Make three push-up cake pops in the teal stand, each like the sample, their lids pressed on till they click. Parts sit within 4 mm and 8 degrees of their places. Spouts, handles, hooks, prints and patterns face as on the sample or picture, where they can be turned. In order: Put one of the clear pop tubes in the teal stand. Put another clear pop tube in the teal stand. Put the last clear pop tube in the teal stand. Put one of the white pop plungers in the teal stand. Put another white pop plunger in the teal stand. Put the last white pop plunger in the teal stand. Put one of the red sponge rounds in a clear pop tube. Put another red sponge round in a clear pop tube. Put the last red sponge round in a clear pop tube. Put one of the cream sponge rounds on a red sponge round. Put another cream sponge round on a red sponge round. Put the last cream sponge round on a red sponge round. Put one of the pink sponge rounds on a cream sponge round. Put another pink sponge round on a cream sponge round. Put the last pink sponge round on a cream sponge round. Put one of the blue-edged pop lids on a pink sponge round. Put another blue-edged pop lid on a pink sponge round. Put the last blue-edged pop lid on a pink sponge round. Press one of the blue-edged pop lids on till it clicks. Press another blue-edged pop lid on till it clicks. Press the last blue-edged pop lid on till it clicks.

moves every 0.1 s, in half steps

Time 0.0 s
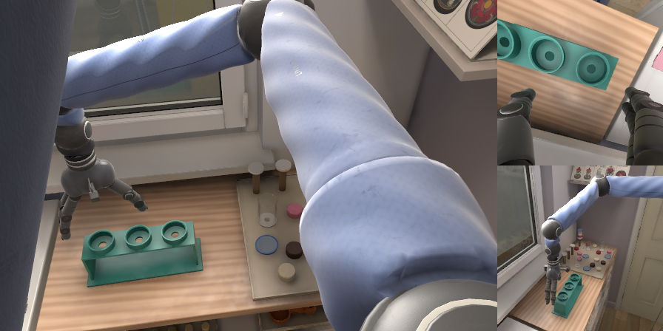C544 R408704420500600500407500462152t500408677i515590678m485590678e508577407

R499496497
B501503497
B503511491
R498498496 B507521482
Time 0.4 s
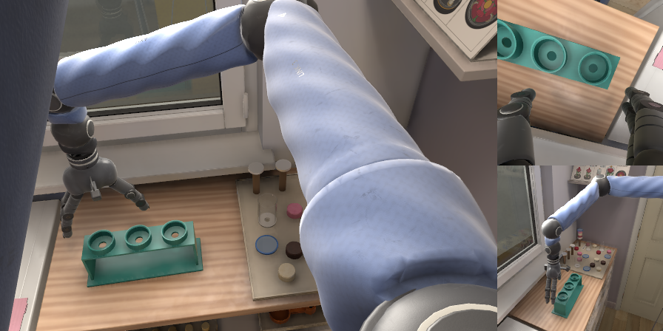C544 R409703421500600500407500463152t500408677i515590678m485590678e508577406

B510531473
B514540465
B517548458
B519554453
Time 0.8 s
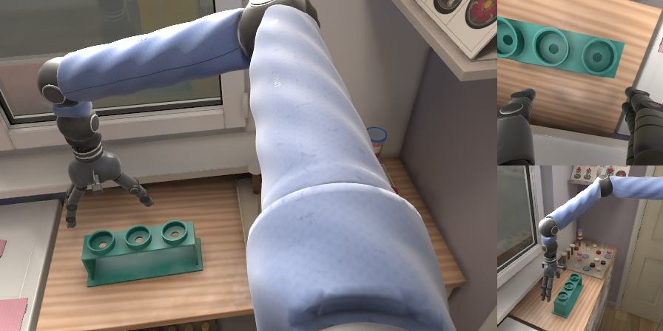C544 R411703427500600500403500475152t500408677i515590678m485590678e507577402

B521559449
B522562445
B522563444
B522562446
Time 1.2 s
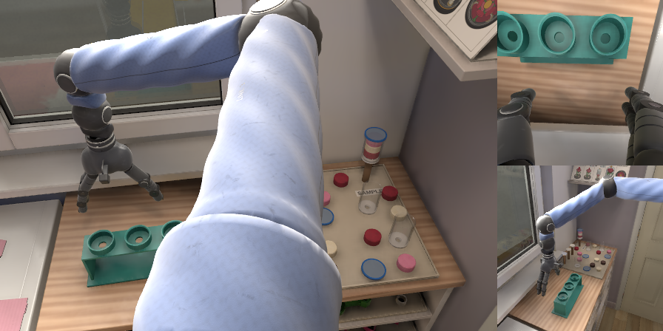C544 R416703435500600500400500491152t500408677i515590678m485590678e508577395

B522560448
B520555452
B517549457
B514541463
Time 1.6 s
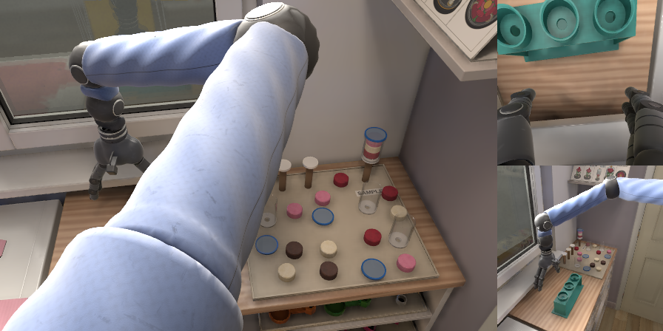C544 R421704442500600499400500505152t500408677i515590678m485590678e506577388

B511533471
B508523480
B504512490
hold
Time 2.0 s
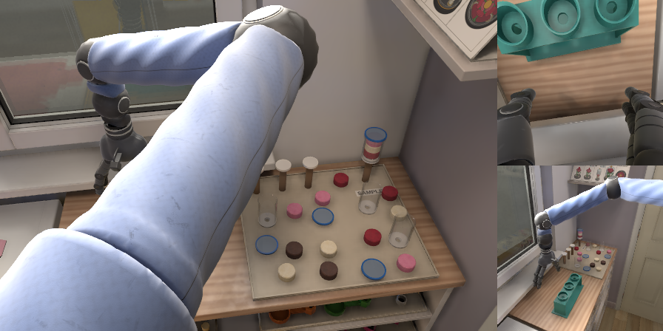C544 R423703444500600499400500510152t500408677i515590678m485590678e506577386

hold
hold
hold
hold
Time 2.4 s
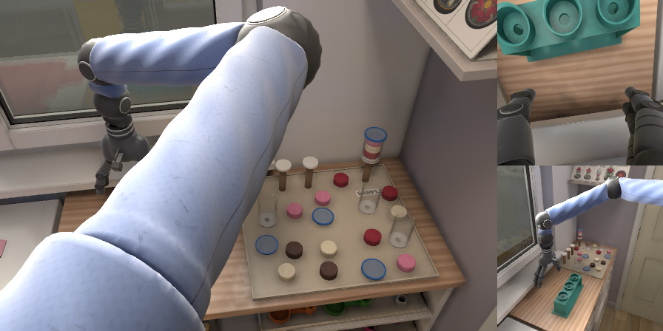C544 R424703444500600500400500510152t500408677i515590678m485590678e505577386

R496498500
hold
R499496497
Re500508500
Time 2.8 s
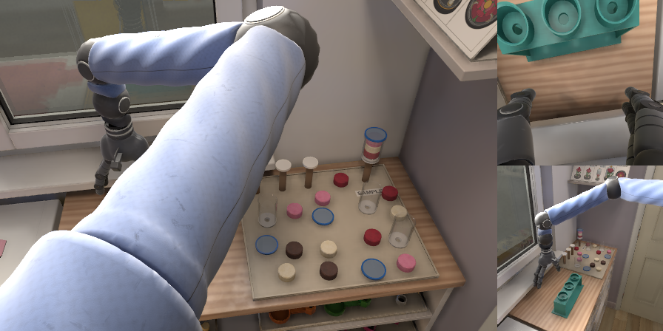C544 R423703444500600500400500510152t500408677i515590678m485590678e505577386

R499496497
Re500510500
Re500510500
Re500514500
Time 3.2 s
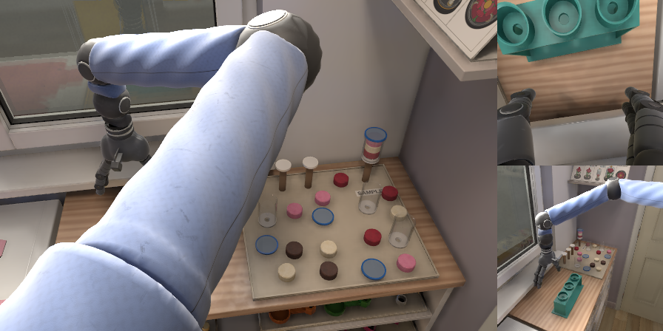C544 R423703444500600500400500510152t500408677i515590678m485590678e506579386

Re503512499
R498494499
Re503514499
Re502520501
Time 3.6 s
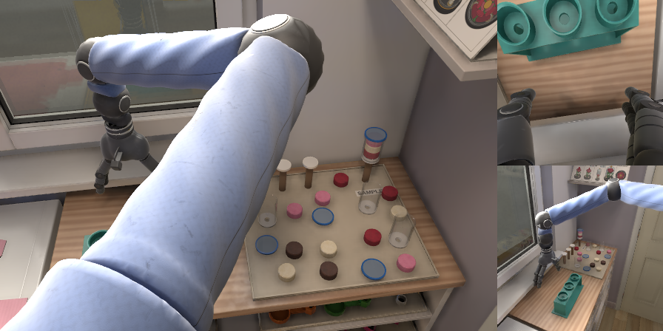C544 R424703444500600500400500510152t500408677i515590678m485590678e507580386

Re502524501
Re502514501
Re501516498
Re501522498
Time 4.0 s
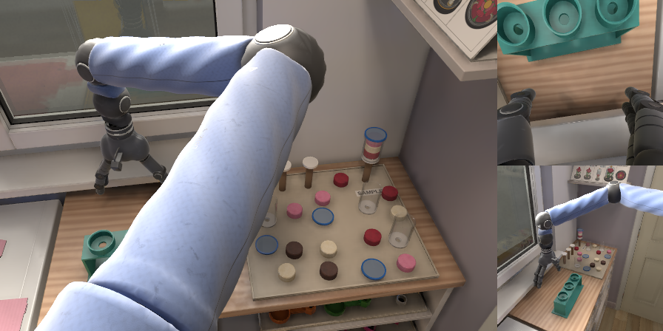C544 R423703444500600500400500510152t500408677i515590678m485590678e508583385

Re501522498
Re501520498
Re501520498
Re501522498
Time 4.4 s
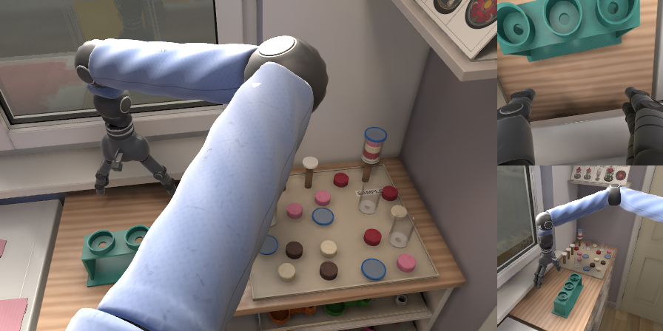C544 R424703444500600500400500510152t500408677i515590678m485590678e509587384

Re501522498
R497496498e498524499
Re498524499
Re499524497
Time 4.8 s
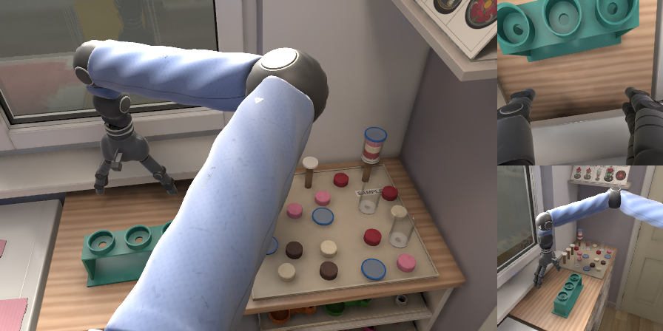C544 R423703444500600500400500510152t500408677i515590678m485590678e509591384

Re499522497
R498498496e499524497
Re499524497
Re499522497
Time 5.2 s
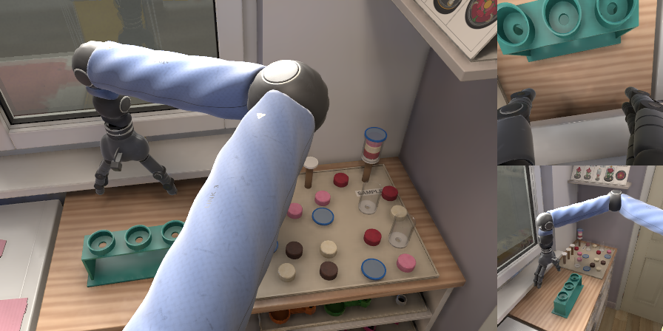C544 R423703444500600500400500510152t500408677i515590678m485590678e510596383

Re499522497
Re497522498
Re497522498
Re497522498
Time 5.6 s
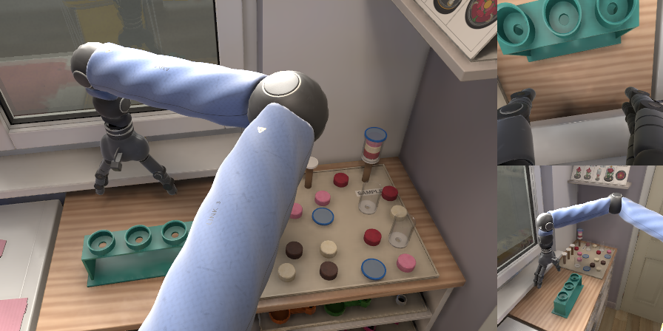C544 R423703444500600500400500510152t500408677i515590678m485590678e510599382

Re497522498
Re498522496
Re498522496
Re495520497
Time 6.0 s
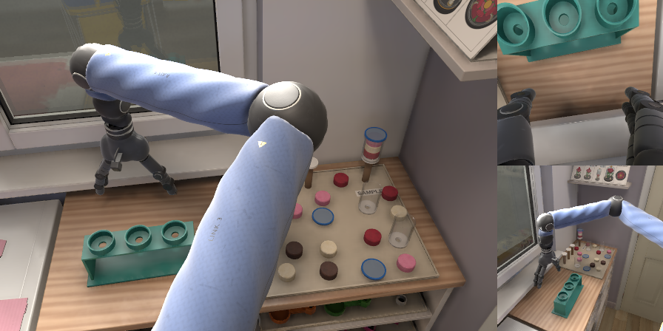C544 R423703444500600500400500510152t500408677i515590678m485590678e510603381

Re495512497
Re495508497
Re495508497
R497500498e497508498
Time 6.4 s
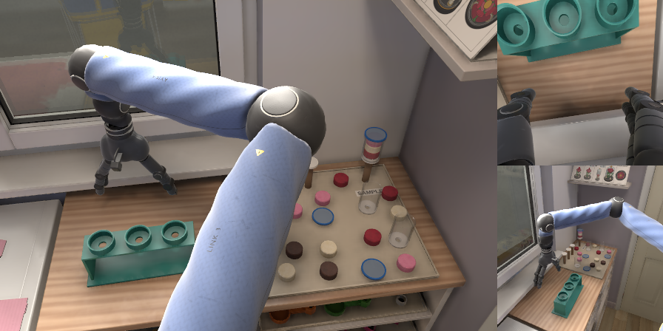C544 R423703444500600500400500510152t500408677i515590678m485590678e509605380

Re497508498
hold
R498500496e497508498
hold
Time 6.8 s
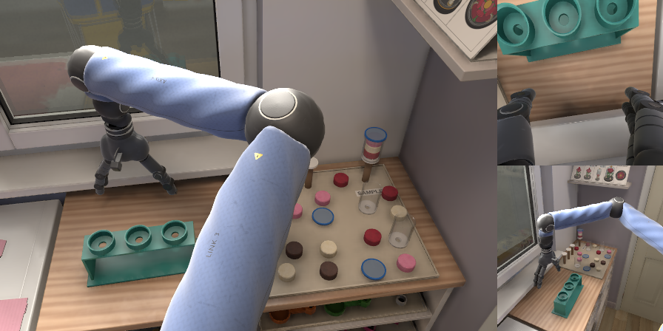C544 R423703444500600500400500510152t500408677i515590678m485590678e509605379

hold
hold
hold
hold
hold
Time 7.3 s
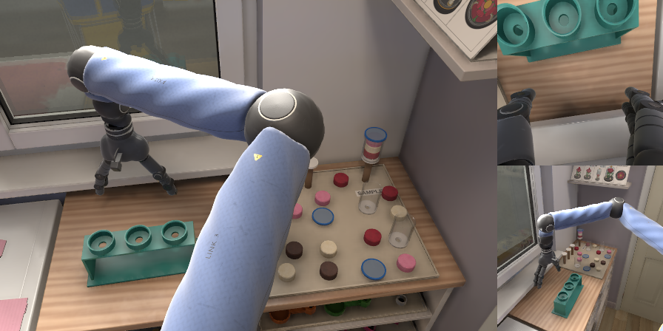C544 R423703444500600500400500510152t500408677i515590678m485590678e509605379

R513496498500502500500t500505500i500495500m500495500e507490493
R533494497500506500500t500512500i500488500m500488500e517468480
R560492494500512500500t500511500i500489500m500489500e531444465
R581488494500516500500t500510499i500490499m500490499e537428455
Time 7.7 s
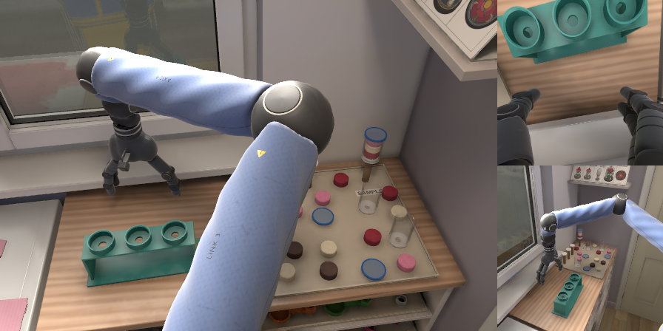C544 R431703444500600499401500515138t500419677i515579679m485579679e512598374

R595486495500520500500t500507499i500490499m500489499e543430449
R602488495500522500500t500506500i500489500m500489500e553460453
R606488495500522500500t500506500i500488500m500488500e566490458
R606488495500520500500t500507500i500487500m500487500e568506462
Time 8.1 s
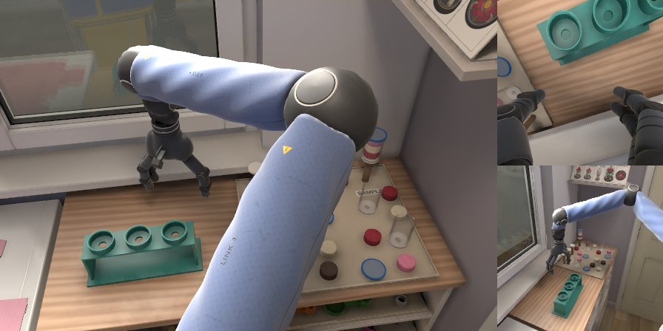C544 R453701442500600500405500530117t500427677i515567678m485566678e524587364

R605486494501520498500t500508500i500488500m500488500e557490457
R604488491501522498500t500508500i500488500m500488500e544476455
R603484493501522498500t500508500i500488500m500488500e545486457
R603486493500520500500t500509500i500488500m500488500e549502462
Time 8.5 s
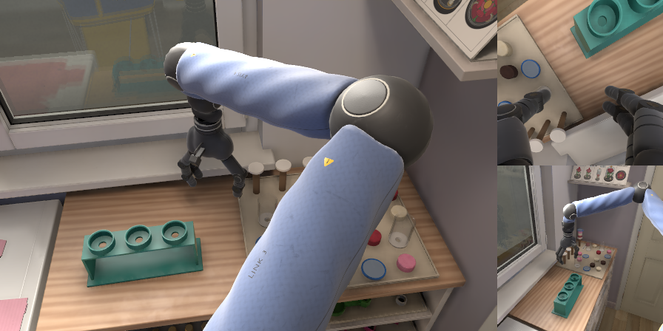C544 R476698441500600500411500545092t500437677i515551678m485551678e536584353

R605490494498520499500t500509500i500495500m500495500
R604494496499520497500t500510500i500495500m500495500
R596504496501520498500t500510500
R584514493501518498500t500506500i500499500m500499500e538520476
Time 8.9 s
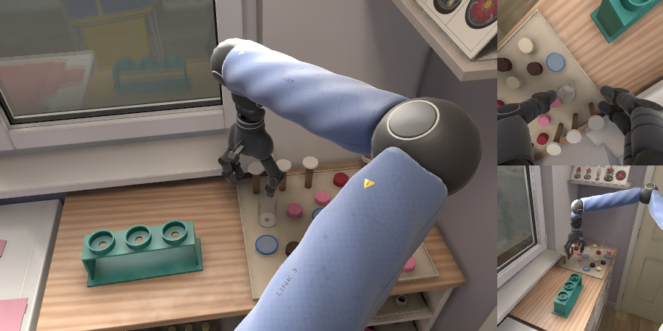C544 R499698440499600500418499558073t500449677i515544678m485544678e547587345

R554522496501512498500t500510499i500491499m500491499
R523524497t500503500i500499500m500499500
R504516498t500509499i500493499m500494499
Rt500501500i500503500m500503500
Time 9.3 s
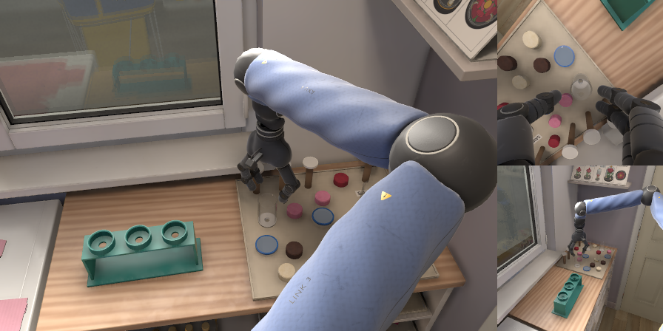C544 R507703440500600500421500562061t500456676i515540678m485540678e551589343

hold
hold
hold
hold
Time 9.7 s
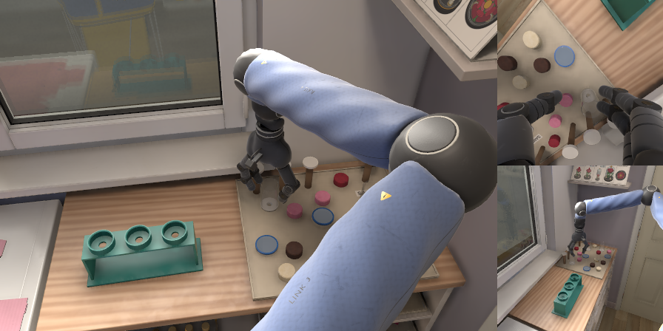C544 R507703440500600500421500562063t500457676i515542678m485542678e551589343

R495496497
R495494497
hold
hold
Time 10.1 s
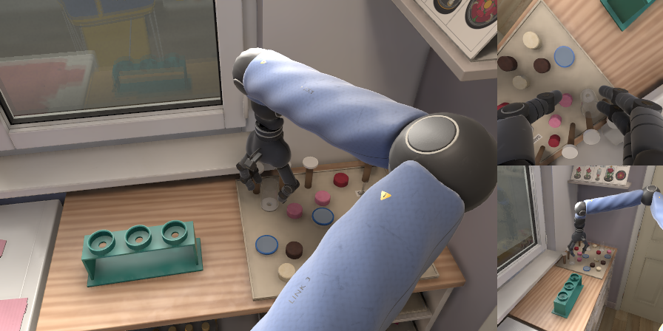C544 R506702440500600500421500562063t500457676i515542678m485542678e551589343

hold
R497498501500496500500
R498498503500488500500
R499496509498480499500
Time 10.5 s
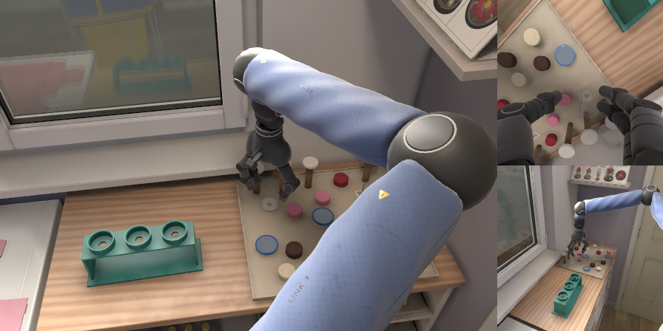C544 R507703441500600500418500557063t500457676i515542678m485542678e551589343

R501496514498472499500
R498498518500466500500e481494516
R500498519500464500500
R501496517500464500500
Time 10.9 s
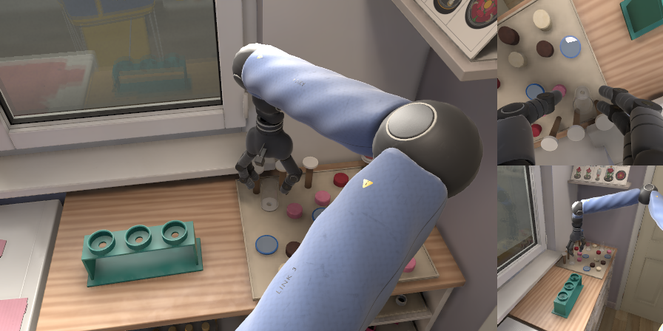C544 R507703444500600499407500538063t500457676i515542678m485542678e547587346

R501496517501464498500
R500496519503462499500
R500496519502462501500
R500498519500464500500
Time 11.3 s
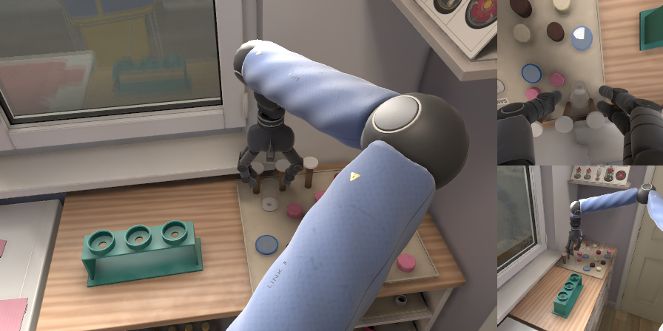C544 R508703449500600500400500507063t500457676i515542678m485542678e543586348

R500498519501464498500
R500496519501466498500
R501496514500470500500e492518516
R499496509500476500500e495520516
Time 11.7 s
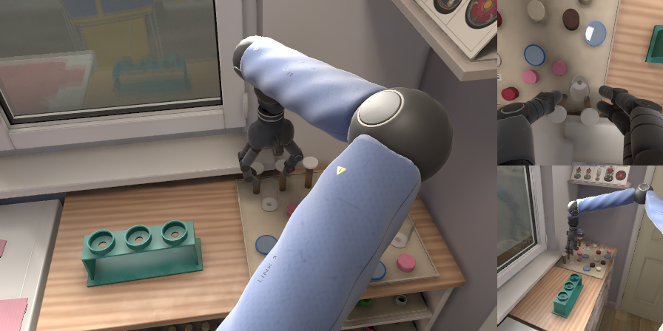C544 R508703453500600499402500483063t500457676i515542678m485542678e540586351

R501498506500484500500e495512511
hold
R496496500501498498500
hold
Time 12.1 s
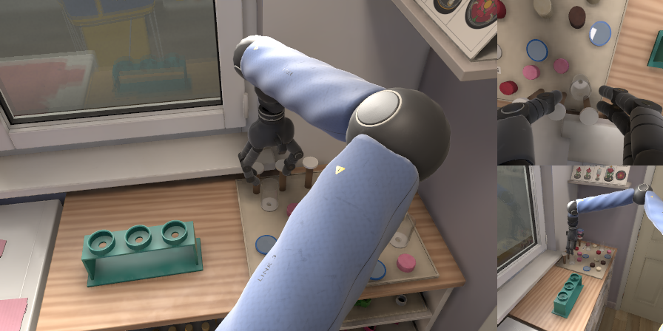C544 R508703454500600499403500477063t500457676i515542678m485542678e540587352

hold
R498512499t500504500i500496500m500496500
R500530500502500501500
R501542498t500504500i500496500m500496500
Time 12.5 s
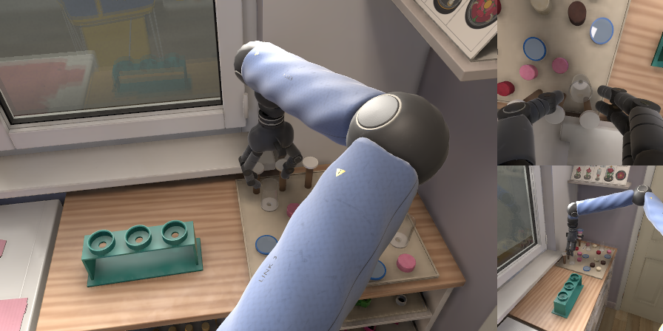C544 R509707454500600500403500477057t500460676i515539678m485539678e540589353

R499546497i500499500m500499500
R497540498t500505499i500496500m500496500e512544512
R497530498t500501500i500499500m500499500e515548509
R499516497t500504500i500497500m500497500e510534506
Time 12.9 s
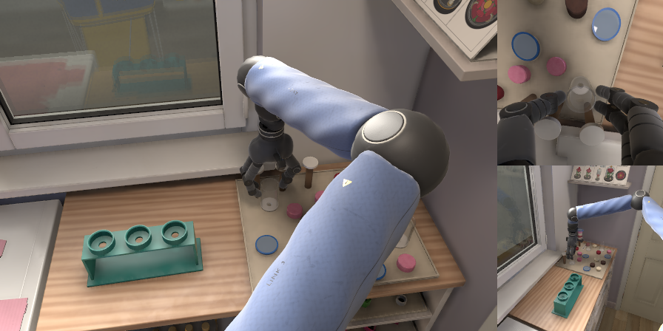C544 R509716454500600500403500477051t500463676i515537678m485537678e543596354

Rt500504501i500496501m500496501
R497496498i500496500m500496500
Rt500504500i500495500m500495500
Rt500501500i500495500m500495500
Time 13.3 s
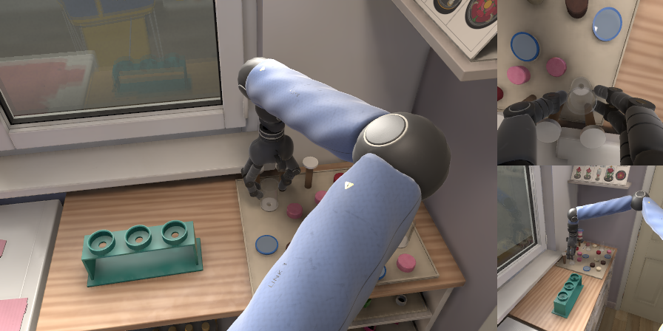C544 R509716454500600500403500477044t500466677i515533678m485533678e544598354

Ri500499500m500499500
R498494499t500504499i500498499m500498499
R498480499t500508498i500497499m500496499
R493462496500502500500t500510498i500495499m500494499
R477442488500506500500
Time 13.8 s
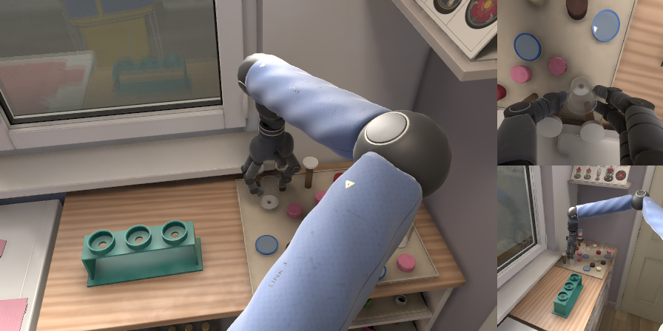C544 R508713454500600500403500478043t500468676i515533678m485533678e544596353

R456428480500512500500i500494499
R433428471500518500500m500493498e486468496
R416438465500524500500e484470499
R406448461500526500500e479474504
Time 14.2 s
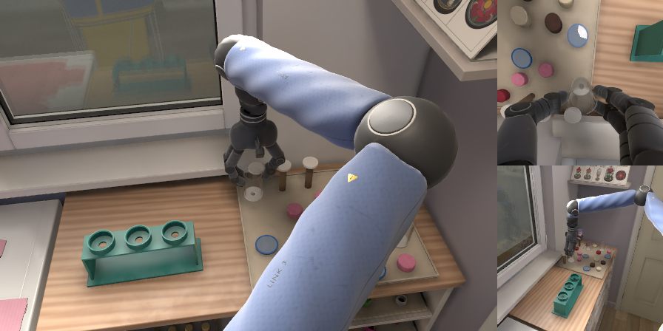C544 R495699449500600501400500491042t500468677i515533678m485533678e542589351

R405452460497526501500e468460502
R404456457497528501500e465460504
R401458458499528502500e470472507
R401466458499528502500e465470507
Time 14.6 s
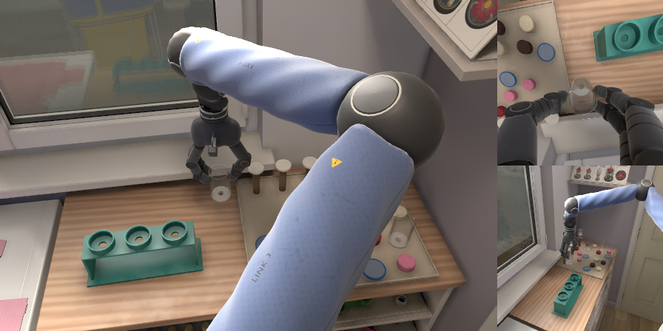C544 R475689440500600501401500511042t500468677i515533678m485533678e536580351

R398472456499528502500e455462508
R396476455499526502500e459474513
R396478455499526502500e462488519
R397484458499528502500e465498523
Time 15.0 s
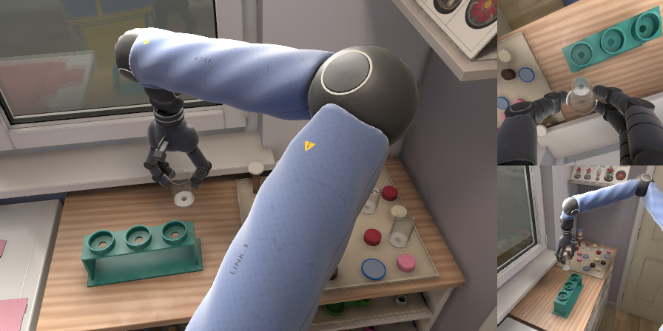C544 R453684431500600501405500531042t500468677i515533678m485533678e526573353

R397486458499528502500e452484520
R398490456499528502500e442470514
R394490454499526502500e445480518
R398492456499524502500e452498525
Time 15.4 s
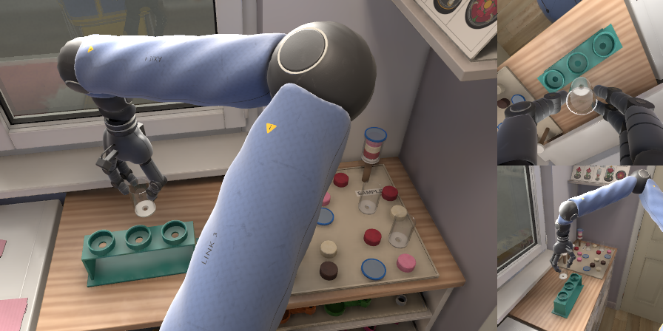C544 R431683422501600501414500551042t500468677i515533678m485533678e514567357

R411496462499524502500e458506526
R435498472499518502500
R458498481499512502500
R479496489
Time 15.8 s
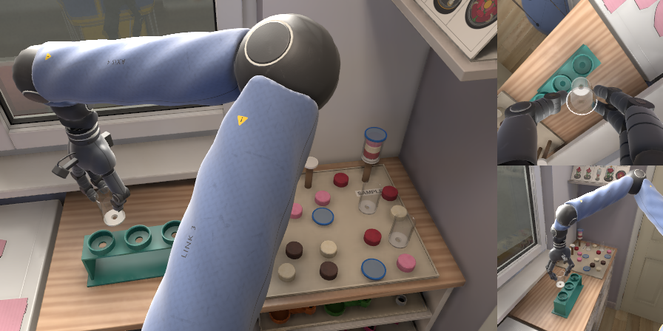C544 R416682416500600500422500562042t500468677i515533678m485533678e507568361

R491498495
hold
hold
R490500489
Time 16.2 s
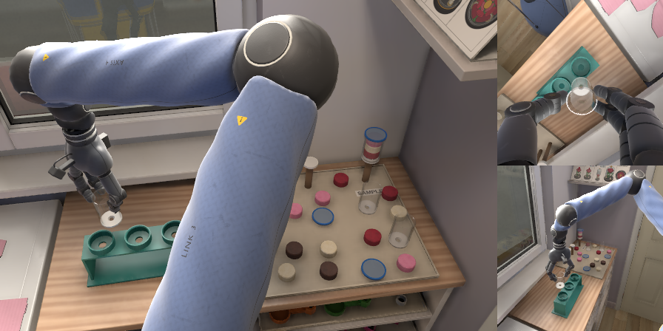C544 R415682416500600500422500562042t500468677i515533678m485533678e507568361

R483502478
R473508467
R470512461
R476518466e493506507
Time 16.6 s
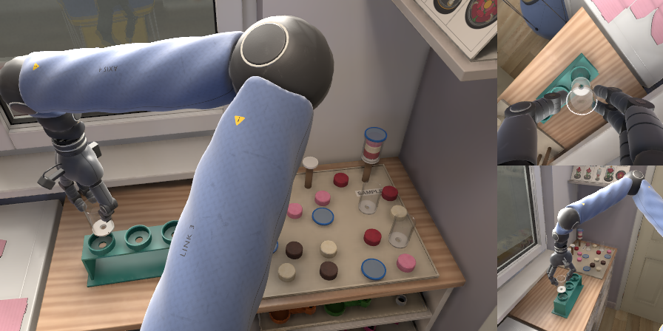C544 R411685410500600500422500562042t500468677i515533678m485533678e505569362

R483522478
R490522489
R496522495
R499522497
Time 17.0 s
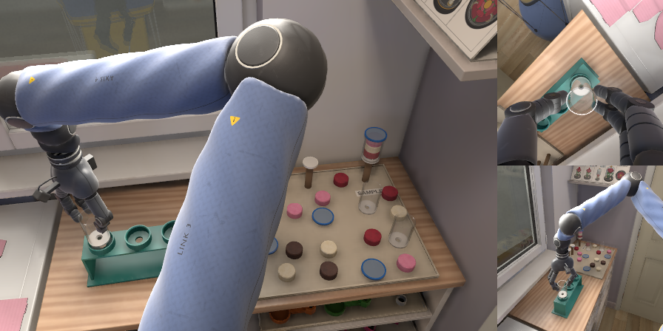C544 R409689407500600500422500562042t500468677i515533678m485533678e504571364

R499520497
R497516498
R497514498t500506499i500495499m500495499
R498510499t500502500i500498500m500498500
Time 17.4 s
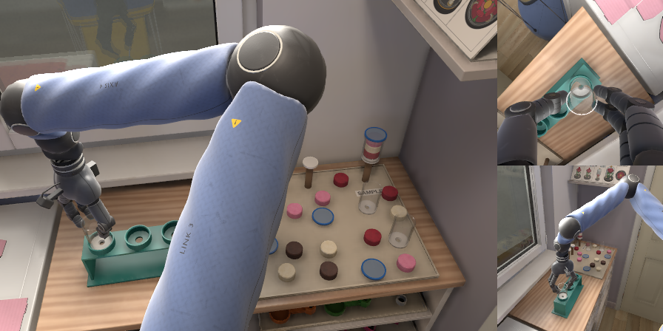C544 R409694407500600500422500562042t500468677i515533678m485533678e504574366

Rt500499500i500501500m500501500
Rt500498500i500502500m500502500
Rt500497500i500504500m500504500
Rt500496500i500505500m500505500
Rt500494500i500505500m500505500
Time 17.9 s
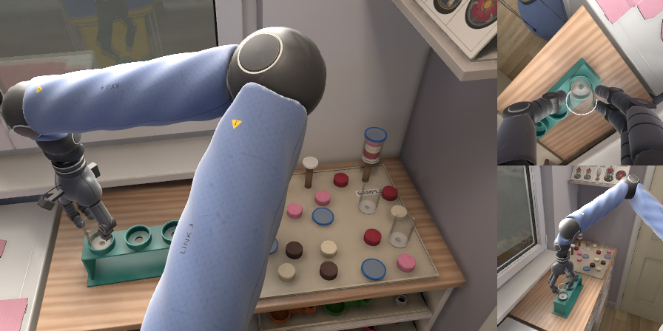C544 R409695407500600500422500562050t500464677i515536678m485536678e504574366

Rm500503500
hold
R497496498
R497484498
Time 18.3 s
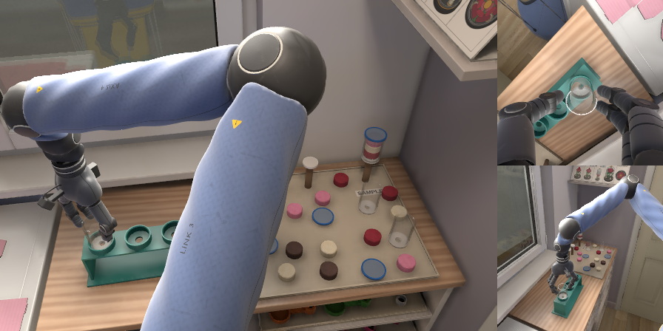C544 R409695407500600500422500562057t500460677i515539678m485539678e504574366

R499466497
R513446501e510470476
R532434505t500497500i500503500m500503500
R563450515
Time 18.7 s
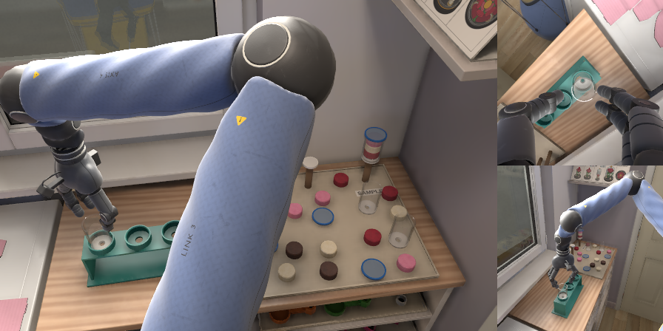C544 R412685408500600500422500562058t500459677i515540678m485540678e507568361

R591478523m500503500
R605498527e568508466
R605504527501500498500e565508467
R604506526e561512469
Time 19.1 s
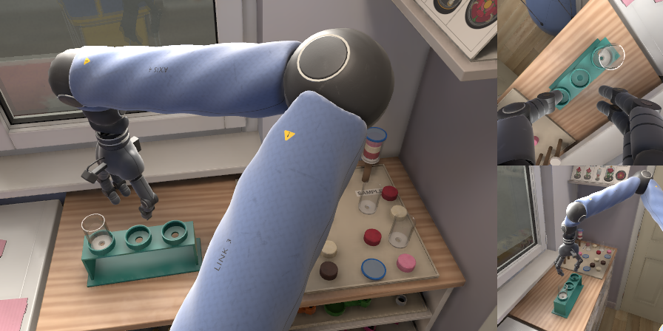C544 R434683413499600500422499562063t500457677i515542678m485542678e522569353

R602506525e560516471
R604506526e557518472
R604508526e553518471
R604508526e548518471
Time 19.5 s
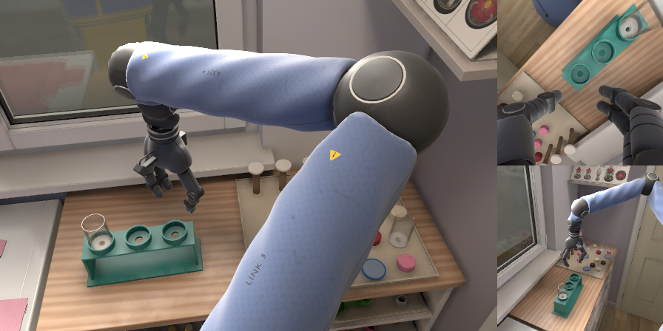C544 R454685419499600500422499562063t500457677i515542678m485542678e535572346

R604506526e546518472
R604504526e543518475
R604506526e540518477
R604506526e534516479
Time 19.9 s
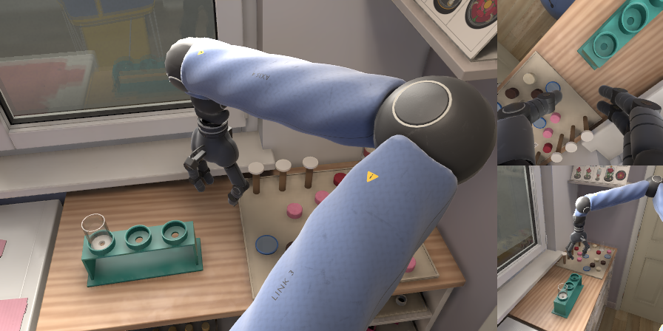C544 R478687425499600500422499562063t500457677i515542678m485542678e545576339

R604506526e531518479
R604506526e529518483
R604506526e524518487
R604506526e522518490
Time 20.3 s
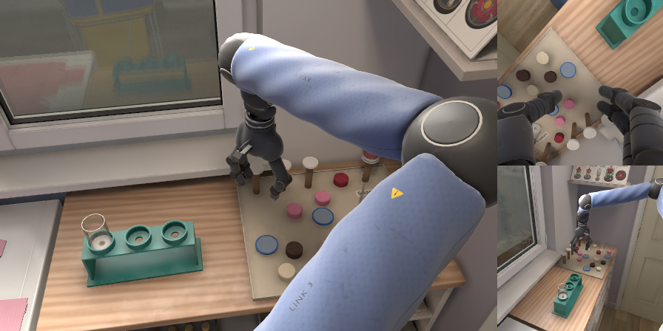C544 R504689432499600500422499562063t500457677i515542678m485542678e551579335

R605506524e519518493
R604506526e514518497
R604506526e512518500
R604506526e509518505
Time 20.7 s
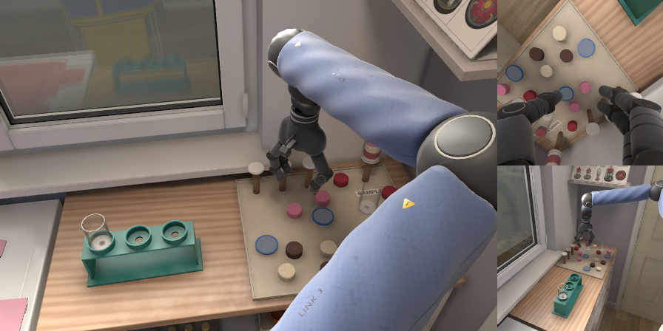C544 R524691437499600500422499562063t500457677i515542678m485542678e555582333

R604506526e504518509
R604506526e501520514
R603506528e497522520
R603508528e493524526
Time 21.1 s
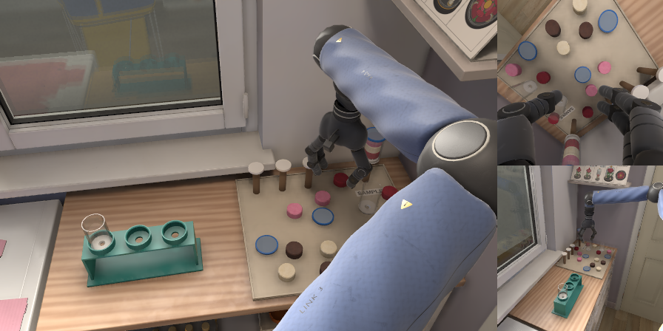C544 R551693443499600500422499562063t500457677i515542678m485542678e556585334

R602512525e490528531
R595518525
R582528522e499556537
R554532515e504556528
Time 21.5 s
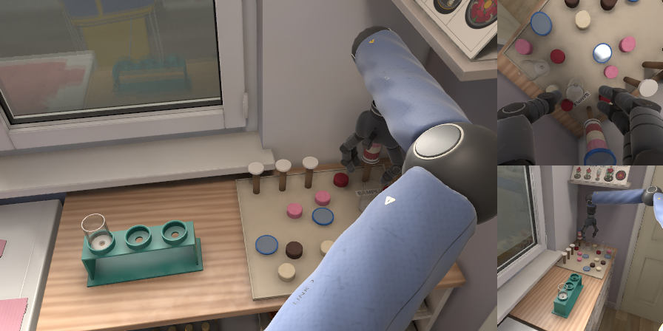C544 R572698449499600500422499562063t500457677i515542678m485542678e555592340

R525532506
R504516500
hold
R495496497
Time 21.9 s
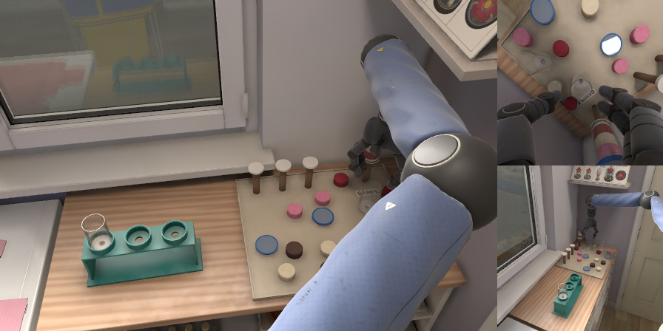C544 R576703450500600500422500562063t500457677i515542678m485542678e556596342

hold
hold
hold
R497506498
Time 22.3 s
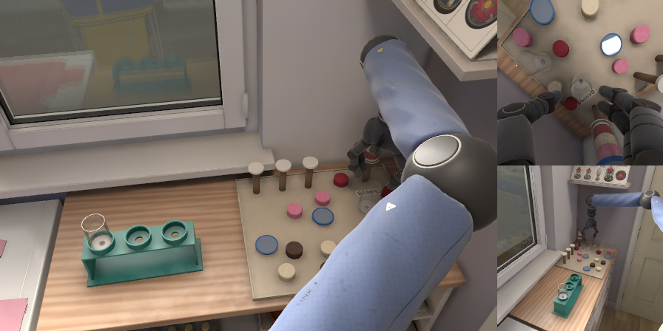C544 R576703450500600500422500562063t500457677i515542678m485542678e556596341

R497516498t500505500i500496500m500496500
R497528498t500503500i500498500m500498500
R497534498t500506498i500495499m500495499
R498536496t500502500i500499500m500499500
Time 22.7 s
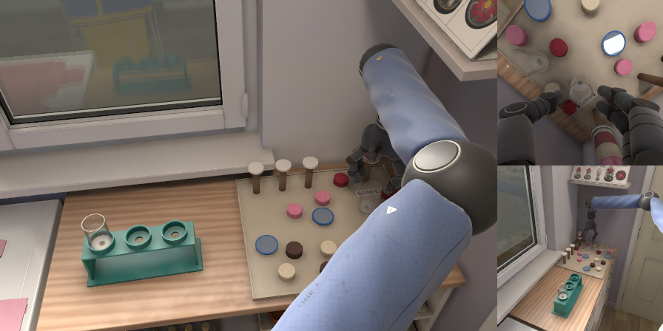C544 R575708450500600500422500562058t500460677i515540678m485540678e557599342

R499532497t500504500i500497500m500497500
R497524498t500499500i500499500e504536512
R497518498t500503500i500497500e505536510
R498510496t500503500i500497500m500497500e503528511
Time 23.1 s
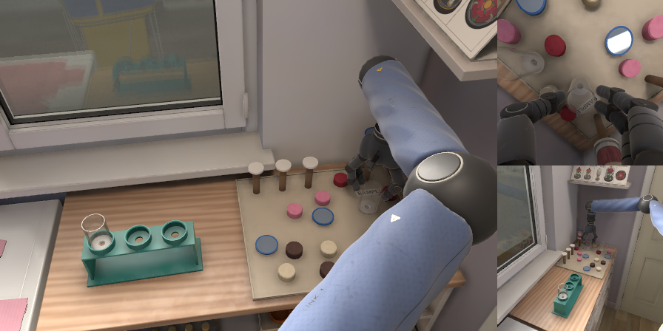C544 R575716450500600500422500562052t500463676i515537678m485537678e559605342

Rt500505500i500495500m500495500e498516511
R498498496t500505500i500495500
Rt500505500i500495500m500495500
Rt500501500i500499500m500499500
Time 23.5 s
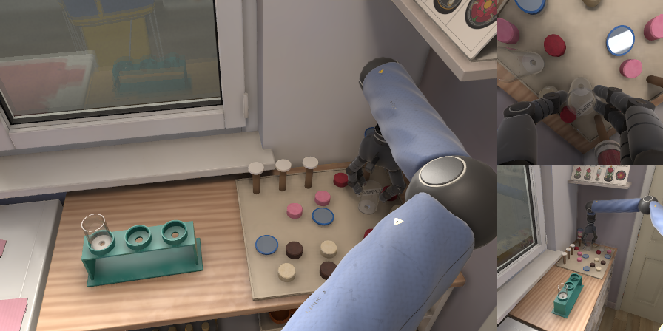C544 R575716450500600500422500562044t500467677i515533678m485534678e559606342

Rt500503499i500498499m500497499
R498496499t500506498i500496499m500495499
R498482499t500508498i500494499m500494499
R495466497
R476446493t500508498i500494499m500494499
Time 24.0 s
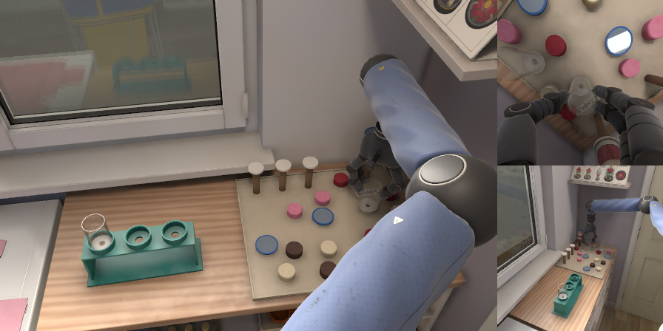C544 R575714450500600500422500562043t500468676i515532678m485533678e559604342

R455436486
R429440482e494468491
R409456479
R400468476
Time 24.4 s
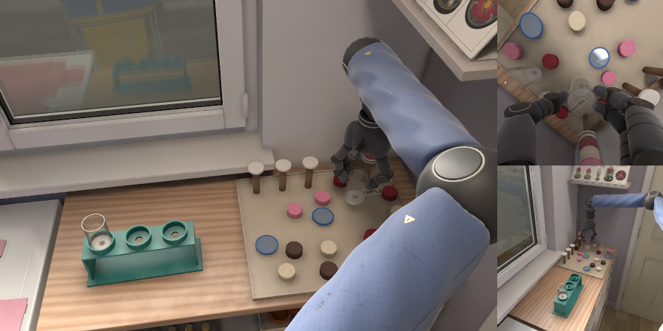C544 R562702447500600501422500562043t500468676i515532678m485533678e560597337

R398474475
R397476477e492484502
R397474477
R395474476
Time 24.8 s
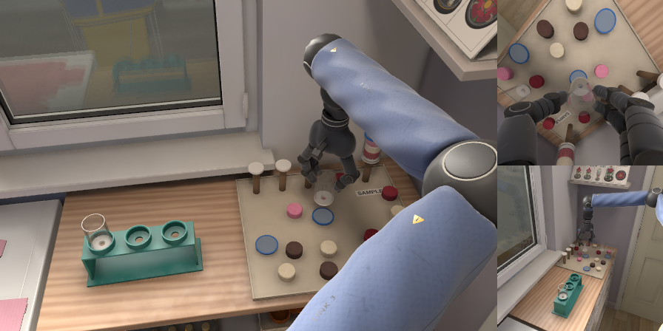C544 R540697442501600501422500562043t500468676i515532678m485533678e559592335

R396474474
R398474475e475470510
R397476477e465454511
R395476476e468466513
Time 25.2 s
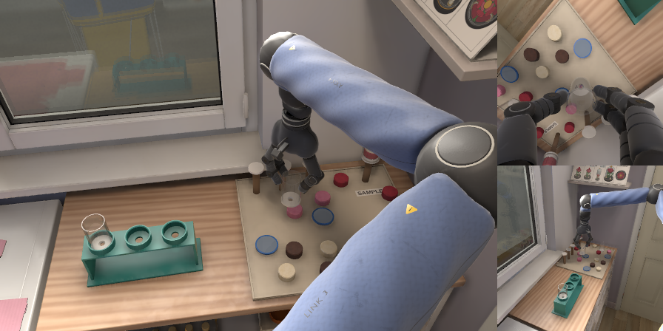C544 R518693437501600501422500562043t500468676i515532678m485533678e555585335

R396476474499498502500e475484518
R398478475e476490520
R398478475499500502500e472488523
R395478476e471490524
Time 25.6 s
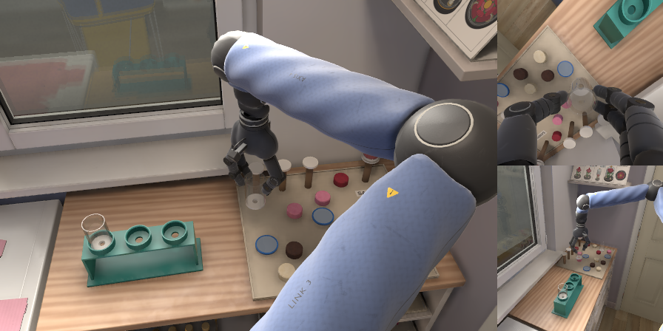C544 R496688432501600500421500562043t500468676i515532678m485533678e549581339

R395480476e459472522
R398482475e451460519
R398482475e452468520
R397484477e458484526
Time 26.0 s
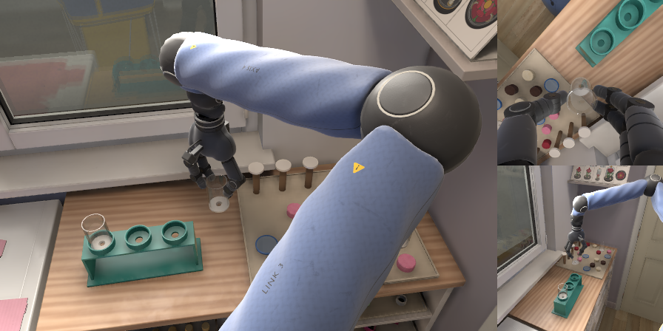C544 R474685427501600500421501562043t500468676i515532678m485533678e539573343

R395486476e459492529
R395488476e458494530
R396490474e455494531
R403490475e455496531
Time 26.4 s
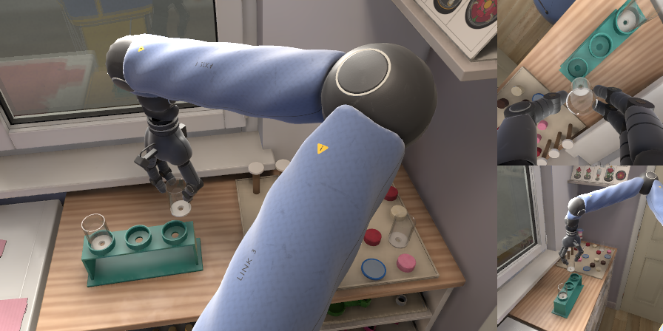C544 R452683422501600500422500562043t500468676i515532678m485533678e529570349

R413494477e457498528
R435496484
R458496488499500502500
R478498494
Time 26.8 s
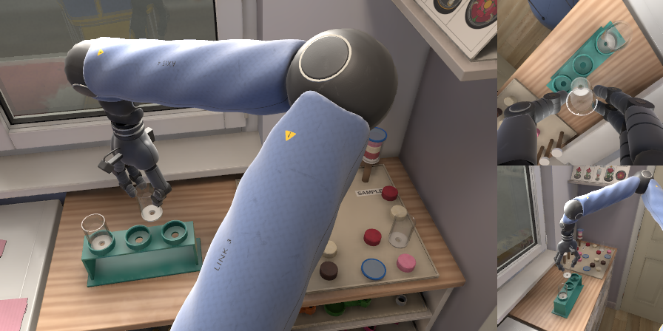C544 R437682419501600500421500562043t500468676i515532678m485533678e521569353

hold
hold
hold
R491498488
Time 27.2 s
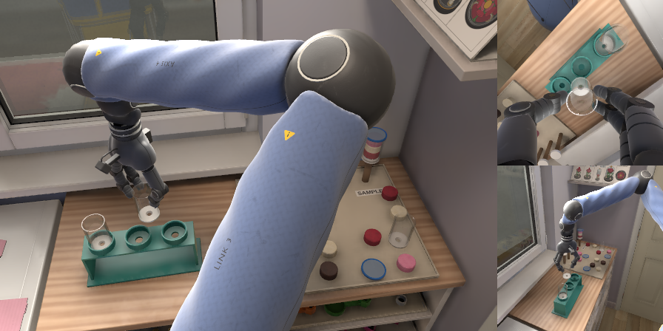C544 R437683419500600500421500562043t500468676i515532678m485533678e521569354

R483502478
R474506465502500501500
R470510461
R476518466502500501500e500508504
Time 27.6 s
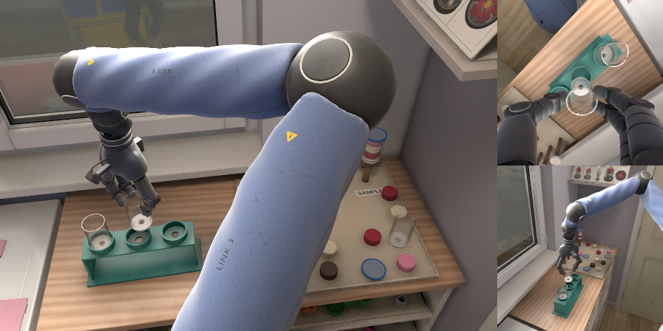C544 R432684413500600501422499562043t500468676i515532678m485533678e521570354

R480522479
R488522488
R496522495
R499522497
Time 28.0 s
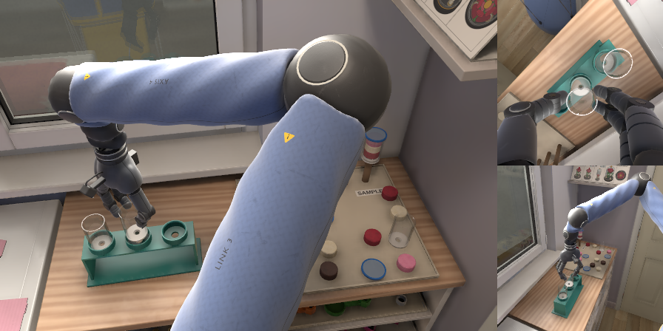C544 R430690410499600501422499562043t500468676i515532678m485533678e521572356

R498520496
R497516498
R497514498t500506499i500496499m500495499
R498508499t500502500i500498500m500498500
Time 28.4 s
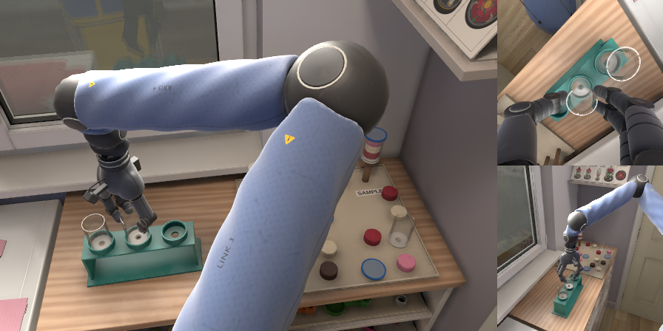C544 R430694410499600501422499562043t500468676i515532678m485533678e521574358

R498504499t500499500i500501500m500501500
Rt500498500i500502500m500502500
Rt500497500i500504500m500504500
Rt500496500i500505500m500505500
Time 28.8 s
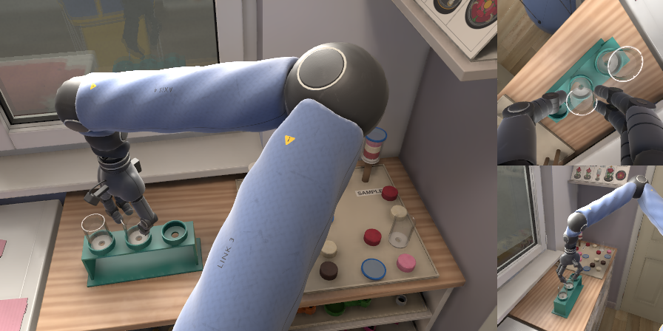C544 R430695410499600501422499562047t500465677i515535678m485535678e521575358

Rt500494500i500505500
hold
hold
R498482496
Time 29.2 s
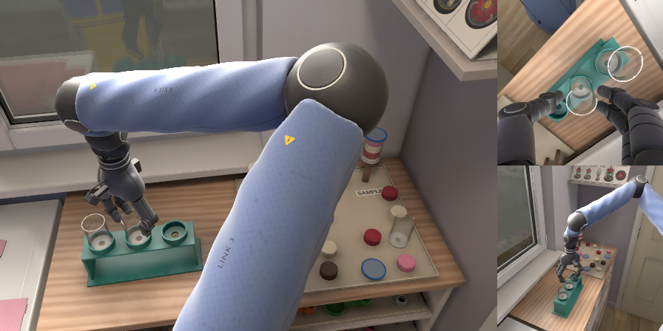C544 R430695410499600501422499562057t500460677i515539678m485539678e521575358

R499462497e501480487
R510438499e509468475
R528426501t500496500i500503500m500503500e520468463
R563446501e545484457
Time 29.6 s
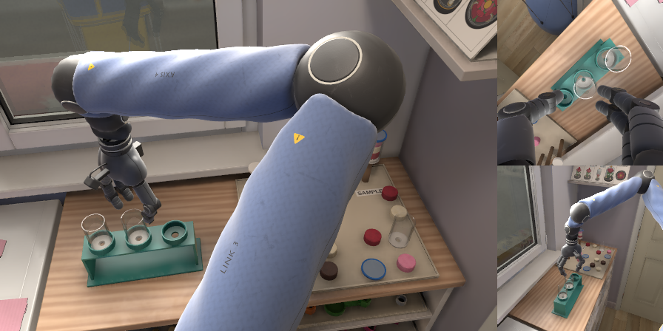C544 R435682410499600501421499562060t500458677i515540678m485540678e523569352

R594476504t500497500i500503500m500503500e563502454
R608500508e571516457
R608512508e566522461
R605516506e562524463
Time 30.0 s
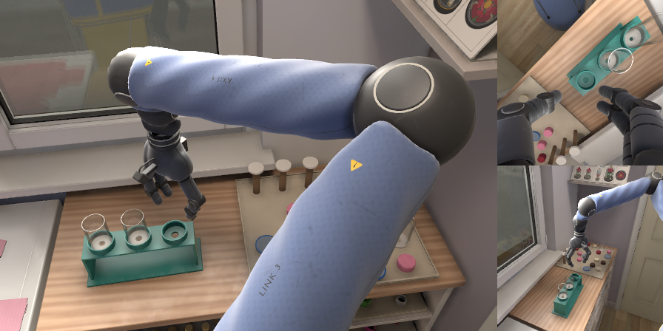C544 R455682412499600501422498562064t500456677i515542678m485542678e538571342

R603516505e558524463
R603518505e556526462
R606518507e555530464
R606518507e551528463
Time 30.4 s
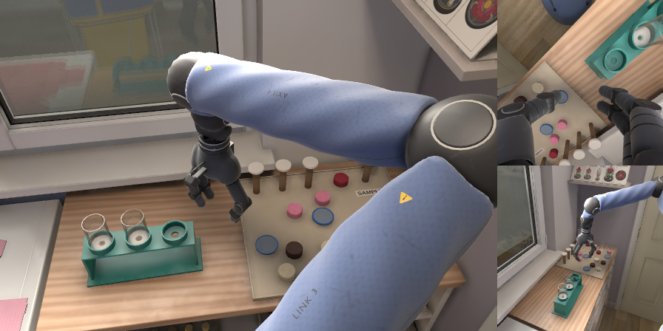C544 R479687413499600501421498562064t500456677i515542678m485542678e551576333

R605518506e548526464
R605516506e544528466
R605516506e542528467
R605518506e538528469
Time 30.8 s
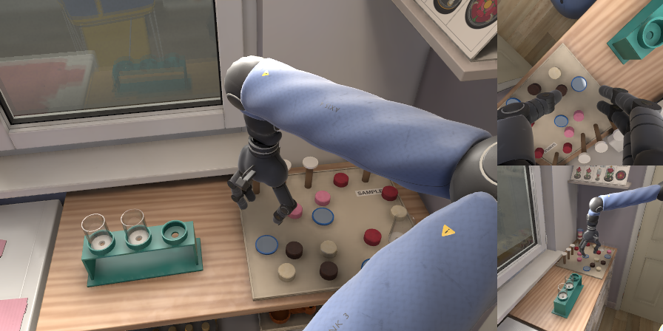C544 R505692415498600501421498562064t500456677i515542678m485542678e561581324

R605518506e534526472
R606518507e531526472
R605516506500500496500e526526476
R606516504e525526478
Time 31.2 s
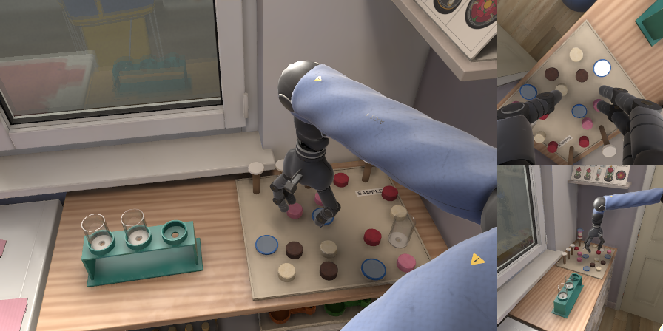C544 R529696416499600500421499562064t500456677i515542678m485542678e568587317

R605514506e523524481
R605512508e519520484
R605512508e515520491
R605512508e513520494
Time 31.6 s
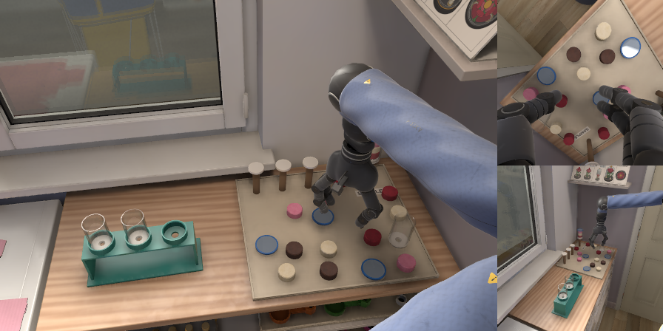C544 R553700418499600500421499562064t500456677i515542678m485542678e573591313

R605512508e510520499
R607508509e505516503
R607508509e502516508
R599504511e499516516
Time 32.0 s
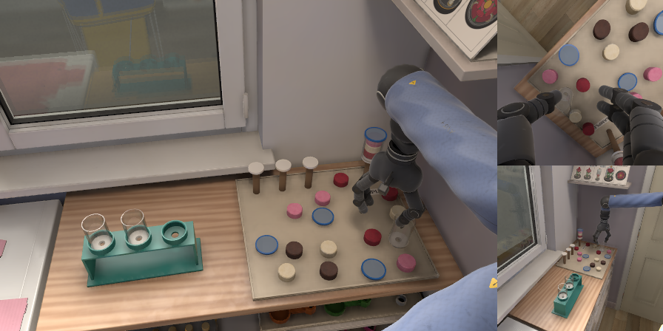C544 R576703420499600500421499562064t500456677i515542678m485542678e574594312

R588502510e497516520
R566500508e495510520
R542498505
R520496503
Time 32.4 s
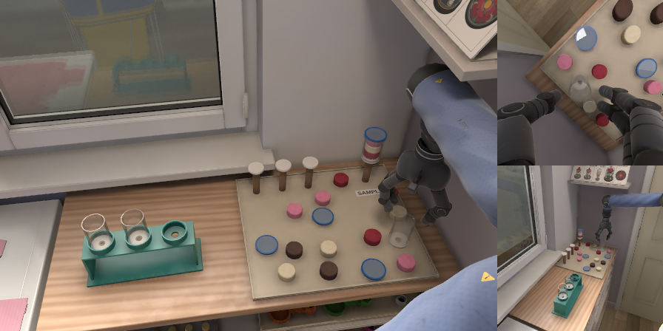C544 R589704422499600500421499562064t500456677i515542678m485542678e574595314

hold
R497496498
hold
R497496498500500500500
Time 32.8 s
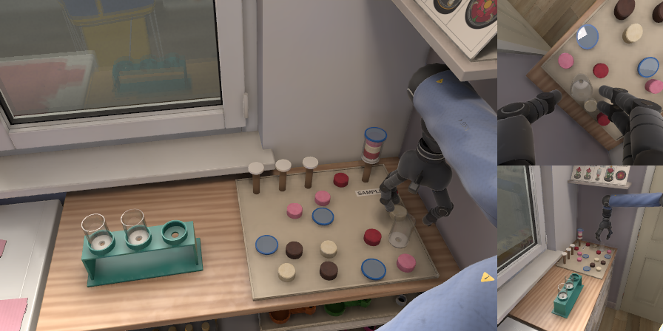C544 R590704422500600500421500562064t500456677i515542678m485542678e574595314

hold
R497504498t500505500i500495500m500495500
R496518500
R497532501t500501500i500499500m500499500e508540517
R498540499t500504499i500497499m500497499e512548515
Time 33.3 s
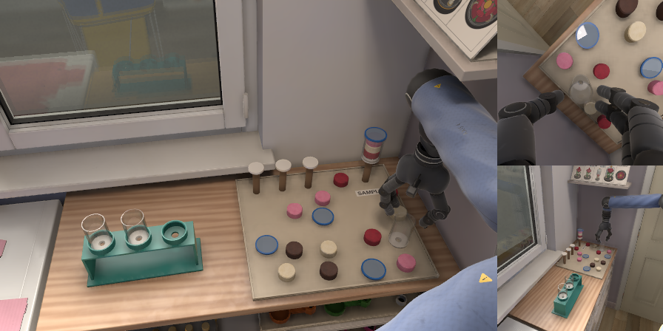C544 R590708422500600500421500562057t500460677i515539678m485539678e575599315

R499542497t500501500i500499500m500499500
R497532498500500500500t500504500i500497500m500497500
R494518499i500497500m500497500
R497508498t500505500i500495500m500495500
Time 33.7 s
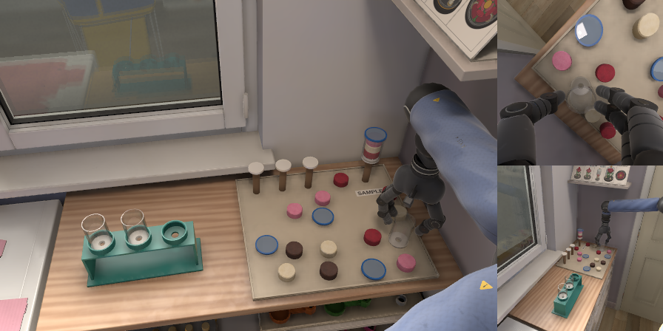C544 R590716422500600500421500562051t500463677i515536678m485536678e576604316

Rt500505500i500495500m500495500
Rt500505500i500495500m500495500
Rt500499500i500495500m500495500
R497496498t500502499i500499499m500498499
Rt500506498i500497499m500497499
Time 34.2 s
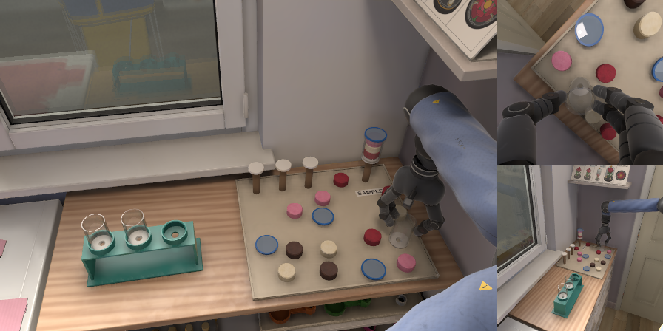C544 R590716422500600500421500562044t500465677i515532678m485532678e577604316

Rt500510498i500496499m500496499
R498492499
R497480498i500495499m500494499
R495464497i500494499
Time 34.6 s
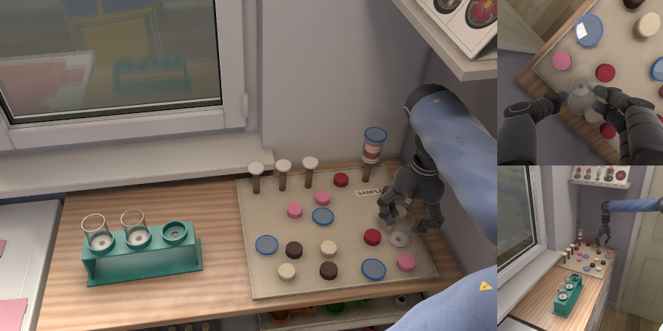C544 R590715422500600500421500562042t500468676i515532678m485532678e577604315

R478446494
R456438492
R426450490e493478496
R404470488e494484499
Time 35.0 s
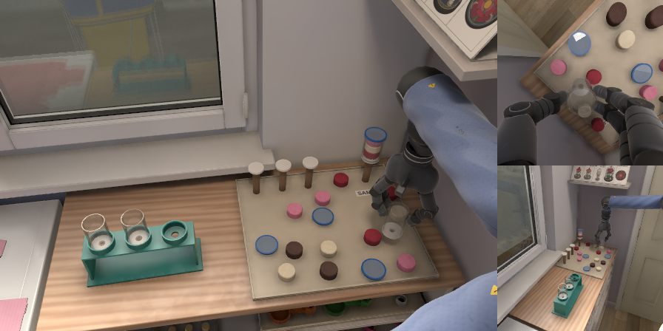C544 R581705421500600500421500562042t500467676i515532678m485532678e576599313

R394482489e493488503
R391482490499502502500e492490509
R391478494e488490516
R393476498e485488521
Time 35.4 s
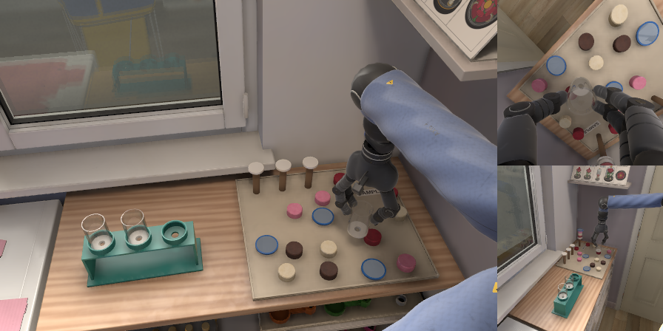C544 R558701420501600500422500563042t500467676i515532678m485532678e575595313

R392474500e480484525
R394472501e478484529
R396470502e474484531
R395468503e472482534
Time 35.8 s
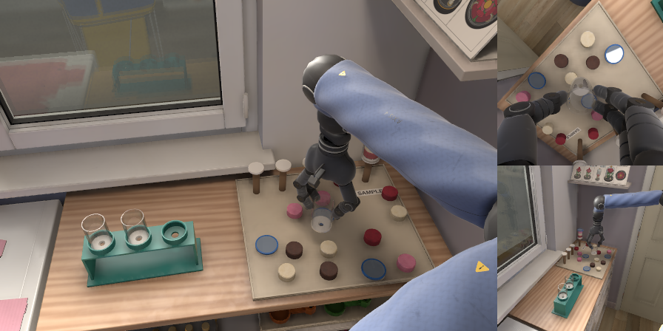C544 R538696420501600500422500563042t500467676i515532678m485532678e570590318

R394468505e468480537
R395466506e465480537
R396468504e461476537
R395468503e449454534
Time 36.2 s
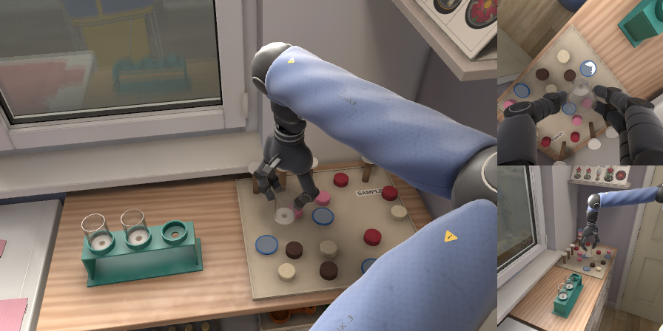C544 R513689422500600500422500563042t500467676i515532678m485532678e562584326

R395470503e446452535
R395470503e449468537
R393474502e455482538
R394478501e454486540
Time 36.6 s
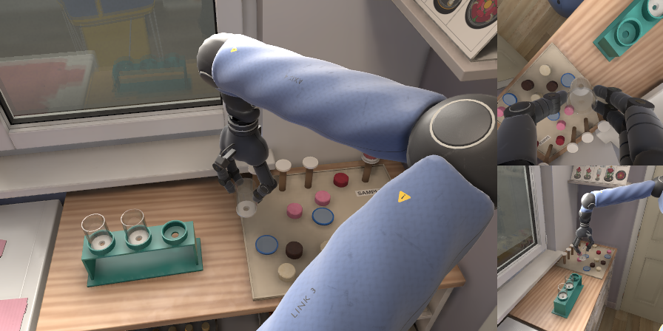C544 R491684423501600500422500563042t500467676i515532678m485532678e550575333

R392480500e453488542
R393486498e452490541
R398492494e454494540
R408498493e459500536
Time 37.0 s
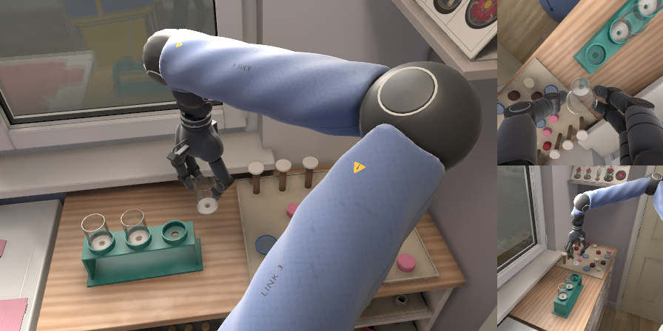C544 R471681423501600500422500563042t500467676i515532678m485532678e538571342

R431502493e471504529
R456502494e484506518
R480500495
R493498496
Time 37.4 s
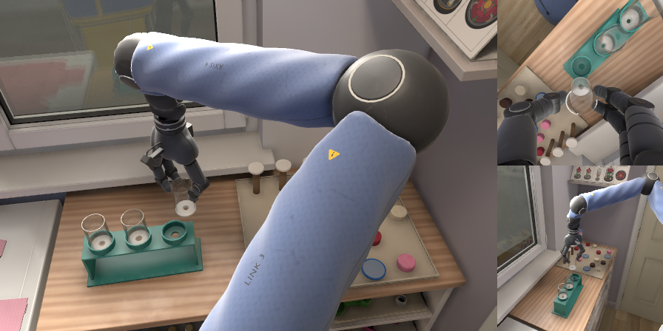C544 R458682422500600500422500563042t500467676i515532678m485532678e533571346

hold
hold
R490500489
R481504477
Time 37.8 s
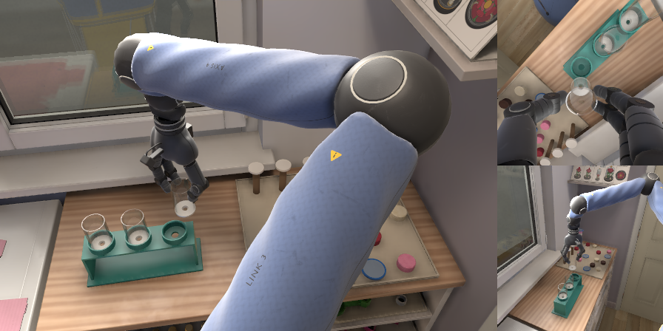C544 R457682421500600500422500563042t500467676i515532678m485532678e534571346

R473508467
R469512462502500501500
R473520467
R481524477
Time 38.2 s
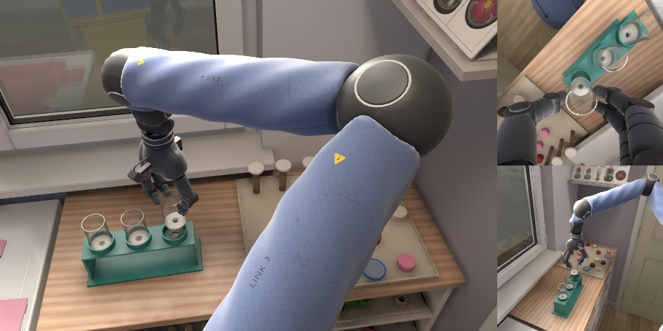C544 R452686414500600501422499563042t500467676i515532678m485532678e535573347

R488524488e500510507
R494520494
R497518498
R498520499
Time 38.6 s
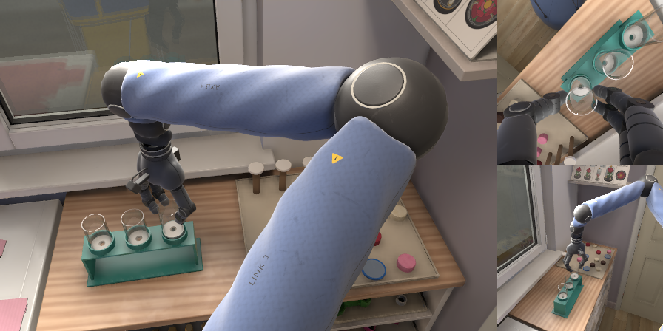C544 R450691413499600501422499563042t500467676i515532678m485532678e534575348

R498518499
R499516497t500505499i500496499m500495499
R498508496t500502500i500498500m500498500
R497502498t500499500i500501500m500501500
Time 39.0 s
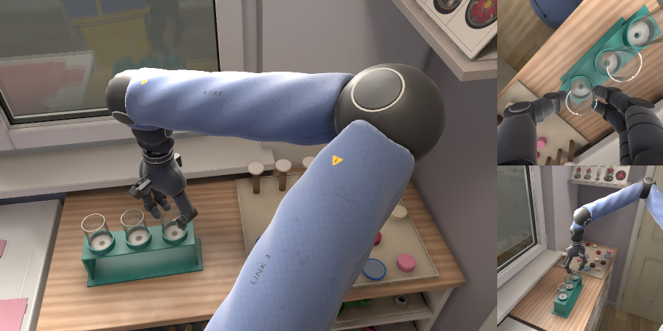C544 R451695413499600501422499563043t500467677i515532678m485532678e535577350

Rt500498500i500502500m500502500
Rt500497500i500504500m500504500
Rt500496500i500505500m500505500
Rt500494500i500505500m500505500
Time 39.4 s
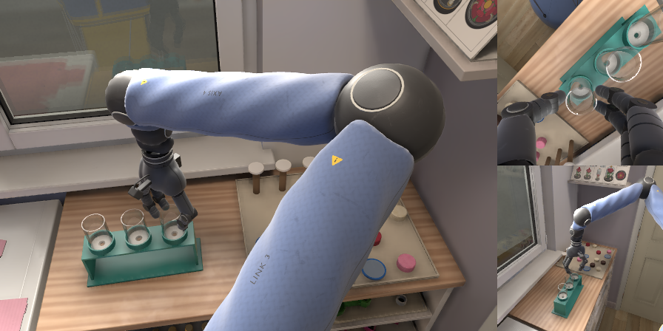C544 R451695413499600501422499563052t500463677i515537678m485537678e535577350

hold
hold
R498482496
R500464500
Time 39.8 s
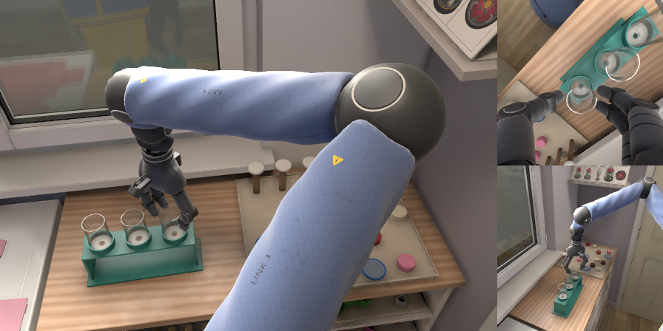C544 R451694413499600501422499563057t500459677i515539678m485539678e535577349

R508444510e499476483
R520436524t500501500i500499500m500499500e497472482
R542454547t500504499i500497499m500497499e501488491
R561484568t500501500i500499500m500499500e503506502
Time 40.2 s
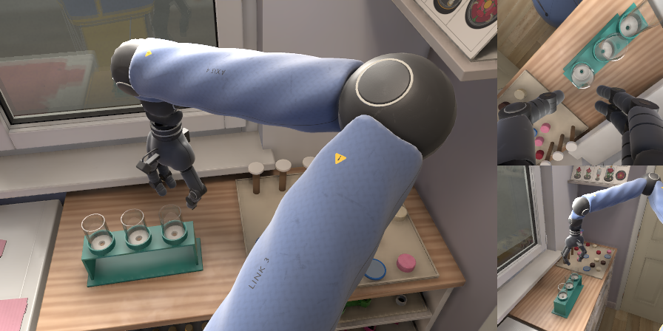C544 R458683421499600500422499563054t500461676i515538678m485538678e535572346

R571506579t500503500i500497500m500497500e501516510
R571510579501498498500t500500501i500500501m500500501
R571512576
R569512575t500499500i500501500m500501500
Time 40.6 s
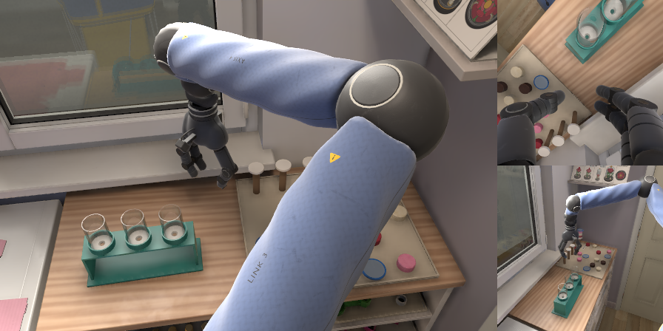C544 R474685438499600500421499562054t500461677i515537679m485538679e535575348

R569510578e484518526
R571512576e478516529
R569516575502500497500
R569520575
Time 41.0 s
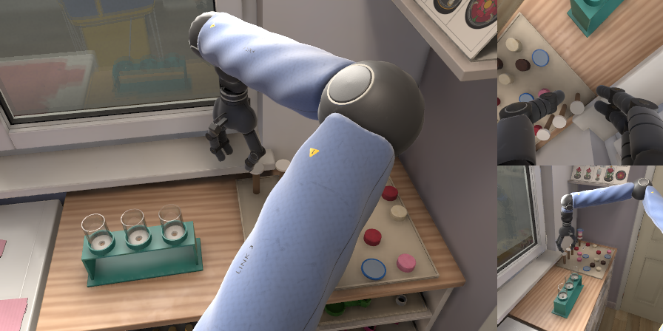C544 R489689455499600500421500562054t500461677i515538678m485538678e531579354

R563528569
R553534559
R532536536
R513530517e491522518
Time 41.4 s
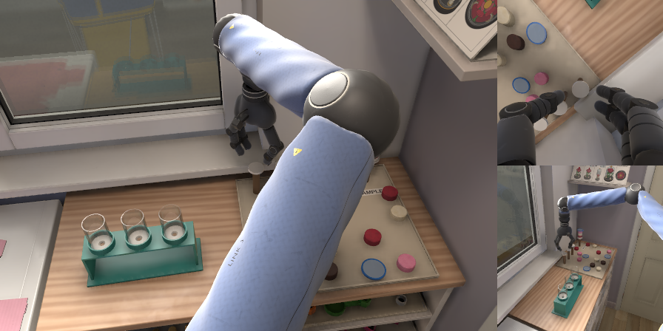C544 R500697466500600500421500562054t500461677i515538678m485538678e527585360

R502518504
hold
hold
hold
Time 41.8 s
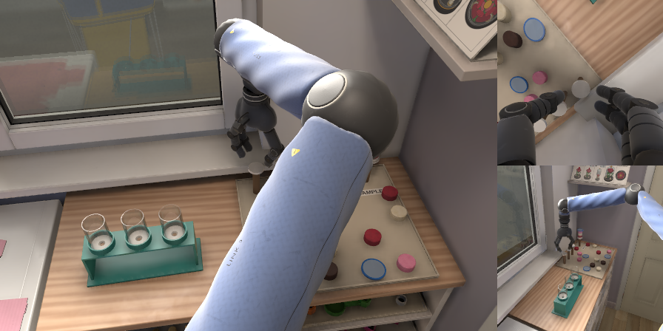C544 R500698467500600500421500562054t500461677i515538678m485538678e527586361

R497508498
R498522496t500504500i500496500m500495500
R498534496t500503500i500498500m500498500
R498538499t500505499i500496499m500496499
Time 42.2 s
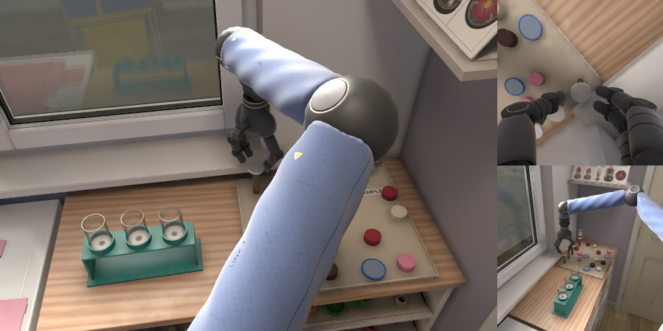C544 R500704466500600500421500562049t500464677i515535678m485535678e528589362

R498534499t500501500i500499500m500499500
R498524496t500504499i500497499m500497499
R498510496t500502500i500497500m500497500
R498502496t500504500i500496500m500496500
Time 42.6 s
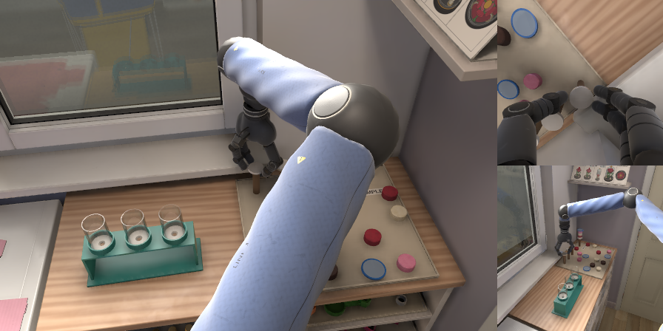C544 R500709466500600500421500562042t500467676i515532677m485532678e529592363

Rt500504501i500496501m500496501
Ri500496500m500496500
Rt500504500i500496500m500495500
Rt500501500i500495500m500499500
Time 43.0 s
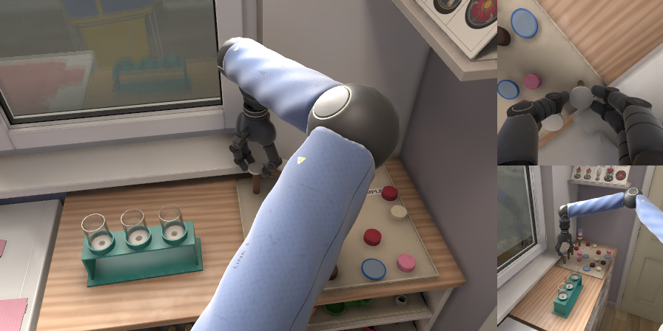C544 R500709466500600501421500562036t500470677i515528678m485529678e529592363

Ri500495500
Rt500503499i500499500m500498499
R498494499t500506498i500499499m500496499
R498482499
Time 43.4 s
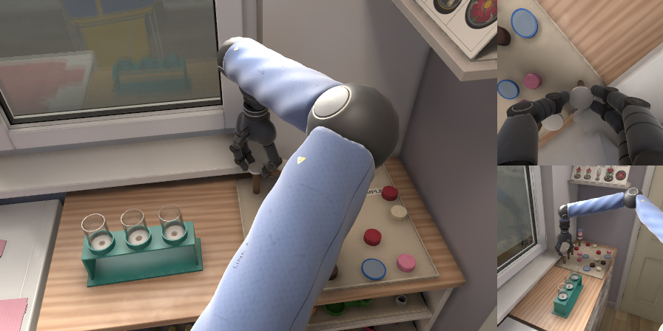C544 R500709466500600500421500562035t500471676i515527678m485529678e529592363

R497464498t500504499
R497434498e483470497
R498410496e478458494
R498392496t500504499e475454491
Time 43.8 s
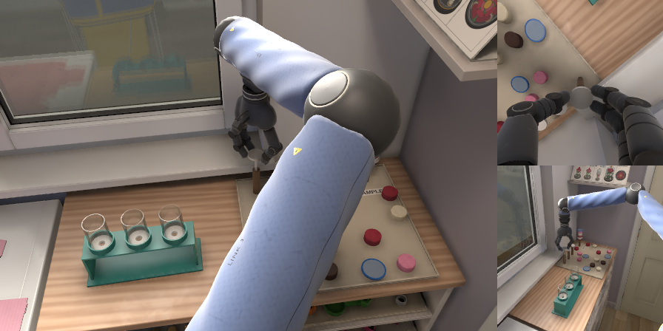C544 R500694466500600501421500562035t500471676i515528678m485529678e527585360

R494390494t500505499i500497499e472456492
R474402484m500496499e472456492
R449420469m500495499
R428440453
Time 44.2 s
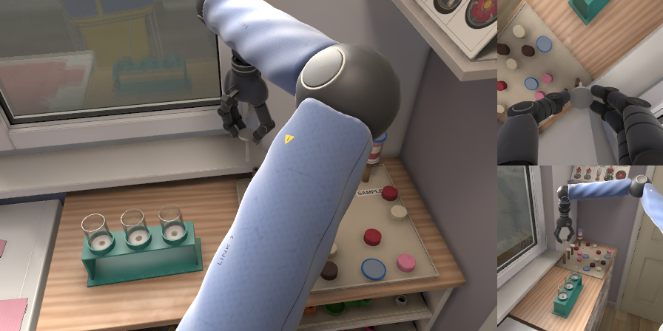C544 R493675462500600501421500562034t500471677i515527678m485529678e524574356

R417456444
R409468442497500501500e488474488
R406472442e474458484
R406478440e476462485
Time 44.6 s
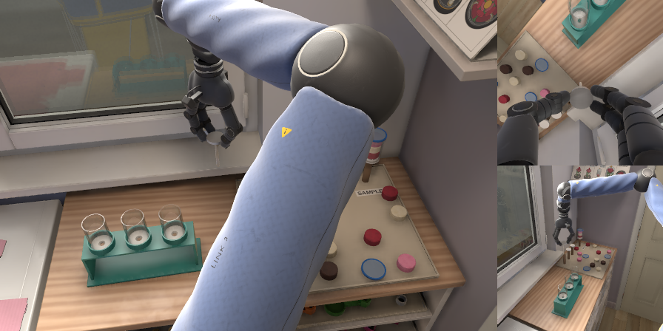C544 R473668450501600501422500562034t500471677i515527678m485528678e522566351

R405478437e485476491
R406482440e489488495
R407486441e486492501
R406488440e483492504
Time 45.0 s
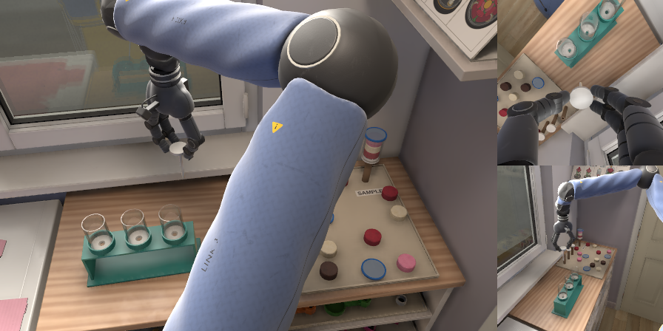C544 R454665437501600501422500562034t500471677i515527678m485528678e518561348

R406488440e482492506
R404490439e479494508
R404492439e467480501
R404494439e455468496
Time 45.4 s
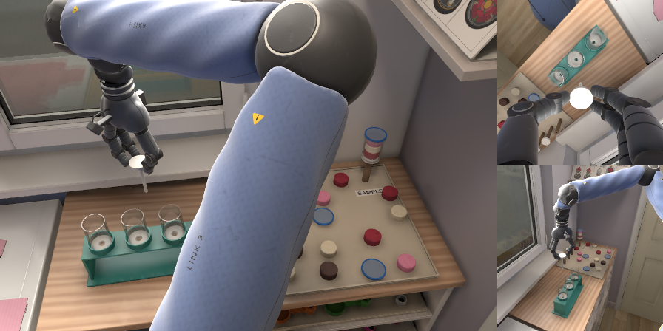C544 R433664424501600500422500562034t500471677i515527678m485528678e512556348

R406494440e460478501
R410496445e466492510
R421498449e473498514
R438500460e478502512
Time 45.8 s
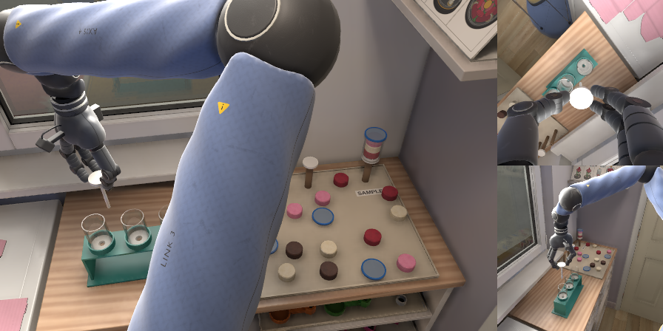C544 R415663413501600500422500562034t500471677i515527678m485528678e504552349

R459498475e488504509
R480498487e496506507
Re501504506
hold
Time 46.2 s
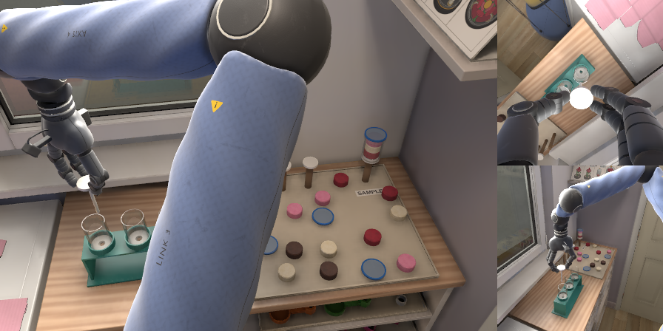C544 R412663411500600500422500562034t500471677i515527678m485528678e501552350

hold
R490506489
R484520481
R480540479503500499500
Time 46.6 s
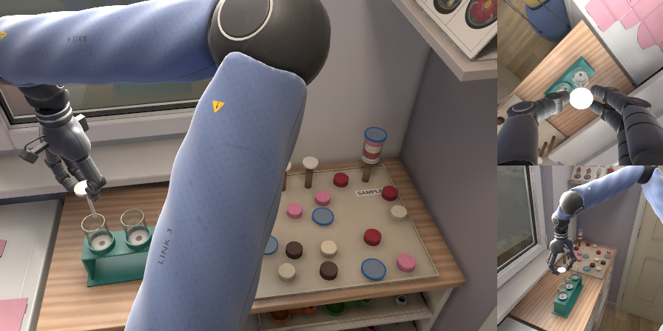C544 R410667409500600500422500562034t500471677i515527678m485528678e501553351

R483558482e499526525
R490568489e499532528
R496568495
R499558497
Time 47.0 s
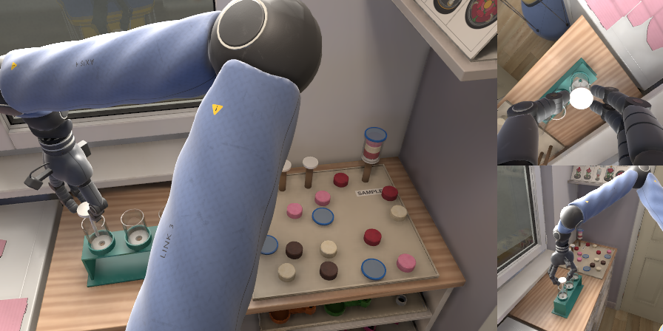C544 R408681407500600501422500562034t500471677i515527678m485528678e501559357

R499544497
R498528496
R497514498t500504499i500498500m500497499
R497504498t500501500i500499500m500499500
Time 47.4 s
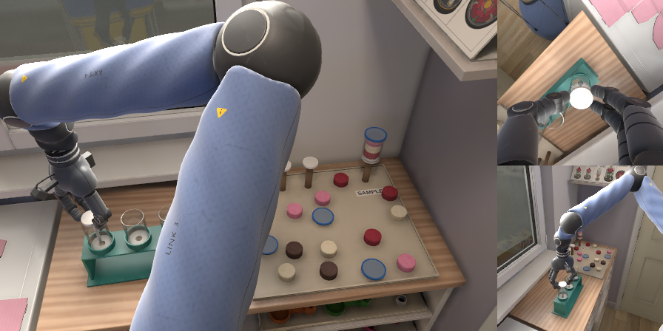C544 R408687407500600501422500562034t500471677i515527678m485529678e501563360

R497502498t500499500i500501500m500501500
Rt500498500i500502500m500502500
Rt500497500i500504500m500503500
Rt500496500i500504500m500504500
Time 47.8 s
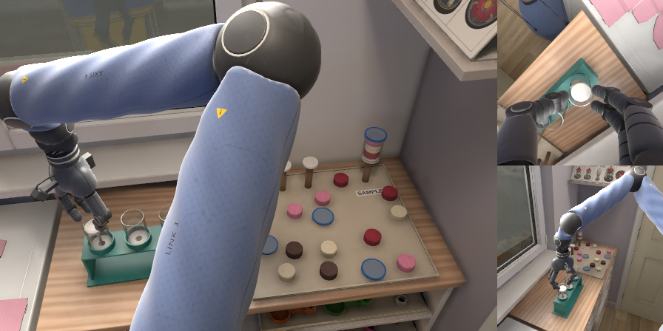C544 R408688407500600501422500562040t500468677i515530678m485531678e501564360

Rm500503500
Rm500501500
Ri500501500
hold
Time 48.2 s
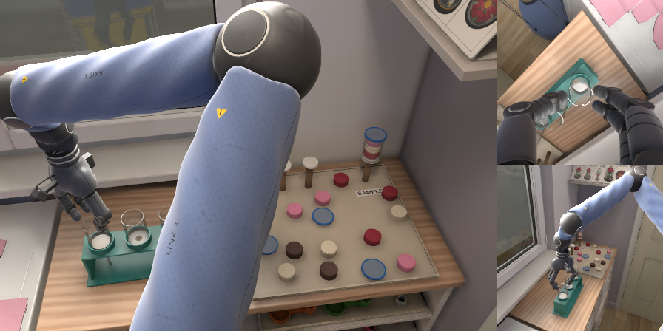C544 R408688407500600501422500562045t500466677i515532678m485533678e501564360

R498496499
R498482499e498490492
R503466499t500496500i500504500m500503500
R524456510t500495500i500505500m500505500
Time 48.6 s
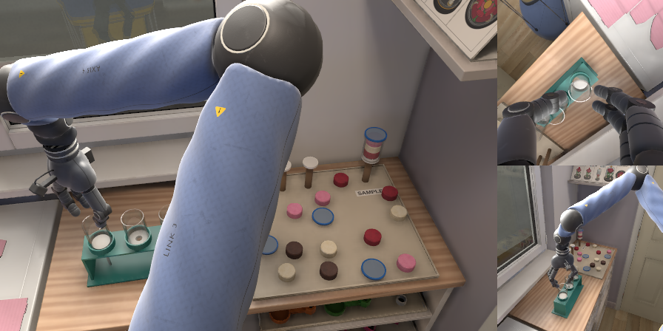C544 R409683407500600501421499562048t500464677i515534678m485534678e501562358

R552456527m500504500
R575474542e541496478
R588494552e545506483
R591506554e544514489
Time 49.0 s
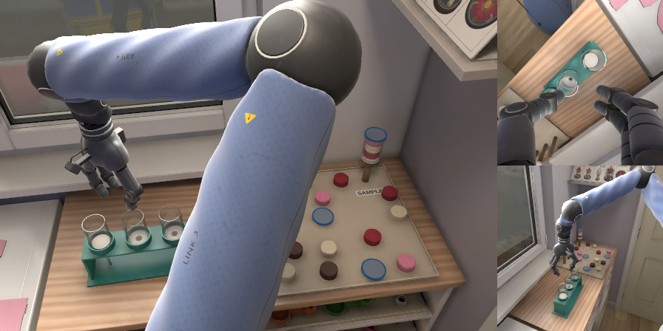C544 R427679417499600501422499562054t500461677i515537678m485537678e510560353

R592508552e541516490
R592508552e539516491
R591508551e535518493
R592510552e531518496
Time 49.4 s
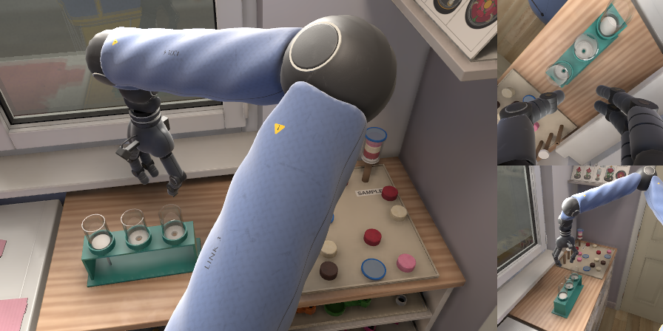C544 R447682429499600500422499562054t500461677i515537678m485537678e519563350

R592510552e528518496
R592508552e524520499
R592508552e521520501
R592510552e516520505
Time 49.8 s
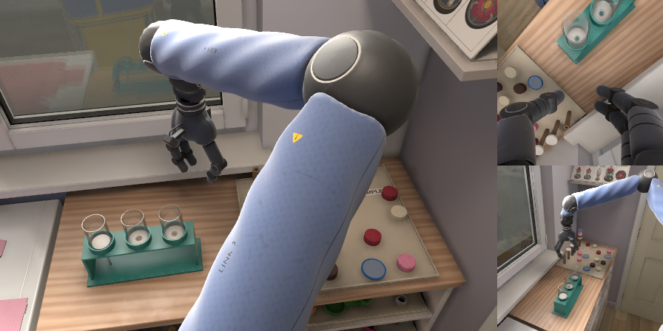C544 R468684441499600500422499562054t500461677i515537678m485537678e525567349

R591510551e523536512
R592510552e529548518
R592510552501502498500
R591508551
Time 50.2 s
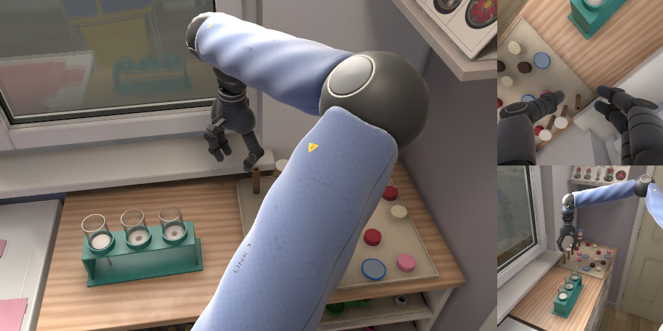C544 R489687452499600500422499562054t500461677i515537678m485537678e530574351

R591508551
R591510551
R590516553e485528528
R583524549e486534531
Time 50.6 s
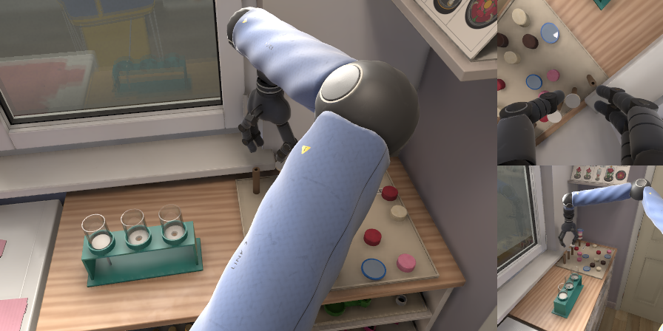C544 R510691464499600500422499562054t500461677i515537678m485537678e530579355

R569532540e497554536
R545534526e506556529
R520532510e506542520
R502514501
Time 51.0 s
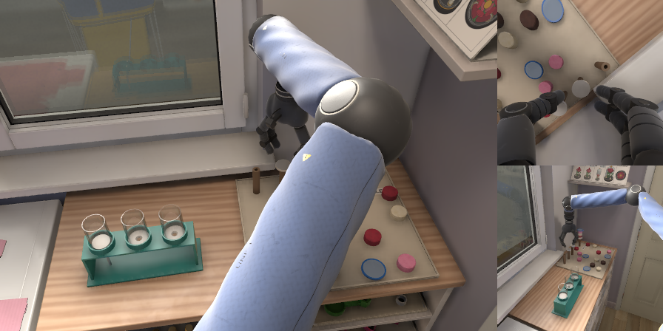C544 R519698469500600500422500562054t500461677i515537678m485537678e531588359

hold
hold
R497498498
hold
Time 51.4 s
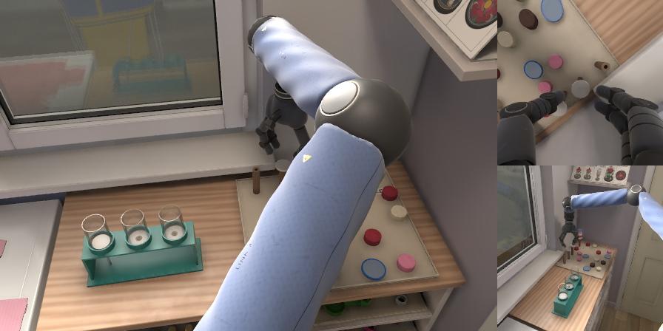C544 R518698469500600501422500562054t500461677i515537678m485537678e531588359

hold
R498508496
R498522496498500499500t500505500i500496500m500495500
R498534496t500503499i500498499m500498499
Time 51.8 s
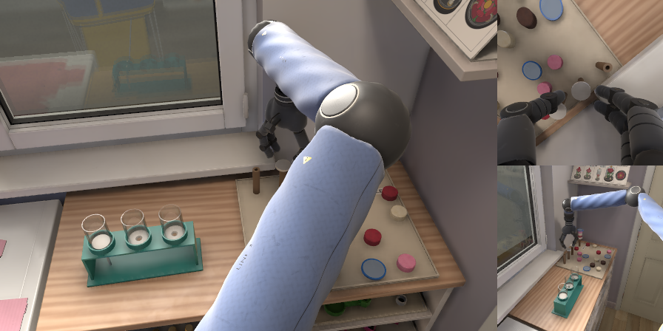C544 R518702469500600500422500562050t500463677i515536678m485535678e531590360

R497540498t500506499i500496499m500495499
R497534498500498500500t500501500i500499500m500499500
R498522499t500503500i500498500m500497500
R498510496i500498501
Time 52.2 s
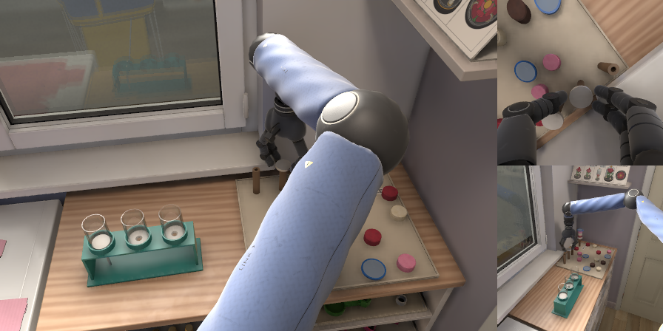C544 R518709469500600499421501562044t500466676i515534678m485532678e532594362

R498502496t500505500i500496500m500495500
Ri500496500
Rt500504500i500495500m500496500
Rt500499500i500496500m500501500
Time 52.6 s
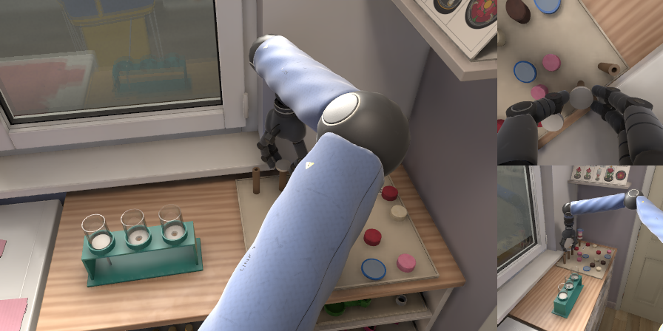C544 R518709469500600500421500562036t500470677i515529678m485529678e532594362

Rt500499500i500496500
Ri500496500
Ri500496500
Rt500502500i500499500m500498500
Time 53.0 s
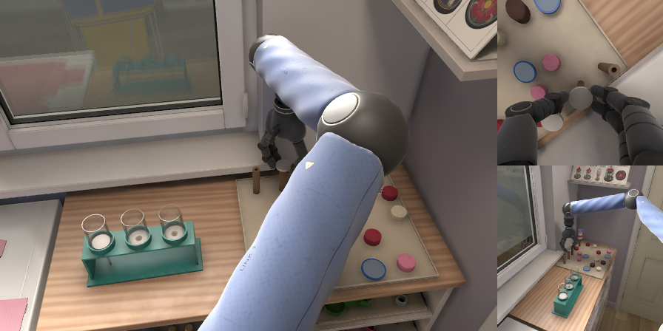C544 R518709469500600500421500562037t500469677i515526678m485530678e532594362

R498482496t500503499
R499464497t500504499i500499499m500497499
R498434499i500498499e482474498
R497412498i500497499e475462499
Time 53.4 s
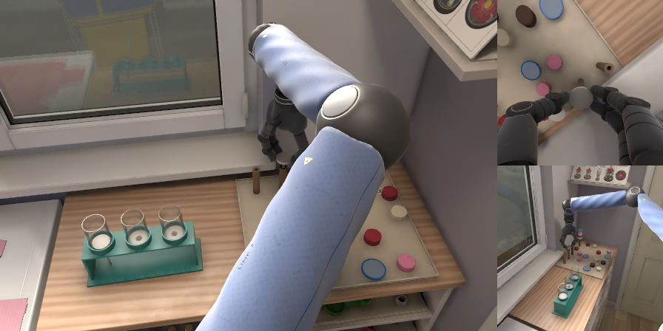C544 R518700469500600500421500562035t500471676i515527678m485529678e531591360

R497396498e472458497
R493394493m500497500e469458497
R474402484t500504499i500496499e472458492
R454416472e483460485
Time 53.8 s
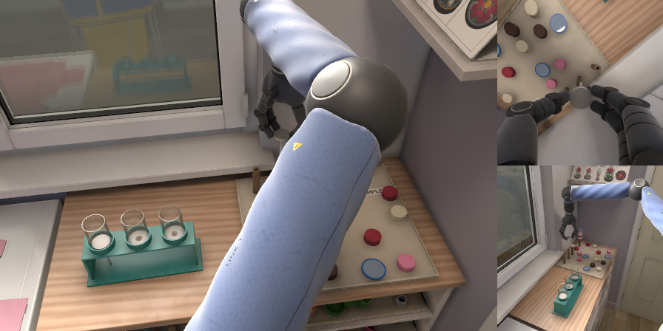C544 R515679467500600500421500562034t500471676i515526678m485529678e527579357

R433438456m500497499e495464478
R419456445e502470478
R412468441e505478480
R410470440e506482483
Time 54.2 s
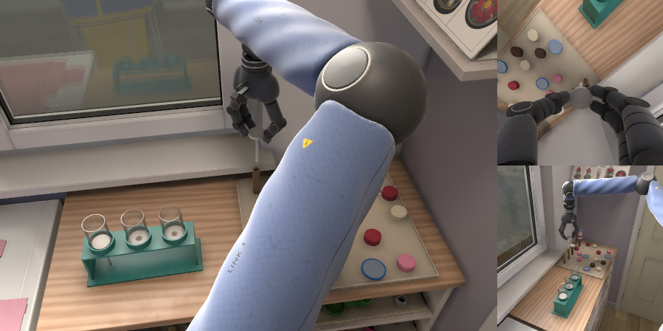C544 R498670455501600500421500562034t500471676i515526678m485528678e528571350

R409476442e501480484
R406478442e486464480
R407482441e483466482
R406484440499500502500e488478488
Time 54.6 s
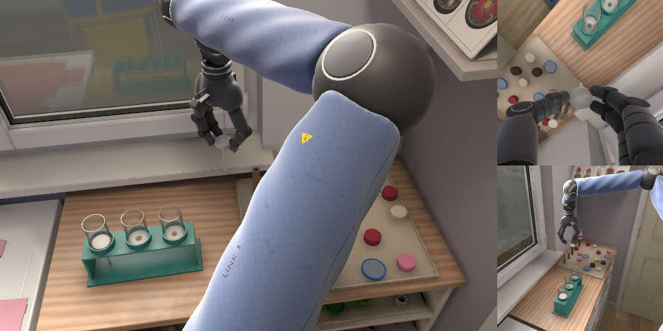C544 R479666443501600501421501562034t500471676i515526678m485528678e527563345

R408488439e494490494
R407490438e494494499
R406492440e489494503
R406492440e487494506
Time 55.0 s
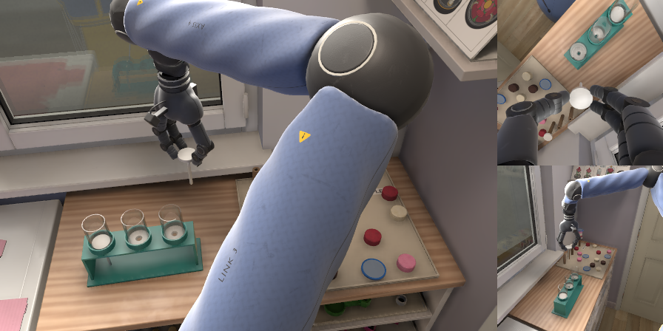C544 R459664430501600501422500562034t500471676i515526678m485528678e525559343

R406492440e486496508
R406494440e482496510
R411496446e479498511
R420498451e478498512
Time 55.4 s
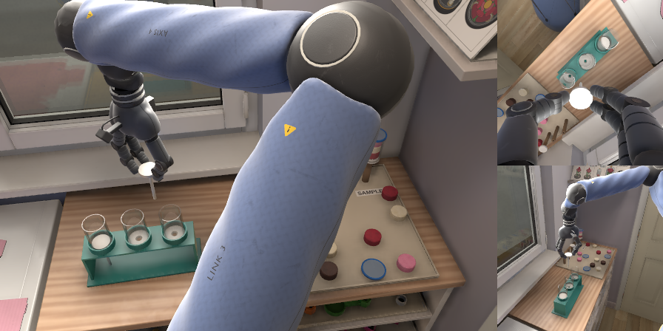C544 R440663418501600501421500562034t500471676i515526678m485528678e520557344

R440500461e487500510
R458498472
R480498487
hold
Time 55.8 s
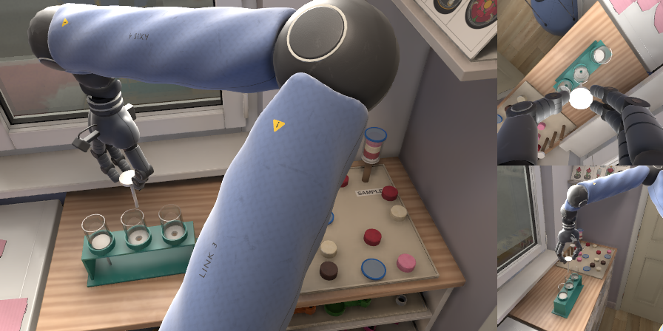C544 R433663414501600500422500562034t500471676i515526678m485528678e517556345

hold
hold
R490506489
R484520481
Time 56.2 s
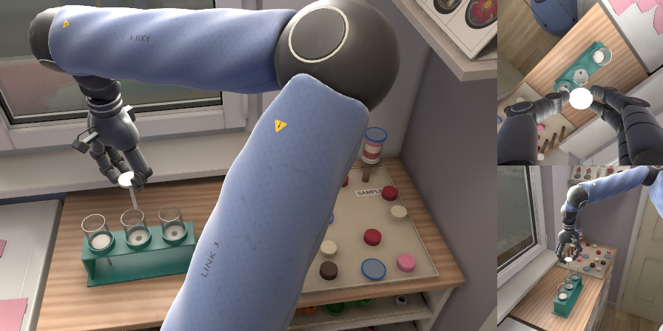C544 R432665413500600500421500562034t500471676i515526678m485528678e517557346

R482540480501502498500
R483558482e500526523
R488570488
R496568495
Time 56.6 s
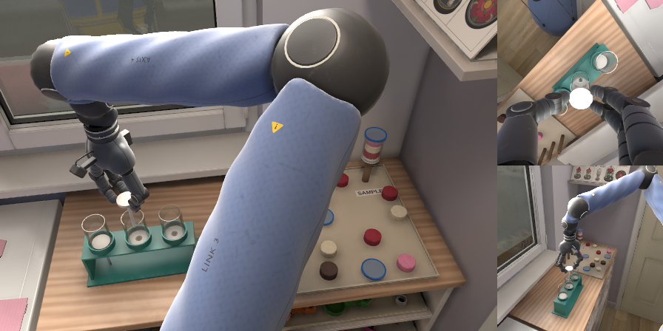C544 R429678410501600500422501563034t500471676i515526678m485528678e517562350

R499558497
R499542497
R498526496e501514510
R497514498t500503499i500497499
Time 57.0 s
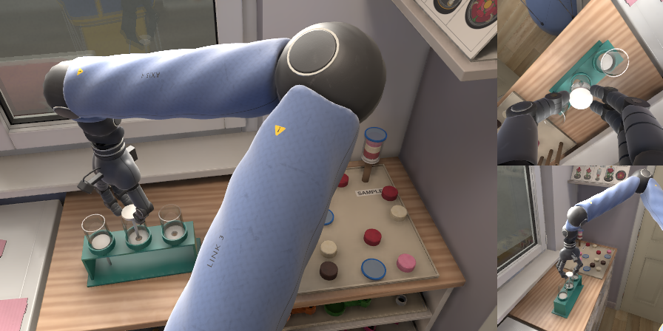C544 R430687410501600500422500563034t500471676i515526678m485528678e518567354

R497506498t500501500i500499500m500499500
Rt500499500i500501500m500501500
Rt500498500i500503500m500502500
Rt500497500i500504500m500504500
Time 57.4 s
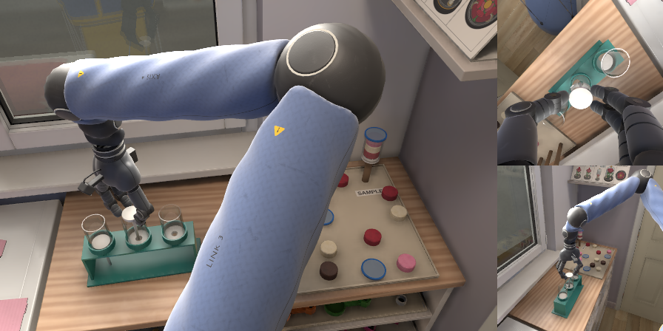C544 R430688410501600500422500563038t500469676i515528678m485530678e518567354

R497498498t500497500
Ri500504500m500502500
hold
Rt500499500
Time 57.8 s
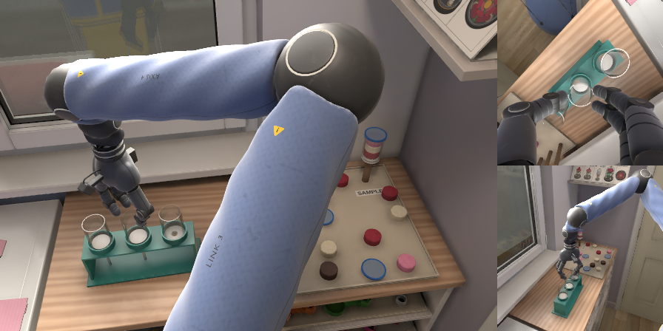C544 R429688410501600500422500563043t500466676i515532678m485532678e518568355

hold
R498494496i500501500
R497482498
R502468501t500496500i500505500m500505500
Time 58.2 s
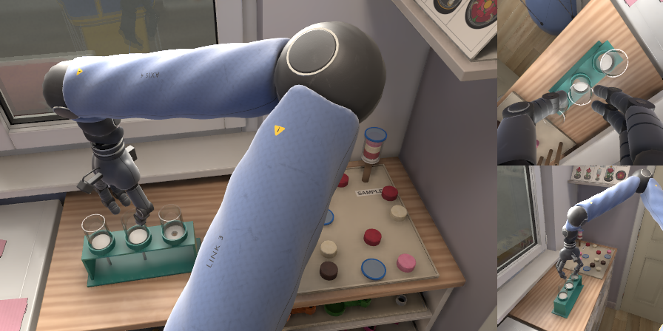C544 R430685410501600500422500563045t500466676i515533678m485533678e518567354

R523456512t500495500
R547454527
R572472540e531496477
R587494549e532506482
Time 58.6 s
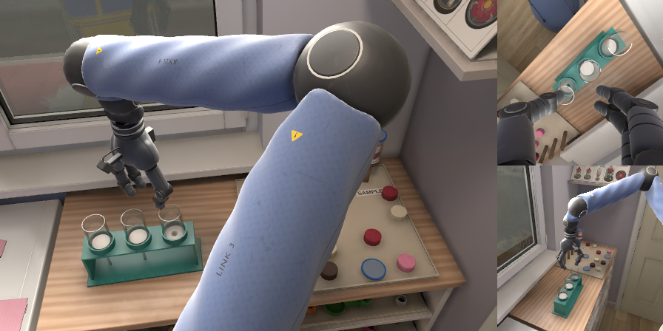C544 R442679417500600500422500563054t500461676i515537678m485537678e523564349

R591506554e533516488
R590508553501498498500e533520492
R591508551e529518494
R591508551e526518495
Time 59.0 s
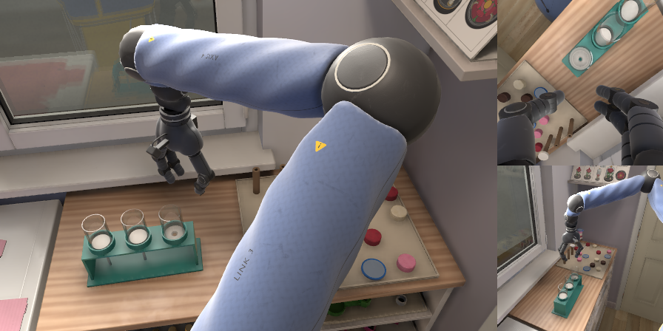C544 R462681429500600500421500562054t500461676i515537678m485537678e530568346

R591510551e523520497
R591510551e518520502
R591510551e514518504
R591510551e510520506
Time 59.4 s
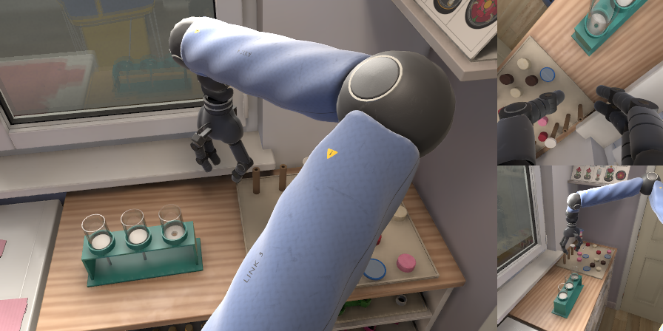C544 R483684440500600500421500562054t500461676i515537678m485537678e534571346

R591510551e508522510
R590508553e503522514
R590508553e498520518
R591508551e494522522
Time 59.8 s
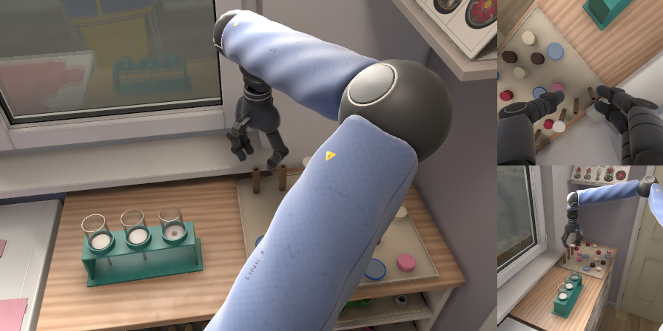C544 R503686452500600500421500562054t500461676i515537678m485537678e535575348

R591508551501500498500e491526525
R590510553e488530530
R590512553e484532534
R589516550e488548539
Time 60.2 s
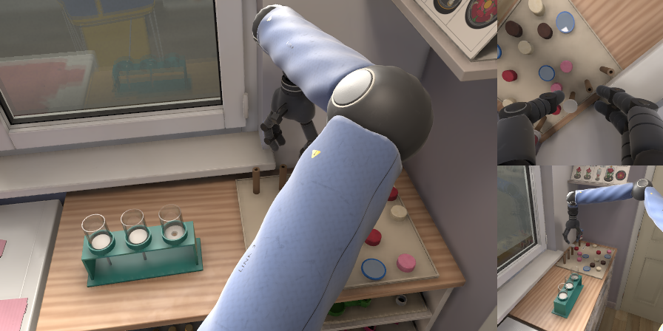C544 R524689463500600499421500562054t500461676i515537678m485537678e533580353

R579522546e491562541
R568532539
R542534523
R518530509
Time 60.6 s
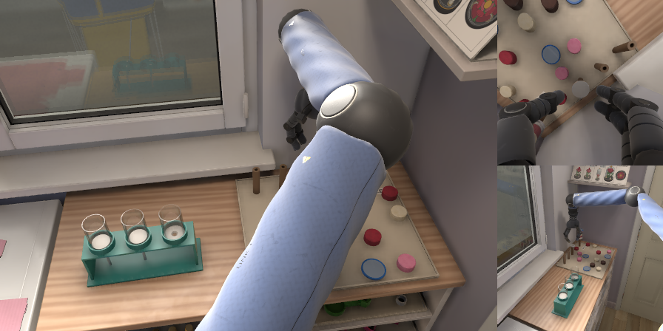C544 R537697471500600499421500562054t500461676i515537678m485537678e531590360

R502516501
hold
hold
hold
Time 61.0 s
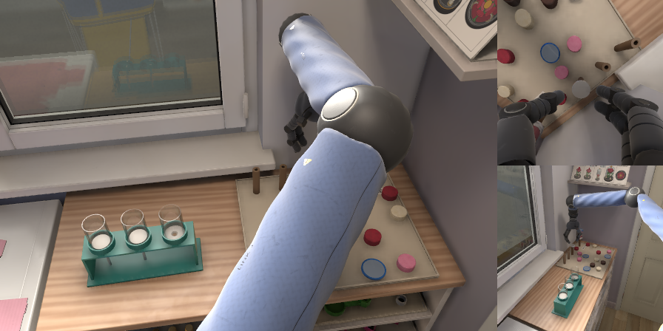C544 R537698471501600500421500562054t500461676i515537678m485537678e532591360

R498508499
R498522496501500503500t500504500i500496500m500496500
R498534496t500505500i500495500m500495500
R499538497t500501500i500499500m500499500
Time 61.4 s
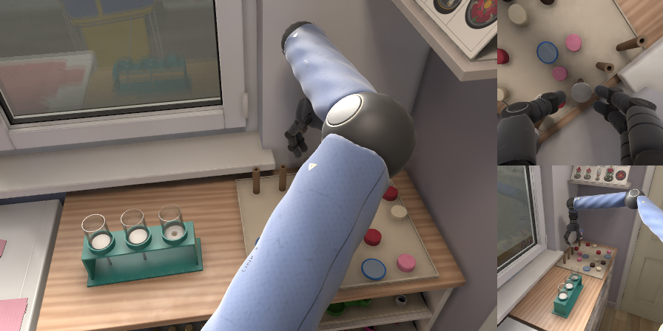C544 R537704471499600500421499562047t500464676i515534678m485534678e534594360

R497532498t500503500i500497500m500497500e506538513
R495522497t500503500i500497500m500497500e507538511
R497510498t500505500i500495500m500495500e503528511
R498504496t500505500i500495500m500495500
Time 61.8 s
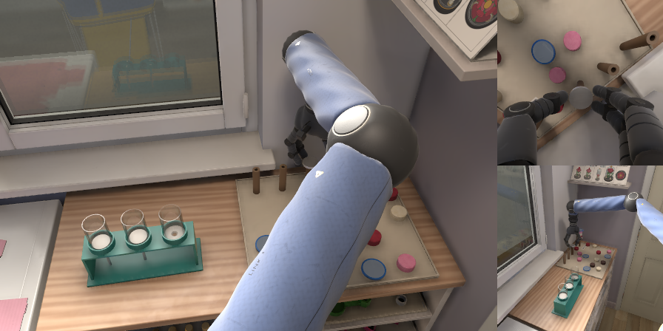C544 R537709471499600500421499562040t500468676i515530678m485530678e536599361

Rt500505500i500495500m500495500
Rt500505500i500496500m500495500
Rt500499500i500495500m500501500
Rt500502499i500499499m500498499
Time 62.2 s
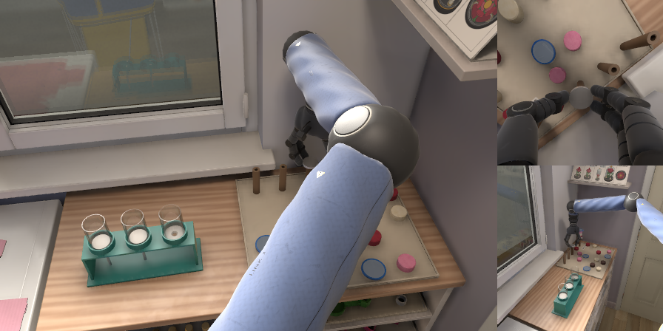C544 R537709471499600500421499562036t500470677i515527678m485529678e536599361

Rt500505498i500498499m500496499
Rt500504499i500499499m500497499
R497494498
R497482498
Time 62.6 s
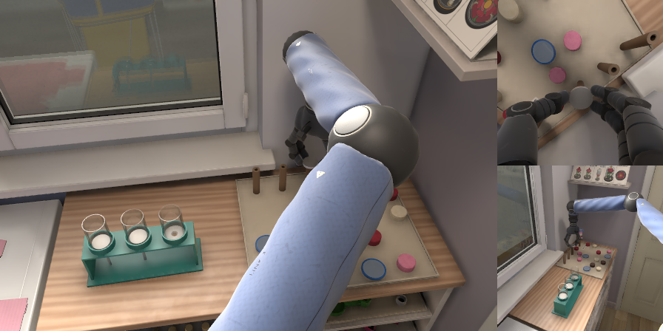C544 R537709471499600500421499562035t500470676i515527678m485528678e536599361

R497464498
R498438496
R498416496
R498400496i500498500
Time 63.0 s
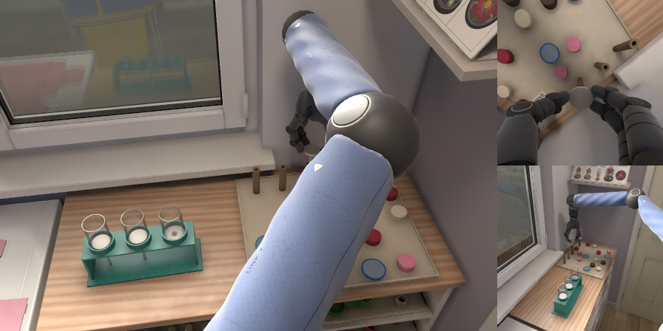C544 R537695471499600501421499562035t500470676i515527678m485528678e535594360

R495396497t500504499e460460508
R478404486e468456499
R457418471t500505499i500497499m500496499e484458488
R436442456e504466474
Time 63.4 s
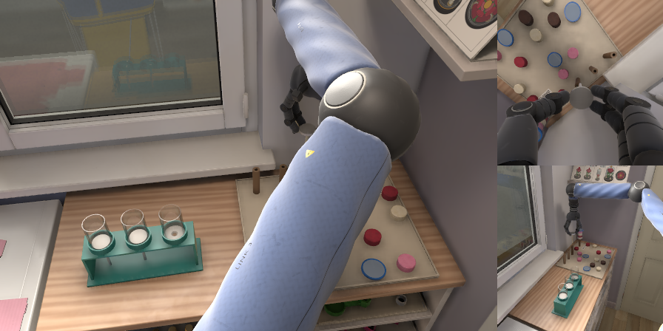C544 R531676467500600501421499562034t500471676i515527678m485528678e531582356

R420464446e516472470
R412478441e512468470
R409484442e503462472
R408486439e503472476
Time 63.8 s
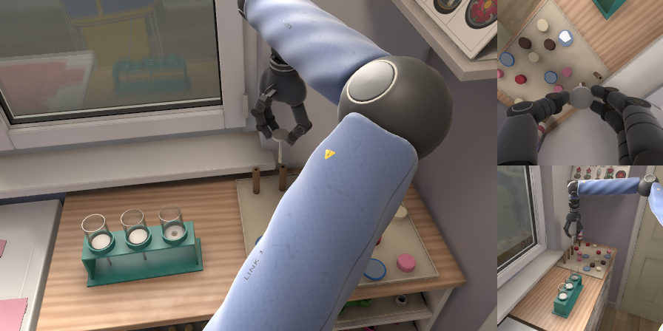C544 R512672455500600501421500562034t500471676i515527678m485528678e535573347

R408486439e507484481
R412486441
R409486442
R409484442497500501500e491474488
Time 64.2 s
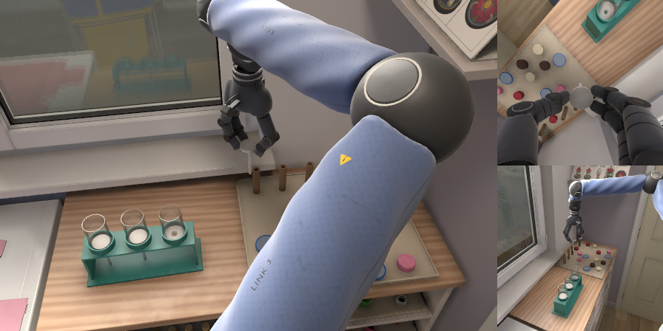C544 R493669443500600501422500562034t500471676i515527678m485528678e537569341

R409486442e478460486
R406484440e481470488
R408486439e490486494
R412486441e492490498
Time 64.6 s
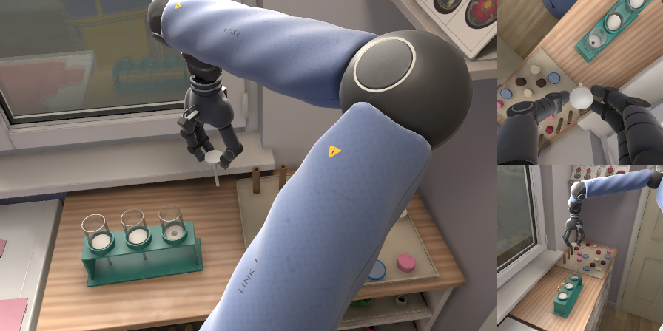C544 R474666430501600501422500562034t500471676i515527678m485528678e533561338

R412486441e490492501
R414486445e488494504
R423488450e487494506
R440490463
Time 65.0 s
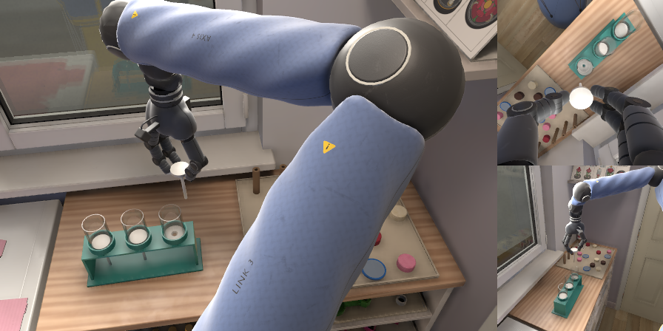C544 R457664419501600500422500562034t500471676i515527678m485528678e530558338

R459492475
R480496487
hold
hold
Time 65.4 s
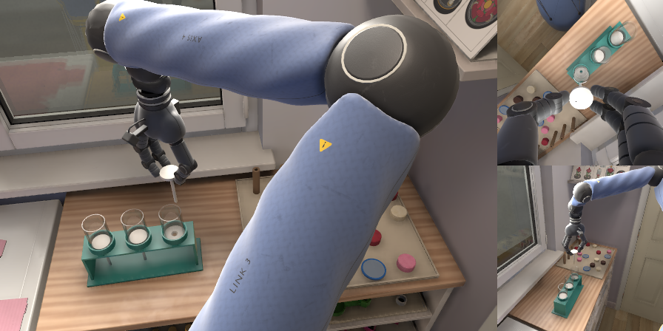C544 R454663417500600500422500562034t500471676i515527678m485528678e529558338

hold
R490506489499500497500
R482518480
R479538477499500494500
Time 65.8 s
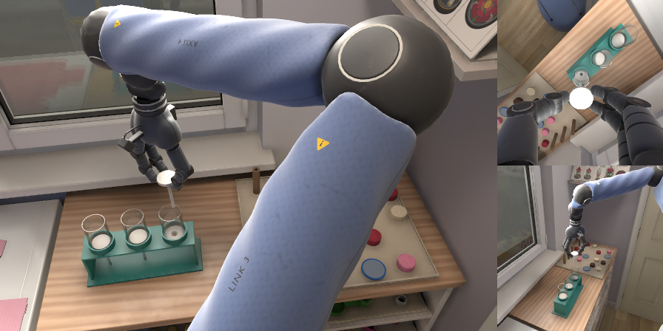C544 R452666415501600500422501562034t500471676i515527678m485528678e528558339

R482554480e491520525
R488566488499500497500e498528527
R496568495e507536528
R497560498e509534524
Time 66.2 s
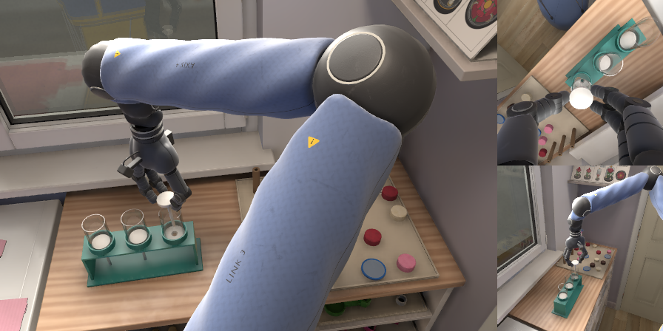C544 R450681413504600499422504562034t500471676i515527678m485528678e527563345

R498542499
R498526496
R496514495t500503499m500497499
R497504498t500501500i500499500m500499500
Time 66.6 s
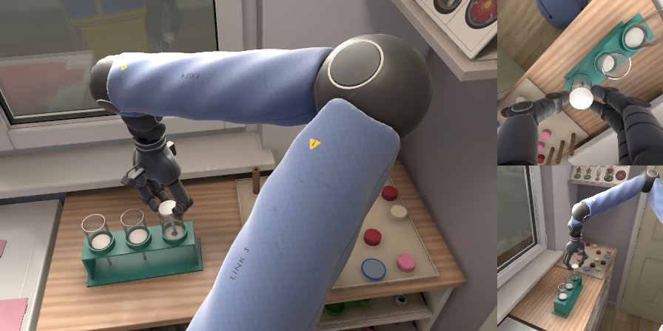C544 R450687413504600499422504562034t500471676i515527678m485528678e528567347

R498500499t500499500i500501500m500501500
R498500499t500498500i500502500m500502500
Rt500497500i500504500m500504500
Rt500497500
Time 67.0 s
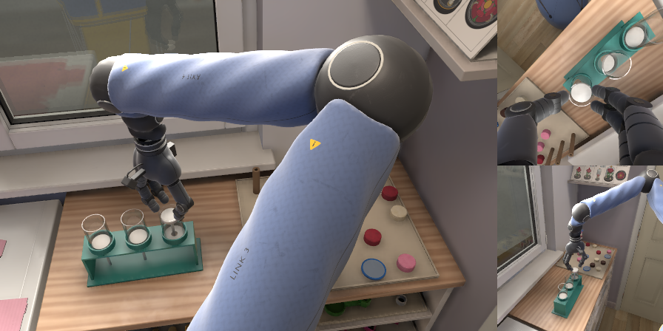C544 R450687413504600499422503562040t500468677i515530678m485531678e528567347

Rt500497500i500503500
Ri500502500
hold
hold
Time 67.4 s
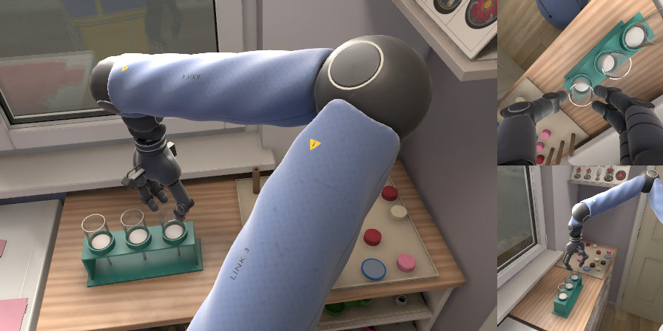C544 R450687413504600499422503562044t500466677i515532678m485533678e528567347

R497480498
R503464499t500496500i500504500m500504500
R531460500t500495500i500505500m500505500
R562466503e536492464
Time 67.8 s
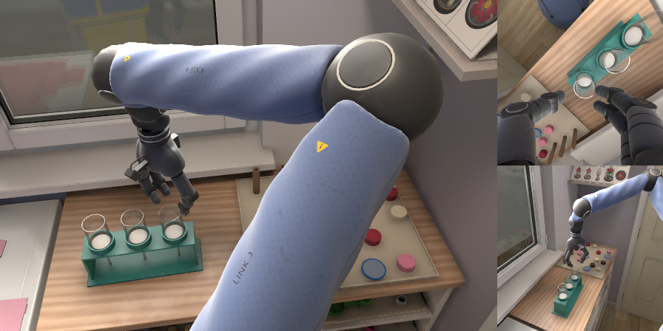C544 R453682413504600499422503562050t500463677i515535678m485536678e530566344

R588488505e550504460
R601510508e559520466
R605524508500502500500e562530468
R604526507e558530467
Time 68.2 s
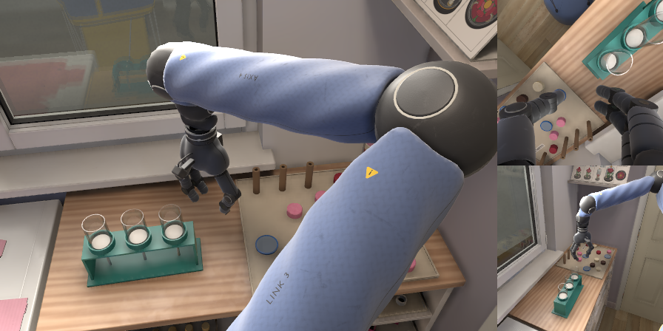C544 R474683415502600499422503562054t500461677i515537678m485538678e542568336

R604526507e555530468
R604524507501500498500e552530469
R604526507e549530469
R604526507500500500500e547532470
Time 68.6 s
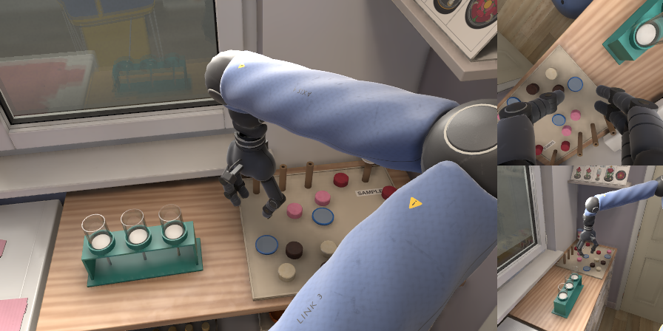C544 R500690417502600499422502562054t500461677i515537678m485538678e553574328

R604526507e543530472
R604526507e540530473
R604526507503500499500e536530475
R604526507e532530478
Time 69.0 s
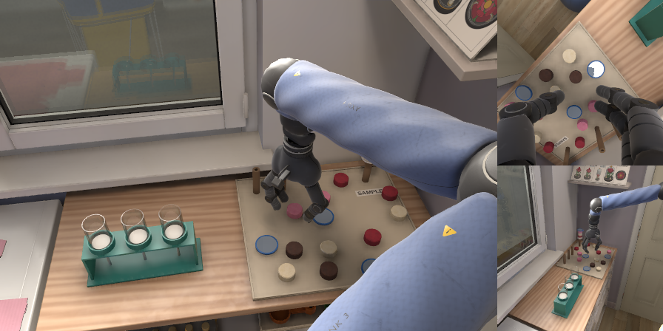C544 R524697419500600499422501562054t500461677i515537678m485538678e562580322

R604524507e528530482
R604524507e527536486
R604526507e535554489
R604526507e534554490
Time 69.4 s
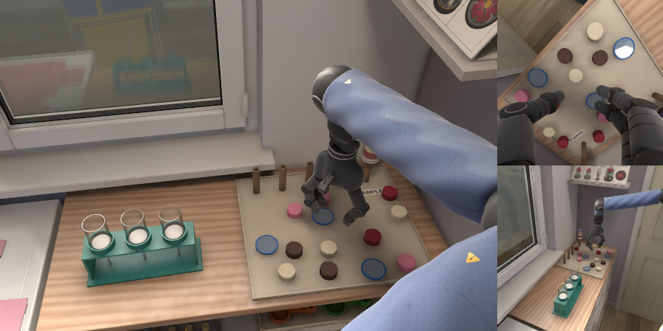C544 R547703421500600500422501562054t500461677i515537678m485538678e569588317

R604528507e524544496
R601530508501500498500e514532499
R590538506e517544503
R577542505503500499500e520556505
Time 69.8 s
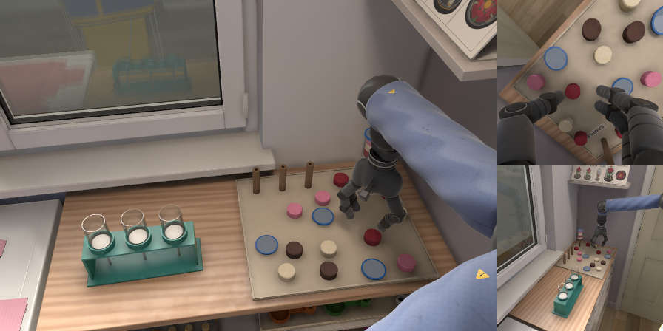C544 R568711422500600500422500562054t500461677i515537678m485538678e574597316

R550542503
R521532501
R502514501501500498500
hold
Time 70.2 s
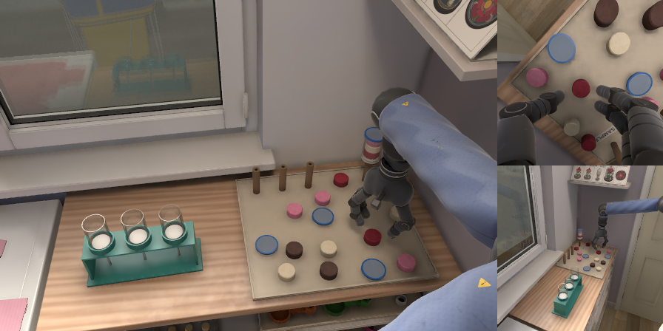C544 R573718423500600500422500562054t500461677i515537678m485538678e576603316

R497496498
hold
R499500497
R497508498
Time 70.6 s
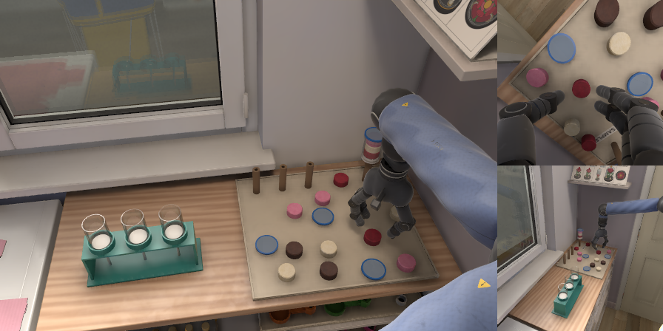C544 R573718423500600500422500562054t500461677i515537678m485538678e576603316

R497520498t500504500i500496500m500496500
R497532498t500505500i500495500m500495500e505532510
R498536499t500505500i500495500m500495500e510546511
R499532497i500498500m500498500
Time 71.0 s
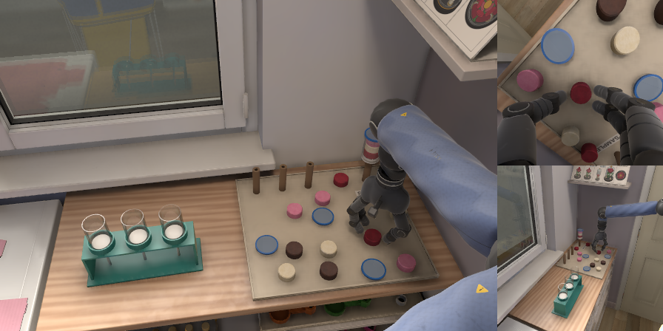C544 R573726423500600500422500562045t500466677i515533678m485533678e577608317

R498524496t500504499i500497499m500497499
R497510498t500505500i500495500m500495500
R498502496
Rt500504500i500496500m500496500
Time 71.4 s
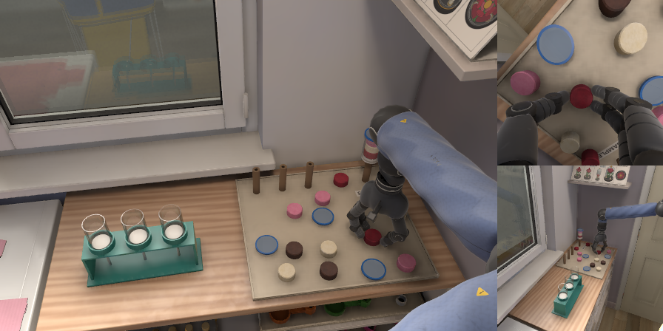C544 R573728423500600500422500562035t500471676i515528678m485529678e578611317

Rt500505500i500496500m500496500
Ri500496500m500495500
Rt500499500i500500501m500501500
Rt500502499i500499499m500498499
Rt500504499i500498499
R498494499t500505499m500497499
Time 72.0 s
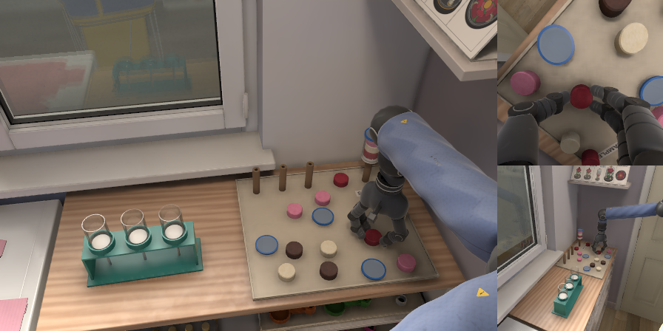C544 R573729423500600500422500562032t500473676i515526678m485527678e578611317

R497480498
R494462499i500497499
R476440497m500497499
R454426495
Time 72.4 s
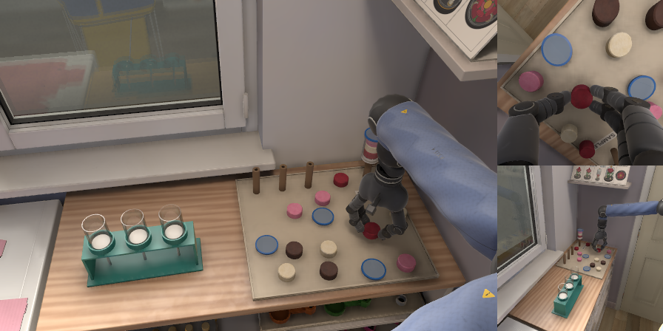C544 R570720423500600501422500562030t500474676i515526677m485527678e578608316

R429426494e486468508
R410436494e482464510
R398444494
R398448494
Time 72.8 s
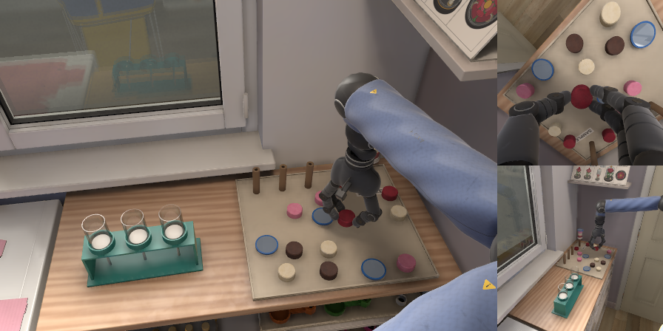C544 R551707422501600501422500562030t500474676i515526677m485527677e575601316

R398450494
R399450492e476472523
R396450493e466454524
R395452492e459444524
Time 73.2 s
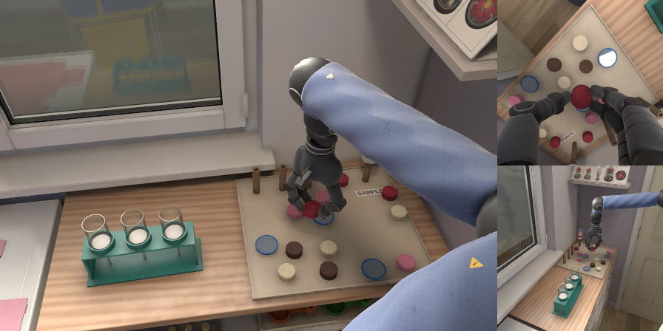C544 R529697420501600501422500562030t500474676i515526677m485527677e570593320

R392454492e460456527
R394458493e465470530
R394464493e466478533
R392468492e455462531
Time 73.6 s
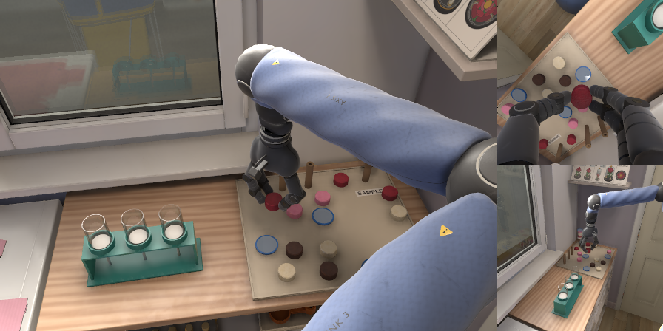C544 R506689419501600500422500562030t500474676i515526677m485527677e561584326

R390472491e446450530
R388472492e447460533
R388474492e452476536
R389480493e454486540
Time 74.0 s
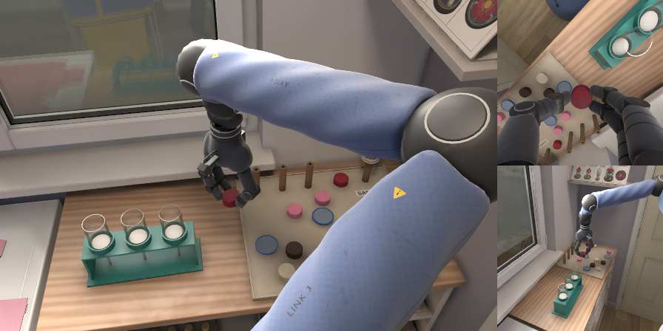C544 R483683418501600500422501562029t500474676i515526677m485527677e549574333

R389482493e452486541
R388484492e448488543
R388484492e445490544
R388486492e443490543
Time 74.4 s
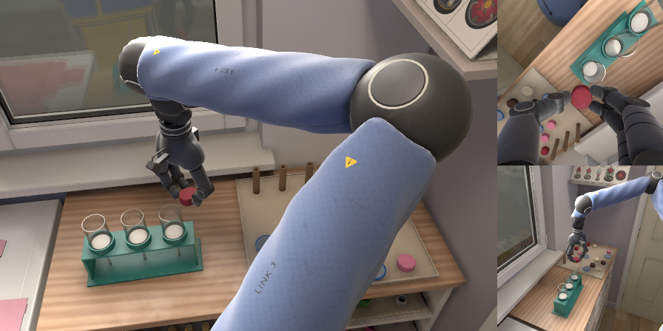C544 R459681417501600500422501562029t500474676i515525677m485527677e537570342

R389490490e441492543
R388492492e438494544
R388494492e433496544
R388494492e432498542
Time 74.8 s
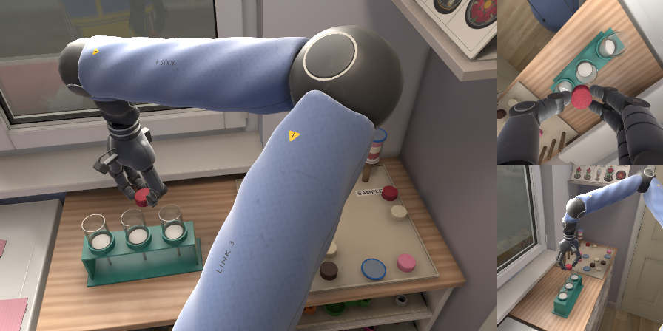C544 R434680416501600500422501562029t500474676i515525677m485526677e522567351

R395494492e434500539
R406496492e440502536
R429498494e455504527
R454498495e471504517
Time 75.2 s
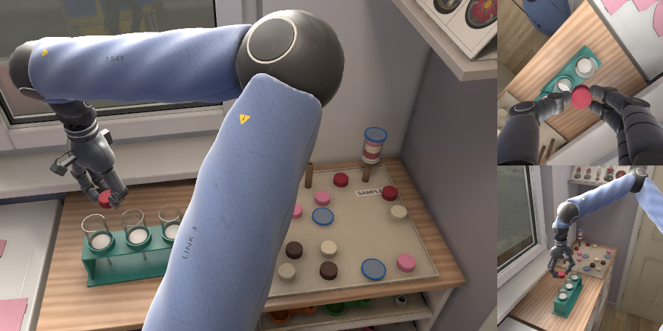C544 R417679415501600500422501562029t500474676i515525677m485526677e508566359

R476498497499500502500
hold
hold
hold
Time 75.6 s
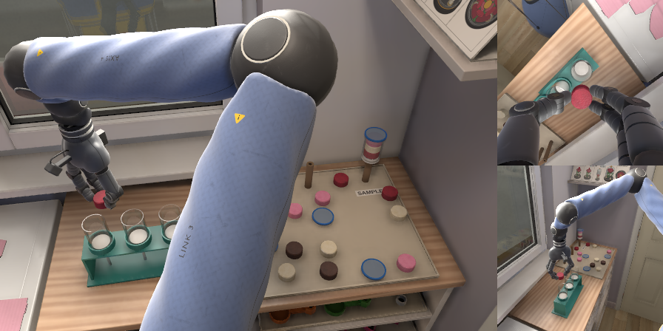C544 R415679415500600500422500562029t500474676i515525677m485526677e506566360

R490500487
R481502474
R474508463
R473514460
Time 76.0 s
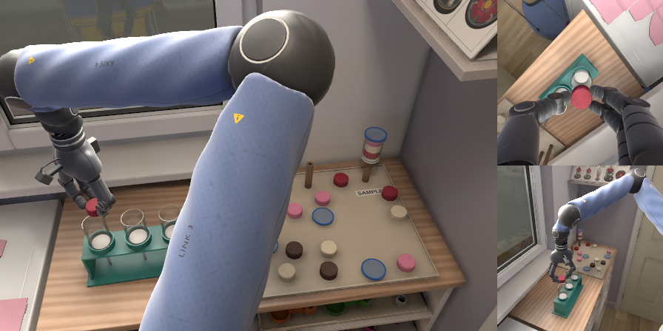C544 R412681410500600500422500562029t500474676i515525677m485526677e505566360

R478520470
R486524484e501514510
R494524494e502512508
R498518496i500499500m500498500
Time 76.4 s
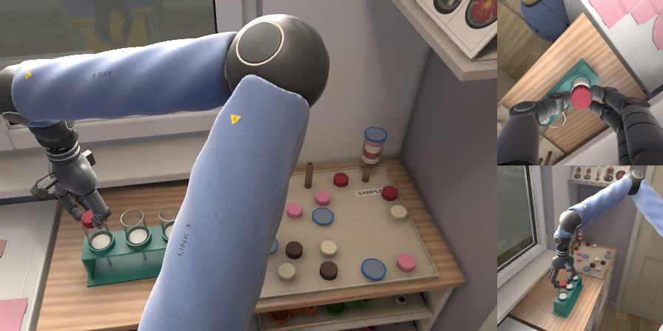C544 R409686406500600500422500562029t500474676i515525677m485526677e504568362

R498508496t500501500m500499500
R497502498502500501500t500499500i500501500m500501500
R498500499t500498500i500502500m500502500
Rt500496500i500504500m500504500
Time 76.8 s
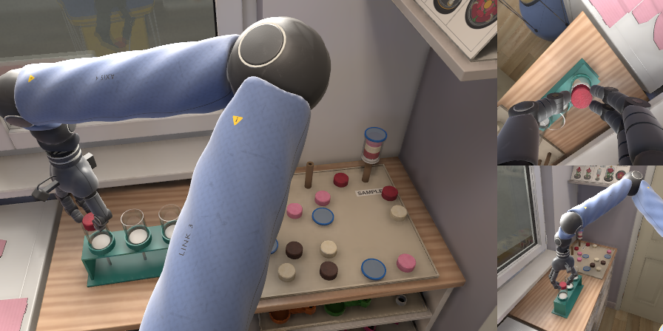C544 R409688406500600500422500562032t500473676i515527677m485528678e505569363

Rt500495500i500505500m500505500
Rt500494500m500503500
Ri500503500m500502500
hold
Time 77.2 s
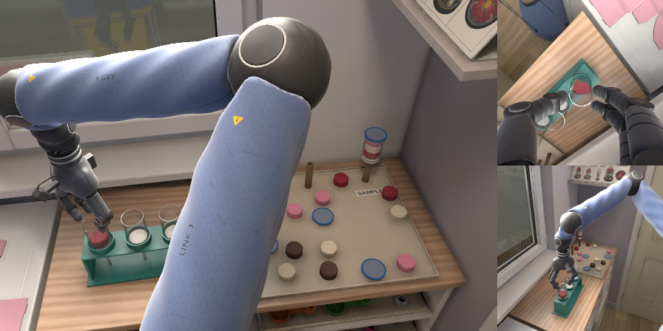C544 R409688406500600500422500562042t500467677i515531678m485531678e505570363

R497494498
R497482498
R503466499500498500500t500496500i500505500m500505500
R525454506500496500500t500495500m500506500
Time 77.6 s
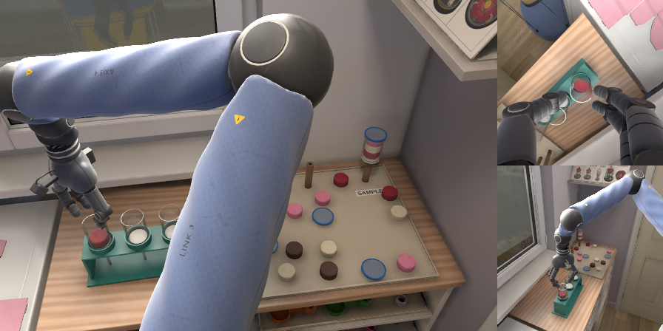C544 R410683407499600500421499562048t500464677i515534678m485534678e505568361

R553450514500492500500i500505500e535478465
R579464520500490500500e549484462
R594480527501486498500
R602494530499486497500
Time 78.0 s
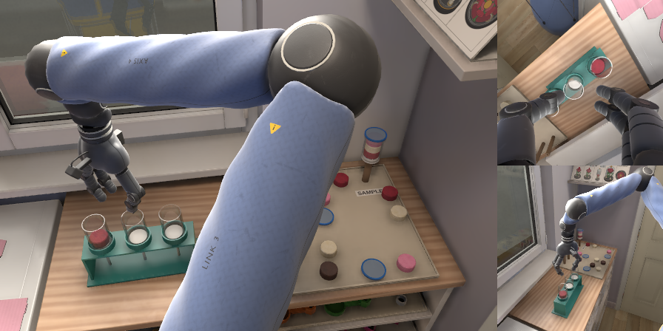C544 R428677412499600500416499554054t500461677i515538678m485538678e516565353

R602500532498486499500e558510470
R602504530500486500500e556510471
R600506529501486498500e552512473
R600510529502486497500e548516475
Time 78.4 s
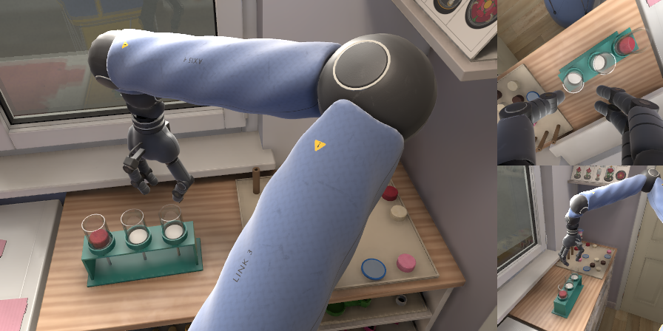C544 R451678419499600500411499545054t500461677i515538678m485538678e529567346

R600514529501486498500e544516478
R600514529501486498500
R600514529501486498500
R600516529501486498500e534520483
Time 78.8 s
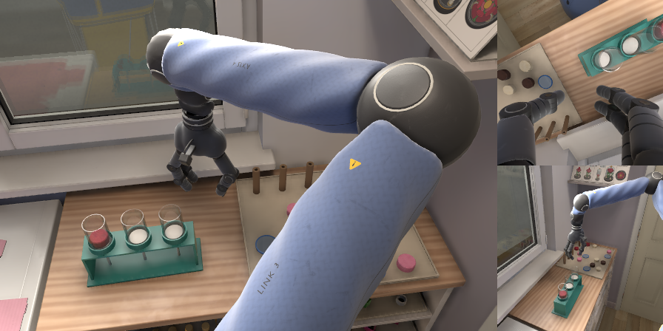C544 R473682425499600499406499535054t500461677i515538678m485538678e539570341

R599516530502486497500e528516485
R599516530502486497500e527516486
R597518529501486498500e527520491
R597520529501486498500e523520493
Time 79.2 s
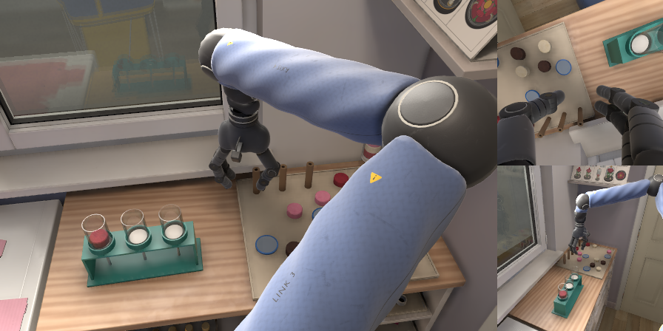C544 R495687432499600499403499525054t500461677i515538678m485538678e545574337

R598520527501486498500e522520495
R600520529501484498500e518520497
R598520527502486497500e513520501
R598520527502486497500e514526504
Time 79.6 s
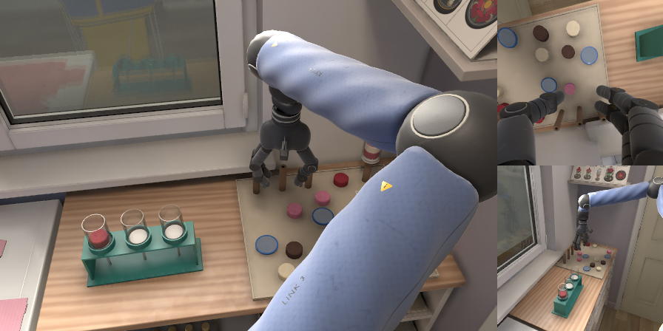C544 R515691438499600499401499515054t500461677i515538678m485538678e549577336

R597520529501486498500e524548510
R599522530501486498500
R600522529501486498500
R598520527501486498500
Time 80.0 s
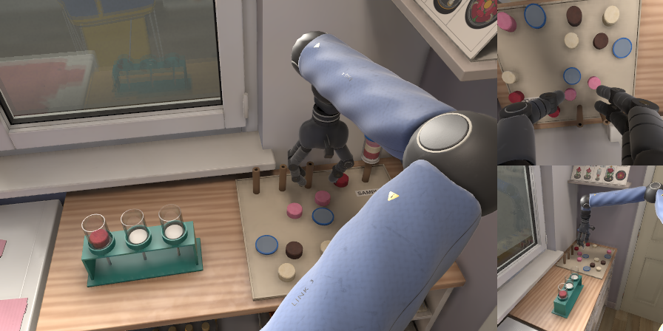C544 R540697445499600499400499503054t500461677i515538678m485538678e553585338

R597520529502486497500e503538523
R597520529502486497500e502548527
R600520529501486498500
R597522529501486498500
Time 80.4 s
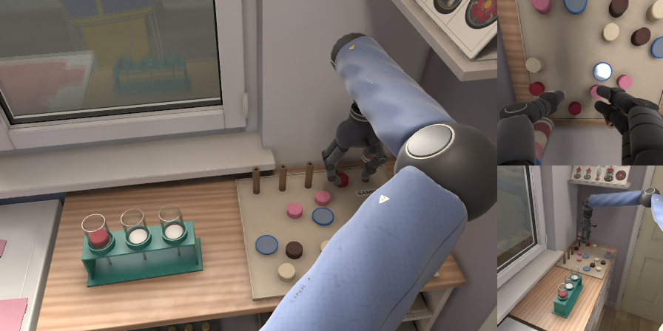C544 R562703452499600499400499492054t500461677i515538678m485538678e553592342

R597520529502486497500e486554545
R595522528502486497500
R595528528501486498500
R585534526501486498500
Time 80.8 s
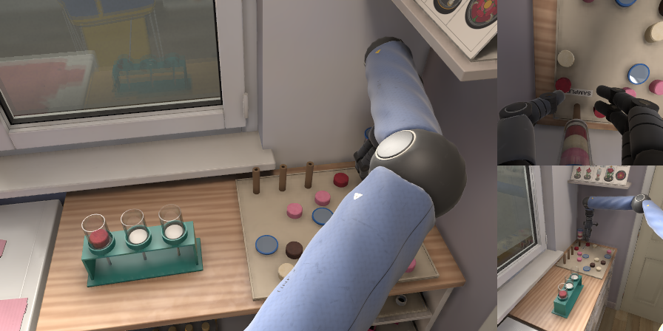C544 R581708457499600499402499482054t500461677i515538678m485538678e549603352

R571540522502490497500e463584564
R544538513502494497500e473574547
R517534506e485554528
R500516500
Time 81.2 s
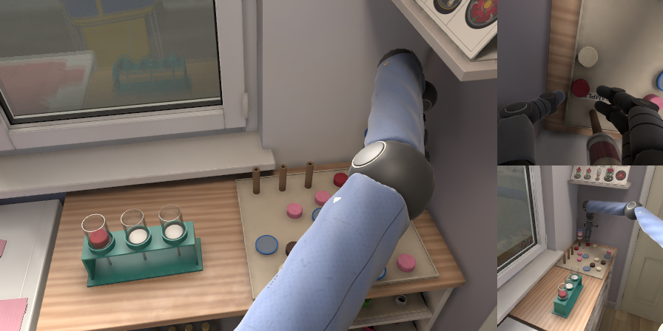C544 R593717461500600500403500477054t500461677i515538678m485538678e545614360

hold
hold
hold
R498510496
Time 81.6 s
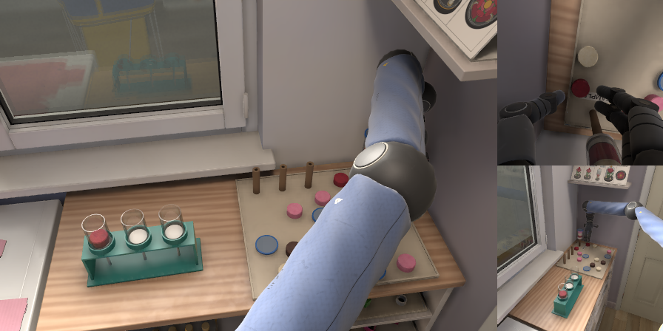C544 R593717461500600500403500477054t500461677i515538678m485538678e545614359

R498524496t500504500i500497500m500496500
R498536496t500505500i500496500
R498538496t500505500i500496500m500496500
R498532496i500496500m500496500
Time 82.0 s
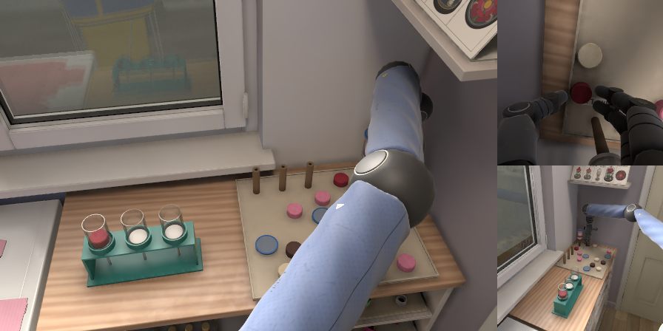C544 R593726461500600500403500477045t500466677i515534678m485534678e546619360

R496524495t500503499i500498500m500498500
R496512495t500503500i500498500m500498500
R498502496t500504500i500496500m500496500
Rt500504500
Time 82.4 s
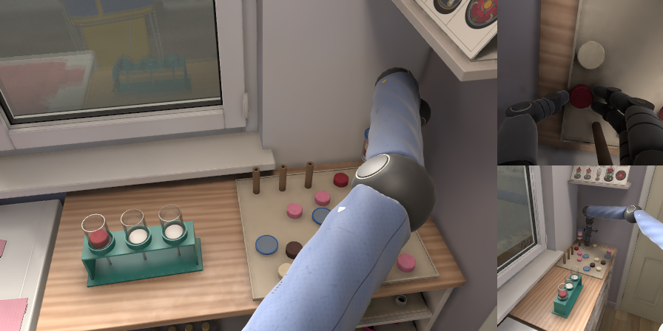C544 R593729461500600500403500477038t500470676i515531678m485530678e547621360

Rt500504500i500496500m500496500
Rt500504500i500496500m500496500
Rt500504500m500496500
Rt500500501i500501500m500501500
Rt500503499i500499500m500499500
Ri500498499m500498499
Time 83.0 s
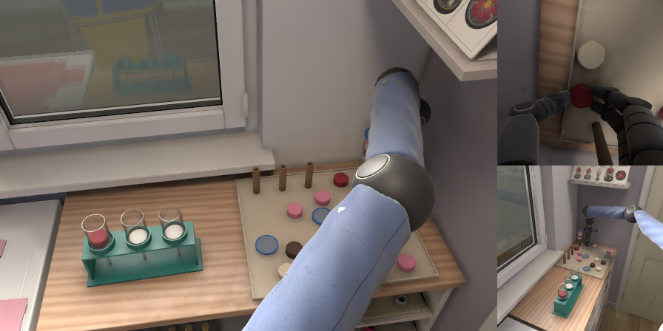C544 R593729461500600500403500477033t500473677i515528678m485528678e547621360

Rt500504498i500497499m500496499
R496496495
R495496492i500497500
hold
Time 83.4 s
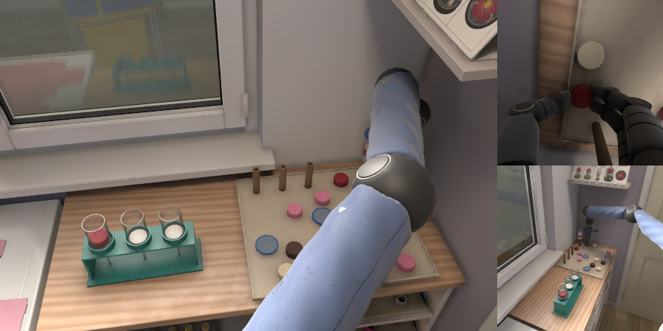C544 R593729461500600500403500477031t500474676i515527677m485527678e547620359

Rt500503500
hold
hold
R498480496
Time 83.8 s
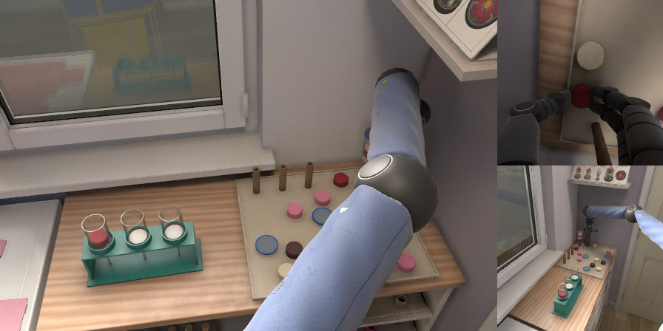C544 R593729461500600500403500477030t500474676i515527678m485527678e547620359

R493460496
R473440490500504500500
R448432482500508500500
R424436474500512500500
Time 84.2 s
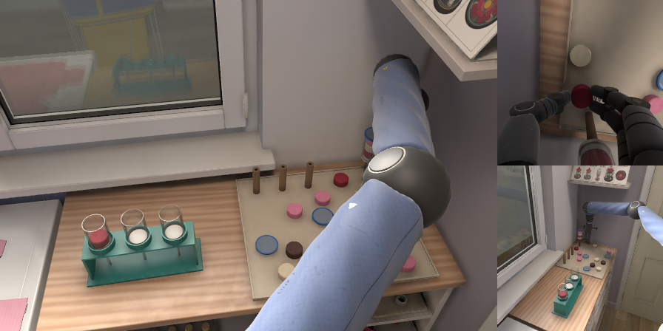C544 R588718459501600500402501480030t500474676i515527678m485527678e550612354

R406448470499514502500
R398460468499516502500e520468468
R396464471499518502500e514474473
R392464469499518502500e510480480
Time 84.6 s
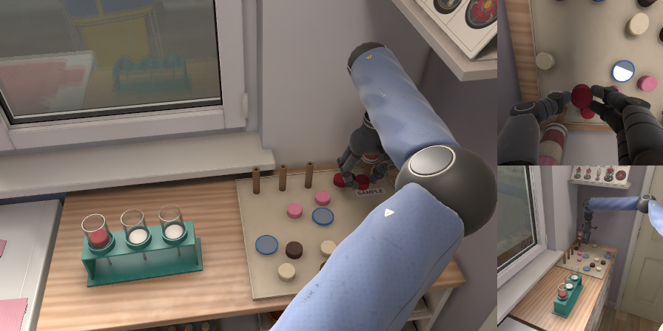C544 R567709454501600501400501492030t500474676i515527678m485526678e557603344

R392464469499518502500e507484485
R394464470499516502500e504488490
R394464470498516503500e496482495
R395466468498518503500e485466498
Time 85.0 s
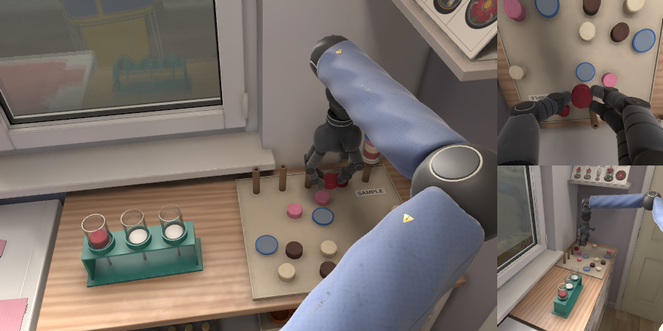C544 R544701447501600501400501505030t500475676i515527678m485526678e558597339

R394464470499518502500e483466501
R392464469499518502500e486478503
R392466469499516502500e478468505
R392468469498516503500e470460507
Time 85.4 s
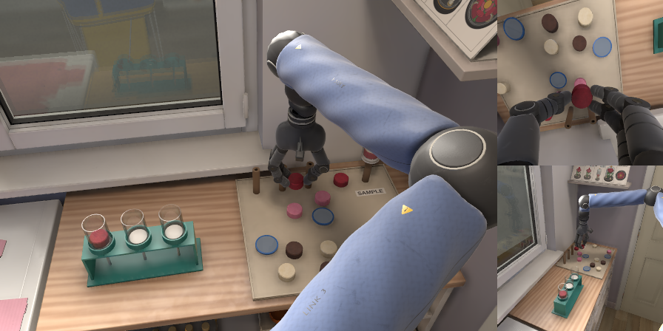C544 R522695441501600501402501518029t500475676i515527678m485526678e555589338

R391466471498518503500e472470511
R394470470499518502500e477484514
R392472469499518502500e468470513
R392472469499518502500e459460513
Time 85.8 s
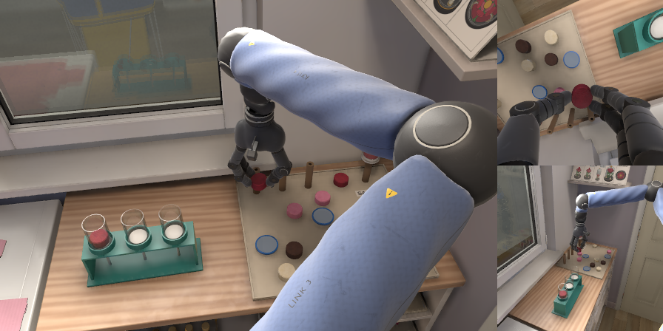C544 R499688435501600501405500531029t500475676i515527678m485526678e549581339

R391470468499516502500e461470518
R392474469499516502500e468486522
R392478469499518502500e466490524
R392480469499518502500e454474521
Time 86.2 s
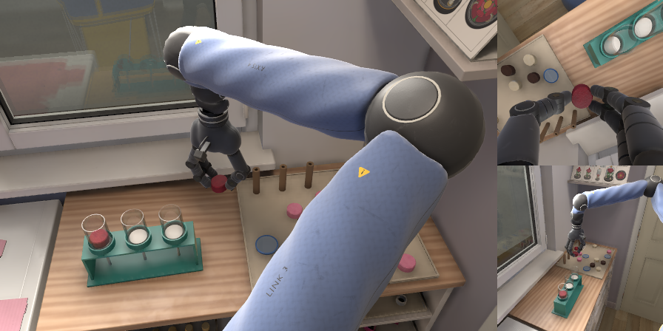C544 R479683429501600501409500541029t500475676i515527678m485526678e541575343

R390480470499516502500e445462518
R388482469499516502500e447470521
R391486468499516502500e454488528
R398490470499516502500e458498530
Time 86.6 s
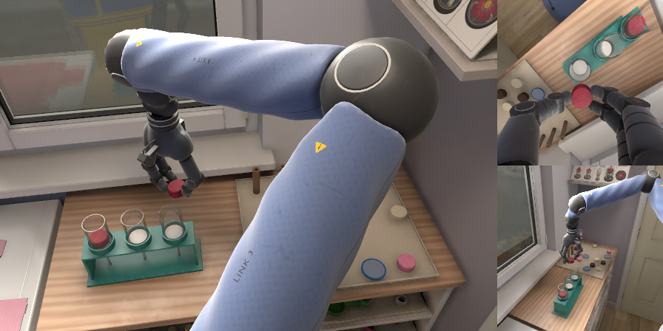C544 R452680422501600501416500554029t500475676i515527678m485526678e528567347

R408494474499516502500e461502530
R428496479499512502500e469504523
R453496485499506502500e482504515
R476498493e495504509
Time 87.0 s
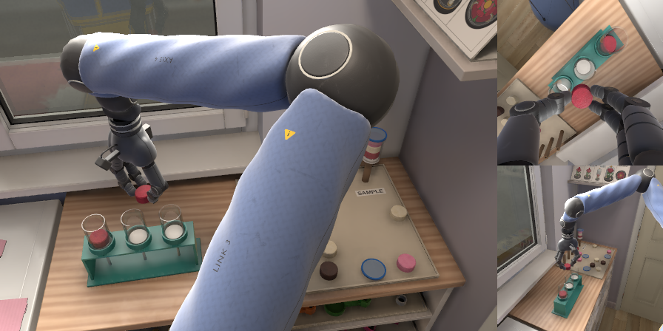C544 R437679418501600500421500561029t500475676i515527678m485526678e521567352

R490498496
hold
hold
R499496497502502501500t500503499i500497499
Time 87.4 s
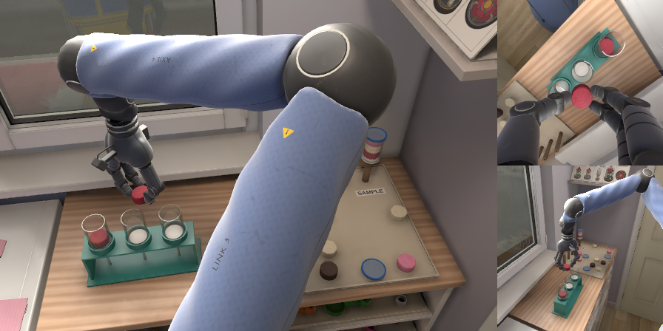C544 R436679418500600500421500562029t500475676i515527678m485526678e520567352

hold
R494498491500500500500
R484502483
R477506472
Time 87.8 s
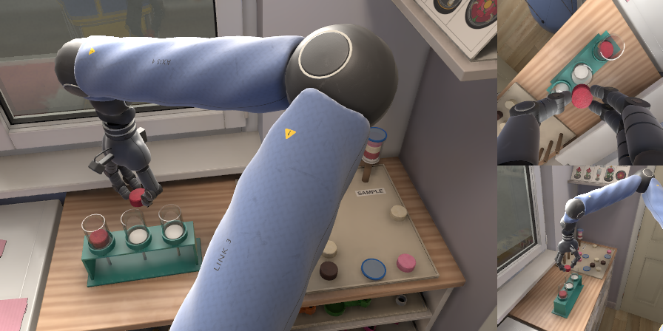C544 R434680415500600500421500562029t500475676i515526678m485526678e521567352

R473512464
R476518466
R485522479
R492522490
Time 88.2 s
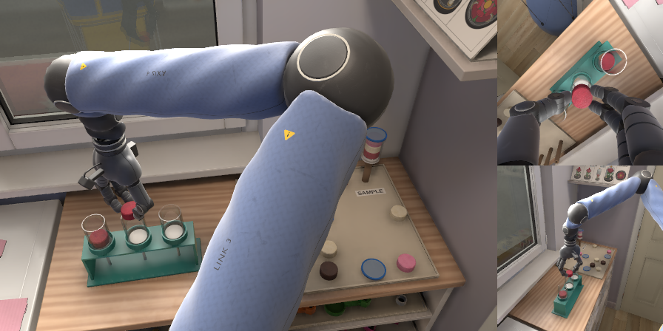C544 R430685410500600500422500562029t500475676i515526678m485526677e520569354

R495520497e500510507
R497514498t500502500i500499500m500499500
Rt500499500i500500501m500500501
R498500496t500498500i500502500m500502500
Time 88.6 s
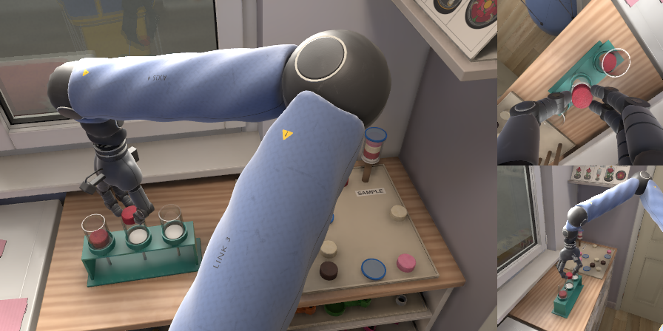C544 R430687410500600500421500562030t500474677i515527678m485527678e520570355

Rt500497500i500503500m500503500
Rt500496500i500504500m500504500
Rt500494500i500504500m500504500
Rt500495500
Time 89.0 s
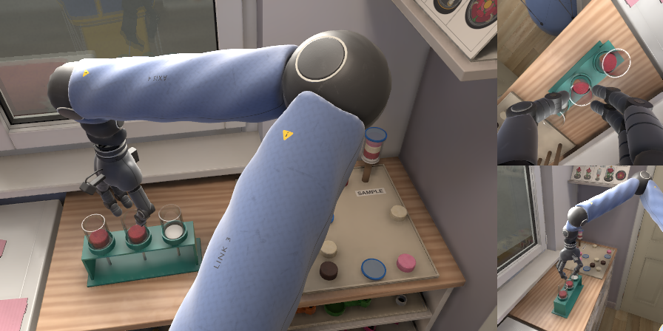C544 R430687410500600500421500562040t500469677i515531678m485531678e520570355

Rt500496500i500502500m500502500
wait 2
R498498499
R500498500
hold
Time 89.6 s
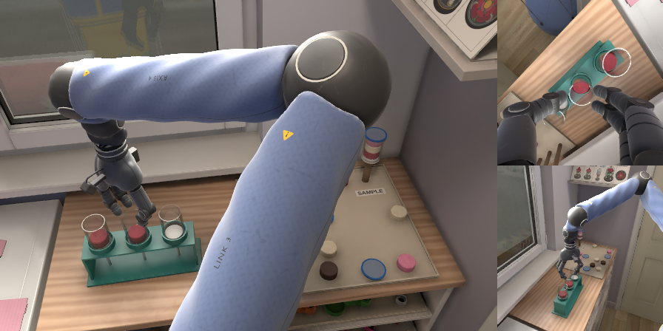C544 R430688410500600500421500562044t500466677i515532678m485532678e520570355

hold
hold
R497482498
R502464501t500496500i500505500m500505500
R523450512501506498500t500495500
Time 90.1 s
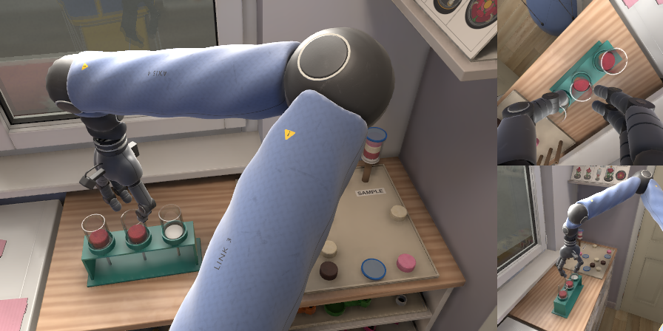C544 R431683411500600500422500562048t500464677i515534678m485534678e521568354

R551450524501514498500
R577464535501520498500i500502500m500502500e537496471
R592484545503524499500e542506474
R596494550503526499500e537508478
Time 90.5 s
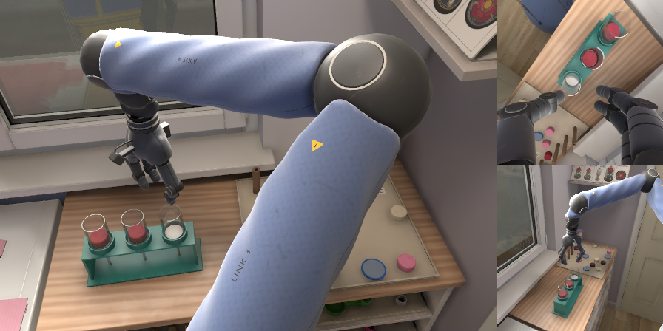C544 R449677419500600501433499574053t500461677i515537678m485537678e528567347

R597498548501526498500e520490475
R596496547502524497500e516488477
R594496546502524497500e523504486
R596502547502526497500e525518494
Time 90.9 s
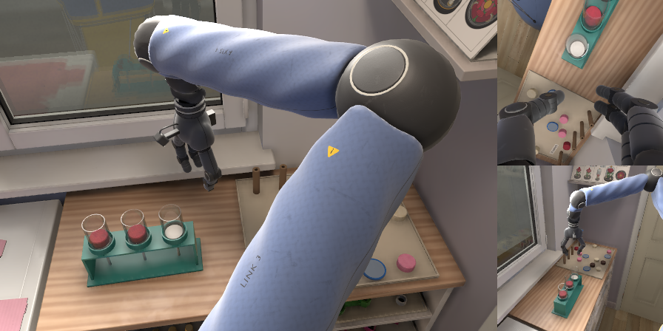C544 R471677430501600501448500585054t500461677i515537678m485537678e533566342

R596508547504526498500e524524499
R596512547504526498500e522526502
R594514546502526497500e519528507
R596518547502526497500e514530511
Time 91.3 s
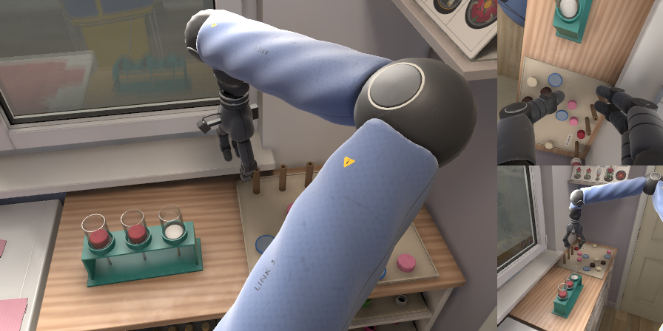C544 R492680441502600502466499594054t500461677i515537678m485537678e538571342

R593522548502526497500e513530513
R592528545502526497500e511534516
R589530546504526498500
R589532546504524498500
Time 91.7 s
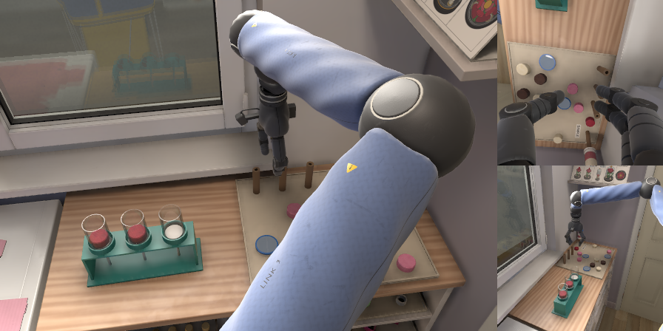C544 R513687451503600502485498599054t500461677i515537678m485537678e541577345

R590536544502524497500
R589540543502526497500
R588542544504526498500
R586544543504526498500
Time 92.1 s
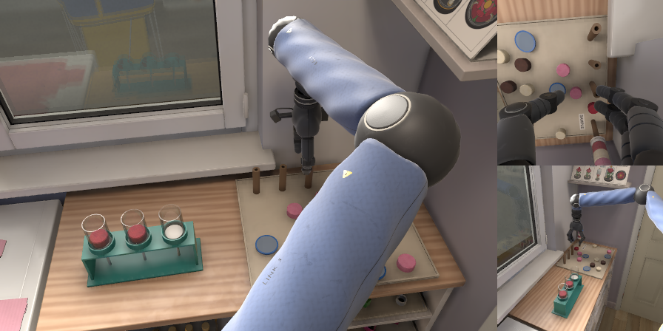C544 R533696461505600502504498600054t500461677i515537678m485537678e542587350

R586544543504524498500
R586546543504524498500
R583550541502524497500e475560548
R573554538502522497500
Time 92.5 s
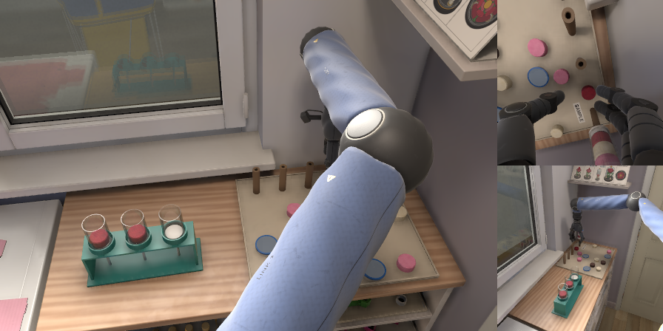C544 R553707470506600501522497598054t500461677i515537678m485537678e539598358

R559554534504518498500
R537550520504512498500
R515538507
R500518500
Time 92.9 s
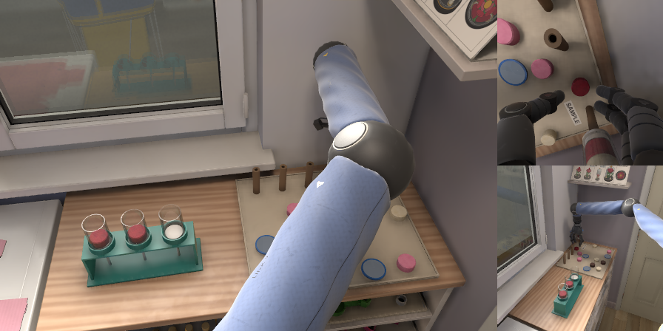C544 R560718474507600502529496596054t500461677i515537678m485537678e537608363

R496500500501500498500
hold
hold
R497512498
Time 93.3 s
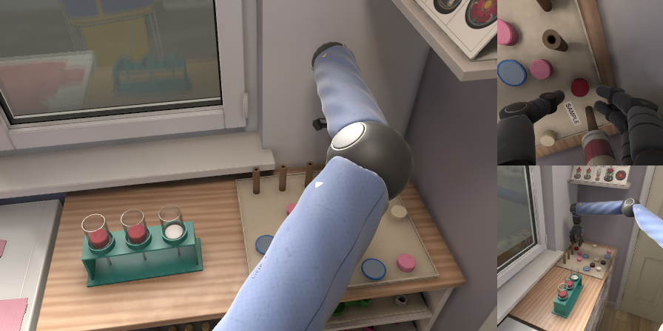C544 R560718474507600502529496596054t500461677i515537678m485537678e537609364

R497524498t500504500i500496500m500496500
R498534496t500505500i500495500m500495500
R497538498502500501500t500505500i500495500m500495500
R497534498i500498500m500498500
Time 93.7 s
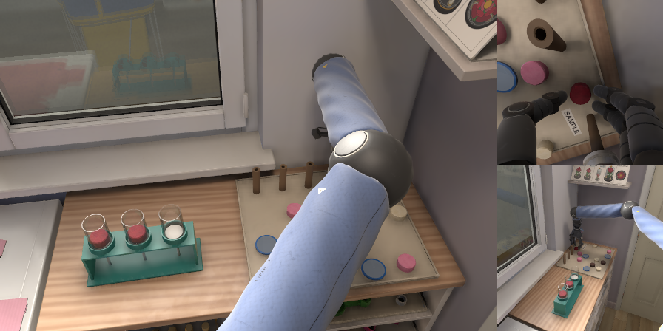C544 R560726474507600503529496596044t500466677i515533678m485532678e538613364

R498524496t500503500i500497500m500497500e501540510
R498510496t500505500i500495500m500495500
R498502496t500505500i500495500
R497498498t500505500i500495500m500495500
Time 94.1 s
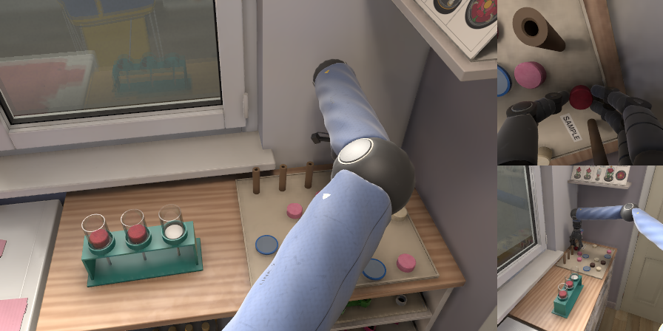C544 R560729474506600503529495596036t500470677i515529678m485529678e540617364

Rt500505500i500495500m500495500
Rt500499500i500495500m500501500
Rt500501500i500499500m500499500
Rt500504499i500499499m500497499
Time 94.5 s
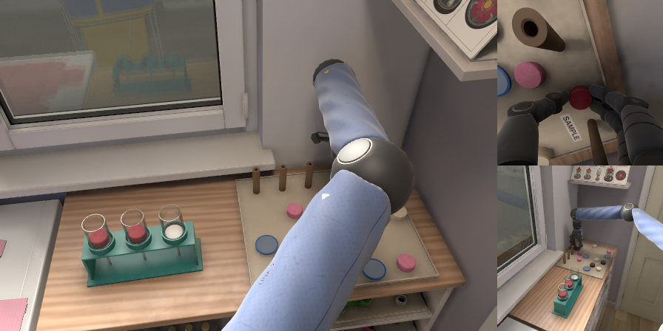C544 R560729474506600503529495596033t500471677i515525678m485528678e540617364

Rt500506498i500499499
R498494496
R498480496t500504499
R498460496
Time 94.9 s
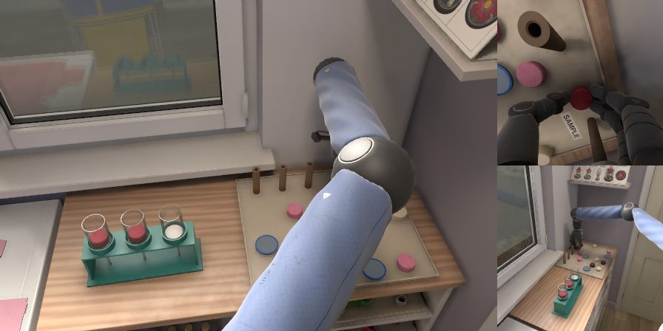C544 R560727474506600503529495596031t500473676i515526678m485528678e540616364

R490434494500498500500
R480412487500496500500
R461404479500488500500i500497499m500496499e497448486
R444410468498482499500e500440477
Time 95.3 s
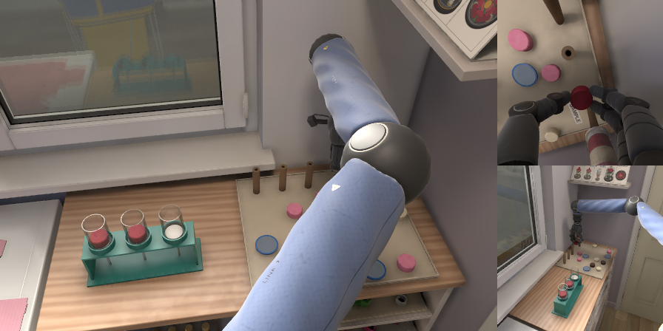C544 R554709471506600504523495597030t500473676i515525678m485527678e541606360

R430422462498476499500e505444473
R418434457498474499500e509452470
R413446454499472502500i500498500e511462471
R408452451499470502500e510466473
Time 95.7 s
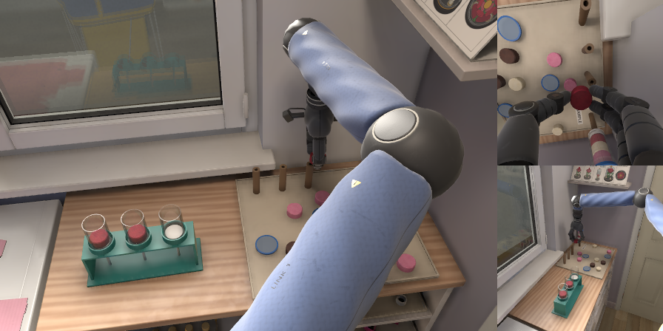C544 R537696462506600505503494600030t500473676i515525678m485527678e545593351

R407458450497468501500e507470476
R404462450497468501500e503472480
R402468449499468502500e501474484
R400470448499468502500
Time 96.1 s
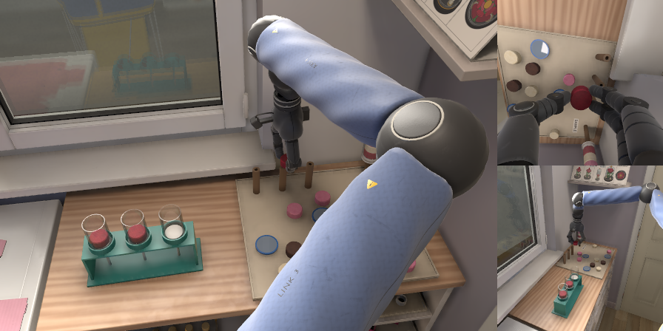C544 R517689452505600507479495598030t500473676i515524678m485526678e547585344

R400470448499468502500
R400474448497468501500
R400476448497468501500e489478495
R400478448499466502500e486476496
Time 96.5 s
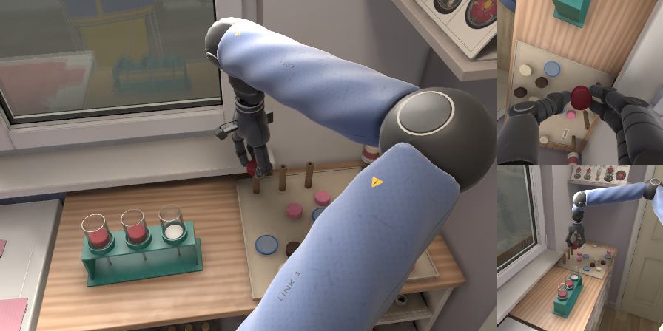C544 R496684441504600507457495590029t500473676i515524678m485526678e546579341

R400478448499466502500
R399480447499468502500
R399484447497468501500e480486509
R400486448497468501500e476482509
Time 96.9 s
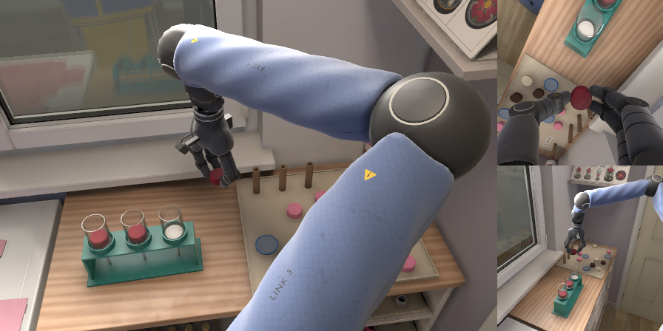C544 R475680430502600508436496577029t500473676i515524678m485526678e542574341

R404488450499470502500e475484510
R411492454499472502500e478490512
R434496466499478502500e484496511
R455498477499486502500
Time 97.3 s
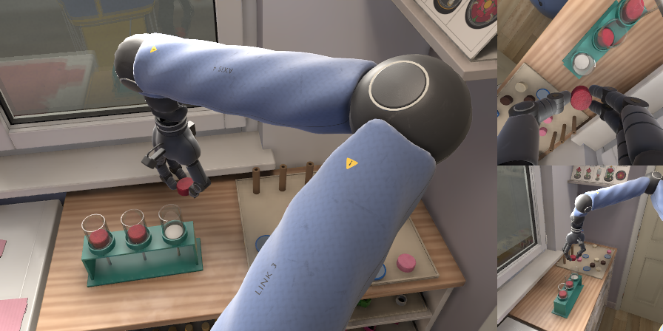C544 R459679422501600508423495564029t500474676i515524678m485526678e537570342

R477498488499492502500
hold
R497498498499500502500
hold
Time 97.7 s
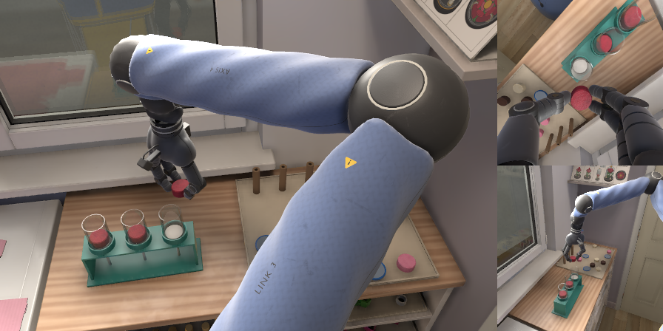C544 R457679421500600508422495562029t500474676i515524678m485526678e537570343

R495498497
R490500489499500502500
R483504478
R475510468498500503500
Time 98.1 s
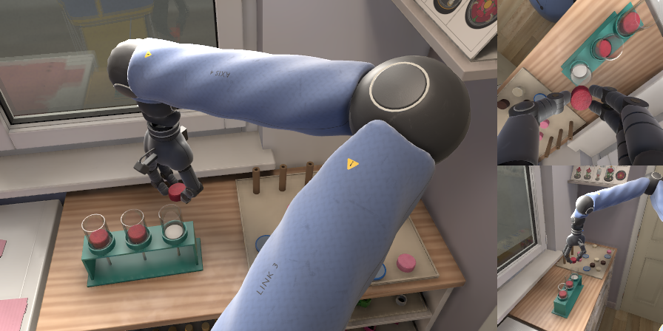C544 R455680418499600507422495562029t500474676i515524678m485526678e537571343

R469514462500500504500
R475518468500500504500
R484520481e506512506
R491520492
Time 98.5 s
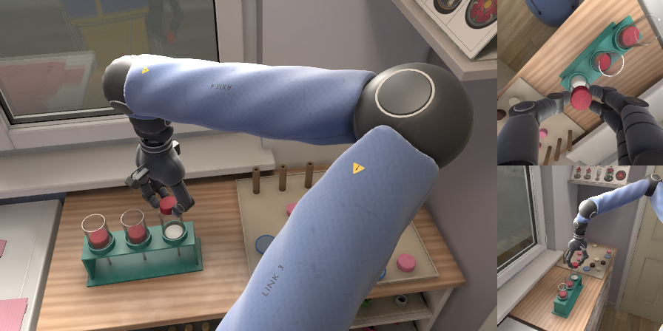C544 R450685413496600507422493562029t500474676i515524678m485526678e539573343

R495516497
R498510496t500501500i500499500m500499500
R498504496t500499500i500501500m500501500
Rt500498500i500502500m500502500
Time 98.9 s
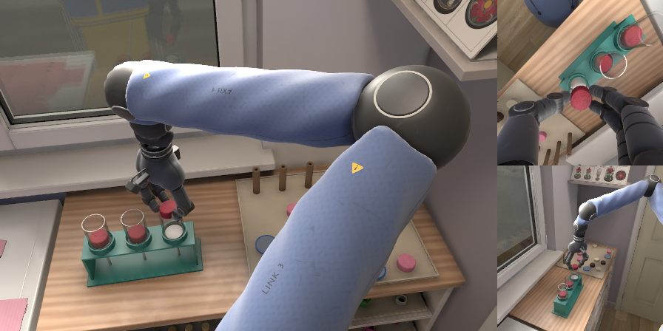C544 R450687412496600506422493562031t500473677i515525678m485527678e539575344

Rt500496500i500504500m500504500
R498496499t500495500i500505500m500505500
Rt500495500i500506500
hold
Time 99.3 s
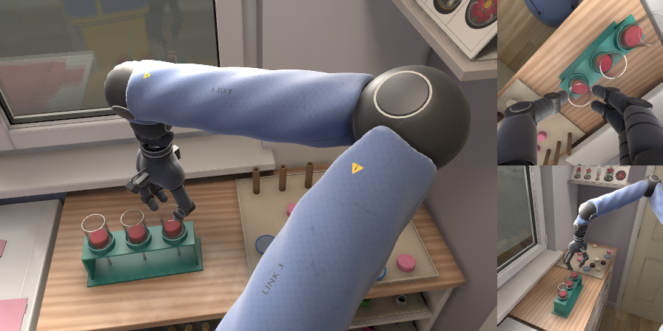C544 R450687412496600506422493562041t500467677i515530678m485532678e539575344

hold
hold
R498482496
R502464497t500496500i500504500m500504500
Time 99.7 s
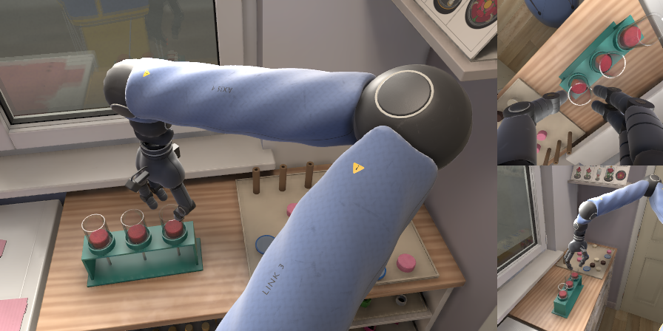C544 R450686412496600506422493562043t500466677i515532678m485532678e539574344

R524448491498500499500t500495500i500506500m500505500
R551446486i500505500e530484455
R577474482498500499500e549498448
R595510479497500498500t500499500m500501500e560520452
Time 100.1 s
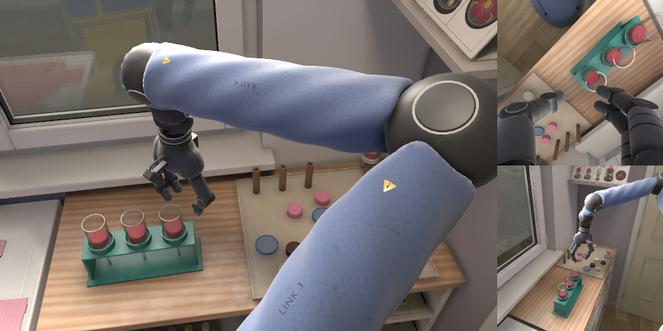C544 R463678409496600505422494562053t500462677i515538678m485537678e545571335

R600536479e563536459
R598548478497500498500e561540462
R592552477498500496500e557542465
R589554477498500496500e553544464
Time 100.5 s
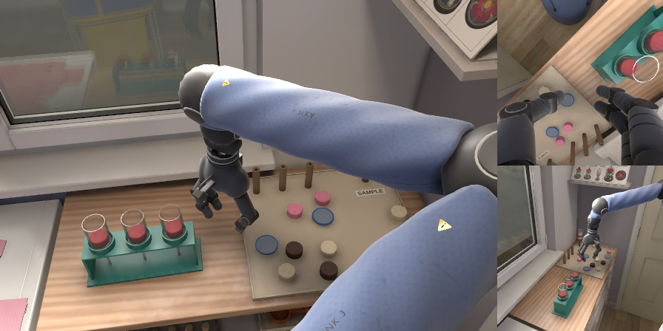C544 R485689405497600503422496562054t500461677i515538678m485537678e559579326

R589556477498500496500e550546465
R590556480498500496500e550548465
R588560479e545546464
R585564480498500496500
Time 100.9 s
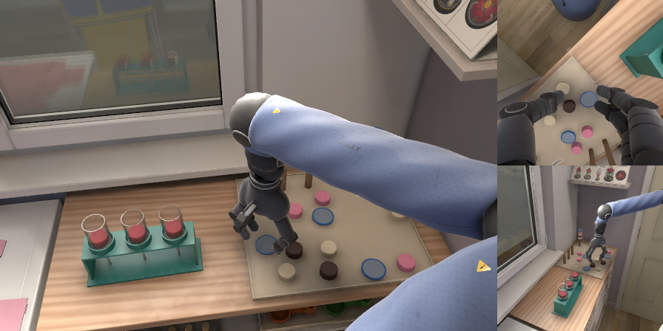C544 R505703400499600501422498562054t500461677i515538678m485537678e569589317

R574564482
R561564486499500497500
R540556489
R515538495e507520500
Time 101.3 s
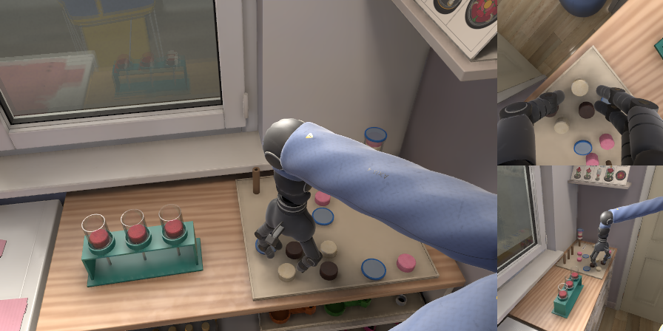C544 R517716398499600500422500562054t500461677i515538678m485537678e576598312

R502518497
hold
R497496498500500500500
hold
R498500499
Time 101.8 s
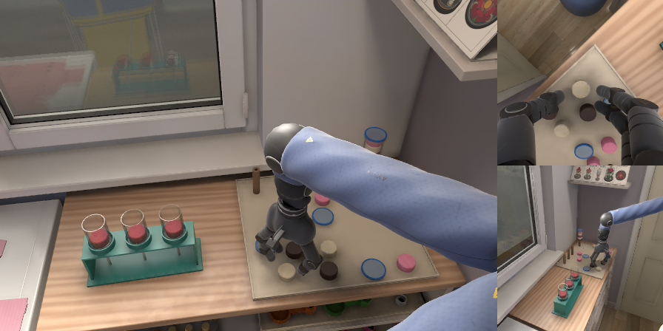C544 R517717398500600500422500562054t500461677i515538678m485537678e576599313

R498508499
R497520498t500504500i500496500m500496500
R497532498t500505500i500495500m500495500
R497538498t500505500i500495500m500495500
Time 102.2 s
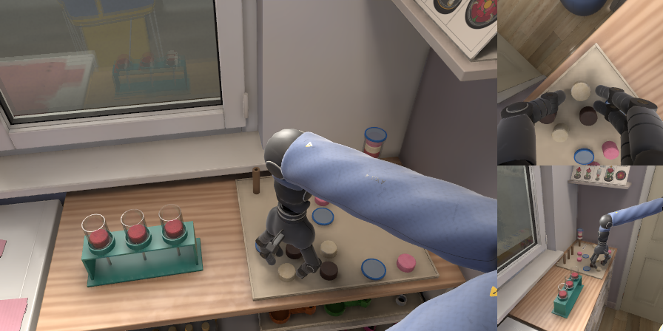C544 R517722398500600500422500562048t500464677i515535678m485534678e576601314

R498534499t500502500i500499500m500498500
R498524499t500504499i500497499m500497499
R497512498t500505500i500495500m500495500
R497502498e498500503
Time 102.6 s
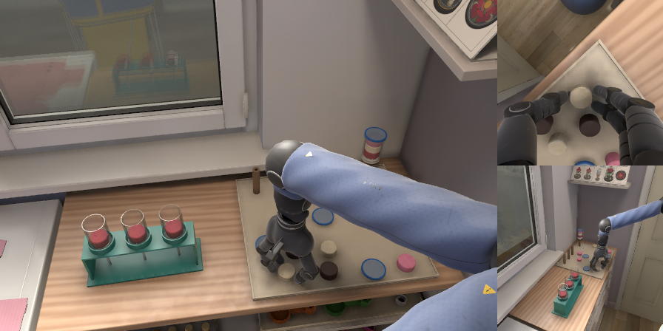C544 R517729398500600500422500562039t500469676i515531678m485530678e576604316

Rt500504500m500496500
Rt500505500i500496500m500495500
R499498497t500505500i500495500m500495500
Rt500499500i500499500m500501500
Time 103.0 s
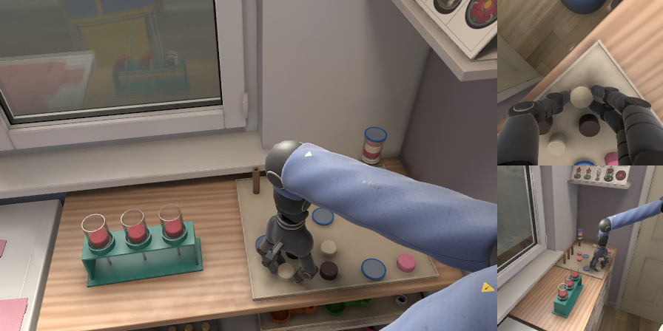C544 R517728398500600500422500562032t500473677i515527678m485527678e576603316

Rt500502499i500499499m500498499
Rt500504499i500498499m500497499
R497496498t500504499m500497499
R497482498
R496462500
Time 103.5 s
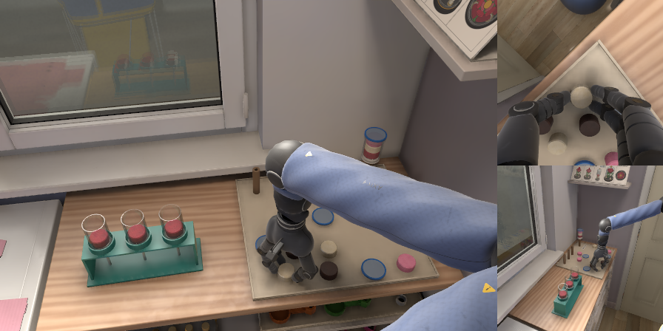C544 R517727398500600500422500562031t500473677i515527678m485526678e576603315

R483436501
R465420504e482462506
R442412507e470450519
R427416509e464454527
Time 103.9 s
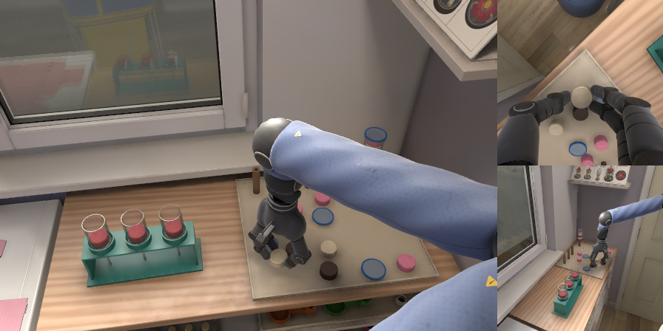C544 R510712399500600500422500562031t500473676i515527678m485526678e573594316

R420420512498500499500t500503499i500498500e458454533
R417424512m500497500e455454536
R415426511e453454534
R414428510t500503499i500497499e453456534
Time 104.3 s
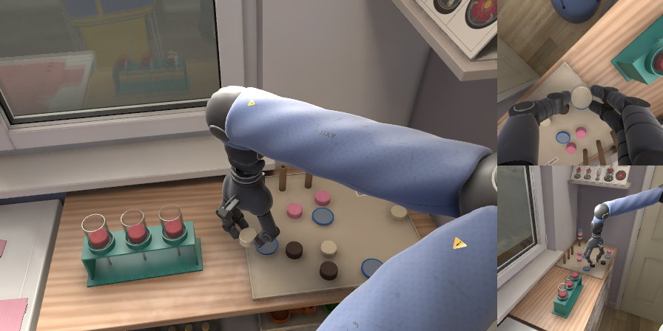C544 R492696402500600500422501562030t500474676i515527678m485526678e563583323

R408432512e449458537
R403440513e444462541
R400450514e436462543
R397458514e424444536
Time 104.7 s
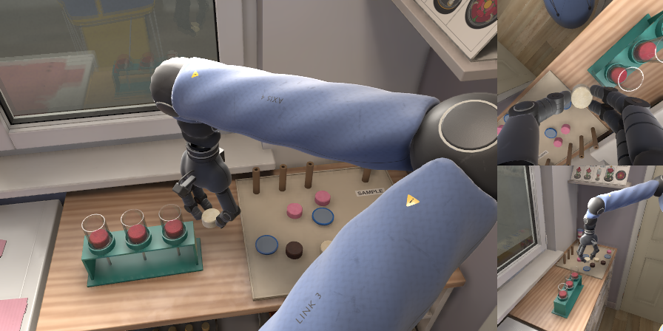C544 R472683405501600500422501562029t500474676i515526678m485526678e549573332

R395466515e419446537
R390472515e424466543
R390482515e429484550
R392488516e428492552
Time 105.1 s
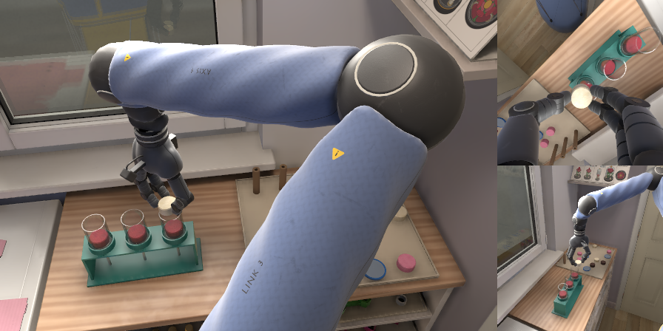C544 R449678409501600499422501562029t500474676i515526678m485525678e531563342

R390496515e425498553
R389500516e424502552
R393504514e426506551
R406506512e432508545
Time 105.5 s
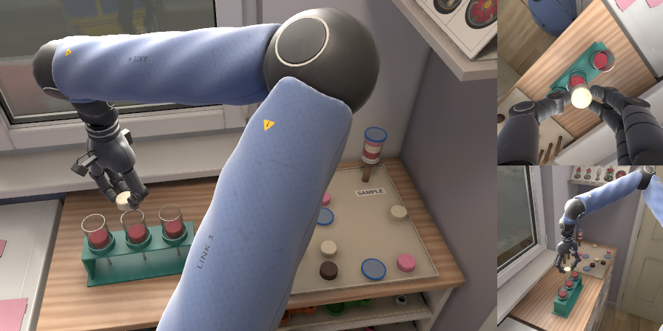C544 R426678413501600499422501562029t500474676i515526677m485525678e513562353

R429506508e451508533
R453504504e470508522
R478502501
hold
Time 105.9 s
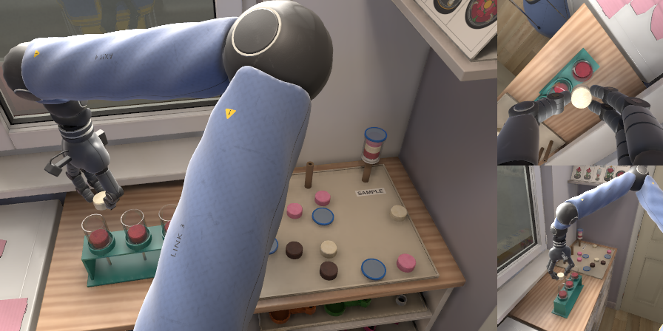C544 R415680414501600499422501562029t500474676i515526677m485525678e504563358

R498496499
hold
hold
R497498498
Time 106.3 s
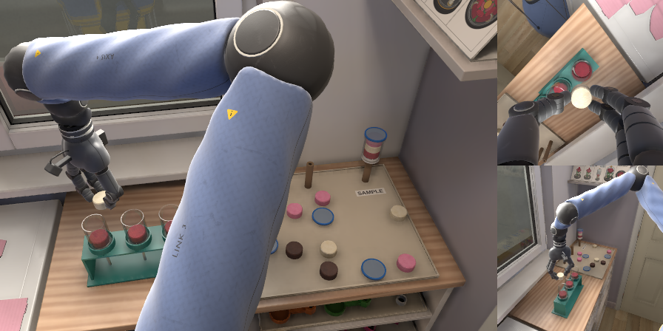C544 R415679415500600499422500562029t500474676i515526677m485525678e505563358

R494500491m500497499
R485502482
R477506472
R471512463
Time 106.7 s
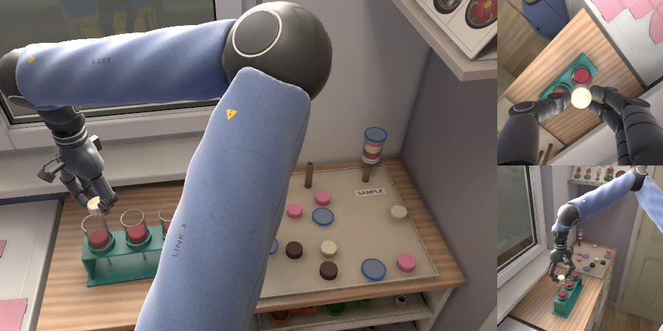C544 R412681411500600500422500562029t500474676i515526677m485525678e504563359

R474518465502500501500
R483522478
R492522490500500500500
R496520495e495510509
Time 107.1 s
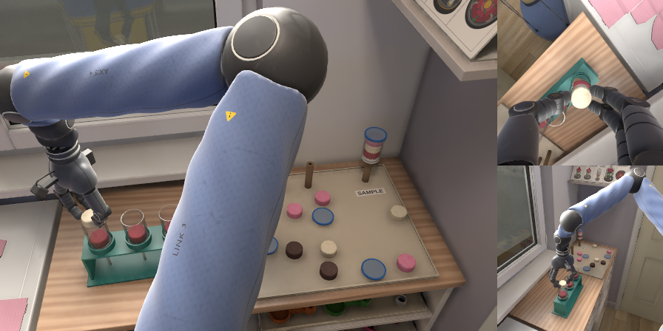C544 R409686407500600500422500562029t500474676i515526677m485525678e503566361

R497514498t500501500i500499500m500499500
R497506498t500499500i500500501m500500501
Rt500498500i500502500m500502500
Rt500497500i500503500m500503500
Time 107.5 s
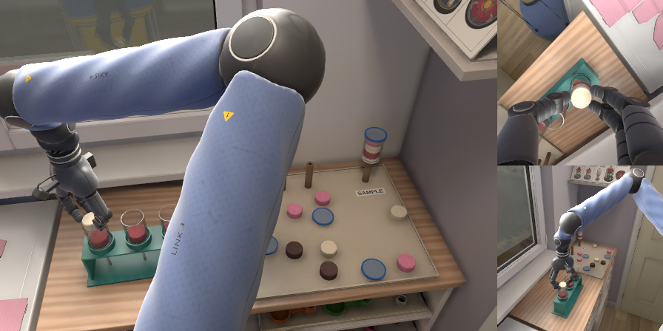C544 R409688407500600500422500562032t500472676i515527678m485526678e503566361

Rt500496500i500504500m500504500
Rt500495500i500504500m500506500
Rt500496500i500503500
Rt500497500i500503500
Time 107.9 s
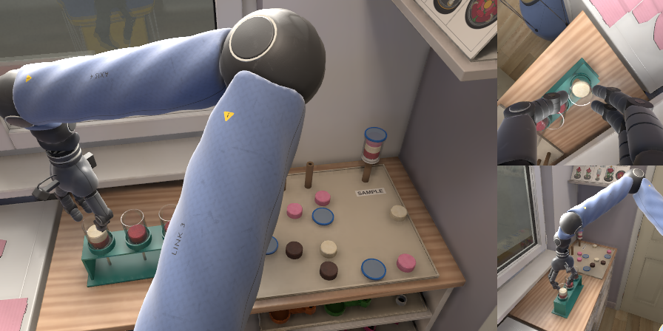C544 R409688407500600500422500562042t500467676i515531678m485532678e503566361

hold
R497490498
R498476496
R511460497t500495500i500505500m500505500
R535450500
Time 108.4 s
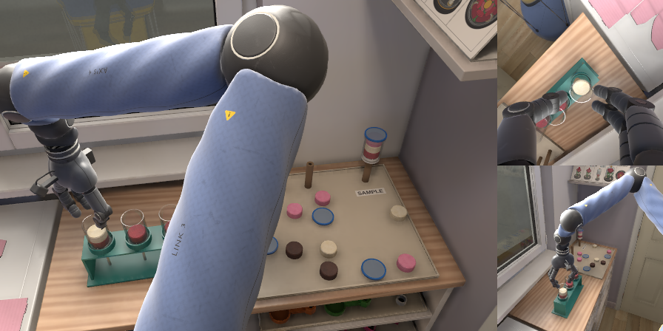C544 R410683407500600500422500562046t500465676i515533678m485533678e504564359

R564454502e550482460
R589472503e566490458
R601486503e573502461
R602496506e572510462
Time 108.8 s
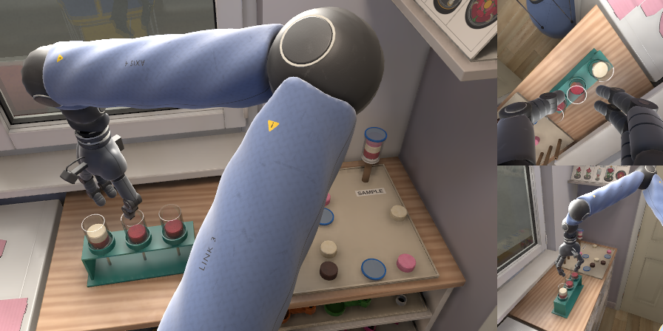C544 R428677408499600500422499562053t500461676i515537678m485537678e518562350

R602498506e569512460
R601498503e567512459
R602500502e566516461
R603504505e564518462
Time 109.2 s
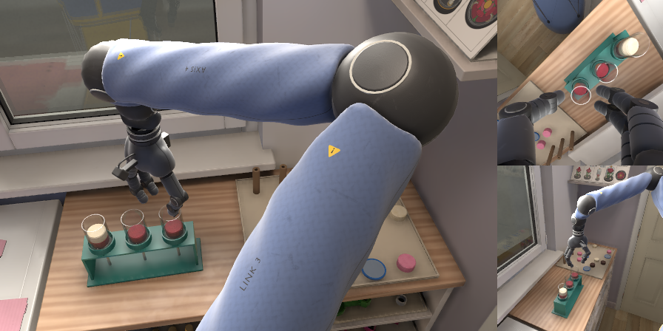C544 R451677409499600500422499562053t500461676i515537678m485537678e533564340

R603510505e559520461
R601514503e558522463
R598516504e554526465
R600520505e553528467
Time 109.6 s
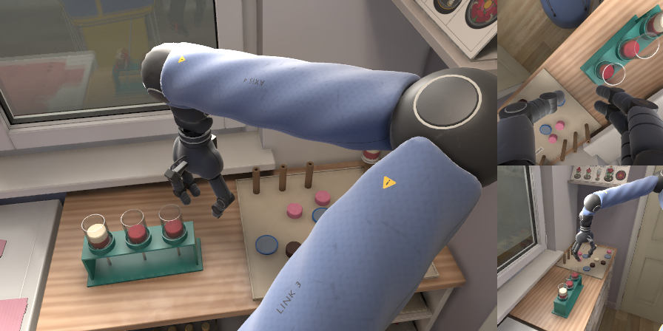C544 R473680410499600500422499562053t500461676i515537678m485537678e546569331

R598524504e550530468
R596526505e547530470
R596532505e543532472
R597536503e542534474
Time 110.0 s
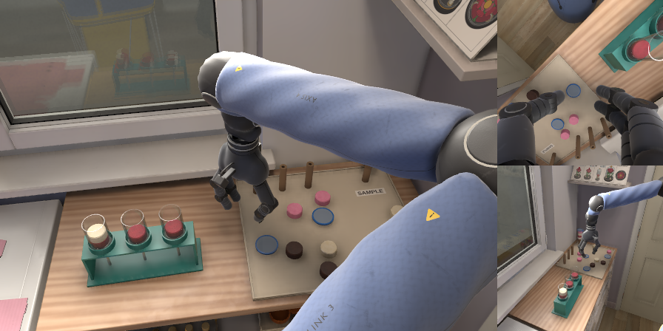C544 R495687411499600500421499562053t500461676i515537678m485537678e557575324

R596538505e541536476
R594540504e537538478
R592542503e536538480
R591542502e533538480
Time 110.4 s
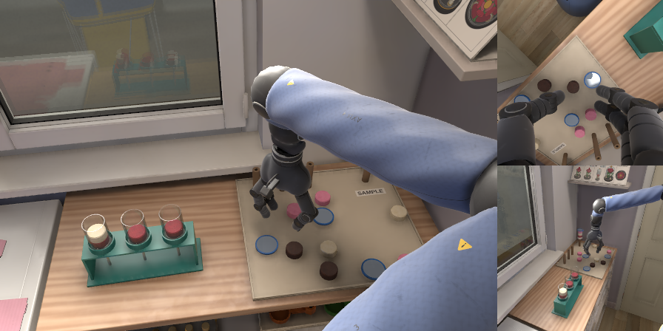C544 R517697412499600500422500562053t500461676i515537678m485537678e566583318

R589542503e529536483
R589548503e527538486
R582550504e531554491
R571554503e534566495
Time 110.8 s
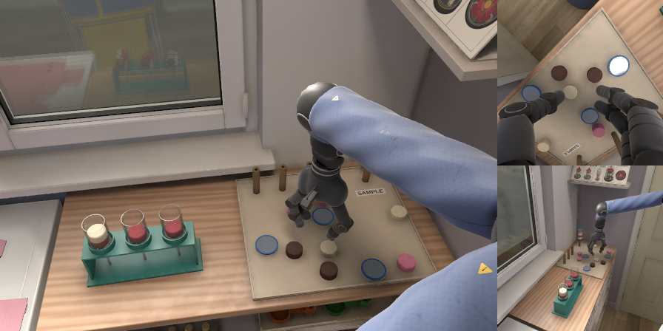C544 R534706413499600500422500562053t500461676i515537678m485537678e572591314

R550552503e524554499
R526540500
R507522500
R497508498
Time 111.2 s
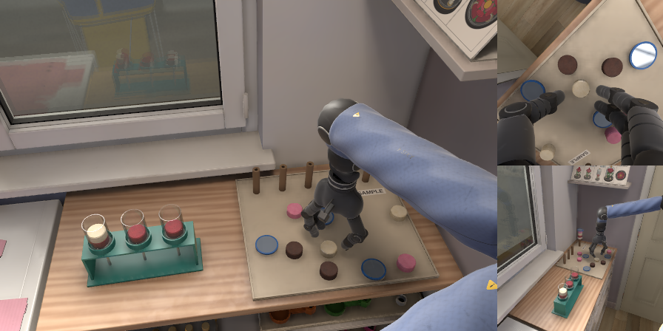C544 R544717414499600500422500562053t500461676i515537678m485537678e575599314

R497498498
hold
hold
hold
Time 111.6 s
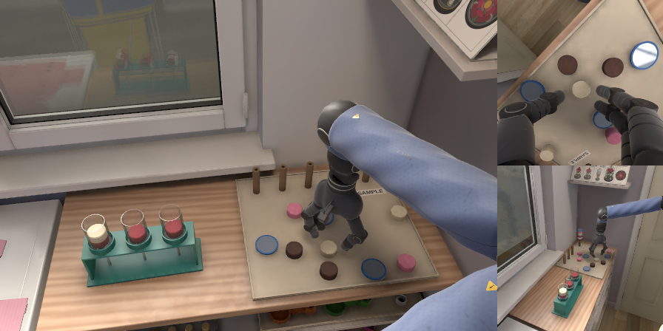C544 R544717414500600500422500562053t500461676i515537678m485537678e576599314

hold
R496496500
hold
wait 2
R499508497
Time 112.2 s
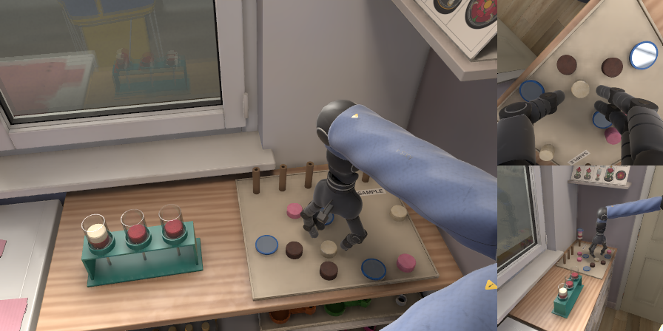C544 R544718414500600500422500562053t500461676i515537678m485537678e575599314

R498520499t500504500i500496500m500495500e505524508
R498532499i500495500m500494500e505532510
R497540498t500505500i500495500
R498534496t500502500i500498500
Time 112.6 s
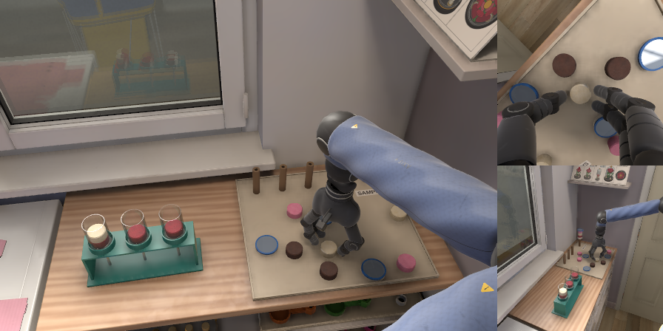C544 R544724414500600500422500562045t500465676i515533678m485532678e576604316

R498522496t500504499i500497499m500497499e506526506
R497510498t500504500i500495500m500494500e504520505
R498504496e502514504
R499498497t500503501i500496501m500495500e501506503
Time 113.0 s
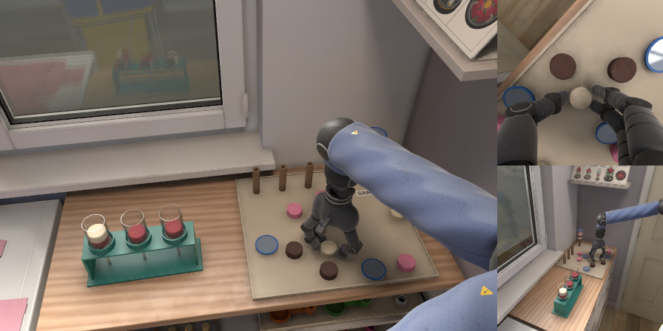C544 R544728414500600500422500562035t500470676i515528678m485527678e577607316

Rt500504501i500496501m500495500e501506503
Rt500499500i500495500m500499500
Rt500499500i500494500
Rt500502499i500499499m500498499
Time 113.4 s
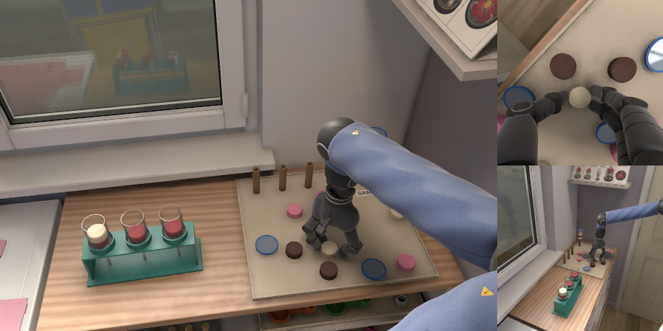C544 R544728414500600500422500562033t500469677i515524679m485526678e577607316

Rt500507499i500498499m500496499
Ri500499499
Rt500505499
R497488498
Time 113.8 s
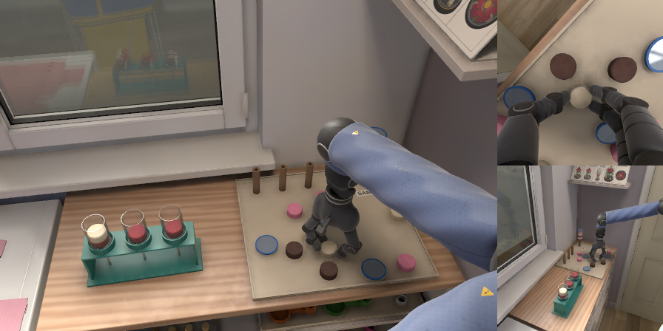C544 R544728414500600500422500562031t500472677i515525678m485525678e577607316

R497472498
R487450499t500503499i500498499
R469428500
R448418501e482464510
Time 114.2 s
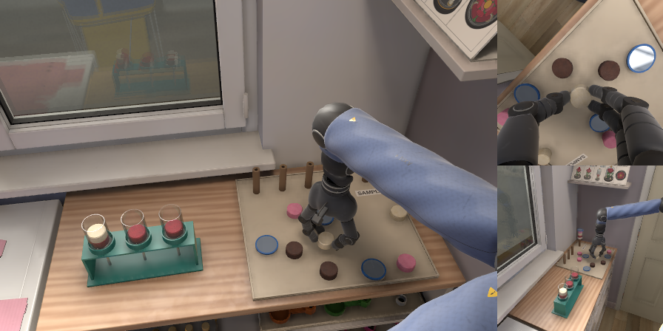C544 R541719414500600500422500562030t500472677i515524678m485525678e577604315

R426420502e474458519
R413426500498502499500t500504499i500498500m500496499e469460528
R407430502e468464530
R406434501e467466531
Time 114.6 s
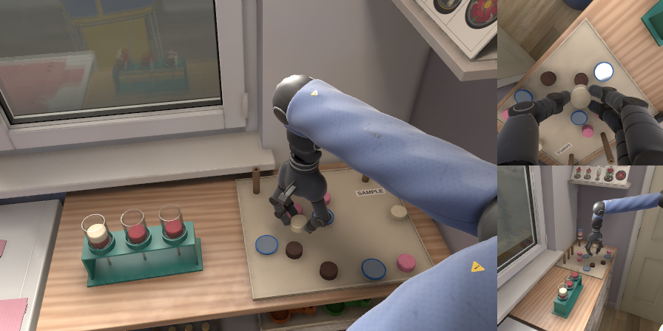C544 R521701415501600500422500563029t500473677i515524678m485525678e571594319

R406436501e464464532
R401440500e452448532
R397444503e443436531
R396450502e447450533
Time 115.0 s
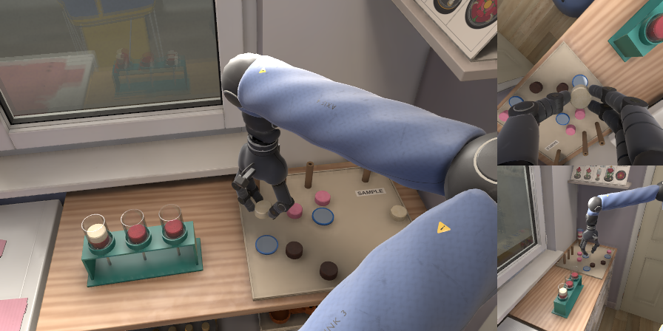C544 R500689416501600500422501563029t500473677i515524678m485524678e560582326

R394458501e451466538
R393466502e450476542
R391470501e447478545
R388474502e444482545
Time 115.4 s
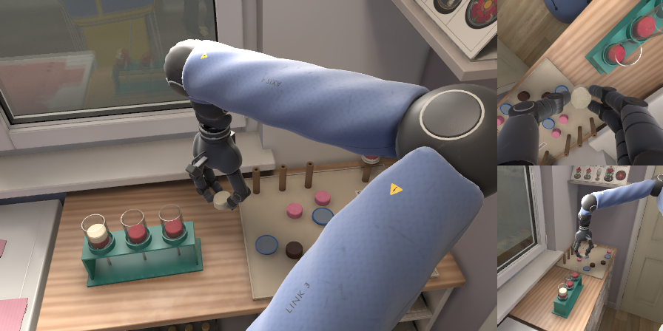C544 R477683416501600500422501563029t500473677i515524678m485524678e548574335

R387478501e441484546
R387482501e440488548
R387486501e428472540
R391492501e421462533
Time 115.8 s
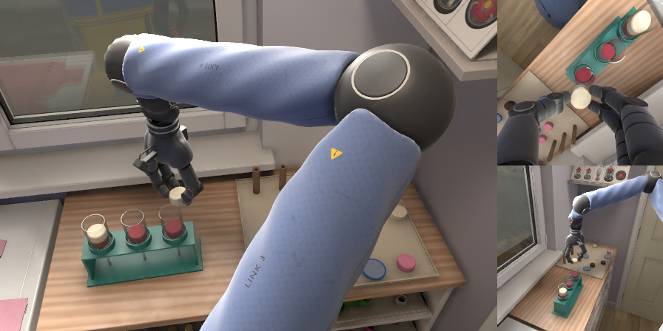C544 R453680417501600500422501563029t500473677i515524678m485524678e533568344

R396492502e427474535
R413494500e447494533
R439498500e466504524
R468498499
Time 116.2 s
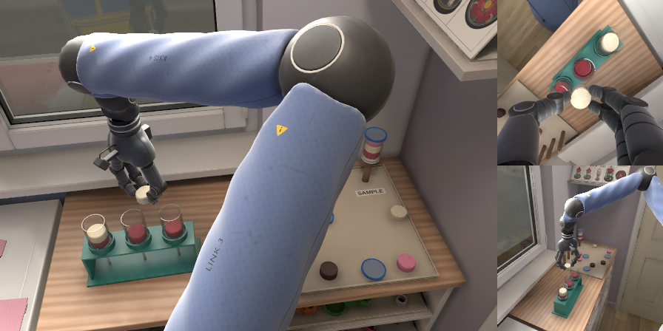C544 R437679418501600500422501563028t500473676i515524678m485524678e519564351

R488498497
hold
Ri500498499m500495498
hold
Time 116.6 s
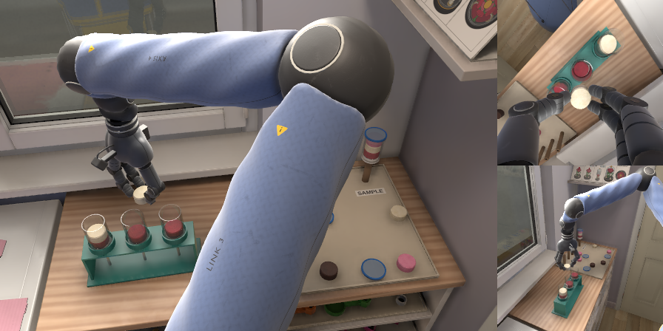C544 R436679418500600500422500563028t500473677i515523678m485524678e519564351

hold
Ri500499500m500497499
hold
hold
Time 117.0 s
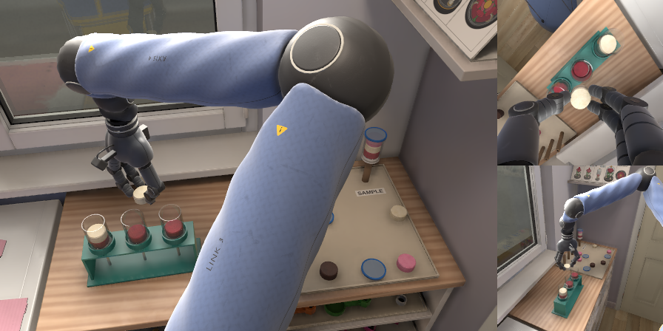C544 R436679418500600500422500563028t500473677i515523678m485523678e519564351

R490502487
R481504474
R472510466
R468514464
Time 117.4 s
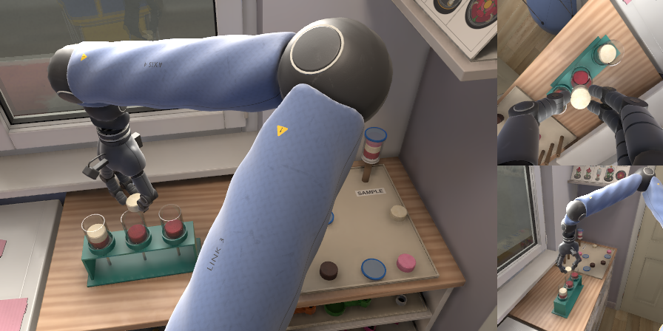C544 R432681413500600500422500563028t500473677i515523678m485523678e519565352

R477520472
R489522484e501512510
R495522492e502512508
R497518498t500502500i500499500m500498500e502512508
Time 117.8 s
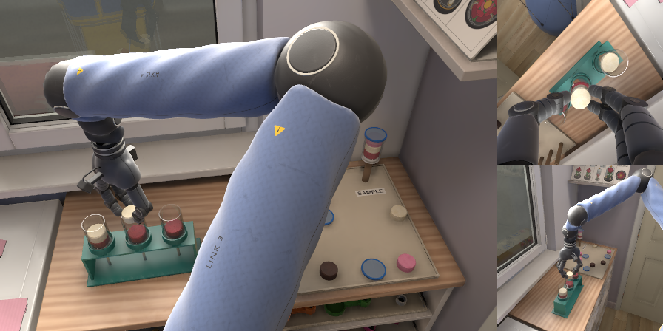C544 R430687410500600500422500563028t500473677i515523678m485523678e518566354

R497510498t500501500i500499500m500499500
R497502498t500499500i500501500m500501500
Rt500498500i500502500m500502500
Rt500496500i500504500m500503500
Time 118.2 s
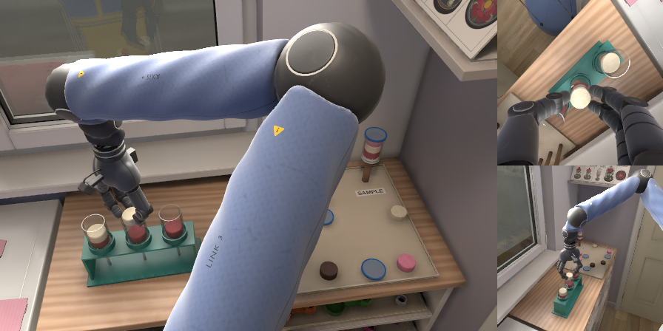C544 R430688410500600500422500563031t500471677i515525678m485525678e518567354

Rt500496500i500505500m500504500
Rt500495500i500507500m500506500
Rm500505500
Rm500504500
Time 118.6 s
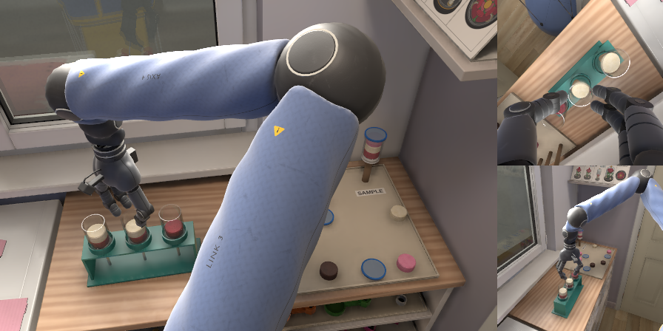C544 R430688410500600500422500563043t500466677i515531678m485531678e518567354

R499496497
R499482497
R503466499t500497500i500504500m500504500
R524454503t500495500i500505500m500505500
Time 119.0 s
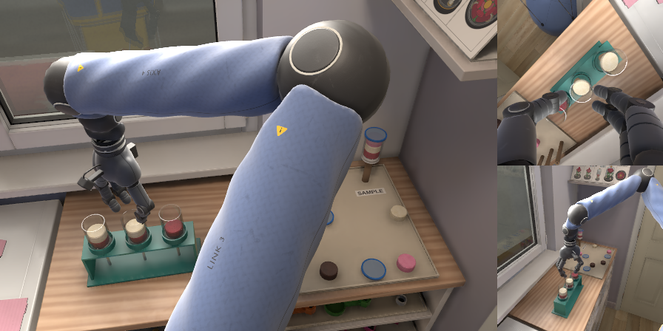C544 R430684410500600500422500563045t500465677i515533678m485533678e519566353

R551450508
R580462514e548490459
R599482519i500501500e555500461
R602494521e557510465
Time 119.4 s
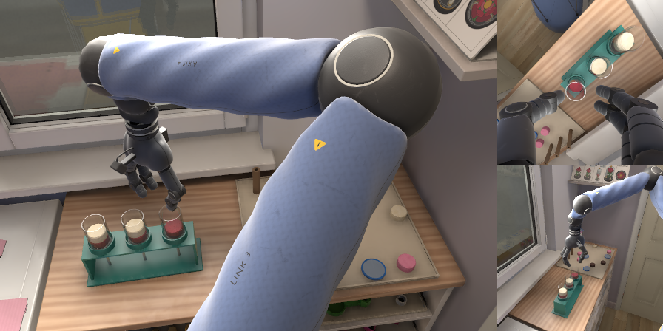C544 R449677413500600500422500563054t500461677i515537678m485537678e528564344

R602502521e555516468
R602508521e551518470
R602512518e547520473
R603514519e546522474
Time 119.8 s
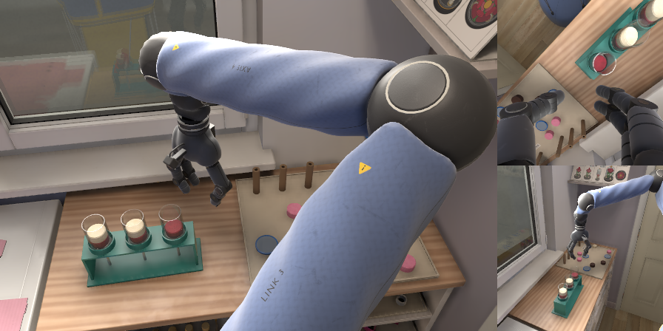C544 R472680418499600500422500563054t500461677i515537678m485537678e540567337

R603516519501498498500e545524476
R602518521e541524478
R601518520e538526481
R601520520e534526483
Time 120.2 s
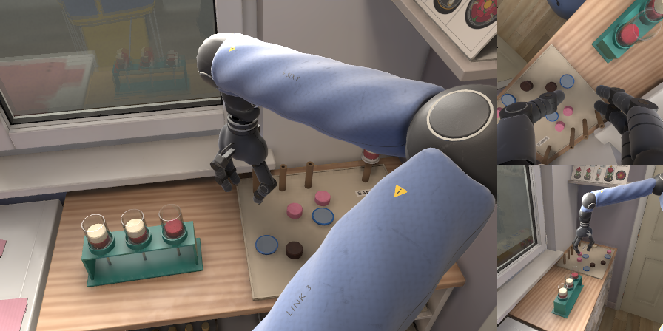C544 R495684423499600500421500562054t500461677i515537678m485537678e549572331

R602522518e530526486
R601522520e529526487
R601522520e525524490
R599522519e523524493
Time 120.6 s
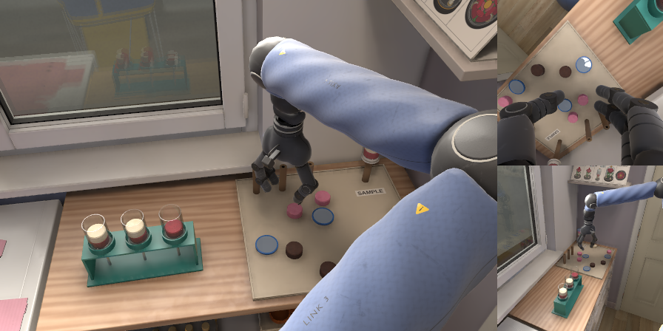C544 R518690427499600499422500562054t500461677i515537678m485537678e556577327

R599522519e521526496
R599522519e517526499
R602524518e515528502
R601522520e520542505
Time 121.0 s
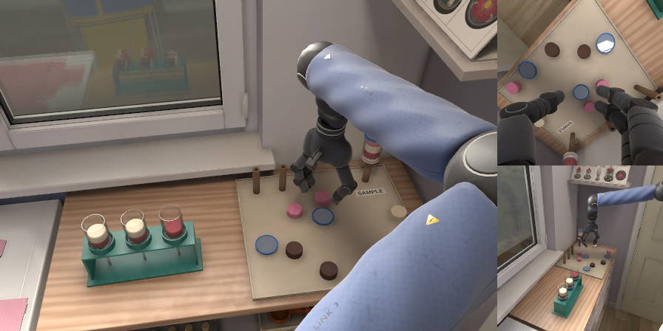C544 R541696432499600499422500562054t500461677i515537678m485537678e560582326

R601522520e523552509
R601524520
R599526519
R599524519
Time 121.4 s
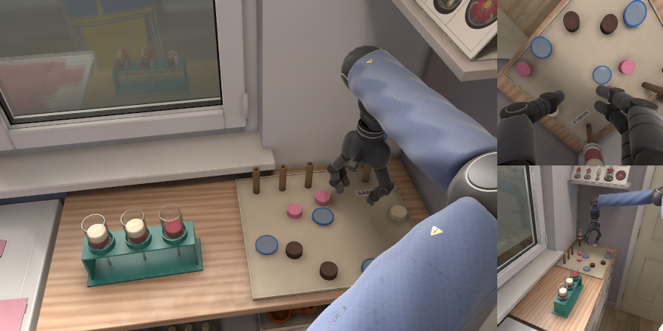C544 R563702436499600499422500562054t500461677i515537678m485537678e564590328

R598522520
R598524520e502550532
R596530519e497552536
R589540515
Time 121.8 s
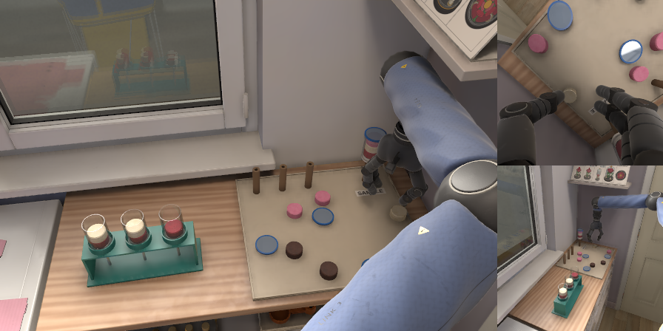C544 R585709440499600499422500562054t500461677i515537678m485537678e564599333

R573542514
R545538511e497556531
R518530504e503548518
R503516499
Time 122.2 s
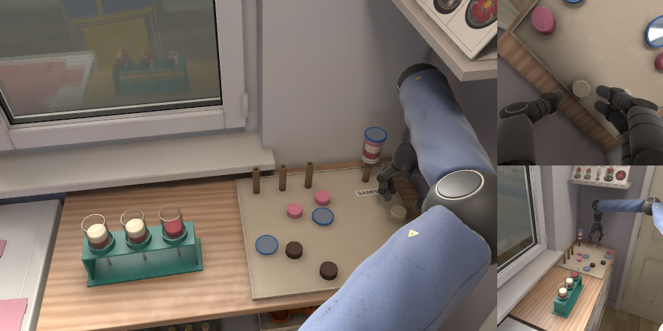C544 R595717442500600500422500562054t500461677i515537678m485537678e564608338

R497502498
hold
hold
hold
hold
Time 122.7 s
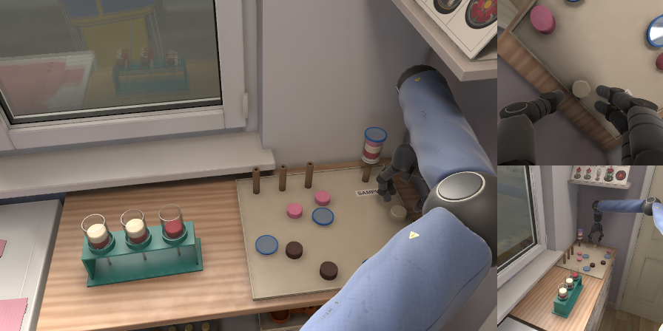C544 R594717442500600500422500562054t500461677i515537678m485537678e564608337

R497508498
R495520497t500505500i500496500m500496500
R497534498t500506500i500495500m500495500
R497538498i500495500m500495500
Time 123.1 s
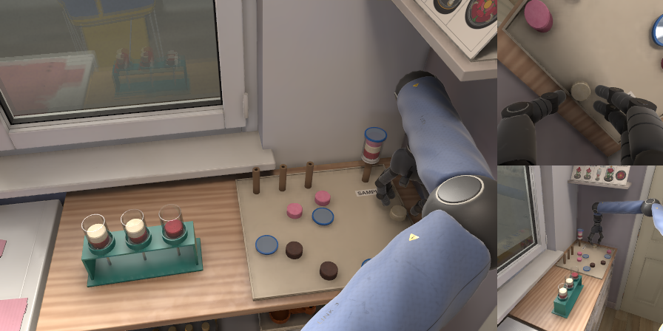C544 R594722442500600500421500562047t500465677i515534678m485534678e564611338

R497532498t500504499
R498522496t500504500i500497500m500497500
R499510497t500505500i500495500m500495500
Rt500505500i500495500m500495500
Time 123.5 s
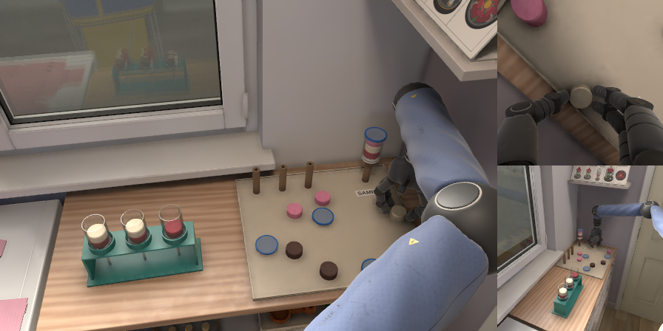C544 R594728442500600500421500562038t500470677i515530678m485530678e565614338

R497498498t500505500i500495500m500495500
Rt500505500i500495500m500495500
Rt500501500i500499500m500499500
Rt500504498i500498499m500498499
Rm500497499
Rt500505498i500496499m500496499
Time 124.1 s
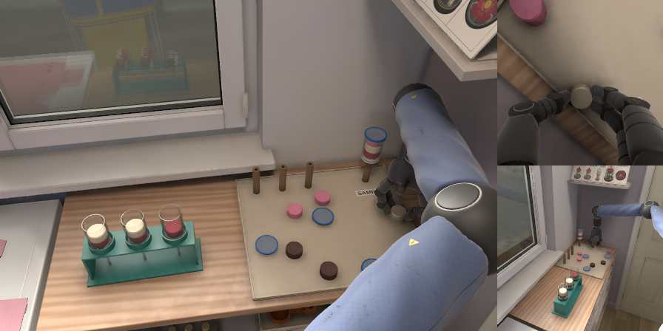C544 R594729442500600500421500562031t500473676i515526678m485527678e565614338

Rt500505499
hold
R498494496
hold
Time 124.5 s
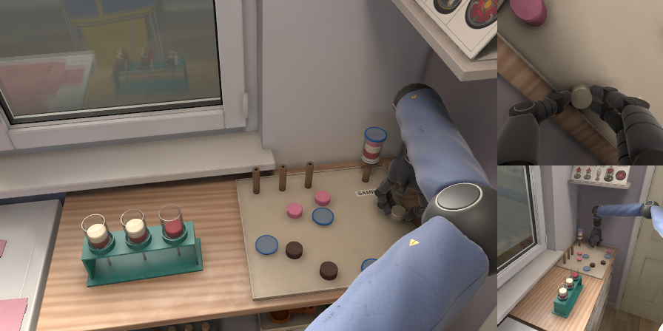C544 R594728442500600500422500562030t500474676i515526678m485527678e565614338

hold
hold
R497478498
R492460498
R473440495
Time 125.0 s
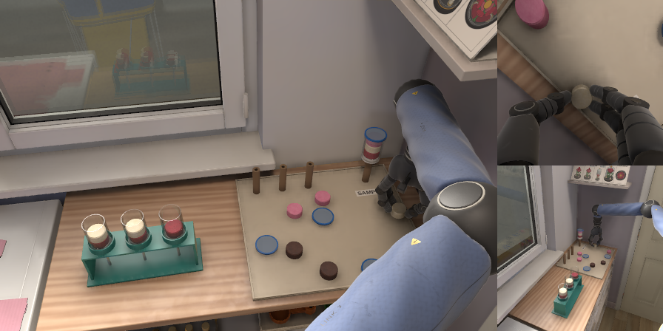C544 R594725442500600500422500562029t500474676i515525678m485526678e565612337

R448432489
R421440484
R401452481
R391462482
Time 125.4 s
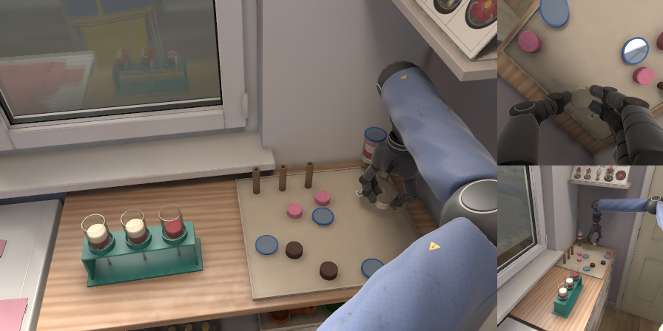C544 R578713440501600501421500562029t500475676i515525678m485526678e568605331

R389466481e499484494
R391468482e494482499
R389468481e491484504
R389468481e489484507
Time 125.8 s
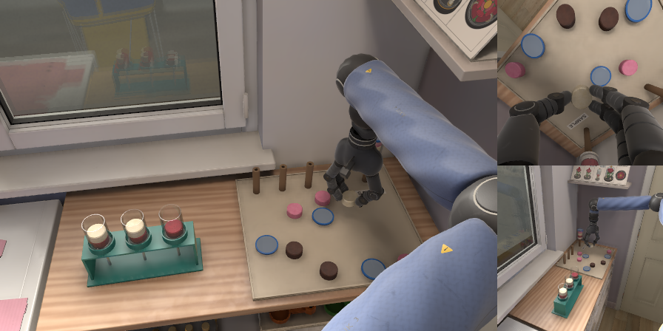C544 R555706436501600501422500562028t500475676i515525678m485526678e568600329

R389468481
R389468481e480474514
R389468481e470458514
R388466483e471464517
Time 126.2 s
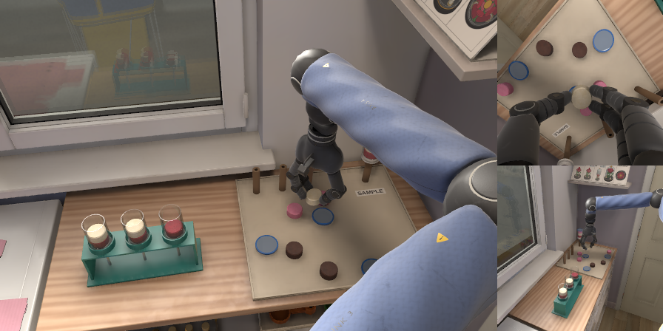C544 R532700433501600501422500562028t500475676i515525678m485526678e564593330

R389466481e474478519
R389468481e475484522
R391468482e463466522
R391468482e454452521
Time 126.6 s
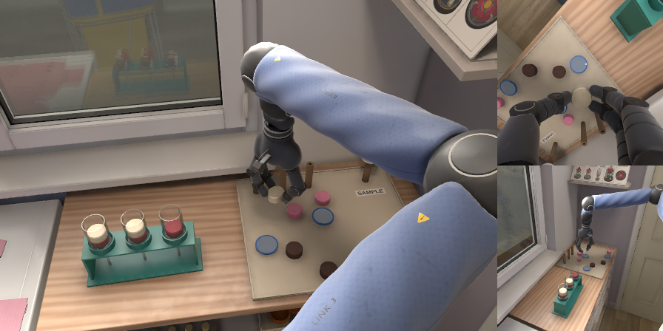C544 R508693429501600500422500562028t500475676i515525678m485526678e557586333

R389468481e456460522
R389466481e461474525
R391468482e462482528
R391468482e459482529
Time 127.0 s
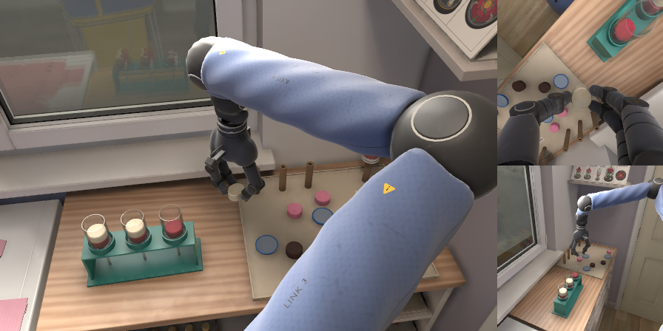C544 R485687425501600500422500562028t500475676i515525678m485526678e547577338

R389468481e454476528
R396468483e441456520
R406470482e443456517
R427476486e461476514
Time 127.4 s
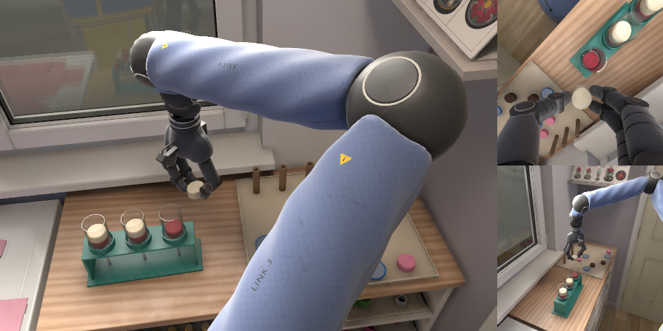C544 R463681422501600500422501562028t500475676i515525678m485526678e535568343

R452486490e481494512
R479494496
hold
hold
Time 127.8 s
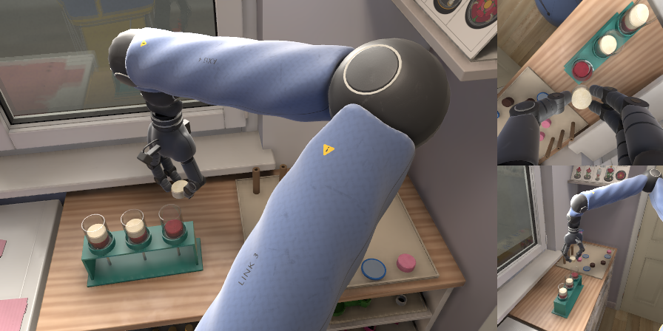C544 R457679421500600500422500562028t500475676i515525678m485526678e531567344

hold
R488498485
R479504473m500496499
R473510464
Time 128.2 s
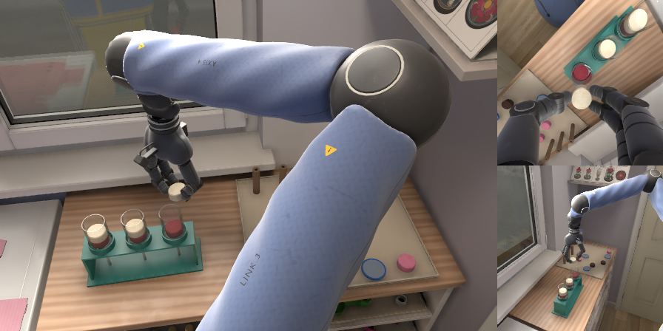C544 R455680419500600500422500562028t500475676i515525678m485526678e532567344

R472514462
R478520470499500502500
R487524483e503514507
R494524494
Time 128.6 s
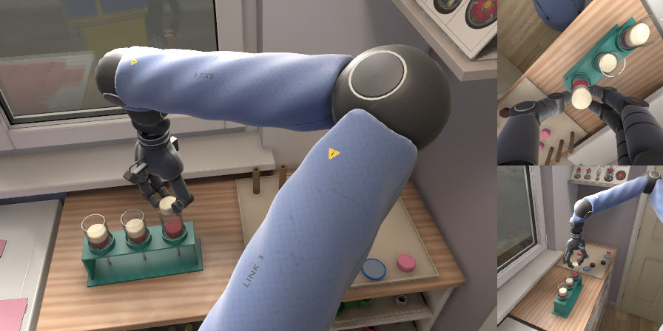C544 R451684413500600500422500562028t500475676i515525678m485525678e533569345

R495518497t500502499m500497499
R497510498t500501500i500499500m500499500
Rt500499500i500501500m500501500
Rt500498500i500503500m500503500
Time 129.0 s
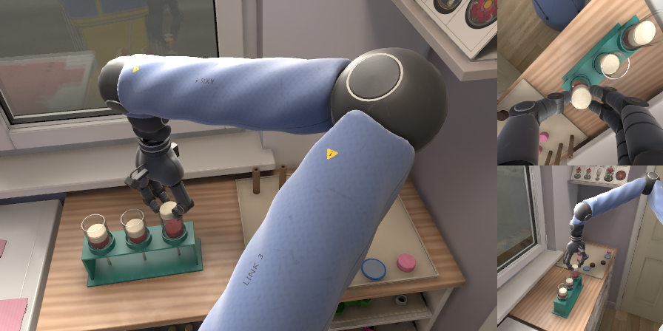C544 R450687413499600500422500562029t500474676i515525678m485526678e533570346

Rt500497500i500504500m500504500
Rt500496500i500505500m500505500
Rt500494500i500505500m500504500
Rm500503500
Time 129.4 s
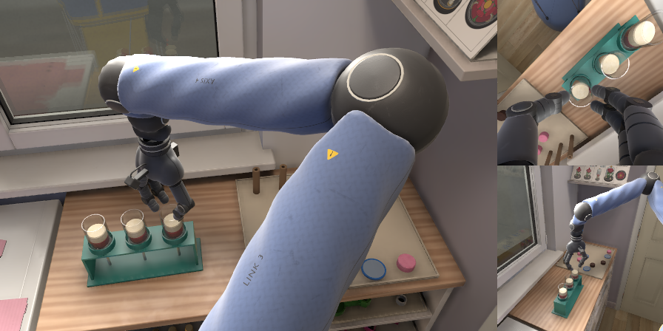C544 R450687413499600500422500562039t500469676i515530678m485531678e533570346

hold
R499496497i500501500
R499482497t500499500
R503468499t500496500i500504500m500504500
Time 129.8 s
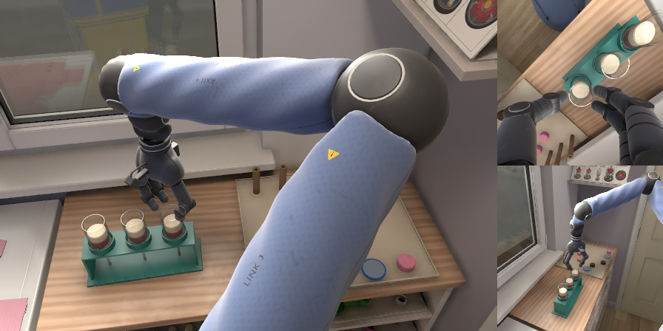C544 R451686413499600500422500562043t500466676i515532678m485532678e533570346

R524464510501506498500t500495500i500506500m500505500
R550474521501514498500i500505500e519498484
R573498533500518500500e530512486
R586522539500520500500t500499500m500501500e536526491
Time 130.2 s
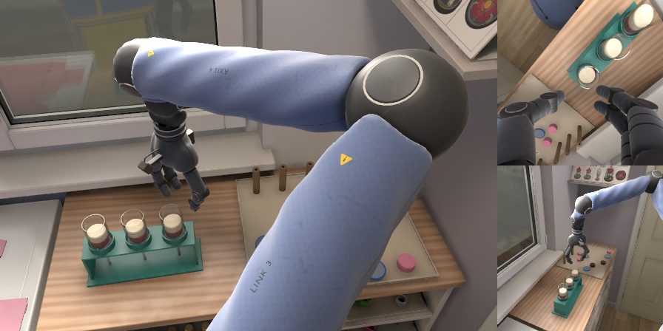C544 R458681416500600500426500567053t500462676i515537678m485537678e537569342

R589536538500520500500e535536496
R587538537501520498500e532536498
R586536539501522498500e531538500
R586536539501522498500e528536501
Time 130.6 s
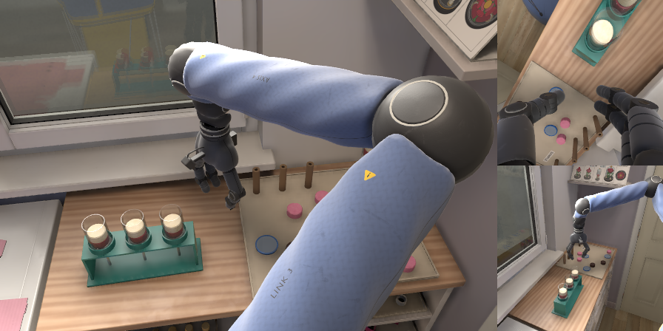C544 R481690426499600499439500579053t500461676i515538678m485537678e544576341

R587538537501522498500e525536501
R589538538502522497500e523538505
R588536540502520497500e519538507
R588538540501520498500e516536508
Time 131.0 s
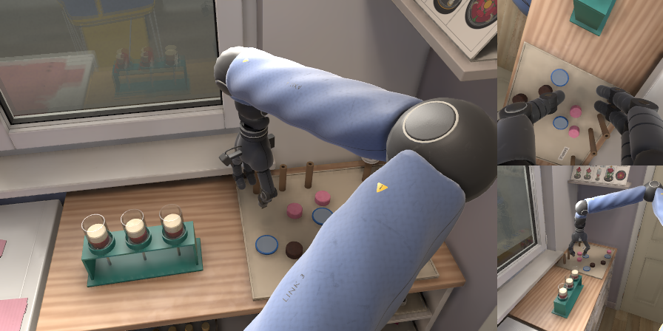C544 R501699435500600499452501588054t500461676i515538678m485537678e549584341

R586542539501520498500e514540511
R583542537501520498500e512540512
R574548532501518498500e509542515
R561550526502516497500e507538516
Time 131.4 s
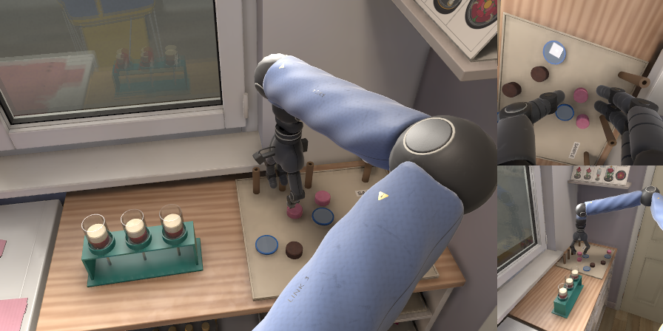C544 R519709443500600499466501594054t500461676i515538678m485537678e552591343

R537546516504510498500
R515534507503504499500
R503516499
hold
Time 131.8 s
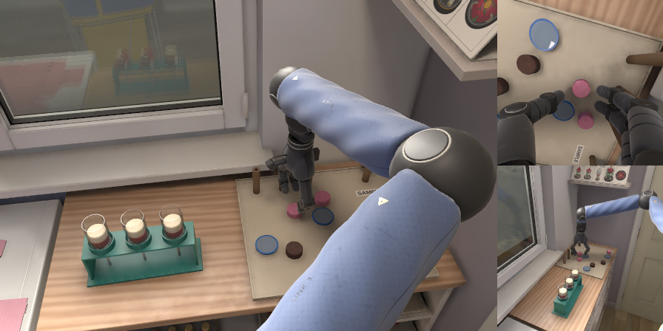C544 R525718446500600500470500596054t500461676i515538678m485537678e553596345

hold
hold
R497508501
R496522500t500504500i500496500m500496500e503528511
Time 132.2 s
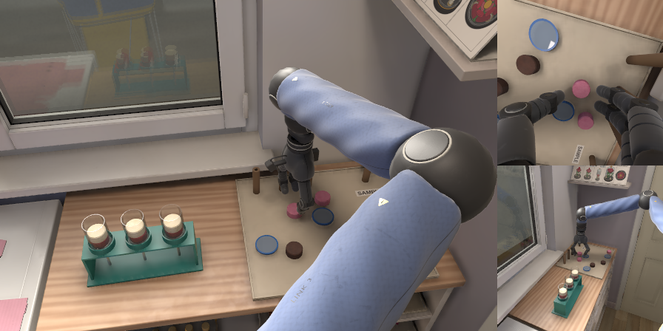C544 R525718446500600500470500595054t500461676i515538678m485537678e553597345

R496534500t500505500i500495500m500495500e506540513
R498538499t500505500i500495500m500495500e504534512
R497534498t500502500i500498500m500498500e503530511
R497522498t500503499i500497499m500497499e505530508
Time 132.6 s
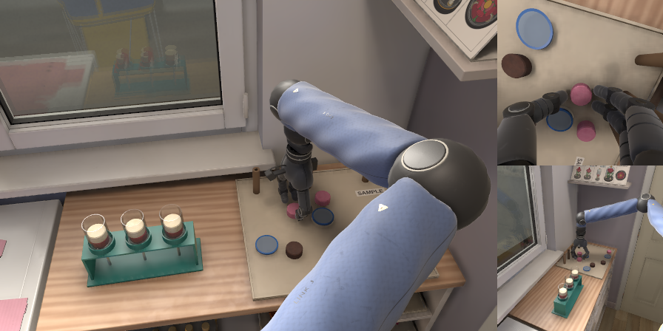C544 R525726446500600500470500595044t500466676i515533678m485532678e554603346

R497510498t500505500i500495500m500495500e504522505
R498502499e501514506
Ri500496500m500496500
Rt500504500i500496500m500495500
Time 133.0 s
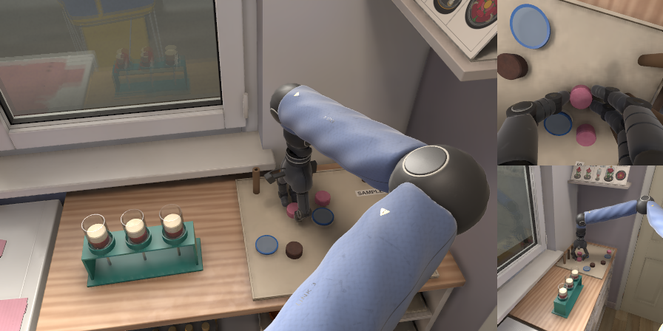C544 R525728446500600500470500595035t500471676i515528678m485528678e555605347

Rt500499500i500496500m500499500
Rt500499500i500496500
Ri500495500m500501500
Rt500502500i500500499m500498500
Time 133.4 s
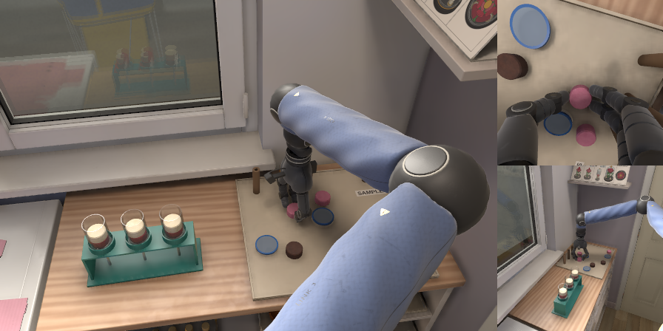C544 R525728446500600500470500595034t500470677i515524678m485527678e555605347

R498494496t500504499i500500499m500497499
R498482496
R495464497i500499500
R481442493500498500500
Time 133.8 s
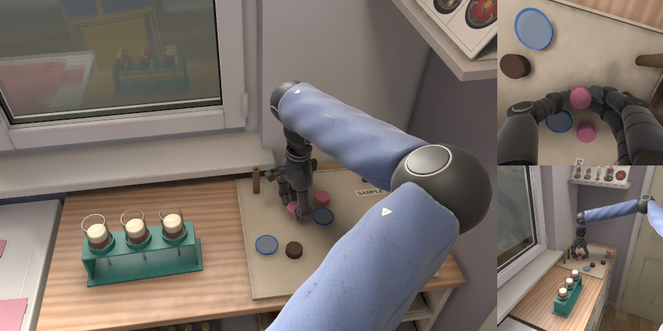C544 R524725446500600500470500595032t500471676i515525677m485527678e555604346

R461428488500494500500
R439428481500490500500e482460498
R421434475498488499500
R411440473498486499500
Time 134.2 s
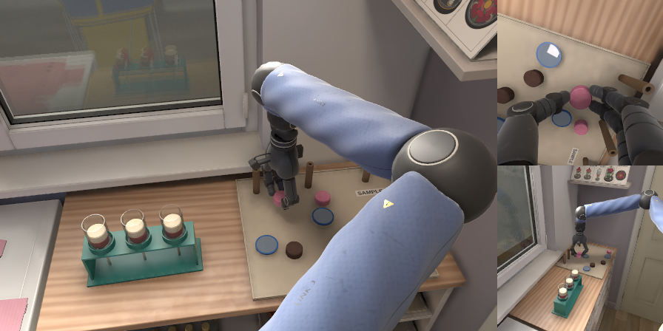C544 R515713443500600501465500594031t500472676i515525678m485527678e553595344

R408446474500486500500t500503500
R408448474499486502500i500498500m500497500e473470509
R407448471497486501500t500503499
R405446472500486500500t500504499m500496499
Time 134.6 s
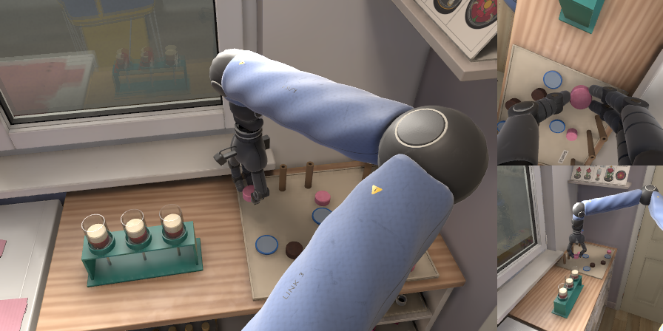C544 R493700437501600500454500589031t500472677i515524678m485526678e547587345

R405448472500486500500i500497500
R406448470499484502500m500496499e461464514
R406450470497484501500e446438507
R405452472499486502500e444442508
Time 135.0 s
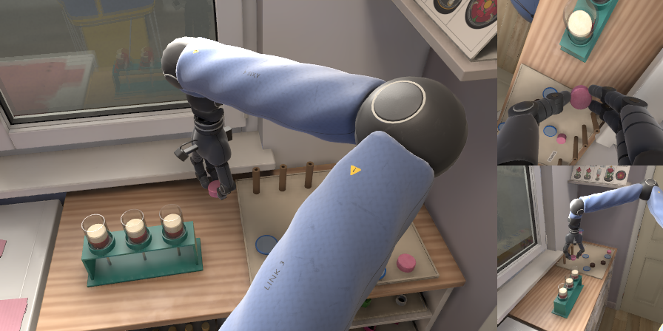C544 R473689431501600500444500583029t500473676i515523678m485526678e538577347

R403456471499486502500e452460510
R403460471499484502500e456474515
R403464471500484500500e453480518
R398468470499484502500e452482520
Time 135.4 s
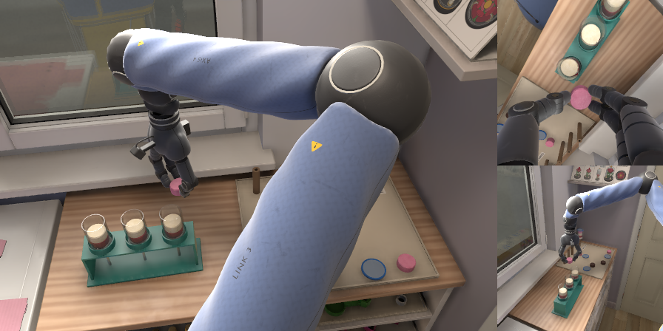C544 R452681425501600501435500576029t500473676i515523678m485525678e527569349

R398474468499484502500e449482522
R397482469500486500500e448486524
R397490469500486500500e444492527
R404500469499486502500e447498529
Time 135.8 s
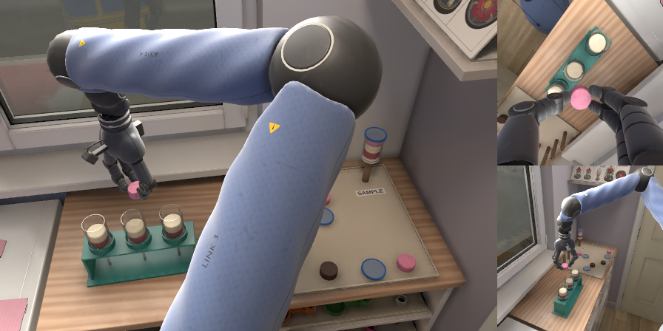C544 R430677419501600500427500569029t500473676i515523678m485525678e515565354

R412506472499486502500e453502527
R435508479499490502500e465506523
R456506487499494502500e479508515
R479502492
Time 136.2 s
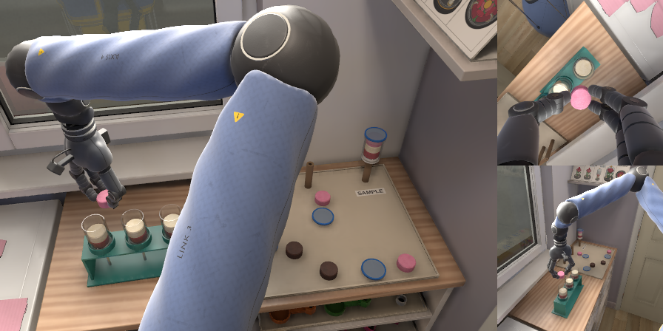C544 R416679415500600500422500563028t500473676i515523678m485525678e506564359

R493500496
hold
hold
hold
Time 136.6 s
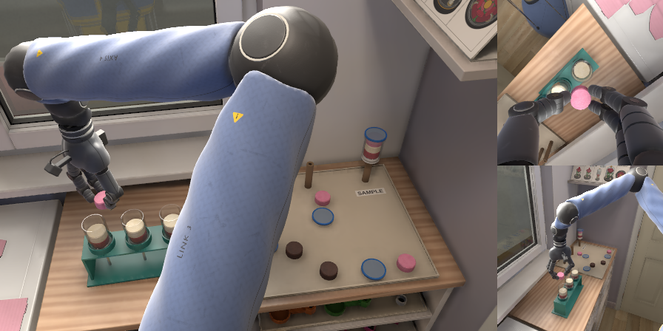C544 R415679414500600500422500563028t500473676i515523678m485525678e506565359

hold
R498498499
R498500499
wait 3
R490498487
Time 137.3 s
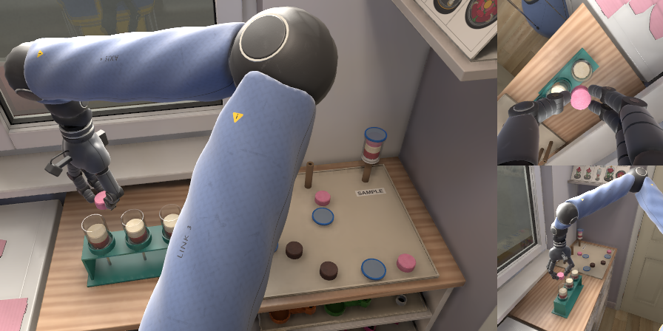C544 R415680415500600500422500563028t500473676i515523678m485525678e506565359

R481502474
R473508464
R467512461
R474518470t500504499i500497498
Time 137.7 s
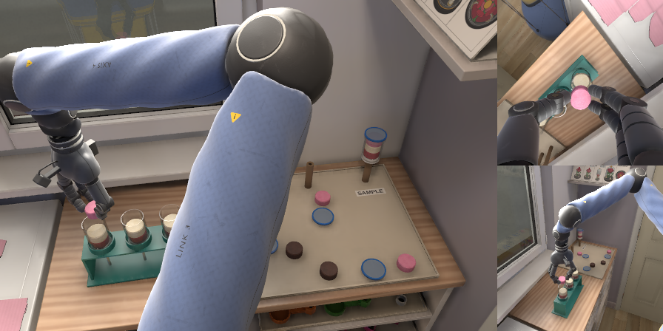C544 R410682408500600500422500563028t500473676i515523678m485525678e504566360

R487524483
R495522492500500500500e499510509
R498518496t500503500i500499500
R497510498t500501500m500499500
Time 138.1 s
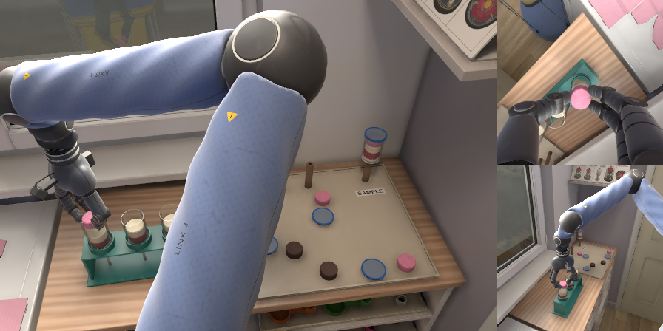C544 R409687406500600500422500563028t500474676i515522677m485525678e503567362

R497504498t500499500i500501500m500501500
Rt500498500i500502500m500502500
Rt500496500i500504500m500504500
Rt500495500i500505500m500505500
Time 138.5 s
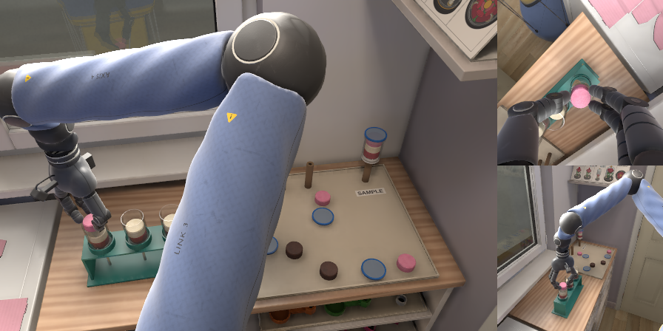C544 R408687406500600500422500563032t500471677i515525677m485527678e503568362

Rt500495500i500507501m500505500
hold
hold
R497482498i500502500
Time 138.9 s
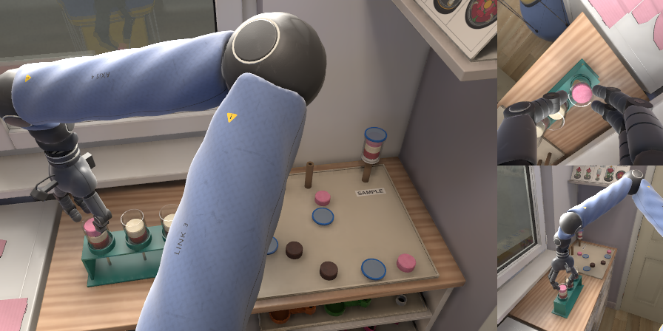C544 R408687406500600500422500563043t500466677i515531678m485532678e503568362

R503466499t500497500i500504500m500503500
R525452509503496499500t500495500i500506500m500506500
R552450518500492500500m500505500e537480466
R579462528500490500500e551486463
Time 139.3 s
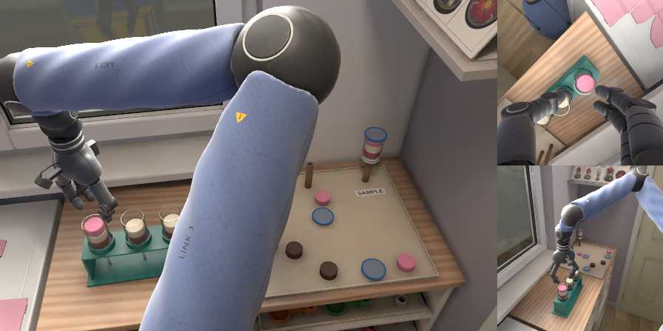C544 R412680408500600501421500561050t500463677i515535678m485536678e508564357

R596484535500488500500e558500467
R601498538500488500500e559510473
R601508538501488498500e556514478
R599514537501488498500e551516482
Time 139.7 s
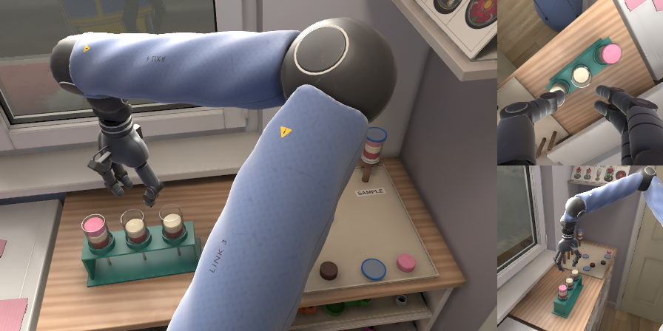C544 R436678417499600500415499553053t500461677i515537678m485537678e521565350

R598518535501488498500e548518483
R598520535501486498500e545520483
R597520536501486498500e542522486
R597524536501488498500e538524488
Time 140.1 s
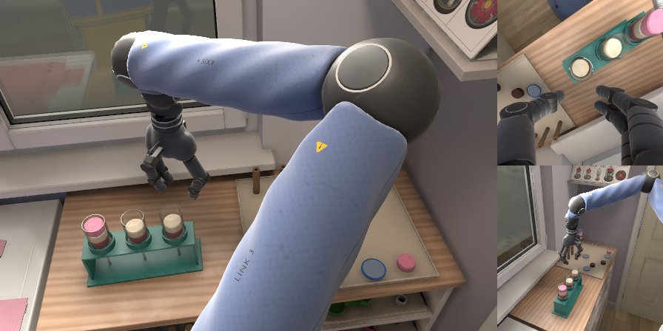C544 R458683425499600500410499544053t500461677i515537678m485537678e531568346

R597526536501488498500e535524489
R597526536501488498500e531524491
R597526536502488497500e529524494
R597528534502488497500e526524495
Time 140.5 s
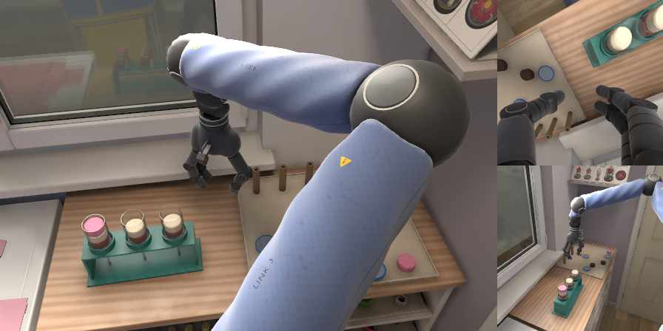C544 R480689433499600500406499535053t500461677i515537678m485538678e538573343

R596528535501488498500e523524497
R596528535501488498500e523530500
R596528535501486498500e534550507
R596528535501486498500e532554508
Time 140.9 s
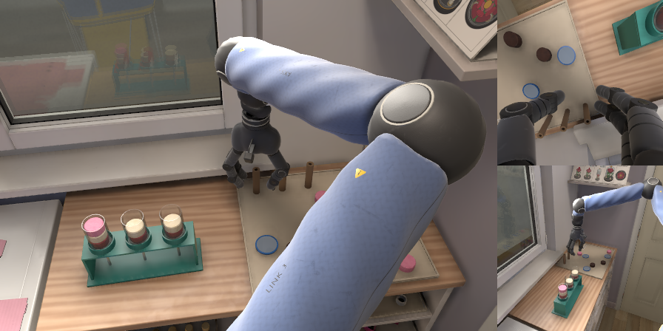C544 R502696441499600500403499526053t500461677i515537678m485538678e544580343

R597530536501488498500e521542508
R596528535503488499500
R594526534504488498500e517548515
R596530535502488497500e512552519
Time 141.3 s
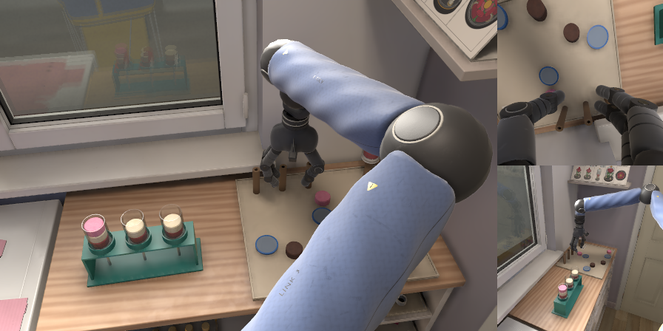C544 R521702448499600500402499518053t500461677i515537678m485538678e549588344

R593536536501488498500e501544524
R585542533501488498500e503552525
R569544526501490498500e506560525
R545542514
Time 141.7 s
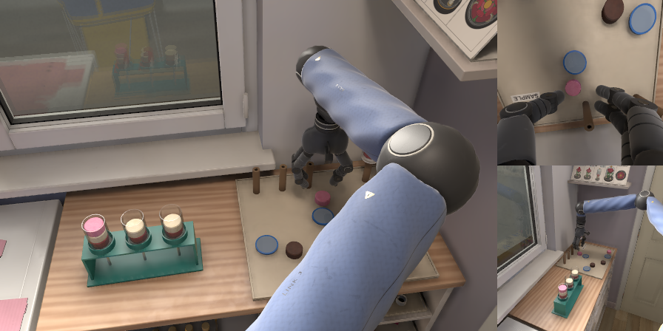C544 R541711456499600500400499508053t500461677i515537678m485538678e550599349

R517532506
R502516501
R497502498
hold
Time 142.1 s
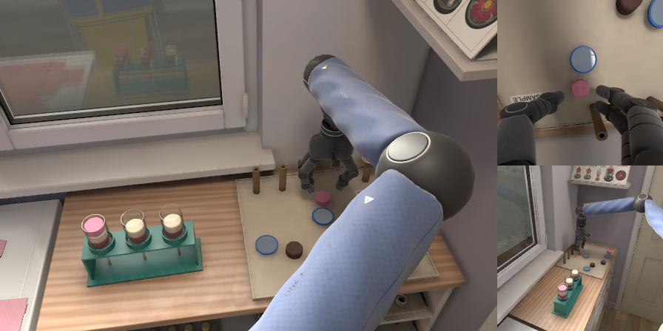C544 R545717457499600500400499507054t500461677i515537678m485538678e551602350

hold
R497510498501498498500
R498522496t500505500i500495500m500495500
R499534497
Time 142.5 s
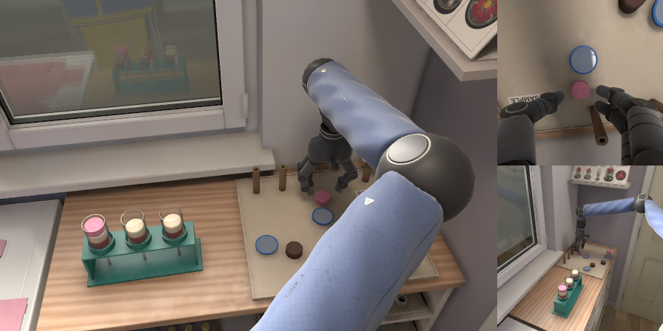C544 R545720457500600500400500506052t500462677i515536678m485537678e551603350

R499536497t500501500i500499500m500499500e504540512
R499532497t500504499i500497499m500497499e506540509
R498524496t500504500i500496500m500496500e506538509
R497510498t500505500i500495500m500495500
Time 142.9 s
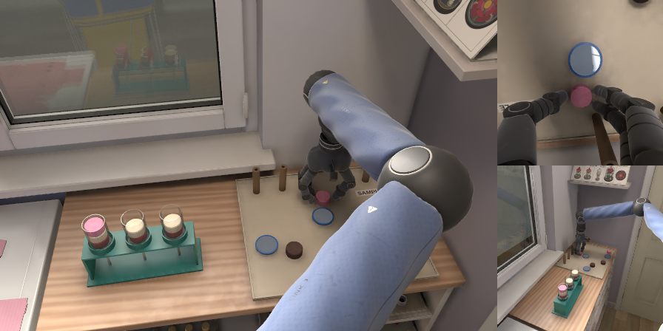C544 R546728457500600500400500506042t500467676i515532678m485532678e553610351

R497502498t500505500i500495500m500496500
Rt500505500i500495500m500495500
Rt500505500i500495500m500495500
Rt500499500i500495500m500499500
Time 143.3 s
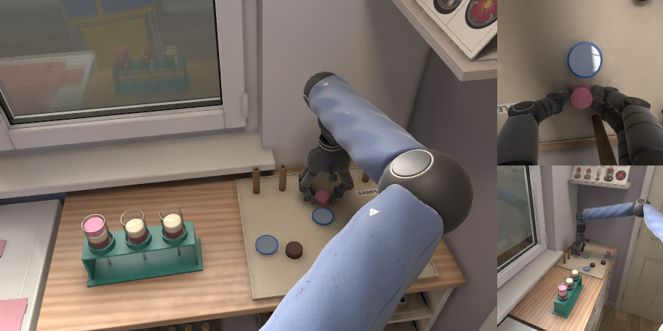C544 R545729457500600500400500506033t500472677i515527678m485528678e553610351

Rt500502499i500499499m500499499
Rt500505498i500498499m500497499
Rt500505499i500500499m500498500
Ri500499500m500498500
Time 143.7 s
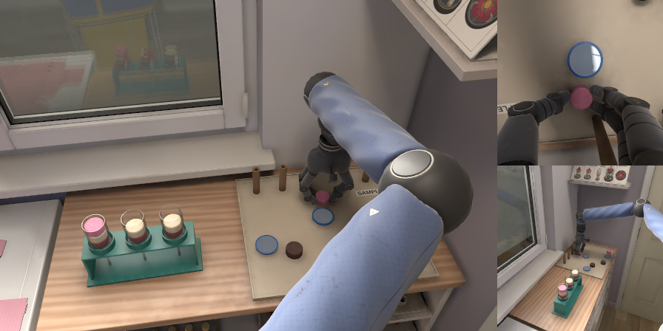C544 R545729457500600500400500506031t500473676i515526678m485528678e553610351

Rt500502500
hold
Rt500503499i500497499m500497499
hold
hold
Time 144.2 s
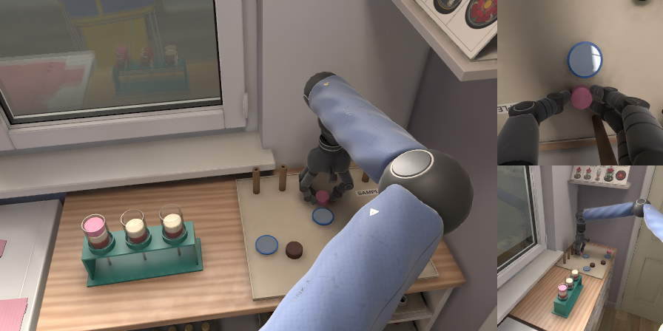C544 R545729457500600500400500506031t500473676i515526678m485527678e553610351

R498480496
R495462497
R479442492500504500500
R461430483500506500500
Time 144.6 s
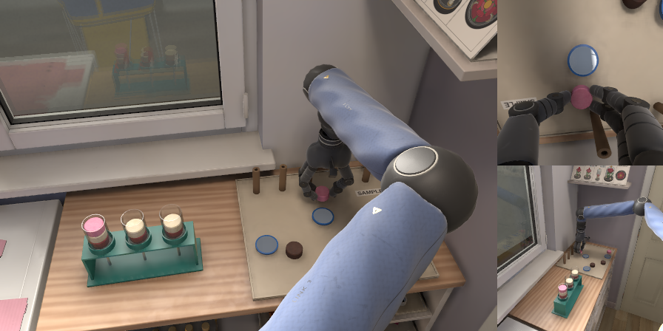C544 R544722456500600501400500508030t500474676i515526678m485527678e554607349

R437430476500510500500
R418440469498512499500e493470493
R408448467498514499500t500503499m500497499e489474498
R406452466497514501500e491480499
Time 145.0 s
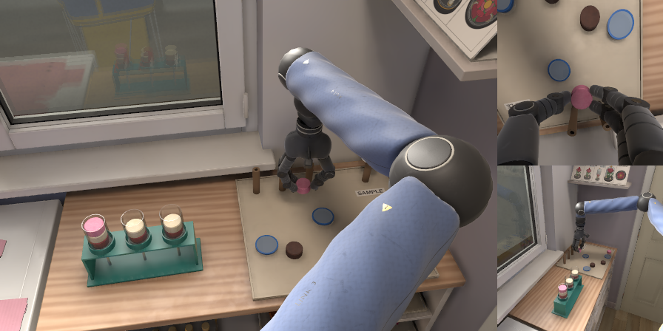C544 R528709451501600501401501516030t500474676i515525678m485527678e554600346

R406456466499516502500e483466501
R406456466499516502500e476454501
R404454465499514502500e477464503
R404454465499514502500e479472504
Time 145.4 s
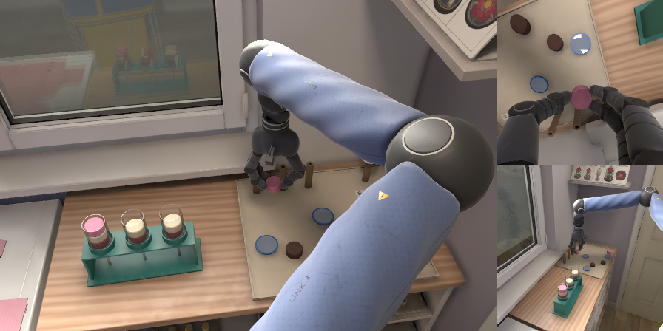C544 R508700443501600501404501527029t500474676i515525678m485526678e550591344

R404456465499516502500e469458504
R406456466499516502500e465456507
R404458465499514502500e470470510
R403460464499514502500e468476513
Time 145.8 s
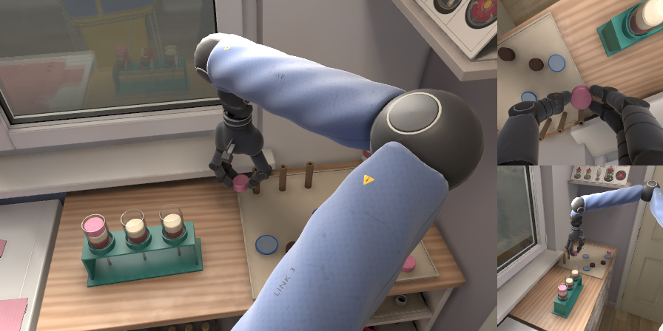C544 R488691436501600501408500538029t500474676i515525678m485526678e544581345

R404462465499514502500e458458507
R402464465499516502500e455458508
R401466463499516502500e461474514
R399470462497514501500e465486518
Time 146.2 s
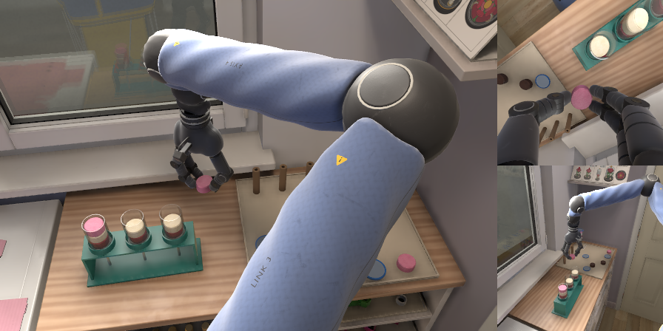C544 R467684429501600501413500549029t500474676i515525678m485526678e535573346

R401474463499514502500e465492523
R400480464499516502500e455474517
R404484465499514502500e444462510
R414488468499512502500e453476511
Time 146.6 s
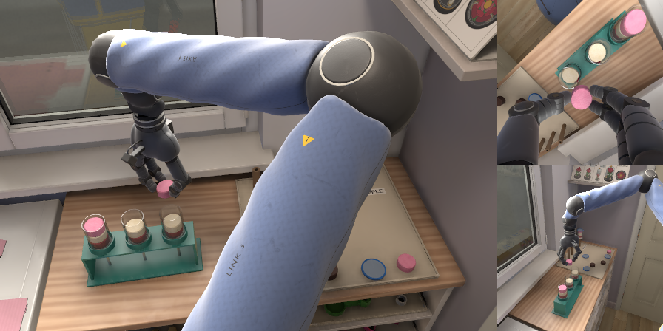C544 R446680421501600500419501558029t500474676i515525678m485526677e524566349

R436492475499510502500e473496514
R458496484499506502500e485502512
R479500492
hold
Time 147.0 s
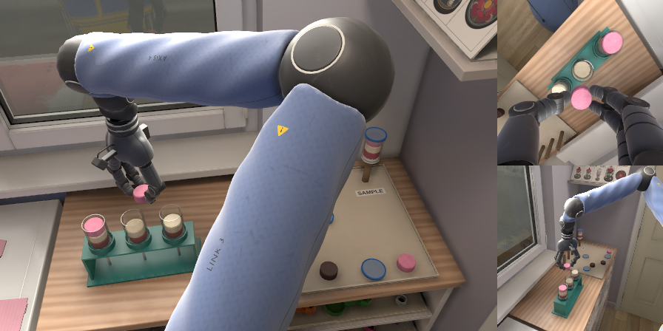C544 R436679418501600500422501562029t500474676i515525678m485526677e519564351

hold
hold
R490498487
R481502474
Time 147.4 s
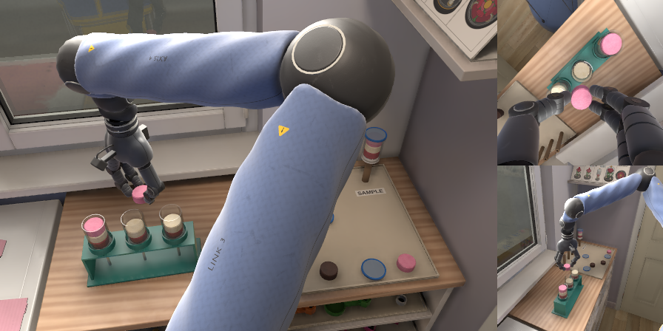C544 R435679417500600500422500562029t500474676i515525678m485526677e519565351

R473510464
R470516461
R478522470
R486522484501500503500
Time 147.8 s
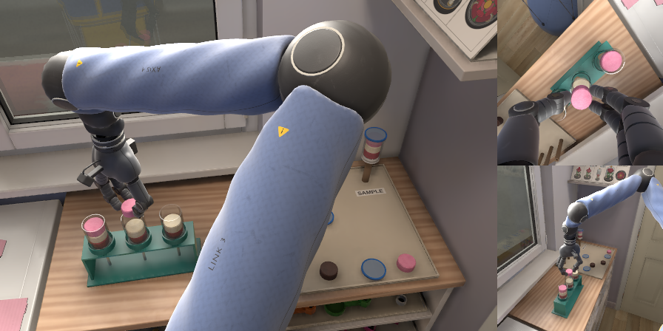C544 R430683410500600500422500562029t500474676i515525678m485526677e519566353

R493522493
R498518496t500502500m500498500e500510507
R499510497t500501500i500499500m500499500
R497502498t500499500i500501500m500501500
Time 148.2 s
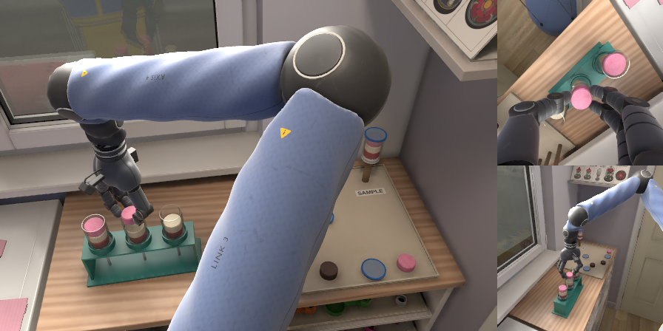C544 R430687409499600500422499562029t500474676i515525678m485526678e519568354

Rt500498500i500502500m500502500
Rt500496500i500504500m500504500
Rt500495500i500505500m500505500
Rt500495500i500505500
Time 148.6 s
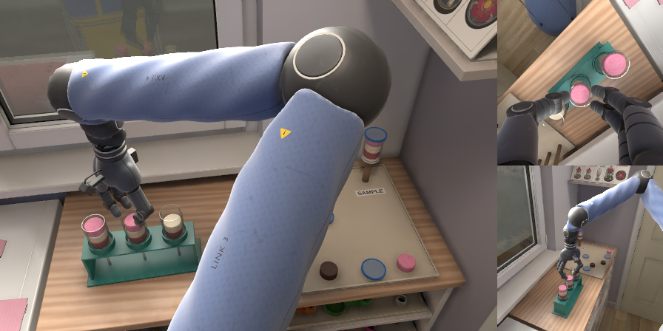C544 R430687409499600500422499562037t500470676i515529678m485530678e520568354

hold
Rt500498500
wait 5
R498482499
R504466498t500495500i500505500m500505500
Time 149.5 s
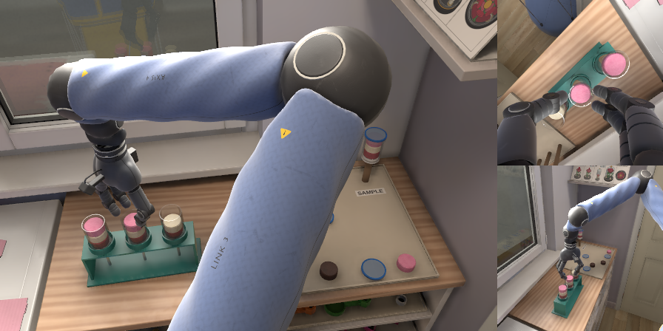C544 R430687409499600500421499562043t500466676i515532678m485532678e520568354

R528452496
R557450495501502498500
R586464494t500498500i500502500e556490450
R602484495498502499500m500501500e566502449
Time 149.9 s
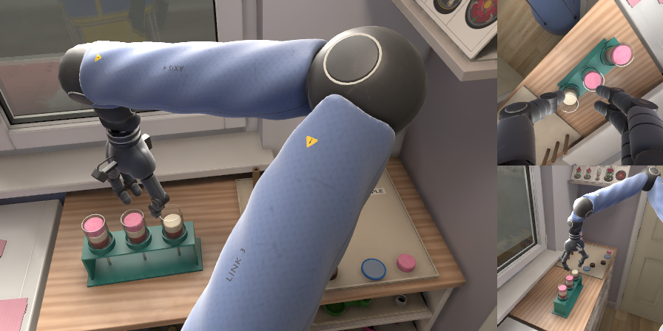C544 R441677409499600501422499563053t500462676i515537678m485537678e528564345

R608496496498502499500e570512451
R608504496e569518453
R606510495501502498500e568524455
R606514495e565526455
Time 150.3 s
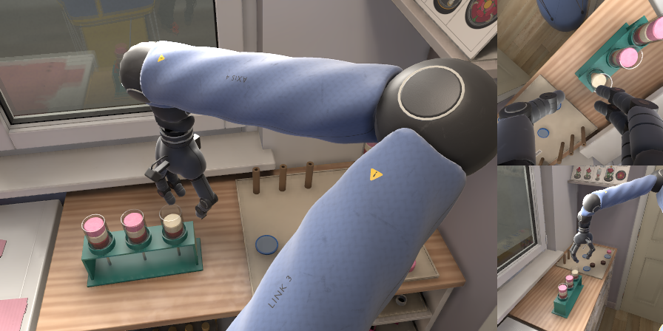C544 R463678408499600500423499563054t500461676i515537678m485537678e544568334

R606518495499502497500e559528457
R607520493499504497500e557530457
R606520495e555530456
R606520495501502498500e552532457
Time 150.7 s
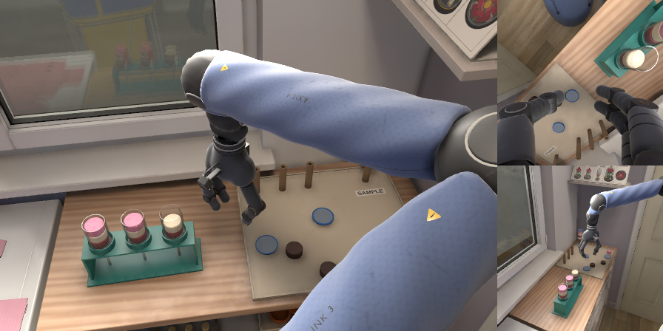C544 R486683407499600500424499565054t500461676i515537678m485537678e557574323

R605522494e551536459
R605524494499502497500e547534461
R605524494e542534462
R604526496501502498500e539534463
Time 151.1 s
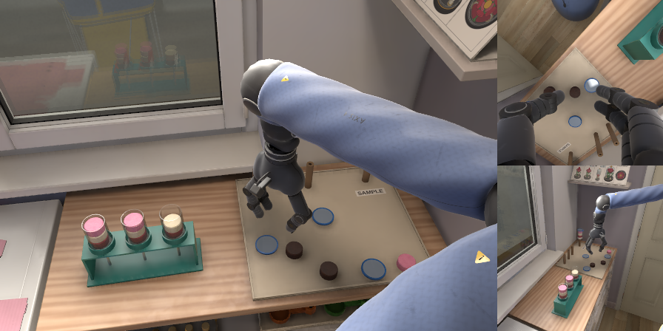C544 R513689406499600499425500566054t500461676i515537678m485537678e567581314

R604526496e537534462
R605524494502504497500e534534467
R605526494e531534469
R604526496499502497500e528532473
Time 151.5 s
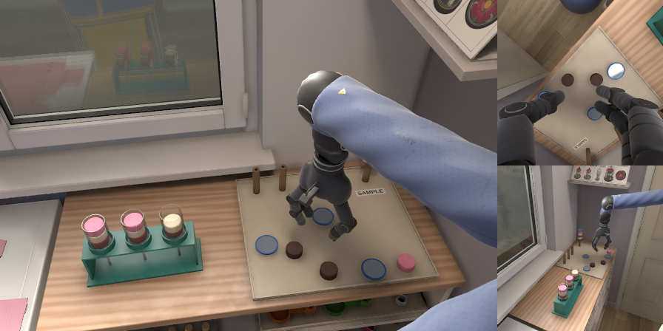C544 R536695405499600500426499567054t500461676i515537678m485537678e575588305

R605526494499502497500e526534476
R604526496e524532477
R604526496501502498500e520530479
R604526496e517528484
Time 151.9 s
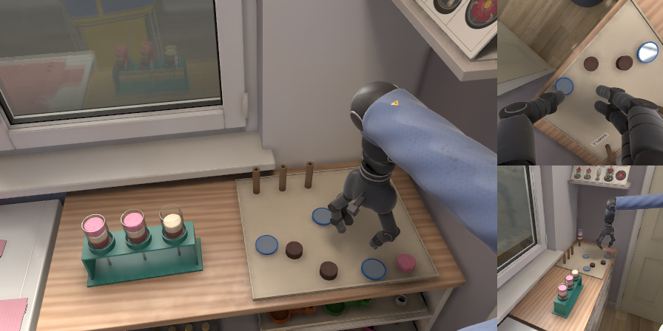C544 R560702404499600500427500568054t500461676i515537678m485537678e580594299

R604528496502502497500e515526488
R602532495
R594538497499502497500e516544501
R579544497499502497500e516552505
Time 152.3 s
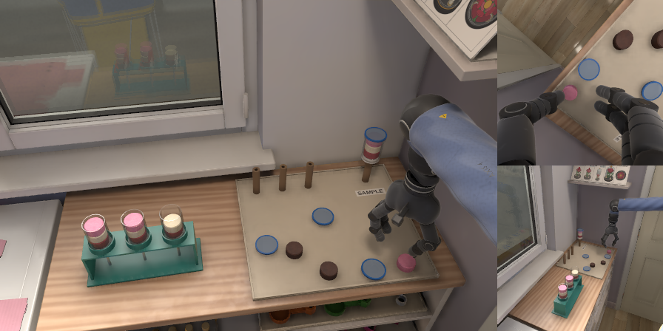C544 R582710403499600500428500569054t500461676i515537678m485537678e584601297

R549542497
R520532498
R503514499
hold
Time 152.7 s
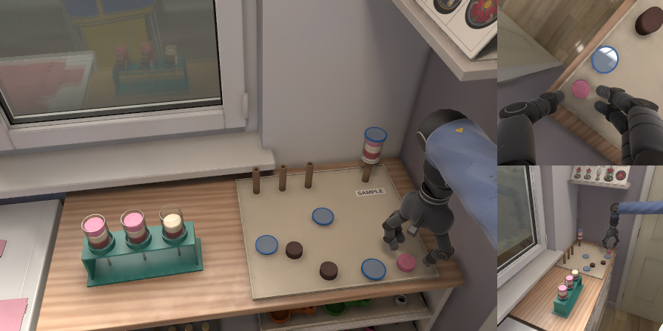C544 R589718403500600499428501569054t500461676i515537678m485537678e585606297

hold
hold
R498508499
R497522498502502501500t500504500i500496500m500496500e506526506
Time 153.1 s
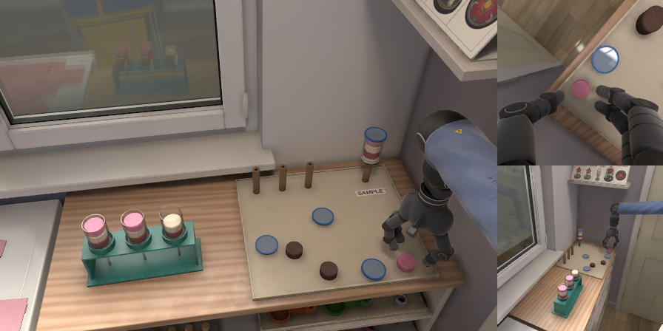C544 R589718403501600500428501570054t500461676i515537678m485537678e585607297

R497532498t500505500m500495500e507532507
R497538498i500496500e507536507
R497532501i500499500m500499500e507534504
R498524499t500503500i500497500m500498500e505530508
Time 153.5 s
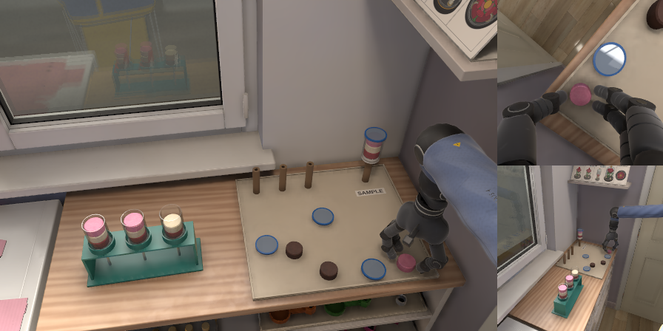C544 R589727403500600500429500570045t500466676i515533678m485533678e587614297

R497510498t500505500i500496500m500495500
R498502496i500496500
Rt500505500i500496500m500496500
Rt500505500i500496500m500496500
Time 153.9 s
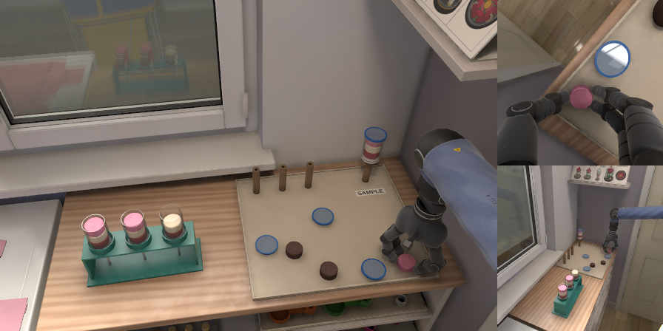C544 R589729403500600500429500570035t500471676i515529678m485529678e588615297

Ri500496500m500496500
Rt500499500i500496500m500501500
Ri500500501m500501500
Rt500504499i500499500m500497499
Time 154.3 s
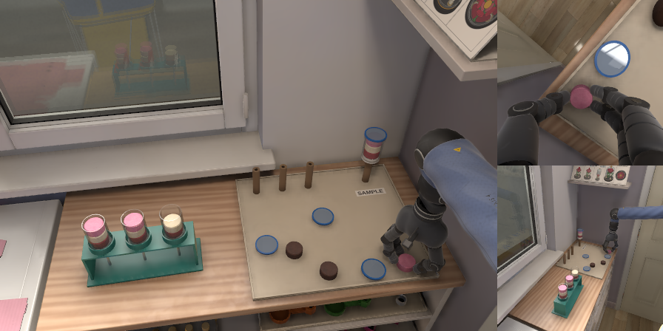C544 R589728403500600500429500570034t500471677i515526678m485529678e588615297

R497494498
R497480498
R494464499i500498499
R476446501
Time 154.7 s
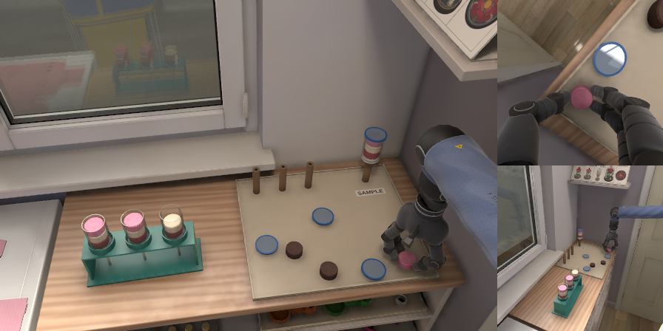C544 R589725403500600501429500570031t500474676i515526678m485528678e588614296

R451434503500498500500
R425438508e488472516
R404450511e484474526
R397460512497498501500t500503499m500497499e482474529
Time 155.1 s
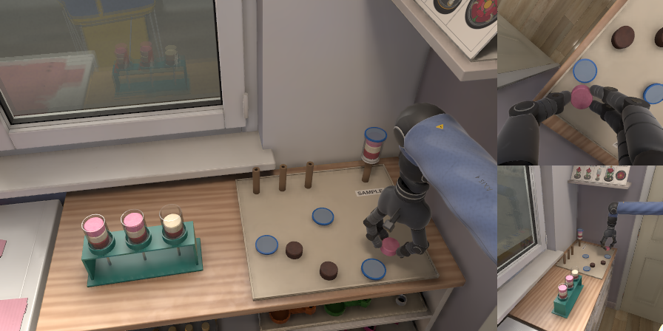C544 R574713405500600501428500569030t500474676i515526678m485528678e586609298

R394466512499496502500m500496499e480478537
R394468512e480476532
R395468511500498500500t500503499
R395466511499498502500
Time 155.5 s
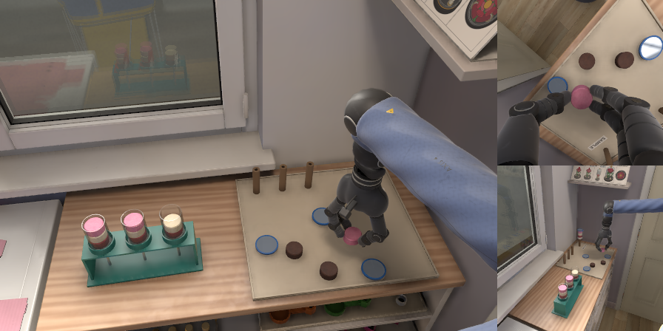C544 R552707408501600501427500568030t500474676i515526678m485527678e581603305

R391466513499496502500
R392468511e470474545
R394468512e466468545
R394466512501498503500e453444542
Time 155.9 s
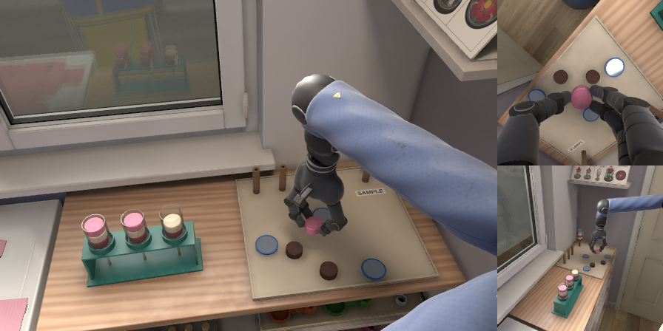C544 R529700411501600500426500567029t500474676i515526678m485527678e574596314

R394466512499496502500e450446542
R394464512e456462545
R394468512501498503500e457476547
R395470511501498503500e456476545
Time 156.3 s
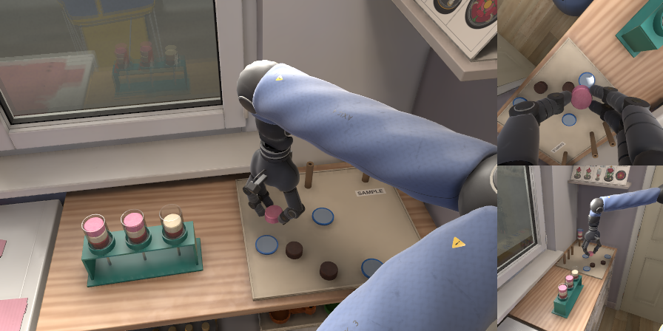C544 R506693414501600500424500565029t500474676i515526678m485527678e563585324

R395468511e453478546
R395466511500496500500e449476549
R394466512e438460544
R394466512e428446538
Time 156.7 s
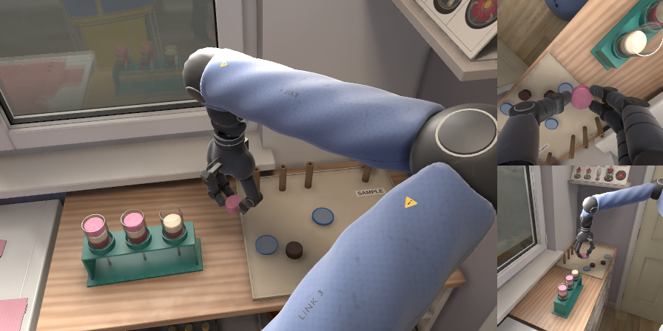C544 R484687418501600500423501564029t500474676i515526678m485526678e551577335

R392466511501498503500e430458537
R400470509501496503500e442476537
R412472509
R432478508
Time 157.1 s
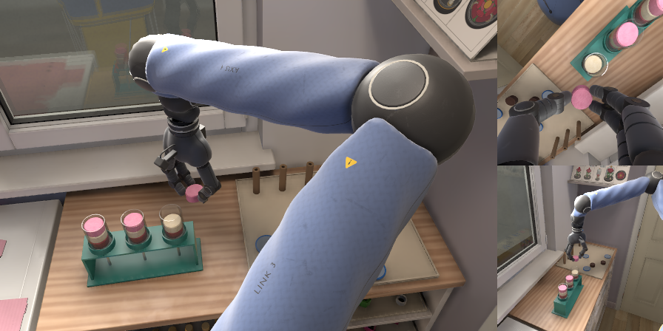C544 R462681420500600500422500562029t500475676i515526678m485526678e536569342

R456486503
R478490501
R494494499500500500500
hold
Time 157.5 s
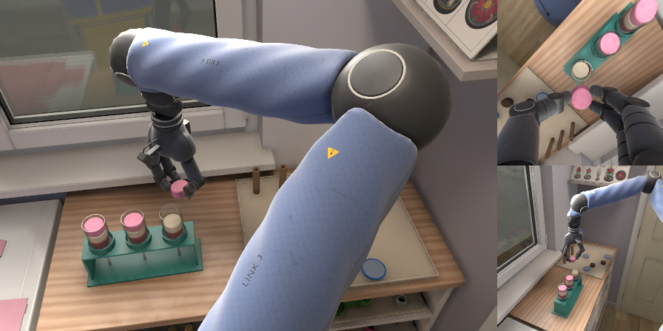C544 R457679421500600500422500562029t500475676i515526678m485526678e532568345

hold
R490502487
R481504474
R475510464e503504499
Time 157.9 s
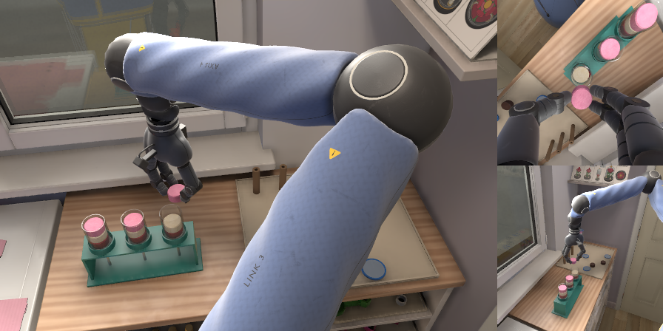C544 R455680419500600500422500562029t500475676i515526678m485526678e533569345

R473514460e503506502
R478520470e505512508
R486524484e505516510
R494524494e504516509
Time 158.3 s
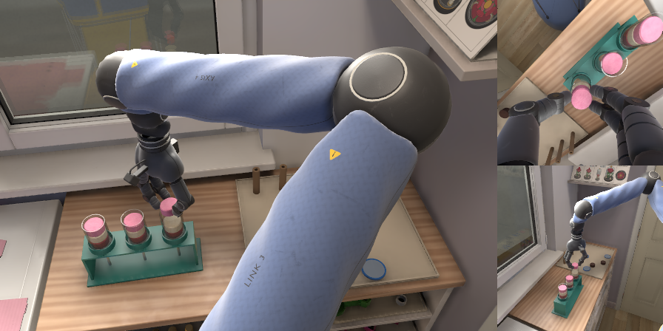C544 R451685413500600500422500562029t500475676i515526678m485526678e533570346

R497516498m500498500
R497508498t500501500m500499500
R498502496t500499500i500501500m500501500
Rt500498500i500503500m500502500
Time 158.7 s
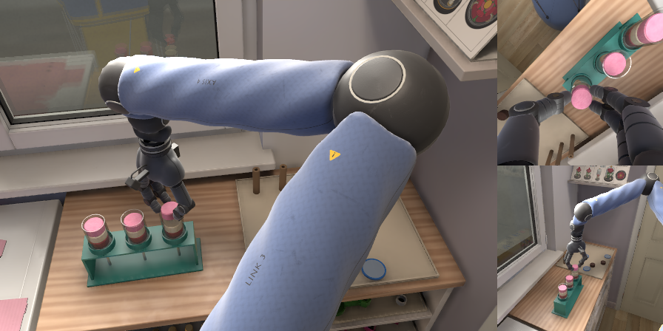C544 R451688413500600500422500562031t500474676i515526678m485527678e533571347

Rt500496500i500504500m500504500
Rt500495500i500505500m500505500
Rt500494500m500503500
Ri500503500m500502500
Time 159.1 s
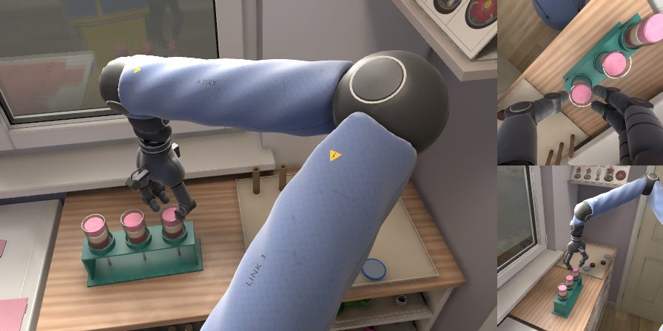C544 R451688413500600500422500562041t500468676i515531678m485532678e533571347

hold
R498496499
R498484499
R501468498t500495500i500505500m500505500
R513450498500502500500t500488500i500512500m500512500
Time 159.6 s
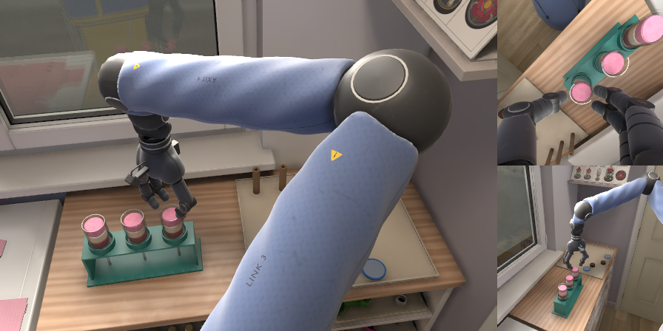C544 R451685413500600500422500562045t500465676i515533678m485533678e534570345

R532446501500504500500
R561472504500508500500m500508500e532496468
R583506506498512499500e544514471
R589534508498514499500e550534479
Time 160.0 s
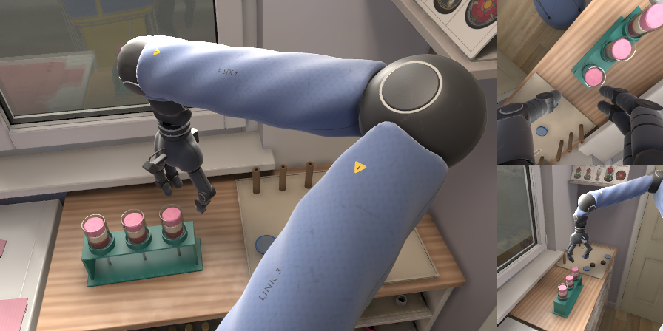C544 R464679414500600500425500567066t500455676i515544678m485544678e540569338

R586550508500514500500e552542485
R577556508501512498500e548542487
R576558507501512498500e542544488
R574562506501514498500e542546488
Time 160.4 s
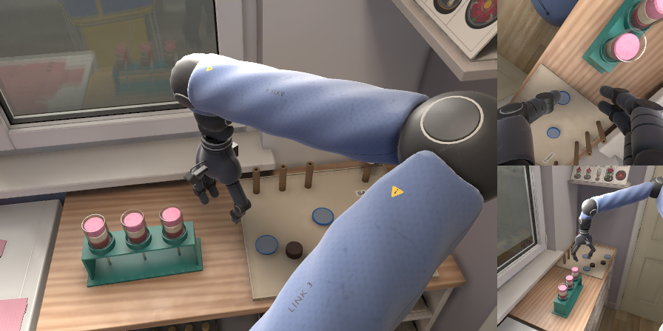C544 R482692416499600500432500574067t500455676i515544678m485544678e551578335

R574562506501514498500e540546489
R573564507501512498500e537544490
R570566505500512500500
R559566503501510498500
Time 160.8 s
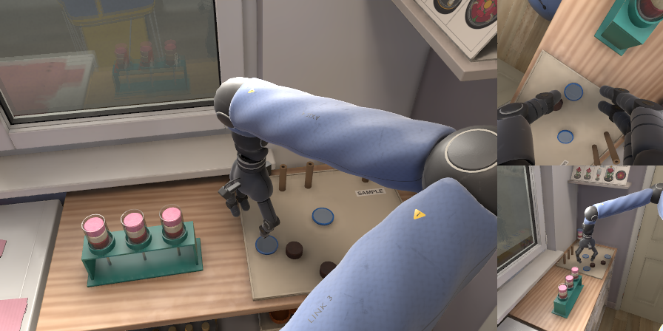C544 R498706417499600499440500580067t500455676i515544678m485544678e559587332

R546562502501508498500
R525548501
R510534499501502498500e506520506
R501516498e502508504
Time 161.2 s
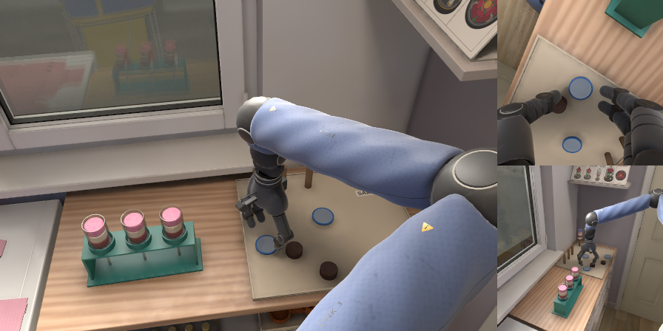C544 R505718418500600499443501582067t500455676i515544678m485544678e562594333

hold
R497496498
hold
R497498498
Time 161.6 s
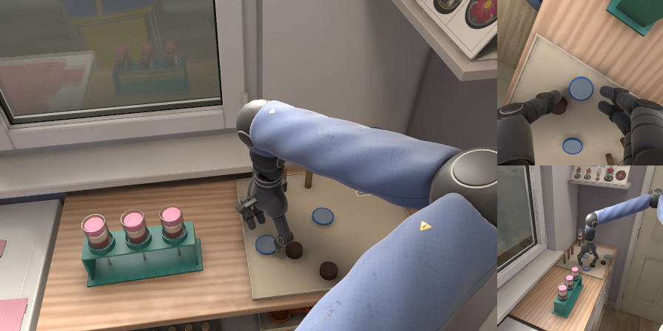C544 R505719418500600500443500582067t500455676i515544678m485544678e562594333

R497508498
R497520498t500503500i500497500m500496500
R498532499502502501500i500498500m500498500e513540506
R498538499i500497500m500497500e517554506
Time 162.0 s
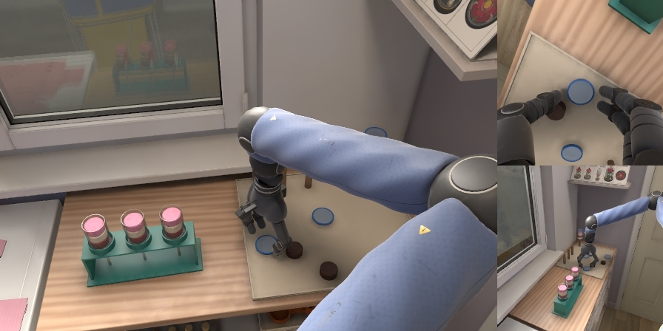C544 R505724418500600500444500583063t500457676i515542678m485542678e563598334

R499534497t500502500e512544507
R497524498t500504500i500497500m500496500
R497512498t500505500i500495500m500495500
Rm500495500
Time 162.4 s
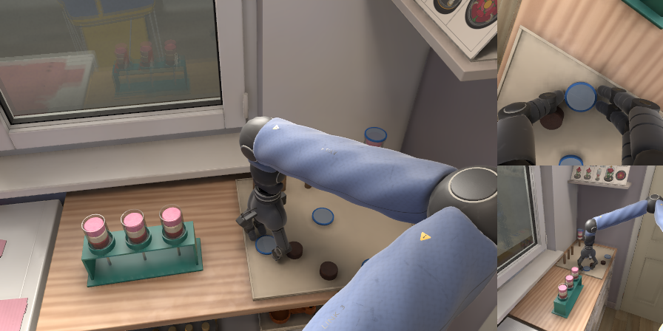C544 R505730418500600500444500583055t500461676i515538678m485538678e564604335

Rt500505500i500495500m500495500
R499498497i500495500m500495500
Rt500499500m500500499
Rt500502500i500499500m500498500
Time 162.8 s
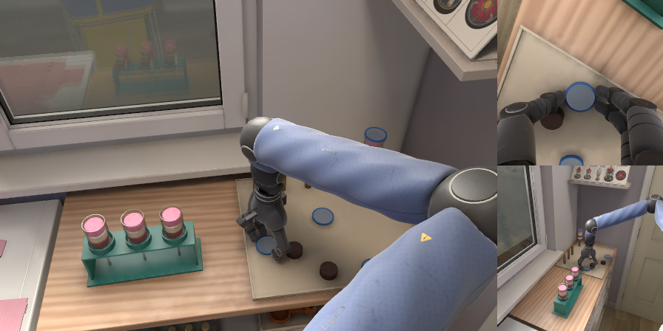C544 R505730418500600500444500583052t500461677i515535678m485537678e564604335

Rt500506499i500498499m500496499
hold
R498496499i500497499
R498484499
R497466498
R489440498
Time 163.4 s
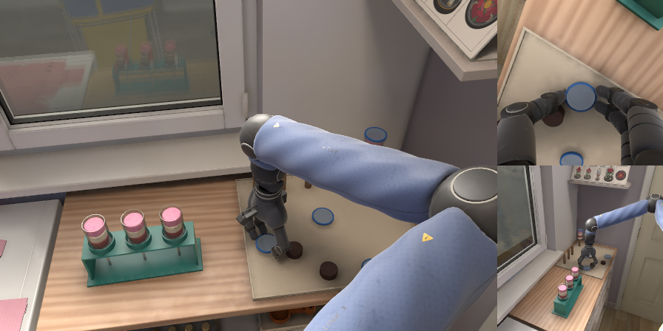C544 R505727418499600500444500583051t500463677i515536678m485536678e564603334

R480420497500498500500e490464494
R463412496500496500500e481456500
R448410496498494499500e474456508
R436414498498492499500e468458513
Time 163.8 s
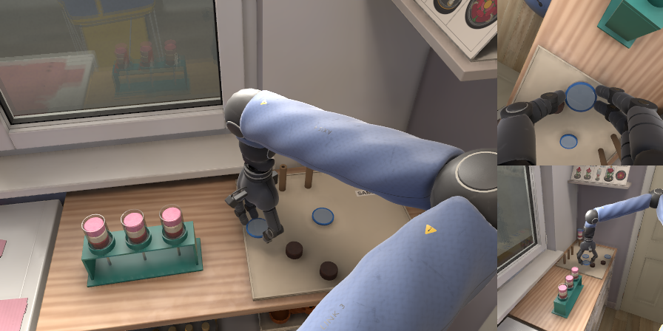C544 R500711418499600501442499582051t500463677i515536678m485536678e561593333

R431420498498492499500e465458516
R427424497500492500500e462458516
R420428496500492500500e451442515
R417434494500492500500e441432515
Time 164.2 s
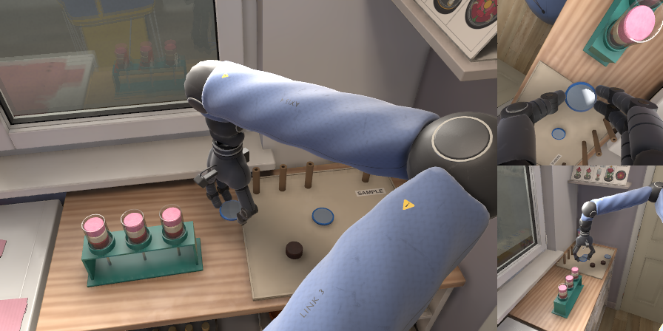C544 R483693417500600501437500577051t500463677i515536678m485536678e552582336

R413440493500492500500e442444518
R407448495500490500500e445462525
R404458495497490501500e445474532
R402466496499492502500e443478535
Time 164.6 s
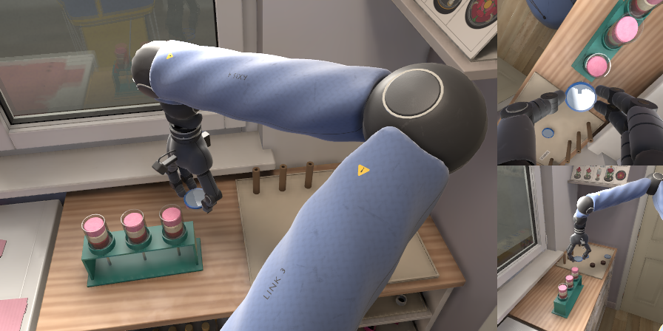C544 R463682417500600500431500573051t500463677i515536678m485536678e539571341

R397474495500490500500e443482535
R396482493500490500500e439488538
R394488493499490502500e438492539
R395496494499492502500e437496541
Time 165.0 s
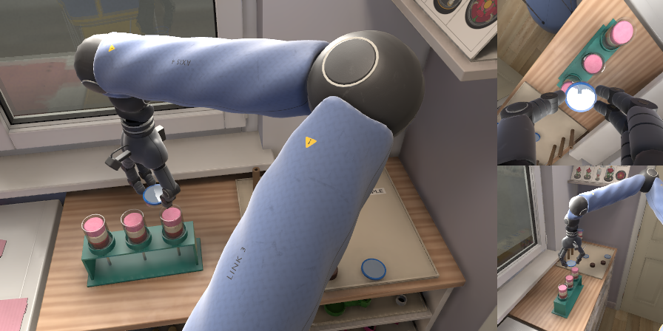C544 R441678416501600500426501568051t500463677i515536678m485536678e524566349

R397502495500492500500e434500542
R403506494502492501500e438504539
R414508494502492501500e446506535
R435506495e458506526
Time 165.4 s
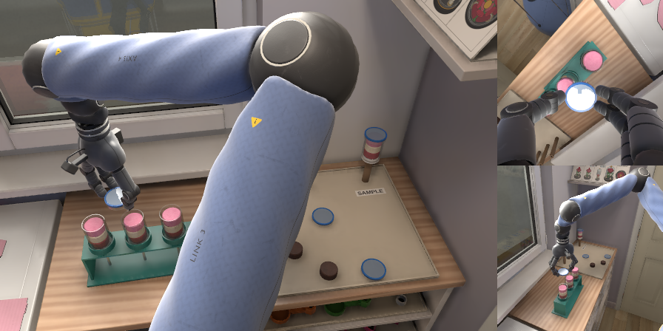C544 R421680416501600500423501563051t500463677i515536678m485536678e510565358

R457504497499496502500
R479500496
hold
hold
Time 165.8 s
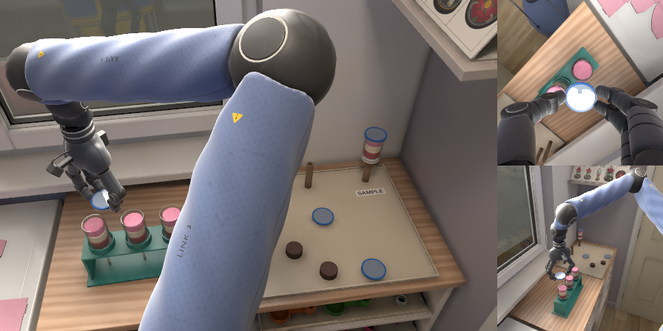C544 R415680415500600500421501562051t500463677i515536678m485536678e506566360

hold
R490500489
R480504479
R473508467502500501500
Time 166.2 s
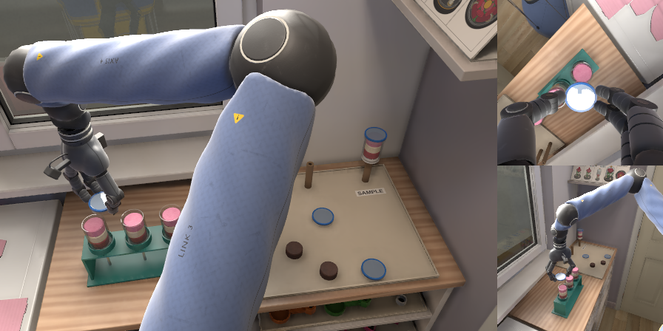C544 R414681413500600500421500562051t500463677i515536678m485536678e505566360

R469510462
R477516469
R485522479e494510510
R490524489
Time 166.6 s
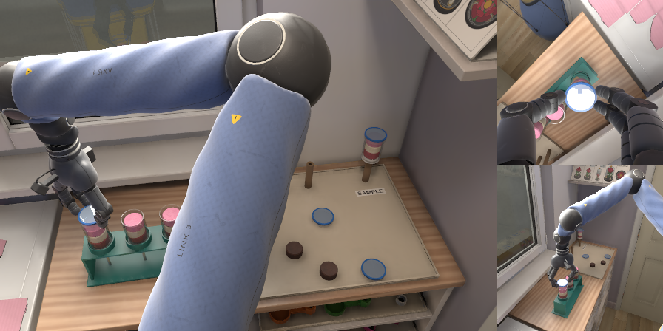C544 R409685407500600500422500562051t500463677i515536678m485536678e504568362

R495522497
R498520499
R499514497t500504499i500498500
R498510496t500501500i500499500m500499500
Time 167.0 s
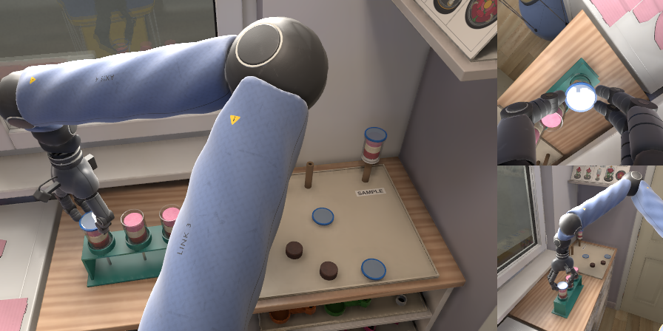C544 R409690407500600500422500562051t500463676i515536678m485536678e504570363

R497504498t500499500i500501500m500501500
Rt500498500i500502500m500502500
Rt500497500i500504500m500504500
Rt500496500i500504500m500504500
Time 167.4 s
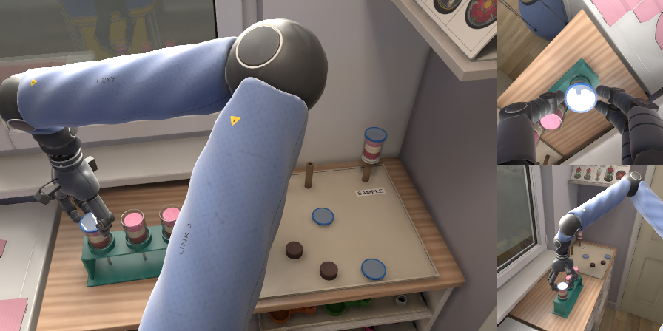C544 R409690407500600500422499562055t500461677i515538678m485538678e504571364

hold
R498496499
R499482497i500501500
R503466499t500496500i500504500m500504500
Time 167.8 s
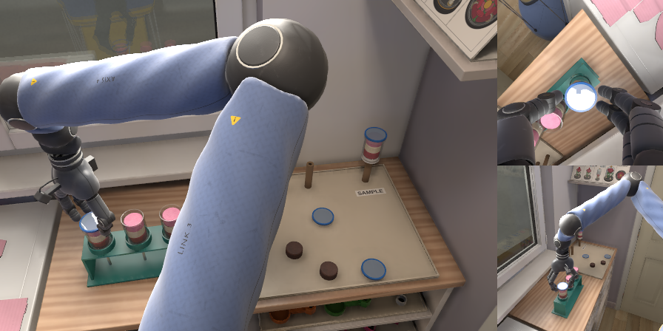C544 R409689407500600500422499562060t500458677i515540678m485541678e504570363

R523454505e517478475
R550450510
R577462517
R594480523e562500468
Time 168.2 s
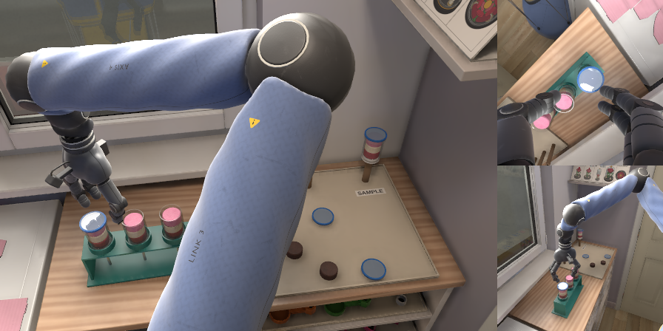C544 R416681409499600501421499562067t500454677i515544678m485544678e512566356

R601494527e562504468
R601498527e559508468
R600498524
R600496524
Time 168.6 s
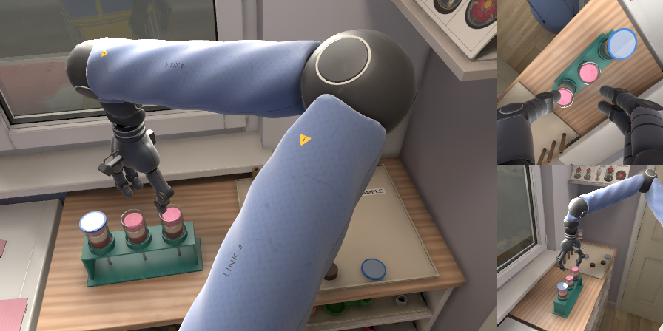C544 R442680415499600500421499562067t500454676i515544678m485544678e527567349

R601502522e550512472
R600506524e546512472
R599510526e543518475
R600514524e543522480
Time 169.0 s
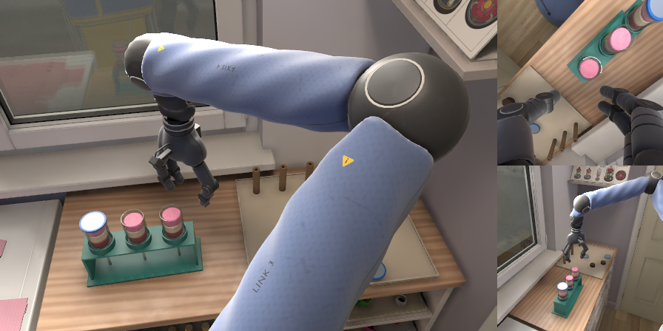C544 R464682421499600500421499562068t500454676i515544678m485544678e538570342

R600516524502500497500e542524481
R599520523e538524484
R597524525e534526486
R597528525e532526487
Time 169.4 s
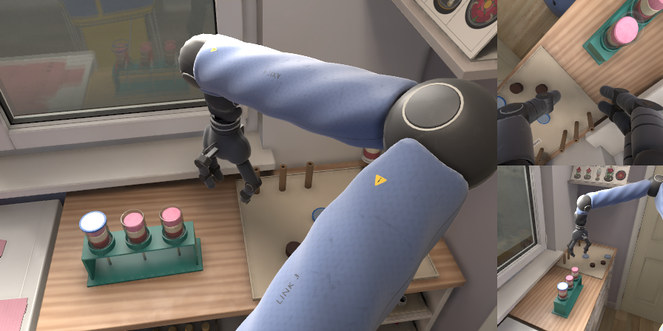C544 R484686426499600500421499562068t500454676i515544678m485544678e547575337

R594532523
R595534521
R594536523e525532497
R592538522e519528500
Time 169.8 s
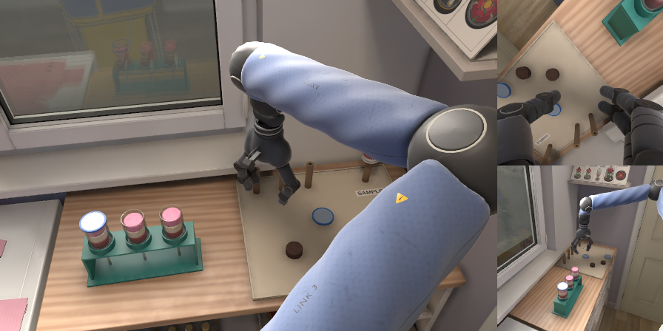C544 R508695432499600500421500562068t500454676i515544678m485544678e553581335

R591540523e518530502
R591542523e518534504
R592544522e519542507
R588544521e525560509
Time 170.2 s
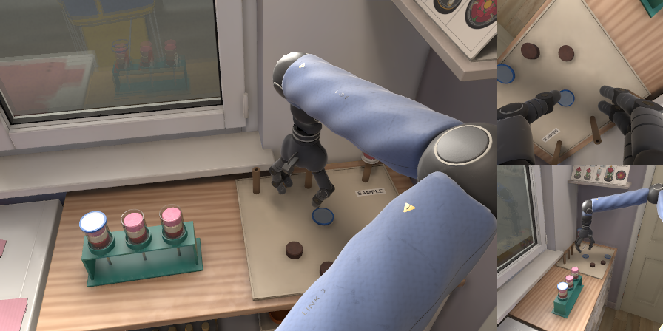C544 R529704437500600500421500562068t500454676i515544678m485544678e557588334

R577552517e523562512
R564554514e515550514
R539544510
R514532504
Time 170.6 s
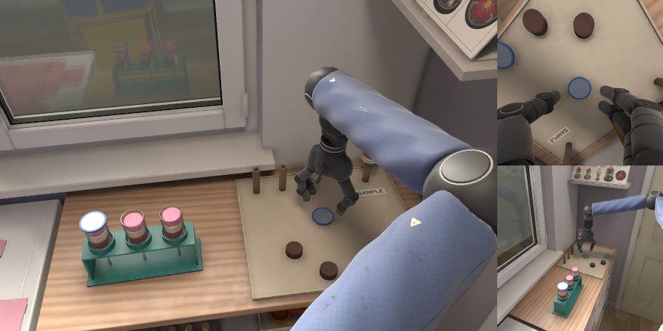C544 R543716441500600500421500562068t500454676i515544678m485544678e561598336

R501516498
hold
hold
hold
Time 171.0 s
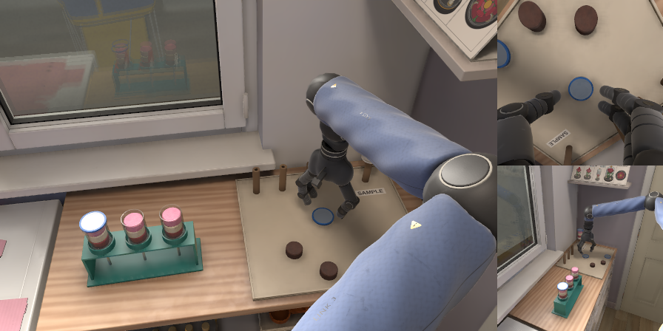C544 R544719440500600501421500562068t500454676i515544678m485544678e562599336

R497508501
R497522501498502499500t500504500i500497500m500496500e501530514
R498534499t500503500i500498500m500498500
R499540497t500503500i500497500m500497500
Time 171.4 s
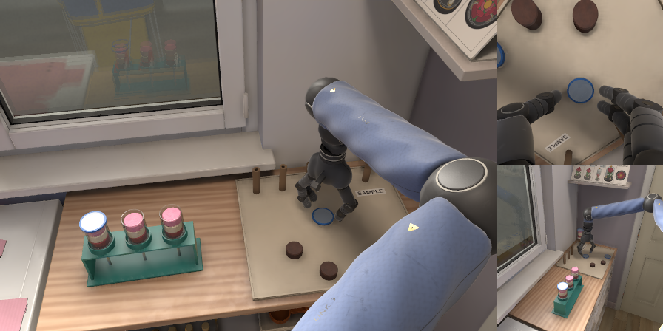C544 R544723441500600500422501563063t500457677i515543678m485542678e562603338

R497532498t500502500m500498500
R497522498t500504500i500497500m500496500e505530508
R497510498t500505500i500496500m500495500
Rt500505500i500496500m500495500
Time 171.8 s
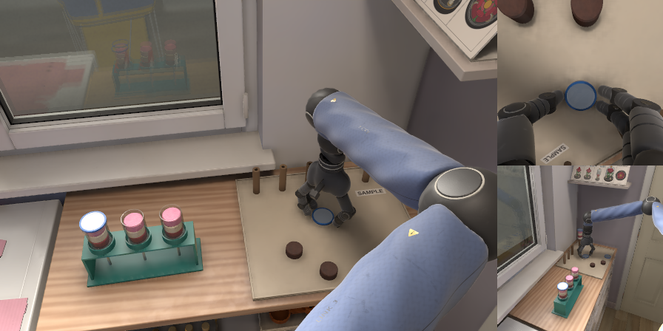C544 R544729441500600500422501563057t500460677i515540678m485539678e563607339

R497498498t500505500i500496500m500495500
Rt500505500i500496500m500495500
Rt500499500i500496500m500500499
Rt500502499i500499500m500498499
Rt500506499i500498500m500496499
hold
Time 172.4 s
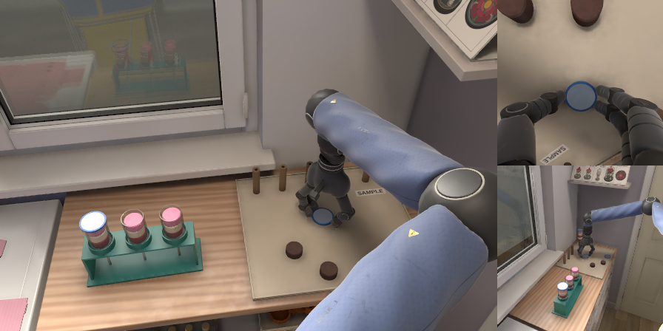C544 R544730441500600500422500562051t500463677i515536678m485536678e563607339

R499494497t500506499
R498482499i500497500
R495466497i500497499
R483444494
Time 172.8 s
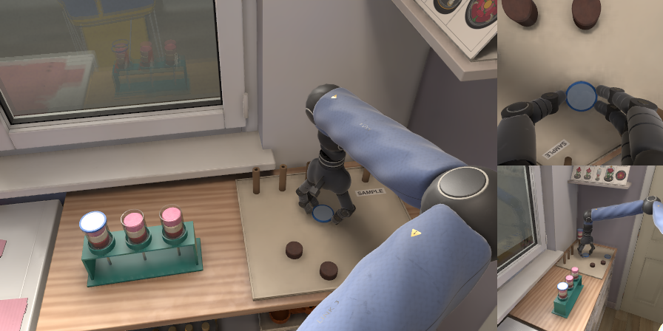C544 R543725440500600500422500563051t500464677i515537678m485537678e563606338

R468426492
R446420488e487464499
R428428484e483464501
R419432483e481466505
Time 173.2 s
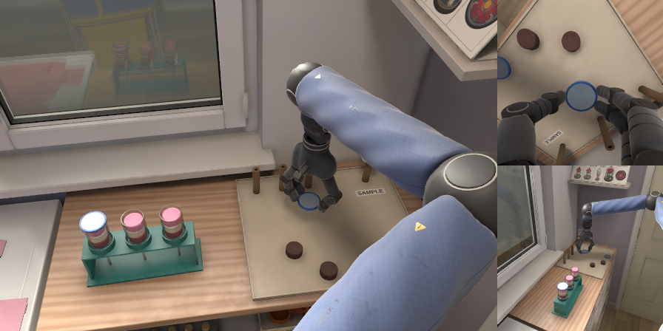C544 R531710438501600500422500562051t500464677i515537678m485537678e561598336

R415436481
R415438481
R414440480
R409444479e469456509
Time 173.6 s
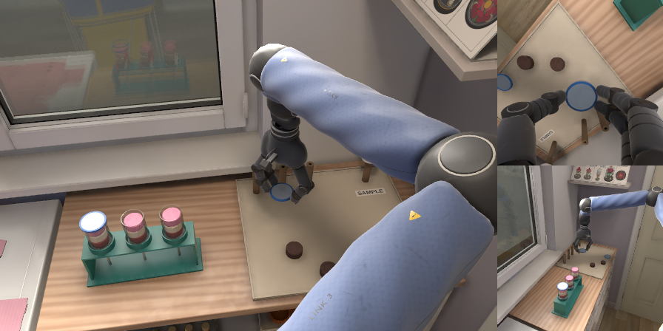C544 R513697434501600500422500563051t500464677i515537678m485537678e558591336

R407448480e460442508
R405450479e460454511
R406458477e467472515
R403464478e470480519
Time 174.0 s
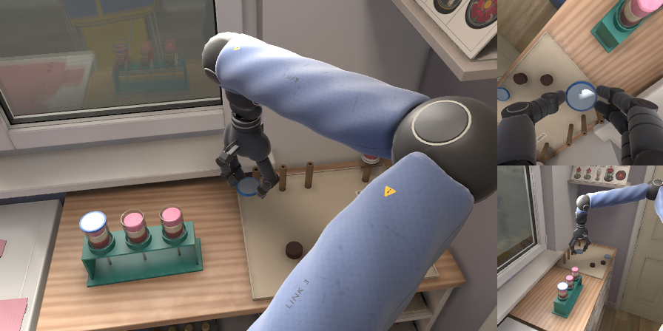C544 R493687430501600500422501563051t500464677i515537678m485537678e549580338

R400468479e459466517
R399474478499498502500e448456515
R397476477e452466517
R395480476e459482524
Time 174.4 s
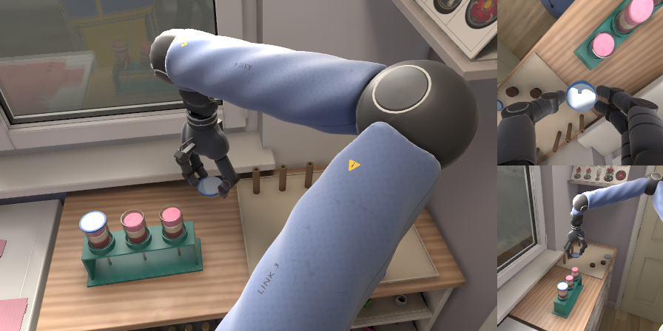C544 R471682426501600500421501562051t500464677i515537678m485537678e539571342

R399486478e462490528
R397488477e458494530
R399492478e456494529
R401494477e456496529
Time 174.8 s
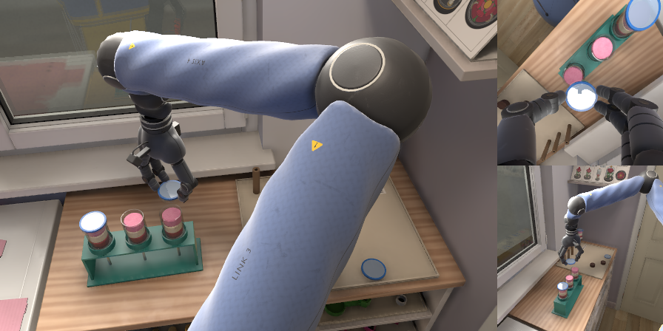C544 R449681421501600500422501562051t500464677i515537678m485537678e528568348

R412494479e462498528
R434496485e473502521
R459496491e483502513
R480498495
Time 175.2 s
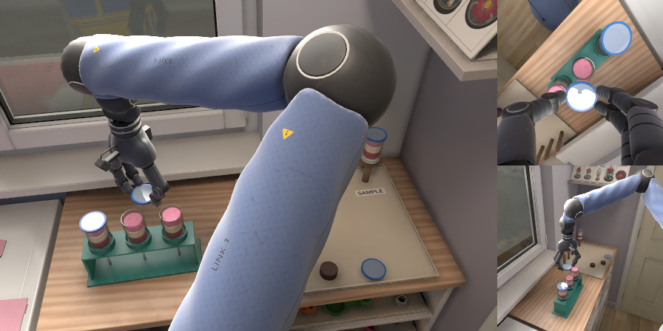C544 R437680419501600500421501562051t500464677i515537678m485537678e521567352

hold
hold
hold
R490500487
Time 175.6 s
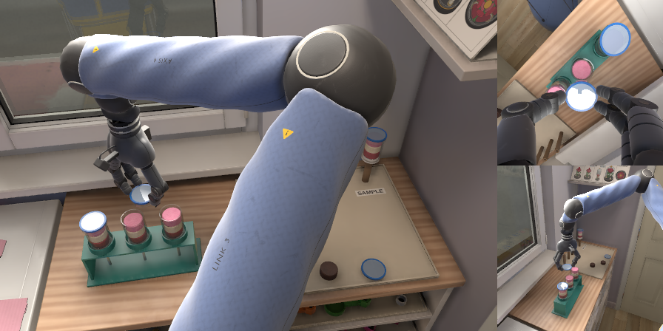C544 R436680418500600500422500562051t500464677i515537678m485537678e520567353

R481502477
R475506468502500501500
R470512465
R475518468499500502500
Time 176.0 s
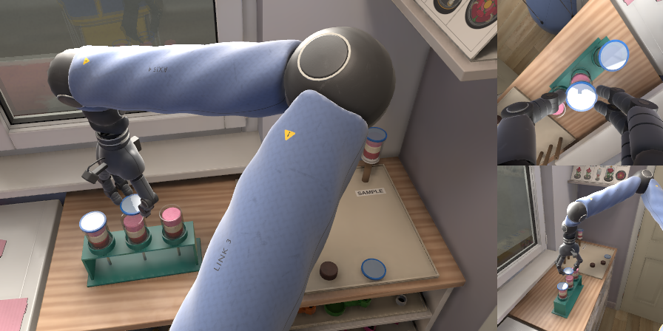C544 R432682413500600501422499562051t500464677i515537678m485537678e520568353

R482522480
R492524490e499512509
R495520497
R497516498
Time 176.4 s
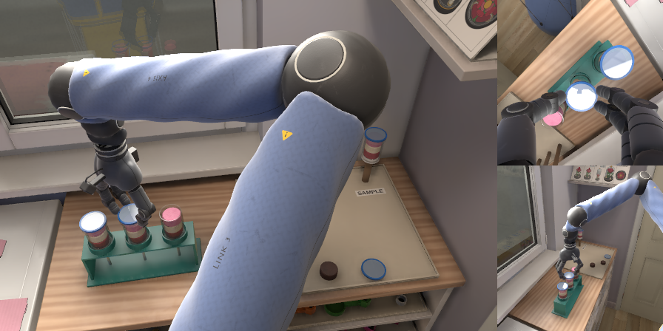C544 R430688410499600500422500562050t500464677i515537678m485537678e520570355

R499514497t500504500m500497500
R498512499t500501500i500499500m500499500
R498506499t500499500i500501500m500501500
Rt500498500i500502500m500502500
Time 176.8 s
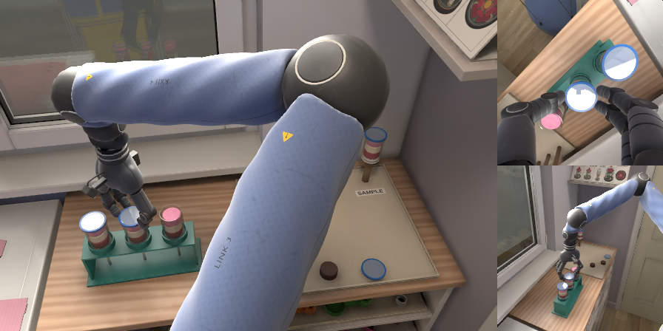C544 R430690410499600500422499562053t500462677i515537678m485538678e520572356

Rt500497500i500504500m500504500
Rt500496500i500505500m500504500
Rt500495500i500503500m500502500
R497494498i500501500m500501500
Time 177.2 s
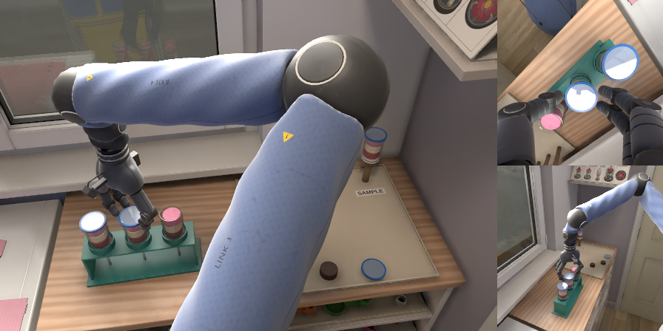C544 R430690410499600500422499562061t500458677i515541678m485541678e520572356

R497482498t500498500
R502468497t500497500i500503500m500504500
R524454496501498498500t500497500
R551448494501496498500m500503500e537478459
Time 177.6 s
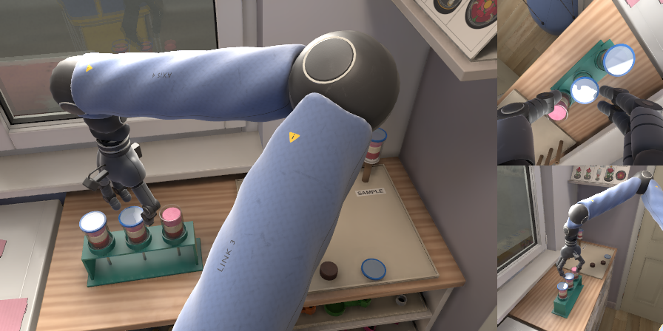C544 R434683410500600500421500561066t500455677i515544678m485544678e522569353

R578460492500494500500e556486450
R595482490500492500500e568502450
R604498491498492499500e572514452
R604506491498492499500e569518453
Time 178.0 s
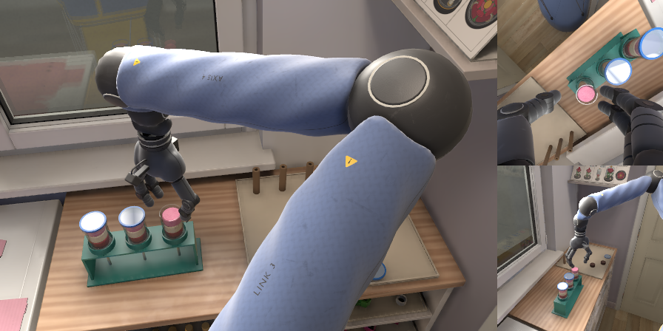C544 R455680408499600500418499557067t500454677i515544678m485544678e536568342

R600512491501492498500e566520454
R600516491501492498500e563524454
R601518492499490497500e561526455
R602520490499490497500e558528456
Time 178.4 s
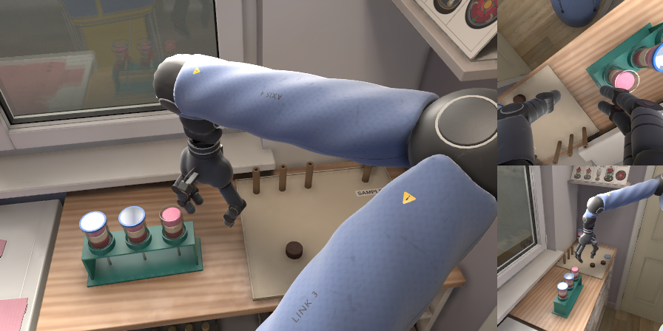C544 R477684407499600500414499551067t500454677i515544678m485544678e550573331

R600522491501492498500e556530455
R600524491501492498500e554532454
R600524491501492498500e551534456
R600524491499492497500e547532458
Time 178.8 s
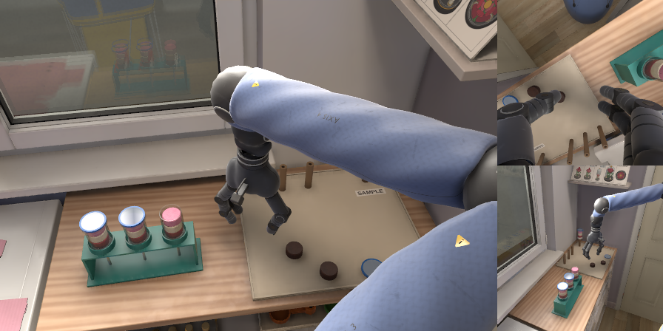C544 R500690405499600500411499545067t500454677i515544678m485544678e562579320

R600526491499492497500e544532459
R600526491501492498500e542534458
R600526491501492498500e542536458
R598528490501492498500e537536462
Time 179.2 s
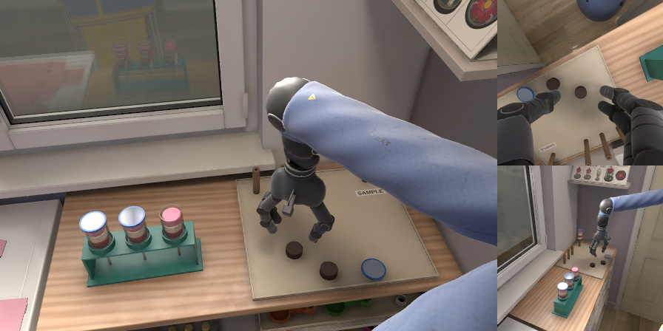C544 R522697403499600500408499539067t500454677i515544678m485544678e572586310

R600528491499492497500e534536464
R599526492502492497500e531536465
R597526491502492497500e528532466
R598528490499492497500e525532471
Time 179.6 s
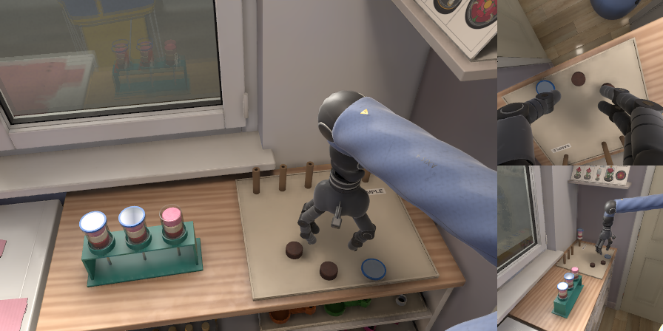C544 R544704401499600500406499533067t500454677i515544678m485544678e579593301

R599530492499492497500e523532474
R596532493501492498500e522534476
R585538491501494498500
R571544492501494498500e522554488
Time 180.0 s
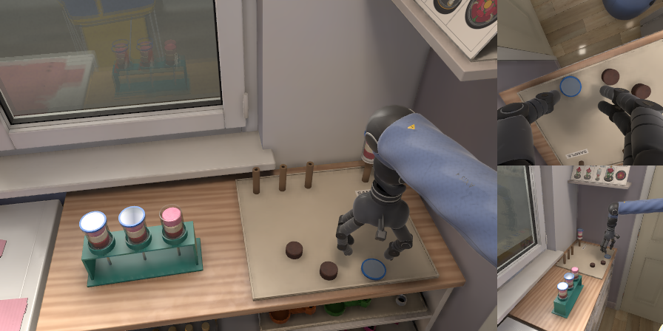C544 R562711400499600500404499529067t500454677i515544678m485544678e584600296

R543540496e517548496
R518532497
R503514499
hold
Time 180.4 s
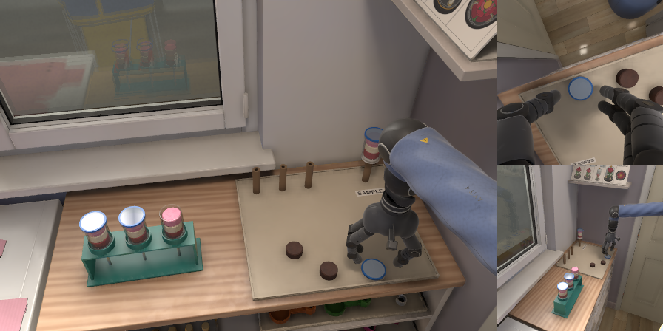C544 R569718400499600500404499527067t500454677i515544678m485544678e586607295

R497496498501500498500
hold
R497500498
R498508499
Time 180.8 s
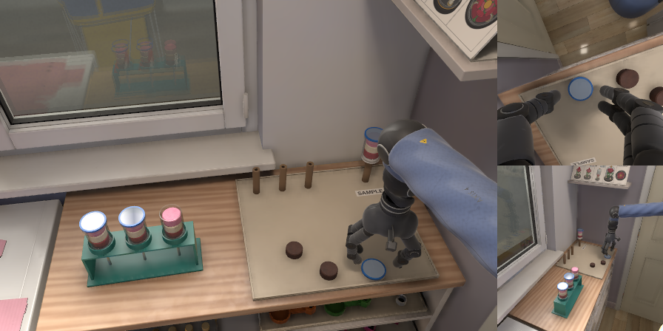C544 R569719399500600500404500527067t500454677i515544678m485544678e586607295

R498520499t500504500i500496500m500496500
R497532498t500503499i500498500m500498500e504530512
R497538498501500498500t500503500i500497500m500497500e508542510
R499536497t500502500m500498500
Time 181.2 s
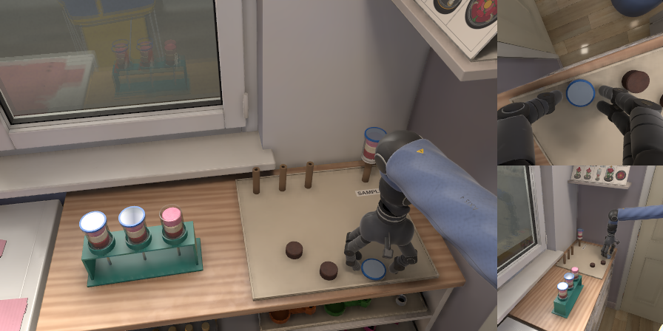C544 R569727399501600500404501527062t500458676i515542678m485542678e587612296

R499524497t500504500i500497500m500497500
R497510498t500505500i500495500m500495500
R497502498t500505500m500495500
Rt500505500i500495500m500495500
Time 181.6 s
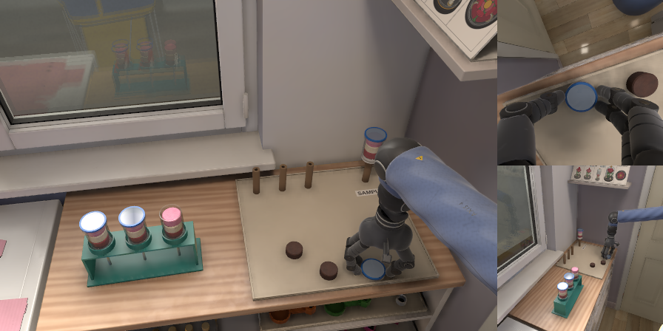C544 R569730399501600501404500527052t500463677i515537678m485537678e588614296

Rt500501500i500495500m500495500
Rt500501500i500499500m500499500
Rt500505499i500498500m500497499
Rt500506499
Rt500507498i500497499m500496499
R498494499t500506499
R498482499m500495499
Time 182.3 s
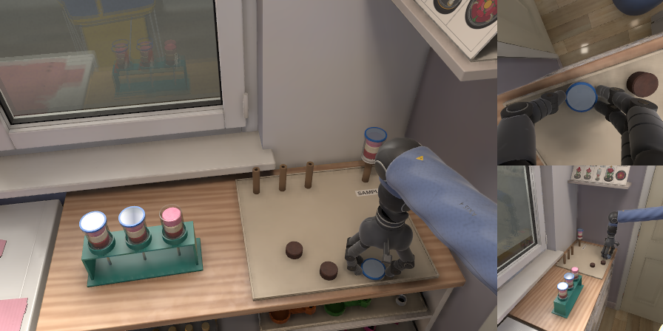C544 R569730399500600501404500527051t500464676i515537678m485537678e588614296

R494466499t500505499
R478448501
R460436504498504499500
R434436511498506499500e482466526
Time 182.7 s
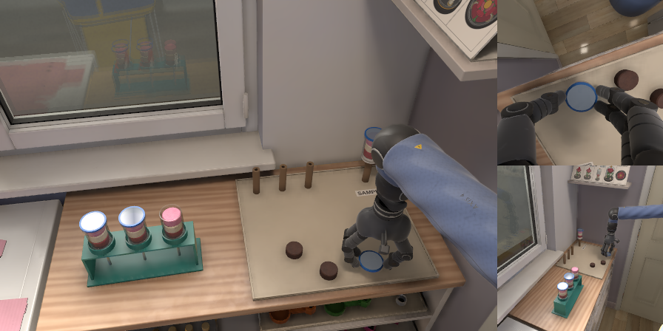C544 R565720400501600501404501528051t500464676i515536678m485537678e587611296

R413446515500508500500e477466537
R403458516499510502500e476472544
R402462517499510502500e474474545
R402464517499510502500e471472548
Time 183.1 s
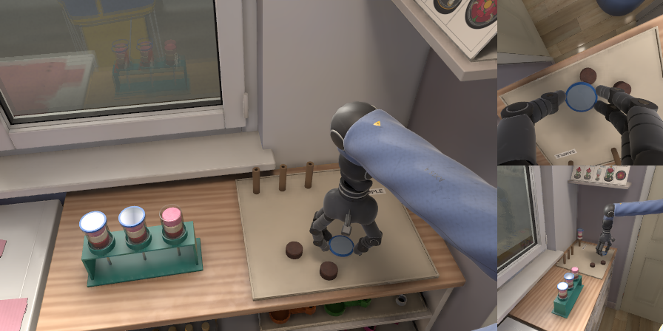C544 R546710404501600500406501535051t500464676i515536678m485537678e582603304

R401464516500510500500e469472547
R401464516500510500500e468474548
R401464516499510502500e465474549
R401464516501510503500e463474548
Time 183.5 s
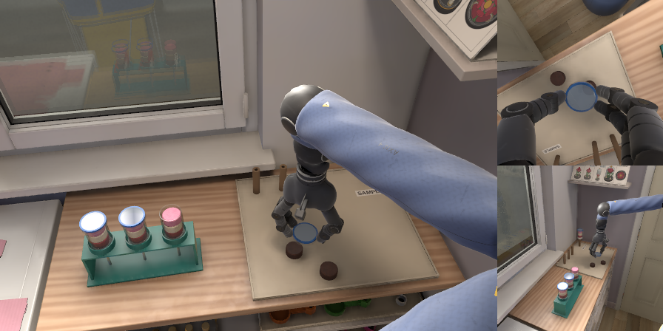C544 R524703408501600500409501542051t500464676i515536678m485537678e574596315

R401464516501510503500e461474549
R400462518499508502500e447450547
R402464517499508502500e443446547
R402462517499510502500e448462546
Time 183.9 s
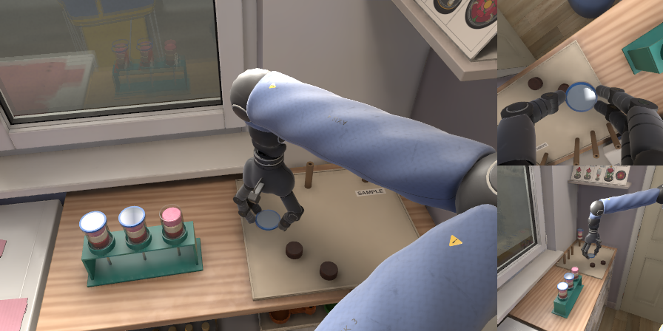C544 R503696412501600499412501548051t500464676i515536678m485537678e563585325

R401464516501510503500e451476545
R402466517502510501500e450480547
R402464517500510500500e447480547
R401462516499510502500e441474546
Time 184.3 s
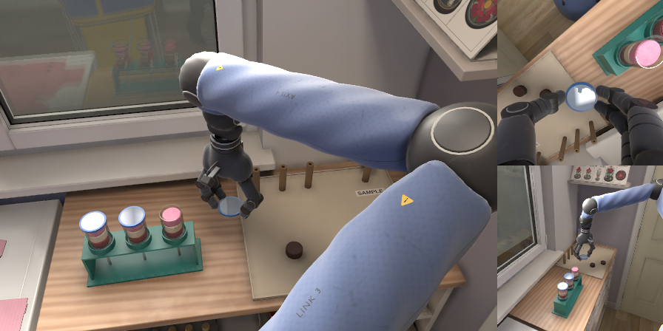C544 R482689417501600500416501555051t500464676i515536678m485537678e550579336

R401464516501510503500e431454535
R406466515502508501500e432454531
R417470512500508500500e443474531
R440478510e464492525
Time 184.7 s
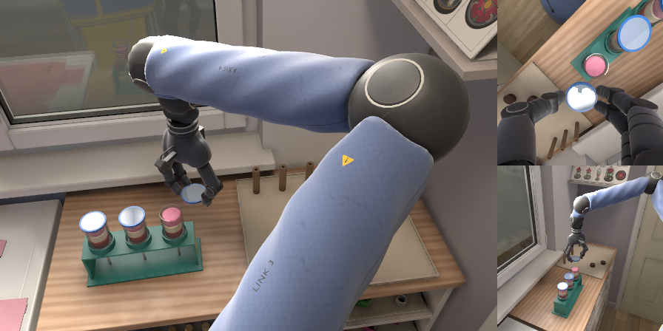C544 R462682421501600499420501560051t500464676i515536678m485537678e535570344

R462484505501504503500e479498515
R481490500
hold
R497498498
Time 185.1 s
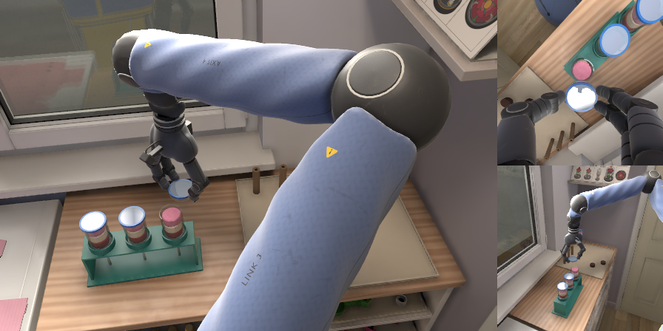C544 R458680422500600500422500562051t500464676i515536678m485537678e532569345

hold
hold
hold
R491498488
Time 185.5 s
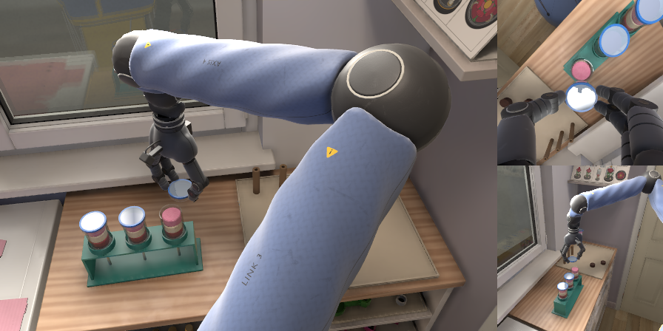C544 R457680421500600500421500562051t500464676i515536678m485537678e532569345

R483502478
R472506469
R468512464
R474518470499500497500
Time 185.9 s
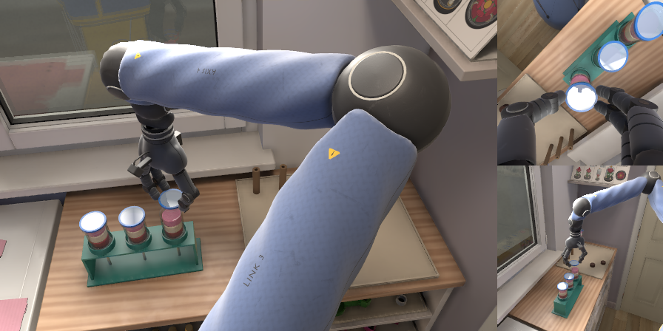C544 R452682416500600500421500562051t500464676i515536678m485537678e533569345

R485522479
R490522489500500500500
R496520495
R499518497e503510507
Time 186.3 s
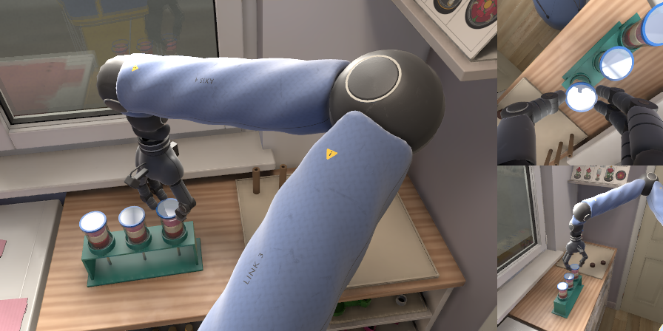C544 R451688413500600500421501562051t500464676i515536678m485537678e533572347

R498516499t500504500i500497500m500497500
R497508498t500501500i500499500m500499500
R497502498t500499500i500501500m500501500
Rt500498500i500502500m500502500
Rt500497500i500504500m500504500
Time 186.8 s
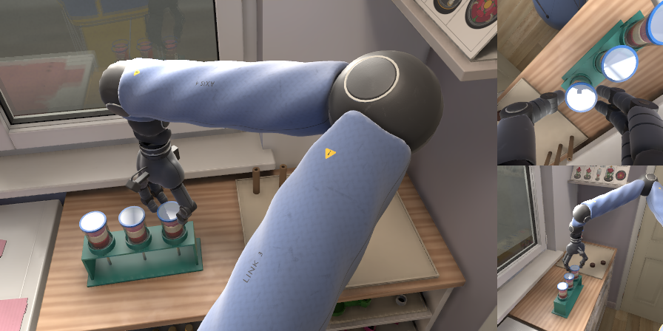C544 R451690413500600500421501562054t500462677i515538678m485538678e532572348

Rt500496500i500504500m500504500
Rt500496500
hold
R497488498
R497478498t500505500i500496500m500496500
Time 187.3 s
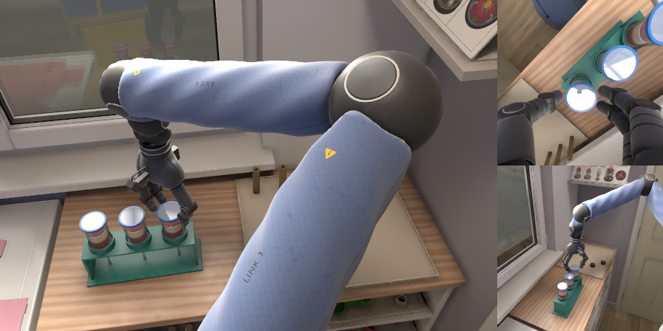C544 R451690413500600500421500562061t500458677i515541678m485542678e532572348

R497472498t500512500i500488500m500488500
R499470497t500512500m500488500
R499472497t500513500i500488500m500488500
R498476499t500513500i500488500m500488500
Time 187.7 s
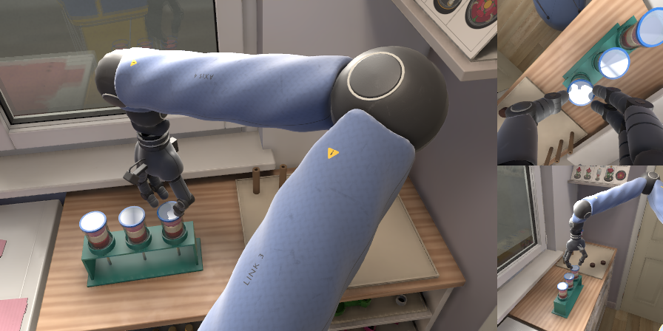C544 R451684413500600500421500562037t500471677i515529678m485530678e533570346

R497484498t500513500i500488500m500488500
R497492498t500507500i500488500m500487500
Rt500506500i500495500m500494500
Rt500506500i500495500m500494500
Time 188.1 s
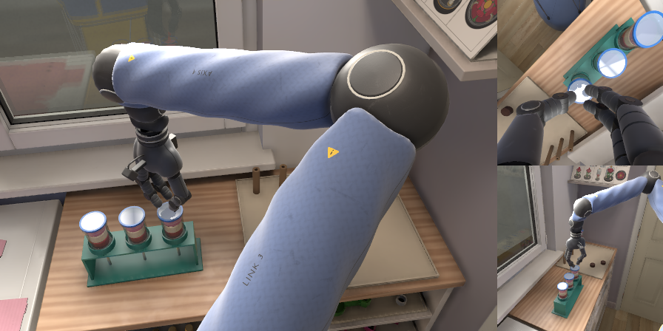C544 R451682413500600500421500562011t500482677i515516678m485516678e532569346

Ri500495500m500494500
Rt500506500i500495500
Rt500505500i500495500m500494500
R497500498t500504500i500495500m500495500
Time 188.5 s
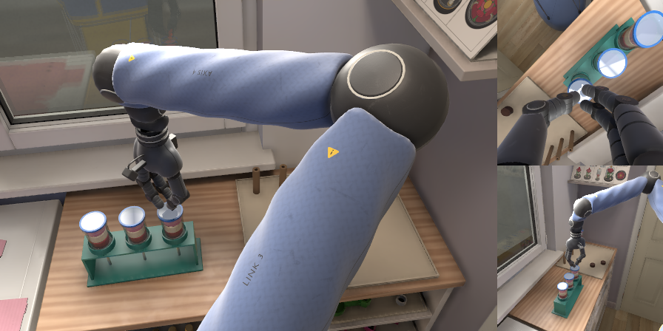C544 R451682413500600500421500562000t500490677i515511678m485510679e532569346

R496510500t500502499i500499499m500498499e500506504
R494520501t500505498i500497499m500496498e500512507
R496524500t500505498i500497499m500496498e504516509
R497522498t500505498e506516509
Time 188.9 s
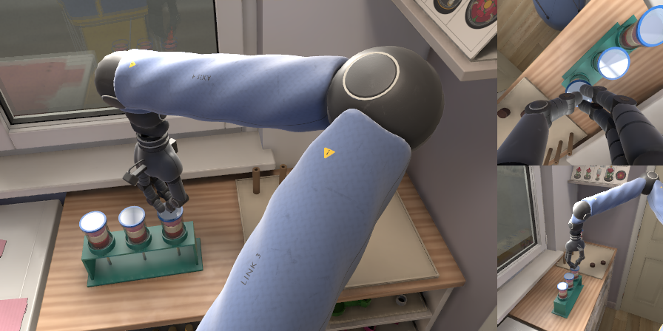C544 R450686414500600500421501562000t500493676i515508677m485507678e532571347

R497518498t500501500i500499500m500498500e506514509
R497520498t500502499i500498499m500497499e506516509
R497528498t500503499e506518509
R498532499
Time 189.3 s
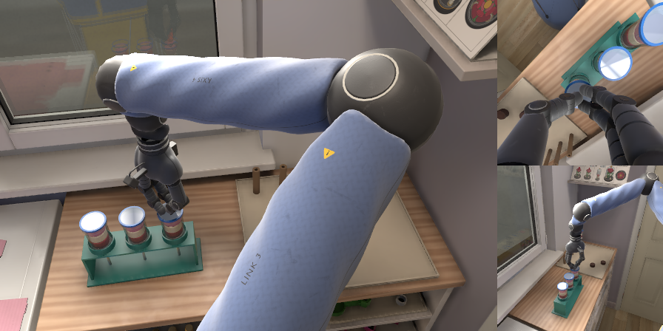C544 R450687414500600500421500562000t500493675i515508677m485506677e532571348

R498532499
R498530499
R498518499
R495502497
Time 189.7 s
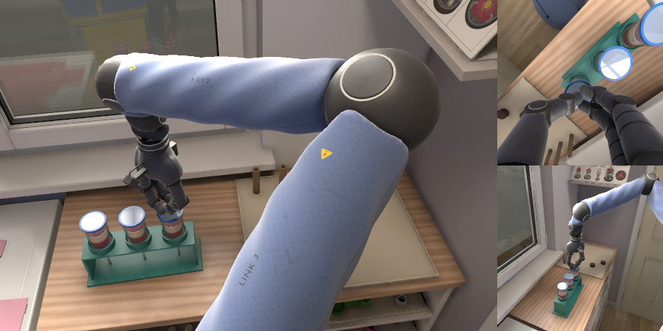C544 R450687414501600500421501562000t500493675i515508677m485506677e531571348

R475480494
R452462490502500501500
R423466483e461478514
R409484479e448486527
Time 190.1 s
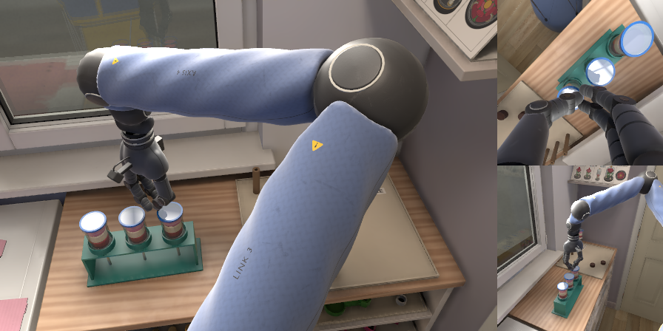C544 R443683413500600500421500562000t500494676i515508677m485507678e526568349

R422506485e455500531
R449520492e473512528
R477524495e493518519
R493524496t500501500i500499500m500498500e502520513
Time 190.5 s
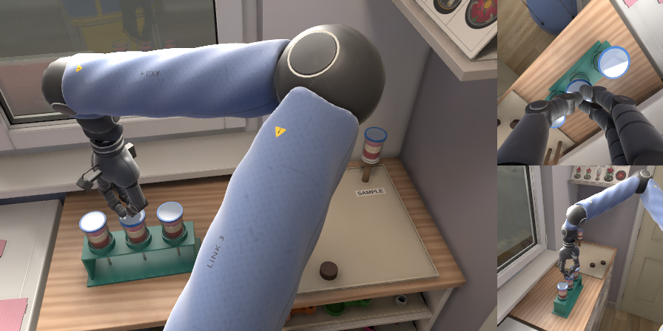C544 R429686411501600500421500562000t500494676i515508677m485507678e518569355

R499520497e506518509
R497520498t500502499m500497499e504516509
R497528498t500503499i500498499e504520512
R498532499e504522512
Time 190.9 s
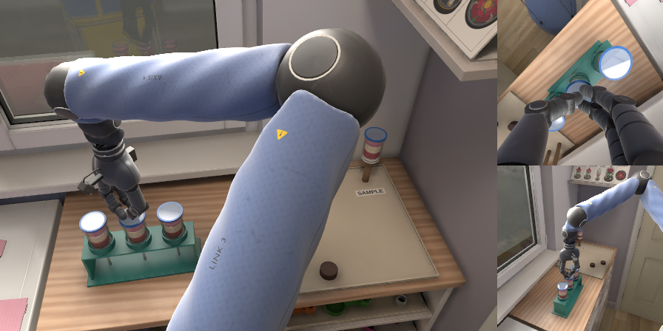C544 R429687410500600501421500562000t500494675i515508677m485506677e518570356

R498534499e504522512
R498530499
R498518499
R495502497
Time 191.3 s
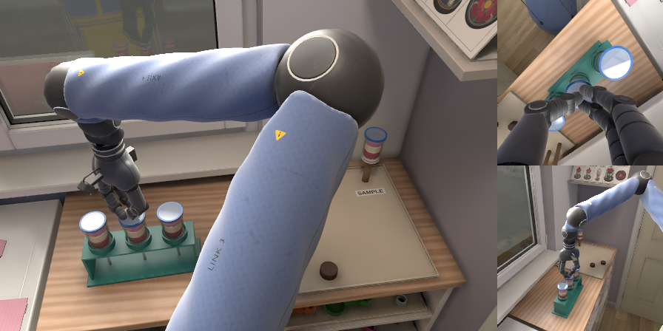C544 R429687410500600500421500562000t500494675i515508677m485507677e518570356

R477480495
R452462490
R424466482e453478511
R409484479e440486524
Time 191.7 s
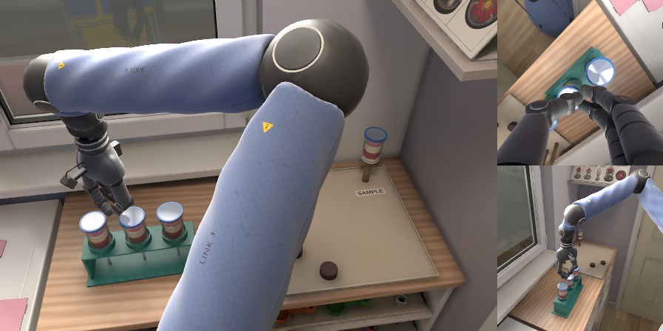C544 R420682409500600500421500562000t500494676i515508677m485507678e512566357

R423508483e449504530
R448522489e470516526
R477526495e488520519
R492522498t500501499i500499500m500498499e502518513
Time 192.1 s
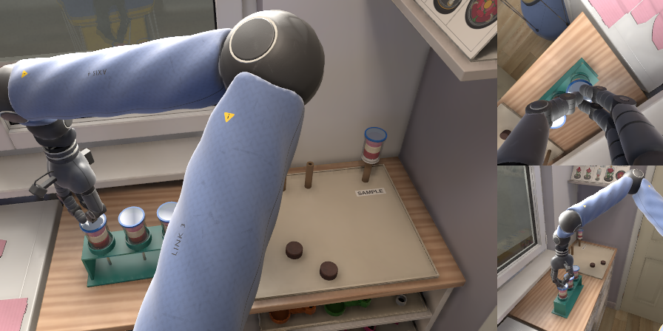C544 R408686407501600500422500562000t500494676i515508677m485507678e503567362

R498520496e503516511
R498520496t500502499e503516511
R497528498t500503499i500498499m500497499e504520512
R497532498
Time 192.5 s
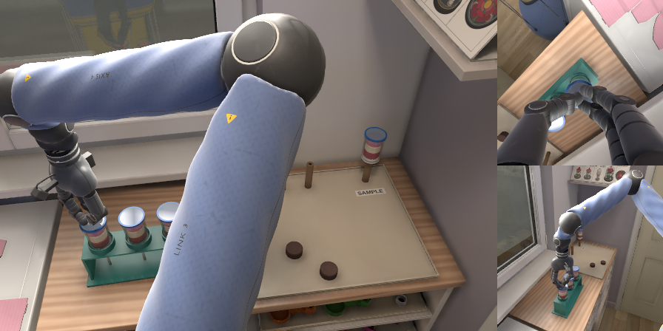C544 R408687407500600501422500562000t500494675i515508677m485506677e503568363

Ri500498500
R497532498
hold
hold
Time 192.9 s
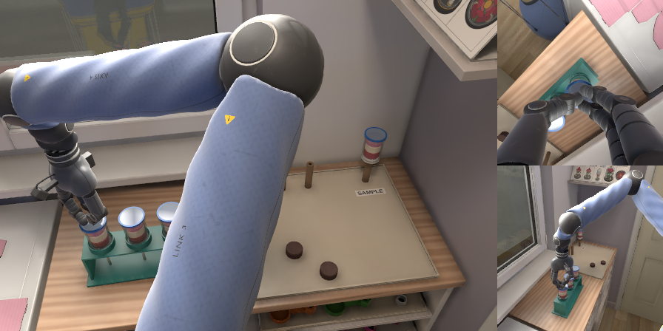C544 R408687407500600500422500562000t500494675i515508677m485506677e503569363

R498520496
R498504496t500503500
R495476492t500496501i500504501m500504501
R492444483t500484501i500515501m500515501e505470477
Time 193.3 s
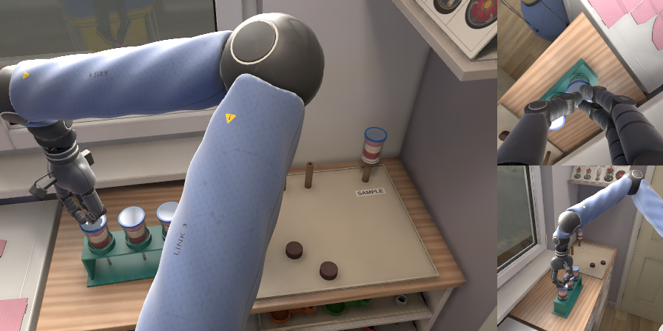C544 R408685407500600500421500562000t500492676i515509677m485508677e503568362

R483420463t500476501i500522501m500523501e501456468
R472416446t500479501m500520501e498456468
R470422442i500511500m500512500e494460471
R470424446e492456467
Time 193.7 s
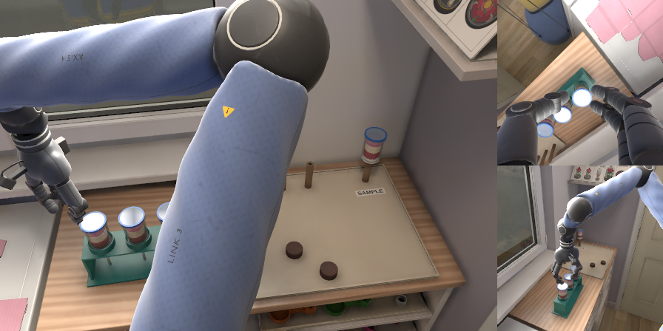C544 R403667396500600501421500562039t500468677i515529678m485530678e502558355

R472430450t500499500e484440453
R474438454e481440451
R480454464e489464468
R487470476e498486485
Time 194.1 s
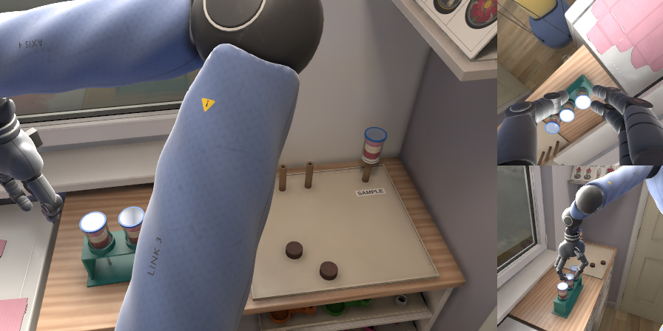C544 R398655387500600501421500562040t500468677i515530678m485530678e499546345

R495486490e502498497
Re503502502
hold
hold
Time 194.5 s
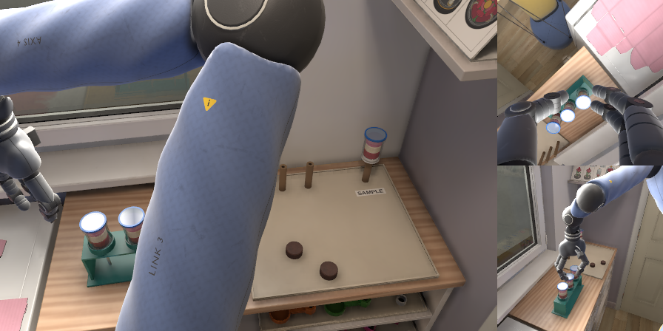C544 R398655387500600500422500562040t500468677i515530678m485530678e499546345

hold
hold
R507498485
R520498472
R537498452
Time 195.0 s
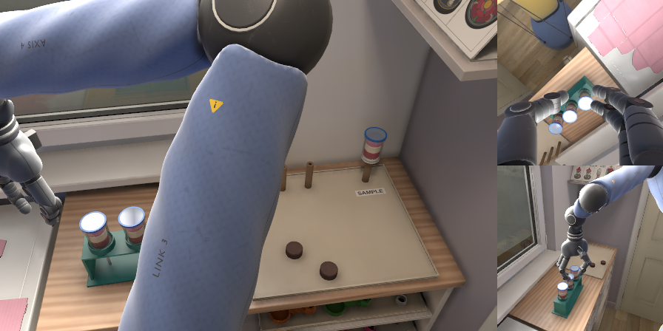C544 R399655385500600500421500562040t500468677i515530678m485530678e501546343

R551498435e565502467
R562498423e577502456
R565498418e579504452
R566498416e580508450
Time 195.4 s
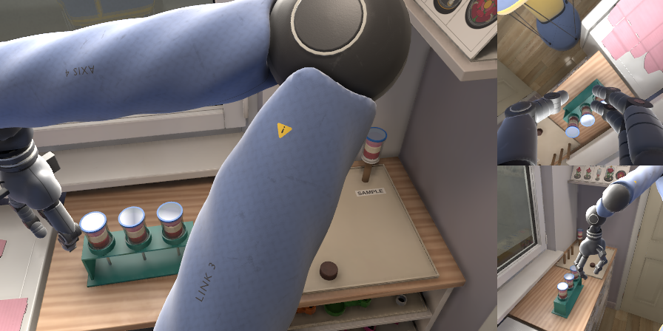C544 R413655369500600501421499562040t500468677i515530678m485530678e517546334

R563496417e579510448
R561498420e576514448
R556498429e569514449
R542498446e553512460
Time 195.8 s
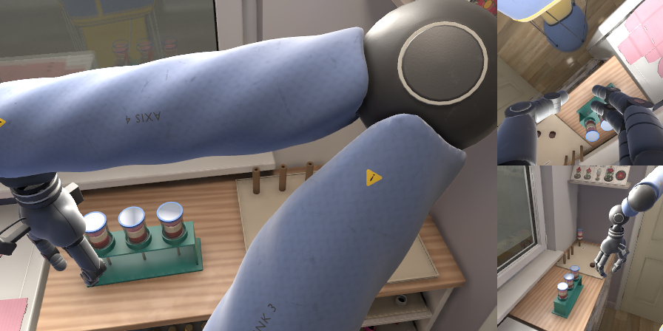C544 R427654352500600501421499562040t500468677i515530678m485530678e533548322

R526498465e535510474
R509498482e516506489
Re508504498
hold
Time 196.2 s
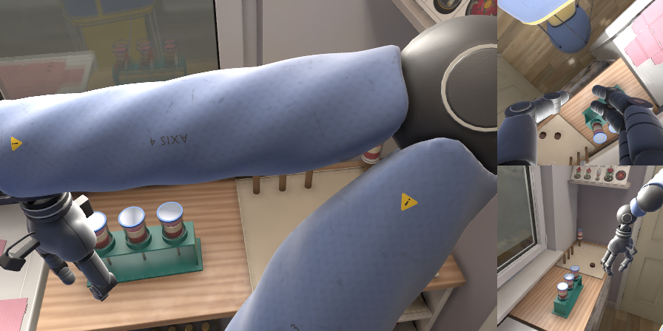C544 R431654347500600501421500562040t500468677i515530678m485530678e536548319

hold
hold
hold
hold
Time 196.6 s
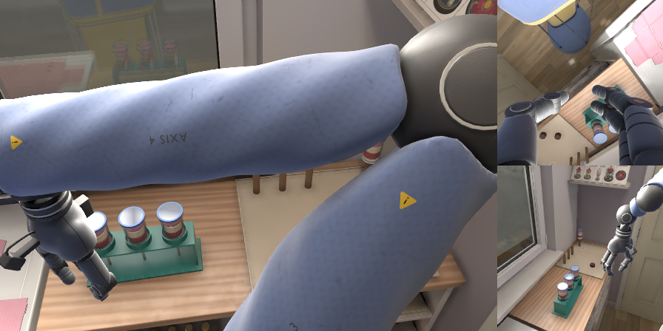C544 R431654347500600500422500562040t500468677i515530678m485530678e537548319

hold
hold
hold
hold
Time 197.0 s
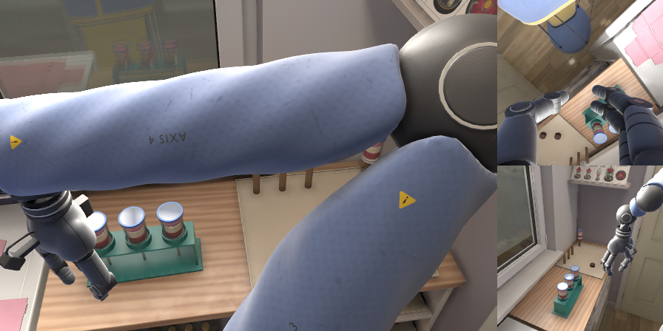C544 R431654347500600500421500562040t500468677i515530678m485530678e536548319

hold
hold
hold
hold
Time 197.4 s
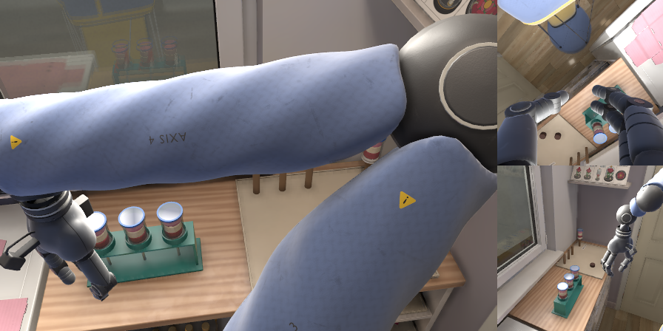C544 R431654347500600500421500562040t500468677i515530678m485530678e536548319

done
